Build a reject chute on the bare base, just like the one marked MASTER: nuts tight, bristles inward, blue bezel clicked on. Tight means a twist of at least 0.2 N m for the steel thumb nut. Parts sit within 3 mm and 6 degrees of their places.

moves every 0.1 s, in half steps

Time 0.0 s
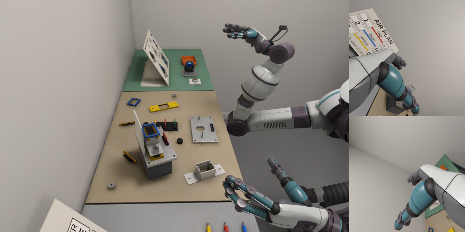C536 R563575517402486510510503599119t521486652i530630654m506630655e588695496 L548611341452490587587505549119t521513652i530370654m506370654e638722276

hold
R502496500e498498488 L500496500
R502486500e493490459 L502486500e503486497
R504474499e493480436 L504474499e507474496
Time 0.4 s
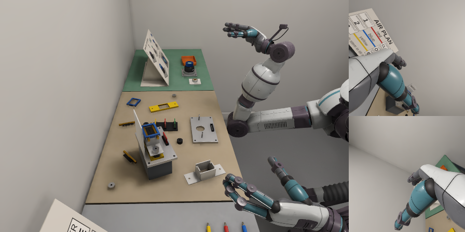C536 R564574517402486510510503599119t521486652i530630654m506630655e587694493 L548609341452490587587505549119t521513652i530370654m506370654e638721276

R504464499e497470429 L503464497e510462498
R504456499e502460430 L504456499e510454500
R502446502500502502500e502450432 L502448502e508446498
R502438500e500440433 L500440502e503440495
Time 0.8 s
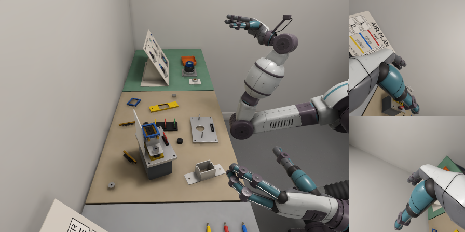C536 R564564517402485510510503599119t521486652i530630654m506630655e587685479 L549599341452490587587505549119t521513652i530370654m506370654e639712276

R502446500e505444446 L500446500500500502500e503444497
R500452498e507450456 L500452498e506452501
R500458500e509456463 L500458498e507456503
R500458500e509456465 L500456500e503456503
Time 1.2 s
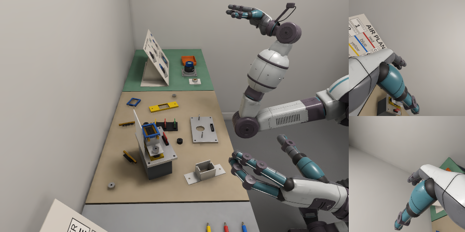C536 R564554517402485510510503599119t521486652i530630654m506630655e588674470 L549589340452490587587506549119t521513652i530370654m506370654e640702276

R500458500e509456467 L500456500e502456502
R500458500e507456468 L500458500e503456503
R500456500e507452468 L500456500e500454502
R500458500e508454470 L500460500e502456502
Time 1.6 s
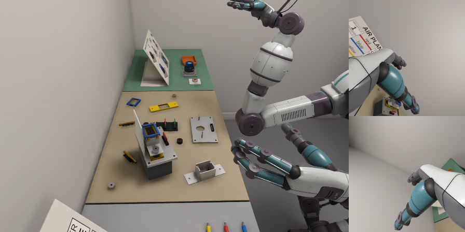C536 R565545517402485510510503599119t521486652i530630654m506630655e589665463 L549581340452490587587506549119t521513652i530370654m506370654e640693276

R498460500e508456472 L500460500e502458502
R498458500e506454472 L500458500e500456502
R500458500e506454472 L498458500e498458502
R500456500e506452470 L498458500e498456502
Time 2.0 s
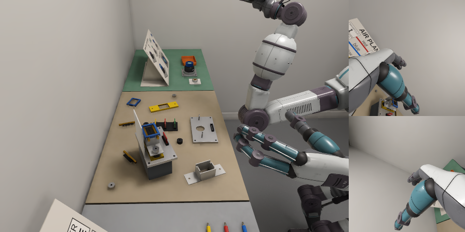C536 R564537517402485510510503599119t521486652i530630654m506630655e590656458 L548572340452490587587506549119t521513652i530370654m506370654e641684276

R500458500e506452470 L500460500e500458502
R500460500e506454472 L500460500e500460502
R500462500e506454472 L500460500e500458502
R498460500e508452470 L500460500e500458502
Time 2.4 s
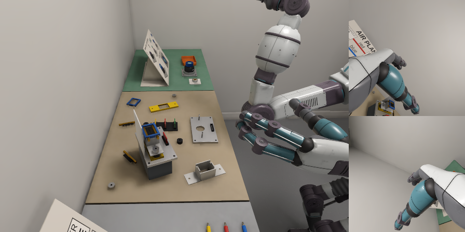C536 R564529517402485510510503599119t521486652i530630654m506630655e592647452 L548564341452490587587506549119t521513652i530370654m506370654e641676277

R498458498e507450466 L500458500e500458502
R500460500e509450465 L500460500500500498500e501458504
R500464500e512452461 L498464500e503460505
R498472500e516460460 L498472498e510468508
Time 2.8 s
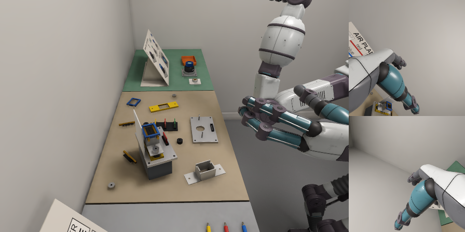C536 R564521517402485510510503599119t521486652i530630654m506630655e593637445 L548557341452490587587505548119t521513652i530370654m506370654e641668277

R496484501e514470458 L498484498e509480506
R496496501e509482467 L498494498
hold
hold
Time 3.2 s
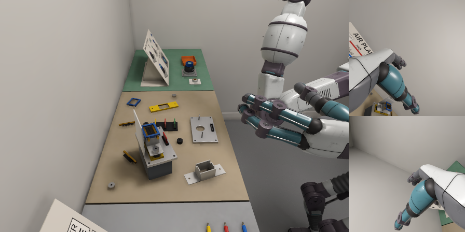C536 R563520517402485510510503599119t521486652i530630654m506630655e596633439 L548556340452490587587505549119t521513652i530370654m506370654e642666278

hold
hold
hold
B502502500
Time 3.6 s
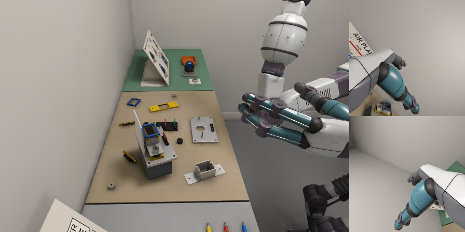C536 R563520517402485510510503599119t521486652i530630654m506630655e595633439 L548555341452490587587505549119t521513652i530370654m506370654e642666278

L500500500 B509507500
B518515500
R492500493500500498500 B528524500
B535530500
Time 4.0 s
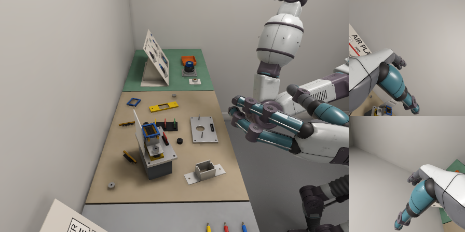C536 R556520512402485510510503599119t521486652i530630654m506630655e589633434 L540555335452490587587506549119t521514652i530370654m506370654e636666274

R490500490 B539534501
B540535501
B538533500
B534528500
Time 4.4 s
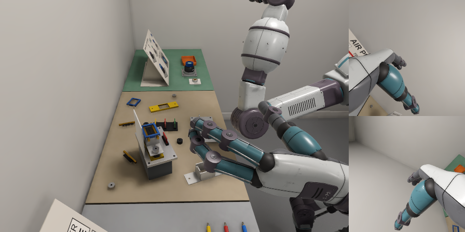C536 R538520498402486510510503599119t521486652i530630654m506630655e572632421 L523556322452490587587505549119t521514652i530370654m506370654e619666261

B526522500
B517515500
B508507500
hold
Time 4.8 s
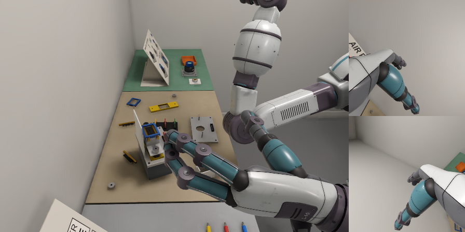C536 R530520493402486510510503599119t521486652i530630654m506630655e563632415 L515556317452490587587505549119t521514652i530370654m506370654e611666255

hold
hold
hold
hold
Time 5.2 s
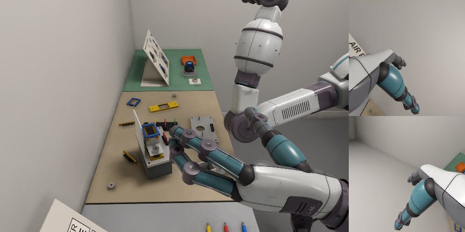C536 R532520494402486510510503599119t521486652i530630654m506630655e564632416 L517555318452490587587505549119t521514652i530370654m506370654e611666255

R498500498
hold
hold
hold
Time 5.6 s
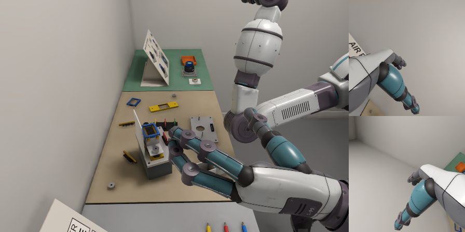C536 R532520494402486510510503599119t521486652i530630654m506630655e564632415 L517555318452490587587506549119t521514652i530370654m506370654e611666255

hold
E493508
E474530
E453555
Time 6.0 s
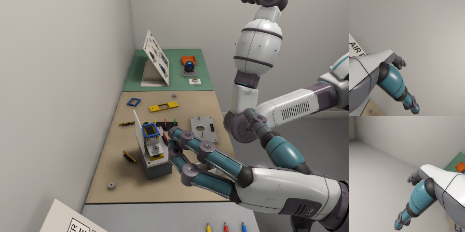C536 R532520494402486510510503599119t521486652i530630654m506630655e564632415 L516555317452490587587506549119t521514652i530370654m506370654e611666255

E440570
E447561
hold
hold
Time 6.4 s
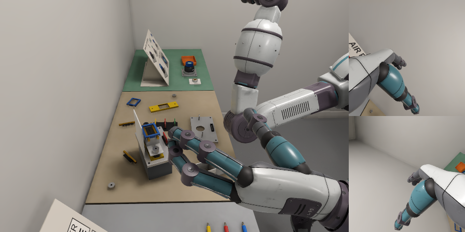C536 R532520494402486510510503599119t521486652i530630654m506630655e564632415 L516555317452490587587506549119t521514652i530370654m506370654e611666255

hold
hold
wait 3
Rm500499500
Ri497500500m500482500
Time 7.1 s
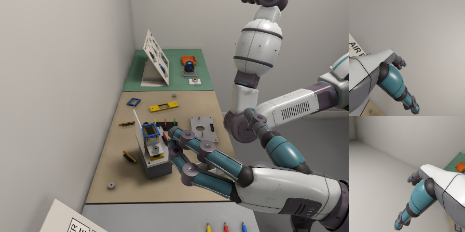C536 R532520494402486510510503599119t521486652i530630654m506629655e564632415 L516555317452490587587506549119t521514652i530370654m506370654e611666255

Ri494500500m500450485
Ri493500499m502433457
Ri494500499m503446442
Rm503474455
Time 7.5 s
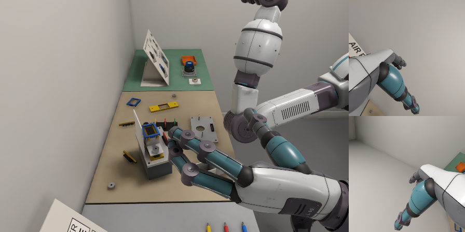C536 R532520494402486510510503599087t521486652i522629653m508558606e564632415 L516555317452490587587506549119t521514652i530370654m506370654e611666255

Ri499500500
Rm500498493
hold
Rm500500499
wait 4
R500498500
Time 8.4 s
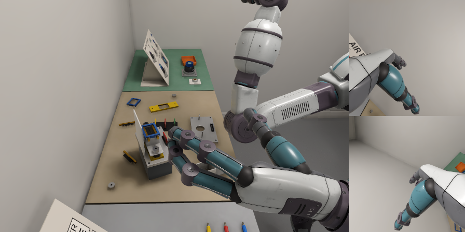C536 R532520494402486510510503599085t521486652i522629653m509554593e564632415 L516555317452490587587506549119t521514652i530370654m506370654e611666255

R502494499503500501500
R502490499504500503500e497502513
R504488498504500503500e496506520
R504484498506498504500e496504524
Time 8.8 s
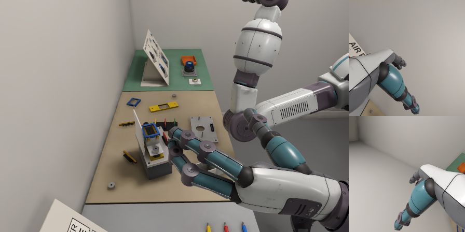C536 R532518493402484510510501600085t521486652i522629653m509554593e563633417 L516555317452490587587505549119t521514652i530370654m506370654e611666255

R505480497509498504500e496504529
R504478496509498504500e496506531
R505476493510498506500e496506536
R507472492510498506500e496506540
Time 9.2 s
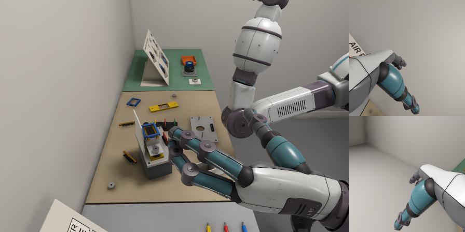C536 R533513492402480507509495599085t521486652i522629653m509554593e562633424 L516555317452490587587506549119t521514652i530370654m506370654e611666255

R506472490513496507500e496506547
R508468489514496506500e497506551
R507470487516496505500e497508557
R507466483517496507500e499506561
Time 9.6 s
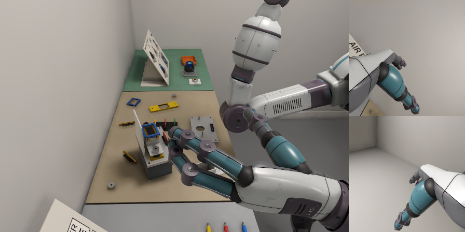C536 R534507490403476503507485599085t521486652i522629653m509554593e562634433 L516555317452490587587506549119t521514652i530370654m506370654e611666255

R506470481519494506500e499508565
R504470478519494506500e501508569
R504472476521494505500e505506572
R504472471522492504500e506504575
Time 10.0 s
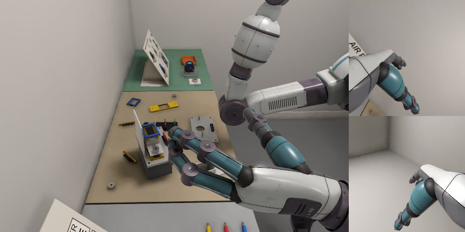C536 R535500485404473497505472596085t521486652i522629653m509554593e562636447 L516555317452490587587506549119t521514652i530370654m506370654e611666255

R503476470521492503500e509504580
R501480466523492502500e511504584
R497484463525490501500e516502586
R494490461524490499500e518502589
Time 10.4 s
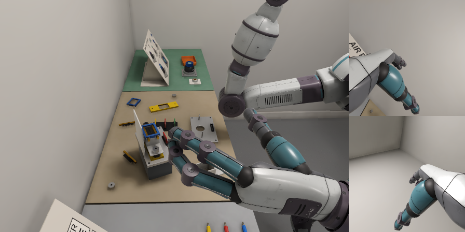C536 R535496477404473487500457591085t521486652i522629653m509554593e564636462 L516555317452490587587505549119t521514652i530370654m506370654e611666255

R493492459523490497500e522500592
R490500458525490496500e526500592
R488506459526488494500e531498594
R484516459527488491500e534498595
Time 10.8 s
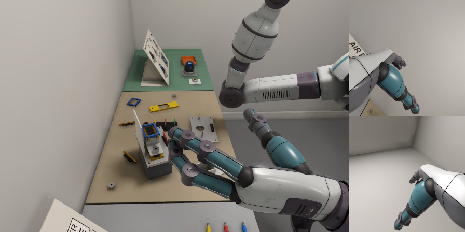C536 R533496468405479477493443582085t521486652i522629653m509554593e569636480 L516555317452490587587506549119t521514652i530370654m506370654e611666255

R483522462526488489500e539494595
R479530463525488487500e541492596
R479536463524488486500e547488597
R477544467523488484500e552486595
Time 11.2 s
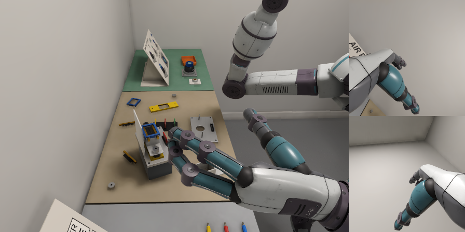C536 R529503460405492469482431571085t521486652i522629653m509554593e576634498 L516556317452490587587505549119t521514652i530370654m506370654e611666255

R477550471522488482500e556484593
R476558479521490479500e559482591
R474566484520490477500e563480589
R476570488519490475500e565478586
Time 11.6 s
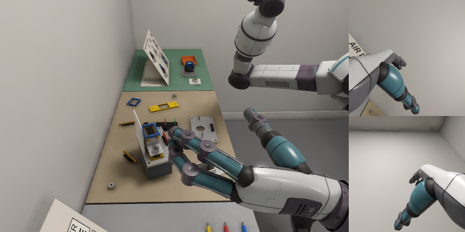C536 R523517455408513462466426558085t521486652i522629653m509554593e591630520 L516556317452490587587506549119t521514652i530370654m506370654e611666255

R477578494518490473500e567480580
R479580499515492472500e571474579
R480586505514494470500e574474577
R484588513512496471500e579468572
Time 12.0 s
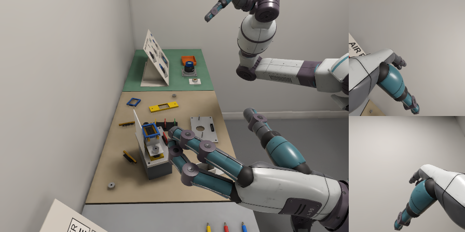C536 R520532455413531461452428550085t521486652i522629653m509554593e601626531 L516555317452490587587506549119t521514652i530370654m506370654e611666255

R488590520512496470500e579468568
R492590524509496469500e579466563
R496592529506498468500e578466557
R499590534504500469500e580464552
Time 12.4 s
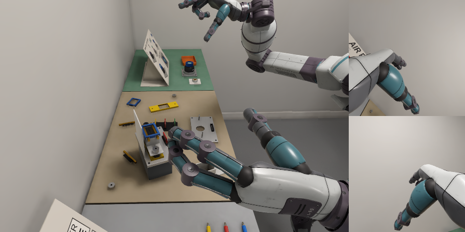C536 R519552460422549462438437546085t521486652i522629653m509554593e617621543 L516555317452490587587506549119t521514652i530370654m506370654e611666255

R505588538504500469500e580464547
R509586540503500470500e580462543
R513586543502502468500e575466538
R515582544500504469500e573464533
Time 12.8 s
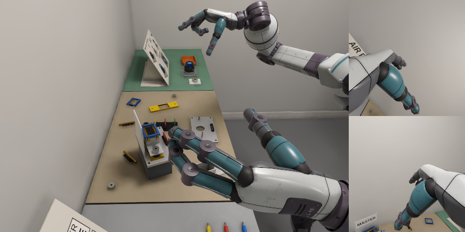C536 R521569468434565463426450546085t521486652i522629653m509554593e633614552 L517555317452490587587506549119t521514652i530370654m506370654e611666255

R518578545499504471500e572464529
R522574545497504472500e571468525
R527570545497506472500e567468522
R529566544496506475500e564466517
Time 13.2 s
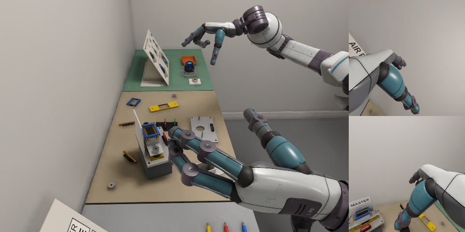C536 R526585477445576464420465549085t521486652i522629653m509554593e647608557 L516555317452490587587506549119t521514652i530370654m506370654e611666255

R529560544497508477500e564468517
R530558543495508478500
R530552541495508478500
R530546538495506480500
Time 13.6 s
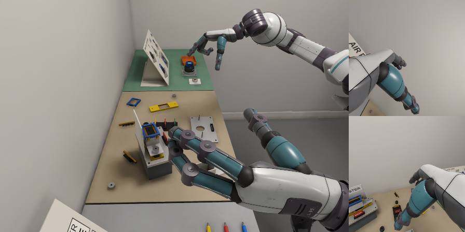C536 R533596485455582464419479555085t521486652i522629653m509554593e660602560 L517555317452490587587506549119t521514652i530370654m506370654e611666255

R529542535495506482500
R530540532496508482500
R528534529496508484500
R527530527496506487500
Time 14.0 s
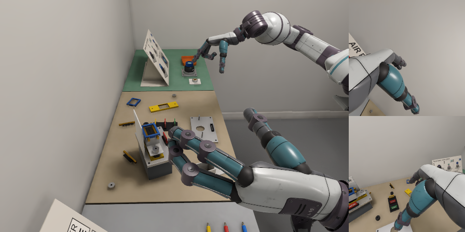C536 R539605492463585463420491559085t521486652i522629653m509554593e671597561 L516555317452490587587506549119t521514652i530370654m506370654e611666255

R523528524496506488500
R521524521496504488500
R518520518497504490500
R514516515496504493500
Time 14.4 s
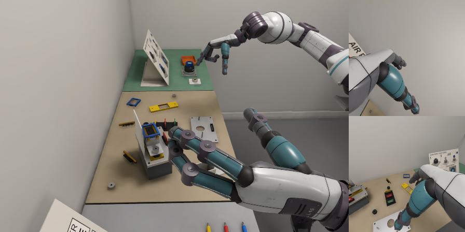C536 R543609495467586462421497562085t521486652i522629653m509554593e675594561 L516555317452490587587506549119t521514652i530370654m506370654e611666255

R513512512497504495500
R510508506497502495500
R505504506
R502502504
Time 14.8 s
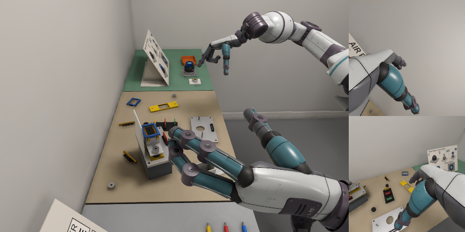C536 R545610497469587461422500563085t521486652i522629653m509554593e678592561 L516555317452490587587506549119t521514652i530370654m506370654e611666255

hold
hold
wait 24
R493506504500502500500t500501500i500493502
R481516507500504500500t500504501i500489502
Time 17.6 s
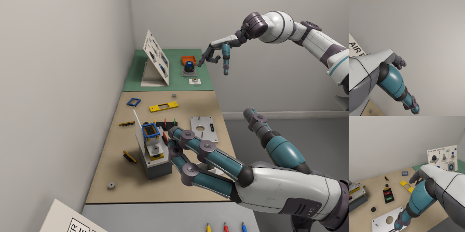C536 R545610497468587461422500563084t521486652i522628653m509554593e678592561 L517555317452490587587506549119t521514652i530370654m506370654e611666255

R466532513500508500500t500507501i500487501
R454542519500512500500t500510501i500488500
R446550522500514500500t500511501i500490500
R445552523500514500500t500511500i500490500e454530498
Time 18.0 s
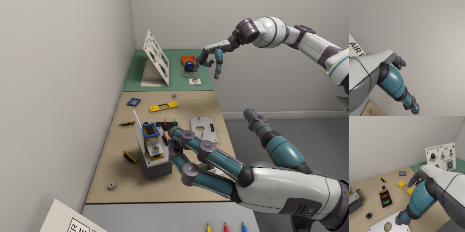C536 R536618501466586463427501568065t522497653i522612655m509554593e671598561 L516555317452490587587505549119t521514652i530370654m506370654e611666255

R445554523503514501500t500511500i500489495e456528497
R444552522503514501500t500511500i501489489
R444556522501514502500t500509498i500494492
R445558523501514502500t501510492i501497492
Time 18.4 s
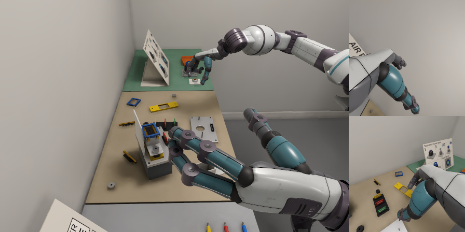C536 R525629505463587467433500575045t522510653i523597646m509554593e662604560 L517555317452490587587506549119t521514652i530370654m506370654e611666255

R445558523501514502500t502511485i501498494
R445558523500514500500t502511496i501493498m500500499
R446556522500514500500t499498502i500500499m499500500
R448556522503514501500t499500497i500501499m499500500
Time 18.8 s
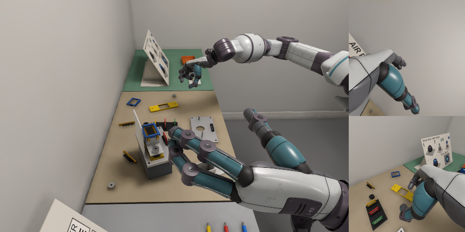C536 R514640510460587470440501580032t524521646i523593642m508554592e653611558 L516555317452490587587506549119t521514652i530370654m506370654e611666255

R447556520503514501500t499506495i500496498m500500499
R444560522501514502500t501517492i502486497m501499496
R445562523501514502500t500499496i500501500m501500500e455532482
R445564523501514502500
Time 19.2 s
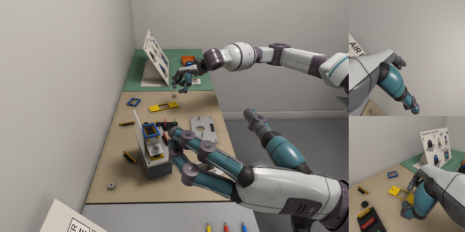C536 R503652515458587474448501585019t523530639i525586639m509554590e644619555 L516555317452490587587505549119t521514652i530370654m506370654e611666255

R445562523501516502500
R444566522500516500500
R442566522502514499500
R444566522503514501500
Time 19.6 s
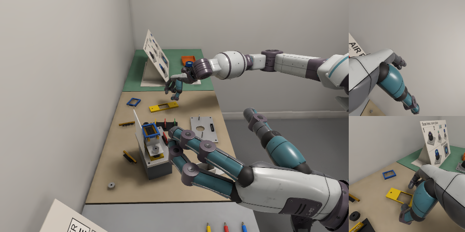C536 R491665520456587478457501590033t523521638i523595640m509554592e635627550 L516555317452490587587506549119t521514652i530370654m506370654e611666255

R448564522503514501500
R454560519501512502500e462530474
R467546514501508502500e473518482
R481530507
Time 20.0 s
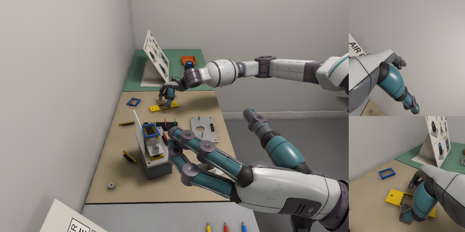C536 R482677524454587481463501593034t523521638i523595640m509554592e627633545 L516556317452490587587505549119t521514652i530370654m506370654e611666255

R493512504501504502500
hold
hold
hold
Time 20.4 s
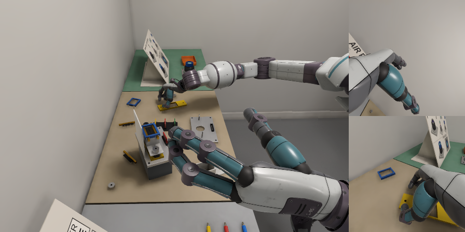C536 R481678524453586482465500594034t523521638i523595640m509554592e626634544 L517555317452490587587506549119t521514652i530370654m506370654e611666255

hold
hold
R508494503
R519488506
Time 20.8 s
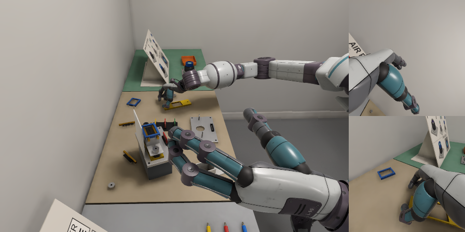C536 R482678524453587482465500594034t523521638i523595640m509554592e626634545 L516555317452490587587506549119t521514652i530370654m506370654e611666255

R530478512
R538474512
R534474514
R524482508
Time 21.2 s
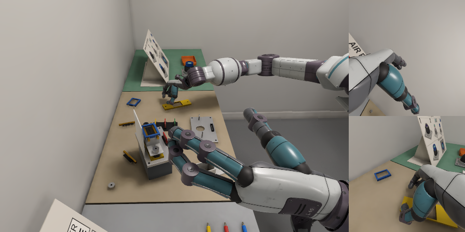C536 R488673527453586483465500594034t523521638i523595640m509554592e632631548 L517555317452490587587506549119t521514652i530370654m506370654e611666255

R513492503
hold
hold
hold
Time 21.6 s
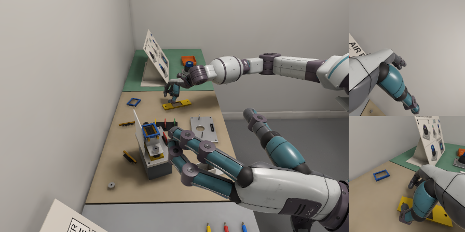C536 R490672527453586483465500594034t523521638i523595640m509554592e634630549 L516555317452490587587506549119t521514652i530370654m506370654e611666255

hold
R508500503
R519502506
R536504509
R548506512500498500500
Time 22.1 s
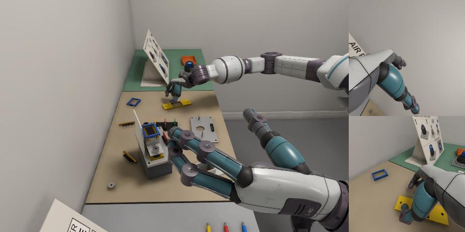C536 R493673528453586483465500594034t523521638i523595640m509554592e637629551 L516556317452490587587506549119t521514652i530370654m506370654e611666255

R554514513
R551516512e546474520
R536518509
R519510506
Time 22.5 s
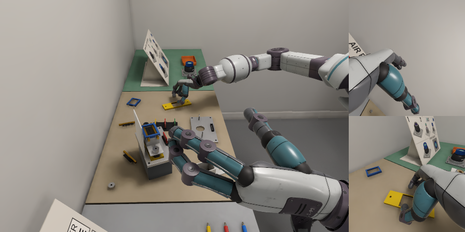C536 R503675530453586483464499593034t523521638i523595640m509554592e646624554 L517555317452490587587506549119t521514652i530370654m506370654e611666255

hold
R500502500
hold
hold
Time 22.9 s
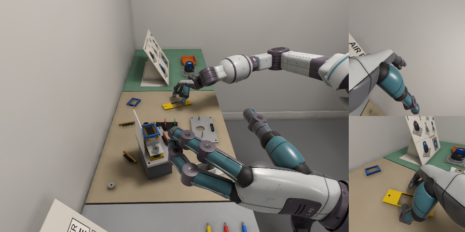C536 R503676530453586482464500593034t523521638i523595640m509554592e647624555 L516555317452490587587506549119t521514652i530370654m506370654e611666255

hold
R500512504
R497526508
R497538508
R496540506
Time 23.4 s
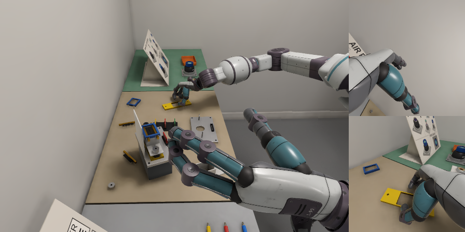C536 R503680531453587482464500593034t523521638i523595640m509554592e647626554 L516555317452490587587506549119t521514652i530370654m506370654e611666255

R497534504
R498524501500500500500
hold
hold
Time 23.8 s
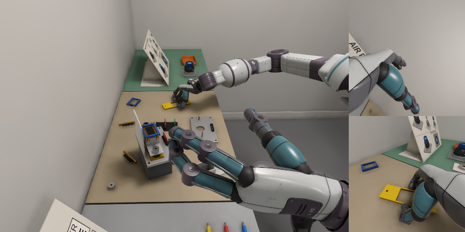C536 R503684532453586482464499593033t524521638i524595640m509554592e647627554 L517555317452490587587506549119t521514652i530370654m506370654e611666255

hold
hold
R502506499t501504495i501497495
R501504502t500507495i501494495
Rt500510496i501491496
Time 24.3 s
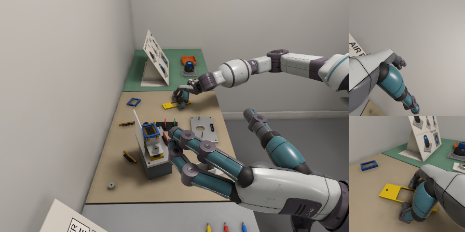C536 R503685532453587482464500593028t524525634i524592636m509554592e647627554 L516555317452490587587506549119t521514652i530370654m506370654e611666255

Rt500499502i500499501
Rt500501502i500496500m500500498
Rt501506501i501493499m500499496
Rt500508499i501492498
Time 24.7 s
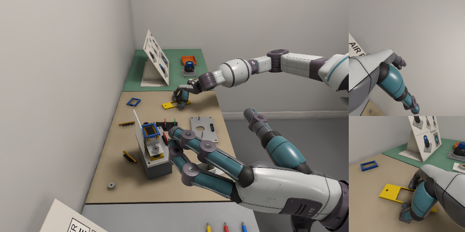C536 R503685532453587482464500593028t524524636i524591637m509554590e647627554 L517555317452490587587506549119t521514652i530370654m506370654e611666255

Rt500508498m500500496
R500500500m500500496
Ri501493497m500500496
Rm500500496
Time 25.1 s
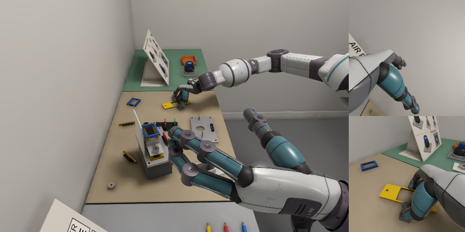C536 R503685532453587482464500593027t524525636i524591636m509554585e647627554 L516555317452490587587506549119t521514652i530370654m506370654e611666255

Rm500500496
hold
Rt501509495i501492497m500500497
hold
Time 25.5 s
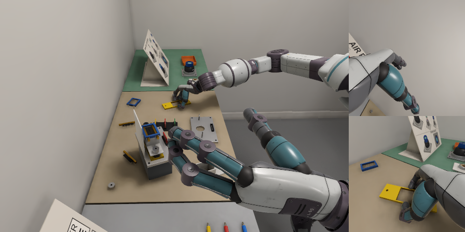C536 R503685532453587482464500593027t524525635i525591636m509554581e647627554 L516555317452490587587506549119t521514652i530370654m506370654e611666255

Rm500501498
hold
hold
R500498500m500501499
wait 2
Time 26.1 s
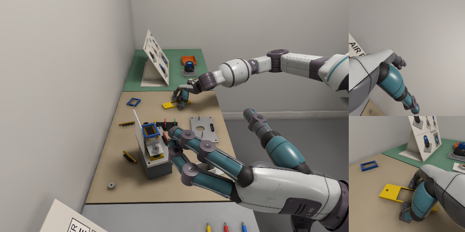C536 R503685532453587482464500593028t524525634i524591636m509556579e647627554 L516555317452490587587506549119t521514652i530370654m506370654e611666255

R502496499
R502492499
R505484493500494500500
R510476484500488500500
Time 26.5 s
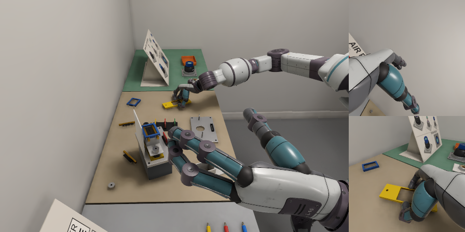C536 R504683531454587481462500592028t524525634i524591636m509556579e647626554 L516555317452490587587506549119t521514652i530370654m506370654e611666255

R517472471500480500500
R522470460500474500500
R526472449500468500500
R528472444500464500500
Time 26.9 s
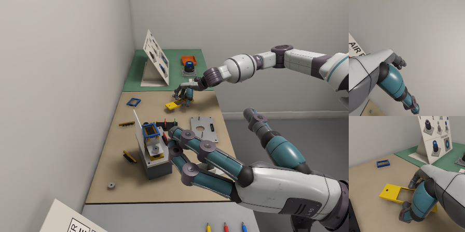C536 R508677522458587474446499584028t524525634i524591636m509556579e652622556 L516555317452490587587506549119t521514652i530370654m506370654e611666255

R529474445497464499500
R528476448497466499500
R528478448498466501500
R525478447498466501500e520470508
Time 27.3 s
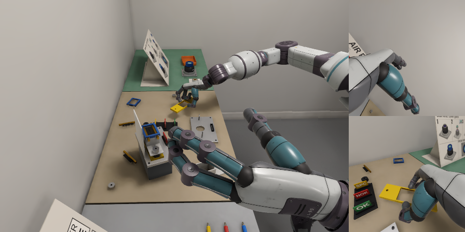C536 R514673511465587465427499569028t524525634i524591636m509556579e657617558 L516555317452490587587506549119t521514652i530370654m506370654e611666255

R527478446497464499500
R526476445497464499500
R528480444500464500500
R526482445498464501500
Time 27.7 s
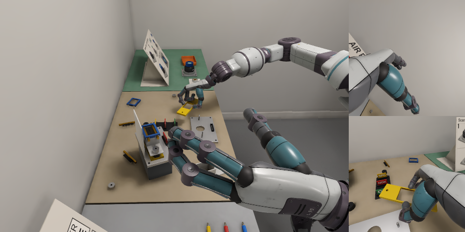C536 R519668500475587458413499549028t524525634i524591636m509556579e660612559 L516555317452490587587506549119t521514652i530370654m506370654e611666255

R525486447497466499500
R526490449497466499500
R526494445500464500500
R527498442500464500500
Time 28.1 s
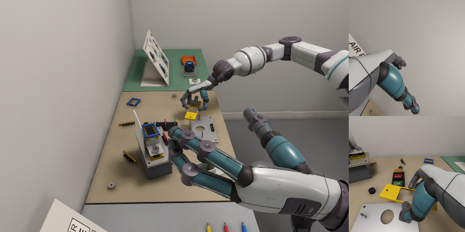C536 R525667488486587453404499527028t524525634i524591636m509556579e661611559 L516555317452490587587506549119t521514652i530370654m506370654e611666255

R525500443497464499500
R524502445497466499500
R522506451497468499500
R521510453498472501500
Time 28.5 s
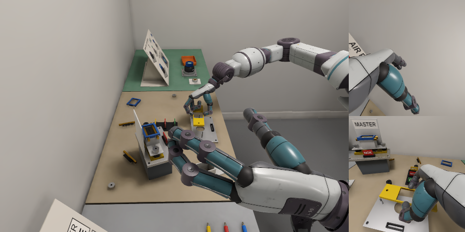C536 R531668477498587450400500503028t524525634i524591636m509556579e658613559 L516555317452490587587506549119t521514652i530370654m506370654e611666255

R513512469500480500500
R509512482499488498500
R502508495
hold
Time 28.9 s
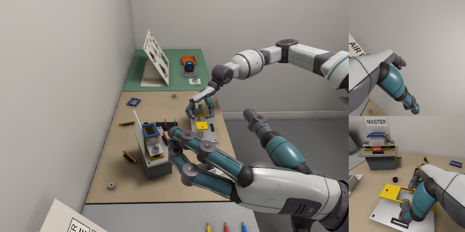C536 R532670474502587450400500497028t524525634i524591636m509556579e657615558 L516555317452490587587506549119t521514652i530370654m506370654e611666255

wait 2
R502500499
R503504496502500499500
R502506495504500498500
R504508494504500498500
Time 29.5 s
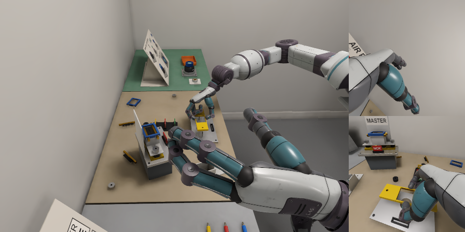C536 R532670474502587451400501497028t524525634i524591636m509556579e657615558 L516555317452490587587506549119t521514652i530370654m506370654e611666255

R504508494
R503510496502500499500
R501510497502500499500
R500512500
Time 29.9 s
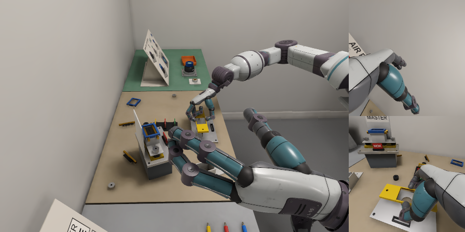C536 R533672473503588452400502497028t524525634i524591636m509556579e656616558 L516555317452490587587506549119t521514652i530370654m506370654e611666255

R500512500
R500512500
R502514499
R500498500
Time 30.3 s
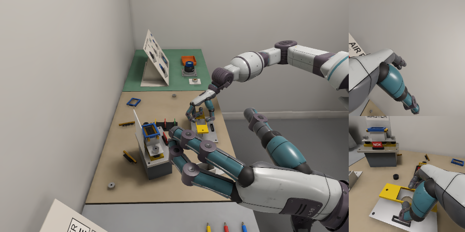C536 R533674473503588452400502497028t525525633i525591635m509556579e656617558 L517555317452490587587506549119t521514652i530370654m506370654e611666255

hold
hold
hold
hold
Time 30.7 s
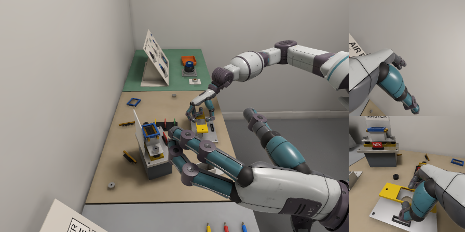C536 R533673473503588452400502498028t525525634i525591635m509556579e656616558 L516555317452490587587506549119t521514652i530370654m506370654e611666255

R500500500
R500502500
R500506500
R500508500
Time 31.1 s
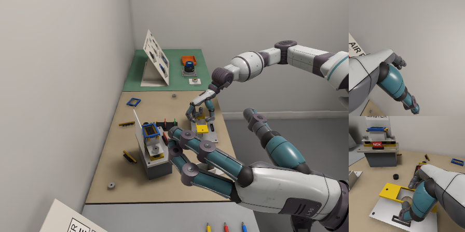C536 R533674473503588452400502498028t525525634i525591635m509556579e656617558 L516555317452490587587506549119t521514652i530370654m506370654e611666255

R500510500
R500510500
R501512502
R500512500
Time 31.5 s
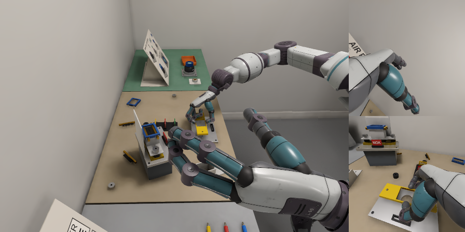C536 R533676473503588452400502498028t525525634i525591635m509556579e656617558 L516555317452490587587506549119t521514652i530370654m506370654e611666255

R500512500
R500500500
hold
hold
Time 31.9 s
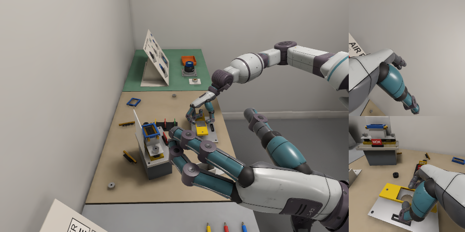C536 R533676473503588452400502498028t525525633i525591635m509556579e656617558 L517555317452490587587506549119t521514652i530370654m506370654e611666255

hold
hold
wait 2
R500504500
R500510500
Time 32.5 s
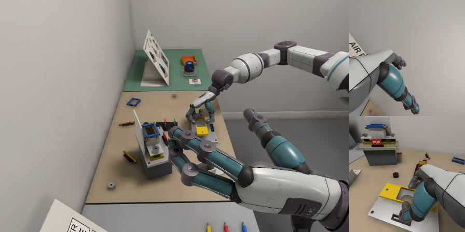C536 R533676473503588452400502498028t525525633i525591635m509556579e656617558 L516555317452490587587506549119t521514652i530370654m506370654e611666255

R501514502
R501518502
R500500500
R500498500
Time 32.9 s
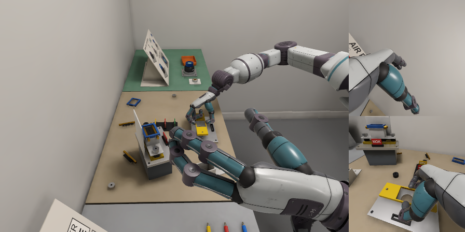C536 R533677473503588452400501497028t525525633i525592635m509556579e656618558 L517555317452490587587506549119t521514652i530370654m506370654e611666255

hold
hold
hold
hold
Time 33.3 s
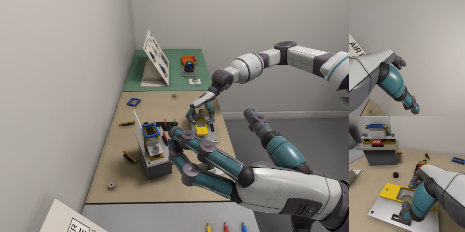C536 R533676473503588452400502498028t525525633i525591635m509556579e656618558 L517555317452490587587506549119t521514652i530370654m506370654e611666255

R500500500498502501500
R501500502497504504500
R501500502497504504500
hold
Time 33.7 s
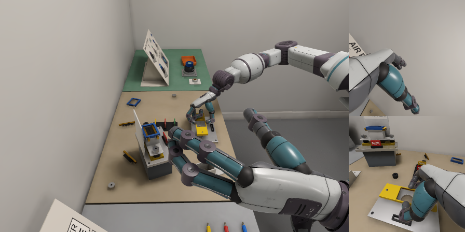C536 R533676473500587451400500499028t524525633i525592635m509556579e657617558 L517555317452490587587506549119t521514652i530370654m506370654e611666255

R500502500
R500508500
R501512502
R501516502
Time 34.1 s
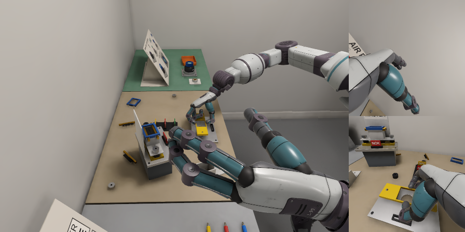C536 R533677473500587451400500499028t525525633i525592635m509556579e657617558 L517555317452490587587506549119t521514652i530370654m506370654e611666255

R500500500
R500498500
hold
hold
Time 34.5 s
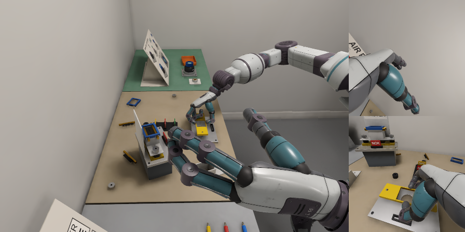C536 R533676473500587451400500500028t525525633i525592635m509556579e657617558 L516555317452490587587506549119t521514652i530370654m506370654e611666255

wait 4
R497502499
hold
hold
R500502500
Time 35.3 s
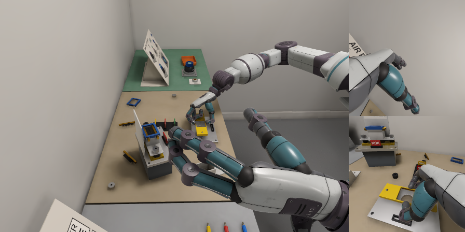C536 R533677473500587451400500500028t524525633i525592635m509556579e657617558 L516555317452490587587506549119t521514652i530370654m506370654e611666255

R502500499
R503500501
hold
R498500501
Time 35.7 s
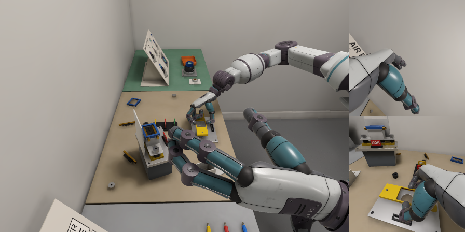C536 R533677473500587451400500500028t524525633i525592635m509556579e657617558 L516555317452490587587506549119t521514652i530370654m506370654e611666255

hold
hold
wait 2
R500504500
R500510500
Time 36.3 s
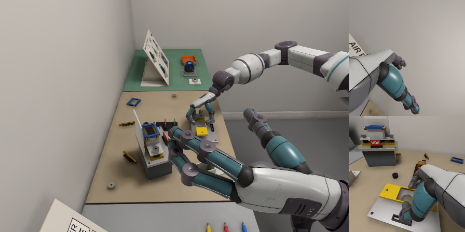C536 R533677473500587451400500500028t524525633i525592635m509556579e657617558 L516555317452490587587506549119t521514652i530370654m506370654e611666255

R501512502
R501512502
R500512500
R500514500
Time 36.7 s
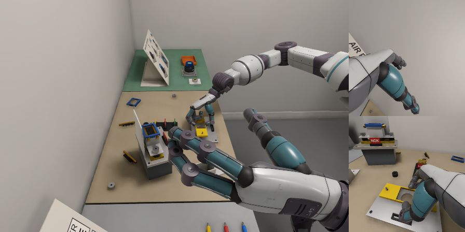C536 R533680473500587451400500500028t525525633i525592635m509556579e657618558 L516555317452490587587506549119t521514652i530370654m506370654e611666255

R500514500
R501514502
R501512502
R500510500
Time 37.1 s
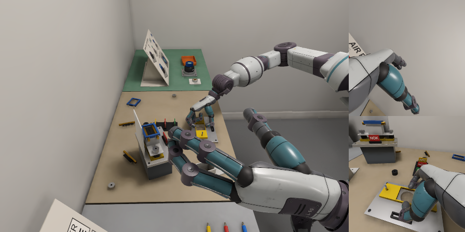C536 R533682473500587451400500500028t525525633i525592635m509556579e657619558 L516555317452490587587506549119t521514652i530370654m506370654e611666255

R500500500
hold
Rt500507498
hold
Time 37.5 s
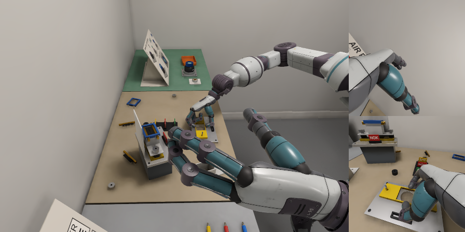C536 R533682473501587451400500500028t525525633i525592635m509556579e657619558 L516555317452490587587506549119t521514652i530370654m506370654e611666255

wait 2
Rt500506499i501492498
Rt500502499i500497499
Rt500499500i500501500
hold
Rt500499500i500501501
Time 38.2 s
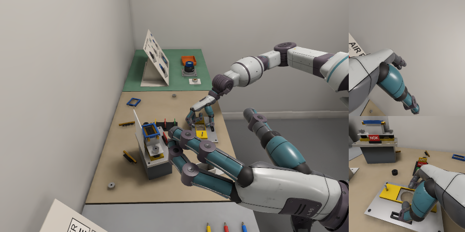C536 R533682473500587451400500500029t525525633i524592635m509556579e657619558 L516555317452490587587506549119t521514652i530370654m506370654e611666255

Rt500498500i500501502
Rt499497503i499503504
Rt499496504i499502504
Rt498496504i499501502
hold
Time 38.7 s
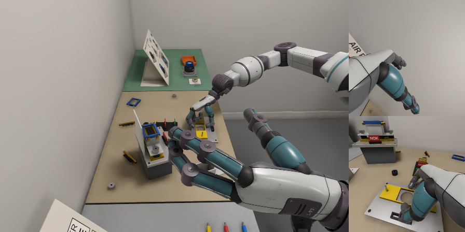C536 R532682473500587451400500500033t524522637i523595640m509556579e657619558 L516555317452490587587506549119t521514652i530370654m506370654e611666255

R502500499
R502490499t498497501
R502478499t499501498i500499498m500499514
R496462497500504500500t500506496i501495496
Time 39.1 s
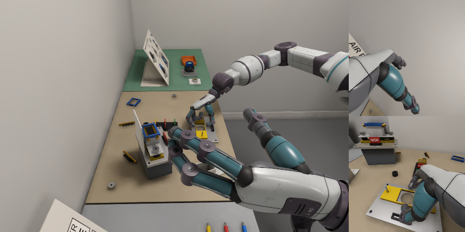C536 R533678473500587451400500500031t523523636i524593638m509554589e657618558 L516555317452490587587506549119t521514652i530370654m506370654e611666255

R491452491500506500500t501506496
R480454479498512501500t501504497i501496497
R470464468498518501500i501497499
R461474459498526501500
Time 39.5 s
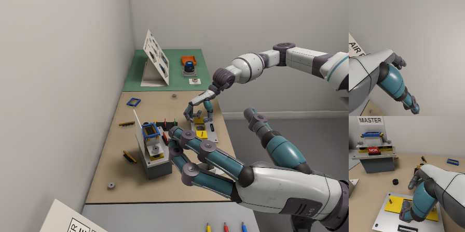C536 R528670468495587450400500510025t524526633i525589635m509555593e654619557 L517555317452490587587506549119t521514652i530370654m506370654e611666255

R456478453498528501500t500501500i500498500
R454488449498530501500t500501500
R454498449498530501500t500505499i500496499m500499498
R455512451498530501500t501500500i500500501m500499500
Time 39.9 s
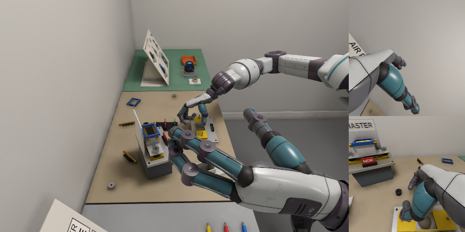C536 R519669459485586451405500530021t524529633i525586635m509554592e643628552 L516555317452490587587506549119t521514652i530370654m506370654e611666255

R456522453499528503500t500501500i500501500m500500501e441556463
R460530455499526503500e444556459
R466530459501524502500e449550461
R477528471500518500500
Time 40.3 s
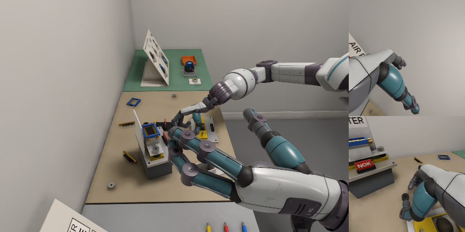C536 R511674451476585453411500546022t524529633i525588635m509555593e632639545 L516555317452490587587505549119t521514652i530370654m506370654e611666255

R485522483501510502500
R495514494
hold
hold
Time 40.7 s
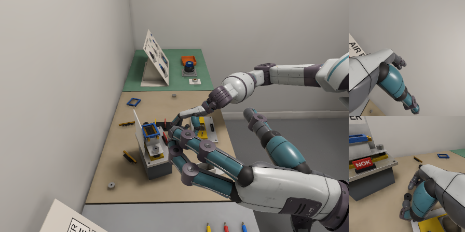C536 R509676449474585454412499548022t524529633i525588635m509555593e629643542 L517555317452490587587506549119t521514652i530370654m506370654e611666255

hold
R492510502
R484518504
R479528506499502498500
R477532507
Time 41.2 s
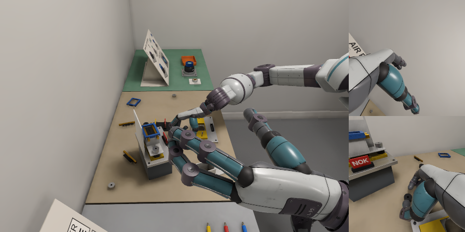C536 R507679450474585454412500548022t524529633i525588635m509555593e629644541 L516555317452490587587506549119t521514652i530370654m506370654e611666255

R485536505
R494532501
R498524501
R500516500
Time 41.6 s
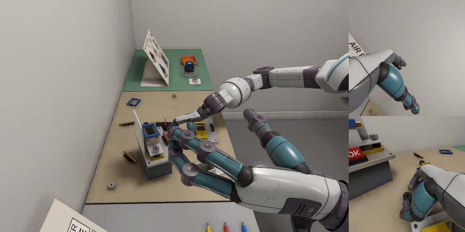C536 R505685451474585454413500549022t524529633i525588635m509555593e628647540 L516555317452490587587506549119t521514652i530370654m506370654e611666255

R500510500
hold
hold
Rt500503501i500497501
Rt500507501i501494501
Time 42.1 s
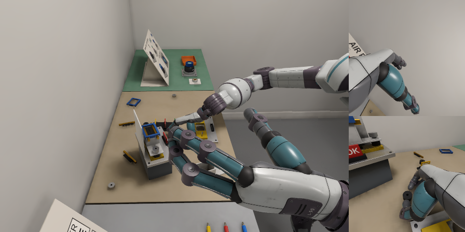C536 R505686451474585454413500549021t524529633i525587635m509555593e629647539 L517555317452490587587506549119t521514652i530370654m506370654e611666255

Rt500510500i501491500
Rt499510500i501490500
Rt499507500i500495500
Rt499495499i500499499m500500499
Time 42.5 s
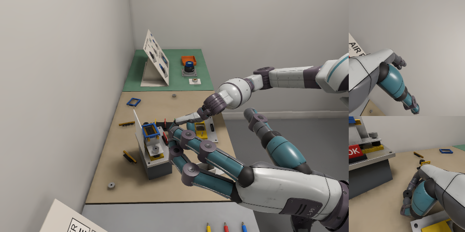C536 R505686451474585454413500549010t525537634i526580636m509555593e629647539 L517555317452490587587506549119t521514652i530370654m506370654e611666255

Rt500497498i501497498m500500497
Rt500500498i501494497m500499496
Rt500503499i501495498m500499496
Rt500506499i501494499m500500496
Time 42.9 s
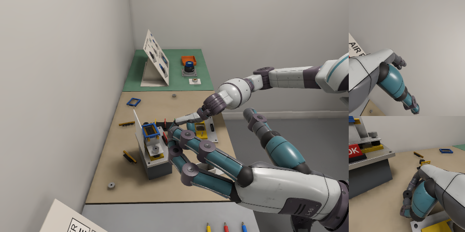C536 R505686451474585454413500549010t525535632i526578634m509554589e629647539 L516555317452490587587506549119t521514652i530370654m506370654e611666255

Rt500506498m500500496
Rt499504499i500496499m500500496
Ri501495498m500500496
Rt500505498i501494497m500500496
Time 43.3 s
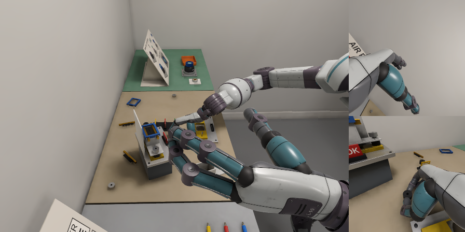C536 R505686451474585454413500549010t525536633i526578635m509554584e629647539 L517555317452490587587506549119t521514652i530370654m506370654e611666255

R500498500t500506498m500500496
R500494500m500500496
R503484501t500504498i501494498m500501497
R508474503t500502499i500497499e503482510
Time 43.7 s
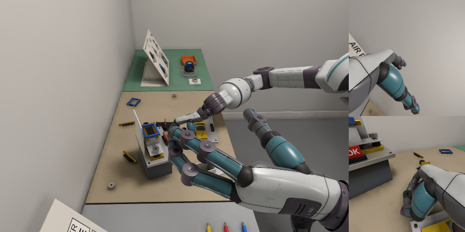C536 R505685451474585454413500549010t525536633i526578635m509554580e629647540 L516555317452490587587506549119t521514652i530370654m506370654e611666255

R525462505500496500500m500501500e513470521
R542452508500492500500m500500501e526460529
R558446513500488500500m500500502e541452538
R568446515500486500500e550446542
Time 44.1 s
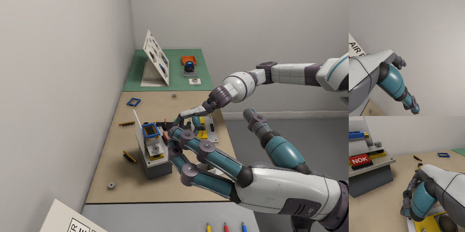C536 R512676452476585453411499545010t525536633i526578635m509555580e633640545 L516555317452490587587506549119t521514652i530370654m506370654e611665255

R574456514499484498500t500503499i501495498m500501500e557446543
R573468512499484498500t500504499m500501499e560448539
R564484512499486498500i501494498m500500498e556454530
R552498510499490498500t500505498i501493497e548464525
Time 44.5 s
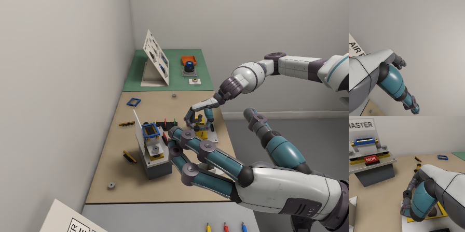C536 R527670454481585451407499536011t525536633i526578635m509556580e645630552 L517555317452490587587506549119t521514652i530370654m506370654e611666255

R533508508499492498500m500500499
R518512504i501494498
R507508501t500502499i501496499
Ri501497499m500500501
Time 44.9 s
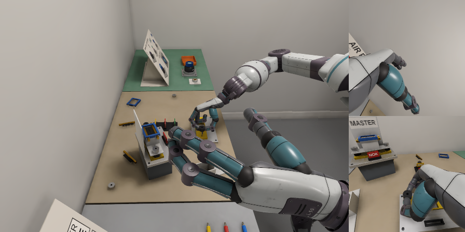C536 R532671455483585450406500533011t525536633i526578635m509556579e649627554 L516555317452490587587506549119t521514652i530370654m506370654e611666255

Rm500500502
hold
hold
R500502500
R501504502
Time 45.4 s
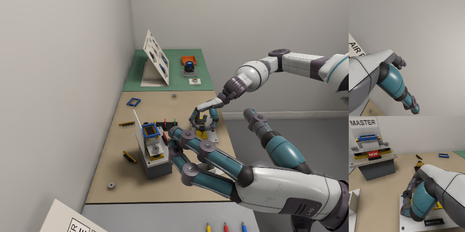C536 R532671455483585450406500533011t525536633i527578636m509556581e649627554 L516555317452490587587506549119t521514652i530370654m506370654e611666255

R503508501498500501500
R505510502
R505512502
R503512501
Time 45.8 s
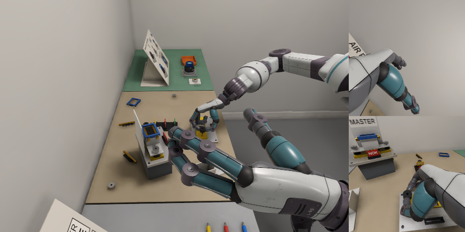C536 R532673456483585450406500533011t525536633i527578636m509556581e651627555 L516555317452490587587506549119t521514652i530370654m506370654e611666255

R500512500
R500510500
R500510500
R500512500
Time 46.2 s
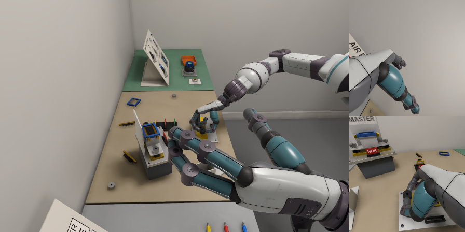C536 R532675456483585450406500533011t525536633i527578636m509556581e651628554 L516555317452490587587506549119t521514652i530370654m506370654e611666255

R500514500
R500512500
R500512500
R500512500
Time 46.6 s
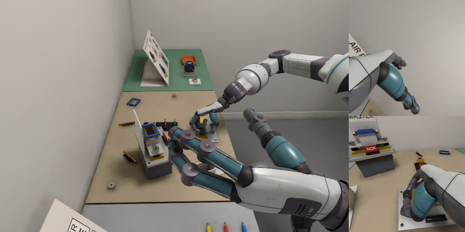C536 R532678456483585450406500533011t525536633i527578636m509556581e651629554 L516555317452490587587506549119t521514652i530370654m506370654e611666255

R500512500
R500510500
R500510500
R500510500
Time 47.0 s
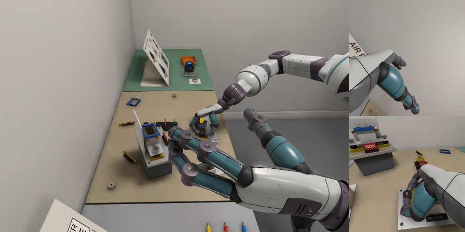C536 R532680456483585450406500533011t525536633i527578636m509556581e651630554 L516555317452490587587506549119t521514652i530370654m506370654e611666255

R500508500
hold
hold
hold
Rt500501500i500498499
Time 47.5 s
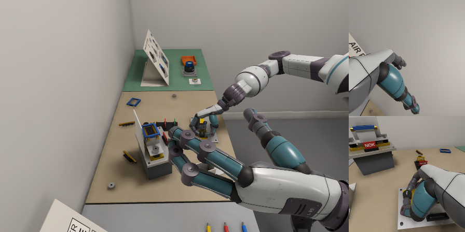C536 R532681456483585450406500533011t525536633i527578636m509556581e651630554 L516555317452490587587506549119t521514652i530370654m506370654e611666255

Rt500499500i500499500
Ri500501500
R500500500
Rt500499500i500502500
R498496501t500498500
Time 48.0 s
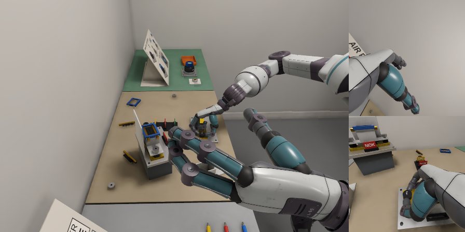C536 R532681456483585450406500533013t525534633i527580636m509556581e651630554 L516555317452490587587506549119t521514652i530370654m506370654e611666255

R498486501t500494501i499506499m500500501
R498474501t500498500i500503500m500499504
R492458502502504499500t500497500i499505500m500499506
R479446506504510498500t499498499i499504500m500500507
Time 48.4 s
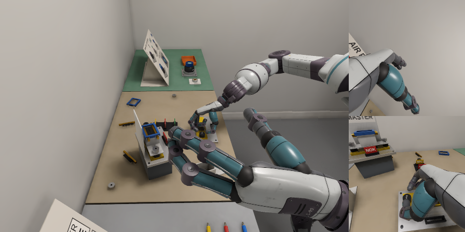C536 R531675456482585451406500534019t525530633i526585636m509555585e650629554 L517555317452490587587506549119t521514652i530370654m506370654e611666255

R455448513505518497500t499498500m500500507e455504487
R437464521509526496500m500500505e437516478
R422480523511530495500m500499504
R419490525513534494500
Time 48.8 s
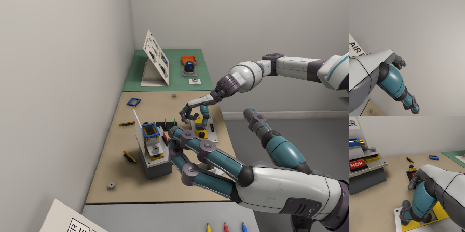C536 R519668461477588458414501550022t524528633i525587635m509554592e640632550 L516555317452490587587506549119t521514652i530370654m506370654e611666255

R417496526513534494500
R417498526513534494500
R419500525513534494500e414522449
R420502524512534492500e416514448
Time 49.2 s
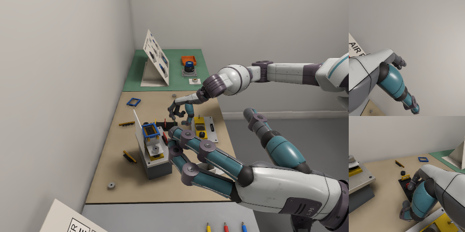C536 R502668467473592471428501569022t524528633i525588635m509554593e623638541 L516555317452490587587506549119t521514652i530370654m506370654e611666255

R420504524512534492500e416512444
R416506524512534492500e413510438
R414508525511536490500e414508436
R413508528511536490500e414502431
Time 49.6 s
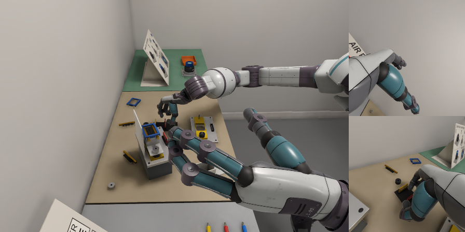C536 R486669472474595482446501584022t524528633i525588635m509554593e607640530 L516555317452490587587505549119t521514652i530370654m506370654e611666255

R415514527508536489500e417498428
R415516527509534491500e420494426
R421524526509532491500e427494427
R433530522507528492500
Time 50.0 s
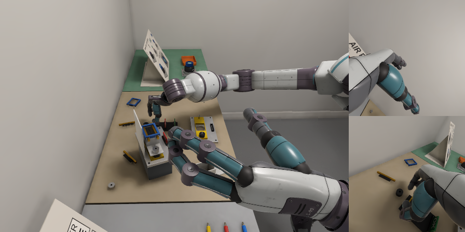C536 R470673478479597491466501594022t524528633i525588635m509554593e591639516 L516555317452490587587505549119t521514652i530370654m506370654e611665255

R454530514504520496500
R475522508504510498500
R491514504
hold
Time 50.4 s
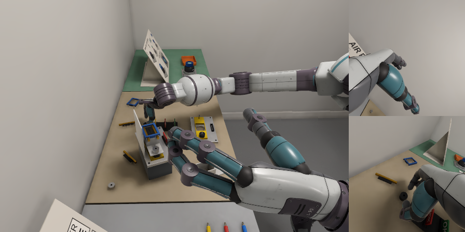C536 R466676480480598494472500596022t524528633i525588635m509554593e586639509 L516555317452490587587506549119t521514652i530370654m506370654e611666255

hold
hold
R496510506
R490518512
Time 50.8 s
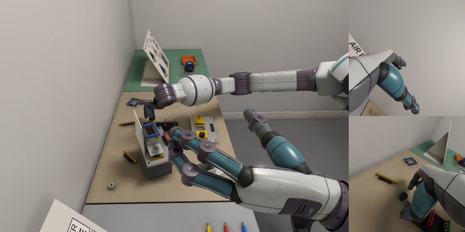C536 R465677480480598494472500596022t524528633i525588635m509554593e586639509 L516555317452490587587506549119t521514652i530370654m506370654e611666255

R488528515500502500500
R487532513
R493534508
R497528504
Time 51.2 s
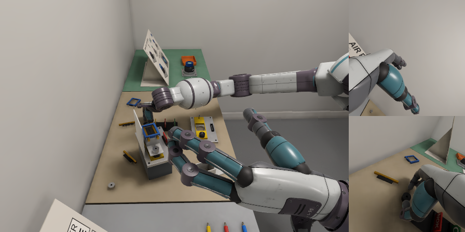C536 R463684482480598494473500596022t524528633i525588635m509554593e586641507 L516556317452490587587505549119t521514652i530370654m506370654e611666255

R500522500
R501516502
R500510500
hold
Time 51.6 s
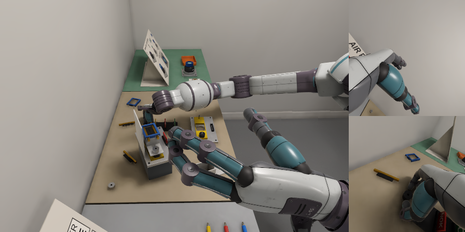C536 R463686483480598494473500596022t524528633i525588635m509554593e586643507 L516555317452490587587506549119t521514652i530370654m506370654e611666255

hold
Rt500504500i500497500
Rt500507500i501493500
Rt500510500i501490500
Rt500510500i501489500
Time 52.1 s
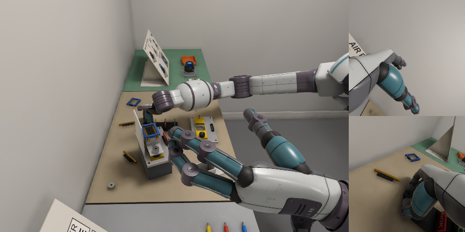C536 R463687483480598494473500596011t524536633i526580635m509554593e586643507 L516555317452490587587506549119t521514652i530370654m506370654e611666255

Ri500495500
Rt500495499i500499499
Rt501497498i501497497m500500498
Rt501500497i501494496m500499496
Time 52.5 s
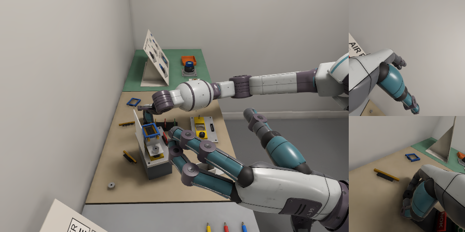C536 R463687483480598494473500596012t524533633i526578634m509554592e586643507 L516555317452490587587506549119t521514652i530370654m506370654e611666255

Rt501504498
R500500500t500506498i501495499m500500496
Rt500505499i501494499m500500496e500494504
Rt500505499m500500496
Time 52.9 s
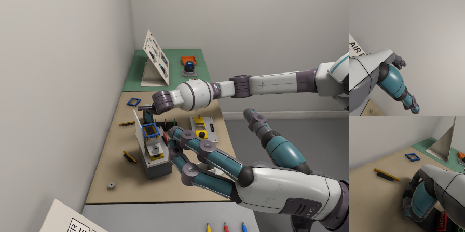C536 R463687483480598495473500596009t525536632i527577635m509554586e586643507 L516555317452490587587506549119t521514652i530370654m506370654e611666255

Rt500505499i501492498m500500496
Rm500500496
R500496500
R500488500i501493497m500500497
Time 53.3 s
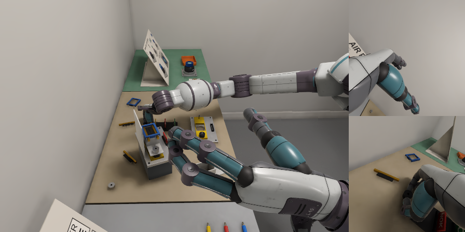C536 R463686483480598494473500596009t525536633i526577636m509553582e586642508 L516555317452490587587506549119t521514652i530370654m506370654e611666255

R500472500
R505456502500498500500m500501498
R520442504500494500500
R539438507500488500500e525478546
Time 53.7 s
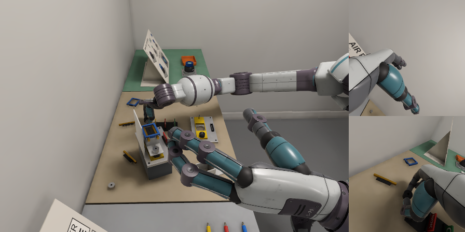C536 R465677483480598494470500596010t525536633i526577636m509554580e587640510 L516556317452490587587505549119t521514652i530370654m506370654e611666255

R565444510500482500500m500502499e549482567
R588458514499474498500e571486583
R604476515499470498500e588492590
R608486515499468498500e597490590
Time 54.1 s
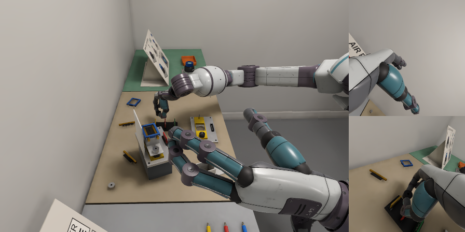C536 R483669485480598491454499589010t525536633i526577636m509556579e599637525 L517555317452490587587506549119t521514652i530370654m506370654e611666255

R608494515499468498500e601488586
R606496516497468499500e603482580
R609500517496468497500e607476576
R609500517498468496500e610468572
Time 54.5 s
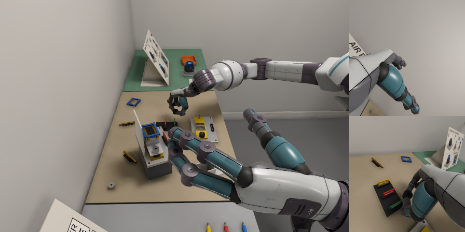C536 R504668488483598488436499577010t525536633i526577636m509556579e620634541 L516555317452490587587506549119t521514652i530370654m506370654e611666255

R608502515498468496500e615460568
R606506516497468499500e615452561
R601512514497470499500e611446552
R589518513496474497500
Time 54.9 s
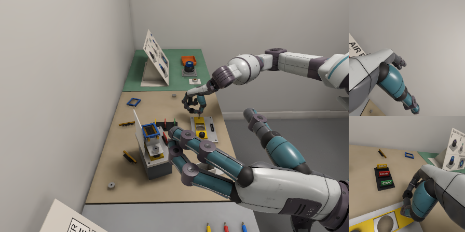C536 R527670491486598484420499560010t525536633i526577636m509556579e647622555 L517555317452490587587506549119t521514652i530370654m506370654e611666255

R563518509496480497500
R536518504497488499500
R514512502
hold
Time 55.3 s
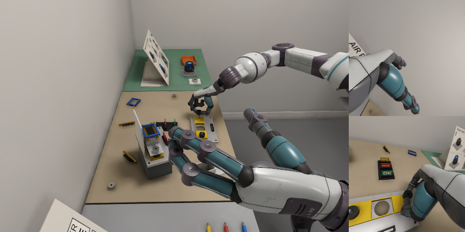C536 R532672491487598483417499556010t525536633i526577636m509556579e652619557 L516555317452490587587506549119t521514652i530370654m506370654e611666255

R500500500499500498500
R500500500
hold
R501502502
R503506501
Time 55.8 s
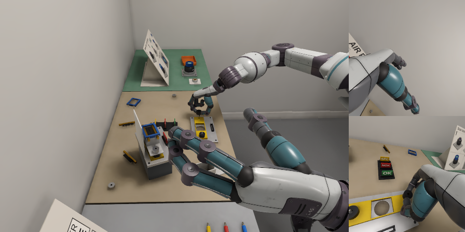C536 R532672491488598483417500556010t525536633i526577636m509556579e652619557 L516555317452490587587506549119t521514652i530370654m506370654e611666255

R504508500501500502500
R504510500
R503510501
R501512502
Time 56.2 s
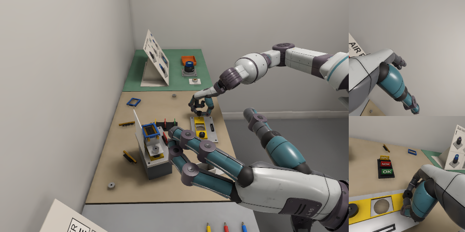C536 R532674491487598483417499556010t525536633i526577636m509556579e653619557 L517555317452490587587506549119t521514652i530370654m506370654e611666255

R500512500
R500514500
R500512500
R501512502
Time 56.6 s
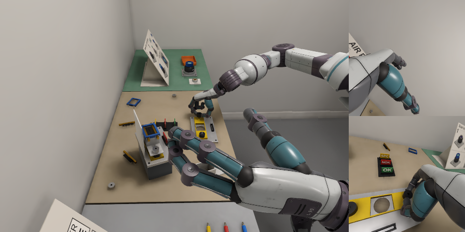C536 R532677491487598483417499556010t525536633i526577636m509556579e653620557 L516555317452490587587506549119t521514652i530370654m506370654e611666255

R500510500
R500512500
R500514500
R500512500t499505498i501492496
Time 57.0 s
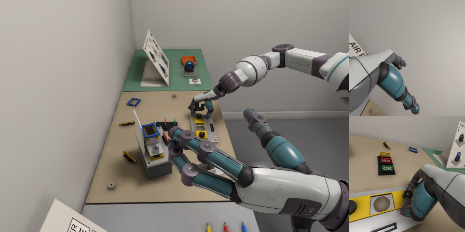C536 R532679491487598483417499556010t525536633i526577636m509556579e653621557 L516555317452490587587506549119t521514652i530370654m506370654e611666255

R500512500
R500510500
R501508502
R500500500
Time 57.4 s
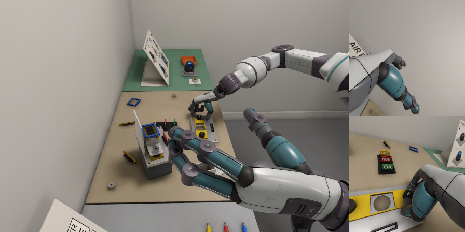C536 R532681491487598483417499556010t524536633i526577635m509556579e653622557 L517555317452490587587506549119t521514652i530370654m506370654e611666255

hold
hold
hold
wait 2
Rt500504499i501493497
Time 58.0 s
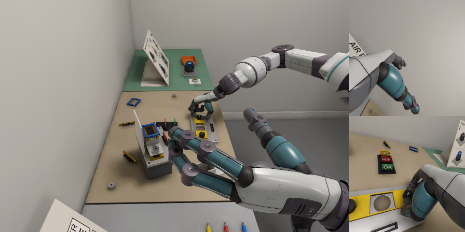C536 R532681491487598483417499556010t524536633i526577636m509556579e653622556 L516555317452490587587506549119t521514652i530370654m506370654e611666255

R501500502t500502500i501497499
Rt500499500i500501500
hold
hold
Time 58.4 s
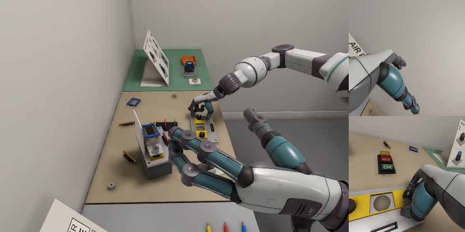C536 R532681491487598483417499556012t524534633i526578636m509556579e653622557 L516555317452490587587506549119t521514652i530370654m506370654e611666255

Rt500499500i500501500
Rt500497500i500502500
Rt500493500i499508499m500499503
Rt500493501i499509499m500498508
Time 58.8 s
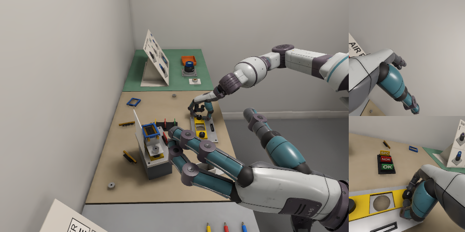C536 R532681492487598483417499556019t524530633i526583635m509556580e654622557 L516555317452490587587506549119t521514652i530370654m506370654e611666255

Rt500497500i499506499m500498509
Ri500501500m500499509
Rm500500506
Rm500500504
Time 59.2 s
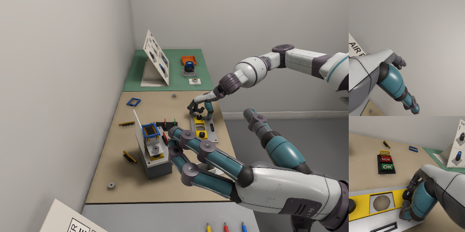C536 R532681492487598483417499556021t524528633i525586635m509554591e654622557 L516555317452490587587506549119t521514652i530370654m506370654e611666255

hold
R500498500m500500501
R500490500
R500480500
R500464500t500501500
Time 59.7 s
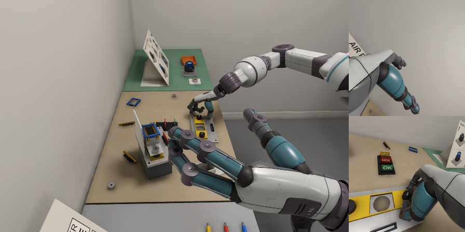C536 R532679492487598483417499556021t524528633i526586635m509554592e654621557 L516555317452490587587506549119t521514652i530370654m506370654e611666255

R500450500t500502500m500500501
R498450501
R500464500
R500482500
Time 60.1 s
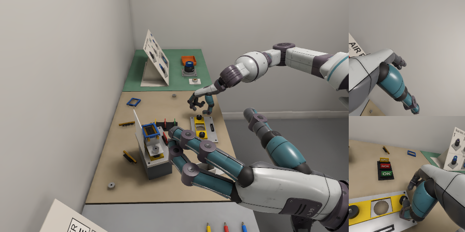C536 R532670492487598483417499556019t525530633i526586635m509554593e653619557 L517555317452490587587506549119t521514652i530370654m506370654e611666255

R500492500
hold
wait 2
Rt500500501i500501502
Rt500495508i499508510m499501510
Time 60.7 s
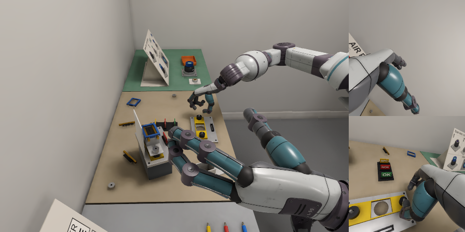C536 R532669492487598483417499556020t525530634i525587636m509554593e653619557 L516555317452490587587506549119t521514652i530370654m506370654e611666255

Rt500481518i500523519m498508532
Rt501466518i502536516m497539554
Rt498465511i505532507m498564549
Rt498476502i505517501m499560528
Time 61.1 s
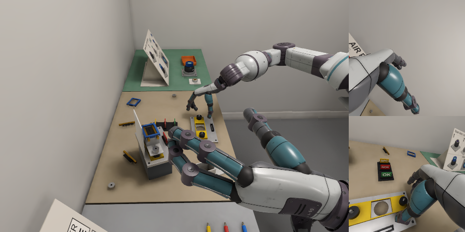C536 R532669492487598483417499556098t524494654i528625654m505600652e653619557 L516555317452490587587506549119t521514652i530370654m506370654e611666255

Rt497489499i503507499m501537507
Rt498495498m500520500
Rt499497499
Ri500501500
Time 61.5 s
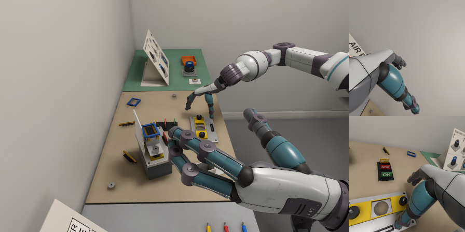C536 R532669492487598483417499556119t522487652i530629654m506630654e653619557 L516555317452490587587506549119t521514652i530370654m506370654e611666255

hold
hold
hold
R497494499t500508502i500497501m500496501
R495488498500498500500t500512501i500494500m500493500
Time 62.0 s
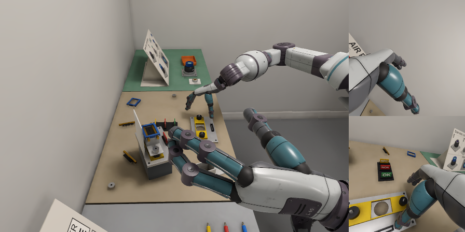C536 R532668491487598483417499556118t522490653i530627654m506628655e653619557 L516555317452490587587506549119t521514652i530370654m506370654e611666255

R487482497498494501500t500514501i500491500m500490500
R483482497498492501500t500512500i500490500m500489500
R478484496496490502500t500511500i500490500m500489500
R475490495496490502500t500511500i500490500m500489500
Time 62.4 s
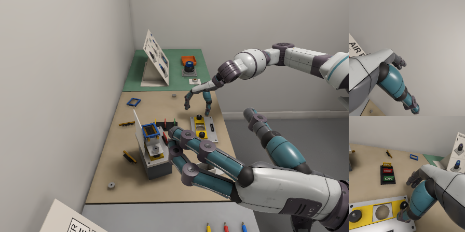C536 R529665491488597481414499551088t522506653i530614655m506615654e652619557 L516555317452490587587506549119t521514652i530370654m506370654e611666255

R472494494496490502500t500511500i500489500m500489500
R472496494498490501500t500511500i500489500m500489500
R472496494496488502500t500511500i500489500m500489500
R475496495496488502500t500510500i500489500m500489500
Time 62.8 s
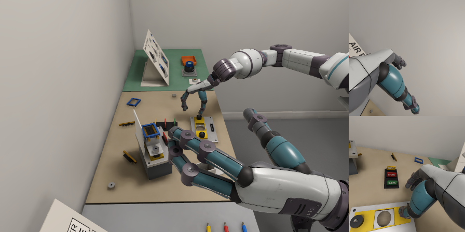C536 R523664489489597478410500544061t522519653i530600655m506601655e649620556 L516555317452490587587505549119t521514652i530370654m506370654e611666255

R475496495496490502500t500508500i500489500m500489500
R474496493497490504500t500508500i500489500m500488500
R474498493496490502500t500508500i500489500m500489500e484504495
R475498495496490502500t500509500i500494500m500489500e484500495
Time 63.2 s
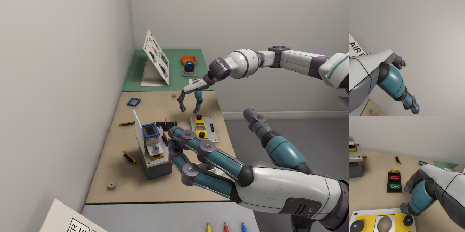C536 R518664488490596475407500538038t522528653i529586655m506587655e646622555 L516555317452490587587506549119t521514652i530370654m506370654e611666255

R473498496498490501500t500507500i500494500m500495500
R473498496496488502500t500503500i500496500m500496500
R474498493496488502500t500499500i500499500m500499500
R474498493496490502500t500505499i500496499m500496499
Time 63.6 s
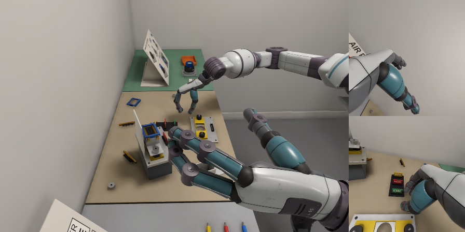C536 R513663487491596472405500530029t522532653i529582655m506582655e642623554 L516555317452490587587506549119t521514652i530370654m506370654e611666255

R474498493496490502500t500501500i500499500m500499500
R473498496496490502500t500503499i500497499
R473498496496488502500t500499500i500501500
R472500494498488501500
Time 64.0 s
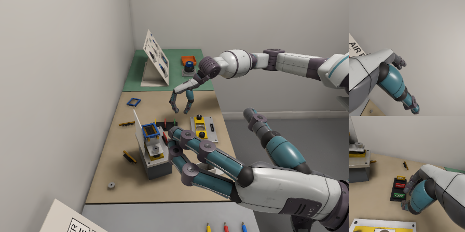C536 R508663485493595470403500523025t522535653i529580654m506581654e639625552 L516555317452490587587506549119t521514652i530370654m506370654e611666255

R474500493498490501500
R474500493496490502500
R475500495496490502500
R473500496496490500500
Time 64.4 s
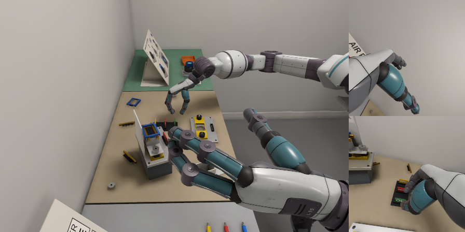C536 R503663484495594467401500515026t522535653i529581654m506581655e634627550 L516555317452490587587506549119t521514652i530370654m506370654e611666255

R474502493497490499500
R472502494498490501500
R474502493496488502500
R472500494496488502500e477502489
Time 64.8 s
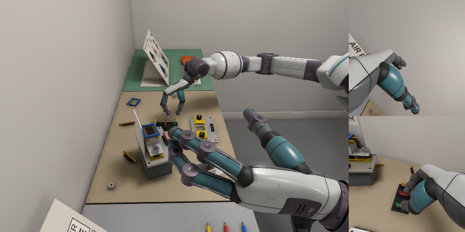C536 R497663483497594465400500508026t522535653i529581654m506581655e629629547 L516555317452490587587505549119t521514652i530370654m506370654e611666255

R473502496496490500500
R474502493497490499500
R477506494497490499500
R478506496498492501500
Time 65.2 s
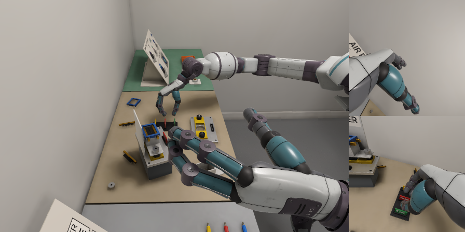C536 R492664481500593463400501500026t522535653i529581654m506581655e624630545 L516555317452490587587505549119t521514652i530370654m506370654e611666255

R485510496498494501500
R490508498
hold
hold
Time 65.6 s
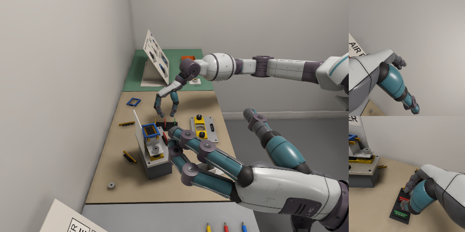C536 R491665481501593463400500498026t522535653i529581654m506581655e622631543 L516555317452490587587506549119t521514652i530370654m506370654e611666255

hold
R495510498t500502500i500498500m500496500
R487520497t500504500i500496500m500495500
R483530497m500496500
R483534497t499503500i500496500
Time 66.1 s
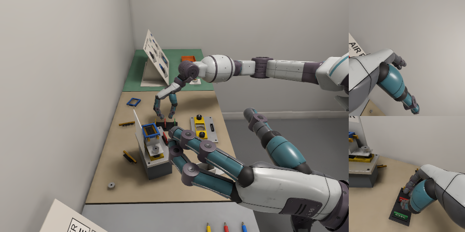C536 R489668481501593462400500498019t522538653i529578654m506577655e621633542 L517555317452490587587506549119t521514652i530370654m506370654e611666255

R490534498t500501500i500499500m500499500
R497530499t500504499i500497499m500498499
R500524500t500501500i501500500m499500500
R500518500t500502500i500499500m500499500
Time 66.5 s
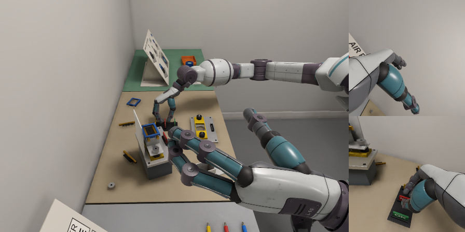C536 R487675481501593463400500498014t522541652i530575654m506575654e620635541 L516555317452490587587506549119t521514652i530370654m506370654e611666255

R500510500t500505499i500497499m500498499
Rt500499500i500501500m500501500
Rt500498501i500501501
R500500500t500498501m500500501
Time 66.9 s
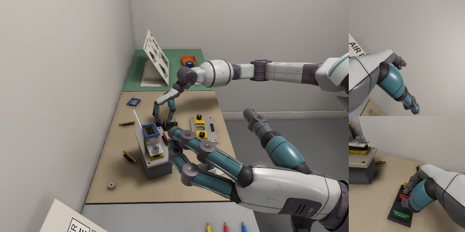C536 R487676481501593463400500498015t522540653i530576654m506576654e620636541 L516555317452490587587506549119t521514652i530370654m506370654e611666255

Rt500502501i500497501m500496501
Rt500505500i500495500m500495500
Rt500505500i500494500m500494500
Rt500505500i500494500m500494500
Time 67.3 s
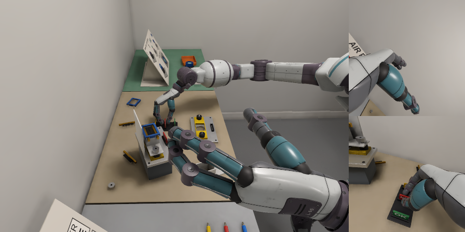C536 R487676481501593463400500498005t522545653i530571655m506570655e620636541 L516555317452490587587506549119t521514652i530370654m506370654e611666255

Rt500504500i500494500m500495500
Rt500504500i500494500m500495500
Rt500502499i500497499m500499499
Rt500507497i500496497m500498498
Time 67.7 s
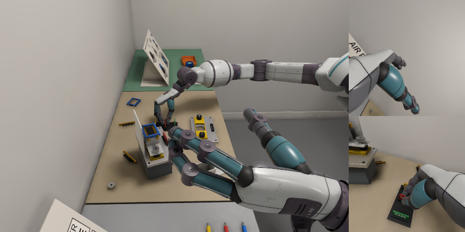C536 R487676481501593463400500498001t522546654i530567656m505567656e620636541 L516555317452490587587506549119t521514652i530370654m506370654e611666255

Rt501512496i500494497m501496498
Rt501512496m501496498
Ri500493498m501495498
hold
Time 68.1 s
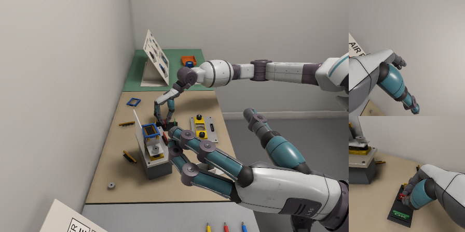C536 R487676481501593463400500498000t522548653i530567655m506567655e620636541 L516555317452490587587506549119t521514652i530370654m506370654e611666255

hold
R500496500
R500490500
R500476500
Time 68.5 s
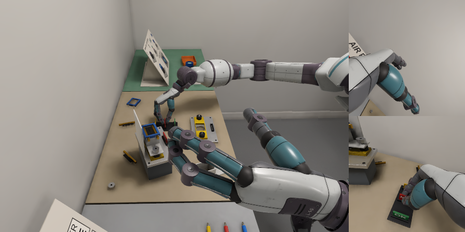C536 R487674481501593463400500498000t522548653i530567655m506567655e620635541 L516555317452490587587506549119t521514652i530370654m506370654e611666255

R502462499
R507450501e500476509
R517448498e507474514
R537456497e524476521
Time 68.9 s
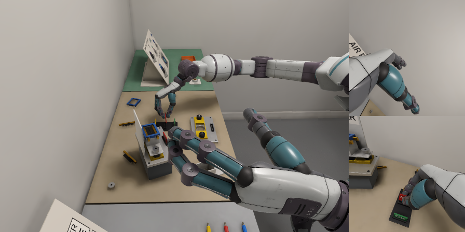C536 R489665480500593463400500499000t522548653i530567655m506567655e621632542 L516556317452490587587506549119t521514652i530370654m506370654e611666255

R557472494e541480529
R573482495
R582492495
R589500494
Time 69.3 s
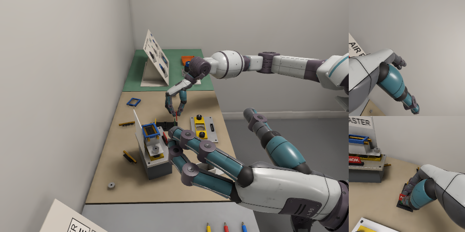C536 R504662479500593463400500499000t522548653i530567655m506567655e631628548 L517555317452490587587506549119t521514652i530370654m506370654e611666255

R590502493
R589506491
R588508492
R585512491
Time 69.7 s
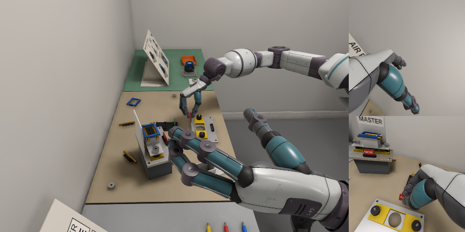C536 R524664477500593463400499499000t522548653i530567655m506567655e649621556 L516555317452490587587506549119t521514652i530370654m506370654e611666255

R586512493
R586514493
R584514494
R579520492
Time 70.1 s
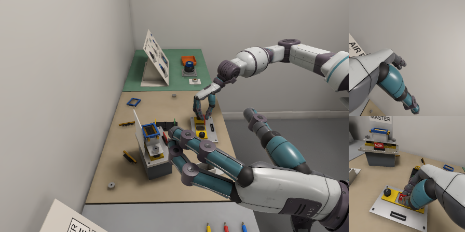C536 R539666475500593463400499499000t522548653i530567655m506567655e660614559 L517555317452490587587506549119t521514652i530370654m506370654e611666255

R571522494
R549522495
R526516498
R509510500t502510497i499493497
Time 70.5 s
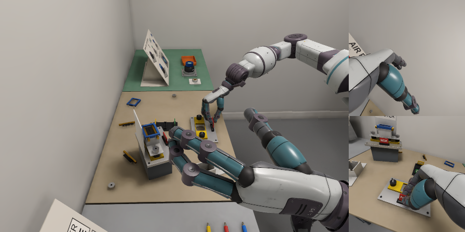C536 R547670474500593463400499498000t522548653i530567655m506567655e668608560 L517555317452490587587506549119t521514652i530370654m506370654e611666255

hold
R500500500499500498500
hold
hold
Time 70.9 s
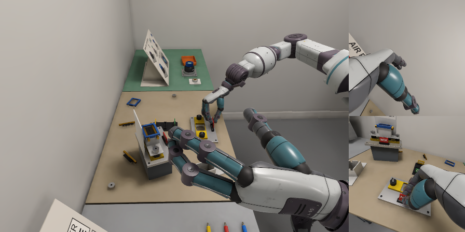C536 R547670474501593463400500498000t522547653i530567654m506567655e668608560 L516555317452490587587506549119t521514652i530370654m506370654e611666255

R500502500
R500502500499500503500
R500504500500500504500
R502502499501500506500
R501502497501498506500
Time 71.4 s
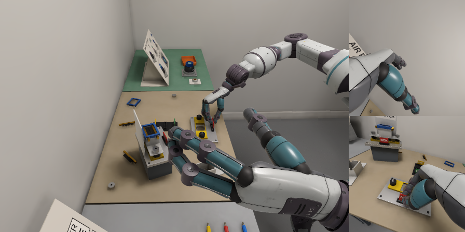C536 R547671474499593463400498498000t522547653i530567654m506567655e669608561 L516555317452490587587506549119t521514652i530370654m506370654e611666255

R501502497501498506500
R499504498500500504500
R500504500500500504500
R500506500502500504500
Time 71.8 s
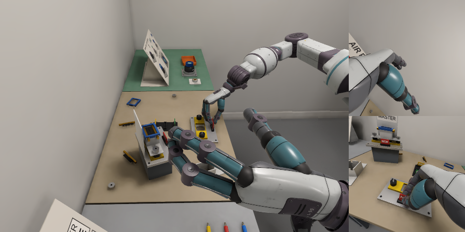C536 R547671474495593463400494498000t522547653i530567654m506567655e669607561 L516555317452490587587506549119t521514652i530370654m506370654e611666255

R500510500
R500512500
R500512500
R500510500
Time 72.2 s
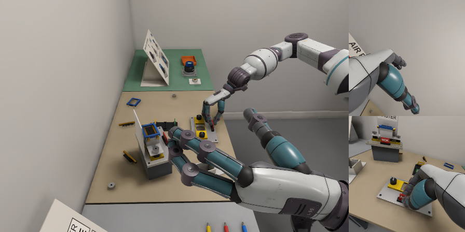C536 R547673474495593464400493498000t522547653i530567654m506567655e669608561 L516555317452490587587506549119t521514652i530370654m506370654e611666255

R500510500
hold
R500504500
hold
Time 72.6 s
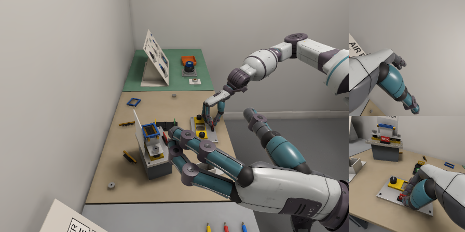C536 R547675474495593464400493498000t522547653i530567654m506567655e669608561 L516555317452490587587506549119t521514652i530370654m506370654e611666255

hold
R500500500t501505499i500497499m500498499
Rt499500500i500499500m500500501
Rt500499500i500501500m500501500
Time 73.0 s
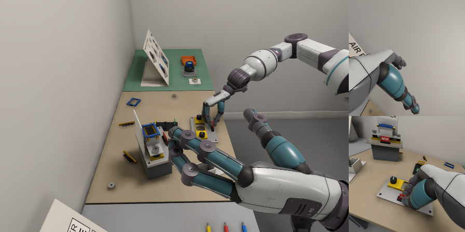C536 R547675474495593464400493498000t522547653i530568655m506567655e669608561 L516555317452490587587506549119t521514652i530370654m506370654e611666255

R500500500
Rt500499499i500501499m500501499
R500496500t500499500i500501500m500502500
R500486500t500495500i500506500m500505500
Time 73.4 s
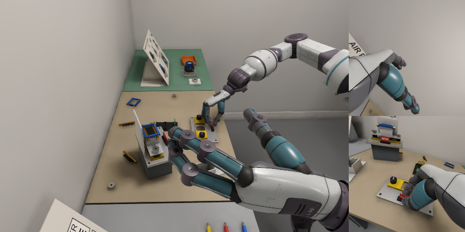C536 R547674474495593464400493498003t522545653i530569654m506569655e669608561 L516555317452490587587506549119t521514652i530370654m506370654e611666255

R500474500t500497500i500503500m500504500
R498460492502498499500t500495500i500505500m500506500
R495452482504498500500t500493500i500507500m500507500
R493460463512496501500t500490500i500510500m500510500e463518494
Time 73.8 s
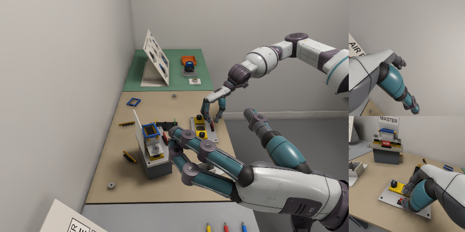C536 R547667473495594465400493497015t522540653i530575654m506576655e669607561 L517555317452490587587506549119t521514652i530370654m506370654e611666255

R489472447518494500500t500489500i500511500m500511500
R486482436522492500500t500488500i500511500m500511500
R486486433522492500500t500488500i500511500m500511500
R487488430522492500500t500488500i500511500m500511500
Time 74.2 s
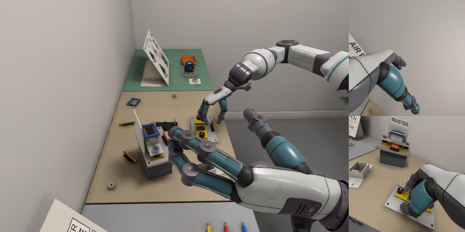C536 R545663462496597477401494492043t522526653i530589654m506589655e655617558 L516556317452490587587505549119t521514652i530370654m506370654e611666255

R487490430522492500500t500488500i500511500m500511500
R487492430523490502500t500489500i500511500m500511500
R486492431523492502500t500489500i500512500m500511500
R486494431523492502500t500491500i500510500m500510500e396538449
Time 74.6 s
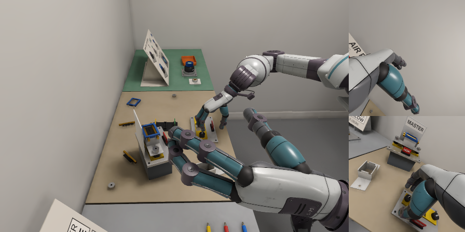C536 R542661449496600492401495485070t522512653i530603654m506603655e636628550 L516555317452490587587506549119t521514652i530370654m506370654e611666255

R487496430523492502500e396530445
R488494432524492504500t500498500
R490496431524492504500
R488498432524492504500
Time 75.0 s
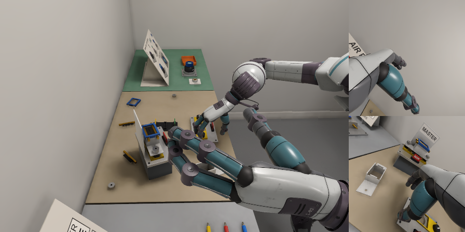C536 R539660436495600508402496480082t521507653i530609654m506609655e616634539 L516555317452490587587506549119t521514652i530370654m506370654e611666255

R487500430524492504500
R487500430524492504500
R488500432522492504500e416502426
R488502432522492504500e421496428
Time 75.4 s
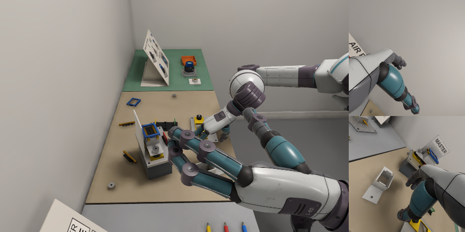C536 R537660423492597523403498474082t521507653i530609654m506609655e598637524 L516555317452490587587505549119t521514652i530370654m506370654e611666255

R488504432522492504500
R490504431522492504500
R490506431521492507500
R491508437521492505500
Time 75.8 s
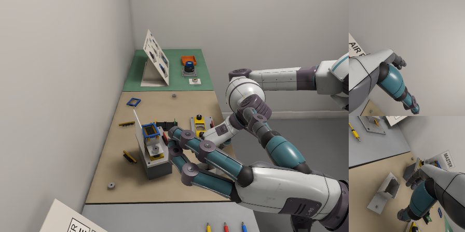C536 R534661410487592537405499469082t521507653i530609654m506609655e584637508 L516555317452490587587505549119t521514652i530370654m506370654e611666255

R490510445518492504500
R493510463513494504500
R498512479e484494477
R499506494e494494492
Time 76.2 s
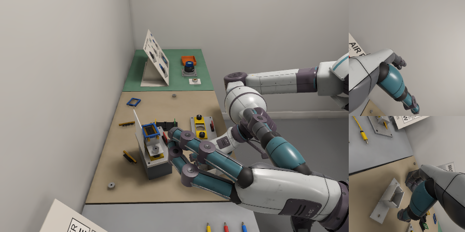C536 R533663402483588545406500465082t521507653i530609654m506609655e577636499 L516556317452490587587505549119t521514652i530370654m506370654e611666255

R499502498500500500500
hold
hold
R498508496
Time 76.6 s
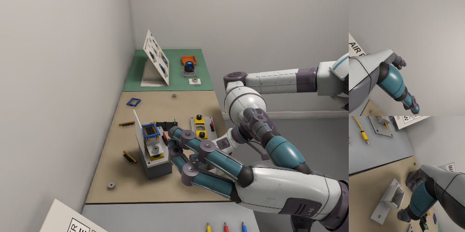C536 R532663402483588545406500465082t521507653i530609654m506609655e577636498 L516555317452490587587506549119t521514652i530370654m506370654e611666255

R496516496
R493526495
R490532494
R493534495
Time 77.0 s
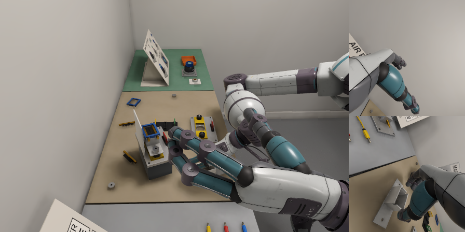C536 R531669400483588545406500465082t521507653i530609654m506609655e578638498 L516555317452490587587506549119t521514652i530370654m506370654e611666255

R497532499
R501528502
R501528502
R500522500
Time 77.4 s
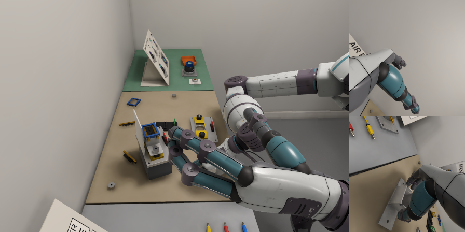C536 R531674401483588545406500465082t521507653i530609654m506609655e579641498 L517555317452490587587506549119t521514652i530370654m506370654e611666255

R499516498
hold
R500504500
hold
Rt500505500i500496500m500497500
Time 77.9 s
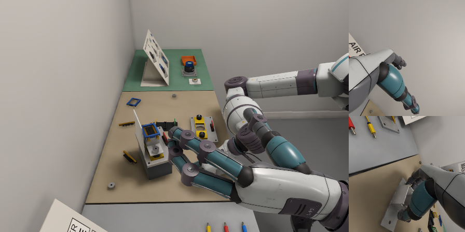C536 R531676400483588545406500465082t521507653i530609654m506609655e580642498 L516555317452490587587506549119t521514652i530370654m506370654e611666255

Rt500508500i500492500m500493500
Rt500511500i500489500m500490500
Rt500512500i500489500m500489500
Rt500499500i500489500m500489500
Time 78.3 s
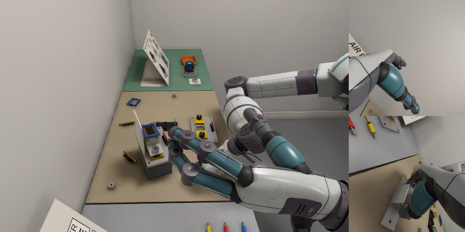C536 R531676400483588545406500465063t522516653i530599654m506600655e580642498 L516555317452490587587506549119t521514652i530370654m506370654e611666255

Rt500501500i500498500m500500499
Rt501511499i500495499m500499499
Rt501523498i499493499m500499499
Rt501523498i499489499m500495499
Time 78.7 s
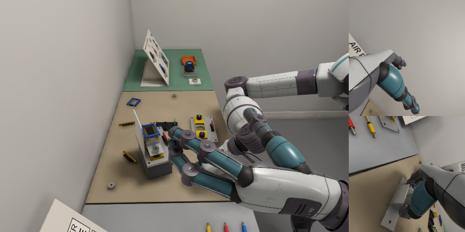C536 R531676400483588545406500465061t522517653i530598654m506599654e580642498 L516555317452490587587506549119t521514652i530370654m506370654e611666255

Rt501522497i499485498m500491498
Ri500484498m500490498
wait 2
R500496500e498492501
R501490502e497488504
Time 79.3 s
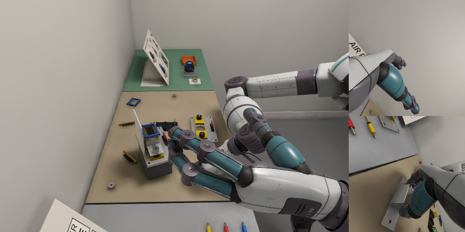C536 R531676400483588545406500465060t521517653i530598655m506598654e580642498 L516555317452490587587505549119t521514652i530370654m506370654e611666255

R501480511500494500500
R503474523500488500500
R503466541500480500500
R505464555500474500500
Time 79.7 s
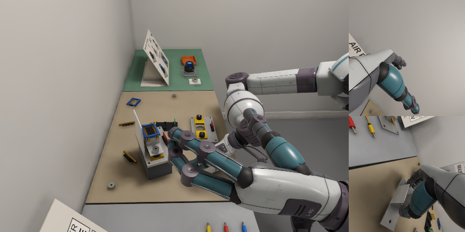C536 R531671404480587544409500458060t522517653i530598655m506598654e582638504 L516556317452490587587505549119t521514652i530370654m506370654e611666255

R505464569498468501500
R506466575497464499500e573452609
R505468576499464498500e579448608
R504468574499466498500e582450597
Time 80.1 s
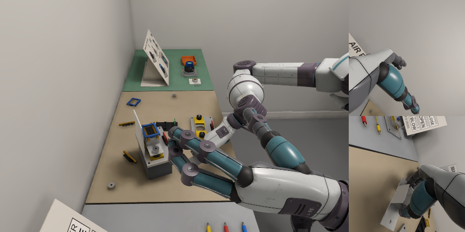C536 R532664418470587538421500438060t521517653i530598655m506598654e595629524 L516555317452490587587506549119t521514652i530370654m506370654e611666255

R504470570499466498500e587458588
R505472572497466499500e592458581
R504474574497466499500e595452578
R503478577500466500500e598450574
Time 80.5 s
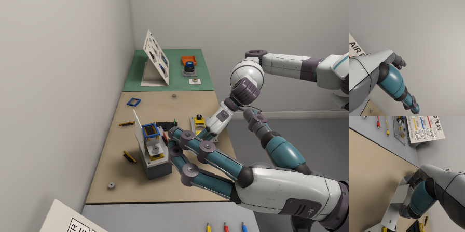C536 R532659432462587530438500421060t521517653i530598655m506598654e613621541 L516555317452490587587506549119t521514652i530370654m506370654e611666255

R503484577500466500500
R503492572497466499500
R503500572497466499500
R503502572499466498500
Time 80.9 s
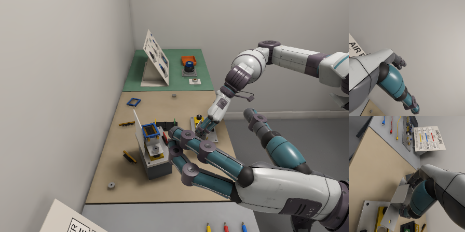C536 R533657446456587520459500409060t521517653i530597655m506598654e631613552 L517555317452490587587506549119t521514652i530370654m506370654e611666255

R502504575499466498500
R500506576499464498500
R501506578498464501500
R501506573498466501500
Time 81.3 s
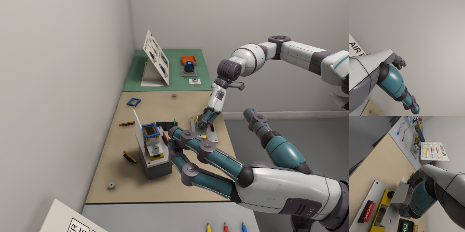C536 R534658460452587509482500402060t521517653i530597655m506598654e644608557 L516555317452490587587506549119t521514652i530370654m506370654e611666255

R501512569500470500500
R499516561501472497500
R498516541501480497500
R498512523
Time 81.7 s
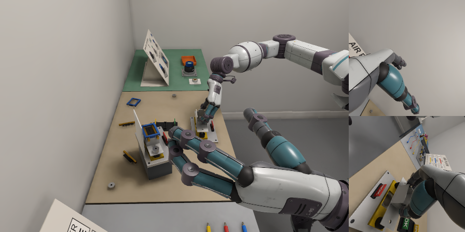C536 R534660472451587499501500400060t521517653i530597655m506598654e650608558 L516555317452490587587506549119t521514652i530370654m506370654e611666255

R502510508500498500500
R501502502500500500500
hold
hold
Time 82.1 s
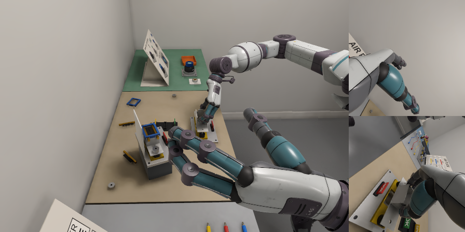C536 R534661473451587498502500400060t521517653i530597655m506598654e650608558 L517555317452490587587506549119t521514652i530370654m506370654e611666255

hold
R502502499502500499500
R501504497501500497500
R501508497503500496500
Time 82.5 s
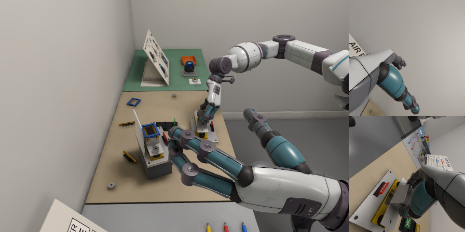C536 R534662472452588499502500400060t521517653i530597655m506598654e650608558 L517555317452490587587506549119t521514652i530370654m506370654e611666255

R499510498
R499510498501502497500
R500510500
R500510500500500500500
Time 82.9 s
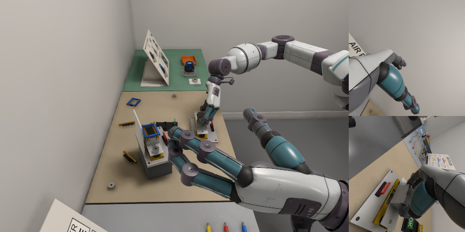C536 R534664472454589500502501400060t521517653i530597655m506598654e649609558 L516555317452490587587506549119t521514652i530370654m506370654e611666255

R500510500e497498499
R500510500e497498499
R500508500e497498499
R500508500
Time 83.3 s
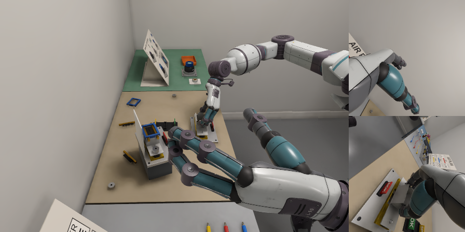C536 R534666472454589500502501400060t521517653i530597655m506598654e649609558 L516555317452490587587506549119t521514652i530370654m506370654e611666255

R500504500
R500500500t501523497m500493499
hold
hold
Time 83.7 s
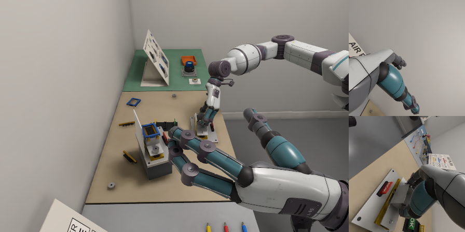C536 R534666472453589500502501400060t521517653i530597655m506598654e649609558 L516555317452490587587506549119t521514652i530370654m506370654e611666255

hold
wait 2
Rt500513499i500492499m500496499
Rt500501500i500499500m500499500
Rt500499500i500501500m500501500
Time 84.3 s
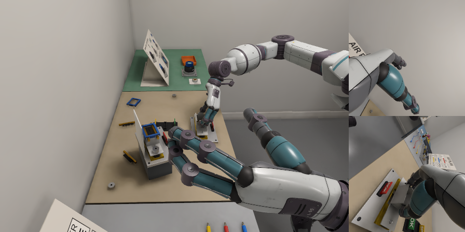C536 R534666472454589500502501400062t521515653i530598655m506598654e649609558 L516555317452490587587506549119t521514652i530370654m506370654e611666255

hold
Rt501500500i500501500m500501500
Rt500499500i500501500m500501500
Rt500496500i500505500m500505500
Rt500492500i500509500m500508500
Rt500494500i500507500
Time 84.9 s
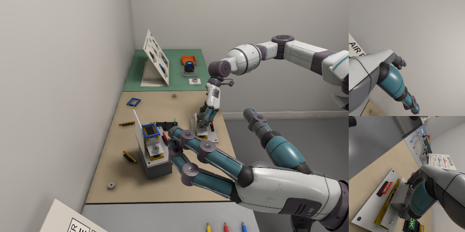C536 R534666472454589500502501400072t521511653i530604655m506604654e649609558 L516555317452490587587506549119t521514652i530370654m506370654e611666255

Rt500497500
Rm500501500
Rt500501500
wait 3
R500498500
hold
hold
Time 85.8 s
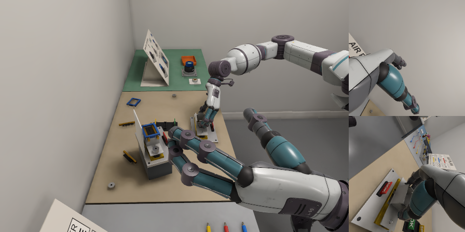C536 R534666472454589500502501400078t521509653i530607655m506607654e649609558 L516555317452490587587506549119t521514652i530370654m506370654e611666255

R500494500
R500482500
R499466503t500503500i500497500m500497500
R496448506499502498500t500506500i500494500m500493500
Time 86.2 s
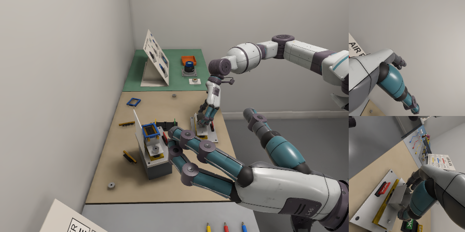C536 R534663472454589500502501400077t521509653i530607655m506607654e649608558 L516555317452490587587506549119t521514652i530370654m506370654e611666255

R491444518500506496500t500509500i500490500m500490500
R485452537499514494500t500511500i500489500m500489500
R476468559500520491500t500510500i500489500m500489500
R469482576498526487500t500510500i500489500m500489500
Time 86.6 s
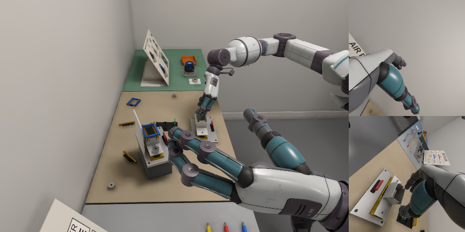C536 R531653479457590503494501400053t521520653i530594655m506594654e650606558 L516555317452490587587506549119t521514652i530370654m506370654e611666255

R464492585499530485500t500509500i500495500m500495500
R462498589497532486500t500508500i500495500m500495500
R462504589498532487500t500503500i500497500m500497500e496490500
R464510589498532487500i500498500m500499500
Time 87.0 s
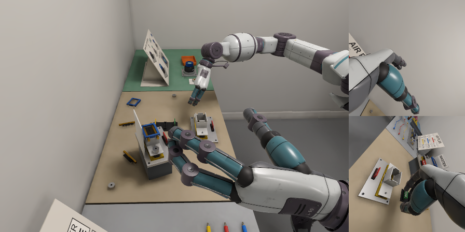C536 R525653497468594509473500404037t522529653i530587655m506587654e649605558 L516555317452490587587506549119t521514652i530370654m506370654e611666255

R466514589498532487500t501510498i500492499m500496499
R466516584496530487500t500502500i500499500m500499500
R466520584495530489500t500508498i500494499m500497499
R464520585495530489500t499496501i500503501m500501501
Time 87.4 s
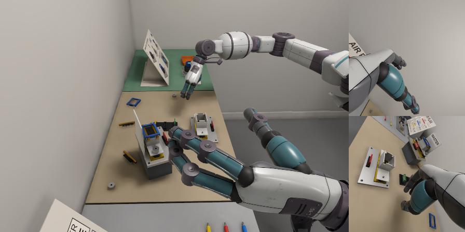C536 R518656514479597511454500411029t522534653i530583654m506584654e647605558 L517555317452490587587506549119t521514652i530370654m506370654e611666255

R464522589495530489500i500502500
R463524590495530489500
R463526592493532490500t500498500e479504493
R463528590493532490500e473502491
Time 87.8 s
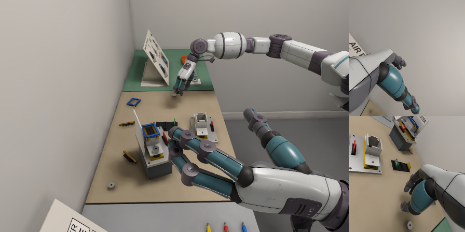C536 R512661532489599509436500423033t521531653i530585654m506585655e643607556 L516555317452490587587505549119t521514652i530370654m506370654e611666255

R464528589493532490500
R467530586493530490500
R467530581492528493500
R468532579493528495500
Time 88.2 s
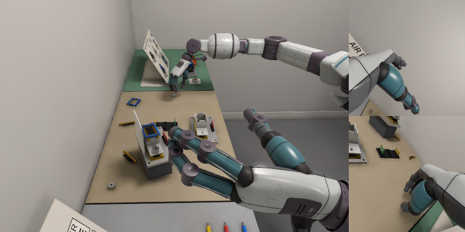C536 R506666550497600503421500438034t521531653i530585654m506585655e636609554 L516555317452490587587505549119t521514652i530370654m506370654e611666255

R474532564493524495500
R484524544496516497500
R490516521
hold
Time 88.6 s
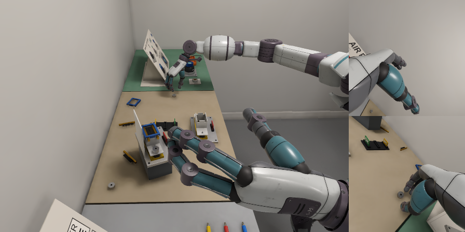C536 R502672559500600499415500448034t521531653i530585654m506585655e631612552 L516555318452490587587505549119t521514652i530370654m506370654e611666255

hold
hold
R500500500500500500500
hold
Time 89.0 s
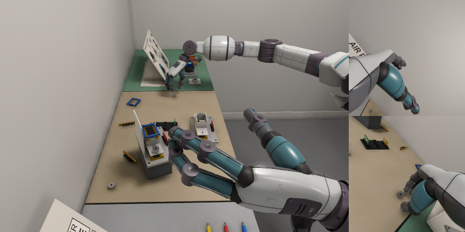C536 R502672559500600500415500448034t521531653i530585654m506585655e631612552 L516555317452490587587506549119t521514652i530370654m506370654e611666255

R496506493
R495512485
R492522475
R491530473e496502497
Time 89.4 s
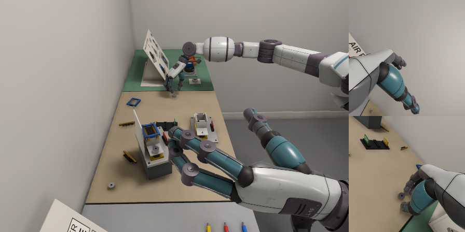C536 R501674557500600500415500448034t521531653i530585654m506585655e630613551 L516555317452490587587506549119t521514652i530370654m506370654e611666255

R494534479
R497530490
R498524496
R500518500
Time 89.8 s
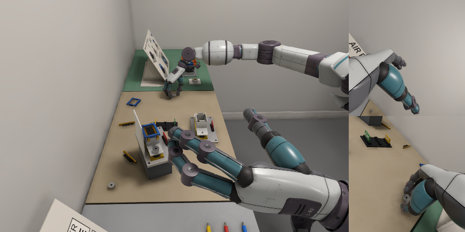C536 R500680554500600500415500448034t521531653i530585654m506585655e629614551 L516555317452490587587506549119t521514652i530370654m506370654e611666255

R500510500
hold
Rt500501500m500498500
Rt500505500i500496500m500495500
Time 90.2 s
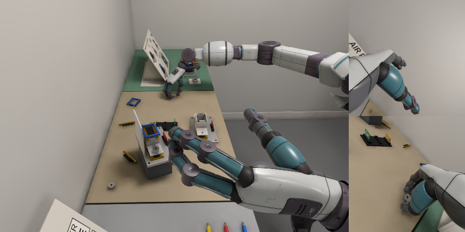C536 R500681554500600500415500448033t521531653i530585654m506584655e629614551 L517555317452490587587506549119t521514652i530370654m506370654e611666255

Rm500494500
Ri500496500m500494500
Rt500505500i500496500m500494500
Ri500496500m500494500
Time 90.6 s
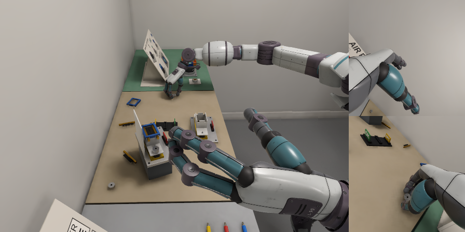C536 R500681554500600500415500448022t521535653i530579654m506577655e629614551 L517555317452490587587506549119t521514652i530370654m506370654e611666255

Rt500505500i500496500m500494500
Rt500505500i500496500m500494500
Rt500501499i500495500m500500499
Rt500504499i500499500m500498499
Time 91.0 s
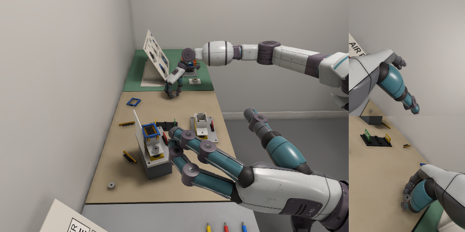C536 R500681554500600500415500448019t521536654i530576655m506574655e629614551 L517555317452490587587506549119t521514652i530370654m506370654e611666255

Rt501508498i500498499m500497498
Rt501513497i500496498m500495498
Rt501515496i500494497m500495498
Ri500493498
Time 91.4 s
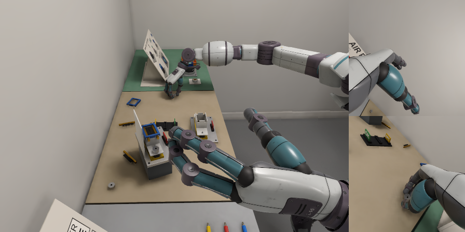C536 R500681554500600500415500448015t522538653i530576654m505573655e629614551 L517555317452490587587506549119t521514652i530370654m506370654e611666255

Rt501512497m501495498
hold
Rt500511497i499494498
hold
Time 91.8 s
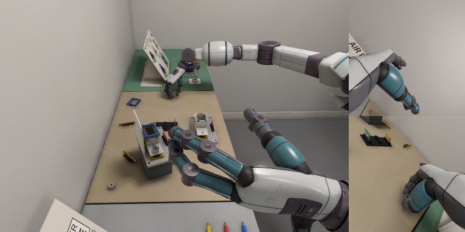C536 R500681554500600500415500448015t522539653i530575654m506573655e629614551 L517555317452490587587506549119t521514652i530370654m506370654e611666255

hold
R500498500
R503490496
R505480488500504500500
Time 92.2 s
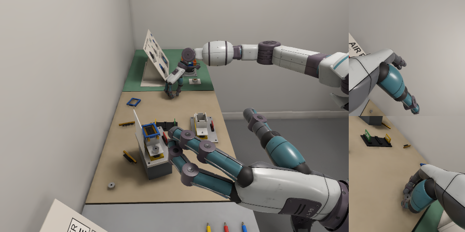C536 R500680553500600500415500448015t522539653i530575654m506573655e629614551 L516556317452490587587505549119t521514652i530370654m506370654e611666255

R514472470500508500500
R527468446500512500500
R539468427500516500500
R545468415500520500500
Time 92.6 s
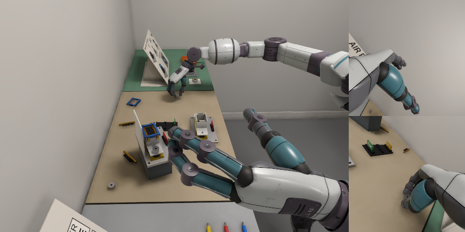C536 R506674542500600501410501457015t522539653i530575654m506573655e638610554 L516555317452490587587506549119t521514652i530370654m506370654e611666255

R548472409500520500500
R548472404497522499500
R550474403497522499500e545476513
R548476404497522499500e534478510
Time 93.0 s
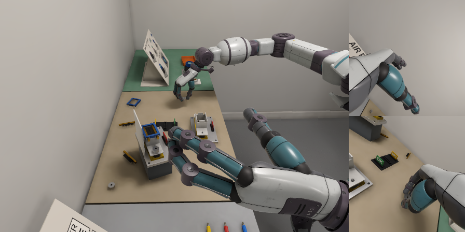C536 R516668521500600500404500473015t522539653i530575654m506573655e650605558 L516555317452490587587506549119t521514652i530370654m506370654e611666255

R547480407500520500500
R546484410500522500500
R546486410499522498500
R546490410497520499500
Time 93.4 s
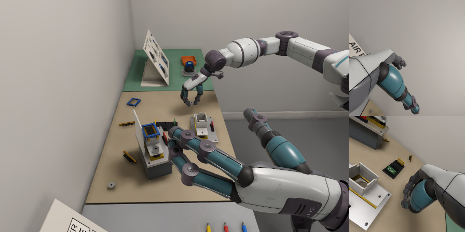C536 R524665505500600501401500486015t522539653i530575654m506573655e653604559 L516555317452490587587506549119t521514652i530370654m506370654e611666255

R544494413499518498500
R539500422499518498500
R530506440500514500500
R520512463500510500500
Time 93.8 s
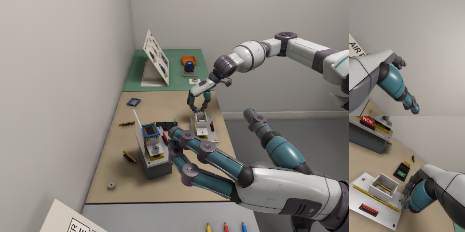C536 R531665491500600500400500497015t522539653i530575654m506573655e652605559 L516555317452490587587505549119t521514652i530370654m506370654e611666255

R509512482t499511497
hold
hold
hold
R500502500
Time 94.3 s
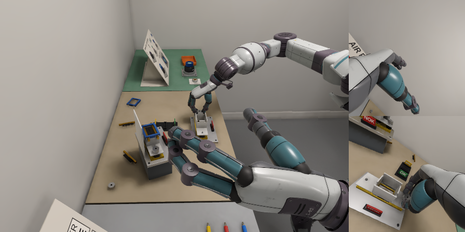C536 R532667489500600500400500498015t522539653i530575654m506573655e651606558 L516555317452490587587506549119t521514652i530370654m506370654e611666255

R501506502
R501512502
R501512502
R500512500
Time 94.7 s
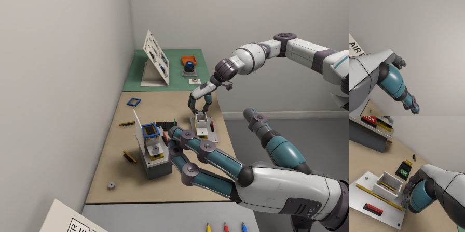C536 R532668490500600500400500498015t522539653i530575654m506573655e651606558 L516555317452490587587506549119t521514652i530370654m506370654e611666255

R500510500
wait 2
Rt498509498i500496499m500496499
Rt499503500i500498500m500499500
Rt500499500i500501500m500501500
hold
Ri500501500m500501500
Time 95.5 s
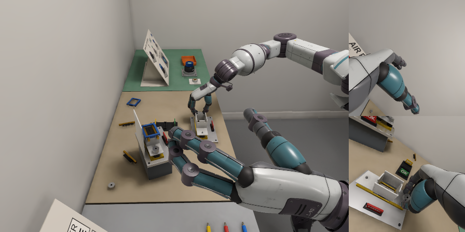C536 R532670490500600500400500498018t522536653i530576654m506574655e651606558 L516555317452490587587506549119t521514652i530370654m506370654e611666255

Rt500499500i500501500m500501500
R500502500t500497500i500503500m500504500
Rt500493500i500508500m500510500
Rt500490500i500513500m500513500
Rt500491500m500512500
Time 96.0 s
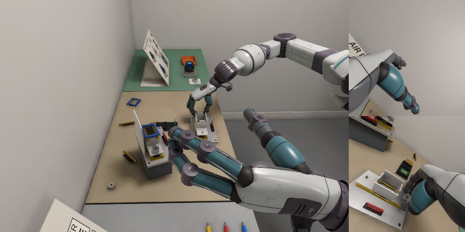C536 R532670490500600500400500498033t522530653i530584654m506583655e651606558 L516555317452490587587506549119t521514652i530370654m506370654e611666255

Rt500496500
hold
hold
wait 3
R501500502497500499500
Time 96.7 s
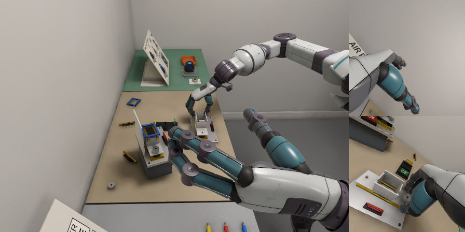C536 R532670490500600500400500498044t522526653i530590654m506590655e651606558 L516555317452490587587506549119t521514652i530370654m506370654e611666255

R498496510490500503500
R496494520484500508500
R497492526480502510500
R495494525480502510500
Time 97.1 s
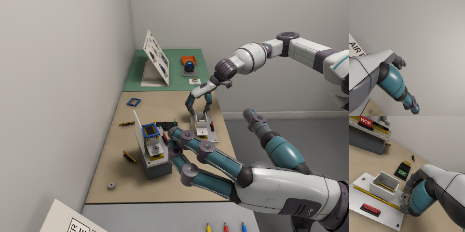C536 R532669492496600491400496498044t522526653i530590654m506590655e657605559 L516555317452490587587506549119t521514652i530370654m506370654e611666255

R479496524
R464500518495500503500
R469500491e470504495
R485502465e470502495
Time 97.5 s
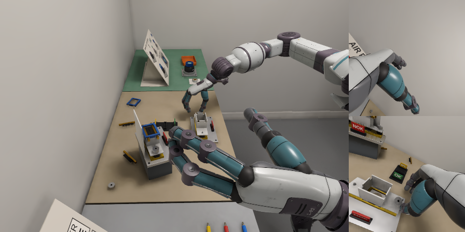C536 R526669495494599486400494499045t520525653i530590654m506590655e656605559 L516555317452490587587505549119t521514652i530370654m506370654e611666255

R495498446t501501500
R501500444t506503500
R524500472t512507500
R540500513t513513500
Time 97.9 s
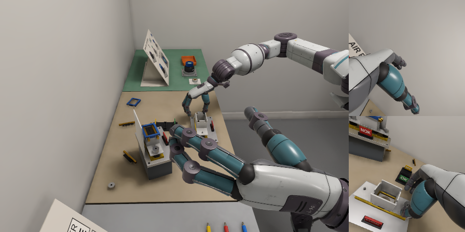C536 R528668487494599486400494498050t519520653i530590654m506590655e653606559 L517555318452490587587506549119t521514652i530370654m506370654e611666255

R515500548t507511499
R477500552t500502500
R464502518t497499500
R476502474t496499500
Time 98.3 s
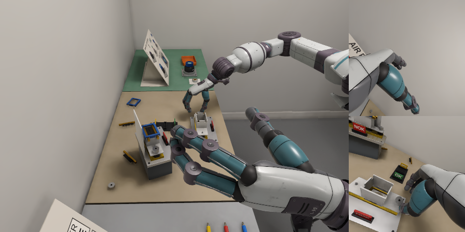C536 R527668495494599486400493499045t523524653i530590654m506590655e656605559 L517555318452490587587506549119t521514652i530370654m506370654e611666255

R490502445t498502500
R498500443
R523502475t510509500
R539500516t510514500
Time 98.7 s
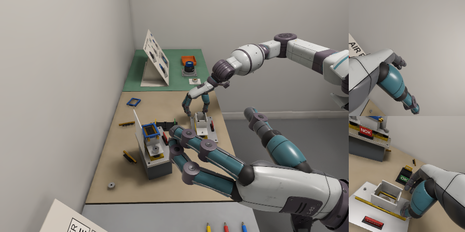C536 R528668487494599486400494498050t519520654i530590654m506590655e653607559 L517555317452490587587506549119t521514652i530370654m506370654e611666255

R516500550t506511499
R477500552t501502500
R463502516t499498500e476502496
R478502473t498498500e468504494
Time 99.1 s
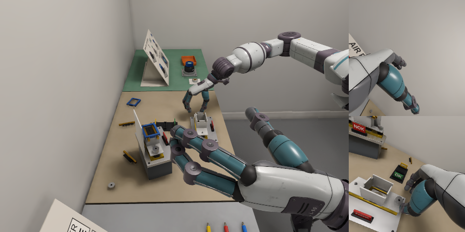C536 R527669495494599486400493499045t522525653i530590654m506590655e656605559 L517555318452490587587506549119t521514652i530370654m506370654e611666255

R490500445t499500500e468506494
R500500442t505504500
R524502472t511509501
R541502515t511514500
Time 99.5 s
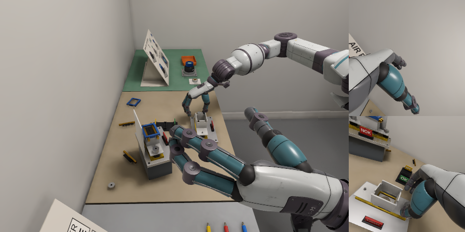C536 R528668487494599486400494498049t520520654i530590654m506590655e653606559 L517555317452490587587506549119t521514652i530370654m506370654e611666255

R516502550t506510499
R475500553t500502500
R463500516t498498500
R477502471t497498500
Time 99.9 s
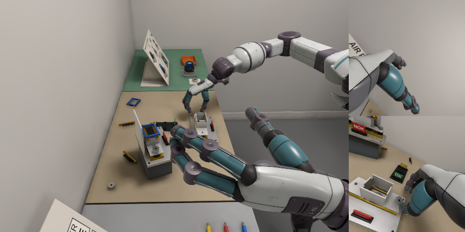C536 R527668495494599486400493499045t522525654i530590654m506590655e656605559 L517555318452490587587506549119t521514652i530370654m506370654e611666255

R490502445t499501500
R498500443t504505500
R523500475t510510500
R541500515t510515500
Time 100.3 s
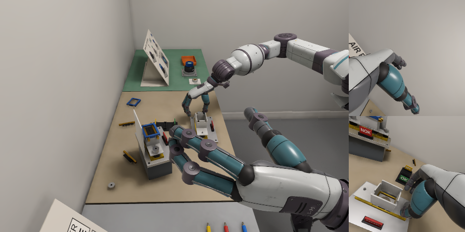C536 R528668487494599486400494498050t519520654i530590654m506590655e653606559 L517555317452490587587506549119t521514652i530370654m506370654e611666255

R516500550t506511499
R477500552t501502500
R463500516t498498500
R477502471e465504493
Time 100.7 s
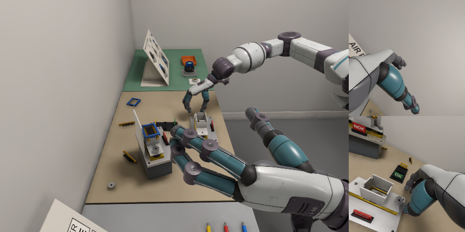C536 R527668495494599486400493499045t522525653i530590654m506590655e656605559 L517555318452490587587506549119t521514652i530370654m506370654e611666255

R490500445
R500500442
R524502472t512508501
R540500513t513514500
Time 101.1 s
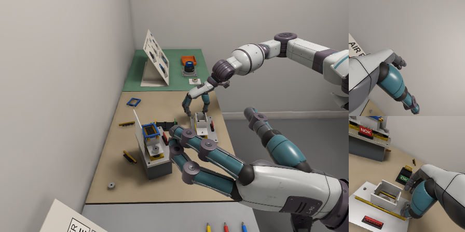C536 R528668487494599486400494498050t519520654i530590654m506590655e653606559 L517555317452490587587506549119t521514652i530370654m506370654e611666255

R515502548t507511499
R477502552t501503500
R464502518t497498500
R476502474
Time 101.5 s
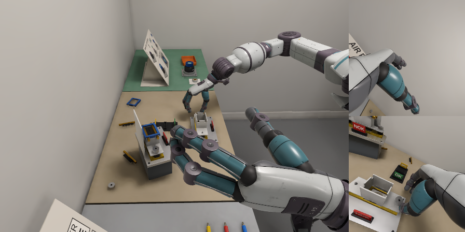C536 R527669495493599486400493499045t523525654i530590654m506590655e656605559 L517555318452490587587506549119t521514652i530370654m506370654e611666255

R490500445t498501500
R498500443t503505500
R524500472t510509500
R540500513t512514500
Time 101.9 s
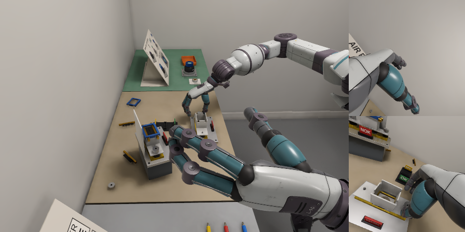C536 R528668487494599486400494498050t518520654i530590654m506590655e653606559 L517555317452490587587506549119t521514652i530370654m506370654e611666255

R515502548t507512499
R477502552t502503500
R463500516t498498500
R476500474e468504494
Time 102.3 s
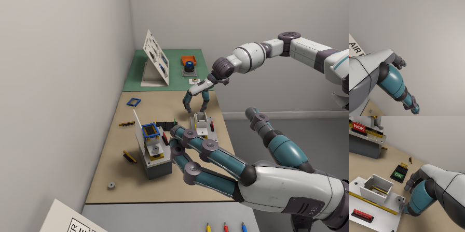C536 R527669494494599486400493499046t520524653i530590654m506590655e655606559 L517555318452490587587506549119t521514652i530370654m506370654e611665255

R490500445t498500500e465504493
R500500442t504504500
R524502472t511508501
R540500513t513514500
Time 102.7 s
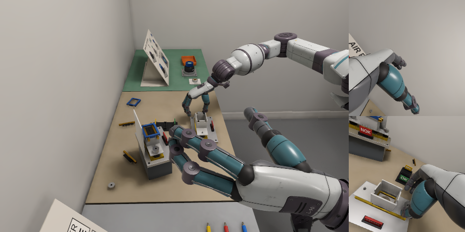C536 R528669487494599486400494498050t519520654i530590654m506590655e653606559 L517555317452490587587506549119t521514652i530370654m506370654e611666255

R515502548t507511499
R477500552t501503500
R463500516t498498500
R476502474t497499500
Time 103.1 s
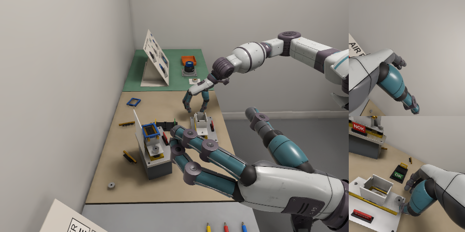C536 R527668495493599486400493499045t522525654i530590654m506590655e656605559 L517555318452490587587506549119t521514652i530370654m506370654e611665255

R490502445t498501500
R500502442t504505500
R524500472t510509500
R540500513t511514500
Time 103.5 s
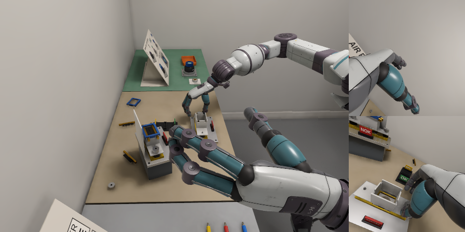C536 R528669487494599486400494498050t519520654i530590654m506590655e653606559 L517555317452490587587506549119t521514652i530370654m506370654e611666255

R515500548t506511499
R477500552t501502500
R462500517t499498500
R476502474t498498500e465504493
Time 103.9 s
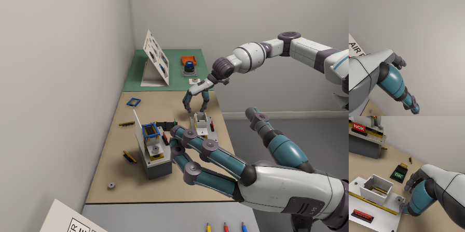C536 R527669495494599486400493499045t522525653i530590654m506590655e656605559 L517555318452490587587506549119t521514652i530370654m506370654e611665255

R490502445t499501500
R500500442
R526502471t512508501
R545504509t513514500
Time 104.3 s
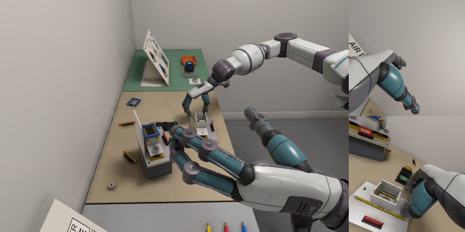C536 R528668487494599486400494498050t518520654i530590654m506590655e653606559 L517555317452490587587506549119t521514652i530370654m506370654e611666255

R541502524t507511499
R522500513t501502500
Rt498498500
Rt497497500
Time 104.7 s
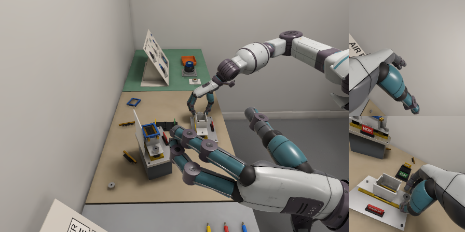C536 R533669490493599486400493499042t524528653i530590654m506590655e659604560 L517555318452490587587506549119t521514652i530370654m506370654e611666255

hold
Rt499499500
R497498504
R474500524
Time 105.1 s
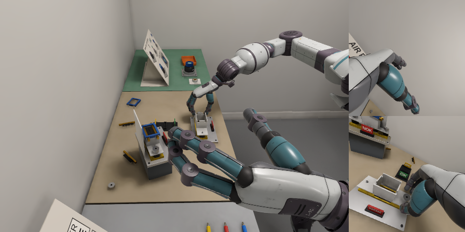C536 R533669490493599486400493499044t522526653i530590654m506590655e659604560 L517555317452490587587506549119t521514652i530370654m506370654e611666255

R453500539
R459502516
R480502474
R495500446
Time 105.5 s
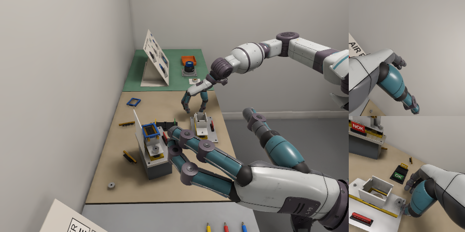C536 R526669494494599486400494499047t516523653i530590654m506590655e655606559 L516555318452490587587506549119t521514652i530370654m506370654e611666255

R503500443
R524502472t511508501
R540502513t511513500
R515502548t506511499
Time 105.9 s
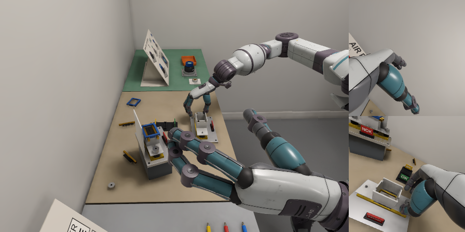C536 R530669488494599486400493499045t522525654i530590654m506590655e656606559 L516556317452490587587505549119t521514652i530370654m506370654e611666255

R478500554t501502500
R464500518t498498500e476500496
R476502474t497499500
R490500445t498501500
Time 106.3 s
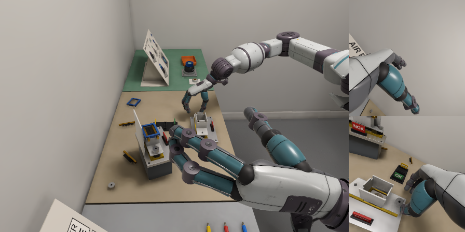C536 R526669494494599486400493499048t518521653i530590654m506590655e655605559 L516555318452490587587506549119t521514652i530370654m506370654e611666255

R500500442t503505500
R526502471t511509500
R540504513t512514500
R515502548t507511499
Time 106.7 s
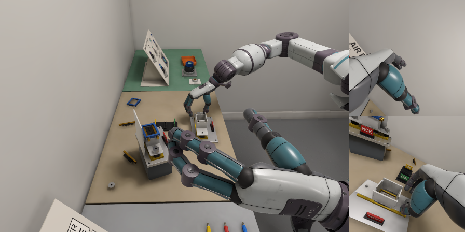C536 R530669489494599486400493499044t521526653i530590654m506590655e656605559 L516556317452490587587505549119t521514652i530370654m506370654e611666255

R477500552t502502500
R463500516t499498500
R476502474t497498500
R490502445
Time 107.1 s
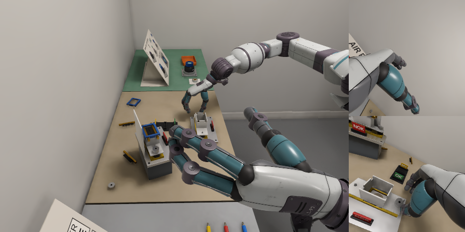C536 R526669494494599486400494499048t517522653i530590654m506590655e655606559 L516555318452490587587506549119t521514652i530370654m506370654e611666255

R500502442t504505500
R525502474t510509501
R541500515t512515500
R515500548t506511499
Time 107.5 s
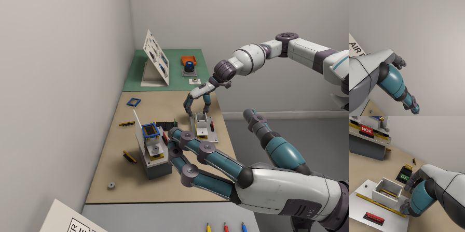C536 R530669489494599486400493499044t522525654i530590654m506590655e656606559 L516556317452490587587505549119t521514652i530370654m506370654e611666255

R477500552t501503500
R463500516t498498500e476500496
R478502473
R490500445t499500500
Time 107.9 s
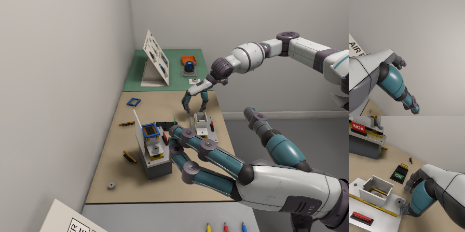C536 R526669494494599486400493499048t517522653i530590654m506590655e655605559 L516555318452490587587506549119t521514652i530370654m506370654e611665255

R500502442
R524502472t512508500
R540504513t512514500
R515502548t507511499
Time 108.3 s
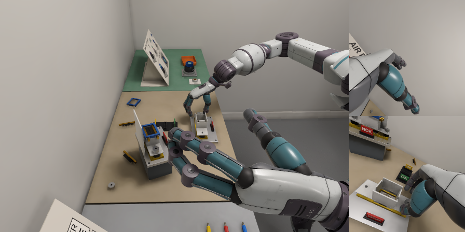C536 R530669489494599486400493499045t522525653i530590654m506590655e656605559 L516556317452490587587505549119t521514652i530370654m506370654e611666255

R477500552t501502500
R464500518t498498500
R478502473t497499500
R490502445t498501500
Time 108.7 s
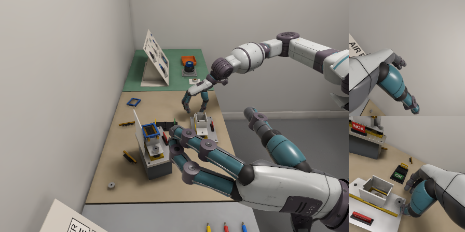C536 R526669494494599486400494499048t518522653i530590654m506590655e655606559 L516555318452490587587506549119t521514652i530370654m506370654e611666255

R498500443t503505500
R523500475t509509500
R541500515t511515500
R517502547t507512499
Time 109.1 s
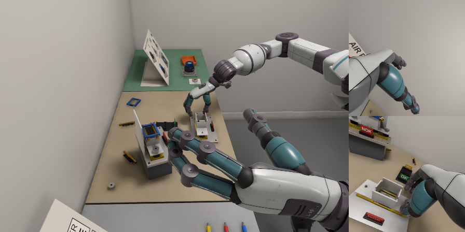C536 R530669489494599486400493499044t521525653i530590654m506590655e656606559 L516556317452490587587505549119t521514652i530370654m506370654e611666255

R476500550t502503500
R463500516t499498500e473500496
R476502474t497498500
R490500445
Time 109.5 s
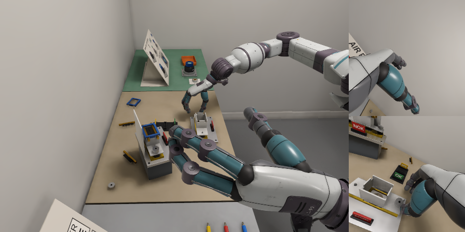C536 R526669494494599486400493499048t518522653i530590654m506590655e655605559 L516555318452490587587506549119t521514652i530370654m506370654e611666255

R500502442
R524502472t511508501
R540500513t512514500
R515500548t507511499
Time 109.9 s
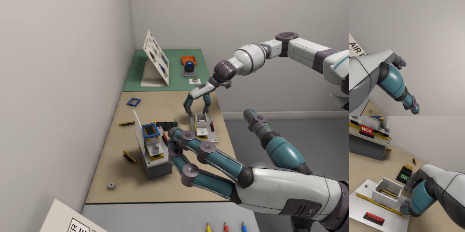C536 R530669489494599486400493499045t522525653i530590654m506590655e656605559 L516556317452490587587505549119t521514652i530370654m506370654e611666255

R477500552t501503500
R463502516t498498500
R476502474
R490502445t499501500
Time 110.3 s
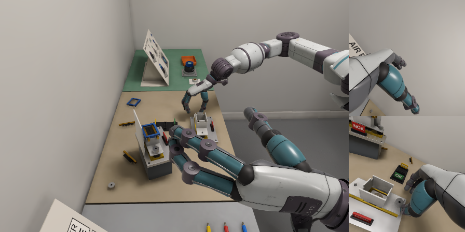C536 R526669494494599486400494499048t517522653i530590654m506590655e655606559 L516555318452490587587506549119t521514652i530370654m506370654e611666255

R500500442t504505500
R524500472t511509501
R541500515t512515500
R516502550t507512499
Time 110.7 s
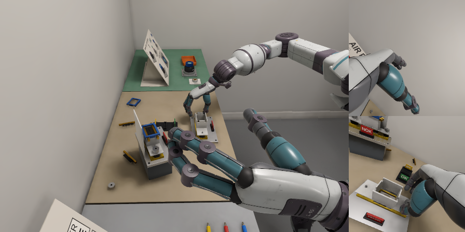C536 R530669489494599486400493499044t522525654i530590654m506590655e656606559 L516556317452490587587505549119t521514652i530370654m506370654e611666255

R477502552t501503499
R463502516t498498500e476502496
R477502471t497498500e468504494
R490500445e468506494
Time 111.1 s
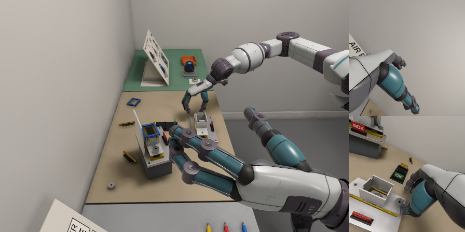C536 R526669494494599486400494499047t517522653i530590654m506590655e655605559 L516555318452490587587506549119t521514652i530370654m506370654e611666255

R500500442
R524500472t511508501
R542500512t512514500
R515500548t507511499
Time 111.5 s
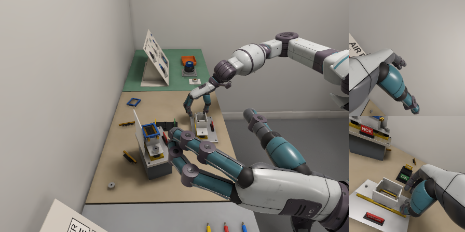C536 R530669488494599486400493499045t522525654i530590654m506590655e656605559 L516556317452490587587505549119t521514652i530370654m506370654e611666255

R475500553t501503500
R462500517t498499500
R476502474t497499500
R490502445t498501500
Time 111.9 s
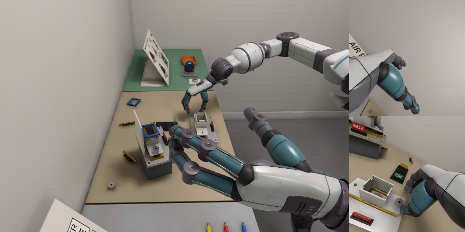C536 R526669494494599486400494499048t517522653i530590654m506590655e655606559 L516555318452490587587506549119t521514652i530370654m506370654e611666255

R500502442t504504500
R526502471t511508500
R547500508500500500500t512507500m500498500
R541500524504488498500t504502500i500496501m500495500
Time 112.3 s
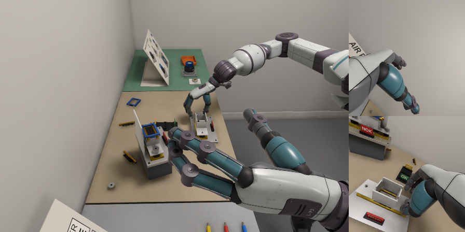C536 R530669488494599486400494498046t521524653i530590654m506590655e656606559 L516556317452490587587505549119t521514652i530370654m506370654e611666255

R520502513505474497500t500497500m500495500
R501504502508466498500i500496500m500496500
R494504496510464497500t500504499i500497499m500499499
R494504496510464497500t501517498i499491498m500496499
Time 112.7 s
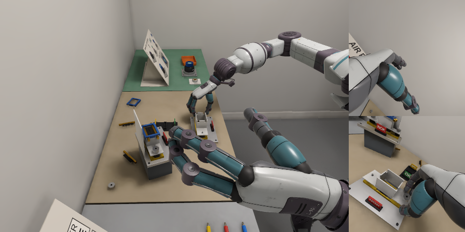C536 R533670490498600491403496478043t522522653i530586654m506585654e657605560 L516555317452490587587506549119t521514652i530370654m506370654e611666255

R496502497510466497500t500503500i500498500m500499500e481494498
R500502500505478497500t499503501
R500498500t499500501
Rt500512498i500493499m500497499
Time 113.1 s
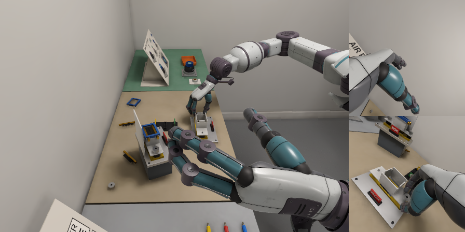C536 R532670490500600495407498462034t521529653i530583654m506583654e655604559 L516555317452490587587506549119t521514652i530370654m506370654e611666255

Rt500501500i500501500m500501500
Rt500502500i500499500m500499500
Rt500499501i500500501m500498501
Rt500503500i500497500m500496500
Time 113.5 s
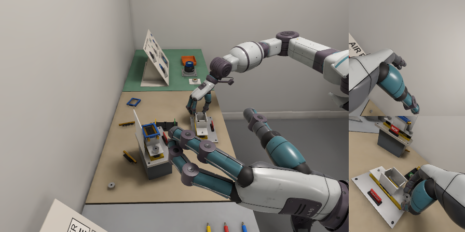C536 R532670490500600495407499462028t521534653i530581654m506582654e654604559 L516555317452490587587506549119t521514652i530370654m506370654e611666255

Rt500504500i500496500m500495500
Rt500504500i500495500m500495500
Rt500504500m500495500
Rt500498500i500501500m500495500
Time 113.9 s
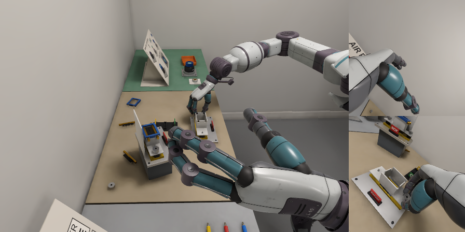C536 R532670490500600495407498462020t522537653i530577655m506576654e654604559 L516555317452490587587506549119t521514652i530370654m506370654e611666255

Rt500498500i500501500m500495500
Rm500495500
Rt500507499i500495499m500499499
Rt501515497i500489497m500497498
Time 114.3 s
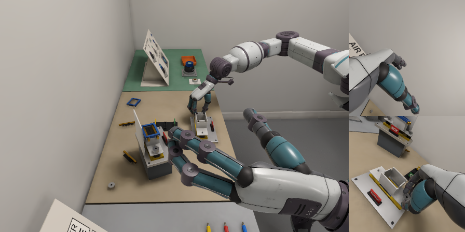C536 R532670490500600495407499462018t521537653i530577655m506573655e654604559 L516555317452490587587506549119t521514652i530370654m506370654e611666255

Rt501516496i499489497
Rt502518495i499488496m501495497
R500500500500508500500t502520494i499486495m501494497
R501502502500522500500t503521493i500485495m501493497
R501502502502532499500
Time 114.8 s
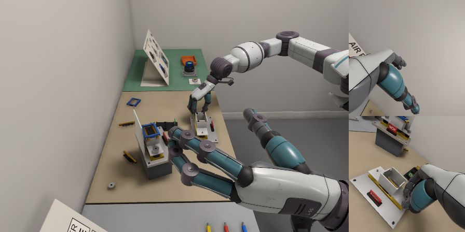C536 R532670490500600495405499468015t521539653i530576654m506573654e655604559 L516555317452490587587506549119t521514652i530370654m506370654e611666255

R501502502503538501500
R499502503503538501500t503524492i499483494m500492497
R499502503500538500500t503527490i499481493m500491496
R499502503500536500500t504530489i499479492
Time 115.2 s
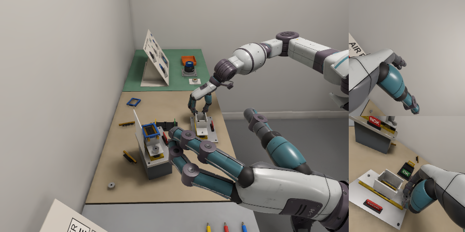C536 R532670490499600495400498494014t521539653i531576654m506572654e654605559 L517555317452490587587506549119t521514652i530370654m506370654e611666255

R499500503500538500500
R499500503503538501500i498479492
R499502503502538499500
R499502503502536499500
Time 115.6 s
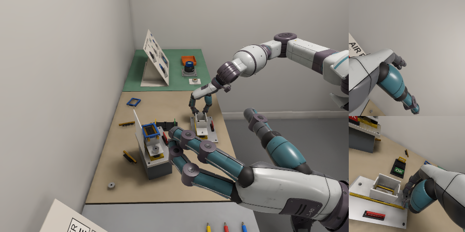C536 R533670490497600496402498520014t521539653i531576654m506571653e651607558 L517555317452490587587506549119t521514652i530370654m506370654e611666255

R499502503502536499500
R499502503502536499500
R499502503502538499500
R499502503502530499500
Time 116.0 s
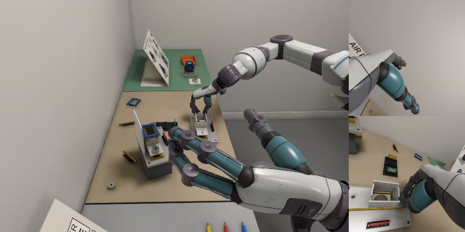C536 R533670490496600496410498544014t522539653i530576654m506570653e646609557 L517555317452490587587506549119t521514652i530370654m506370654e611666255

R500500504502516499500
hold
Rm501495498
hold
R500500500500500500500
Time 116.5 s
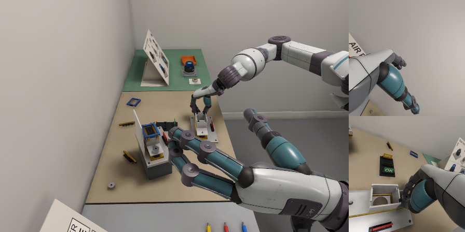C536 R533670490496600497414498551014t522539653i530576654m506571653e644610556 L516555317452490587587506549119t521514652i530370654m506370654e611666255

hold
hold
hold
R500500500500500500500
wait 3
Rt503529489i499480492
Rt501514496i499490497m500497499
R499502503502498499500t500499500i499500500m500499500
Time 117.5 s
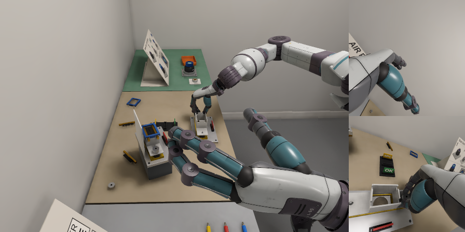C536 R533670490496600497414498551014t522539653i531576655m506571654e644610556 L516555317452490587587506549119t521514652i530370654m506370654e611666255

Ri500501500m500501500
R499502503
Rt500500499i500501500m500502500
Rt500499500i500501500m500502500
Rt500496500i500505500m500506500
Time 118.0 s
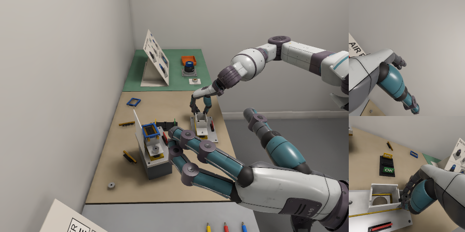C536 R533670491496600497413498550019t522536653i530578655m506573654e644610556 L516555317452490587587506549119t521514652i530370654m506370654e611666255

Rt500492500i500509499m500512500
Rt499488500i500511500m500515501
Rt499488500m500512501
Rt500495500
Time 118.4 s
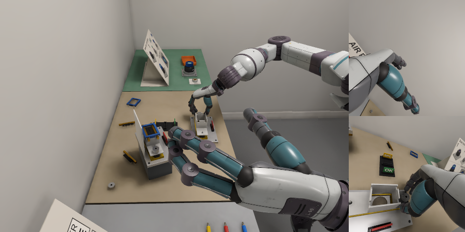C536 R532670491496600497413498550043t521525653i530589655m506588654e644610556 L516555317452490587587506549119t521514652i530370654m506370654e611666255

Rt500501500
Rm500501500
hold
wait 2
R499498503498492501500
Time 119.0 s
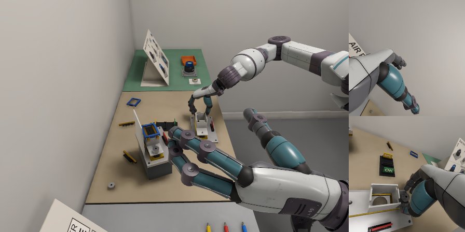C536 R532670491496600497413498550044t521526653i530590655m506590655e644610556 L516555317452490587587506549119t521514652i530370654m506370654e611666255

R498498505497476504500
R498498510496466504500
R499498512494462505500
R498496510492462506500
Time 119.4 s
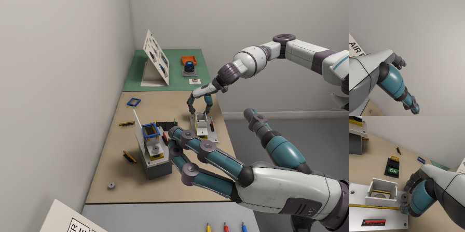C536 R532670492495600494404497529044t521526653i530590655m506590655e651608558 L517555317452490587587506549119t521514652i530370654m506370654e611666255

R498496510492460506500
R498498510492460506500
R496498511491462504500
R485498514493472504500
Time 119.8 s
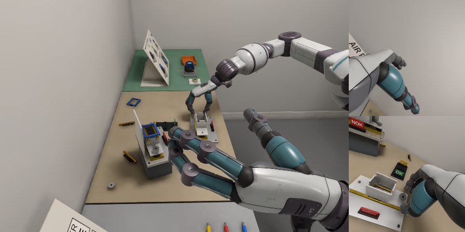C536 R531669494494599488400494503044t521526653i530590655m506590655e658605560 L517555317452490587587506549119t521514652i530370654m506370654e611666255

R467496519495486503500
R466498504
R478500475
R492500453
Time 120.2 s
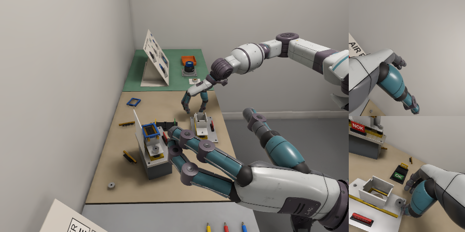C536 R526669493494599486400494499047t515523653i530590655m506590655e655606559 L516555318452490587587506549119t521514652i530370654m506370654e611666255

R497500441t504502501e468504494
R513502460t510505501e493498499
R538502496t514511501
R530502537t509512499
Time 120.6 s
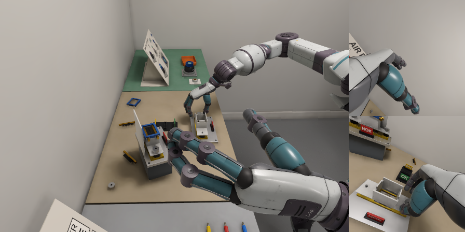C536 R530669488494599486400493499044t523525654i530590655m506590655e655606559 L516556317452490587587505549119t521514652i530370654m506370654e611666255

R489500559t503505500
R464500536t498500500
R471502492t496499500
R486502454t497501499
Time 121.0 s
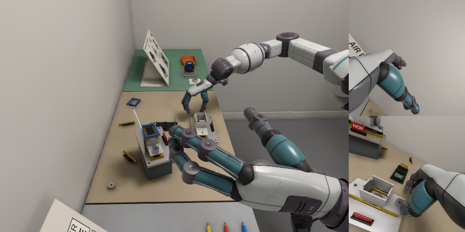C536 R526669493494599486400494499048t517522653i530590655m506590655e655606559 L516555318452490587587506549119t521514652i530370654m506370654e611666255

R492502439
R512502458t508507500
R541500497t512508501i500499500m500499500
R546500524503492501500t505503500i500496500m500496500
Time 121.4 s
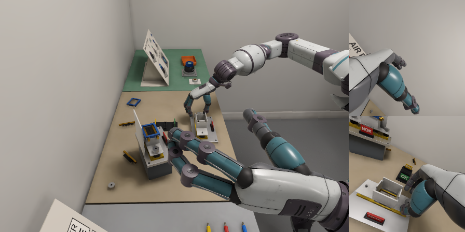C536 R531669489494599486400494499046t522523653i530590655m506590655e655607559 L516556317452490587587505549119t521514652i530370654m506370654e611666255

R530502519506478499500i500495500m500495500
R507504505507468496500i500495500m500495500
R495504498509464496500t500512499i499495499m500498499
R492504497509464496500t500503500i500498500m500499500
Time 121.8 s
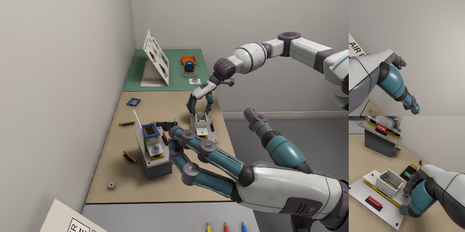C536 R532670490498600491403496477038t522525653i530583654m506584654e658605560 L516555317452490587587505549119t521514652i530370654m506370654e611666255

R496502497510464497500t500505500m500499500
R500502500508474498500t500503500e486494498
Rt500505500
Rt500505500
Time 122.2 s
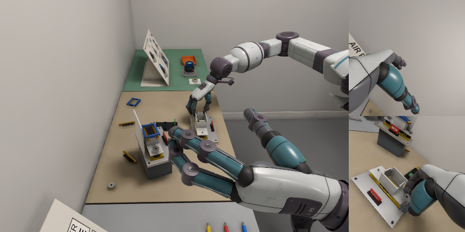C536 R532670490500600496407498463033t522530653i530583655m506584654e655605559 L517555317452490587587506549119t521514652i530370654m506370654e611666255

Rt500508498i499494498m500497499
Rt501519496i499487497m500493498
Rt499501500i500499500m500498500
Rt499494502i500504502m500497501
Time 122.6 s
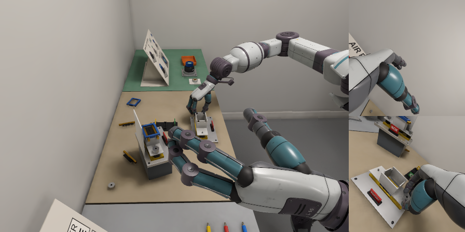C536 R532670490500600496407498463022t522537652i530579654m506579654e655605559 L516555317452490587587506549119t521514652i530370654m506370654e611666255

Ri500505501m500498501
Rm500496501
Rm500495500
Rm500495500
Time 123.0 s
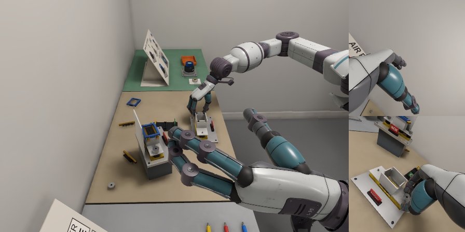C536 R532670490500600496407498463027t521531654i530583655m506575655e655605559 L516555317452490587587506549119t521514652i530370654m506370654e611666255

Rm500494500
Rm500495500
Rt501511498i500495499m500498499
Rt502523494i500487496m500495496
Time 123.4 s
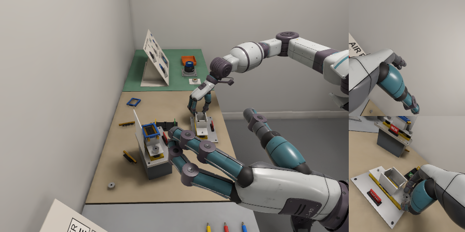C536 R532670490500600496407498463020t521536653i530580654m506572655e655605559 L516555317452490587587506549119t521514652i530370654m506370654e611666255

Rt503533489i500481493m500491494
Rt503525491i500486495
R500498500500502500500t502518494i500490497m501492497
R498498501500514500500t502518495
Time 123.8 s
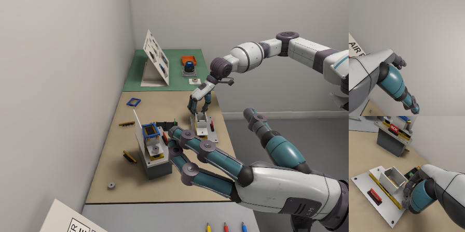C536 R533670490500600495407499464015t522539652i530577653m506572654e655605559 L516555317452490587587506549119t521514652i530370654m506370654e611666255

R498498501500528500500
R500500500500536500500
R500500500500538500500m500493497
R498500501500538500500t502522492i499488496m500492496
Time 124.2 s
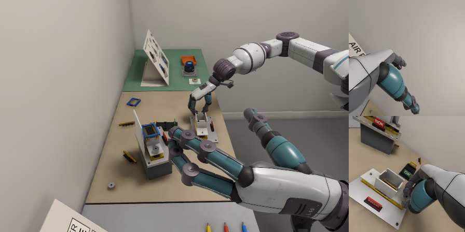C536 R532670490499600495401499488015t522539652i530577653m506572654e655605559 L517555317452490587587506549119t521514652i530370654m506370654e611666255

R498500501500538500500t502525491i499485495m500491496
R499500503503538501500t503528490i499484495m501490496
R499500503503536501500
R499500503502536499500
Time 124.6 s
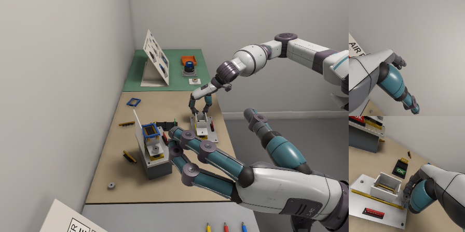C536 R532670490498600495401498513014t522539652i530577653m506571654e653607559 L517555317452490587587506549119t521514652i530370654m506370654e611666255

R499500503500538500500
R499500503502538499500
R499500503502538499500
R499500503502536499500
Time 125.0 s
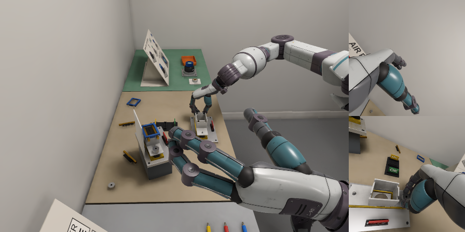C536 R533670491496600496408498539014t522539653i530576653m506570654e648609558 L517555317452490587587506549119t521514652i530370654m506370654e611666255

R499500503502534499500e470502493
R499500503502522499500
hold
hold
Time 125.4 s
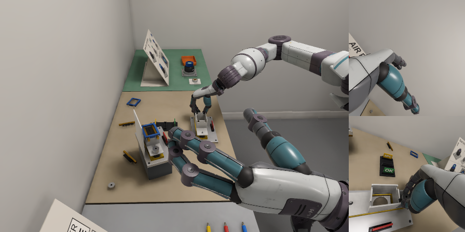C536 R533670490496600496413498550014t522539653i530576653m506570654e644609557 L516555317452490587587506549119t521514652i530370654m506370654e611666255

R500500500500500500500
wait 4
R499500503t501516495i500491497m500495498
Rt500501500i500499500m500499500
R499500503502500499500t500499500i500501500m500501500
hold
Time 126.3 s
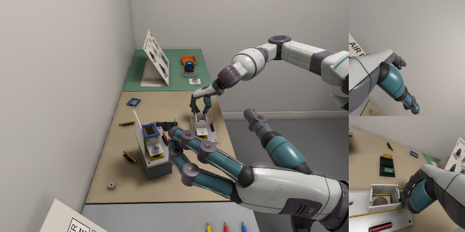C536 R532670491496600497413498550017t523537653i530577654m506571655e644609556 L517555317452490587587506549119t521514652i530370654m506370654e611666255

Rt500500499i500501500m500501500
Ri500501500m500502500
Rt500497500i500505500m500505500
Rt499493500i500509500m500512500
Rt499488500i500513501m500516500
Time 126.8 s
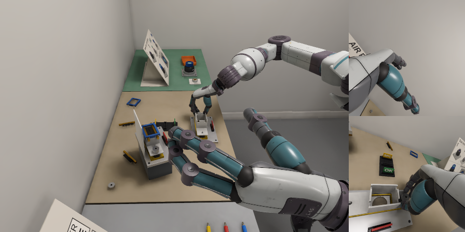C536 R532670491496600497414498550026t522533653i530582654m506577654e644609556 L516555317452490587587506549119t521514652i530370654m506370654e611666255

Rt499491500m500513500
Rt500496500m500508500
Ri500501500
Ri500499500
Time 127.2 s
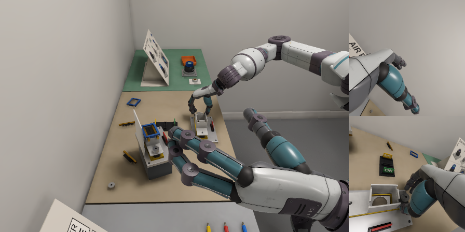C536 R532670491496600497413498550045t522525653i530592655m506590654e644609556 L516555317452490587587506549119t521514652i530370654m506370654e611666255

Ri500498500
R499500503498492501500
R498498505497478504500
R500498509496468504500
R500498509494462505500
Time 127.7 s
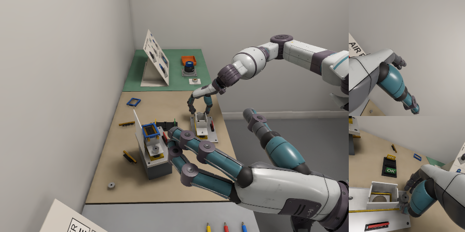C536 R532670491495600495408497539044t522525653i530590655m506590654e648608558 L516555317452490587587506549119t521514652i530370654m506370654e611666255

R498498510492462506500
R496496511492462506500
R496496511492462506500
R496496511492462506500
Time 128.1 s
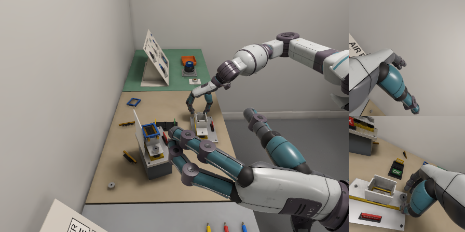C536 R531670493494599490401495514044t522525653i530590655m506590654e656606559 L516555317452490587587506549119t521514652i530370654m506370654e611666255

R488496513494468505500
R471498519495482503500
R466500508
R475500481
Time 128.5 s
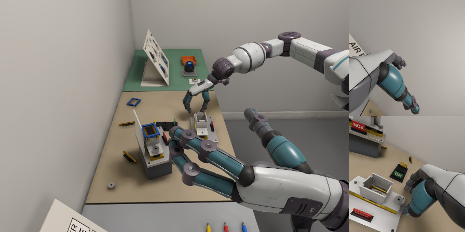C536 R527669496494599486400493499044t522525653i530590655m506590654e657606560 L517555317452490587587506549119t521514652i530370654m506370654e611666255

R491500455
R495498442e468506494
R510500453t508505501
R533500490t512511501
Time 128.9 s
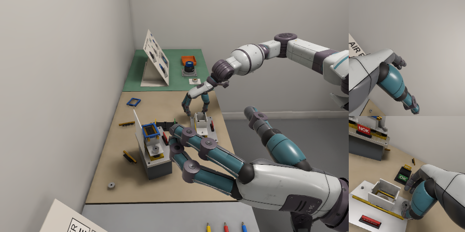C536 R527669488494599486400494499053t517516653i530590655m506590654e652607559 L517555318452490587587506549119t521514652i530370654m506370654e611666255

R534502532t509513500
R499500556t503506500
R468500543t499500500
R468502498t497498500
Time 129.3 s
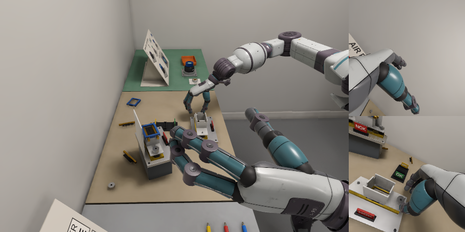C536 R528669495493599486400493499044t524526654i530590655m506590654e657605560 L517555317452490587587506549119t521514652i530370654m506370654e611666255

R482502460
R493500441t500502499
R510500453t507505500
R537502488t513511500
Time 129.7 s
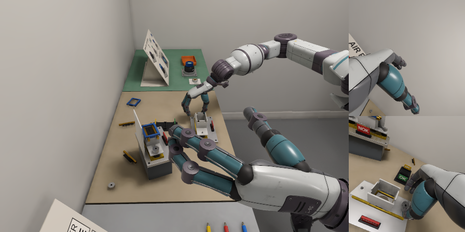C536 R527669488494599486400494499054t514516653i530590655m506590654e652607559 L517555318452490587587506549119t521514652i530370654m506370654e611666255

R535500529t511514500
R498502555
R467500541t500501500
R468502498t497498500e470502495
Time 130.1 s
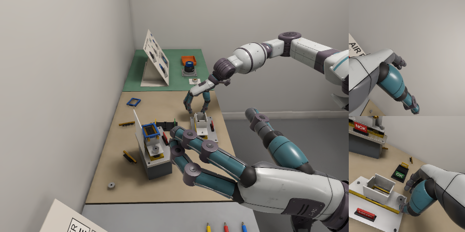C536 R528669495493599486400493499044t524526653i530590655m506590654e657606559 L517555317452490587587506549119t521514652i530370654m506370654e611666255

R482502460
R493500441t500502500
R510502453t506505501
R537504488t513510501
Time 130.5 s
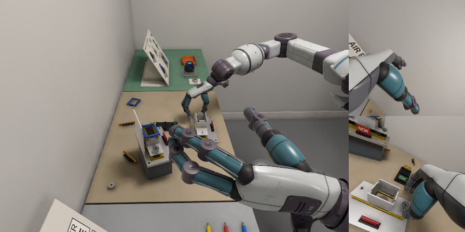C536 R527669488494599486400494499054t514516653i530590655m506590654e652606559 L517555318452490587587506549119t521514652i530370654m506370654e611666255

R547504517501498502500t508505500i500497500m500497500
R533502521504494498500i500495500m500495500
R513502507507490496500i500495500
R497504499509488496500t500501500i500499500m500501500
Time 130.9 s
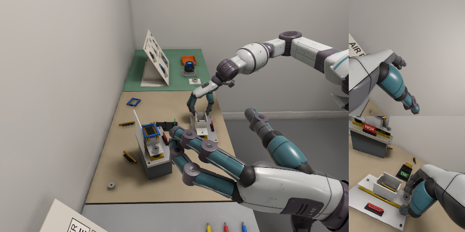C536 R533669490495599488400494495044t521521653i530586655m506586654e658605560 L517555317452490587587506549119t521514652i530370654m506370654e611666255

R494506496511488495500t500511499i500496499m500499499
R496504496511488495500t500502500i500499500m500499500
R499502498507490496500t500503500m500497500
R500500500504494498500t500502501
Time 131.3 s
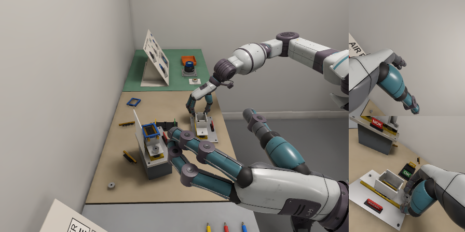C536 R532670490499600495401498486038t521526653i530584655m506585654e655605559 L516555317452490587587506549119t521514652i530370654m506370654e611666255

Rt500505500
Rt500505500
Rt500510498i500493498m500497499
Rt500501500i500498500m500499500
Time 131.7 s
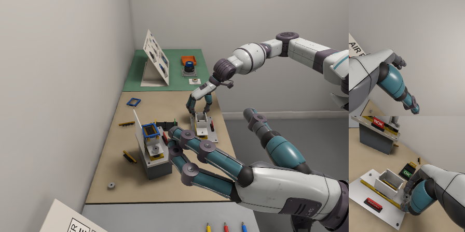C536 R532670490499600495401498486031t522532653i530583654m506584654e655605559 L516555317452490587587506549119t521514652i530370654m506370654e611666255

Rt500502500i500496500m500496500
Rt500501501m500497501
Rt500503500i500496500m500496500
Rt500504500i500496500m500496500
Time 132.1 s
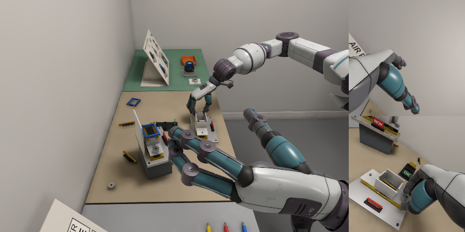C536 R532670490499600495401498486024t522535653i530579654m506580654e655605559 L516555317452490587587506549119t521514652i530370654m506370654e611666255

Rt500504500i500496500m500495500
Rt500504500i500496500
Rt500499500i500501500m500496500
Rm500495500
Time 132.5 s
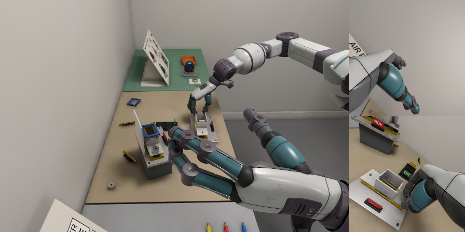C536 R532670490499600495401498486019t522537653i530577655m506575654e655605559 L517555317452490587587506549119t521514652i530370654m506370654e611666255

hold
Rt500507499i500495499m500499499
Rt501518496i499489497m500497498
R502500499500502500500i499489497
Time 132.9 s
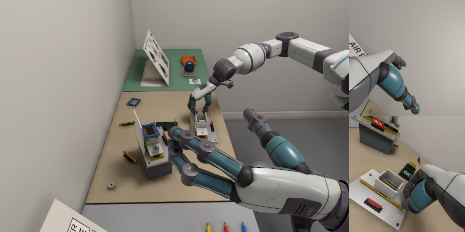C536 R532670490499600495401498486016t522538653i530576654m506573654e655606559 L516555317452490587587506549119t521514652i530370654m506370654e611666255

R501502502502514499500t501518495i499489497m500495498
R499502503502528499500t502520493i500487495m500494497
R499502503502536499500t502521493i500485495m500493497
R499502503501538502500t503524492i500483494
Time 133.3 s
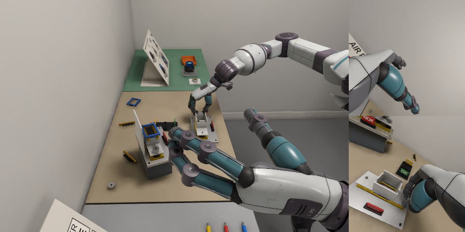C536 R532670490499600496400499504014t521539653i530575654m505572653e653607559 L517555317452490587587506549119t521514652i530370654m506370654e611666255

R497500504501538502500t503521493i499486495
R498500505500540500500t503524491i499484494
R500502504502540499500t504527490i498482493m501493497e472504494
R500502504502538499500t504530488i498480492
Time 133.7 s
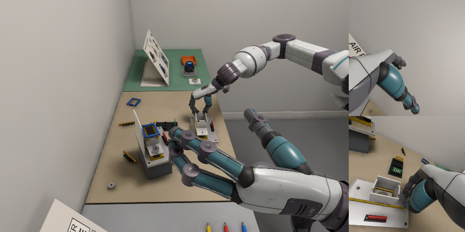C536 R532670490497600496405498531013t521540653i531575654m506571653e648608558 L517555317452490587587506549119t521514652i530370654m506370654e611666255

R500500504502538499500
R501500506502538499500
R501500506502526499500
hold
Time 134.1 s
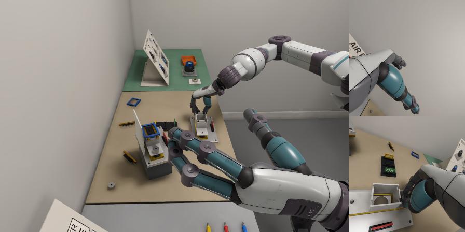C536 R532670490496600496413498549013t522539653i530575654m506571653e644610557 L516556317452490587587505549119t521514652i530370654m506370654e611666255

hold
R501500502500500500500
hold
hold
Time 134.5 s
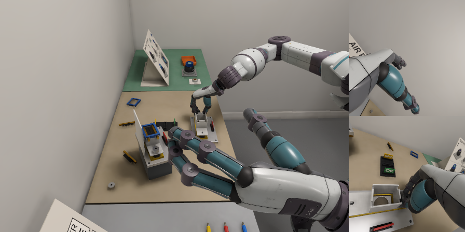C536 R532670490495600496413498550013t521540652i529575654m506571653e644610556 L516555317452490587587506549119t521514652i530370654m506370654e611666255

hold
R500500500500500500500
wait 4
R500500500
hold
hold
hold
Rt502518494i500487496m500496498
R500500504502500499500t500503499i500498499m500499499
R499500507t500499500i500501500m500501500
hold
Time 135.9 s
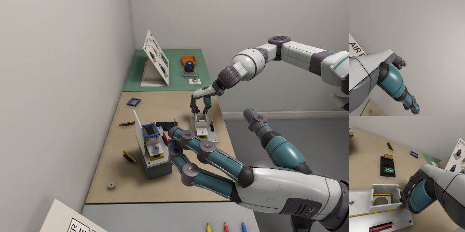C536 R532670490496600497413498550016t521538653i530576654m505572653e644610556 L516555317452490587587506549119t521514652i530370654m506370654e611666255

Rt500500499i499501500m500502500
Rt500501500
Rt499498499i500504499m500504500
Rt499494500i500509500m500511501
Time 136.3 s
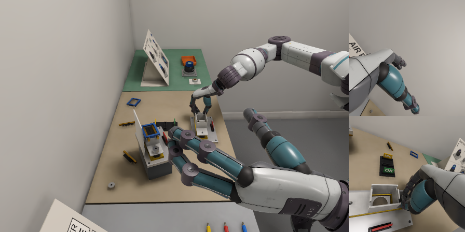C536 R532670491496600497413498550020t522535653i529578654m505574653e644610556 L516555317452490587587506549119t521514652i530370654m506370654e611666255

Rt499489500i500513500m500514501
Rt500489501m500513501
Rt500494500i500504500
Rt500499500
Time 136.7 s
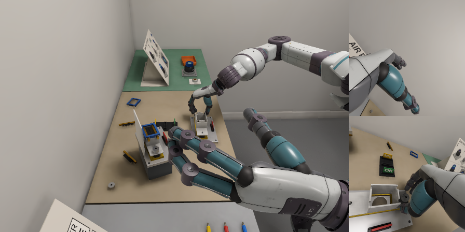C536 R532670491496600497413498550045t521525653i529591654m505589654e644610556 L516555317452490587587506549119t521514652i530370654m506370654e611666255

Rt500501500
hold
R501500502500494500500
R500498504499482503500
R499498507496470504500
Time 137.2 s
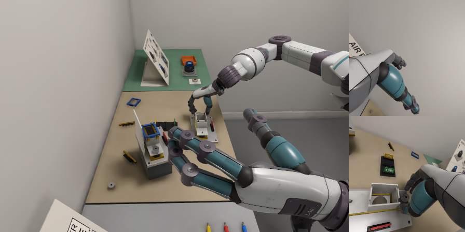C536 R532670491496600497411498545044t521525653i529590654m505590655e646609557 L516556317452490587587505549119t521514652i530370654m506370654e611666255

R498498510494462505500
R498498510492460506500
R496496511492462506500
R498496510492462506500
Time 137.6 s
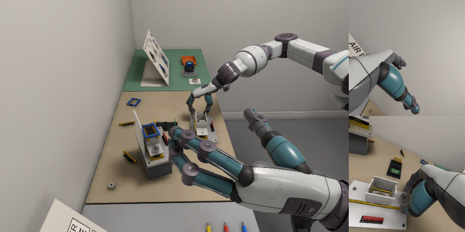C536 R532670492494599492402496521044t521525653i529590654m505590655e655607559 L517555317452490587587506549119t521514652i530370654m506370654e611666255

R496496511491462504500
R491496513491466504500
R473496518
R465498511
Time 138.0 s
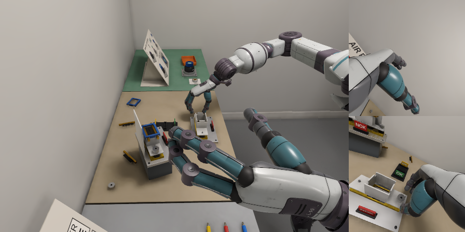C536 R530669495494599486400494500044t521525653i529590654m505590655e658605560 L517555317452490587587506549119t521514652i530370654m506370654e611666255

R471500483
R487500457
R496500444501498502500e467508492
R507502452t509504501e479502495
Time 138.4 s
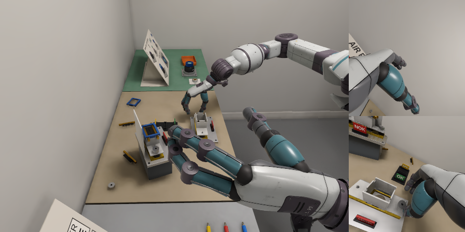C536 R526669491494599487400494499049t508521652i529590654m505590655e653607559 L517555318452490587587506549119t521514652i530370654m506370654e610666255

R534502483t516507501
R539500519t520511501
R503500550t512509500
R469500545t500501500
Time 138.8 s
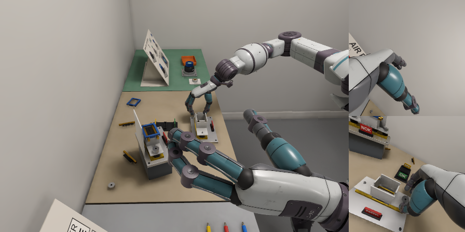C536 R530669492493599487400493499042t526527653i529590654m505590655e658605560 L517555317452490587587506549119t521514652i530370654m506370654e611666255

R466504504t496499500
R480504465t494502499
R491502442t497505499
R504502451t503508500
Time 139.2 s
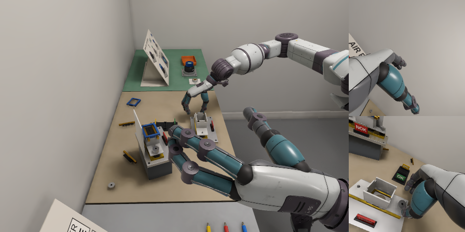C536 R526669490494599486400494499052t512517652i529590654m505590655e653607559 L517555318452490587587506549119t521514652i530370654m506370654e611666255

R533502486t510512500
R537502524t515516501
R502502553t508511499
R468500543t502501500
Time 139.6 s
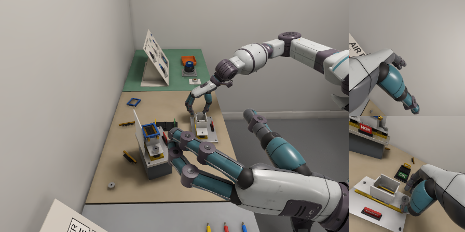C536 R530669492493599487400493499041t523529653i529590654m505590655e658605560 L517555317452490587587506549119t521514652i530370654m506370654e611666255

R466502504t498498500
R480502465t497499500e468504494
R491502442t500503500
R503500449t506506500
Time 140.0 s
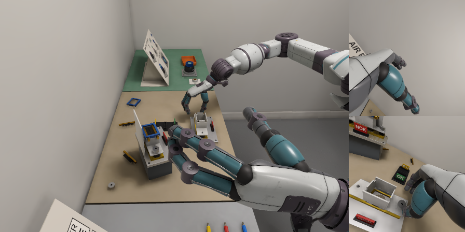C536 R526669491494599487400493499051t510518652i529590654m505590655e653606559 L516555318452490587587506549119t521514652i530370654m506370654e611666255

R534504483t513510501
R536500522t515515500
R502500553t507510499
R469500545t500501500
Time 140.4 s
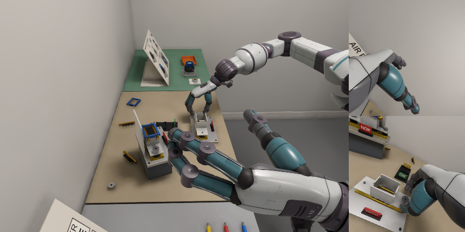C536 R530669492493599487400493499041t524528653i529590654m505590655e658605560 L517555317452490587587506549119t521514652i530370654m506370654e611666255

R466502504t497498500
R481504462
R493502441t499503500
R506502450t506506500
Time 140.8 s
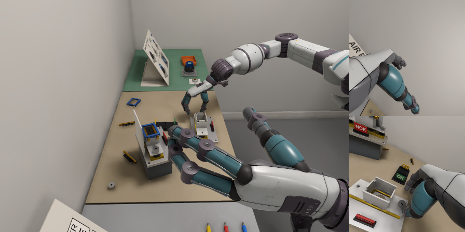C536 R526669491494599487400493499050t509519652i529590654m505590655e653607559 L516555318452490587587506549119t521514652i530370654m506370654e611666255

R534502483t515509501
R547500512500498500500t513506501i500498500m500497500
R535502521504490498500t504500500i500496500m500495500
R513504507507482496500m500495500
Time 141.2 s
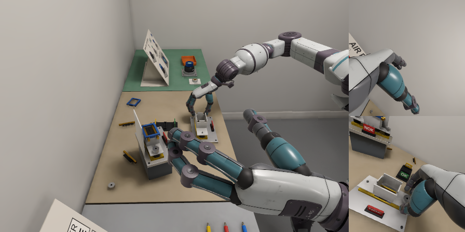C536 R533669490494599487400493495044t522523653i529588654m505587655e659605560 L517555317452490587587506549119t521514652i530370654m506370654e611666255

R497504499509478496500i500496500
R494504496509476496500t500505500i501500500m500499500
R495502498509476496500t501516498i500494499m500497499
R497502499510480497500t500503500i500499500m500499500
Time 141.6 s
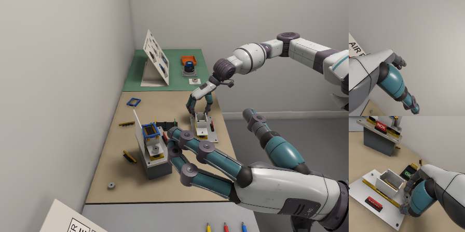C536 R532670490499600493402497479037t522527653i530585654m505584654e656606559 L516556317452490587587505549119t521514652i530370654m506370654e611666255

R500500500506488499500t499502500
Rt499501501i500501501
Rt500513498i500494499m500496499
Rt500501500i500501500m500501500
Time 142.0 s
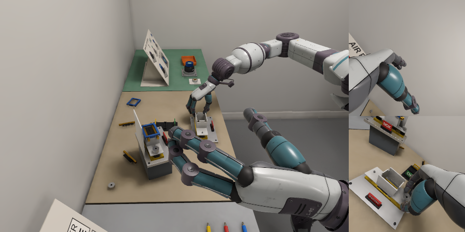C536 R532670490499600496403498474030t521533653i530583654m505583654e655606559 L516555317452490587587506549119t521514652i530370654m506370654e611666255

Rt500501500i501500500m501500500
Rt500497501i500499501m500498501
Rt500499500m500496500
Rt500499500i500496500m500495500
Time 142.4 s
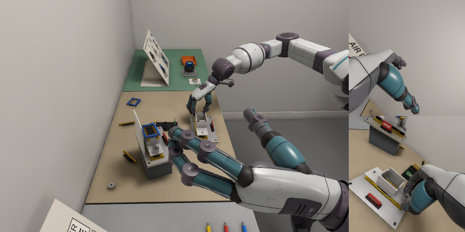C536 R532670490499600496403498474027t521533653i530581655m506580655e655606559 L516555317452490587587506549119t521514652i530370654m506370654e611666255

Ri500494500m500495500
Rm500495500
Ri500495500m500495500
Ri500500499m500495500
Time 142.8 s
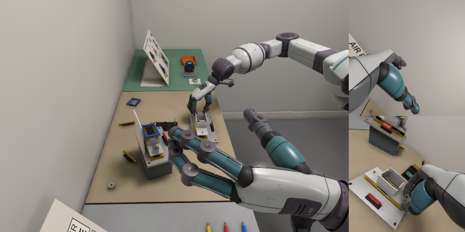C536 R532670490499600496403498474023t521532653i530576655m506575654e655606559 L516555317452490587587506549119t521514652i530370654m506370654e611666255

Rm500495500
Rt500502500i500497499m500499500
Rt501510498i500491498m500497498
Rt502521495i500485496m500494497
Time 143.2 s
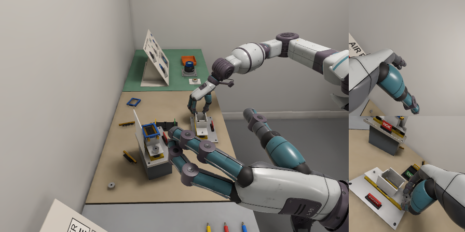C536 R532670490499600496403498474019t521535653i530576655m506572655e655606559 L516555317452490587587506549119t521514652i530370654m506370654e611666255

Rt503529490i499479492m501490495
Rt503529490i499478492
Rt503530489i499477491m501490495
R502500499499512498500t504529490e498492501
R502500499499526498500
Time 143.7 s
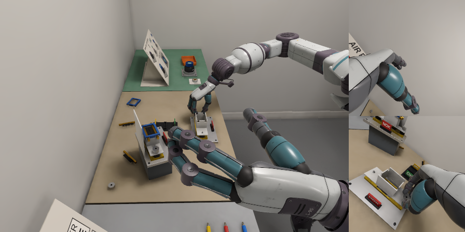C536 R532670490499600495403498477014t521538652i531574655m506571654e655606559 L516555317452490587587506549119t521514652i530370654m506370654e611666255

R502500499500536500500
R503502501500538500500
R501502502500538500500
R499500503502538499500
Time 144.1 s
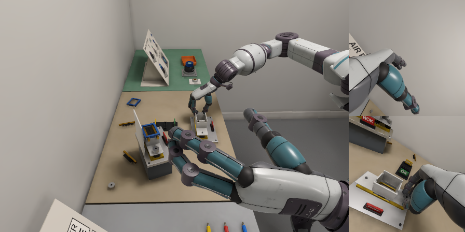C536 R532670490498600495400498501013t518538652i532573654m506571654e654606559 L517555317452490587587506549119t521514652i530370654m506370654e611666255

R499500503502538499500t508529490
R500500504502538499500
R501500506502538499500t510529490
R501500506502538499500
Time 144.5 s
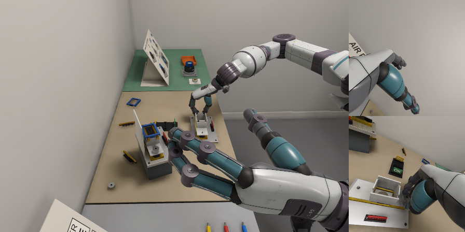C536 R532670490498600495404499527012t517538652i532572654m506571654e650608558 L516556317452490587587505549119t521514652i530370654m506370654e611666255

R501500506503540501500t511529490
R503500505503538501500
R503500505502528499500
hold
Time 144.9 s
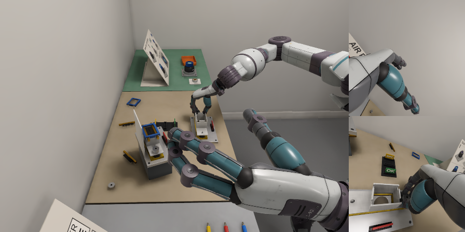C536 R532670490496600496413498548012t520539652i532571654m506571654e644610556 L516556317452490587587505549119t521514652i530370654m506370654e611666255

hold
R501500502500500500500
Rt509529490
hold
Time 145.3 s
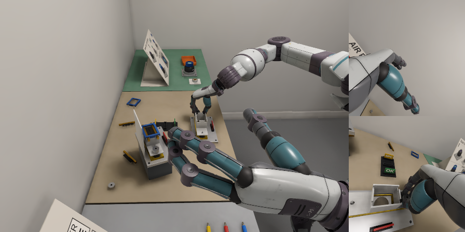C536 R532670490496600497413498549012t520539652i532571654m506571654e644611556 L516555317452490587587506549119t521514652i530370654m506370654e611666255

hold
R500500500500500500500t510529489
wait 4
Rt504516495i498489496m500494498
Rt500502500i500499500m500499500
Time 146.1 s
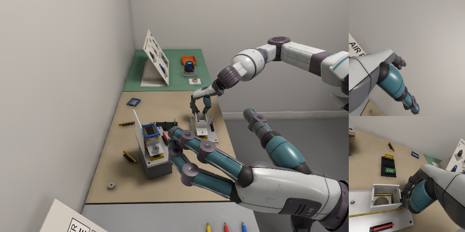C536 R532670490496600497413498549013t522539652i532572654m505572654e644611556 L516555317452490587587506549119t521514652i530370654m506370654e611666255

Rt500499500i500501500m500501500
hold
Rt501500499i500501499m500501499
Rt501500500m500501500
Rt501496500i500504500m500505500
Rt500492500i499511500m501512500
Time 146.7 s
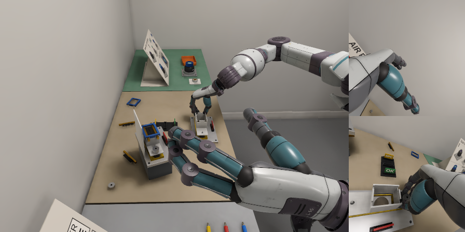C536 R532670490496600497413498549019t522536653i533575654m505575654e644611556 L516555317452490587587506549119t521514652i530370654m506370654e611666255

Ri499513500m501512500
Rt499497500i498507500m500506500
Rt499501501i498501501
hold
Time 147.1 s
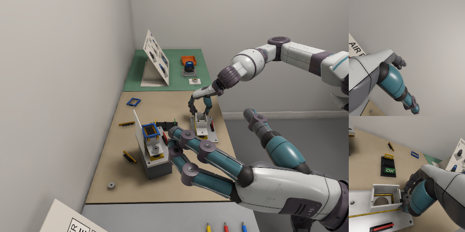C536 R532670490496600496413498549035t522530653i531585654m506585654e644611556 L516555317452490587587506549119t521514652i530370654m506370654e611666255

Rt500502500
hold
R501500502500494500500t500501500
R503500505500482500500
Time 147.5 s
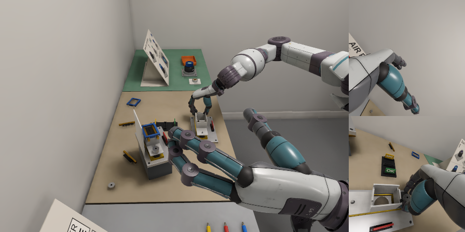C536 R532670490496600496412498547032t521532653i530584655m505584654e644611556 L516555317452490587587505549119t521514652i530370654m506370654e611666255

R504500507500470500500
R503500505500464500500
R501500502500464500500
R499500498498464501500
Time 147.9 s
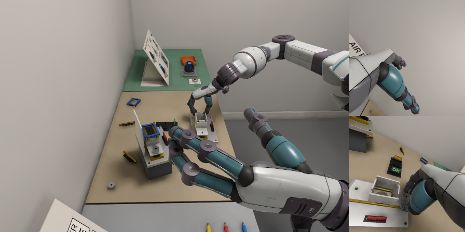C536 R533670490497600497403498524032t521532653i530584655m505584654e650609558 L517555317452490587587506549119t521514652i530370654m506370654e611666255

R499500498498462501500
R498498501498462501500
R500498500498462501500
R500498500498464501500
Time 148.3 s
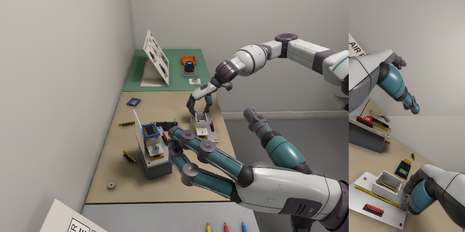C536 R533670490498600496400498498032t521532653i530584655m505584654e654607559 L516555317452490587587506549119t521514652i530370654m506370654e611666255

R500500500500464500500
R498500501500462500500
R499500498497462499500
R498498501497464499500
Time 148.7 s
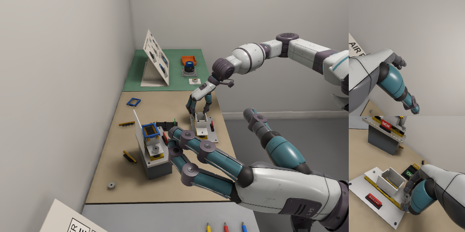C536 R533670490500600495404499473032t521532653i530584655m505584654e655607559 L516555317452490587587506549119t521514652i530370654m506370654e611666255

R500498500498470501500
hold
hold
hold
hold
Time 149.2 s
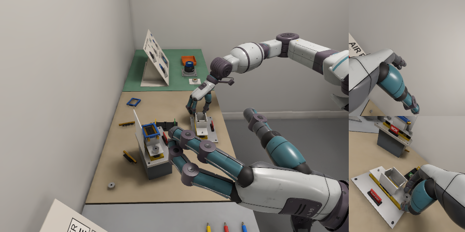C536 R532670490500600495407498463032t521532653i530584655m505584654e655607559 L516555317452490587587506549119t521514652i530370654m506370654e611666255

hold
R500502500
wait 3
Rt500503500i500496500m500498501
Rt500505500i500494500m500496501
Rt500505500i500494500
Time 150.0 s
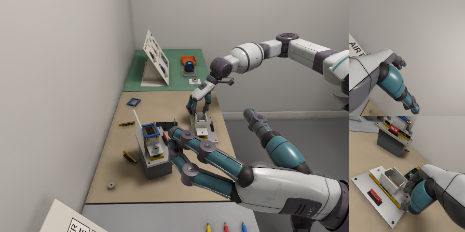C536 R532670490500600495407498463027t522534653i530581655m505583655e655607559 L516555317452490587587506549119t521514652i530370654m506370654e611666255

Rt500505500i500494500m500494500
Rt500504500i500494500m500494500
Rt499500500i500499500m500494500
Rm500494499
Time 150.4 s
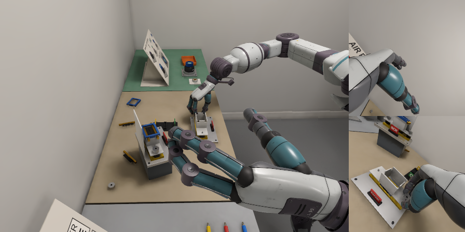C536 R532670490500600495407498463019t521537654i530577656m505576655e655607559 L516555317452490587587506549119t521514652i530370654m506370654e611666255

Rt500499500i500500499m500494500
Rm500494500
Rt501512497i500491497m501498498
Rt502524493i499483495m501495497
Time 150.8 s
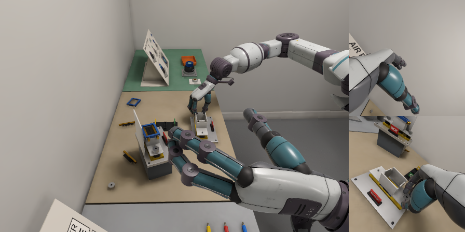C536 R532670490500600495407498463017t521537654i530576655m505572655e655607559 L516555317452490587587506549119t521514652i530370654m506370654e611666255

Rt504534487i499477492m501491495
R501500502500506500500t503527490i499482493m500492496
R499500503500518500500t502522493i499485495m500493497
R499500503502530499500e501490502
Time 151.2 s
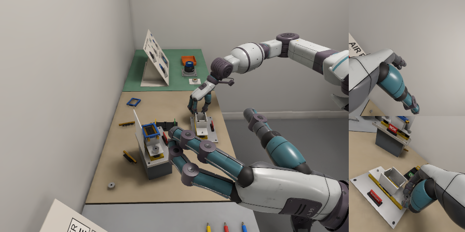C536 R533670490500600495405498468013t521540653i530575655m505572654e655607559 L517555317452490587587506549119t521514652i530370654m506370654e611666255

R499500503502536499500t503525492i499483494
R500500504502538499500t505528490i499480493m501491496
R498502505500538500500t506531488i499479492m501490495
R499502507500540500500t508531488m501489495
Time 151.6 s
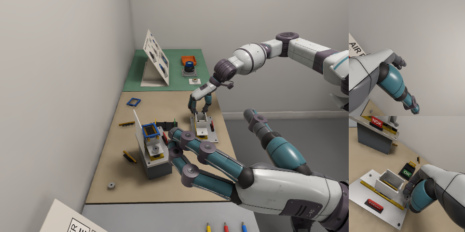C536 R532670490499600495400499492013t518539653i530574655m505573654e654606559 L516555317452490587587505549119t521514652i530370654m506370654e611666255

R500500509502540499500
R498500510502536499500t509531488
R500500509503526501500
R500500509503518501500
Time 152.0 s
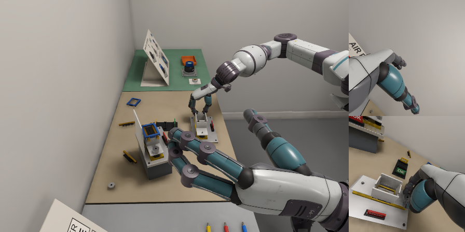C536 R532670490498600495401498514013t517540653i530574655m505573654e652607559 L516556317452490587587505549119t521514652i530370654m506370654e611666255

R501500511502516499500
R501500502500500500500t511531488
hold
hold
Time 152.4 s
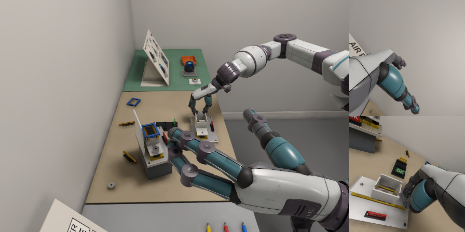C536 R532670490497600495401498515013t518540653i530574655m505573655e652608559 L516556317452490587587505549119t521514652i530370654m506370654e610666255

hold
hold
Rt510527490i499483493m501490495
Rt504511497i499493498m500496498
Rt500499500i500501500m500501500
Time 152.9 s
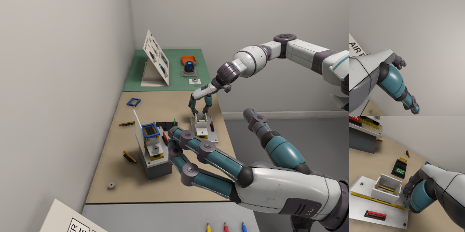C536 R532670490497600495401498515014t518539653i530574655m505574654e652608559 L516555317452490587587506549119t521514652i530370654m506370654e611666255

hold
hold
R501500502500500500500t501500500i500500499m500501500
Rt501498500i500502500m500502500
Rt502495500i499506500m500507500
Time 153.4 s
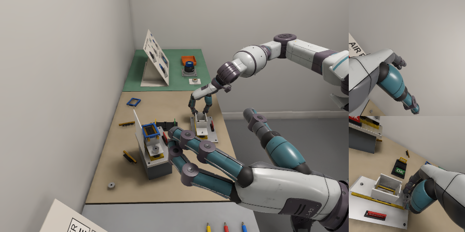C536 R532670490497600495401498515019t517537653i531577655m505576655e652607559 L516555317452490587587506549119t521514652i530370654m506370654e611666255

Rt503492500i499508500m500508500
Rt503496500
Ri500502500m501503500
Rt501501500
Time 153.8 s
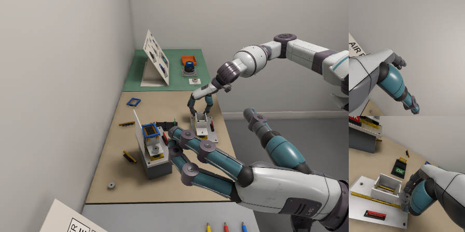C536 R533670490497600495401498515032t521532653i530584655m506584655e652607559 L516555317452490587587506549119t521514652i530370654m506370654e611666255

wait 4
R500498500
R500492500
R500482500
R501464506
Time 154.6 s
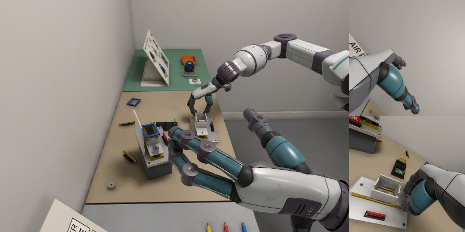C536 R533669490497600495401498515031t521532653i530584655m506584655e652607559 L516555317452490587587506549119t521514652i530370654m506370654e611666255

R505450515
R514442538500504500500
R523442560500506500500
R530446577500506500500
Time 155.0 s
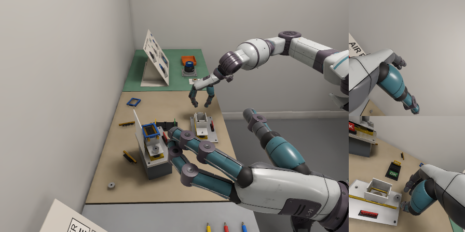C536 R535658496497600496402498518031t521532653i530584655m506584655e658603560 L516556317452490587587505549119t521514652i530370654m506370654e611666255

R531452585500506500500
R532460587499506498500
R533462588499506498500
R534464590500506500500
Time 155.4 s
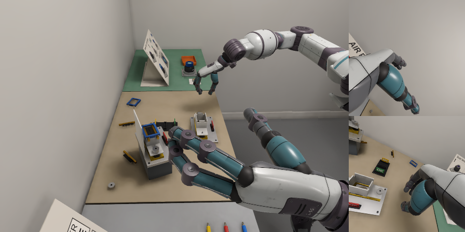C536 R542649513497600495402498521031t521532653i530584655m506584655e673598561 L516555317452490587587506549119t521514652i530370654m506370654e611666255

R535466592500508500500
R533470588500508500500
R531476580500506500500
R522482558500504500500e537494497
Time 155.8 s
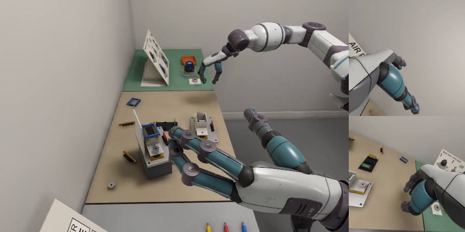C536 R549643531496600495403498526031t521532653i530584655m506584655e686593561 L517555317452490587587506549119t521514652i530370654m506370654e611666255

R514488538
R505494518
R502500508
hold
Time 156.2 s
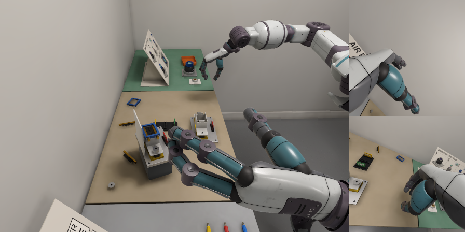C536 R551642536496600495404498527031t521532653i530584655m506584655e690593560 L516555317452490587587506549119t521514652i530370654m506370654e611666255

hold
hold
hold
hold
R499500498
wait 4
L499500503
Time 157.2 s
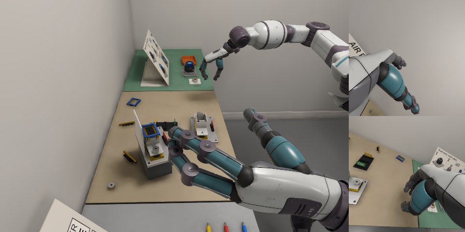C536 R551642536497600495404498527031t521532653i530584655m506584655e689593560 L516555317452490587587506549119t521514652i530370654m506370654e611666255

L495500507499502498500
L489502514499504498500
R498500501 L484502521497504499500
L481504530496506497500
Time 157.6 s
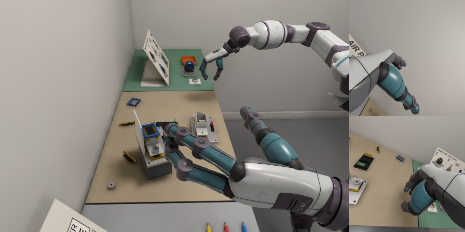C536 R551642536497600496404498527031t521532653i530584655m506584655e689593560 L515556320454491588588505547119t521514652i530370654m506370654e609665255

L478502536495508498500e473488509
L475504544494510496500e469486513
L471506550493510495500
L468504556493512495500
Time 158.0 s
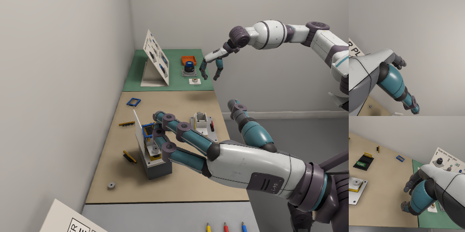C536 R550642536497600496404498527031t521532653i530584655m506584655e689593560 L510557329459496591591505541119t521514652i530370654m506370654e603661257

L467506564491512496500
L466506571489514496500
L464508576488514495500e454466514
L464510581486514494500e453460513
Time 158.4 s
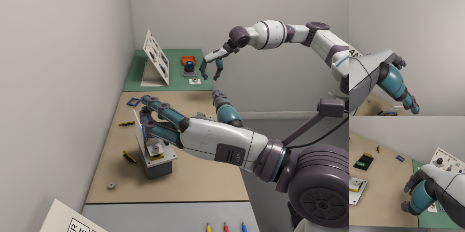C536 R550642536497600496404498527031t521532653i530584655m506584655e689593560 L504558343468504595595504532119t521514652i530370654m506370654e594656261

L466512584484514495500e454456514
L469512589484516495500e451452518
L468514592481516494500e451448518
L468518592479514495500e451444518
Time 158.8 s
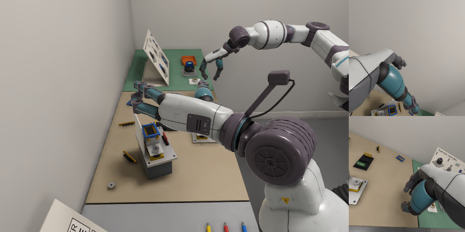C536 R550642536497600496404498527031t521532653i530584655m506584655e689593560 L497562360479516596598503521119t521514652i530370654m506370654e585647264

L471518593478514496500e452440520
L472522592478514496500e454440519
L474522587475512495500e454434521
L474526582475510495500e460432518
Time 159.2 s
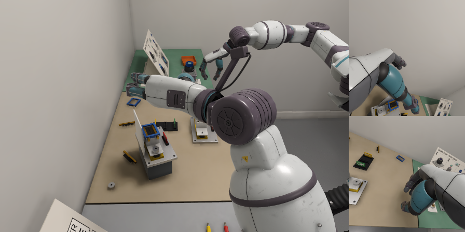C536 R550642536497600496404498527031t521532653i530584655m506584655e689593560 L492567379489531594599502511119t521514652i530370654m506370654e575635268

L476526577474510497500e462428519
L476530572474510497500e466428517
L477532565471508496500e468426516
L477532556471506496500e471426517
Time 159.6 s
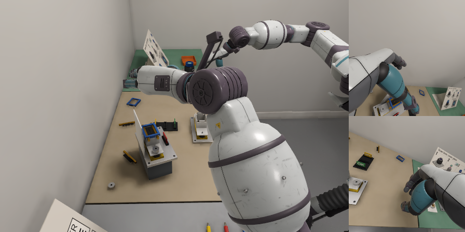C536 R550642536497600496404498527031t521532653i530584655m506584655e689593560 L488574393497548588600501503119t521514652i530370654m506370654e568621272

L477532547472506498500e475428517
L474530538473504500500e480428514
L474530529473504500500e484428513
L475528522475502499500e485428514
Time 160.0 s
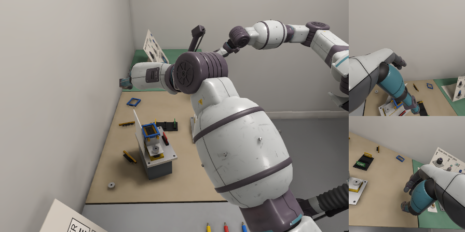C536 R550642536497600496404498527031t521532653i530584655m506584655e689593560 L483581401500563577600501499119t521514652i530370654m506370654e564607275

L473526513475500499500e488432513
L474522506475500499500e492436511
L476520501478498500500e493438513
L476516496480498501500e497442508
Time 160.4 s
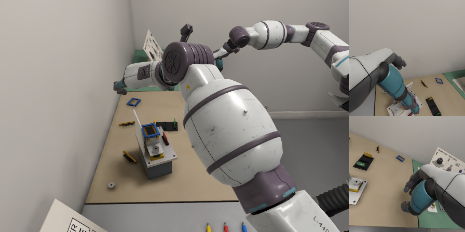C536 R550642536497600496404498527031t521532653i530584655m506584655e689593560 L478586402501575566600499499119t521514652i530370654m506370654e562594277

L476514492480498501500e499450507
L479510488482498500500e498452510
L481510489485496501500e501456506
L483508488487496500500e504460503
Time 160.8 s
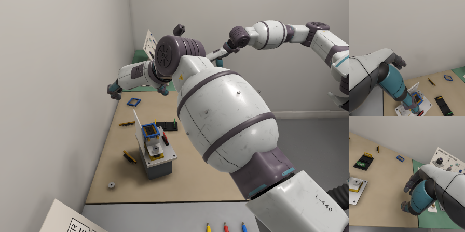C536 R550642536497600496404498527031t521532653i530584655m506584655e689593560 L473589399500583556600500501119t521514652i530370654m506370654e562583279

L485506488489498501500e502470504
L487502488491498500500e502474504
L491502491492498502500
L493500495
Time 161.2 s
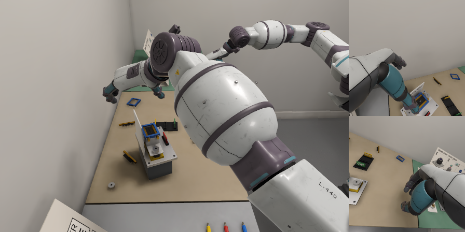C536 R550641536496600496404498527031t521532653i530584655m506584655e689592560 L471590397499586551600500502119t521514652i530370654m506370654e562579280

L496504496
hold
hold
hold
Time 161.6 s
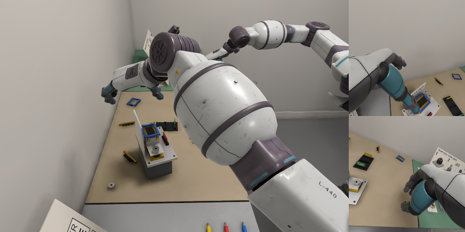C536 R550642536497600495404498527031t521532653i530584655m506584655e689593560 L470590397499586550600500502119t521514652i530370654m506370654e562579280

L498506501497502499500t500498501i500502501m500502500
L495514498496504500500t500495501i500506501m500506500
R500500500 L487528497493508499500t500491501i500509501m500509500
L483538493493512499500t500490501i500510500m500511500e496512504
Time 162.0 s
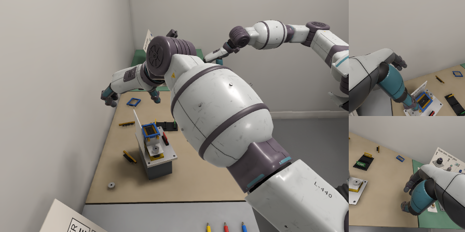C536 R551642536497600496404498527031t521532653i530584655m506584655e689593560 L468595396502588547600500497105t522505653i530380655m506379654e561581281

L480544492491514500500t500489500i500509500m500511500e496514504
L480544492492514502500t500489500i500510500m500511500e496514504
L481544494492514502500t500489500i500510500m500511500
L481540494492512502500t500489500i500511500m500511500
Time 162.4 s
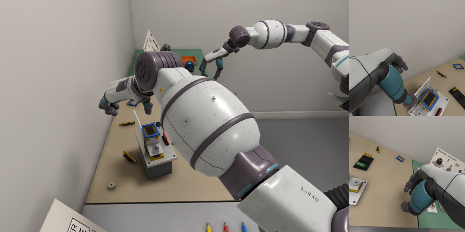C536 R550641536496600496404498527031t521532653i530584655m506584655e689592560 L465603394505591542599500488082t522493653i530391655m506391654e560583282

L480550492491512500500t500489500i500511500m500511500
L479546493491512500500t500490500i500511500m500511500
L480548492492514502500t500490500i500511500m500511500
L480548492490514503500t500491500i500511500m500511500
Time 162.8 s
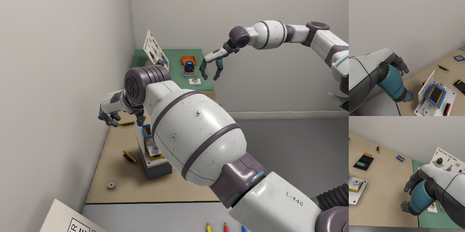C536 R550642536497600496404498527031t521532653i530584655m506584655e689592560 L461613392508593536598500479055t522481653i530405655m506405654e559588284

L481546494490514503500t500491500i500511500m500511500e496512509
L481546494490514503500t500491500i500506500m500505500
L481548494490514503500t500497500i500505500m500505500
L480550492492514502500t500493498i500507498m500504499
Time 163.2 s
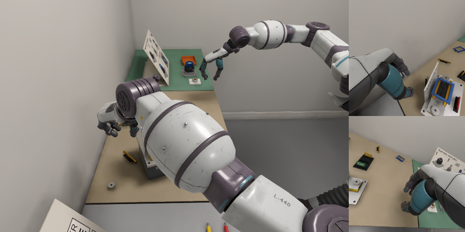C536 R551642536497600496404498527031t521532653i530584655m506584655e689593560 L458622391510596528595499469038t522472653i530414655m506413655e558591286

L480548492493512504500t499500500i500502500m500501500
L480546492493512504500t500497500m500501500
L481546494491512504500t501491498i500505499m500503499
L481548494491514504500t500500501i500499500m500501500e494516514
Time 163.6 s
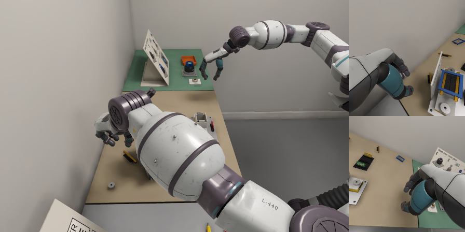C536 R550642536497600496404498527031t521532653i530584655m506584655e689593560 L454632389510597522592500461028t522466652i530419654m506416654e556595289

L481550494491514504500t500501500m500499500e494516514
L482552491491514504500t499504501m500498501e492516515
L483552493491514504500e494520514
L481550494493514504500e495522516
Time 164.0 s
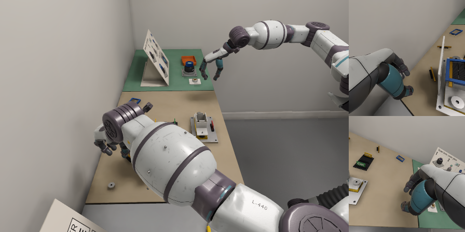C536 R550642536497600496404498527031t521532653i530584655m506584655e689593560 L450642387509598515588499452034t521469653i530415654m506414655e555599292

L481550494493514504500e496522515
L480552492492514506500e493520517
L482552491492514506500
L481552494492514506500
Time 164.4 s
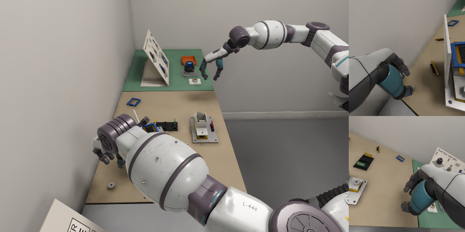C536 R550642536497600496404498527031t521532653i530584655m506584655e689593560 L447652385507599509582499443034t521469653i530415654m506414655e554603295

L483552493492512506500
L482552491492512506500
L482550491494514505500
L483550493494514505500
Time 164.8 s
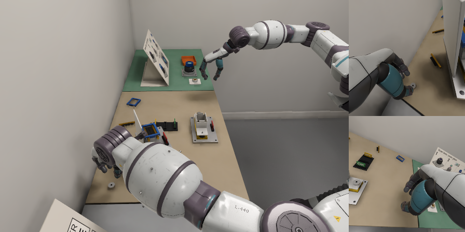C536 R551642536497600496404498527031t521532653i530584655m506584655e689593560 L443663383504600504577499436034t521469653i530415654m506414655e553608299

L484548495494512505500
L486546494494510505500e496514515
L489538496496508504500
L495524498
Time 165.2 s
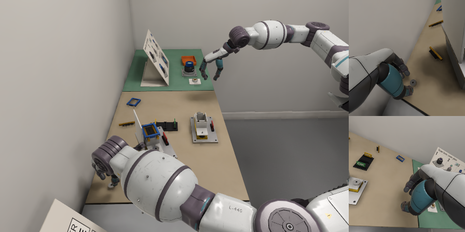C536 R550642536497600496404498527031t521532653i530584655m506584655e689593560 L440671382501600500572499431034t521469653i530415654m506414655e552612302

hold
L499504498
hold
L500500500
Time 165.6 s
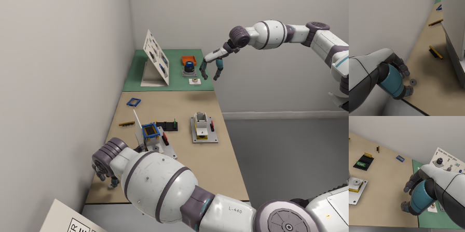C536 R550642536497600496404498527031t521532653i530584655m506584655e689593560 L440672382501600500572499431034t521469653i530415654m506414655e552613303

hold
L498498496
L494498487500496500500
L488494472500490500500
L483492457500482500500
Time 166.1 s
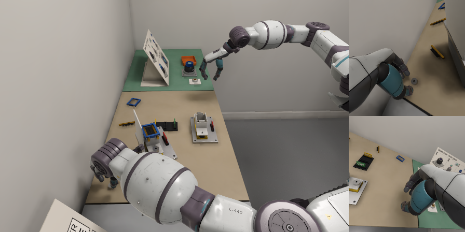C536 R550642536497600495404498527031t521532653i530584655m506584655e689593560 L439671379501600500575499434034t521469653i530415654m506414655e553612301

L478490448500480500500
L476492447501480502500
L476496447501480502500e504488482
L477502449500480500500
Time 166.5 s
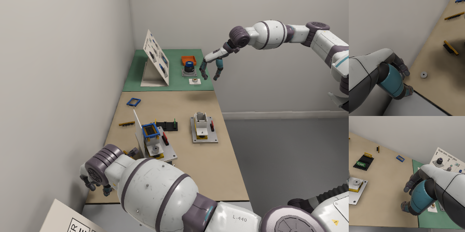C536 R550642536497600495404498527031t521532653i530584655m506584655e689593560 L435670369500600500583500444034t521469653i530415654m506414655e554611298

L481506458498484501500
L489512474498490501500
L494510487500494500500
hold
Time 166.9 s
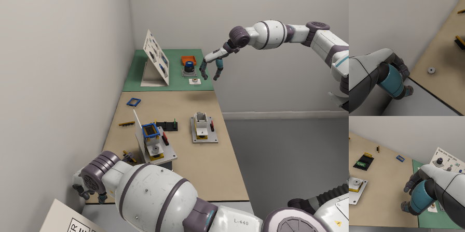C536 R550642536497600495404498527031t521532653i530584655m506584655e689593560 L432671363500600500587500451034t521469653i530415654m506414655e554611297

hold
hold
L506498508498504501500
L511496517498508501500
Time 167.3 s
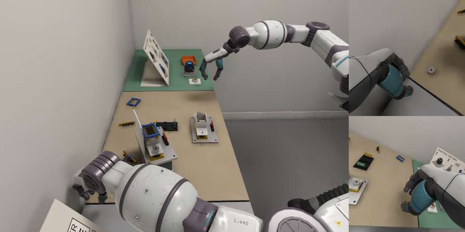C536 R550642536497600495404498527031t521532653i530584655m506584655e689593560 L432671364500600500587500450034t521469653i530415654m506414655e554610297

L520494530500514500500
L525494541500518500500
L530498547500520500500
L529498548500522500500
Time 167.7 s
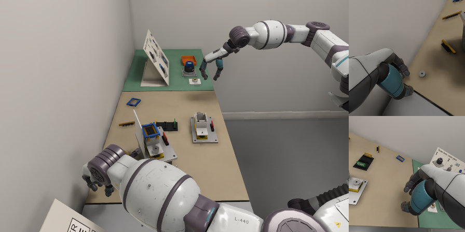C536 R550642536497600495404498527031t521532653i530584655m506584655e689593560 L437671372500600499580500440034t521469653i530415654m506414655e554611297

L528502546500520500500e498502505
L525506541500518500500e496504509
L520510530502514499500e498506505
L509508518502508499500
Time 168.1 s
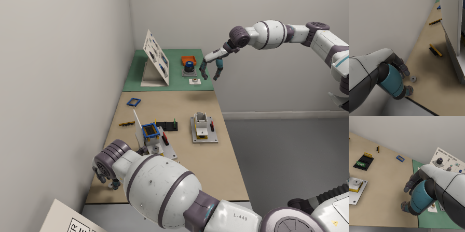C536 R550642536497600495404498527031t521532653i530584655m506584655e689593560 L442672379499600500572500431034t521469653i530415654m506414655e554612298

L504506507
hold
hold
L496498491500498500500
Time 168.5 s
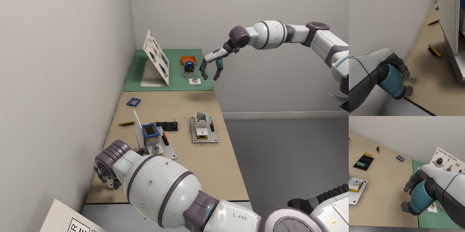C536 R550642536497600495404498527031t521532653i530584655m506584655e689593560 L442672380500600500572500431034t521469653i530415654m506414655e554613299

L490496480500494500500
L484494463500486500500
L478494453500480500500
L475494445500478500500
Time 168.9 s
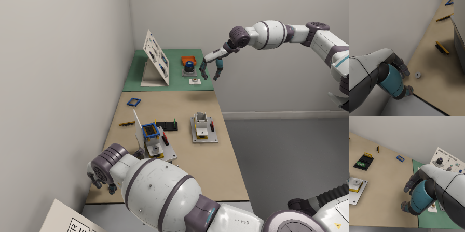C536 R550642536497600495404498527031t521532653i530584655m506584655e689593560 L438671372500600500579500438034t521469653i530415654m506414655e554612297

L474496444500480500500
L476500447500480500500
L477504454500482500500e503492492
L484508468500486500500
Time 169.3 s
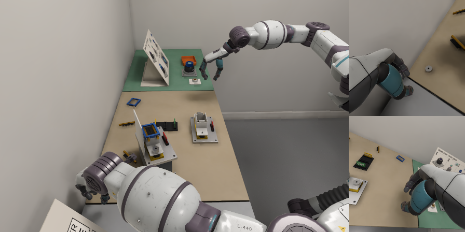C536 R550642536497600496404498527031t521532653i530584655m506584655e689593560 L434671362500600500586500449034t521469653i530415654m506414655e555611294

L490508480501492502500
hold
hold
L500498500498500501500
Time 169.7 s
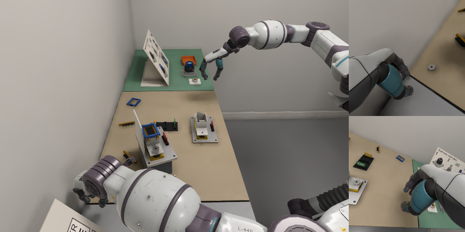C536 R550642536497600495404498527031t521532653i530584655m506584655e689593560 L433672361500600500587500451034t521469653i530415654m506414655e555611294

hold
L500500500
L501502506500502500500
L504502516500504500500
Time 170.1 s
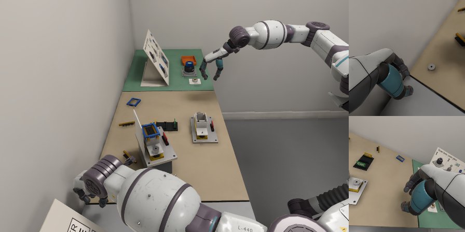C536 R550642536497600496404498527031t521532653i530584655m506584655e689593560 L433672361499600500587500451034t521469653i530415654m506414655e555611294

L509502531500510500500
L513502545500514500500
L517502552500516500500
L516502555500516500500
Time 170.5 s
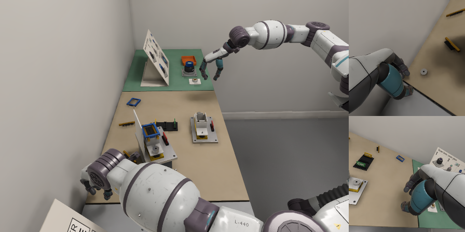C536 R550642536497600496404498527031t521532653i530584655m506584655e689593560 L436673370499600500582500443034t521469653i530415654m506414655e554612297

L516502555499518498500e491500527
L517504556499518498500e493498526
L515506553500516500500
L515508548500514500500
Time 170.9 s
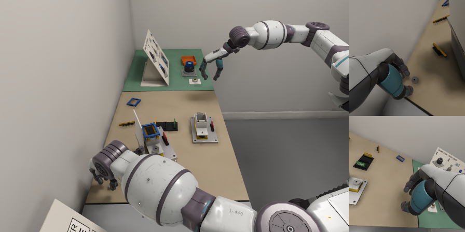C536 R550642536497600496404498527031t521532653i530584655m506584655e689593560 L439674381500600499575500434034t521469653i530415654m506414655e553613301

L512514537502512499500
L507522519
L502532504
L499532498500500500500
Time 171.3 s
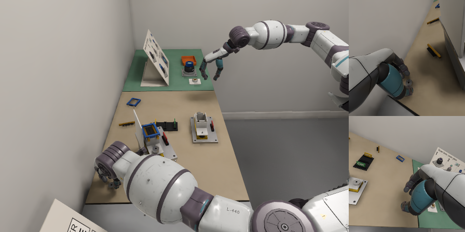C536 R550642536497600496404498527031t521532653i530584655m506584655e689593560 L440678385500600500572500431034t521469653i530415654m506414655e552616304

L500528500
L500522500
L501514502
L500506500
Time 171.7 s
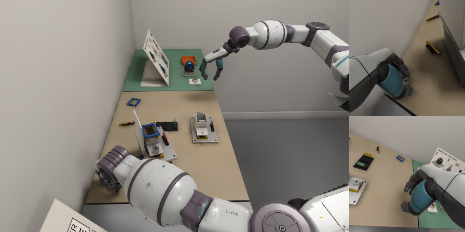C536 R550642536497600495404498527031t521532653i530584655m506584655e689593560 L440682385500600500572500431034t521469653i530415654m506414655e553618305

hold
hold
L498502501
L498504501
hold
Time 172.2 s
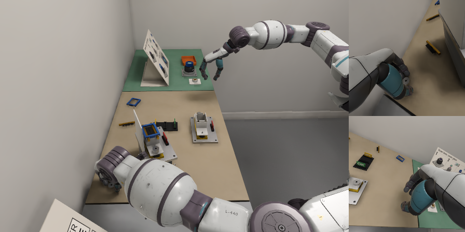C536 R550642536497600496404498527031t521532653i530584655m506584655e689593560 L440683385500600500572500431034t521469653i530415654m506414655e553618305

L500502500
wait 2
L500502500
L500504500
hold
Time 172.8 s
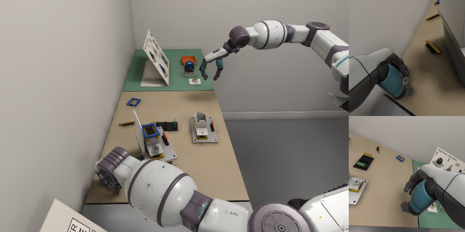C536 R551642536497600495404498527031t521532653i530584655m506584655e689593560 L440683385500600500572500431034t521469653i530415654m506414655e553619305

hold
L500504500
L500506500
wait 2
L500504500t500496500i500503500m500504500
L500502500t500495500i500505500m500505500
Lm500505500
Lt500495500i500505500m500505500
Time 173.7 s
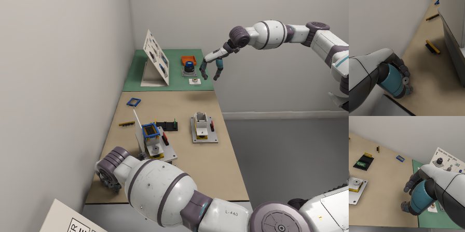C536 R551642536497600495404498527031t521532653i530584655m506584655e689593560 L440683385500600500572500431026t521466653i530419655m506419655e553619305

Lt500496500i500505500m500505500
Lt500496500i500505500m500505500
Lt500496500i500505500m500506500
Lt501500500i500505500m500501500
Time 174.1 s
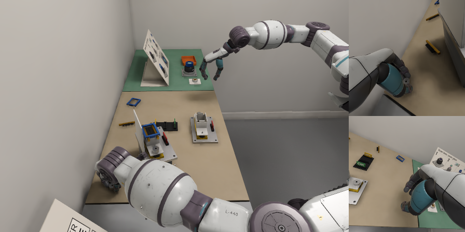C536 R551642536497600495404498527031t521532653i530584655m506584655e689593560 L440683385500600500572500431019t521463653i530424655m506424655e553619305

Lt500498499i500501499m500501499
Lt501493498i500503498m500502498
Lt501488497i500505498m500504498
Lt501487497i500506499
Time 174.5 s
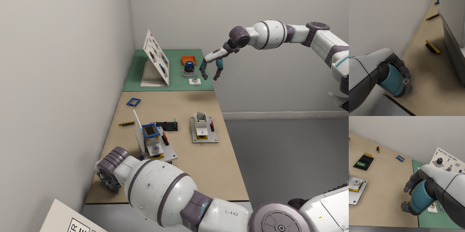C536 R551642536497600495404498527031t521532653i530584655m506584655e689593560 L440683384500600500572500431017t521463653i530426654m506425654e553619305

hold
Li500506498m500504499
hold
hold
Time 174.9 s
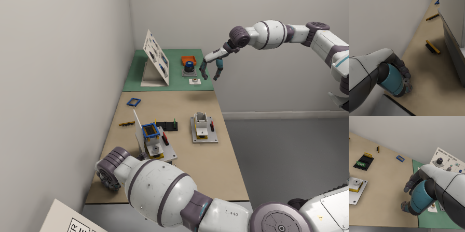C536 R551642536497600495404498527031t521532653i530584655m506584655e689593560 L440683385500600500572500431016t521462653i530426654m506424655e553619305

L500498500
L502492499
L513478494t501491498e501484479
L527466487t500493499i499504499e508476458
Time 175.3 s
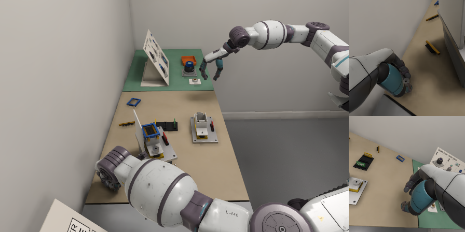C536 R550642536497600495404498527031t521532653i530584655m506584655e689593560 L441682384500600500572500431016t521462653i530426654m506424655e553618304

L545460478e515476436
L559462470t501491498i500505499e524480423
L570462465t501489497i500506498e530480413
L580458462t501488496e536478411
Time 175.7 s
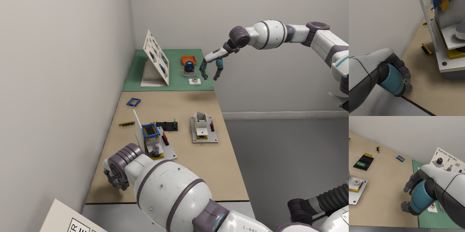C536 R550642536496600495404498527031t521532653i530584655m506584655e689593560 L452674379499600500572500431016t521462653i530426655m506425655e557613289

L589458460499500498500e545478406
L595454457t501489497i500507498m501505498e551474405
L600458454e554478408
L600462454e555480414
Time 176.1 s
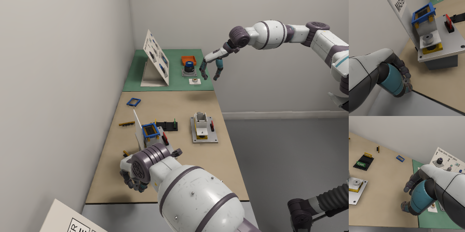C536 R550642536496600495404498527031t521532653i530584655m506584655e689593560 L470666371499600499572501431016t521461653i530426654m506424655e567608270

L596466463e553482427
L589466476501498497500e545482442
L573464508501492497500
L560464539499486498500
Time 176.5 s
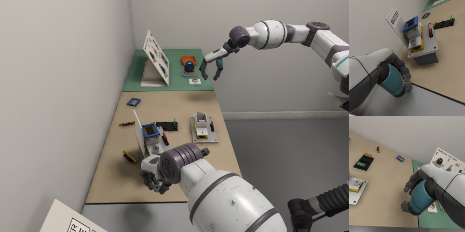C536 R551642536496600495404498527031t521532653i530584655m506584655e689593560 L488659366499600500574501433016t521462653i530426654m506424655e576605257

L549458571499482498500
L547456588499478498500
L548456599499478498500e457474553
L548458599499478498500e452472564
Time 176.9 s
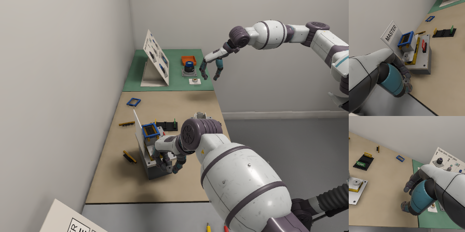C536 R550642536497600495404498527031t521532653i530584655m506584655e689593560 L498650382500600500583500444016t521462653i530426654m506424655e570602264

L548466599500476500500e452476569
L548478597500476500500e453484575
L547492593500478500500e455488579
L544502592500480500500e456494582
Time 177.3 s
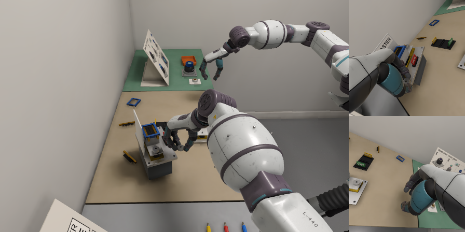C536 R550641536497600496404498527031t521532653i530584655m506584655e689592560 L507645402500600500591500458016t521462653i530426654m506424655e561598278

L545514594500478500500e456502587
L547516597500478500500e457502598
L549522598500478500500e460506607
L548522599500476500500e464506615
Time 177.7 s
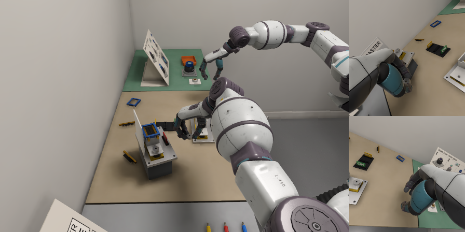C536 R550642536497600496404498527031t521532653i530584655m506584655e689593560 L516648421500600500596500472016t521462653i530426654m506424655e553598297

L547526597500476500500e469510616
L548530599498478501500e473514621
L548528599498478501500e480516624
L548532597500478500500e487520625
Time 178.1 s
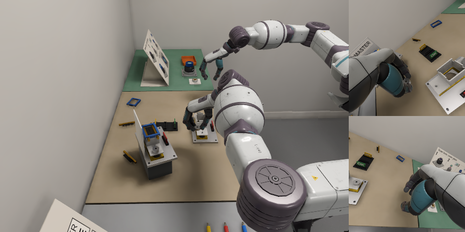C536 R550642536497600496404498527031t521532653i530584655m506584655e689593560 L526654440500600500599500488016t521462653i530426654m506424655e548601321

L544534588500478500500e493518611
L537538573500482500500
L525544550500488500500
L513550529500494500500
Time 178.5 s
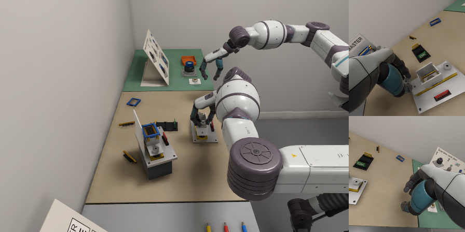C536 R551642536497600495404498527031t521532653i530584655m506584655e689593560 L534663456501600500600499501016t521462653i530426654m506424655e547608342

L505544511
L501532502t501493498i499504498m500504498
Lt501492498
L500506500
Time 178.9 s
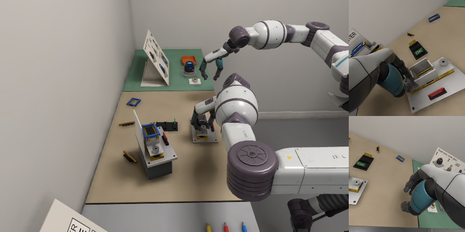C536 R550642536497600496404498527031t521532653i530584655m506584655e689593560 L534669457501600500600499502016t521462653i530426654m506425654e548610342

Li500504499
hold
hold
L498502496
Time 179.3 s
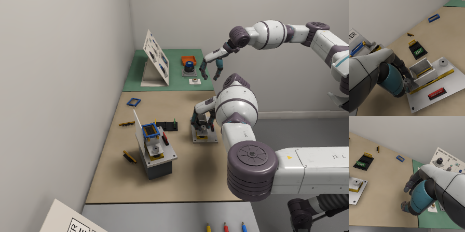C536 R550642536497600495404498527031t521532653i530584655m506584655e689593560 L534668457501600500600499502016t522462653i530426654m506425654e548610342

L498504492
L497506490
L497506490e499496489
L499508494
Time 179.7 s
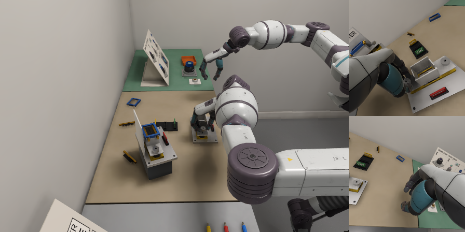C536 R550642536497600495404498527031t521532653i530584655m506584655e689593560 L534670455501600500600499502016t522462653i530426654m506425654e548610341

L498510496
L500512500
L499510498
L500506500
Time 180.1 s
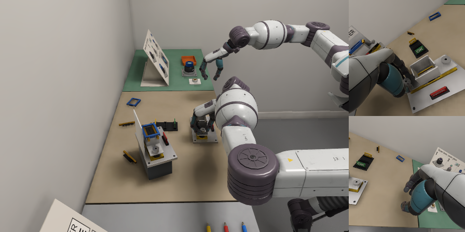C536 R551642536497600495404498527031t521532653i530584655m506584655e689593560 L533671455500600500600500502016t522462653i530426654m506425654e548611340

Lt500491498i500505499
L500506500t500490498
Lt500488497i499506498m500504499
hold
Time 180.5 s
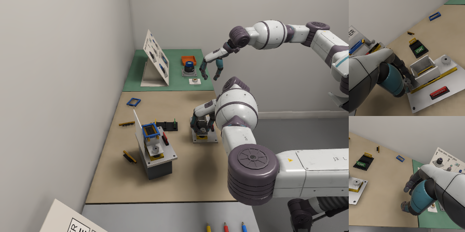C536 R551642536497600496404498527031t521532653i530584655m506584655e689593560 L533671455500600500600500502016t521462653i530426654m506425654e548611340

hold
L497504499
hold
L498504496
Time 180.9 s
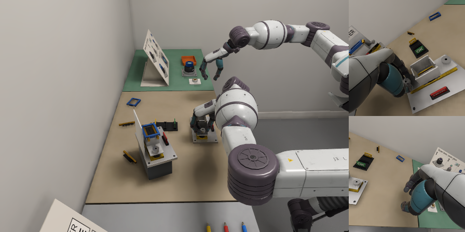C536 R551642536497600495404498527031t521532653i530584655m506584655e689593560 L533671455500600500600500502016t521462653i529426654m506424655e548611340

L503502496t501491498i500505499
L506498499t501492498i500505499
L505498502t501491498i500506498
L503500505t501490498i500508498
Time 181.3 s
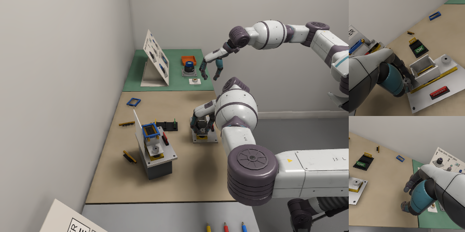C536 R550642536497600495404498527031t521532653i530584655m506584655e689593560 L533672455500600500600500502016t521461653i530425655m506424655e548611340

L500500504t501490497i500508497m500506497
L498498501
L496500497
L500498496m501505498
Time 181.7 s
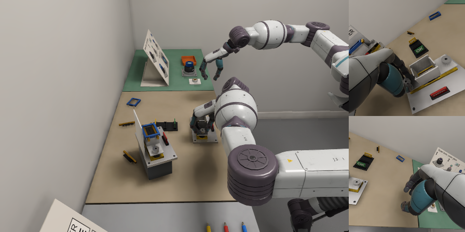C536 R550642536497600495404498527031t521532653i530584655m506584655e689593560 L533672455501600500600499501016t521462653i530427654m505425654e548612340

L503498496t501491498i500505499m501504499
L504500498t500492498i499504499
L503500501t500491498i499506499
Lt500490498i499507498m500505498
Lt500489497
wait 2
Lt500495499i500504499m500503499
Lt500501500i500501500m501500500
Li500499500m500499500
Lt500501500
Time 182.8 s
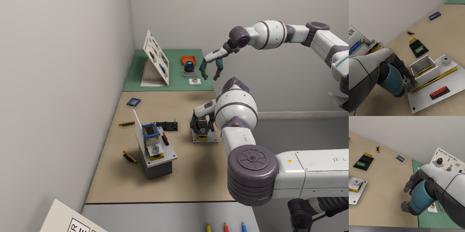C536 R550642536497600495404498527031t521532653i530584655m506584655e689593560 L533672455500600500600500502019t521463653i530424655m506423655e548612340

L500500500t500501500i500499500m500499500
L500498500i500499500m500499500
L500488500t500505500i500495500m500495500
L501474497t500505500i500491499m500493499e498482496
L501456493t500504500i500493499m500495499e496472493
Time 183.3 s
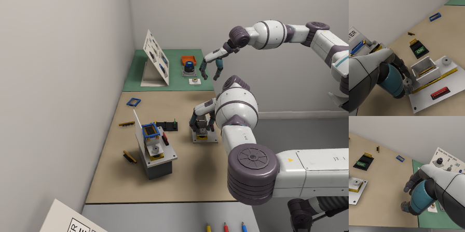C536 R550642536497600495404498527031t521532653i530584655m506584655e689593560 L533668454501600500600500502029t521467653i530418654m506417654e548610340

L504446482500498500500t500501500i500497500m500498500e496468484
L511446459e497472463
L514448435500496500500e499474445
L517456413500494500500i500501500e502478428
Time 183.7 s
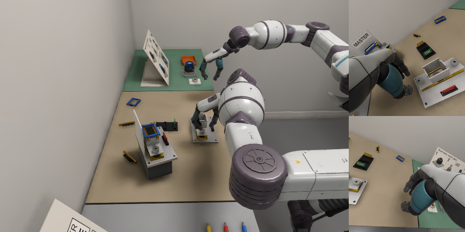C536 R550642536497600495404498527031t521532653i530584655m506584655e689593560 L535658445500600500600500504031t521467653i530416655m506416655e547604333

L520462405500492500500e504474419
L520466402499492498500e507444411
L520468402499494498500e512436413
L522468406497494499500e516424416
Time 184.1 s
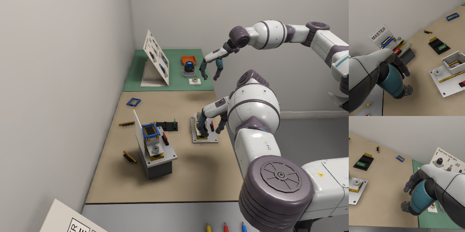C536 R550642536496600495404498527031t521532653i530584655m506584655e689593560 L540650424500600501600500509030t521467653i530417655m506416655e549592312

L521472409497494499500e520434420
L520474407499492498500e525452420
L520476405499492498500
L520478402499492498500
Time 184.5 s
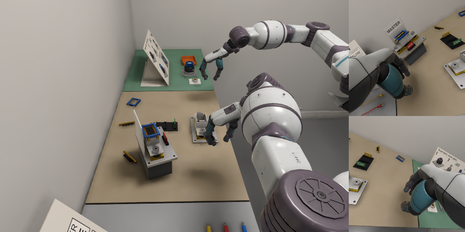C536 R551642536496600495404498527031t521532653i530584655m506584655e689593560 L544645408499600501599500513030t521467653i530417655m506416655e553586299

L520478402499494498500e537492408
L521480400499494498500e544488409
L520484402497492499500e545488410
L520486410497492499500e545490417
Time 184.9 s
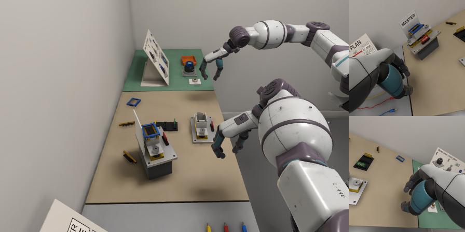C536 R551642536496600495404498527031t521532653i530584655m506584655e689592560 L548641388500600501598500518030t521467653i530417655m506416655e561585280

L516490420
L512492440499496498500
L509498460
L504498482
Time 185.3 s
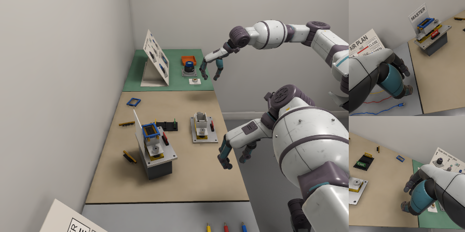C536 R551642536496600495404498527031t521532653i530584655m506584655e689592560 L550640377500600501598500520030t521467653i530417655m506416655e569585267

hold
hold
hold
hold
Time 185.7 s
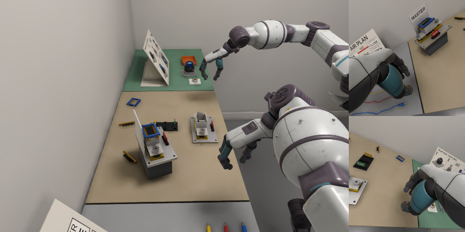C536 R550642536497600495404498527031t521532653i530584655m506584655e689592560 L550640377500600500598499520030t521467653i530417655m506416655e569585267

R496500484t501496501i500504500m500504500
R493500468502498499500i500505500
R487504439502494499500i500504500m500504500
R483504417504492498500t500498500
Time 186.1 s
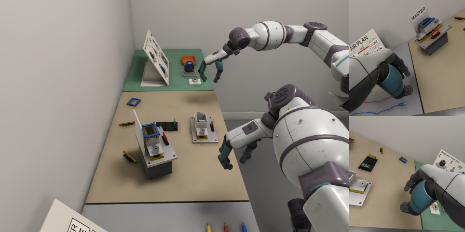C536 R549642528497600496403498525039t522529654i530588655m506588655e686593561 L550640377500600500598500520030t521467653i530417655m506416655e569585267

R480508403504490498500
R478508399504488498500
R478512399502488499500
R477512397503490501500
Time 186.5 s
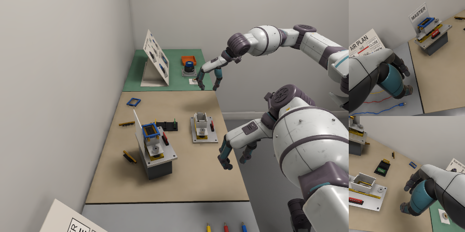C536 R544644508498600498401498517040t521528654i530588655m506588655e674596561 L550640377500600500598499520030t521467653i530417655m506416655e569585267

R477516397504490500500
R480516398504488498500
R480518403504488498500
R479518405502490499500e417520486
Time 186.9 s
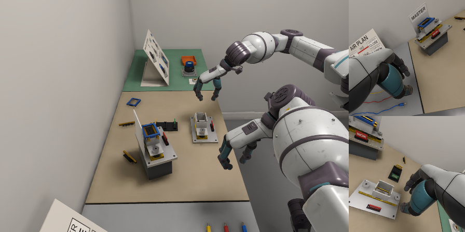C536 R540647488498600501400498510040t521528654i530588655m506588655e658602560 L550640377500600500598499520030t521467653i530417655m506416655e569585267

R478522403503490501500
R479524401503490501500
R480528398504490500500
R479530401504490498500
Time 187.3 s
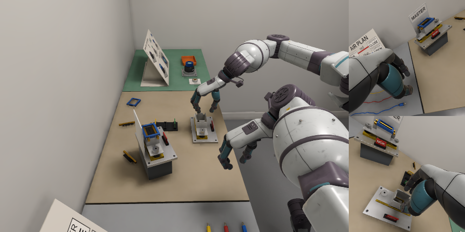C536 R536652468498600503400498503040t521528654i530588655m506588655e640607555 L550640377500600500598500520030t521467653i530417655m506416655e569585267

R482536411502490499500e419526467
R485540425502492499500e435524472
R492536453503494501500e459518480
R496526475
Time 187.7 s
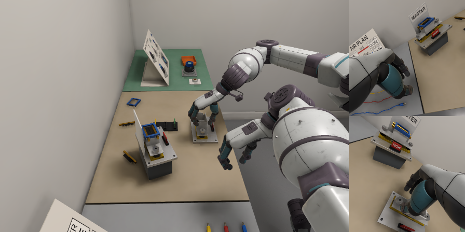C536 R533660455499600505400499498040t521528654i530588655m506588655e625612549 L550640377501600500598499520030t521467653i530417655m506416655e569585267

R498512492
R501504497498500501500
hold
hold
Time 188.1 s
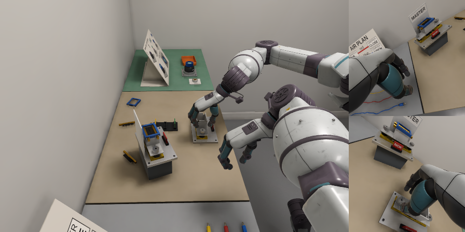C536 R533660455498600504400498498040t521528654i530588655m506588655e625613549 L550640377500600500598499520030t521467653i530417655m506416655e569585267

hold
R499504503503500501500t500498500i500502500m500502500
R498510505
R499518507506500504500
R497524508507500505500
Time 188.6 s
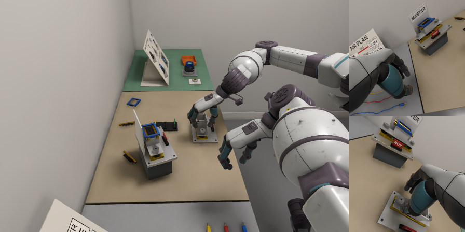C536 R532663456497600507400497498044t521526654i530590655m506590655e625614549 L550640377500600500598499520030t521467653i530417655m506416655e569585267

R497530508510500506500
R497530508510500506500
R497524508
R495514507505500502500
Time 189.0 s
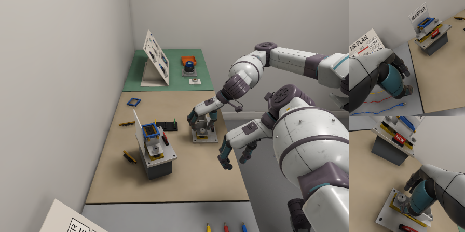C536 R532668458493599513400494498044t521526654i530590655m506590655e625616549 L550640377500600500598499520030t521467653i530417655m506416655e569585267

R481508512503500501500
R468504512
R471502492e479502490
R485500465e463504480
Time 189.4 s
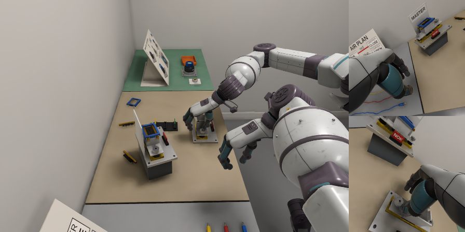C536 R527669458493599514400494498046t518524653i530590655m506590655e623617548 L550640377500600500598500520030t521467653i530417655m506416655e569585267

R494498447e453508472
R500498446t507503500e458510474
R523498475t512509500e493502495
R540498513t512514500
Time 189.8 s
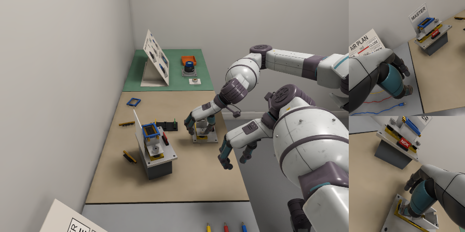C536 R529669452493599514400494497047t522523654i530590655m506590655e617618544 L550640377500600500598499520030t521467653i530417655m506416655e569585267

R515500548t506511499
R478498554t500502500
R465500520500500500500t497498500
R477500476t495501500
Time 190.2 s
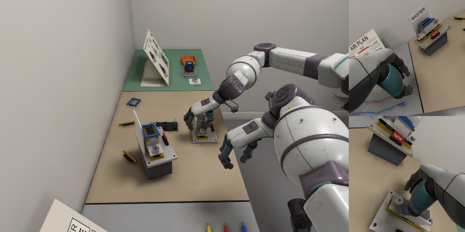C536 R527669458493599514400493497047t520523654i530590655m506590655e623616548 L551640377500600500598500520030t521467653i530417655m506416655e569585267

R488502445
R496500444
R523498475t510510500e494498496
R541498515t511516499
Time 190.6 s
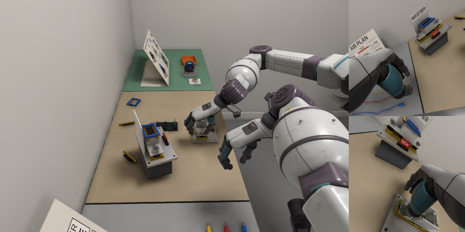C536 R529669452493599514400493497046t521523654i530590655m506590655e617618544 L550640377500600500598499520030t521467653i530417655m506416655e569585267

R516500550t506512498
R477502552t501502500
R462500519t498498501
R478502473t497498501
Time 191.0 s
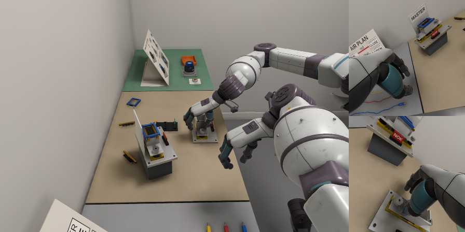C536 R527669459493599514400493497046t519524654i530590655m506590655e623616548 L551640377500600500598500520030t521467653i530417655m506416655e569585267

R490500445t499500500
R498500443t505504500e456510475
R525500474t512509500e491498496
R541500515t512515500
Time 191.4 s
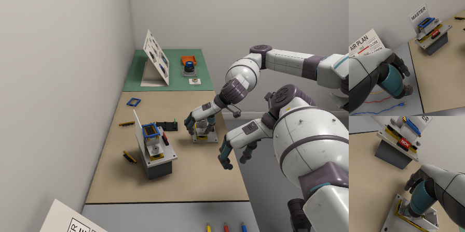C536 R529669452493599514400493497047t521523654i530590655m506590655e617618544 L550640377500600500598499520030t521467653i530417655m506416655e569585267

R515500548t507512499
R475498553t501502500
R464500518t498498500
R478502473t496499500
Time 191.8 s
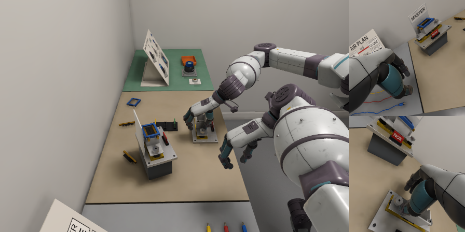C536 R527669458493599514400493497048t517522653i530590655m506590655e621617547 L550640377500600500598500520030t521467653i530417655m506416655e569585267

R489502443
R498500443t504505500e455508473
R525498474t512510500e494498496
R541500515t513516500e539490523
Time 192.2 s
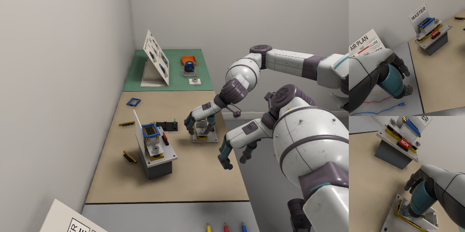C536 R530669453493599514400493497044t522526653i530590655m506590655e620617546 L550640376501600501598499520030t521467653i530417655m506416655e569585267

R515502548t507512499e547488526
R475500553t501502500
R464500518t498498500
R478500473t497499500
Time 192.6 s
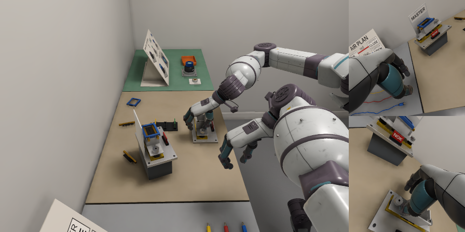C536 R527669459493599514400493497046t519524653i530590655m506590655e623616548 L551640377500600500598500520030t521467653i530417655m506416655e569585267

R491502442t498501500
R498500443t505504500
R523498475t511510500
R541500515t512516500e536488522
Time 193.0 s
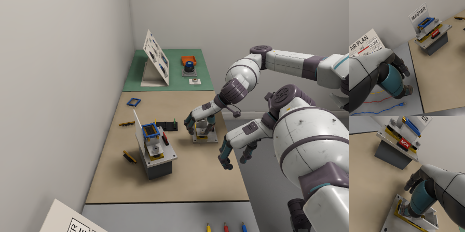C536 R529668452493599514400493497047t521523654i530590655m506590655e617619544 L550640377500600500598499520030t521467653i530417655m506416655e569585267

R516502550t507512499
R477502552t501503500
R464500518t498498500
R477500471t496499500
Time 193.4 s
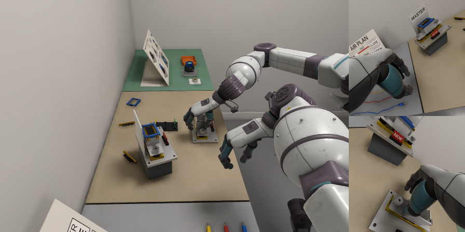C536 R527669459493599514400493497046t520524654i530590655m506590655e623616548 L551640377500600500598500520030t521467653i530417655m506416655e569585267

R489500443
R498500443
R523498475t511510500e494498496
R541498515t512516500 L499500498
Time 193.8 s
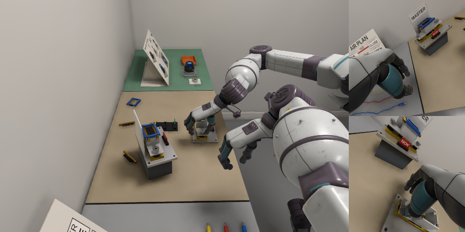C536 R529669452493599514400493497047t521523654i530590655m506590655e617618544 L550640377500600500598499520030t521467653i530417655m506416655e569585267

R515500548t507512499
R477502552t501503500
R464502518t498498500
R478502473t497499500
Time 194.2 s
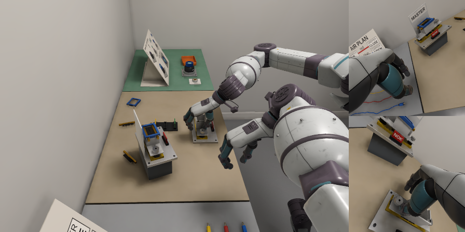C536 R527669458493599514400493497048t516522653i530590655m506590655e622617547 L550640377500600500598500520030t521467653i530417655m506416655e569585267

R489502443t498501500
R498500443t505504500e456510475
R524498472t512509500e492498497
R541498515t514515500e535488520
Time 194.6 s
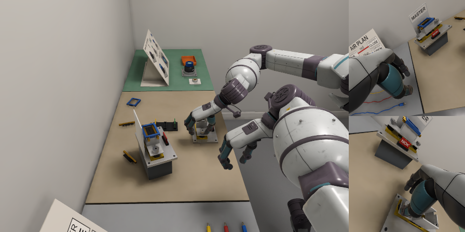C536 R529669452493599514400493497047t520523653i530590655m506590655e617618544 L550640377500600500598499520030t521467653i530417655m506416655e569585267

R515500548t508512499
R475500553t501503500
R464502518t497498500
R476502474
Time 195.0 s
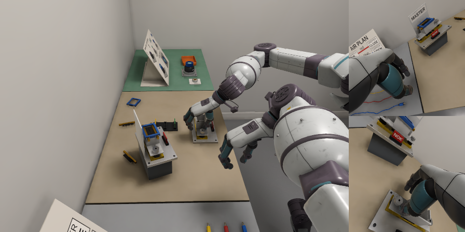C536 R527669459493599514400493497046t520524653i530590655m506590655e623616548 L551640377500600500598500520030t521467653i530417655m506416655e569585267

R489502443t498501500
R498500443t504504500
R525498474t511510500e494500496
R543498514t513516500e535486520
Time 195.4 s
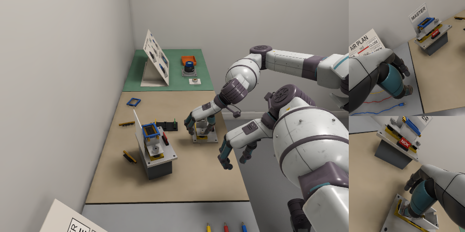C536 R529669452493599514400493497047t520523653i530590655m506590655e617618544 L550640377500600500598499520030t521467653i530417655m506416655e569585267

R515502548t507512499
R474502551t501503500
R462502519t498498500
R478500473t497499500
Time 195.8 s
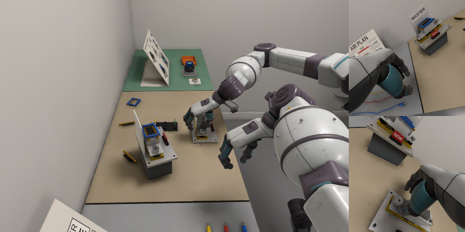C536 R527669459493599514400493497046t520524653i530590655m506590655e623616548 L550640377500600500598500520030t521467653i530417655m506416655e569585267

R489500443
R498500443t504504500e455510473
R525498474t511510500e494502496
R547498510t512516500e536490522
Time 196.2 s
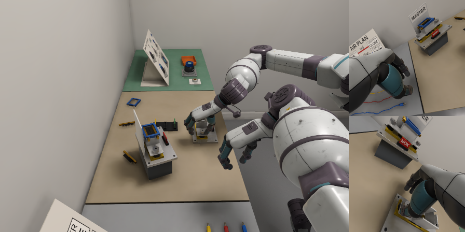C536 R529669452493599514400493497047t521523653i530590655m506590655e617618544 L550640377500600500598499520030t521467653i530417655m506416655e569585267

R541500524t507513499
R521500514t501503500
Rt498498500
hold
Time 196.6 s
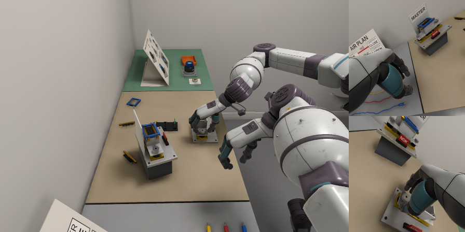C536 R533669454493599514400493497041t523528653i530590655m506590655e623617547 L550640377500600500598500520030t521467653i530417655m506416655e569585267

Rt498497500
Rt499498500
hold
R503500501
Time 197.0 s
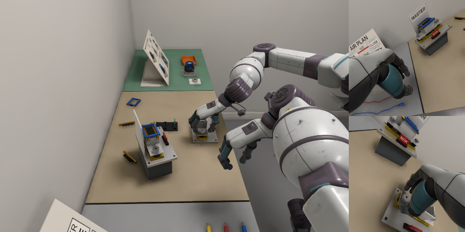C536 R533669454493599514400493497044t522526653i530590655m506590655e623617547 L550640377500600500598499520030t521467653i530417655m506416655e569585267

hold
hold
hold
R474498524
R453498539
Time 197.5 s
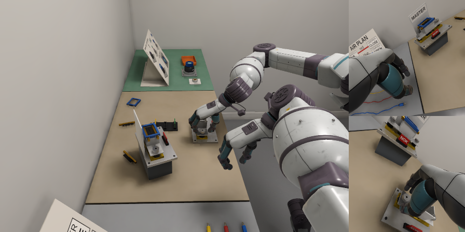C536 R532669455493599514400493497044t522526653i530590655m506590655e623617548 L550640377500600500598499520030t521467653i530417655m506416655e569585267

R455500518
R480502474
R494500447
R499500445e455506473
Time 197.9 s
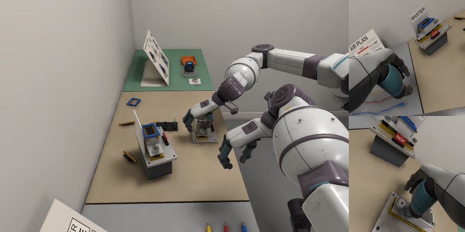C536 R527669455493599514400494497052t513518653i530590655m506590655e620618546 L550640377500600500598500520030t521467653i530417655m506416655e569585267

R523500475t510510501
R541500515t510515500
R516500550t506511499
R476500555t500502500
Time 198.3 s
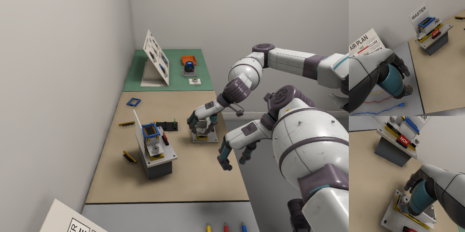C536 R531669455493599514400493497041t524529653i530590655m506590655e623617547 L550640377501600501598499520030t521467653i530417655m506416655e569585267

R464502518t498498500
R478502473t496499500
R489502443
R498500443t505503500e456510475
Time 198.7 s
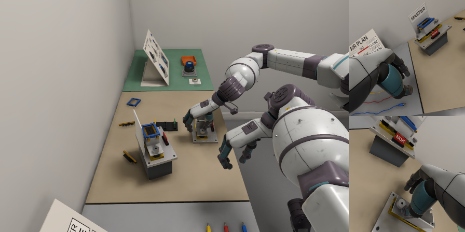C536 R527669455493599514400494497052t511518653i530590655m506590655e620618546 L550640377500600500598499520030t521467653i530417655m506416655e569585267

R525500474t511509500e495500498
R543500514t513515500e536488522
R515500548t507511499
R475500553t501502500
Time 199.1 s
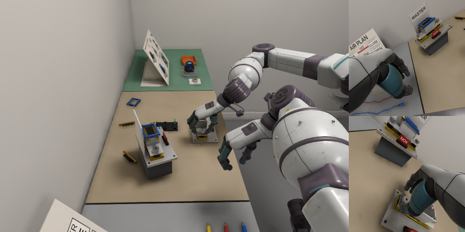C536 R531669455493599514400493497042t524528653i530590655m506590655e623617547 L550640377501600501598499520030t521467653i530417655m506416655e569585267

R462500519t498498500
R478502473t497499500
R490500445t498501500
R499500445t505505500
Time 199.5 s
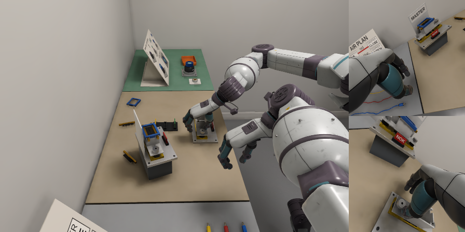C536 R527669455493599514400494497052t512518653i530590655m506590655e620618546 L550640377500600500598500520030t521467653i530417655m506416655e569585267

R525498474t511510500e494500496
R543500514t512515500e535488520
R515502548t507512499e547484528
R475502553t501502500e529490517
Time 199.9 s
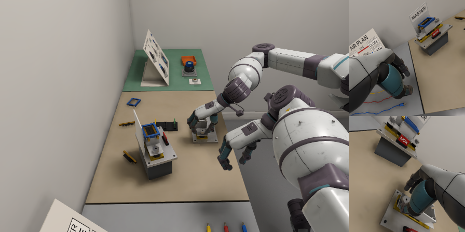C536 R531669455493599514400493497042t524528653i530590655m506590655e623617547 L550640377501600501598499520030t521467653i530417655m506416655e569585267

R462500519t498498500
R478500473t497499500
R491500442t498500500
R498498443t505504500
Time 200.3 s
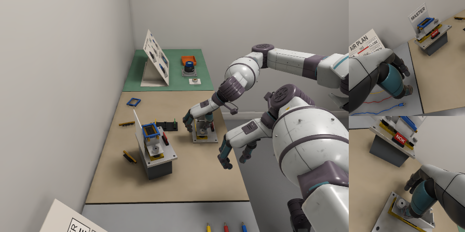C536 R527669455493599514400494497052t512518653i530590655m506590655e620617546 L550640377500600500598499520030t521467653i530417655m506416655e569585267

R525498474t511510500
R541500515t511515500
R516502550t506512499e547480528
R477502552t501502500
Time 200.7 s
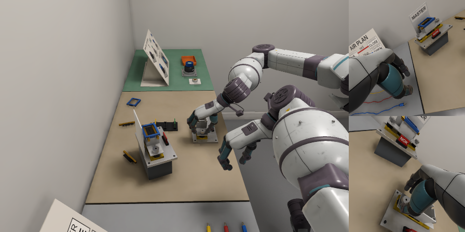C536 R531669455493599514400493497042t524528653i530590655m506590655e623617547 L550640377501600501598499520030t521467653i530417655m506416655e569585267

R464500518t498498500
R478502473
R490500445t499500500
R498500443t505504500
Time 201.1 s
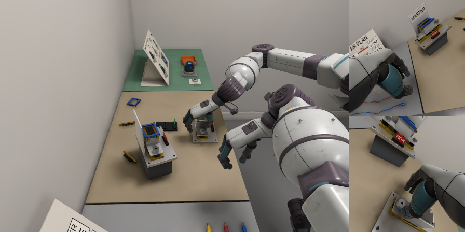C536 R527669456493599514400494497051t511518653i530590655m506590655e620617546 L550640377500600500598499520030t521467653i530417655m506416655e569585267

R524498472t512509501
R543500514t512515500
R516502550t507511499
R477502552t501502500e530486519
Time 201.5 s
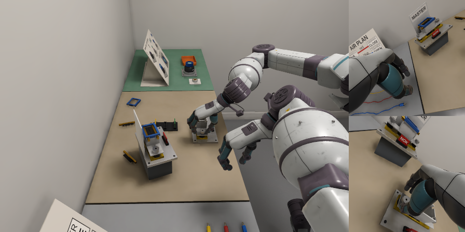C536 R531669455492599514400493497042t524528653i530590655m506590655e623618547 L550640377501600501598499520030t521467653i530417655m506416655e569585267

R464500518t498498500e492492497
R478500473t496499500e467502483
R489502443e453512472
R496500444
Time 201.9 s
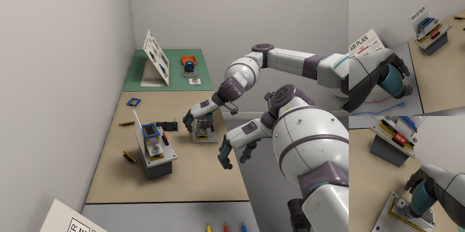C536 R527669455493599514400494497051t511518653i530590655m506590655e620617546 L550640377501600500598499520030t521467653i530417655m506416655e569585267

R525498474t512509500
R543500514t513515500
R515500548t508512499
R475500553t501502500
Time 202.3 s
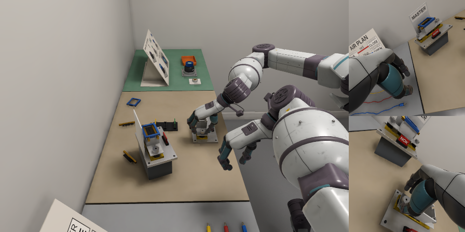C536 R531669455492599514400493497042t524528653i530590655m506590655e623617547 L550640377501600501598499520030t521467653i530417655m506416655e569585267

R464502518t498498500
R478502473t496499500e467504483
R490502445e450506471
R498500443t505504500
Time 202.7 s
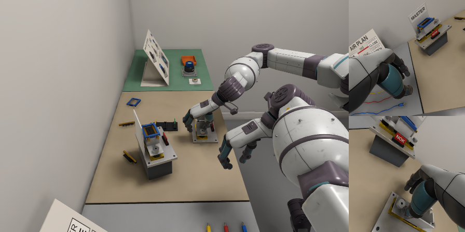C536 R527669455493599514400494497051t511519653i530590655m506590655e619617546 L550640377500600500598499520030t521467653i530417655m506416655e569585267

R525500474t512509501
R543502514t513515500
R516502550t508512499
R475500553t501502500
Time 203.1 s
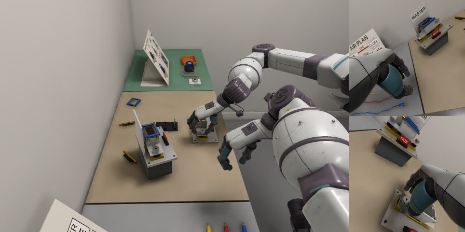C536 R530669457493599514400493497042t525528653i530590655m506590655e624617548 L550640377500600500598499520030t521467653i530417655m506416655e569585267

R464500518t498498500
R477502471t496499500
R489500443e453510474
R498500443e456506475
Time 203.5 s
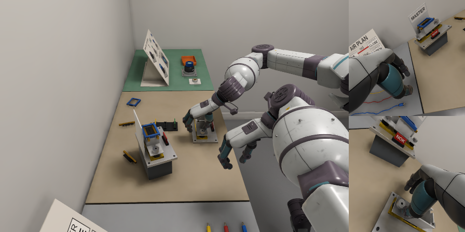C536 R526669455493599514400494497052t510518653i530590655m506590655e620618546 L550640377500600500598499520030t521467653i530417655m506416655e569585267

R525500474t513509501
R543500514t514515500
R515502548t508512499
R475500553t501503500
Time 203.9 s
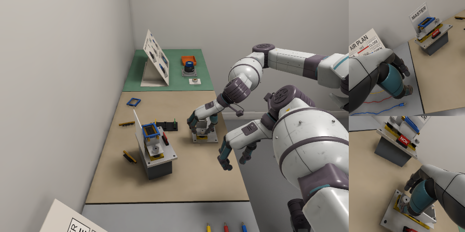C536 R531669455492599514400493497042t524528653i530590655m506590655e623617547 L550640377501600501598499520030t521467653i530417655m506416655e569585267

R464502518t497498500
R476502474
R490502445t498501500e453510472
R499500445e456508475
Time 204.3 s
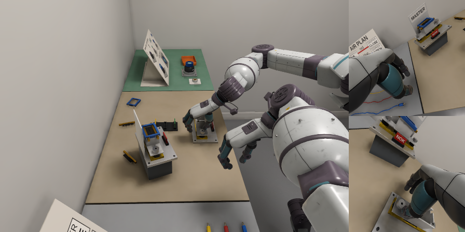C536 R526669455493599514400494497051t511519653i530590655m506590655e620618546 L550640377500600500598499520030t521467653i530417655m506416655e569585267

R525500474t511509500e494500496
R542502512t514515500
R514500546t509512499
R477500552t502503500
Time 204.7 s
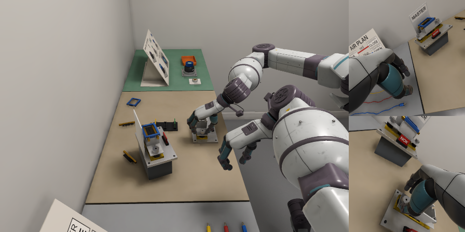C536 R531669455493599514400493497041t524528653i530590655m506590655e623617547 L550640377501600501598499520030t521467653i530417655m506416655e569585267

R464500518t498498500
R477502476t496500500
R487502444t498501500
R496502444t504505500e456510475
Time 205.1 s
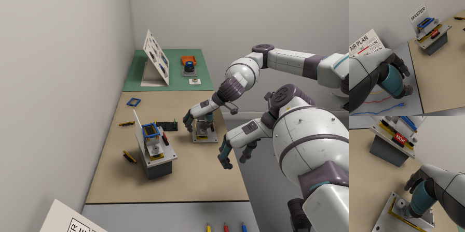C536 R527669455493599514400494497051t512518653i530590655m506590655e620618546 L550640377500600500598500520030t521467653i530417655m506416655e569585267

R525502474t510509500e494502496
R547502510t513515500e535490520
R541500524t508512499
R522498513t502502500
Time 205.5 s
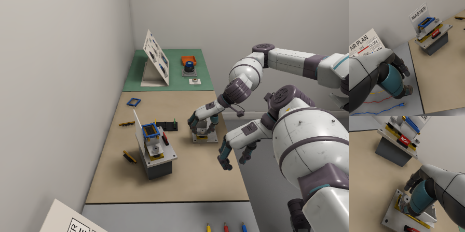C536 R533669454493599514400493497041t523528653i530590655m506590655e622617547 L550640377501600501598499520030t521467653i530417655m506416655e569585267

Rt498498500
R499502498
hold
hold
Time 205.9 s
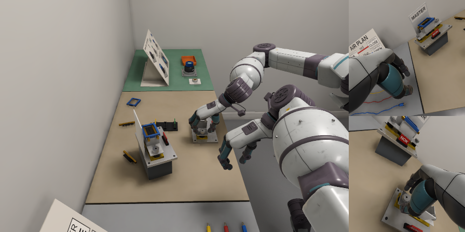C536 R533669454493599514400493497043t522527653i530590655m506590655e623617547 L550640377501600500598499520030t521467653i530417655m506416655e569585267

R501500502496486497500t500501500i500498500m500497500
R499502503494472496500t500504500i500494500m500494500
R498502505493464495500
R500504504493462495500t500504500
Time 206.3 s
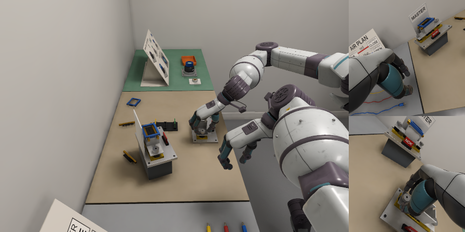C536 R533670454493599511402495482035t522529653i530585655m506586655e627615550 L550640377500600500598499520030t521467653i530417655m506416655e569585267

R499502503493462495500i500498499m500498499
R499502503493462495500t500509498i500493498m500496498
R497502504493462495500t499501500i500499500m500499500
R497502504493464495500t500503499i500498500m500499500
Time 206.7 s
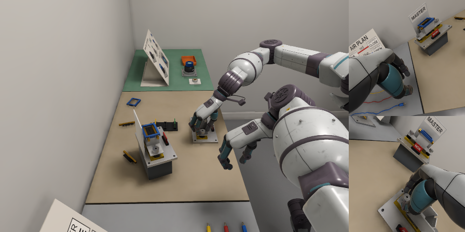C536 R533670455495600505410498458025t522536652i530580654m506582654e632613552 L550640377500600500598499520030t521467653i530417655m506416655e569585267

R497502504496478496500t500497501i500504501m500502501
Rt500498501
hold
hold
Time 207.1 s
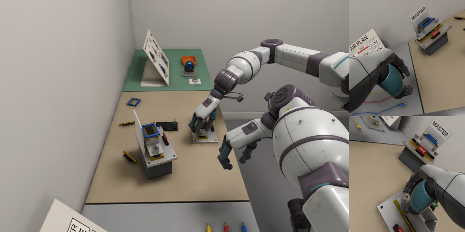C536 R533670455496600503414499449031t521532653i530584654m506584654e633613553 L550640377500600500598499520030t521467653i530417655m506416655e569585267

hold
Rt500503500i500499500m500498500
Rt500506500i500496500m500495500
hold
Rt500505500i500495500m500495500
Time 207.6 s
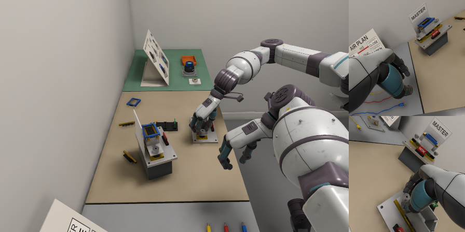C536 R533670455496600503414499449022t521537653i530580654m506579655e633613553 L550640377500600500598499520030t521467653i530417655m506416655e569585267

Rt500505500i500495500m500495500
Rt500500499i500495500m500495500
Rt500499500i500501500m500495500
Rm500495500
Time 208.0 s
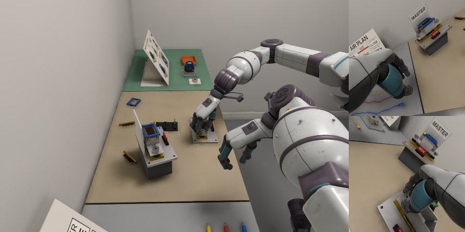C536 R533670455496600503414498449019t521537653i530579655m506574655e633613553 L550640377500600500598499520030t521467653i530417655m506416655e569585267

Rm500495500
Rt501511497i500491498m500497498
Rt502519494i499485496m500495497
Rt501515496i499488497m500496497
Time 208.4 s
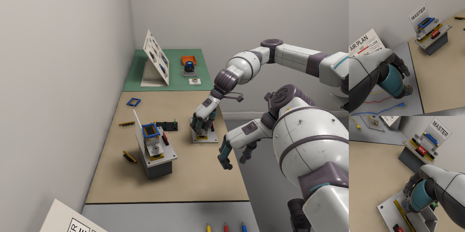C536 R533670455496600503414499449015t521539653i530577655m506572654e633613553 L550640377500600500598499520030t521467653i530417655m506416655e569585267

Rt502517495i499488496m500495497
R500500500500514500500t502520494i500486496m501494497
R500500500500528500500t502521493i500485495e492498497
R498500501500536500500
R498500501500536500500t503524491i499483494m500492496
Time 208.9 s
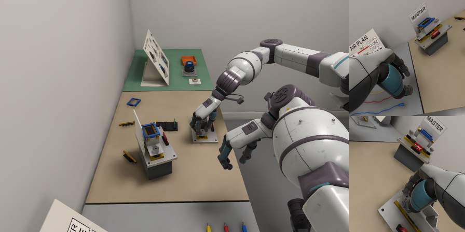C536 R533670455497600503407498462014t521540653i531577654m506572654e632613552 L550640377500600500598499520030t521467653i530417655m506416655e569585267

R498500501500538500500t503523492i499484495m500493497
R499500503501538502500t503524492i499483494
R497500504503538501500t503522493i499484495
R499500503502536499500t503526491i499482494m501493497
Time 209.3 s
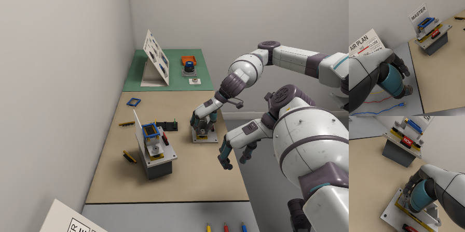C536 R533670455497600503401498488014t522540653i531577655m506572654e629615550 L550640377500600500598499520030t521467653i530417655m506416655e569585267

R497500504502538499500t502522492i499484494m500494497
R497500504502538499500t502526491i498482493m500494497e468506485
R499500503502538499500t502529489i498480492m500493497
R499500503502536499500t502530488m501493497
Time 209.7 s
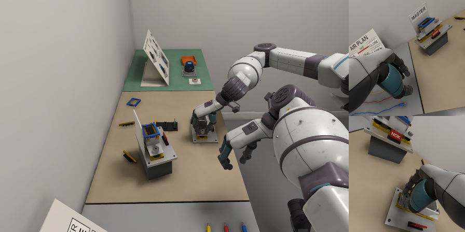C536 R533670455499600503401498514013t522540653i530576654m505571653e623617547 L550640377500600500598500520030t521467653i530417655m506416655e569585267

R499500503502536499500i499479492
R499500503502534499500
R500500504502524499500
hold
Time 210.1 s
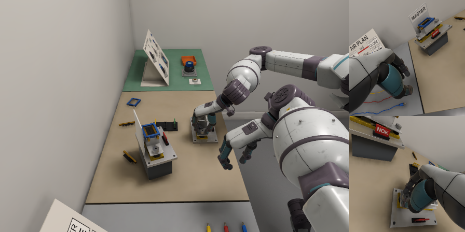C536 R533670455500600503406498535013t522540653i530576654m506571653e617620544 L550640377500600500598499520030t521467653i530417655m506416655e569585267

hold
hold
R501500502500500500500
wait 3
Rt501518494i499487495m500496498
Rt500503499i500498499m500499499
Rt500499500i500501500m500501500
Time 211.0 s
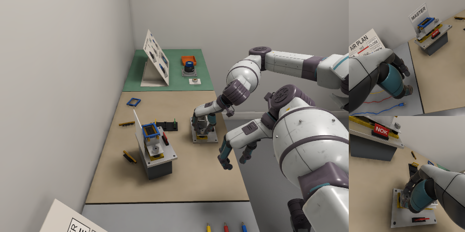C536 R533670455499600504407498536014t522539653i530577654m506571653e617620543 L550640377500600500598499520030t521467653i530417655m506416655e569585267

hold
Rt500499500m500501500
Ri500501500m500502500
Rt500497500i500504500m500505500
Rt499493500i500508500m500513501
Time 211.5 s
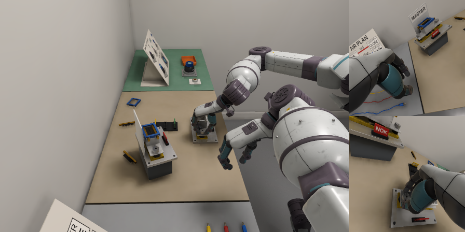C536 R533670455500600504407498536021t522536653i530581655m506574653e617620543 L550640377500600500598499520030t521467653i530417655m506416655e569585267

Rt499493500i500508500m500515501
Rt499496500i500503500m499514501
Ri500499500m499509500
Rt500501500
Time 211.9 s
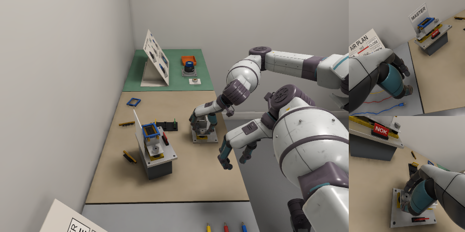C536 R533670455500600504407498536036t521531653i530585655m506589654e617620544 L550640377500600500598499520030t521467653i530417655m506416655e569585267

R500500500500494500500m500502500
R498500501502482499500m500500501
R499500503502470499500m500498501
R501500502500464500500m500495500
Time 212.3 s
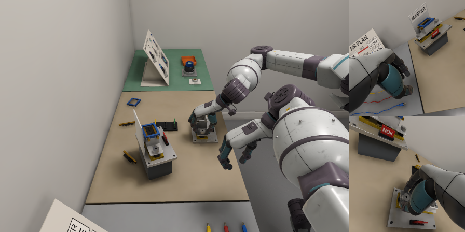C536 R533670455500600505403498522035t522532653i530585655m506589655e619619545 L550640377500600500598499520030t521467653i530417655m506416655e569585267

R502500499498462501500m500495500
R502498499498462501500m500496500
R502498499498462501500
R500500500498462501500e531482518
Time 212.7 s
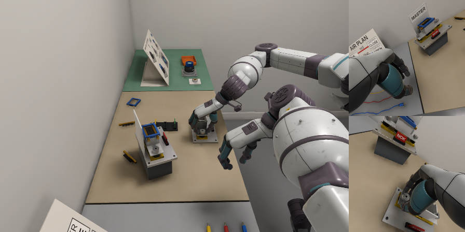C536 R533670455498600505400498496032t522532653i530585655m506585655e626617549 L550640377500600500598499520030t521467653i530417655m506416655e569585267

R499500498498462501500
R500500500497462499500
R502500499497462499500
R500500500498464501500
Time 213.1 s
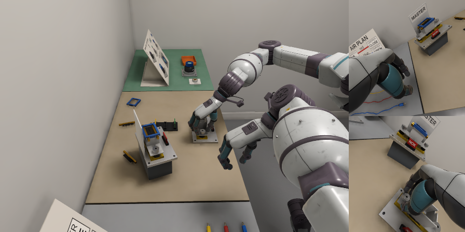C536 R533670455497600504404498470032t522532653i530585655m506584655e631614551 L550640377500600500598499520030t521467653i530417655m506416655e569585267

R502500499498464501500
R500500500497464499500
R500500500497468499500
R500500500498480501500
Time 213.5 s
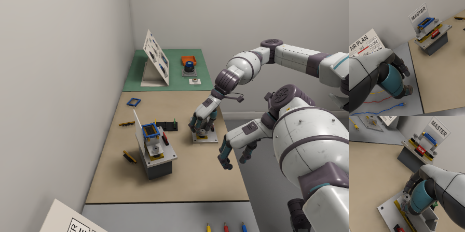C536 R533670455496600503414498449032t522532653i530585655m506584655e633613553 L550640377500600500598499520030t521467653i530417655m506416655e569585267

hold
R500500500
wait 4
R499502498
hold
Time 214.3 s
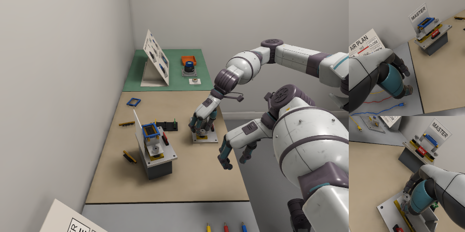C536 R533670455496600502414497448032t522532653i530585655m506584655e634613553 L550640377500600500598499520030t521467653i530417655m506416655e569585267

hold
hold
Rt500501500i500497500m500497500
Rt500504500i500495500m500495500
Ri500495500m500495500
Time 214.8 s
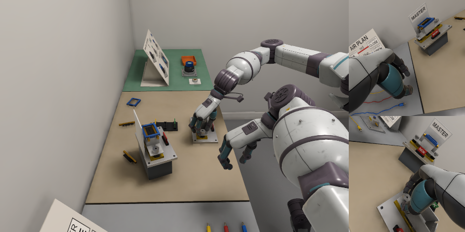C536 R533670455496600502414497448027t522534653i530581655m506581655e634613553 L550640377500600500598499520030t521467653i530417655m506416655e569585267

Rt500504500i500495500m500495500
Rt500503500i500495500m500495500
Rt500503500i500495500m500495500
Rt500504500i500494500m500494500
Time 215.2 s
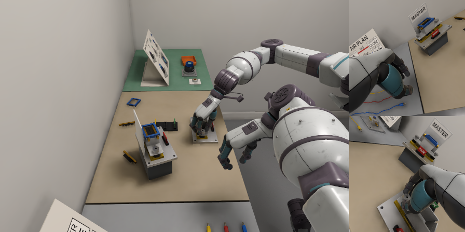C536 R533670455496600502414498448019t522536653i530576655m506575655e634613553 L550640377500600500598499520030t521467653i530417655m506416655e569585267

Rt500504500i500499500m500494500
Rt500503499i500497499m500499499
Rt501515496i499489496m500496497
Rt502526491i499482493m501493495
Rt502522493i499484495m501493497
R500500500502506499500t502523492i499484494m501493497
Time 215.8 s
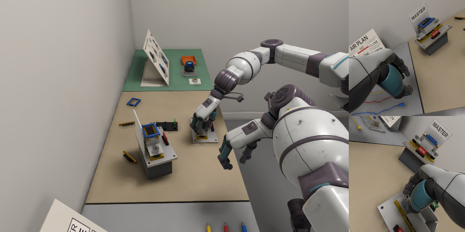C536 R533670455496600502414498448014t522539653i530574654m506573654e634613553 L550640377500600500598499520030t521467653i530417655m506416655e569585267

R501500502502520499500e495496498
R499500503502530499500t502523492i499483494m500492497
R499500503500536500500t503525491i499482493
R499500503500538500500t503527491i499481493m500491497
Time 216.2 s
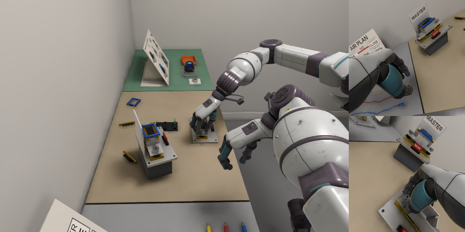C536 R533670455497600503407498464014t521539653i530574655m506573654e632613552 L550640377500600500598499520030t521467653i530417655m506416655e569585267

R497500504502538499500t504530489i499479492m501490496
R498500505502538499500i499478491
R498502505502538499500
R500502504502538499500
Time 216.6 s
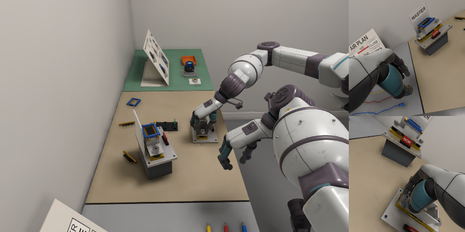C536 R533670455498600503401498490013t523539653i530574655m506572654e628616550 L550640377500600500598499520030t521467653i530417655m506416655e569585267

R501500506502538499500e470506486
R501500506503538501500
R501500506503538501500
R500502504502536499500
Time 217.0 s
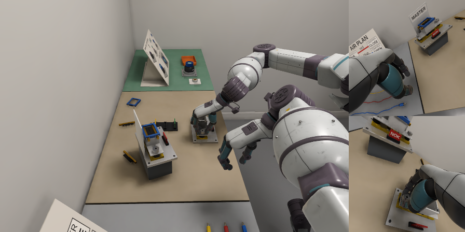C536 R533670455498600504401498516013t523539653i530574655m506571654e622618547 L550640377500600500598499520030t521467653i530417655m506416655e569585267

R501502506502536499500
R501500506504532498500t501531488
R501500506504520498500
hold
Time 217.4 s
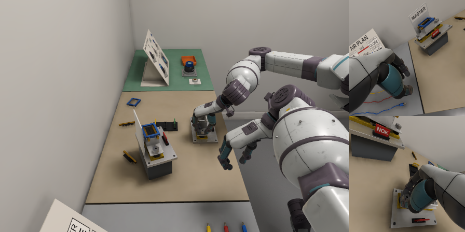C536 R533670455500600504407498535013t523539653i530574655m506571654e616620543 L550640377501600500598499520030t521467653i530417655m506416655e569585267

hold
R501500502500500500500
hold
hold
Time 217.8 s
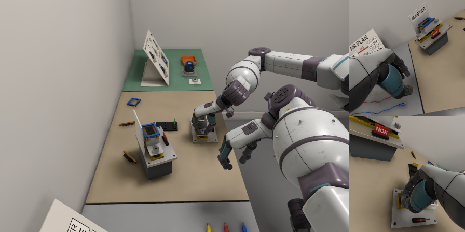C536 R533670455499600504407498536013t522539653i530574655m506572654e616621543 L550640377500600500598499520030t521467653i530417655m506416655e569585267

hold
R500500500500500500500
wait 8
Rt501520494i499486495m500494498
Rt500505499i500497499m500499500
Rt500499500i500501500m500501500
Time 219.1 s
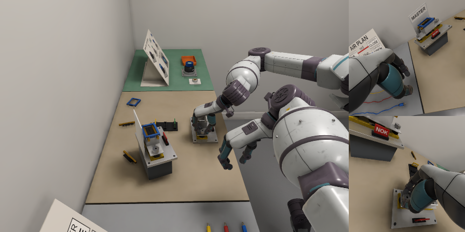C536 R533670455499600504407498536015t522538653i530575655m505572655e616621543 L550640377500600500598499520030t521467653i530417655m506416655e569585267

hold
hold
Rt500500499i500501500m500501500
Rt500497500i500503500m500504500
Rt500493500i500509500m500511500
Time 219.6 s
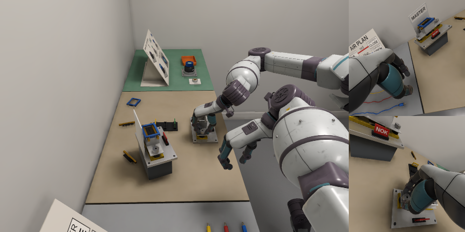C536 R533670455499600504407498536020t522536653i530578655m506575654e616621543 L550640377500600500598499520030t521467653i530417655m506416655e569585267

Rt500492500i499510499m501514499
Rt500496500i500507499m501513499
Rt499500500i500501500m500507500
Rm500499501
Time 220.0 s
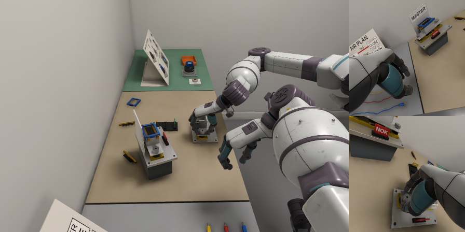C536 R533670455499600504407498536036t521530653i530585654m506589654e616621543 L550640377500600500598499520030t521467653i530417655m506416655e569585267

Rm500496501
Rt500501500
R500500500500496500500m500498500
R501500502502482499500
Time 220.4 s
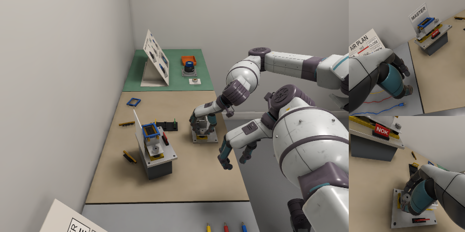C536 R533670454499600504406498534033t521531653i530584655m506585655e616621543 L550640377500600500598499520030t521467653i530417655m506416655e569585267

R503500505502468499500
R503500505499462498500
R503500501497462499500
R502500499498462501500
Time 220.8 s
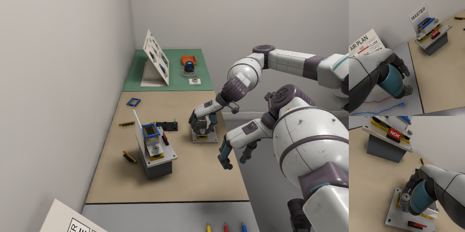C536 R533670455499600505400499509033t521531653i530584655m506585655e622619547 L550640377500600500598499520030t521467653i530417655m506416655e569585267

R502500499498462501500
R500500500498462501500e531482518
R500500500497462499500
R500500500497462499500
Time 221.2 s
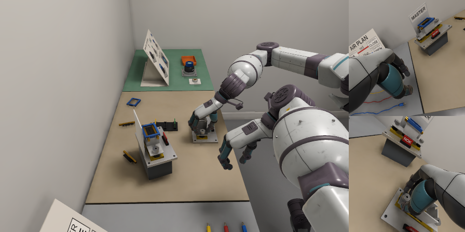C536 R533670455498600505401499483033t521531653i530584655m506585655e628616550 L550640377500600500598499520030t521467653i530417655m506416655e569585267

R500500500498466501500
R500500500498480501500
hold
hold
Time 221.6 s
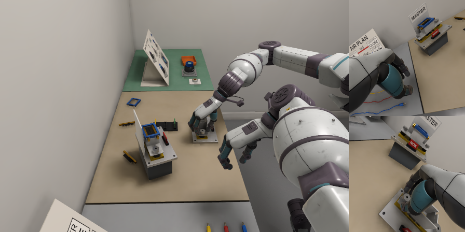C536 R533670455497600504404498471033t521531653i530584655m506585655e631615551 L550640377500600500598499520030t521467653i530417655m506416655e569585267

R500500500500500500500
Ri500499500m500499500
Rt500503500i500496500m500496500
Rt500504500i500495500m500495500
Rt500504500i500495500m500495500
Rt500504500i500495500m500495500
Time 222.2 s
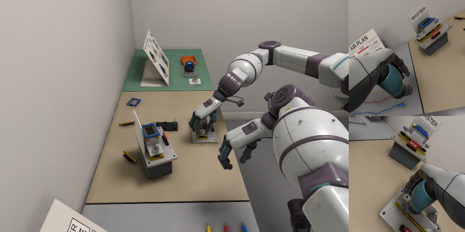C536 R533670455497600504404498471024t521535653i530580655m506580655e631615551 L550640377500600500598499520030t521467653i530417655m506416655e569585267

Rt500503500i500495500m500495500
Rt500503500i500494500m500495500
Rt500499500i500499500m500495500
Rm500495500
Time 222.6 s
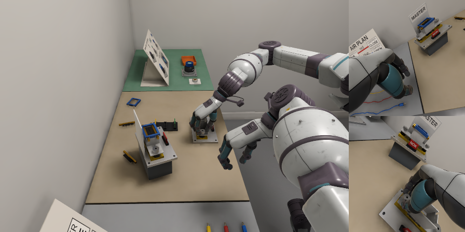C536 R533670455497600504404498471019t521536653i530577655m506574655e631615551 L550640377500600500598499520030t521467653i530417655m506416655e569585267

Rt500502500i500496499m500499500
Rt501515496i499487496m500496497
Rt502525492i499481494m500493496
Rt503526491i499481493m500492496
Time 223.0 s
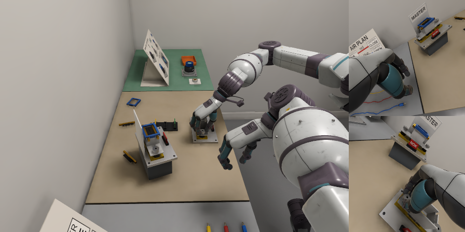C536 R533670454497600504404498471014t521539653i530574655m506573654e631615551 L550640377500600500598499520030t521467653i530417655m506416655e569585267

R501500502500510500500
R499502503500524500500t503525492i499481493m501492497
R499502503500534500500t503527490i499479492m501491496
R499502503502538499500t504529489i499478491m501490496
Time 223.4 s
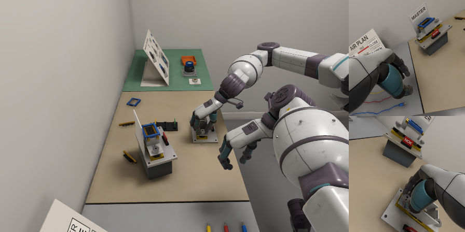C536 R533670455498600503401498487013t521539653i531574655m506573654e629616550 L550640377500600500598499520030t521467653i530417655m506416655e569585267

R497502504502538499500t504530489i499478491e470506486
R498502505502538499500
R500502504502538499500
R500502504502540499500
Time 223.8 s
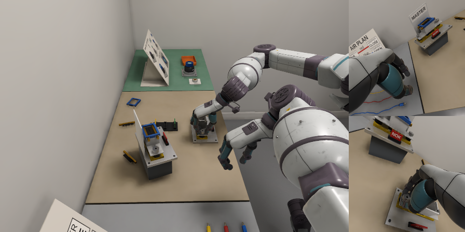C536 R533670455499600504401498514013t522539653i531573655m506572654e623618547 L550640377500600500598499520030t521467653i530417655m506416655e569585267

R500502504502538499500
R501502506502538499500
R501502506502528499500
hold
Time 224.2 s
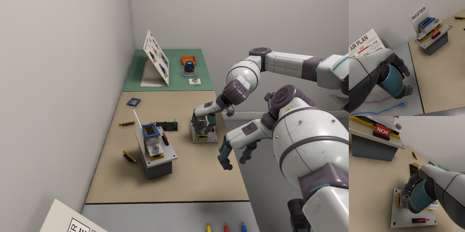C536 R533670455500600504406498535013t522539653i532573655m506572654e617621544 L550640377500600500598499520030t521467653i530417655m506416655e569585267

hold
R501500502500500500500
hold
hold
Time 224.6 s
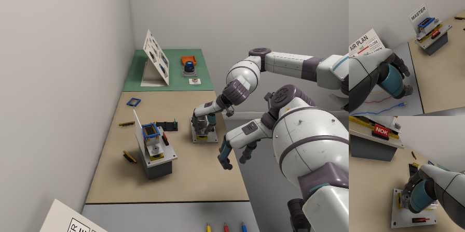C536 R533670455500600504407498536014t522539653i531574655m506572654e617621543 L550640377500600500598499520030t521467653i530417655m506416655e569585267

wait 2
Rt502516495i498489496m500496498
Rt501500500i500499500m500499500
Rt500499500i500501500m500501500
hold
Rt500500499i500500499m500501500
Ri500501500m500501500
Rt500496500i500505500m500506500
Rt499492501i499510500m500513500
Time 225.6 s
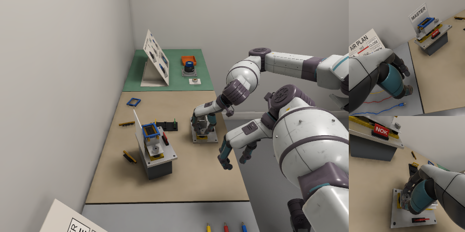C536 R533670455500600504407498536022t522535653i532578655m506576654e617621543 L550640377500600500598499520030t521467653i530417655m506416655e569585267

Ri499510499m500514500
Rt500497501i498505500m500512500
Rt500501500i499500500
Rm500499500
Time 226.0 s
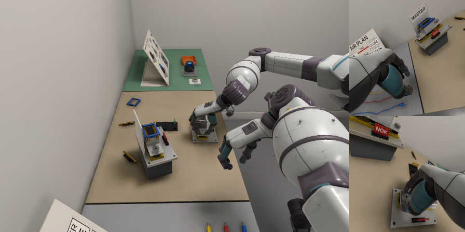C536 R533670455500600504406498535037t521530654i530586655m506589654e617621543 L550640377500600500598499520030t521467653i530417655m506416655e569585267

R500500500502492499500m500496501
R501500502502478499500m500495500
R502502504502468499500
R504500503500464500500
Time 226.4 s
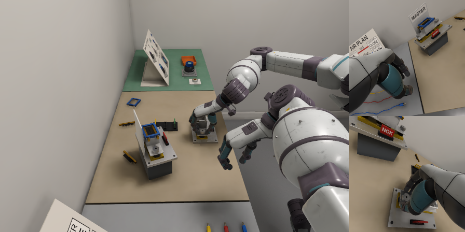C536 R533670455500600505403499524033t521531653i530584655m506585654e620620545 L550640377500600500598499520030t521467653i530417655m506416655e569585267

R502500499498462501500
R500500500498462501500
R499500498497462499500
R502500499497462499500e531482518
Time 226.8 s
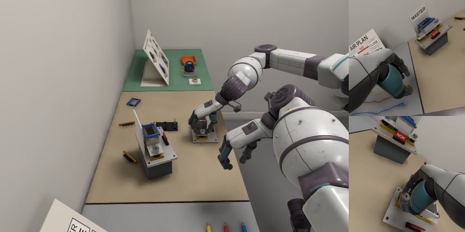C536 R533671455499600505400499498033t521531653i530585655m506585654e626618549 L550640377500600500598499520030t521467653i530417655m506416655e569585267

R502498499498462501500
R502498499498462501500
R502500499497462499500i500497499
R500500500497462499500
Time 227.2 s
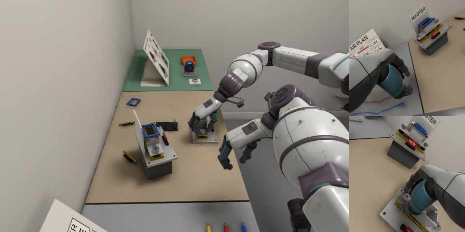C536 R533670455498600505404499472033t521531653i530584655m506585654e631615551 L550640377500600500598499520030t521467653i530417655m506416655e569585267

R500500500498470501500
Ri500501500
hold
hold
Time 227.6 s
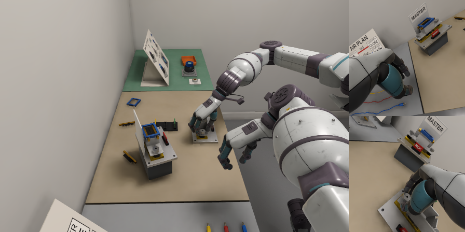C536 R533670455497600504409498459033t521531653i530584654m506585654e633615552 L550640377500600500598499520030t521467653i530417655m506416655e569585267

Rt500504500i500498500m500497500
Rt500505500i500497500m500496500
Rt500505500m500496500
Rt500505500i500497500m500496500
Rt500504500i500497500m500496500
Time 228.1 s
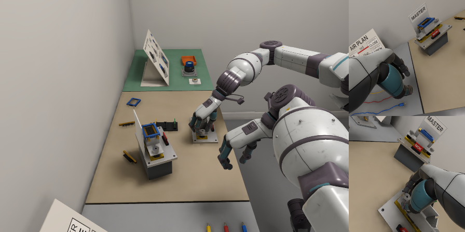C536 R533670455497600504409498459024t521536653i530581654m506580654e633615552 L550640377500600500598499520030t521467653i530417655m506416655e569585267

Rt500505500i500497500m500496500
Rt500505499i500497500m500496500
Rt500500499i500496500m500496500
Ri500501500m500495500
Rt501507498i500497499m500499499
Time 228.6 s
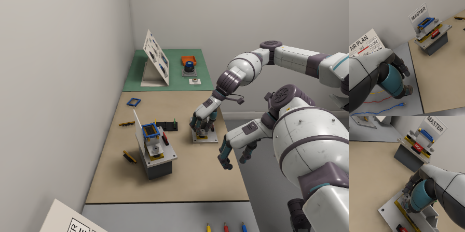C536 R533670455497600504409498459018t521538653i530578655m506575655e633615552 L550640377500600500598499520030t521467653i530417655m506416655e569585267

R500500500t502521495i499490497m500497498
Rt503526492i499486496m500495497
R498500501500508500500t502525492i499486495m500494497
R496500500500522500500t503526490i499484494m500492496
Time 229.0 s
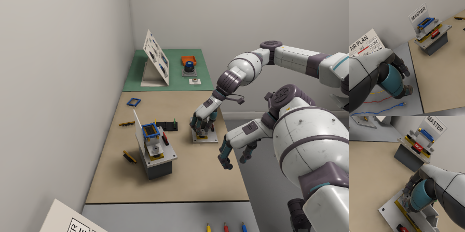C536 R534670455497600504408499461014t521541653i530577654m506575654e633615552 L550640377500600500598500520030t521467653i530417655m506416655e569585267

R496500500500532500500t503529489i499482493m500491496e487502496
R495500503500538500500t505531488i499482493
R495500503500538500500
R496500504500540500500
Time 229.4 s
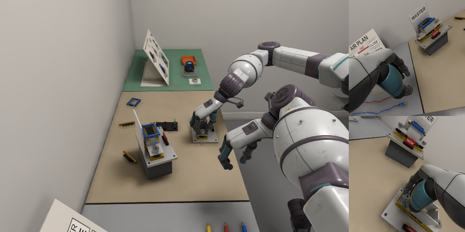C536 R533670455498600503401499483014t520541653i530577654m505574654e629616550 L550640377500600500598500520030t521467653i530417655m506416655e569585267

R496500504501540502500
R496500506503540501500
R495500507503540501500
R495500507502540499500e463508480
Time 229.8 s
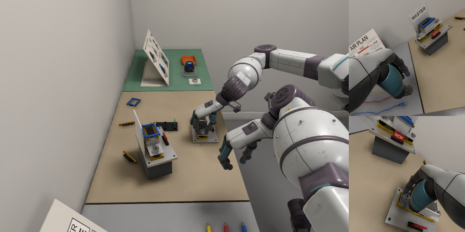C536 R533670454499600504400499509014t520541653i530577654m505574653e624619548 L550640377500600500598499520030t521467653i530417655m506416655e569585267

R496500506502540499500
R497500508503540501500
R497500508503532501500
hold
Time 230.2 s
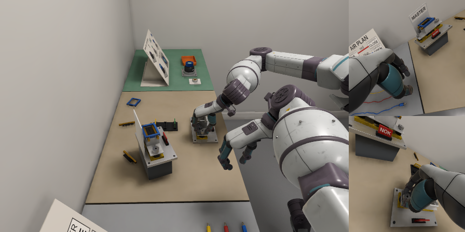C536 R533670454500600504405499533014t520541653i530577654m505574653e617621544 L550640377500600500598499520030t521467653i530417655m506416655e569585267

hold
hold
R501500502500500500500
hold
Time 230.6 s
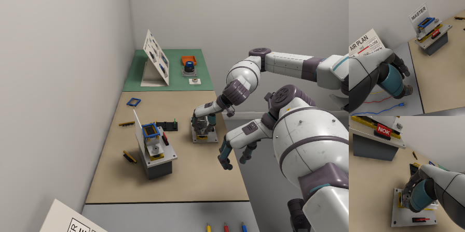C536 R533670454500600504406499534014t519542653i530577654m505574654e617621543 L550640377500600500598499520030t521467653i530417655m506416655e569585267

hold
R500500504
R500500500500500500500
hold
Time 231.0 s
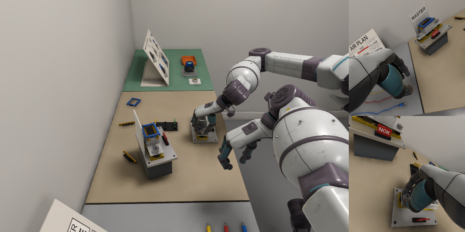C536 R533670454500600504406499533013t519542653i530577654m505575654e617622543 L550640377500600500598499520030t521467653i530417655m506416655e569585267

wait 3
Rt504516495i500491497m501495498
Rt501500500i500499500m500499500
Rt500499500i500501500m500501500
hold
Rt500500499i500501500m500501500
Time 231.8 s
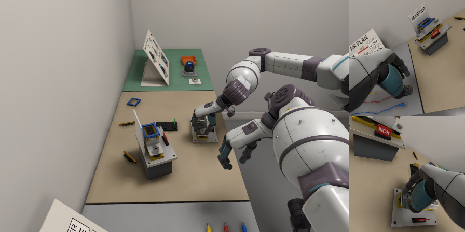C536 R533670454500600504406499533018t519539653i530579654m505576654e617622543 L550640377500600500598499520030t521467653i530417655m506416655e569585267

Rm500501500
Rt500496500i500505500m500506500
Rt501491500i499509500m501509500
Rt502492501i499509500
Rt502495500i500504500m501503500
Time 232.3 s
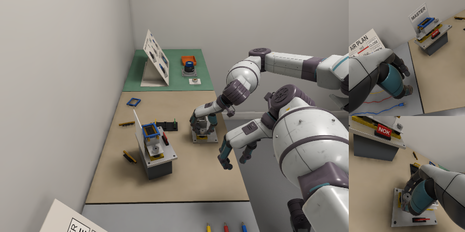C536 R533670454500600504406499533034t520531653i529588654m506585654e617622543 L550640377500600500598499520030t521467653i530417655m506416655e569585267

R499500503500496500500t501499500i500499500
R499500507502484499500i500497500
R499500507502472499500i500497500
R500498504500464500500
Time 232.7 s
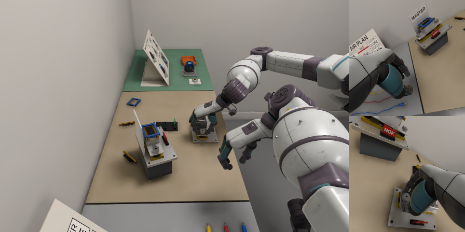C536 R533671455500600505402499521033t521531653i530585654m506584654e619621545 L550640377500600500598499520030t521467653i530417655m506416655e569585267

R501498502498462501500
R500498500498462501500
R500500500498462501500
R500500500498462501500e531482518
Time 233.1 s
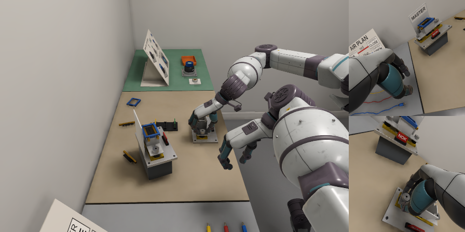C536 R533670455499600505400499495033t521531653i530585654m506584654e626618549 L550640377500600500598499520030t521467653i530417655m506416655e569585267

R500500500496464502500
R500498500498464501500
R500500500497462499500
R500500500497462499500
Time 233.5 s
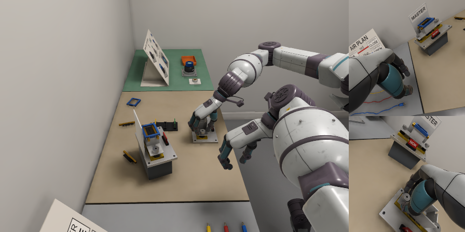C536 R533670455498600504405499469033t521531653i530585654m506584654e631616551 L550640377500600500598499520030t521467653i530417655m506416655e569585267

R500500500498464501500
R500500500498464501500
R500498500498470501500
hold
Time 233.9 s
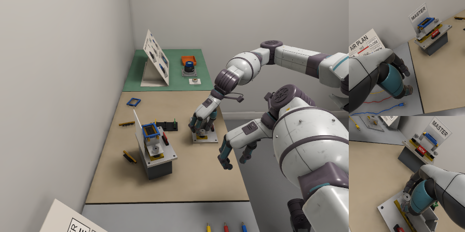C536 R533670455496600503414498448033t521531653i530585654m506584654e634614553 L550640377500600500598499520030t521467653i530417655m506416655e569585267

hold
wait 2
Rt500504501i500497501m500496501
hold
Ri500496500m500496500
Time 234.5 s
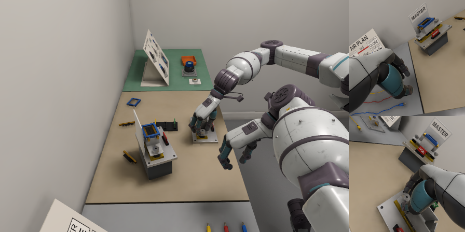C536 R533670455496600503414498449028t521534654i530583655m506582655e634614553 L550640377500600500598499520030t521467653i530417655m506416655e569585267

Rt500505500i500494500m500494500
Rt500506500i500494500m500494500
Rt500506500i500495500m500495500
Rt500501500i500499500m500494500
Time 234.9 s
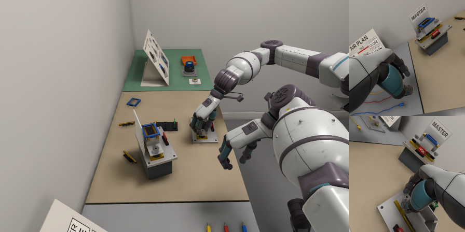C536 R533670455496600503414498449018t521538654i530578655m506575655e634614553 L550640377500600500598499520030t521467653i530417655m506416655e569585267

Rm500494499
Rt500503499i500497499m500499499
Rt502516496i500489497m500497498
Rt503526492i500484495m500495497
R500500500500502500500t503527491i499483494m501493497
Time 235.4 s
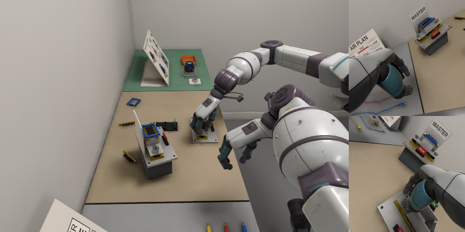C536 R533670455496600503414498449015t521539654i530576655m506573654e634614553 L550640377500600500598499520030t521467653i530417655m506416655e569585267

R499502498500514500500
R497502499500528500500t503528490i499482493m501492496e492500497
R498502501500536500500t504531489i499480493m500490496
R496502502502538499500t506534487i499479492m500489495
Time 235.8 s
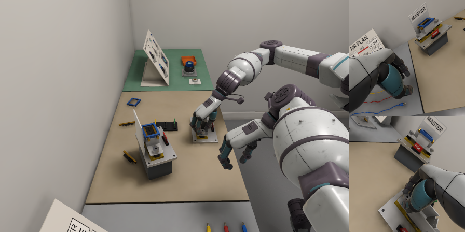C536 R533670455497600503407498462014t519540653i531575654m506573654e632614552 L550640377500600500598500520030t521467653i530417655m506416655e569585267

R497502504502538499500
R496502504502538499500t509534487
R496502506502538499500
R496502506502538499500
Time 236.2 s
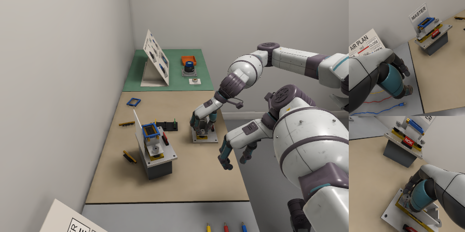C536 R533670454498600503401499486014t517540653i530575654m505573654e628617550 L550640377500600500598500520030t521467653i530417655m506416655e569585267

R498502505502530499500
R499502507503520501500t511534486
R499502507501516502500e491500496
R499502507500514500500
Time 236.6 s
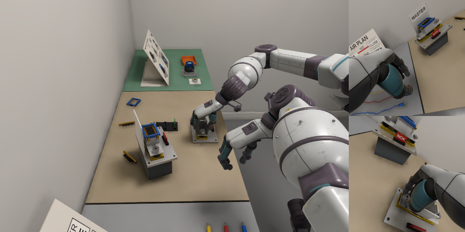C536 R533670455498600504400498502013t516540653i531575655m505573654e625618548 L550640377500600500598499520030t521467653i530417655m506416655e569585267

R499502507502514499500
R498500505502516499500t512534487i499478492m501491496
R498500501502524499500
R498502501502532499500i498477491m501495498
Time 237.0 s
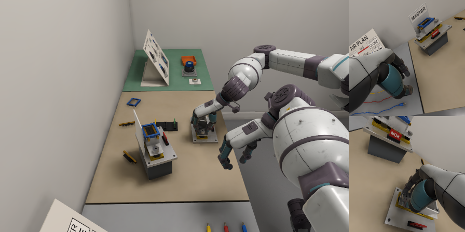C536 R533670455499600504401498514011t518541653i532576655m505569652e623619547 L550640377500600500598500520030t521467653i530417655m506416655e569585267

R498502501502536499500
R498502501502536499500e462508479
R498500501502524499500t514534487
hold
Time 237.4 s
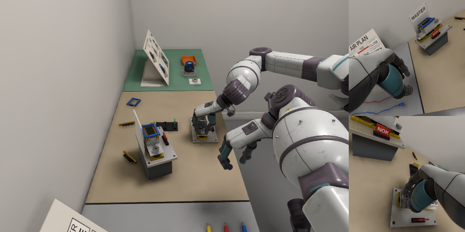C536 R533670455500600504406498534011t515541653i531575655m506570653e617621544 L550640377500600500598499520030t521467653i530417655m506416655e569585267

R501500502500496500500t517534487
hold
hold
hold
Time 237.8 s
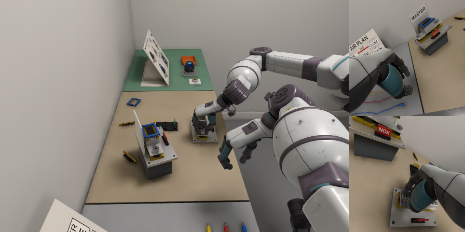C536 R533670455499600504405498531011t516541653i531576655m506570653e618621544 L550640377500600500598499520030t521467653i530417655m506416655e569585267

Rt517534487
Rt511521493i498486495m500497498
Rt502504499i500498499m500499499
Rt500499500i500501500m500501500
R498500501
Rt501500500m500501500
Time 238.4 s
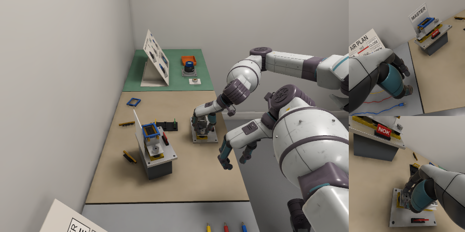C536 R533670455499600504405498532015t515538653i531578655m506571653e618621544 L550640377500600500598499520030t521467653i530417655m506416655e569585267

Rt501500500i500501500m500502500
Rt501497500i500504500m500505501
Rt503493500i499508500m500512501
Rt505492500i499509499m500515501
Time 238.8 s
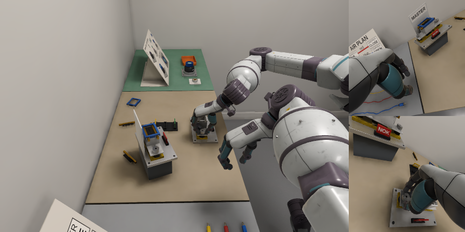C536 R533670455499600504405498532026t517534653i531583655m506578654e618621544 L550640377500600500598499520030t521467653i530417655m506416655e569585267

Rt504496500i499503500m500514501
Rt503500500i499499500m500510501
Ri500497500m500501500
Rm500496500
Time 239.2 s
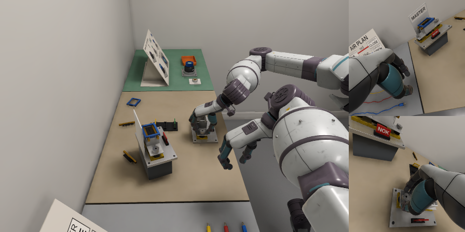C536 R533670455499600504405498532033t521532653i530584655m506588654e618621544 L550640377500600500598499520030t521467653i530417655m506416655e569585267

Ri500499500m500495500
Rm500496500
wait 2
R500498500
R500494500
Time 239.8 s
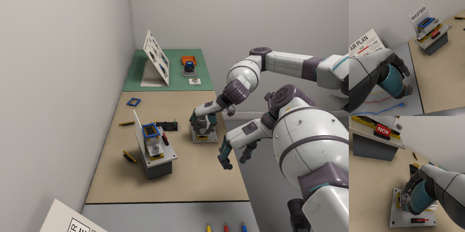C536 R533670455499600504405498532030t521533653i530583655m506584654e618621544 L550640377500600500598499520030t521467653i530417655m506416655e569585267

R500484500
R500470500
R500450500m499500500
R500444500
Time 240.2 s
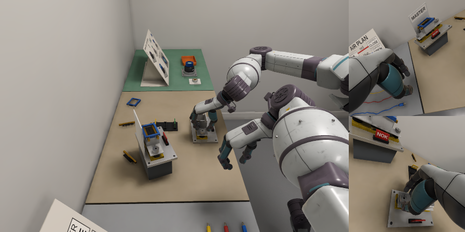C536 R533665455499600504405498532030t521533653i530583655m506583654e617619544 L550640377500600500598499520030t521467653i530417655m506416655e569585267

R500452500
R500468500
hold
R500496500m501500500
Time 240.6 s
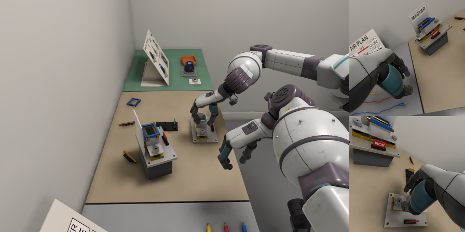C536 R533657455499600504405498532030t521533653i530583655m505583654e616617544 L550640377500600500598499520030t521467653i530417655m506416655e569585267

hold
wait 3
Rt500497501i499505501m500497499
Rt500485503i498518503m500484487
Rt500469502i495530501m501474467
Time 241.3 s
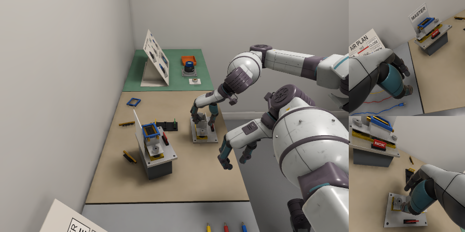C536 R533657455499600504405498532039t521524655i528595657m506573647e616617544 L550640377500600500598499520030t521467653i530417655m506416655e569585267

Rt500462498i493538497m502474453
Rt501468496i494529495m502490457
Rm501497476
Rm501498489
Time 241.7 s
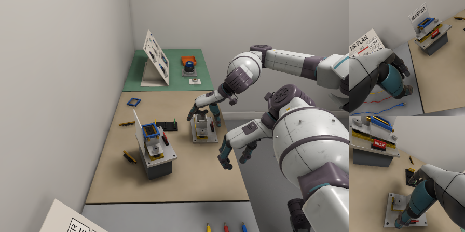C536 R533657455499600504405498532084t522487652i522629653m508554598e616617544 L550640377500600500598499520030t521467653i530417655m506416655e569585267

Rm500499494
hold
hold
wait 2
R488498504500498500500t500505501i500495501
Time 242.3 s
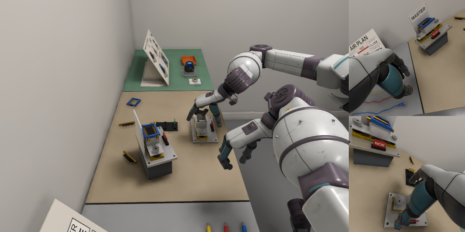C536 R533657455499600504405498532085t522486652i522629653m508555593e616617544 L550640377500600500598499520030t521467653i530417655m506416655e569585267

R473496509500496500500t500508501i500492502
R446490518498490501500t500510503i500488503m500500499e498488501
R425486524498486501500t499503501i499496501e496486500
R412484531498484501500t499501500e492488497
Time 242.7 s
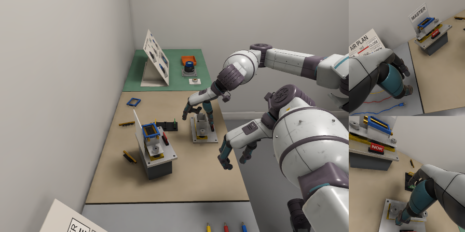C536 R524656458499600504404498527072t522494654i522619655m508555593e615615544 L550640377500600500598500520030t521467653i530417655m506416655e569585267

R410486530498484501500e487494493
R406492531498482501500e484496490
R403496531498482501500m500500501e481498489
R406504531498482501500e478502487
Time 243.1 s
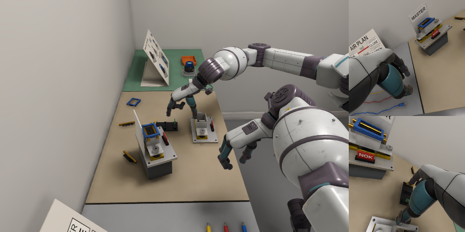C536 R506654464500600503401500515072t521495654i521621655m508555593e612614542 L550640377500600500598500520030t521467653i530417655m506416655e569585267

R408510531498482501500e477506485
R410514530499482503500e475508481
R410516530497484504500e470510477
R406520531497484504500e467508474
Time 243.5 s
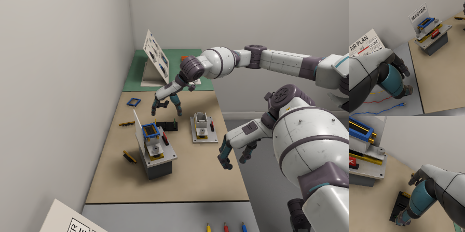C536 R488656470500600502400500503073t521494653i521621655m508555593e606615538 L550640377500600500598500520030t521467653i530417655m506416655e569585267

R404524532499482503500
R403524531499482503500
R406524531499482503500
R406526531498482501500
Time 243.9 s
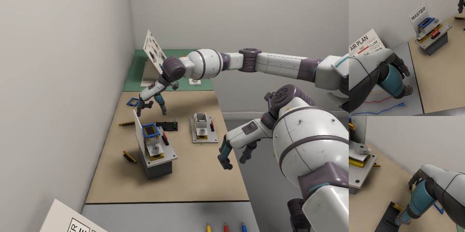C536 R469661477500600501400500490073t521494653i521621655m508555593e597617530 L550640377500600500598500520030t521467653i530417655m506416655e569585267

R404528532499482503500e444508446
R405530530499484503500e440506438
R407530529499484503500e441506431
R415532527501484502500e437506424
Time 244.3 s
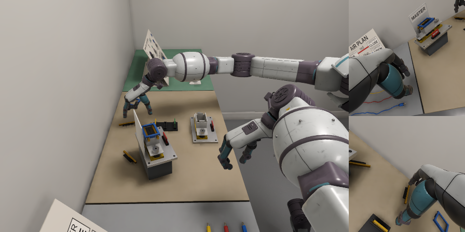C536 R451667483501600500402501478073t521494653i521621655m508555593e585618518 L550640377500600500598500520030t521467653i530417655m506416655e569585267

R423532525501486502500e440502420
R445526516501490502500
R470516508
R490508503
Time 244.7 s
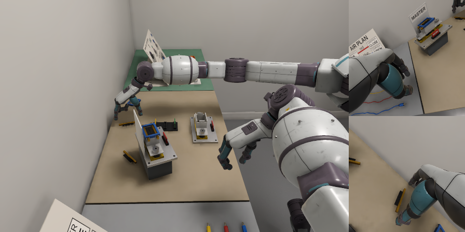C536 R439673487501600499404501471073t521494653i521621655m508555593e575619504 L550640377500600500598499520030t521467653i530417655m506416655e569585267

hold
hold
R500502500501500502500
hold
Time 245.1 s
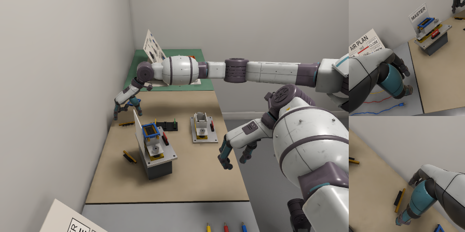C536 R439673487500600500404500471073t521494653i521621655m508555593e576619505 L550640377500600500598500520030t521467653i530417655m506416655e569585267

hold
R496510497
R493522495500502500500
R492536493
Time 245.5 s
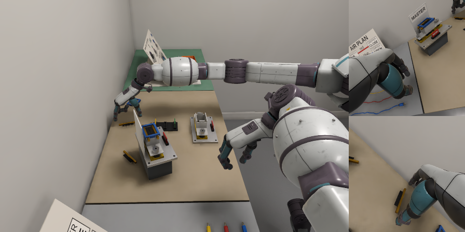C536 R438675486500600500404500472073t521494653i521621655m508555593e575620504 L550640377500600500598500520030t521467653i530417655m506416655e569585267

R493538495
R496532497
R499522498
R500510500
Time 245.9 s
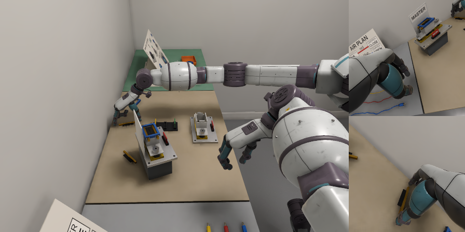C536 R437681486500600500404500472073t521494653i521621655m508555593e574623501 L550640377500600500598499520030t521467653i530417655m506416655e569585267

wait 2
Rt500501500i500499500
Rt500504500i500496500
Rt500508500i500492500
Rt500510500i500490500
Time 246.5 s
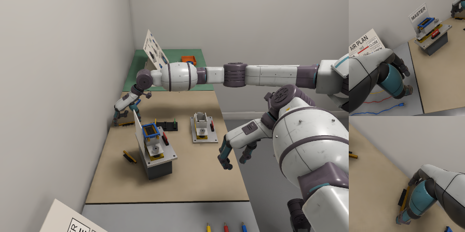C536 R437682486500600500404500472066t521498654i521616655m508555593e574623501 L550640377500600500598499520030t521467653i530417655m506416655e569585267

Rt500511500i500490500
R500502500t500499500i500501500
Rt501503501i501497501m500500498
Rt500507501i501493501m500499496
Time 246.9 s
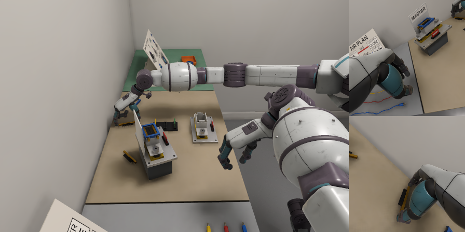C536 R437682486500600500404500472062t521501653i521614655m508555593e574623501 L550640377500600500598499520030t521467653i530417655m506416655e569585267

Rt500510501i501490501
Rm500500496
Ri501490501m500500496
Rm500500496
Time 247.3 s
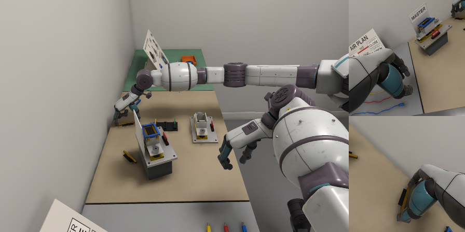C536 R437681486500600500404500472060t521503654i521613655m508554588e574623501 L550640377500600500598499520030t521467653i530417655m506416655e569585267

Rt501509500m500500496
Rm501500496
Rt500505500i500495500m500500499
Rt499500500i500499500m500500502
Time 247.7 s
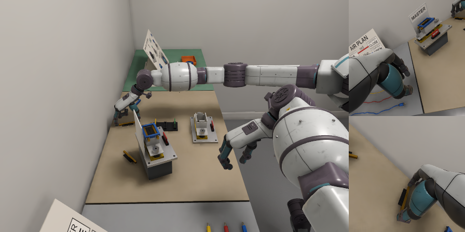C536 R437682486500600500404500472060t521503653i521613655m509554583e574623501 L550640377500600500598499520030t521467653i530417655m506416655e569585267

R498500501t500499500i500501500
hold
R500502500t500499500i500501500
R502504499i500501500
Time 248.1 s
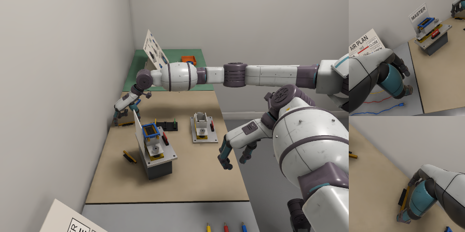C536 R437682486500600500404500472063t521501653i521614655m508554586e574623501 L550640377500600500598499520030t521467653i530417655m506416655e569585267

R503506501t500495500i500504500
Rt500496501i500505501
Rt500502500i501500500m500500507
Rt500508500i500493500
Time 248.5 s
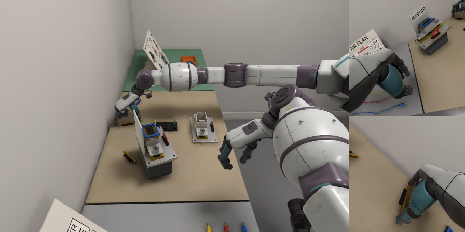C536 R438682486500600500404500472069t521497654i521619656m508554587e574623502 L550640377500600500598500520030t521467653i530417655m506416655e569585267

Rt500509499i500492499
Rt500510500i500491500
Rt501500500i500501500
Rt501503501i501497501m500500499
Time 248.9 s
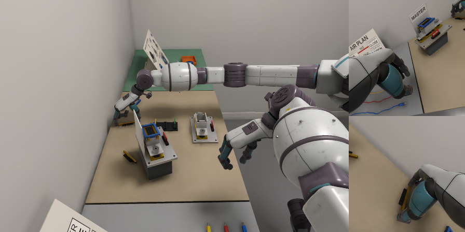C536 R438682486500600500404500472061t521503653i521614655m508554593e574623501 L550640377500600500598500520030t521467653i530417655m506416655e569585267

Rt501507501i501493501m500499496
Rt500510501i501489501
Rm500500496
Rt500510500i501489501m500500496
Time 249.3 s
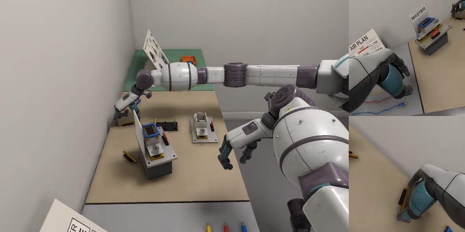C536 R438682486500600500404500472059t521504654i521614655m508553589e574623501 L550640377500600500598500520030t521467653i530417655m506416655e569585267

Rm500500496
Rm500500496
hold
Rt501511501m500500496
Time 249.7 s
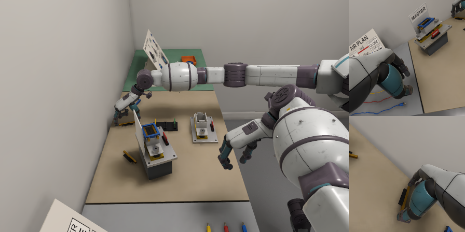C536 R438682486500600500404500472059t521504653i521613655m509554584e574623502 L550640377500600500598500520030t521467653i530417655m506416655e569585267

R500504500
R500498500500500500500m500500497
R506488499500498500500t500511500m500501498
R517474498500494500500
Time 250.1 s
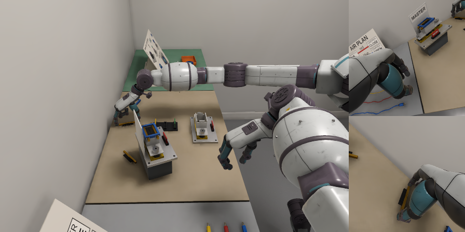C536 R438680486500600500404500471059t521504654i522614655m509554580e576623504 L550640377501600500598499520030t521467653i530417655m506416655e569585267

R536462495500486500500
R556454492500476500500m500501499e539490559
R574450492500468500500e548490570
R587446490497464499500e554490571
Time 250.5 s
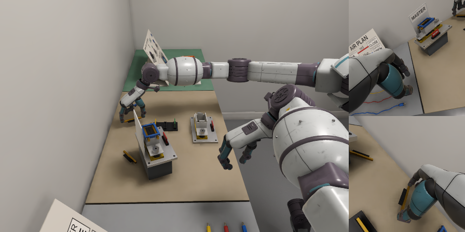C536 R448672484499600501409499458060t521504653i522614655m509555579e582621513 L550640377500600501598499520030t521467653i530417655m506416655e569585267

R592452487496462497500e555498564
R590460488496462497500e550498555
R588468487498462496500e547498548
R590472488498462496500e545498545
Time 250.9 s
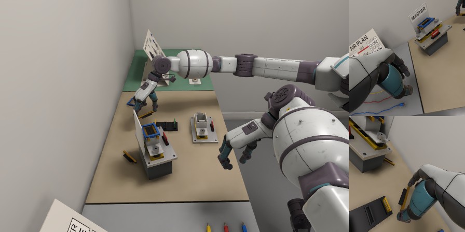C536 R466664482498600501423499437060t521504653i522614655m509555579e593621526 L550640377500600501598499520030t521467653i530417655m506416655e569585267

R592478487498462496500e545502540
R590480488498462496500e543500537
R589482486498462496500e541500533
R591486486498462496500e540500531
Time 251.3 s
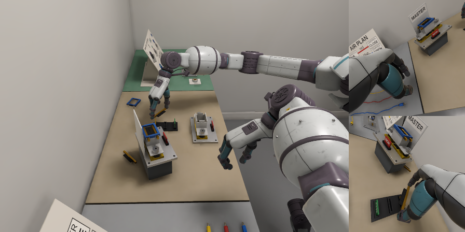C536 R484660479499600501441500419060t521504653i522614655m509555579e602621534 L550640377501600500598499520030t521467653i530417655m506416655e569585267

R589484486498462496500e539498529
R588484487498462496500e535500525
R589488486498462496500e534502523
R592490487498462496500e537498524
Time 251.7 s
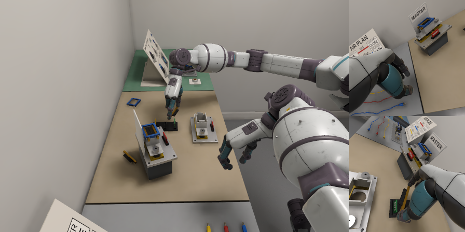C536 R504656476499600500467500406060t521504653i522614655m509555579e613620541 L550640377501600500598499520030t521467653i530417655m506416655e569585267

R592490487498460496500e536496522
R589492489498462496500e532496520
R584498489498464496500e529500517
R577506488498468496500e528502515
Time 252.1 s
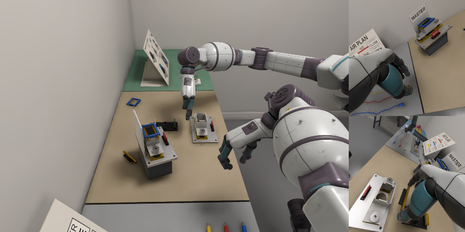C536 R519655474499600500489500401060t521504653i522614655m509555579e618620544 L550640377501600500598499520030t521467653i530417655m506416655e569585267

R560510490499474498500
R538512495499484498500
R517512498499492498500t501510501i500489501
R504506500
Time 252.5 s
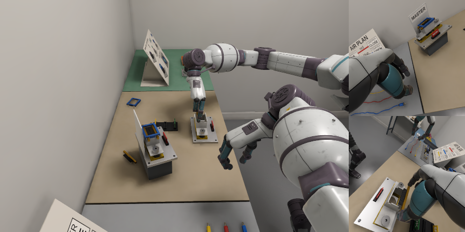C536 R528657473499600500501500400060t521504653i522614655m509555579e622621546 L550640377500600500598499520030t521467653i530417655m506416655e569585267

hold
R500500500501500497500
hold
hold
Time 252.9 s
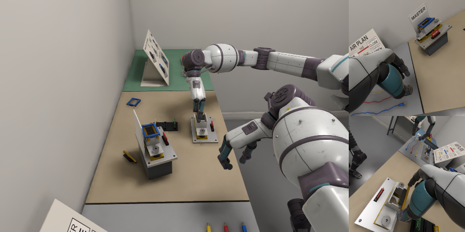C536 R528657473500600500502500400060t521504654i521613655m509555579e621621546 L550640377500600500598499520030t521467653i530417655m506416655e569585267

R500500500497500499500
R501504497495500498500
R503508496490500498500
R502510499490500498500
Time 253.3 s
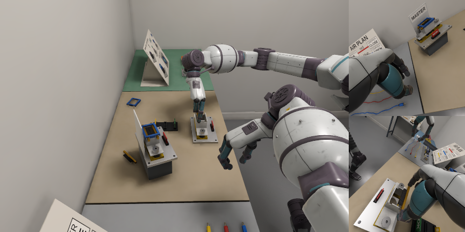C536 R528658472501600497502497400060t521504654i521613655m509555579e622622546 L550640377500600500598499520030t521467653i530417655m506416655e569585267

R501510502491500500500
R500510500
R500510500
R500506500
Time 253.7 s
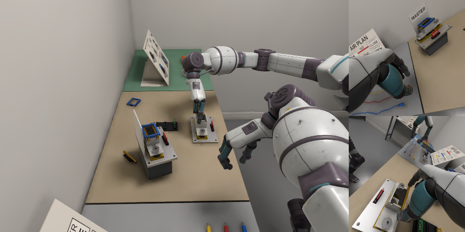C536 R528660472501600493502493400060t521504654i521613655m509555579e623623546 L550640377500600500598499520030t521467653i530417655m506416655e569585267

R499504503
R501504502504500500500
R500504500509500500500
R501504497511500499500
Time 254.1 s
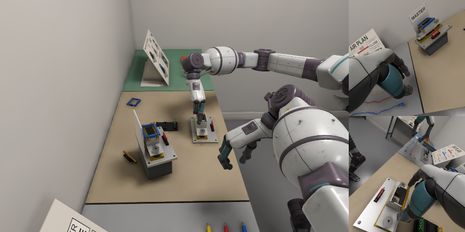C536 R528661473501600495502495400060t521504654i521613655m509555579e623623546 L550640377500600500598499520030t521467653i530417655m506416655e569585267

R500506496509500500500
R500506496
R499506498
R500504500
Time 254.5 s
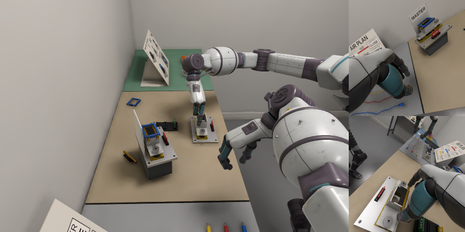C536 R528662472501600500502500400060t521503654i521613655m509555579e622623546 L550640377500600500598499520030t521467653i530417655m506416655e569585267

hold
hold
R500502500t500506500i500494500
R502500499t500501500i500499500
Rt500499500i500501500
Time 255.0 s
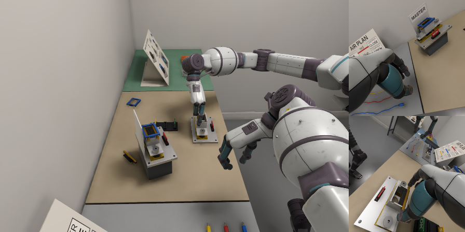C536 R528662472501600500502500400061t521503653i521613655m509555579e622623546 L550640377500600500598499520030t521467653i530417655m506416655e569585267

R500496500
R500488500t500499500i500501500
R499474498t501506501i501495501m500499514
R495460498499502498500t501522501i502480501m500499511e491482500
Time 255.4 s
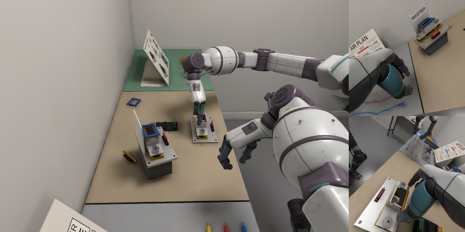C536 R528660472501600499502499400062t521502653i521614655m509555581e622622546 L550640377500600500598499520030t521467653i530417655m506416655e569585267

R487452496499504498500t502536498i503465499m500500505
R469456491501508497500t502537495i504464495m500500496
R453464486501512497500t499486499i498515499m500500504
R443472484500516496500t498476501i497524501
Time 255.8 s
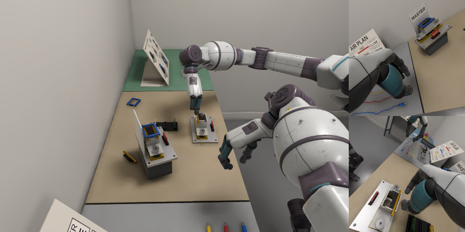C536 R523651470503600499496499400012t523535652i524582654m509554587e616619543 L550640377500600500598500520030t521467653i530417655m506416655e569585267

R443476484500516496500t498478501i497522501
R442478482501518497500t500499500i500499499
R439478481501518497500t500508500i500491500e454488471
R436480483501518497500t500510500i500490500e453486470
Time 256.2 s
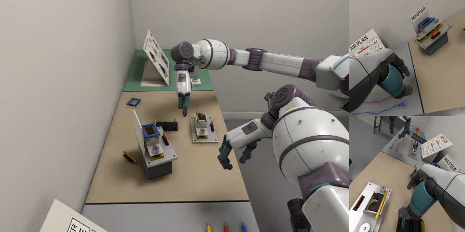C536 R511647467506600499484499401041t521516653i522600655m509554593e607618538 L550640377500600500598500520030t521467653i530417655m506416655e569585267

R435480481499518498500t500511500i500489500e455486469
R437482482499518498500t500511500i501489500
R440482483499518498500t500510500i501489500
R440484483501518497500t500509500i501494500
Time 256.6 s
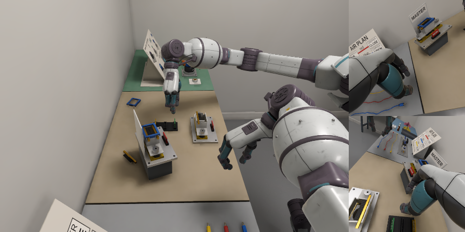C536 R499643464509600497472499404021t521529654i522587655m509554593e598616531 L550640377500600500598500520030t521467653i530417655m506416655e569585267

R439482481499518498500t500503500i500495500
R439486481499518498500t500503500i500497500
R440488483499518498500t501512496i502485496m500500498
R440492483499518498500t500501500i500499500m500500499e462484465
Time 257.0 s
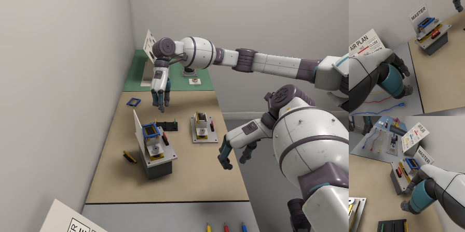C536 R487640460511599495461499408011t521535653i523579654m509554593e589614523 L550640377500600500598500520030t521467653i530417655m506416655e569585267

R438498484499518498500t500499500m500500501e464484464
R437512482499518498500m500500501
R437524482499518498500
R439538481499518498500
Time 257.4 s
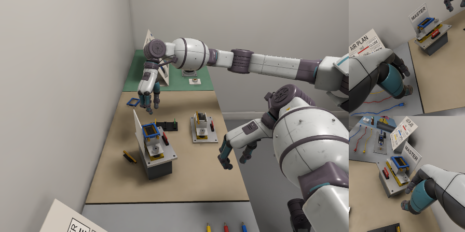C536 R475641457513599492450500413013t521535653i523581655m509554593e582612515 L550640377500600500598500520030t521467653i530417655m506416655e569585267

R440542483499518498500
R440546483499518498500
R438548484499518498500
R436550483497518499500
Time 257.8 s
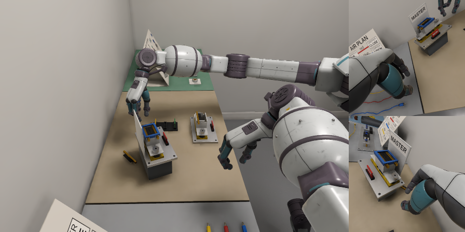C536 R462650453514598489440500420013t521535653i523581655m509554593e575614505 L550640377500600500598500520030t521467653i530417655m506416655e569585267

R437550482499518498500e470506444
R440550479499518498500e469502442
R445548474500516500500e470502441
R453550459498512501500e473510437
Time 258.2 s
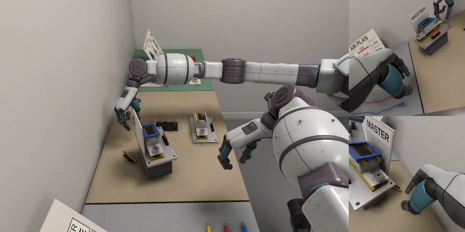C536 R451659449515598486431500428013t521535653i523581655m509554593e568615493 L550640377500600500598500520030t521467653i530417655m506416655e569585267

R461552444501508502500e475514437
R472554436501504502500e479518441
R481552440e485518452
R490540458
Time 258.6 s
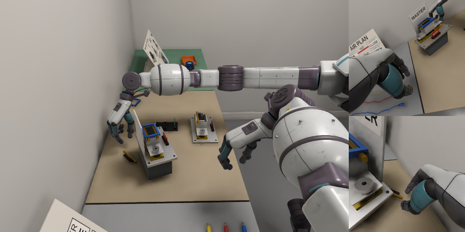C536 R444669438515598485428500430013t521535653i523581655m509554593e563617480 L550640377500600500598500520030t521467653i530417655m506416655e569585267

R495526476
R498512492
hold
hold
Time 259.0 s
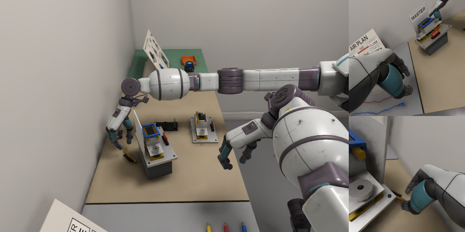C536 R444673435514598485428500431013t521535653i523581655m509554593e563619478 L550640377500600500598499520030t521467653i530417655m506416655e569585267

hold
hold
R496512497
R495526494
R494538492
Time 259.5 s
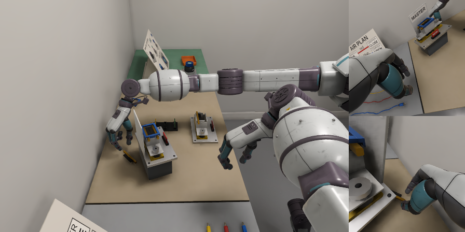C536 R443675434514598485428500431013t521535653i523581655m509554593e562620476 L550640377500600500598500520030t521467653i530417655m506416655e569585267

R495538494
R497532495
R499522498
R500510500
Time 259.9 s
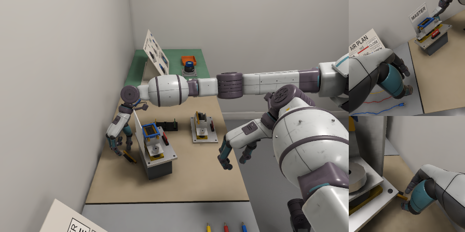C536 R442681433514598485428500431013t521535653i523581655m509554593e562622472 L550640377500600500598499520030t521467653i530417655m506416655e569585267

hold
hold
Rt500503501i501495500
Rt500504500i501494500
Rt500505500i501494500
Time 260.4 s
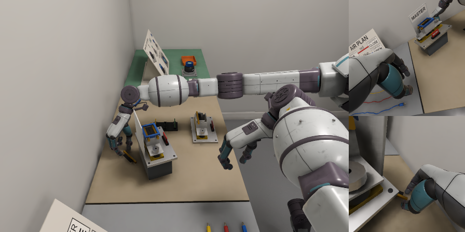C536 R442681433514598485428500431010t522536654i524578655m509554593e562622472 L550640377500600500598500520030t521467653i530417655m506416655e569585267

Rt500506500i501494500
Ri501494500
Rt499505500i500494500
Rt499506500i500494500
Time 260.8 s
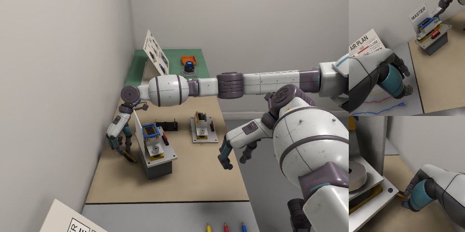C536 R442681433514598485428500431002t522540654i525571655m509554593e562622472 L550640377500600500598500520030t521467653i530417655m506416655e569585267

Rt499507500i500494500
Rt500507499
Rt500503499
Rt500507498i501494498m500500499
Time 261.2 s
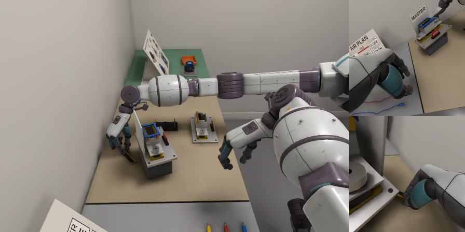C536 R442681433514598485428500431000t522544654i525568656m509554593e562622472 L550640377500600500598500520030t521467653i530417655m506416655e569585267

Rt500508497i501492497m500500496
Rt500509498
Ri501493498m500500496
Rm500500496
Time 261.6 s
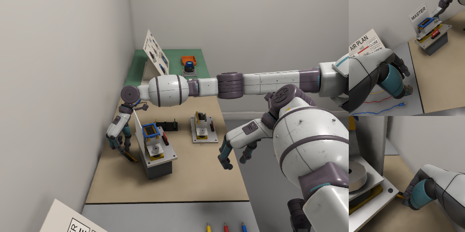C536 R442681433514598485428500431000t521544654i525566655m509554589e562622472 L550640377500600500598500520030t521467653i530417655m506416655e569585267

hold
hold
R499504503
R500502504500502500500
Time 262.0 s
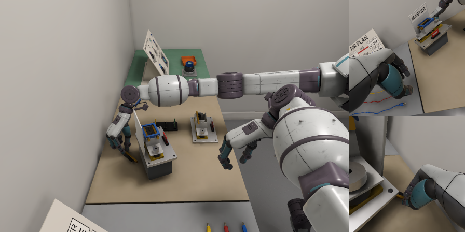C536 R442681433514598485428500431000t521545654i525566655m509554586e562622472 L550640377500600500598500520030t521467653i530417655m506416655e569585267

R500500513
R501500524499504498500
R501500538499506498500
R500500545500508500500
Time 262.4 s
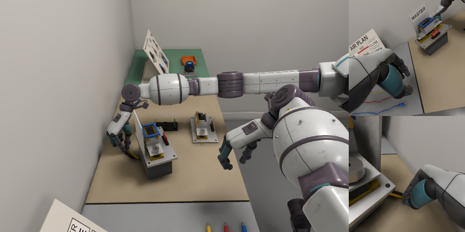C536 R442681437515598484426500433000t521546654i525566655m509554586e563622475 L550640377500600500598499520030t521467653i530417655m506416655e569585267

R501502551500510500500
R500504554500510500500
R501504555500510500500
R500504554500510500500e513500536
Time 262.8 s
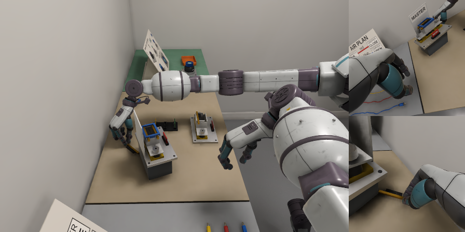C536 R443680449513598483421500438000t521548653i525565655m509554586e566623484 L550640377500600500598500520030t521467653i530417655m506416655e569585267

R501504555500512500500e513498540
R501504555500510500500
R501504555500510500500t502505498m500500499
R501506551500510500500
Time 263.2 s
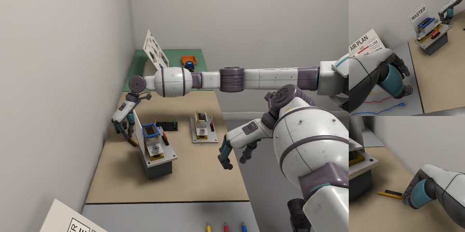C536 R443680459512598482417500444000t522549653i525564655m509554585e568623490 L550640377500600500598500520030t521467653i530417655m506416655e569585267

R501506551500510500500
R500506554500510500500
R501506555500510500500
R502506557502510499500t500504499
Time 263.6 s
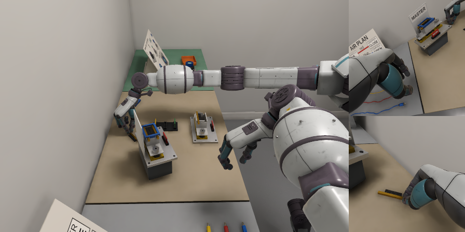C536 R443680468511598481414500449000t522549653i525564655m509554585e570623493 L550640377500600500598499520030t521467653i530417655m506416655e569585267

R501506555502510499500
R501506555500510500500
R502506557500510500500
R503506559500512500500
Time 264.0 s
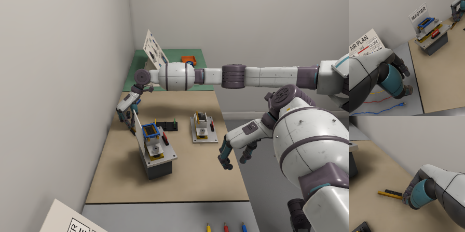C536 R443680479509598480411500455000t522549653i525564655m509554585e571623496 L550640377500600500598499520030t521467653i530417655m506416655e569585267

R502506557502512499500
R501506551502510499500e508492516
R499506543500508500500e504492512
R499506530e505496506
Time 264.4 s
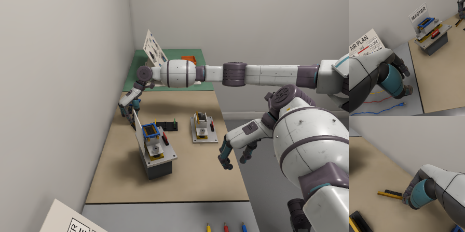C536 R444680489508598480408500462000t522549653i525564655m509554585e573621500 L550640377500600500598500520030t521467653i530417655m506416655e569585267

R501506515500502500500
hold
hold
hold
R500504500t500502499i500498499
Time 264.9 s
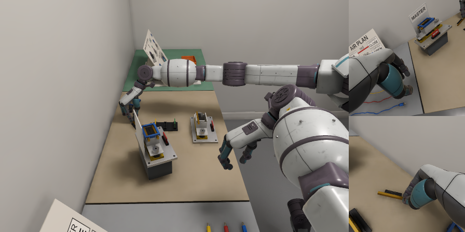C536 R444680490508598480407500463000t522549653i525564655m509554585e573621500 L550640377500600500598499520030t521467653i530417655m506416655e569585267

R499500498t500499500i500501500
hold
Rt500499500i500501500
Rt500499500i500501500
R500500500t500498500i500502500
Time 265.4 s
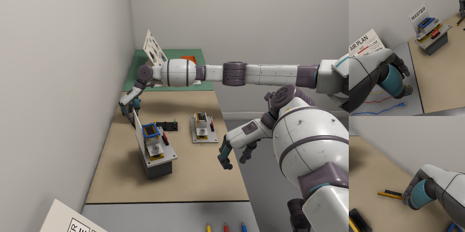C536 R444680490508598480407500463000t522547653i525566655m509554585e573621500 L550640377500600500598499520030t521467653i530417655m506416655e569585267

Rt500494500i499507500m500500504
R500498500t500490500i499511500m500500506
R500488500t500489500i498512500m500500506
R500474500t500499500i500503500m500500504
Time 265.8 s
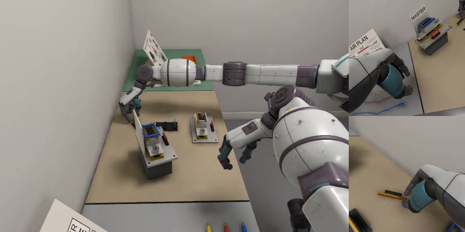C536 R444680490508598480407500462006t521539653i524575655m509554590e573621500 L550640377500600500598499520030t521467653i530417655m506416655e569585267

R500462500500502500500t500499500i500502500
R501456497500506500500t500497500i499504500
R503466496500514500500t500492501i499508500m500500501
R506480495503520501500t500489501i498510500
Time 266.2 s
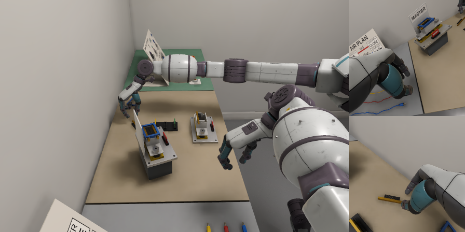C536 R444672490507598480406500467012t521535653i523580655m509554592e575618505 L550640377500600500598499520030t521467653i530417655m506416655e569585267

R508494494503524501500t500488500i499511500
R505496493504524503500t500488500i498511500
R505500493503526501500t500488500i499511500e524494535
R506500490503526501500t500489500i499511500
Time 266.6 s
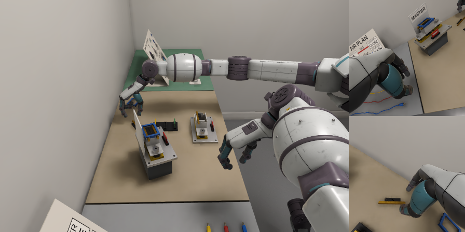C536 R445671489503598482401500483033t521521653i522594655m509554593e581619513 L550640377500600500598499520030t521467653i530417655m506416655e569585267

R507498492503526501500t500489500i500511500
R507500492504526500500t500488500i500512500
R505500493504526500500t500488500i500512500
R505500493504526500500t500488500i500511500
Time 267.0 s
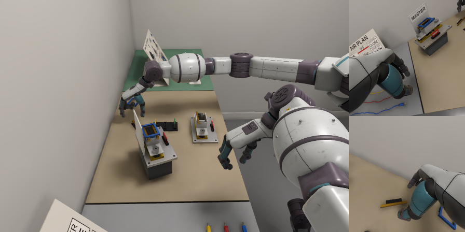C536 R446671487499599484400500504057t521505653i521610655m509554593e585617518 L550640377500600500598499520030t521467653i530417655m506416655e569585267

R505500493504526500500t500489500i500511500
R504500491504526500500t500490500i500509500
R504500491506526499500t500495500
R505500493506528499500e497486499
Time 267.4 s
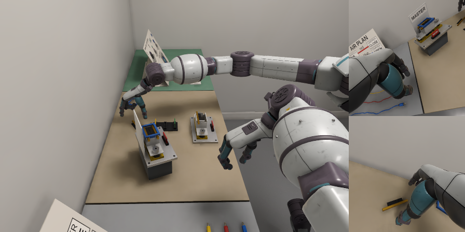C536 R447671486497599487402500520073t521494653i521621655m509554593e585616518 L550640377500600500598499520030t521467653i530417655m506416655e569585267

R506500490505528497500e493486495
R504500491504528498500e495490494
R504502491504526498500
R504500494505524497500
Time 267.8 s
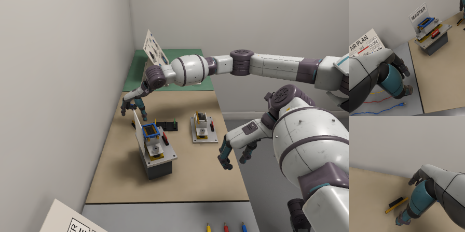C536 R448671484496599490408500539073t521494653i521621655m509554593e584614517 L550640377500600500598499520030t521467653i530417655m506416655e569585267

R504500491505526497500
R505500493505526497500
R505500493505526497500
R505500493505526497500
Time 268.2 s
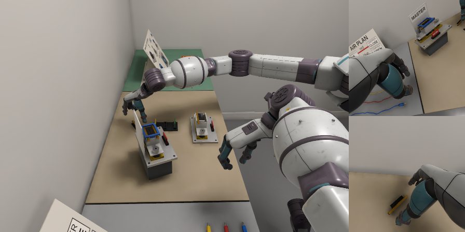C536 R449671483496600494416500554073t521494653i521621655m509554593e581613514 L550640377500600500598499520030t521467653i530417655m506416655e569585267

R504502491504526498500
R504502491504526496500
R503502492504526496500e479490472
R503500492504526496500
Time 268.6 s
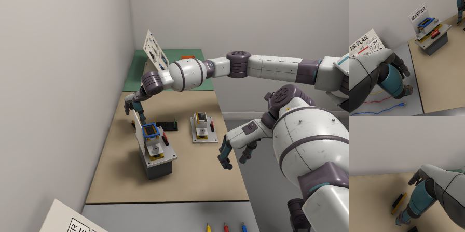C536 R449671482497600497427500569073t521494653i521621655m509554593e578613510 L550640377500600500598499520030t521467653i530417655m506416655e569585267

R504500494504526496500
R504500489503526496500
R503504492503526496500
R504506494503522496500
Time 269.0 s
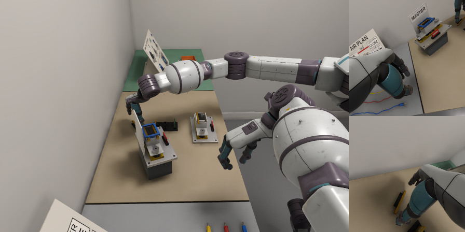C536 R450671480499600498441501581073t521494653i521621655m509554593e574612504 L550640377500600500598499520030t521467653i530417655m506416655e569585267

R503508496504514498500
R501508497502508499500
hold
hold
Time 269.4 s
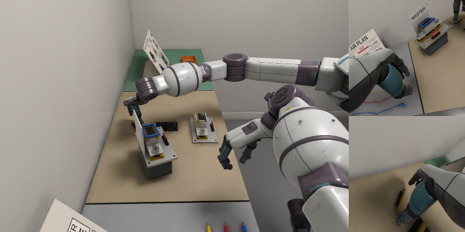C536 R451673480500600499447500585073t521494653i521621655m509554593e572613501 L550640377500600500598499520030t521467653i530417655m506416655e569585267

hold
hold
R498512505
R496524509502498499500
R496536511
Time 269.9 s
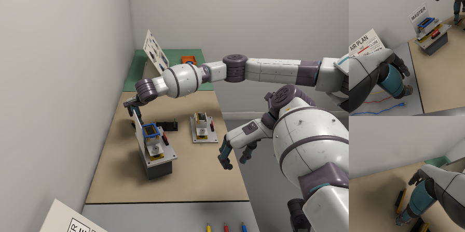C536 R450676481500600500447500585073t521494653i521621655m509554593e572614501 L550640377500600500598499520030t521467653i530417655m506416655e569585267

R497538508
R498532505e502508499
R498522501
hold
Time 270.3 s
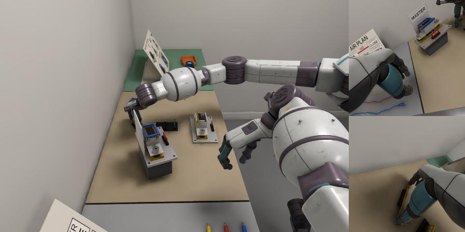C536 R450681482500600500447500585073t521494653i521621655m509554593e572616500 L550640377500600500598499520030t521467653i530417655m506416655e569585267

hold
R500500500
Rt500502500i500498500
Rt500507501i500494501m500500497
Rt500502500i500499500m499500500
Rt500504500i500497500m500500501
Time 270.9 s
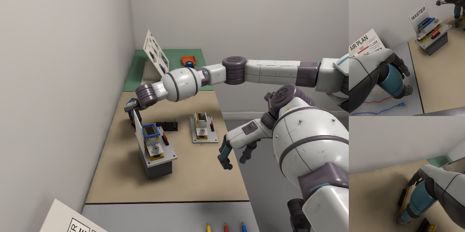C536 R450681482500600500447500585067t521498654i521618655m508554592e572616500 L550640377500600500598499520030t521467653i530417655m506416655e569585267

Rt500505499i500495499
Rt500509499i500491499
Rt500510500i500490500
Rt500501500i500499500
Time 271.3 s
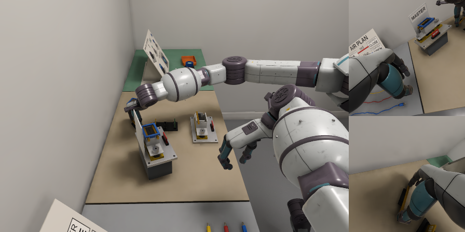C536 R450681482500600500447500585061t521502653i521613654m509554593e572616500 L550640377500600500598499520030t521467653i530417655m506416655e569585267

Rt501505501i501496501m500500498
Rt501509501i501491501m500499496
Rt500511501i501490501
Rt500512501i501488501m500500496
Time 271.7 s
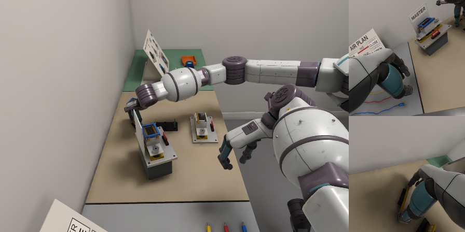C536 R450681482500600500447500585060t521503653i521613655m509553590e572616500 L550640377500600500598499520030t521467653i530417655m506416655e569585267

Rm500500496
Rm500500496
Rm500500496
hold
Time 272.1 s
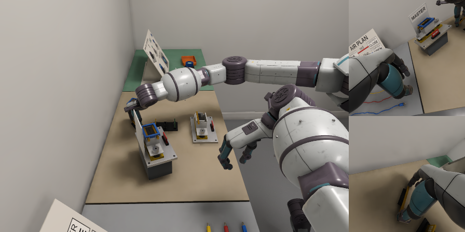C536 R450681482500600500447500585060t521503654i522612655m509554585e572616500 L550640377500600500598499520030t521467653i530417655m506416655e569585267

R500500500m500500496
R500496500
R504488500m500500496
R513476498500502500500
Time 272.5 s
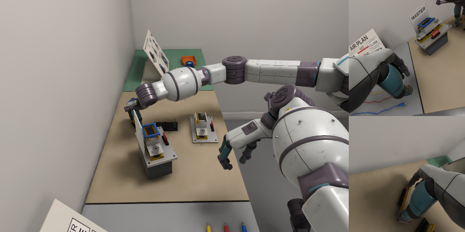C536 R450680482500600500447500585059t521503654i522612655m509554580e572616501 L550640377501600500598499520030t521467653i530417655m506416655e569585267

R532464497500506500500
R555454495500510500500m500502499
R573448495500514500500e530478552
R581448493499514498500e530476550
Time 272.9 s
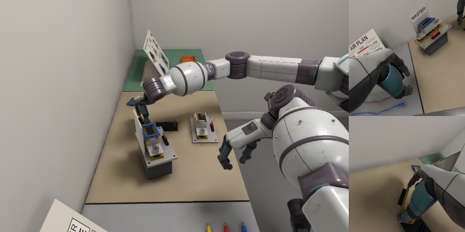C536 R462671480499600501453499588060t521503654i522612655m509556579e577613508 L550640377501600500598499520030t521467653i530417655m506416655e569585267

R584452494499514498500e530480547
R588458492500516496500e530490541
R594462491500518496500e531490540
R602468489500518496500e534492541
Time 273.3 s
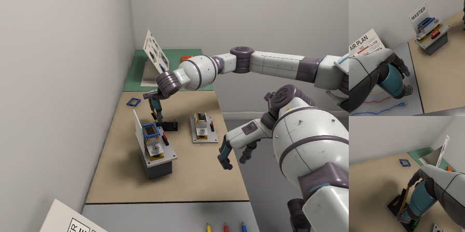C536 R479663479499600501463499593060t521503654i522612655m509556579e583611518 L550640377501600500598499520030t521467653i530417655m506416655e569585267

R605470490499518498500e534490541
R603474491499520498500e530468538
R601476492500520496500e526438534
R598478491500518496500e528422533
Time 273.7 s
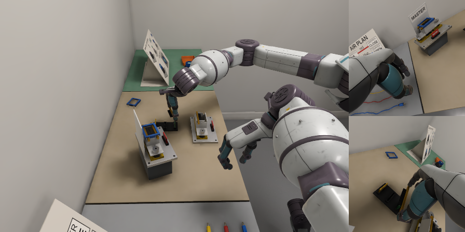C536 R500658477498600501475499597060t521503654i522612655m509556579e591604526 L550640377501600500598499520030t521467653i530417655m506416655e569585267

R600480490500518496500e528418529
R601484492500518496500e528420524
R599486493500518496500e528414520
R599490493500518496500e526418516
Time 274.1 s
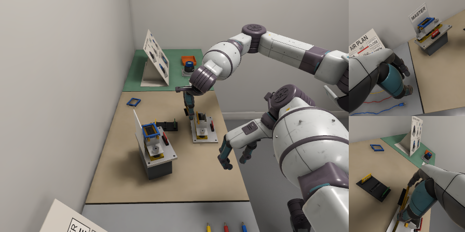C536 R519655475498600501486499599060t521503654i522612655m509556579e597589532 L550640377501600500598499520030t521467653i530417655m506416655e569585267

R597496492498518496500e525424510 Le500498500
R590506493498518496500e523434506
R572514495500514496500e514450502
R546516497500510496500e505470497
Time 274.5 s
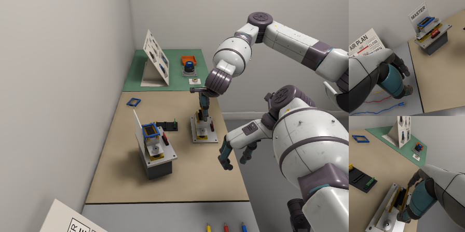C536 R536656473499600501497499600060t521503654i522612655m509556579e601576534 L550640377501600500598499520030t521467653i530417655m506416655e569586267

R519508497e500480496
Rt501512500e498492496
hold
hold
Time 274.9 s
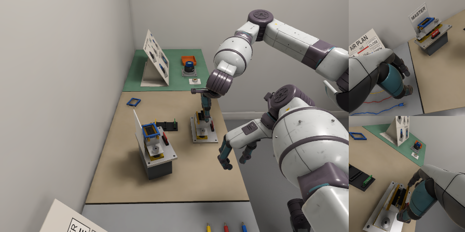C536 R537657473500600500498500600060t521503653i522613655m509556579e601573533 L550640377501600500598499520030t521467653i530417655m506416655e569585267

hold
R500500500499500498500
R502502499495502498500
R501504497490504498500
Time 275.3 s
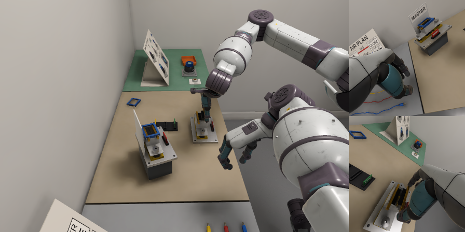C536 R537657472501600498499502600060t521503653i522613655m509556579e602574533 L550640377500600500598499520030t521467653i530417655m506416655e569585267

R502508499488502499500
R500510500491500500500
R501510502494500501500
R500508500
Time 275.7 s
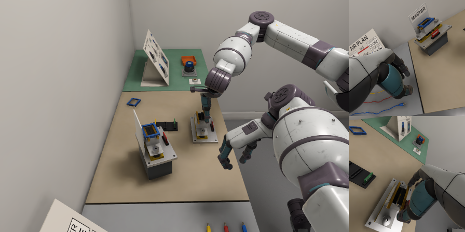C536 R537659472501600493500507600060t522503653i522613655m509556579e604576535 L550640377500600500598499520030t521467653i530417655m506416655e569585267

R501506502
hold
R501502502504500500500
R500504500509500500500
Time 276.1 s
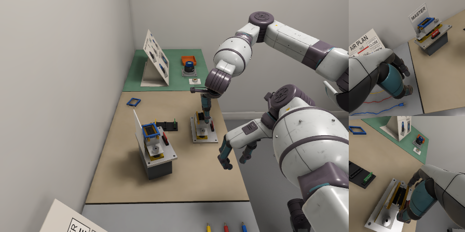C536 R538660473501600494500506600060t522503653i522613655m509556579e604576535 L550640377500600500598499520030t521467653i530417655m506416655e569585267

R500506496511500499500
R500508496509500500500
R501508497
R502508499503500501500
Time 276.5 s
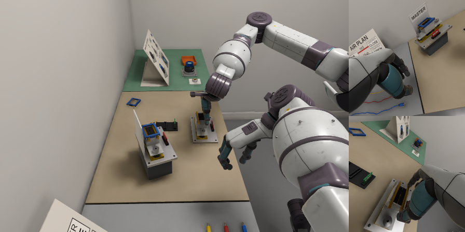C536 R537661472501600499500501600060t522503653i522613655m509556579e601576533 L550640377501600500598499520030t521467653i530417655m506416655e569585267

hold
R500502500
hold
hold
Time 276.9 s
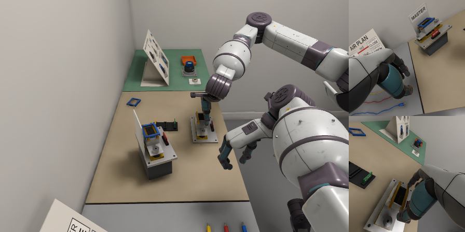C536 R537662472500600500499500600060t522503653i522613655m509556579e600576533 L550640377500600500598499520030t521467653i530417655m506416655e569585267

hold
R501498502t501506500i500494500
Rt500501500i500499500
R503498501t500499500i500501500
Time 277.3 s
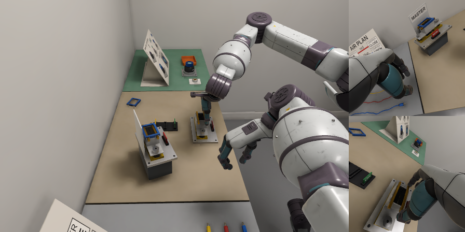C536 R538662472500600500499500600062t522502653i522613655m509556579e601576533 L550640377500600500598499520030t521467653i530417655m506416655e569585267

hold
R501498502t500499500i500501500
R500496500i500501500
R500488500t500495500i500505500m500500501
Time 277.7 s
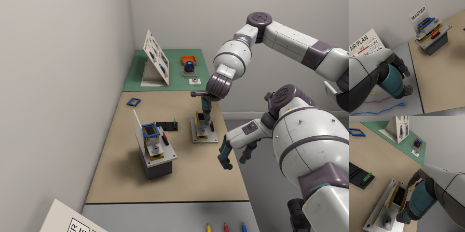C536 R538661472500600500500500600064t522501653i522615655m509556579e601576533 L550640377500600500598499520030t521467653i530417655m506416655e569585267

R498476501t499503500i499498500m500499514
R490462507502496499500t500508500i500493500e507480501
R477456516502492499500t500512500i500488500e509474500
R453466530500484500500t500502500i500499500e514480506
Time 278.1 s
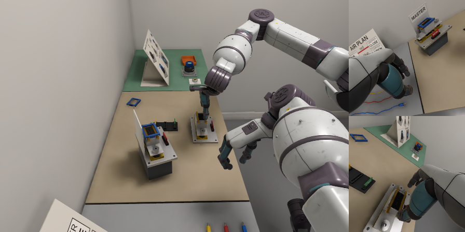C536 R535654474501600500496500600053t522508653i522608655m509555593e602573533 L550640377500600500598499520030t521467653i530417655m506416655e569585267

R434484542500476500500t500511500i500490500m500500499e517490512
R419496552500472500500t500501500i500499500m500499500e515500512
R414502556500470500500t500504500i500496500e513506512
R411506558499470503500t500507500i500493500e509510509
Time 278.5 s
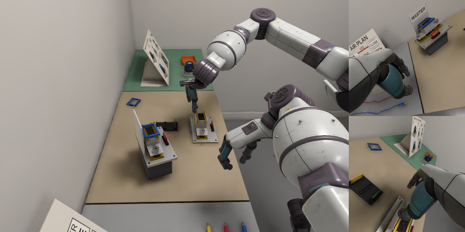C536 R519653485502600500477500597047t522512653i522605655m509554593e604572535 L550640377500600500598500520030t521467653i530417655m506416655e569585267

R412508557499468503500t501520498i502480498m500500497e509508509
R412510557499468503500t500501500i500499500m500501500e505510506
R412512557499468503500t500494500i500507500e502510504
R411514558500470504500m500500502e499514503
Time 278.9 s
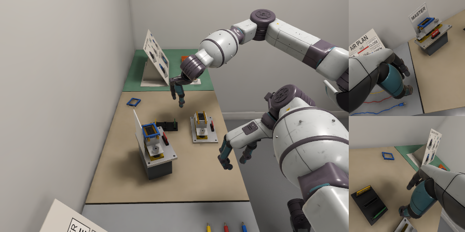C536 R502655496503600500456501590041t522516653i522601655m509555592e605574536 L550640377500600500598500520030t521467653i530417655m506416655e569585267

R411514558500470504500i499505500e499514503
R412514557500468504500e493518499
R412518557500468504500e489520496
R412518556500468504500e482520491
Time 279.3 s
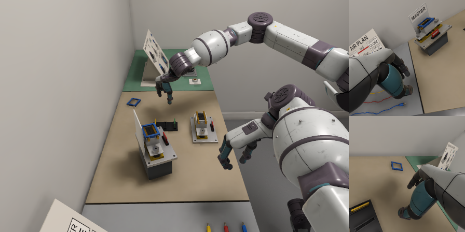C536 R484658508502600500438501579045t522513653i521604655m509554593e603577535 L550640377500600500598500520030t521467653i530417655m506416655e569585267

R412520556500468504500e479522488
R412522556500468504500e474522484
R411524558499470503500
R411526558497470504500
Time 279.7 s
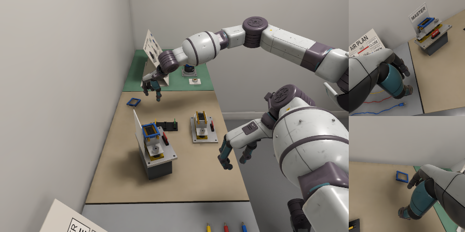C536 R467662519503600500423502564045t522513653i521604655m509554593e597581531 L550640377500600500598500520030t521467653i530417655m506416655e569585267

R410526556498468505500
R412528557500468504500
R412530556500470504500e447548448
R416530551500472504500
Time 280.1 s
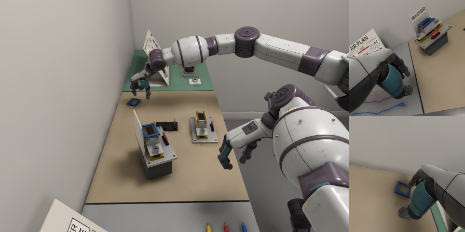C536 R450668531502600499411502546045t522513653i521604655m509554593e587590523 L550640377500600500598500520030t521467653i530417655m506416655e569585267

R424530545500474504500
R447526533502482504500
R470522520502490504500
R487510509
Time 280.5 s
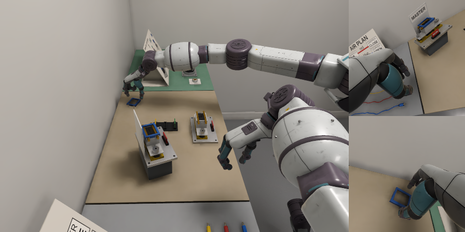C536 R441672537501600500407501536045t522513653i521604655m509554593e577601510 L550640377500600500598499520030t521467653i530417655m506416655e569585267

hold
hold
hold
hold
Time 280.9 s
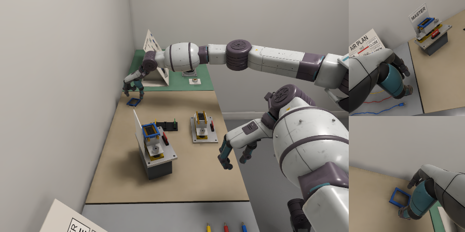C536 R441672537501600500407500536045t522513653i521604655m509554593e576601510 L550640377500600500598500520030t521467653i530417655m506416655e569585267

hold
hold
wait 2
R496508500
R492516502500498500500
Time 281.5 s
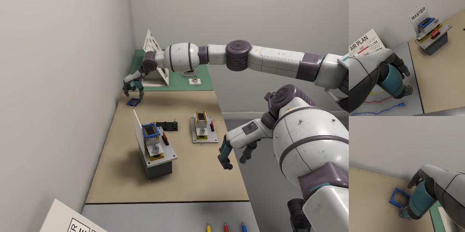C536 R440673537500600500407500536045t522513653i521604655m509554593e576602509 L550640377500600500598500520030t521467653i530417655m506416655e569585267

R487528502
R488532504500498500500
R492534502
R496526502
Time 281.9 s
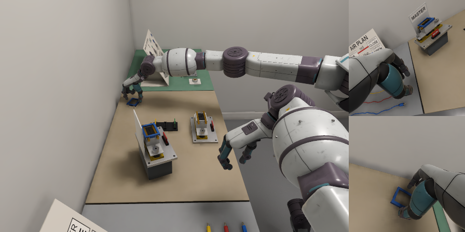C536 R438679537501600500406501534045t522513653i521604655m509554593e572607503 L550640377500600500598499520030t521467653i530417655m506416655e569585267

R498518501501500502500
R500512500
R501506502
R500504500
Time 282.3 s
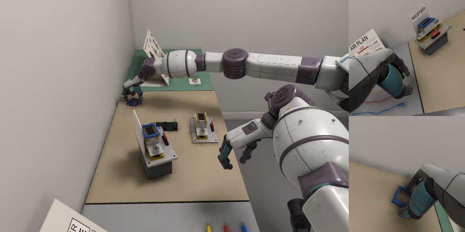C536 R438681538500600500406500535045t522513653i521604655m509554593e572609502 L550640377500600500598500520030t521467653i530417655m506416655e569585267

hold
Rt499505500i500497500
Rt500509500i501493500
Rt500512500i501490500
Rt500511500i501488500
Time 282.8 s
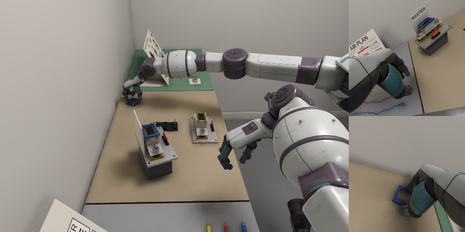C536 R438681537500600500406500535034t521521653i521598655m509554593e572609502 L550640377500600500598499520030t521467653i530417655m506416655e569585267

Rt500504500i501493500
Rt500501500i500496500m500500499
Rt501505499i501493499m500500496
Rt501509499i501490499
Rm500500496
Rt500511499i501489499m500500496
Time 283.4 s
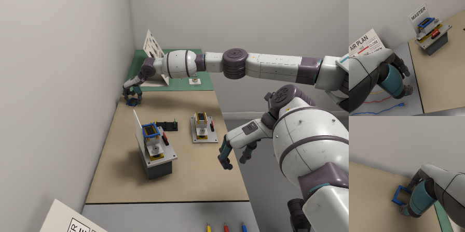C536 R438681537500600500406500534033t521521653i521596655m509554589e572609502 L550640377500600500598499520030t521467653i530417655m506416655e569585267

Rm500500496
Rm500500496
Ri502488499m500500496
hold
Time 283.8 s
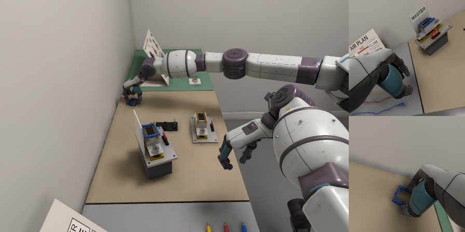C536 R438681537500600500406500535033t521522653i521596655m509554584e572609502 L550640377500600500598499520030t521467653i530417655m506416655e569585267

R500498500m500500496
R500492500
R510480493500498500500
R525470483t501512498m500501498e541452569
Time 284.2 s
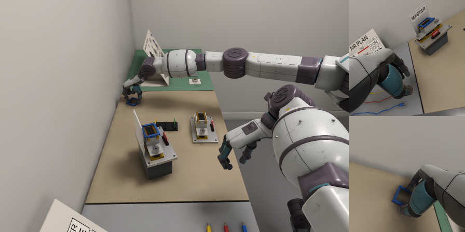C536 R438680537500600500406500534033t521521653i522595655m509554580e573608504 L550640377501600500598499520030t521467653i530417655m506416655e569585267

R546466470500496500500
R562468462499494498500
R571468455497492499500
R575468449497490499500
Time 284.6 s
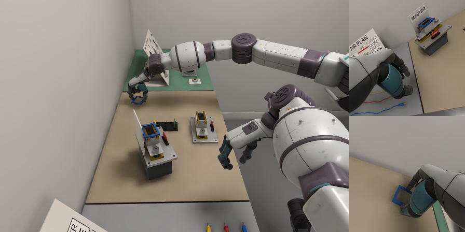C536 R451672529499600501405499530033t521522653i522596655m509555579e590594526 L550640377501600501598499520030t521467653i530417655m506416655e569585267

R578468445497490499500e573454569
R583466443497490499500
R586466444496490497500
R588468443498490496500
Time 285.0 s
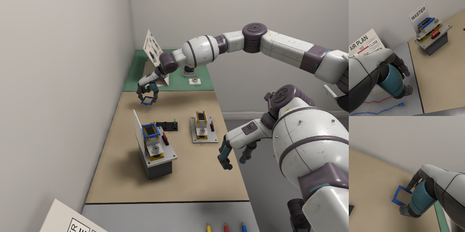C536 R465667519499600501403498524033t521522653i522596655m509555579e601588535 L550640377501600501598499520030t521467653i530417655m506416655e569585267

R585470442498490496500e562478543
R584470440498490496500e560478539
R586472439498490496500e557484534
R587474441498490496500e556490532
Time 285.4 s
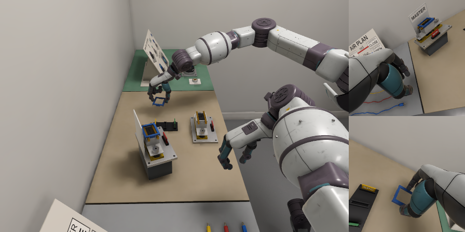C536 R482661507499600501402499518033t521522653i522596655m509555579e613585544 L550640377501600501598499520030t521467653i530417655m506416655e569585267

R585476442499490498500e552488528
R585476442497490499500
R585476442498490496500
R585482442498490496500t502511499i500489499
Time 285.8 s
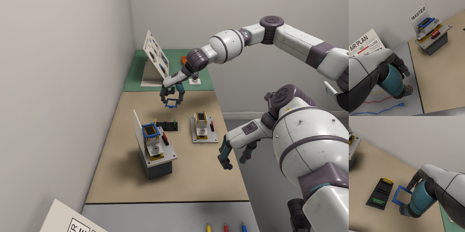C536 R499656495499600501401499511033t521522653i522596655m509555579e624583549 L550640377501600500598499520030t521467653i530417655m506416655e569585267

R583482443498490496500e543498519
R581484444499492498500e539494516
R583490443499492498500
R584496440499490498500
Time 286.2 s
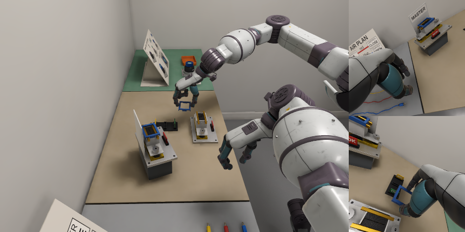C536 R515653484499600500400499505033t522522653i521596655m509555579e633583553 L550640377500600500598499520030t521467653i530417655m506416655e569585267

R584508444498490496500
R577514448499490498500
R559518461e520504508
R537516475499496498500
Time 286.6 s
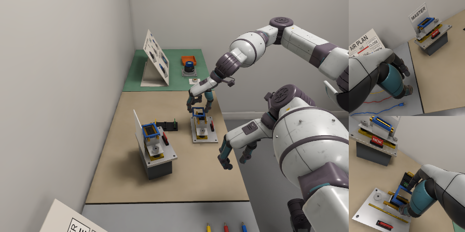C536 R530655474499600500400499499033t522522653i521595655m509555579e638586555 L550640377501600500598499520030t521467653i530417655m506416655e569585267

R516510487
R506508495
hold
hold
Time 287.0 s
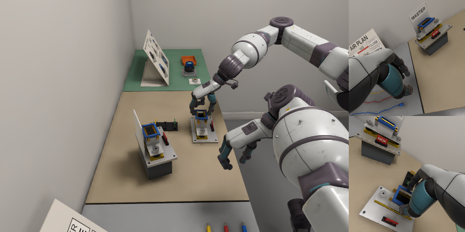C536 R532657472499600500400499499033t522522653i521595655m509555579e639586555 L550640377501600500598499520030t521467653i530417655m506416655e569585267

hold
R500502500499498498500
R499504503
R500508504500496500500
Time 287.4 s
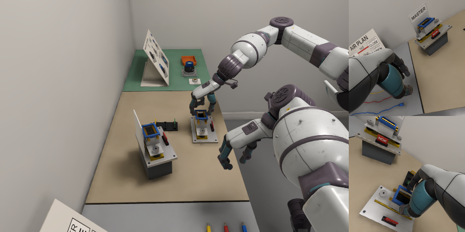C536 R532657472500600500400500498033t522522653i521595655m509555579e639586555 L550640377500600500598499520030t521467653i530417655m506416655e569585267

R501510506t500511498i502489498
R502510504
R501510502
R500510500
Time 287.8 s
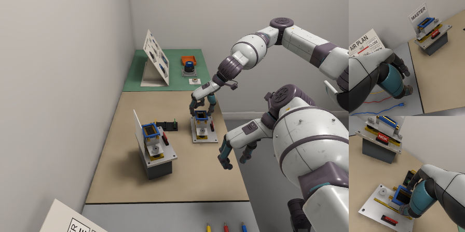C536 R532659473500600500400500497034t522521653i522595654m509555579e639587555 L550640377500600500598499520030t521467653i530417655m506416655e569585267

R499510498
R499508498
R500504500
hold
R500500500
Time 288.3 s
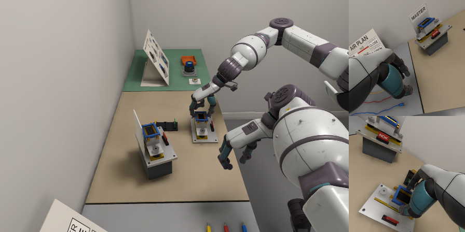C536 R532660473500600500400500497034t522521653i522595654m509555579e639587555 L550640377500600500598499520030t521467653i530417655m506416655e569585267

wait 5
R500506500t500516498i501486499m500500501
R500510500t501528494i503475495m500500502
R500516500t503540489i506463490
R498522501i506463490m500501500
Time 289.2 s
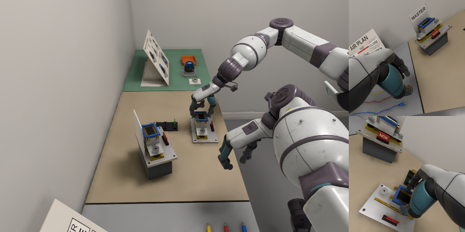C536 R532661473500600500400500497033t521522653i522594654m509555580e639587555 L550640377500600500598500520030t521467653i530417655m506416655e569585267

R499526503t504540489i506462490m500500499
R498530501i505462489
R498534501499498498500m500500499
R499534503
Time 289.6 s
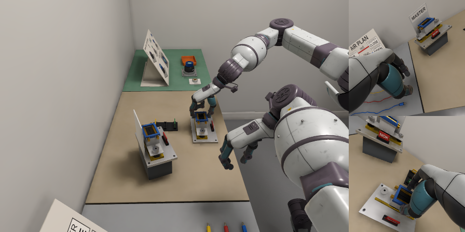C536 R532662472499600500400499496032t521522653i521594654m509556579e639588555 L551640377500600500598500520030t521467653i530417655m506416655e569585267

R499530503
hold
hold
R499520503
R498512501
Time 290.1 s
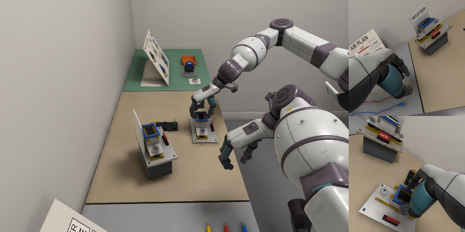C536 R532662473499600499400499496033t522521653i522594654m509556579e639588555 L551640377500600500598500520030t521467653i530417655m506416655e569585267

R498504501
R500498500
R500498500
hold
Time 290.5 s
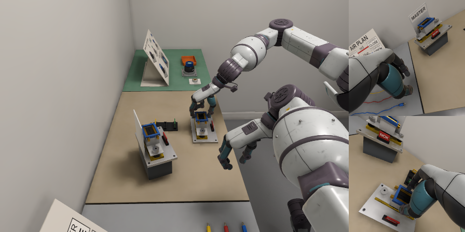C536 R532661473499600499400499496033t522521653i522594654m509556579e639588555 L550640377500600500598499520030t521467653i530417655m506416655e569585267

hold
hold
R500498500
R500496500
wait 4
R500498500t501521497i503481497
R498500501t500501500i500499500
Rt500499500i500501500
hold
Rt500500499i500501500
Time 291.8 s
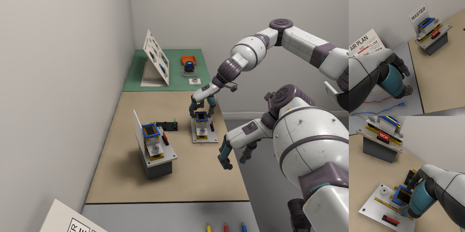C536 R532661473500600499400500496037t522518653i521596654m509556579e639588555 L550640377500600500598499520030t521467653i530417655m506416655e569585267

R501500502498500501500i500501500
Rt500496500i500505500m500500501
R500498500t500492500i500509500m500499506
R499490498t499492500m500498509
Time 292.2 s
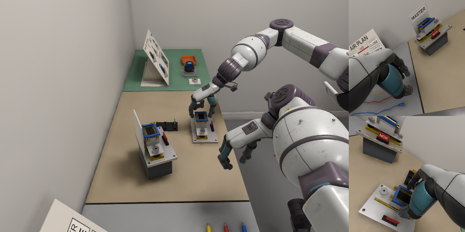C536 R532661473499600498400499496045t522513653i521602654m509555582e640588556 L550640377500600500598499520030t521467653i530417655m506416655e569585267

R500482500t499497500i500504500m500498509
R502468504502498499500i500500501m500500507
R504456509t500502500i500499500m500500505e510482502 Le499500498
R507444523506500499500i500499500
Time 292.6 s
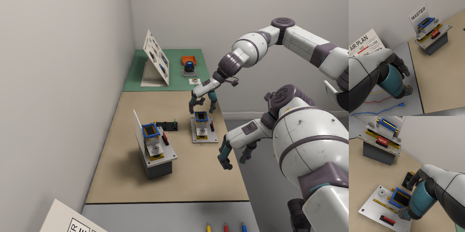C536 R533654474500600499400500495046t521512653i521603655m509554591e641587556 L550640377501600500598499520030t521467653i530417655m506416655e569585267

R512438541512502501500m500500502
R518436558518502500500
R521438568521500501500
R521442568520500499500
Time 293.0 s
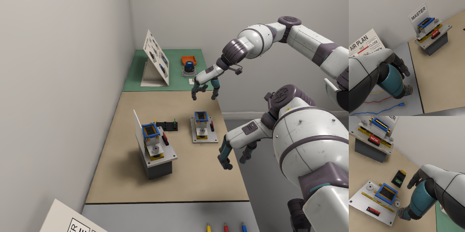C536 R536641486498599511400499496046t521512653i521603654m509554593e649585558 L550640377500600500598499520030t521467653i530417655m506416655e569585267

R520448562518500500500
R514460546515500499500
R509474531511500499500
R504488516
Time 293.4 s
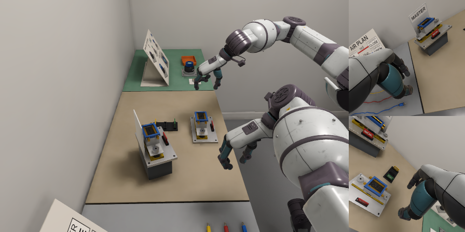C536 R539634495499598519400500496046t521512653i521603654m509554593e655586559 L550640377500600500598499520030t521467653i530417655m506416655e569585267

hold
hold
hold
hold
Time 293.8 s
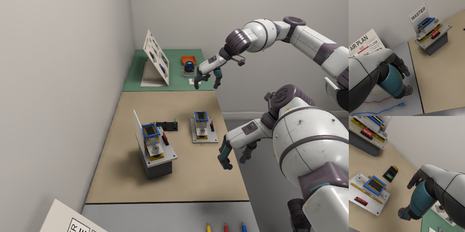C536 R539634495499598520400500496046t521512653i521603654m509554593e655586559 L550640377500600500598499520030t521467653i530417655m506416655e569585267

hold
hold
hold
hold
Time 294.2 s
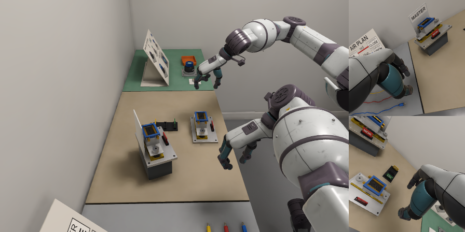C536 R539634495499598520400500496046t521512653i521603654m509554593e655586559 L550640377500600500598499520030t521467653i530417655m506416655e569585267

hold
hold
hold
hold
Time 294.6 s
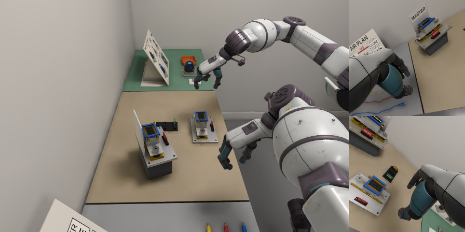C536 R539634495499598520400500496046t521512653i521603654m509554593e655586559 L550640377500600500598499520030t521467653i530417655m506416655e569585267

done
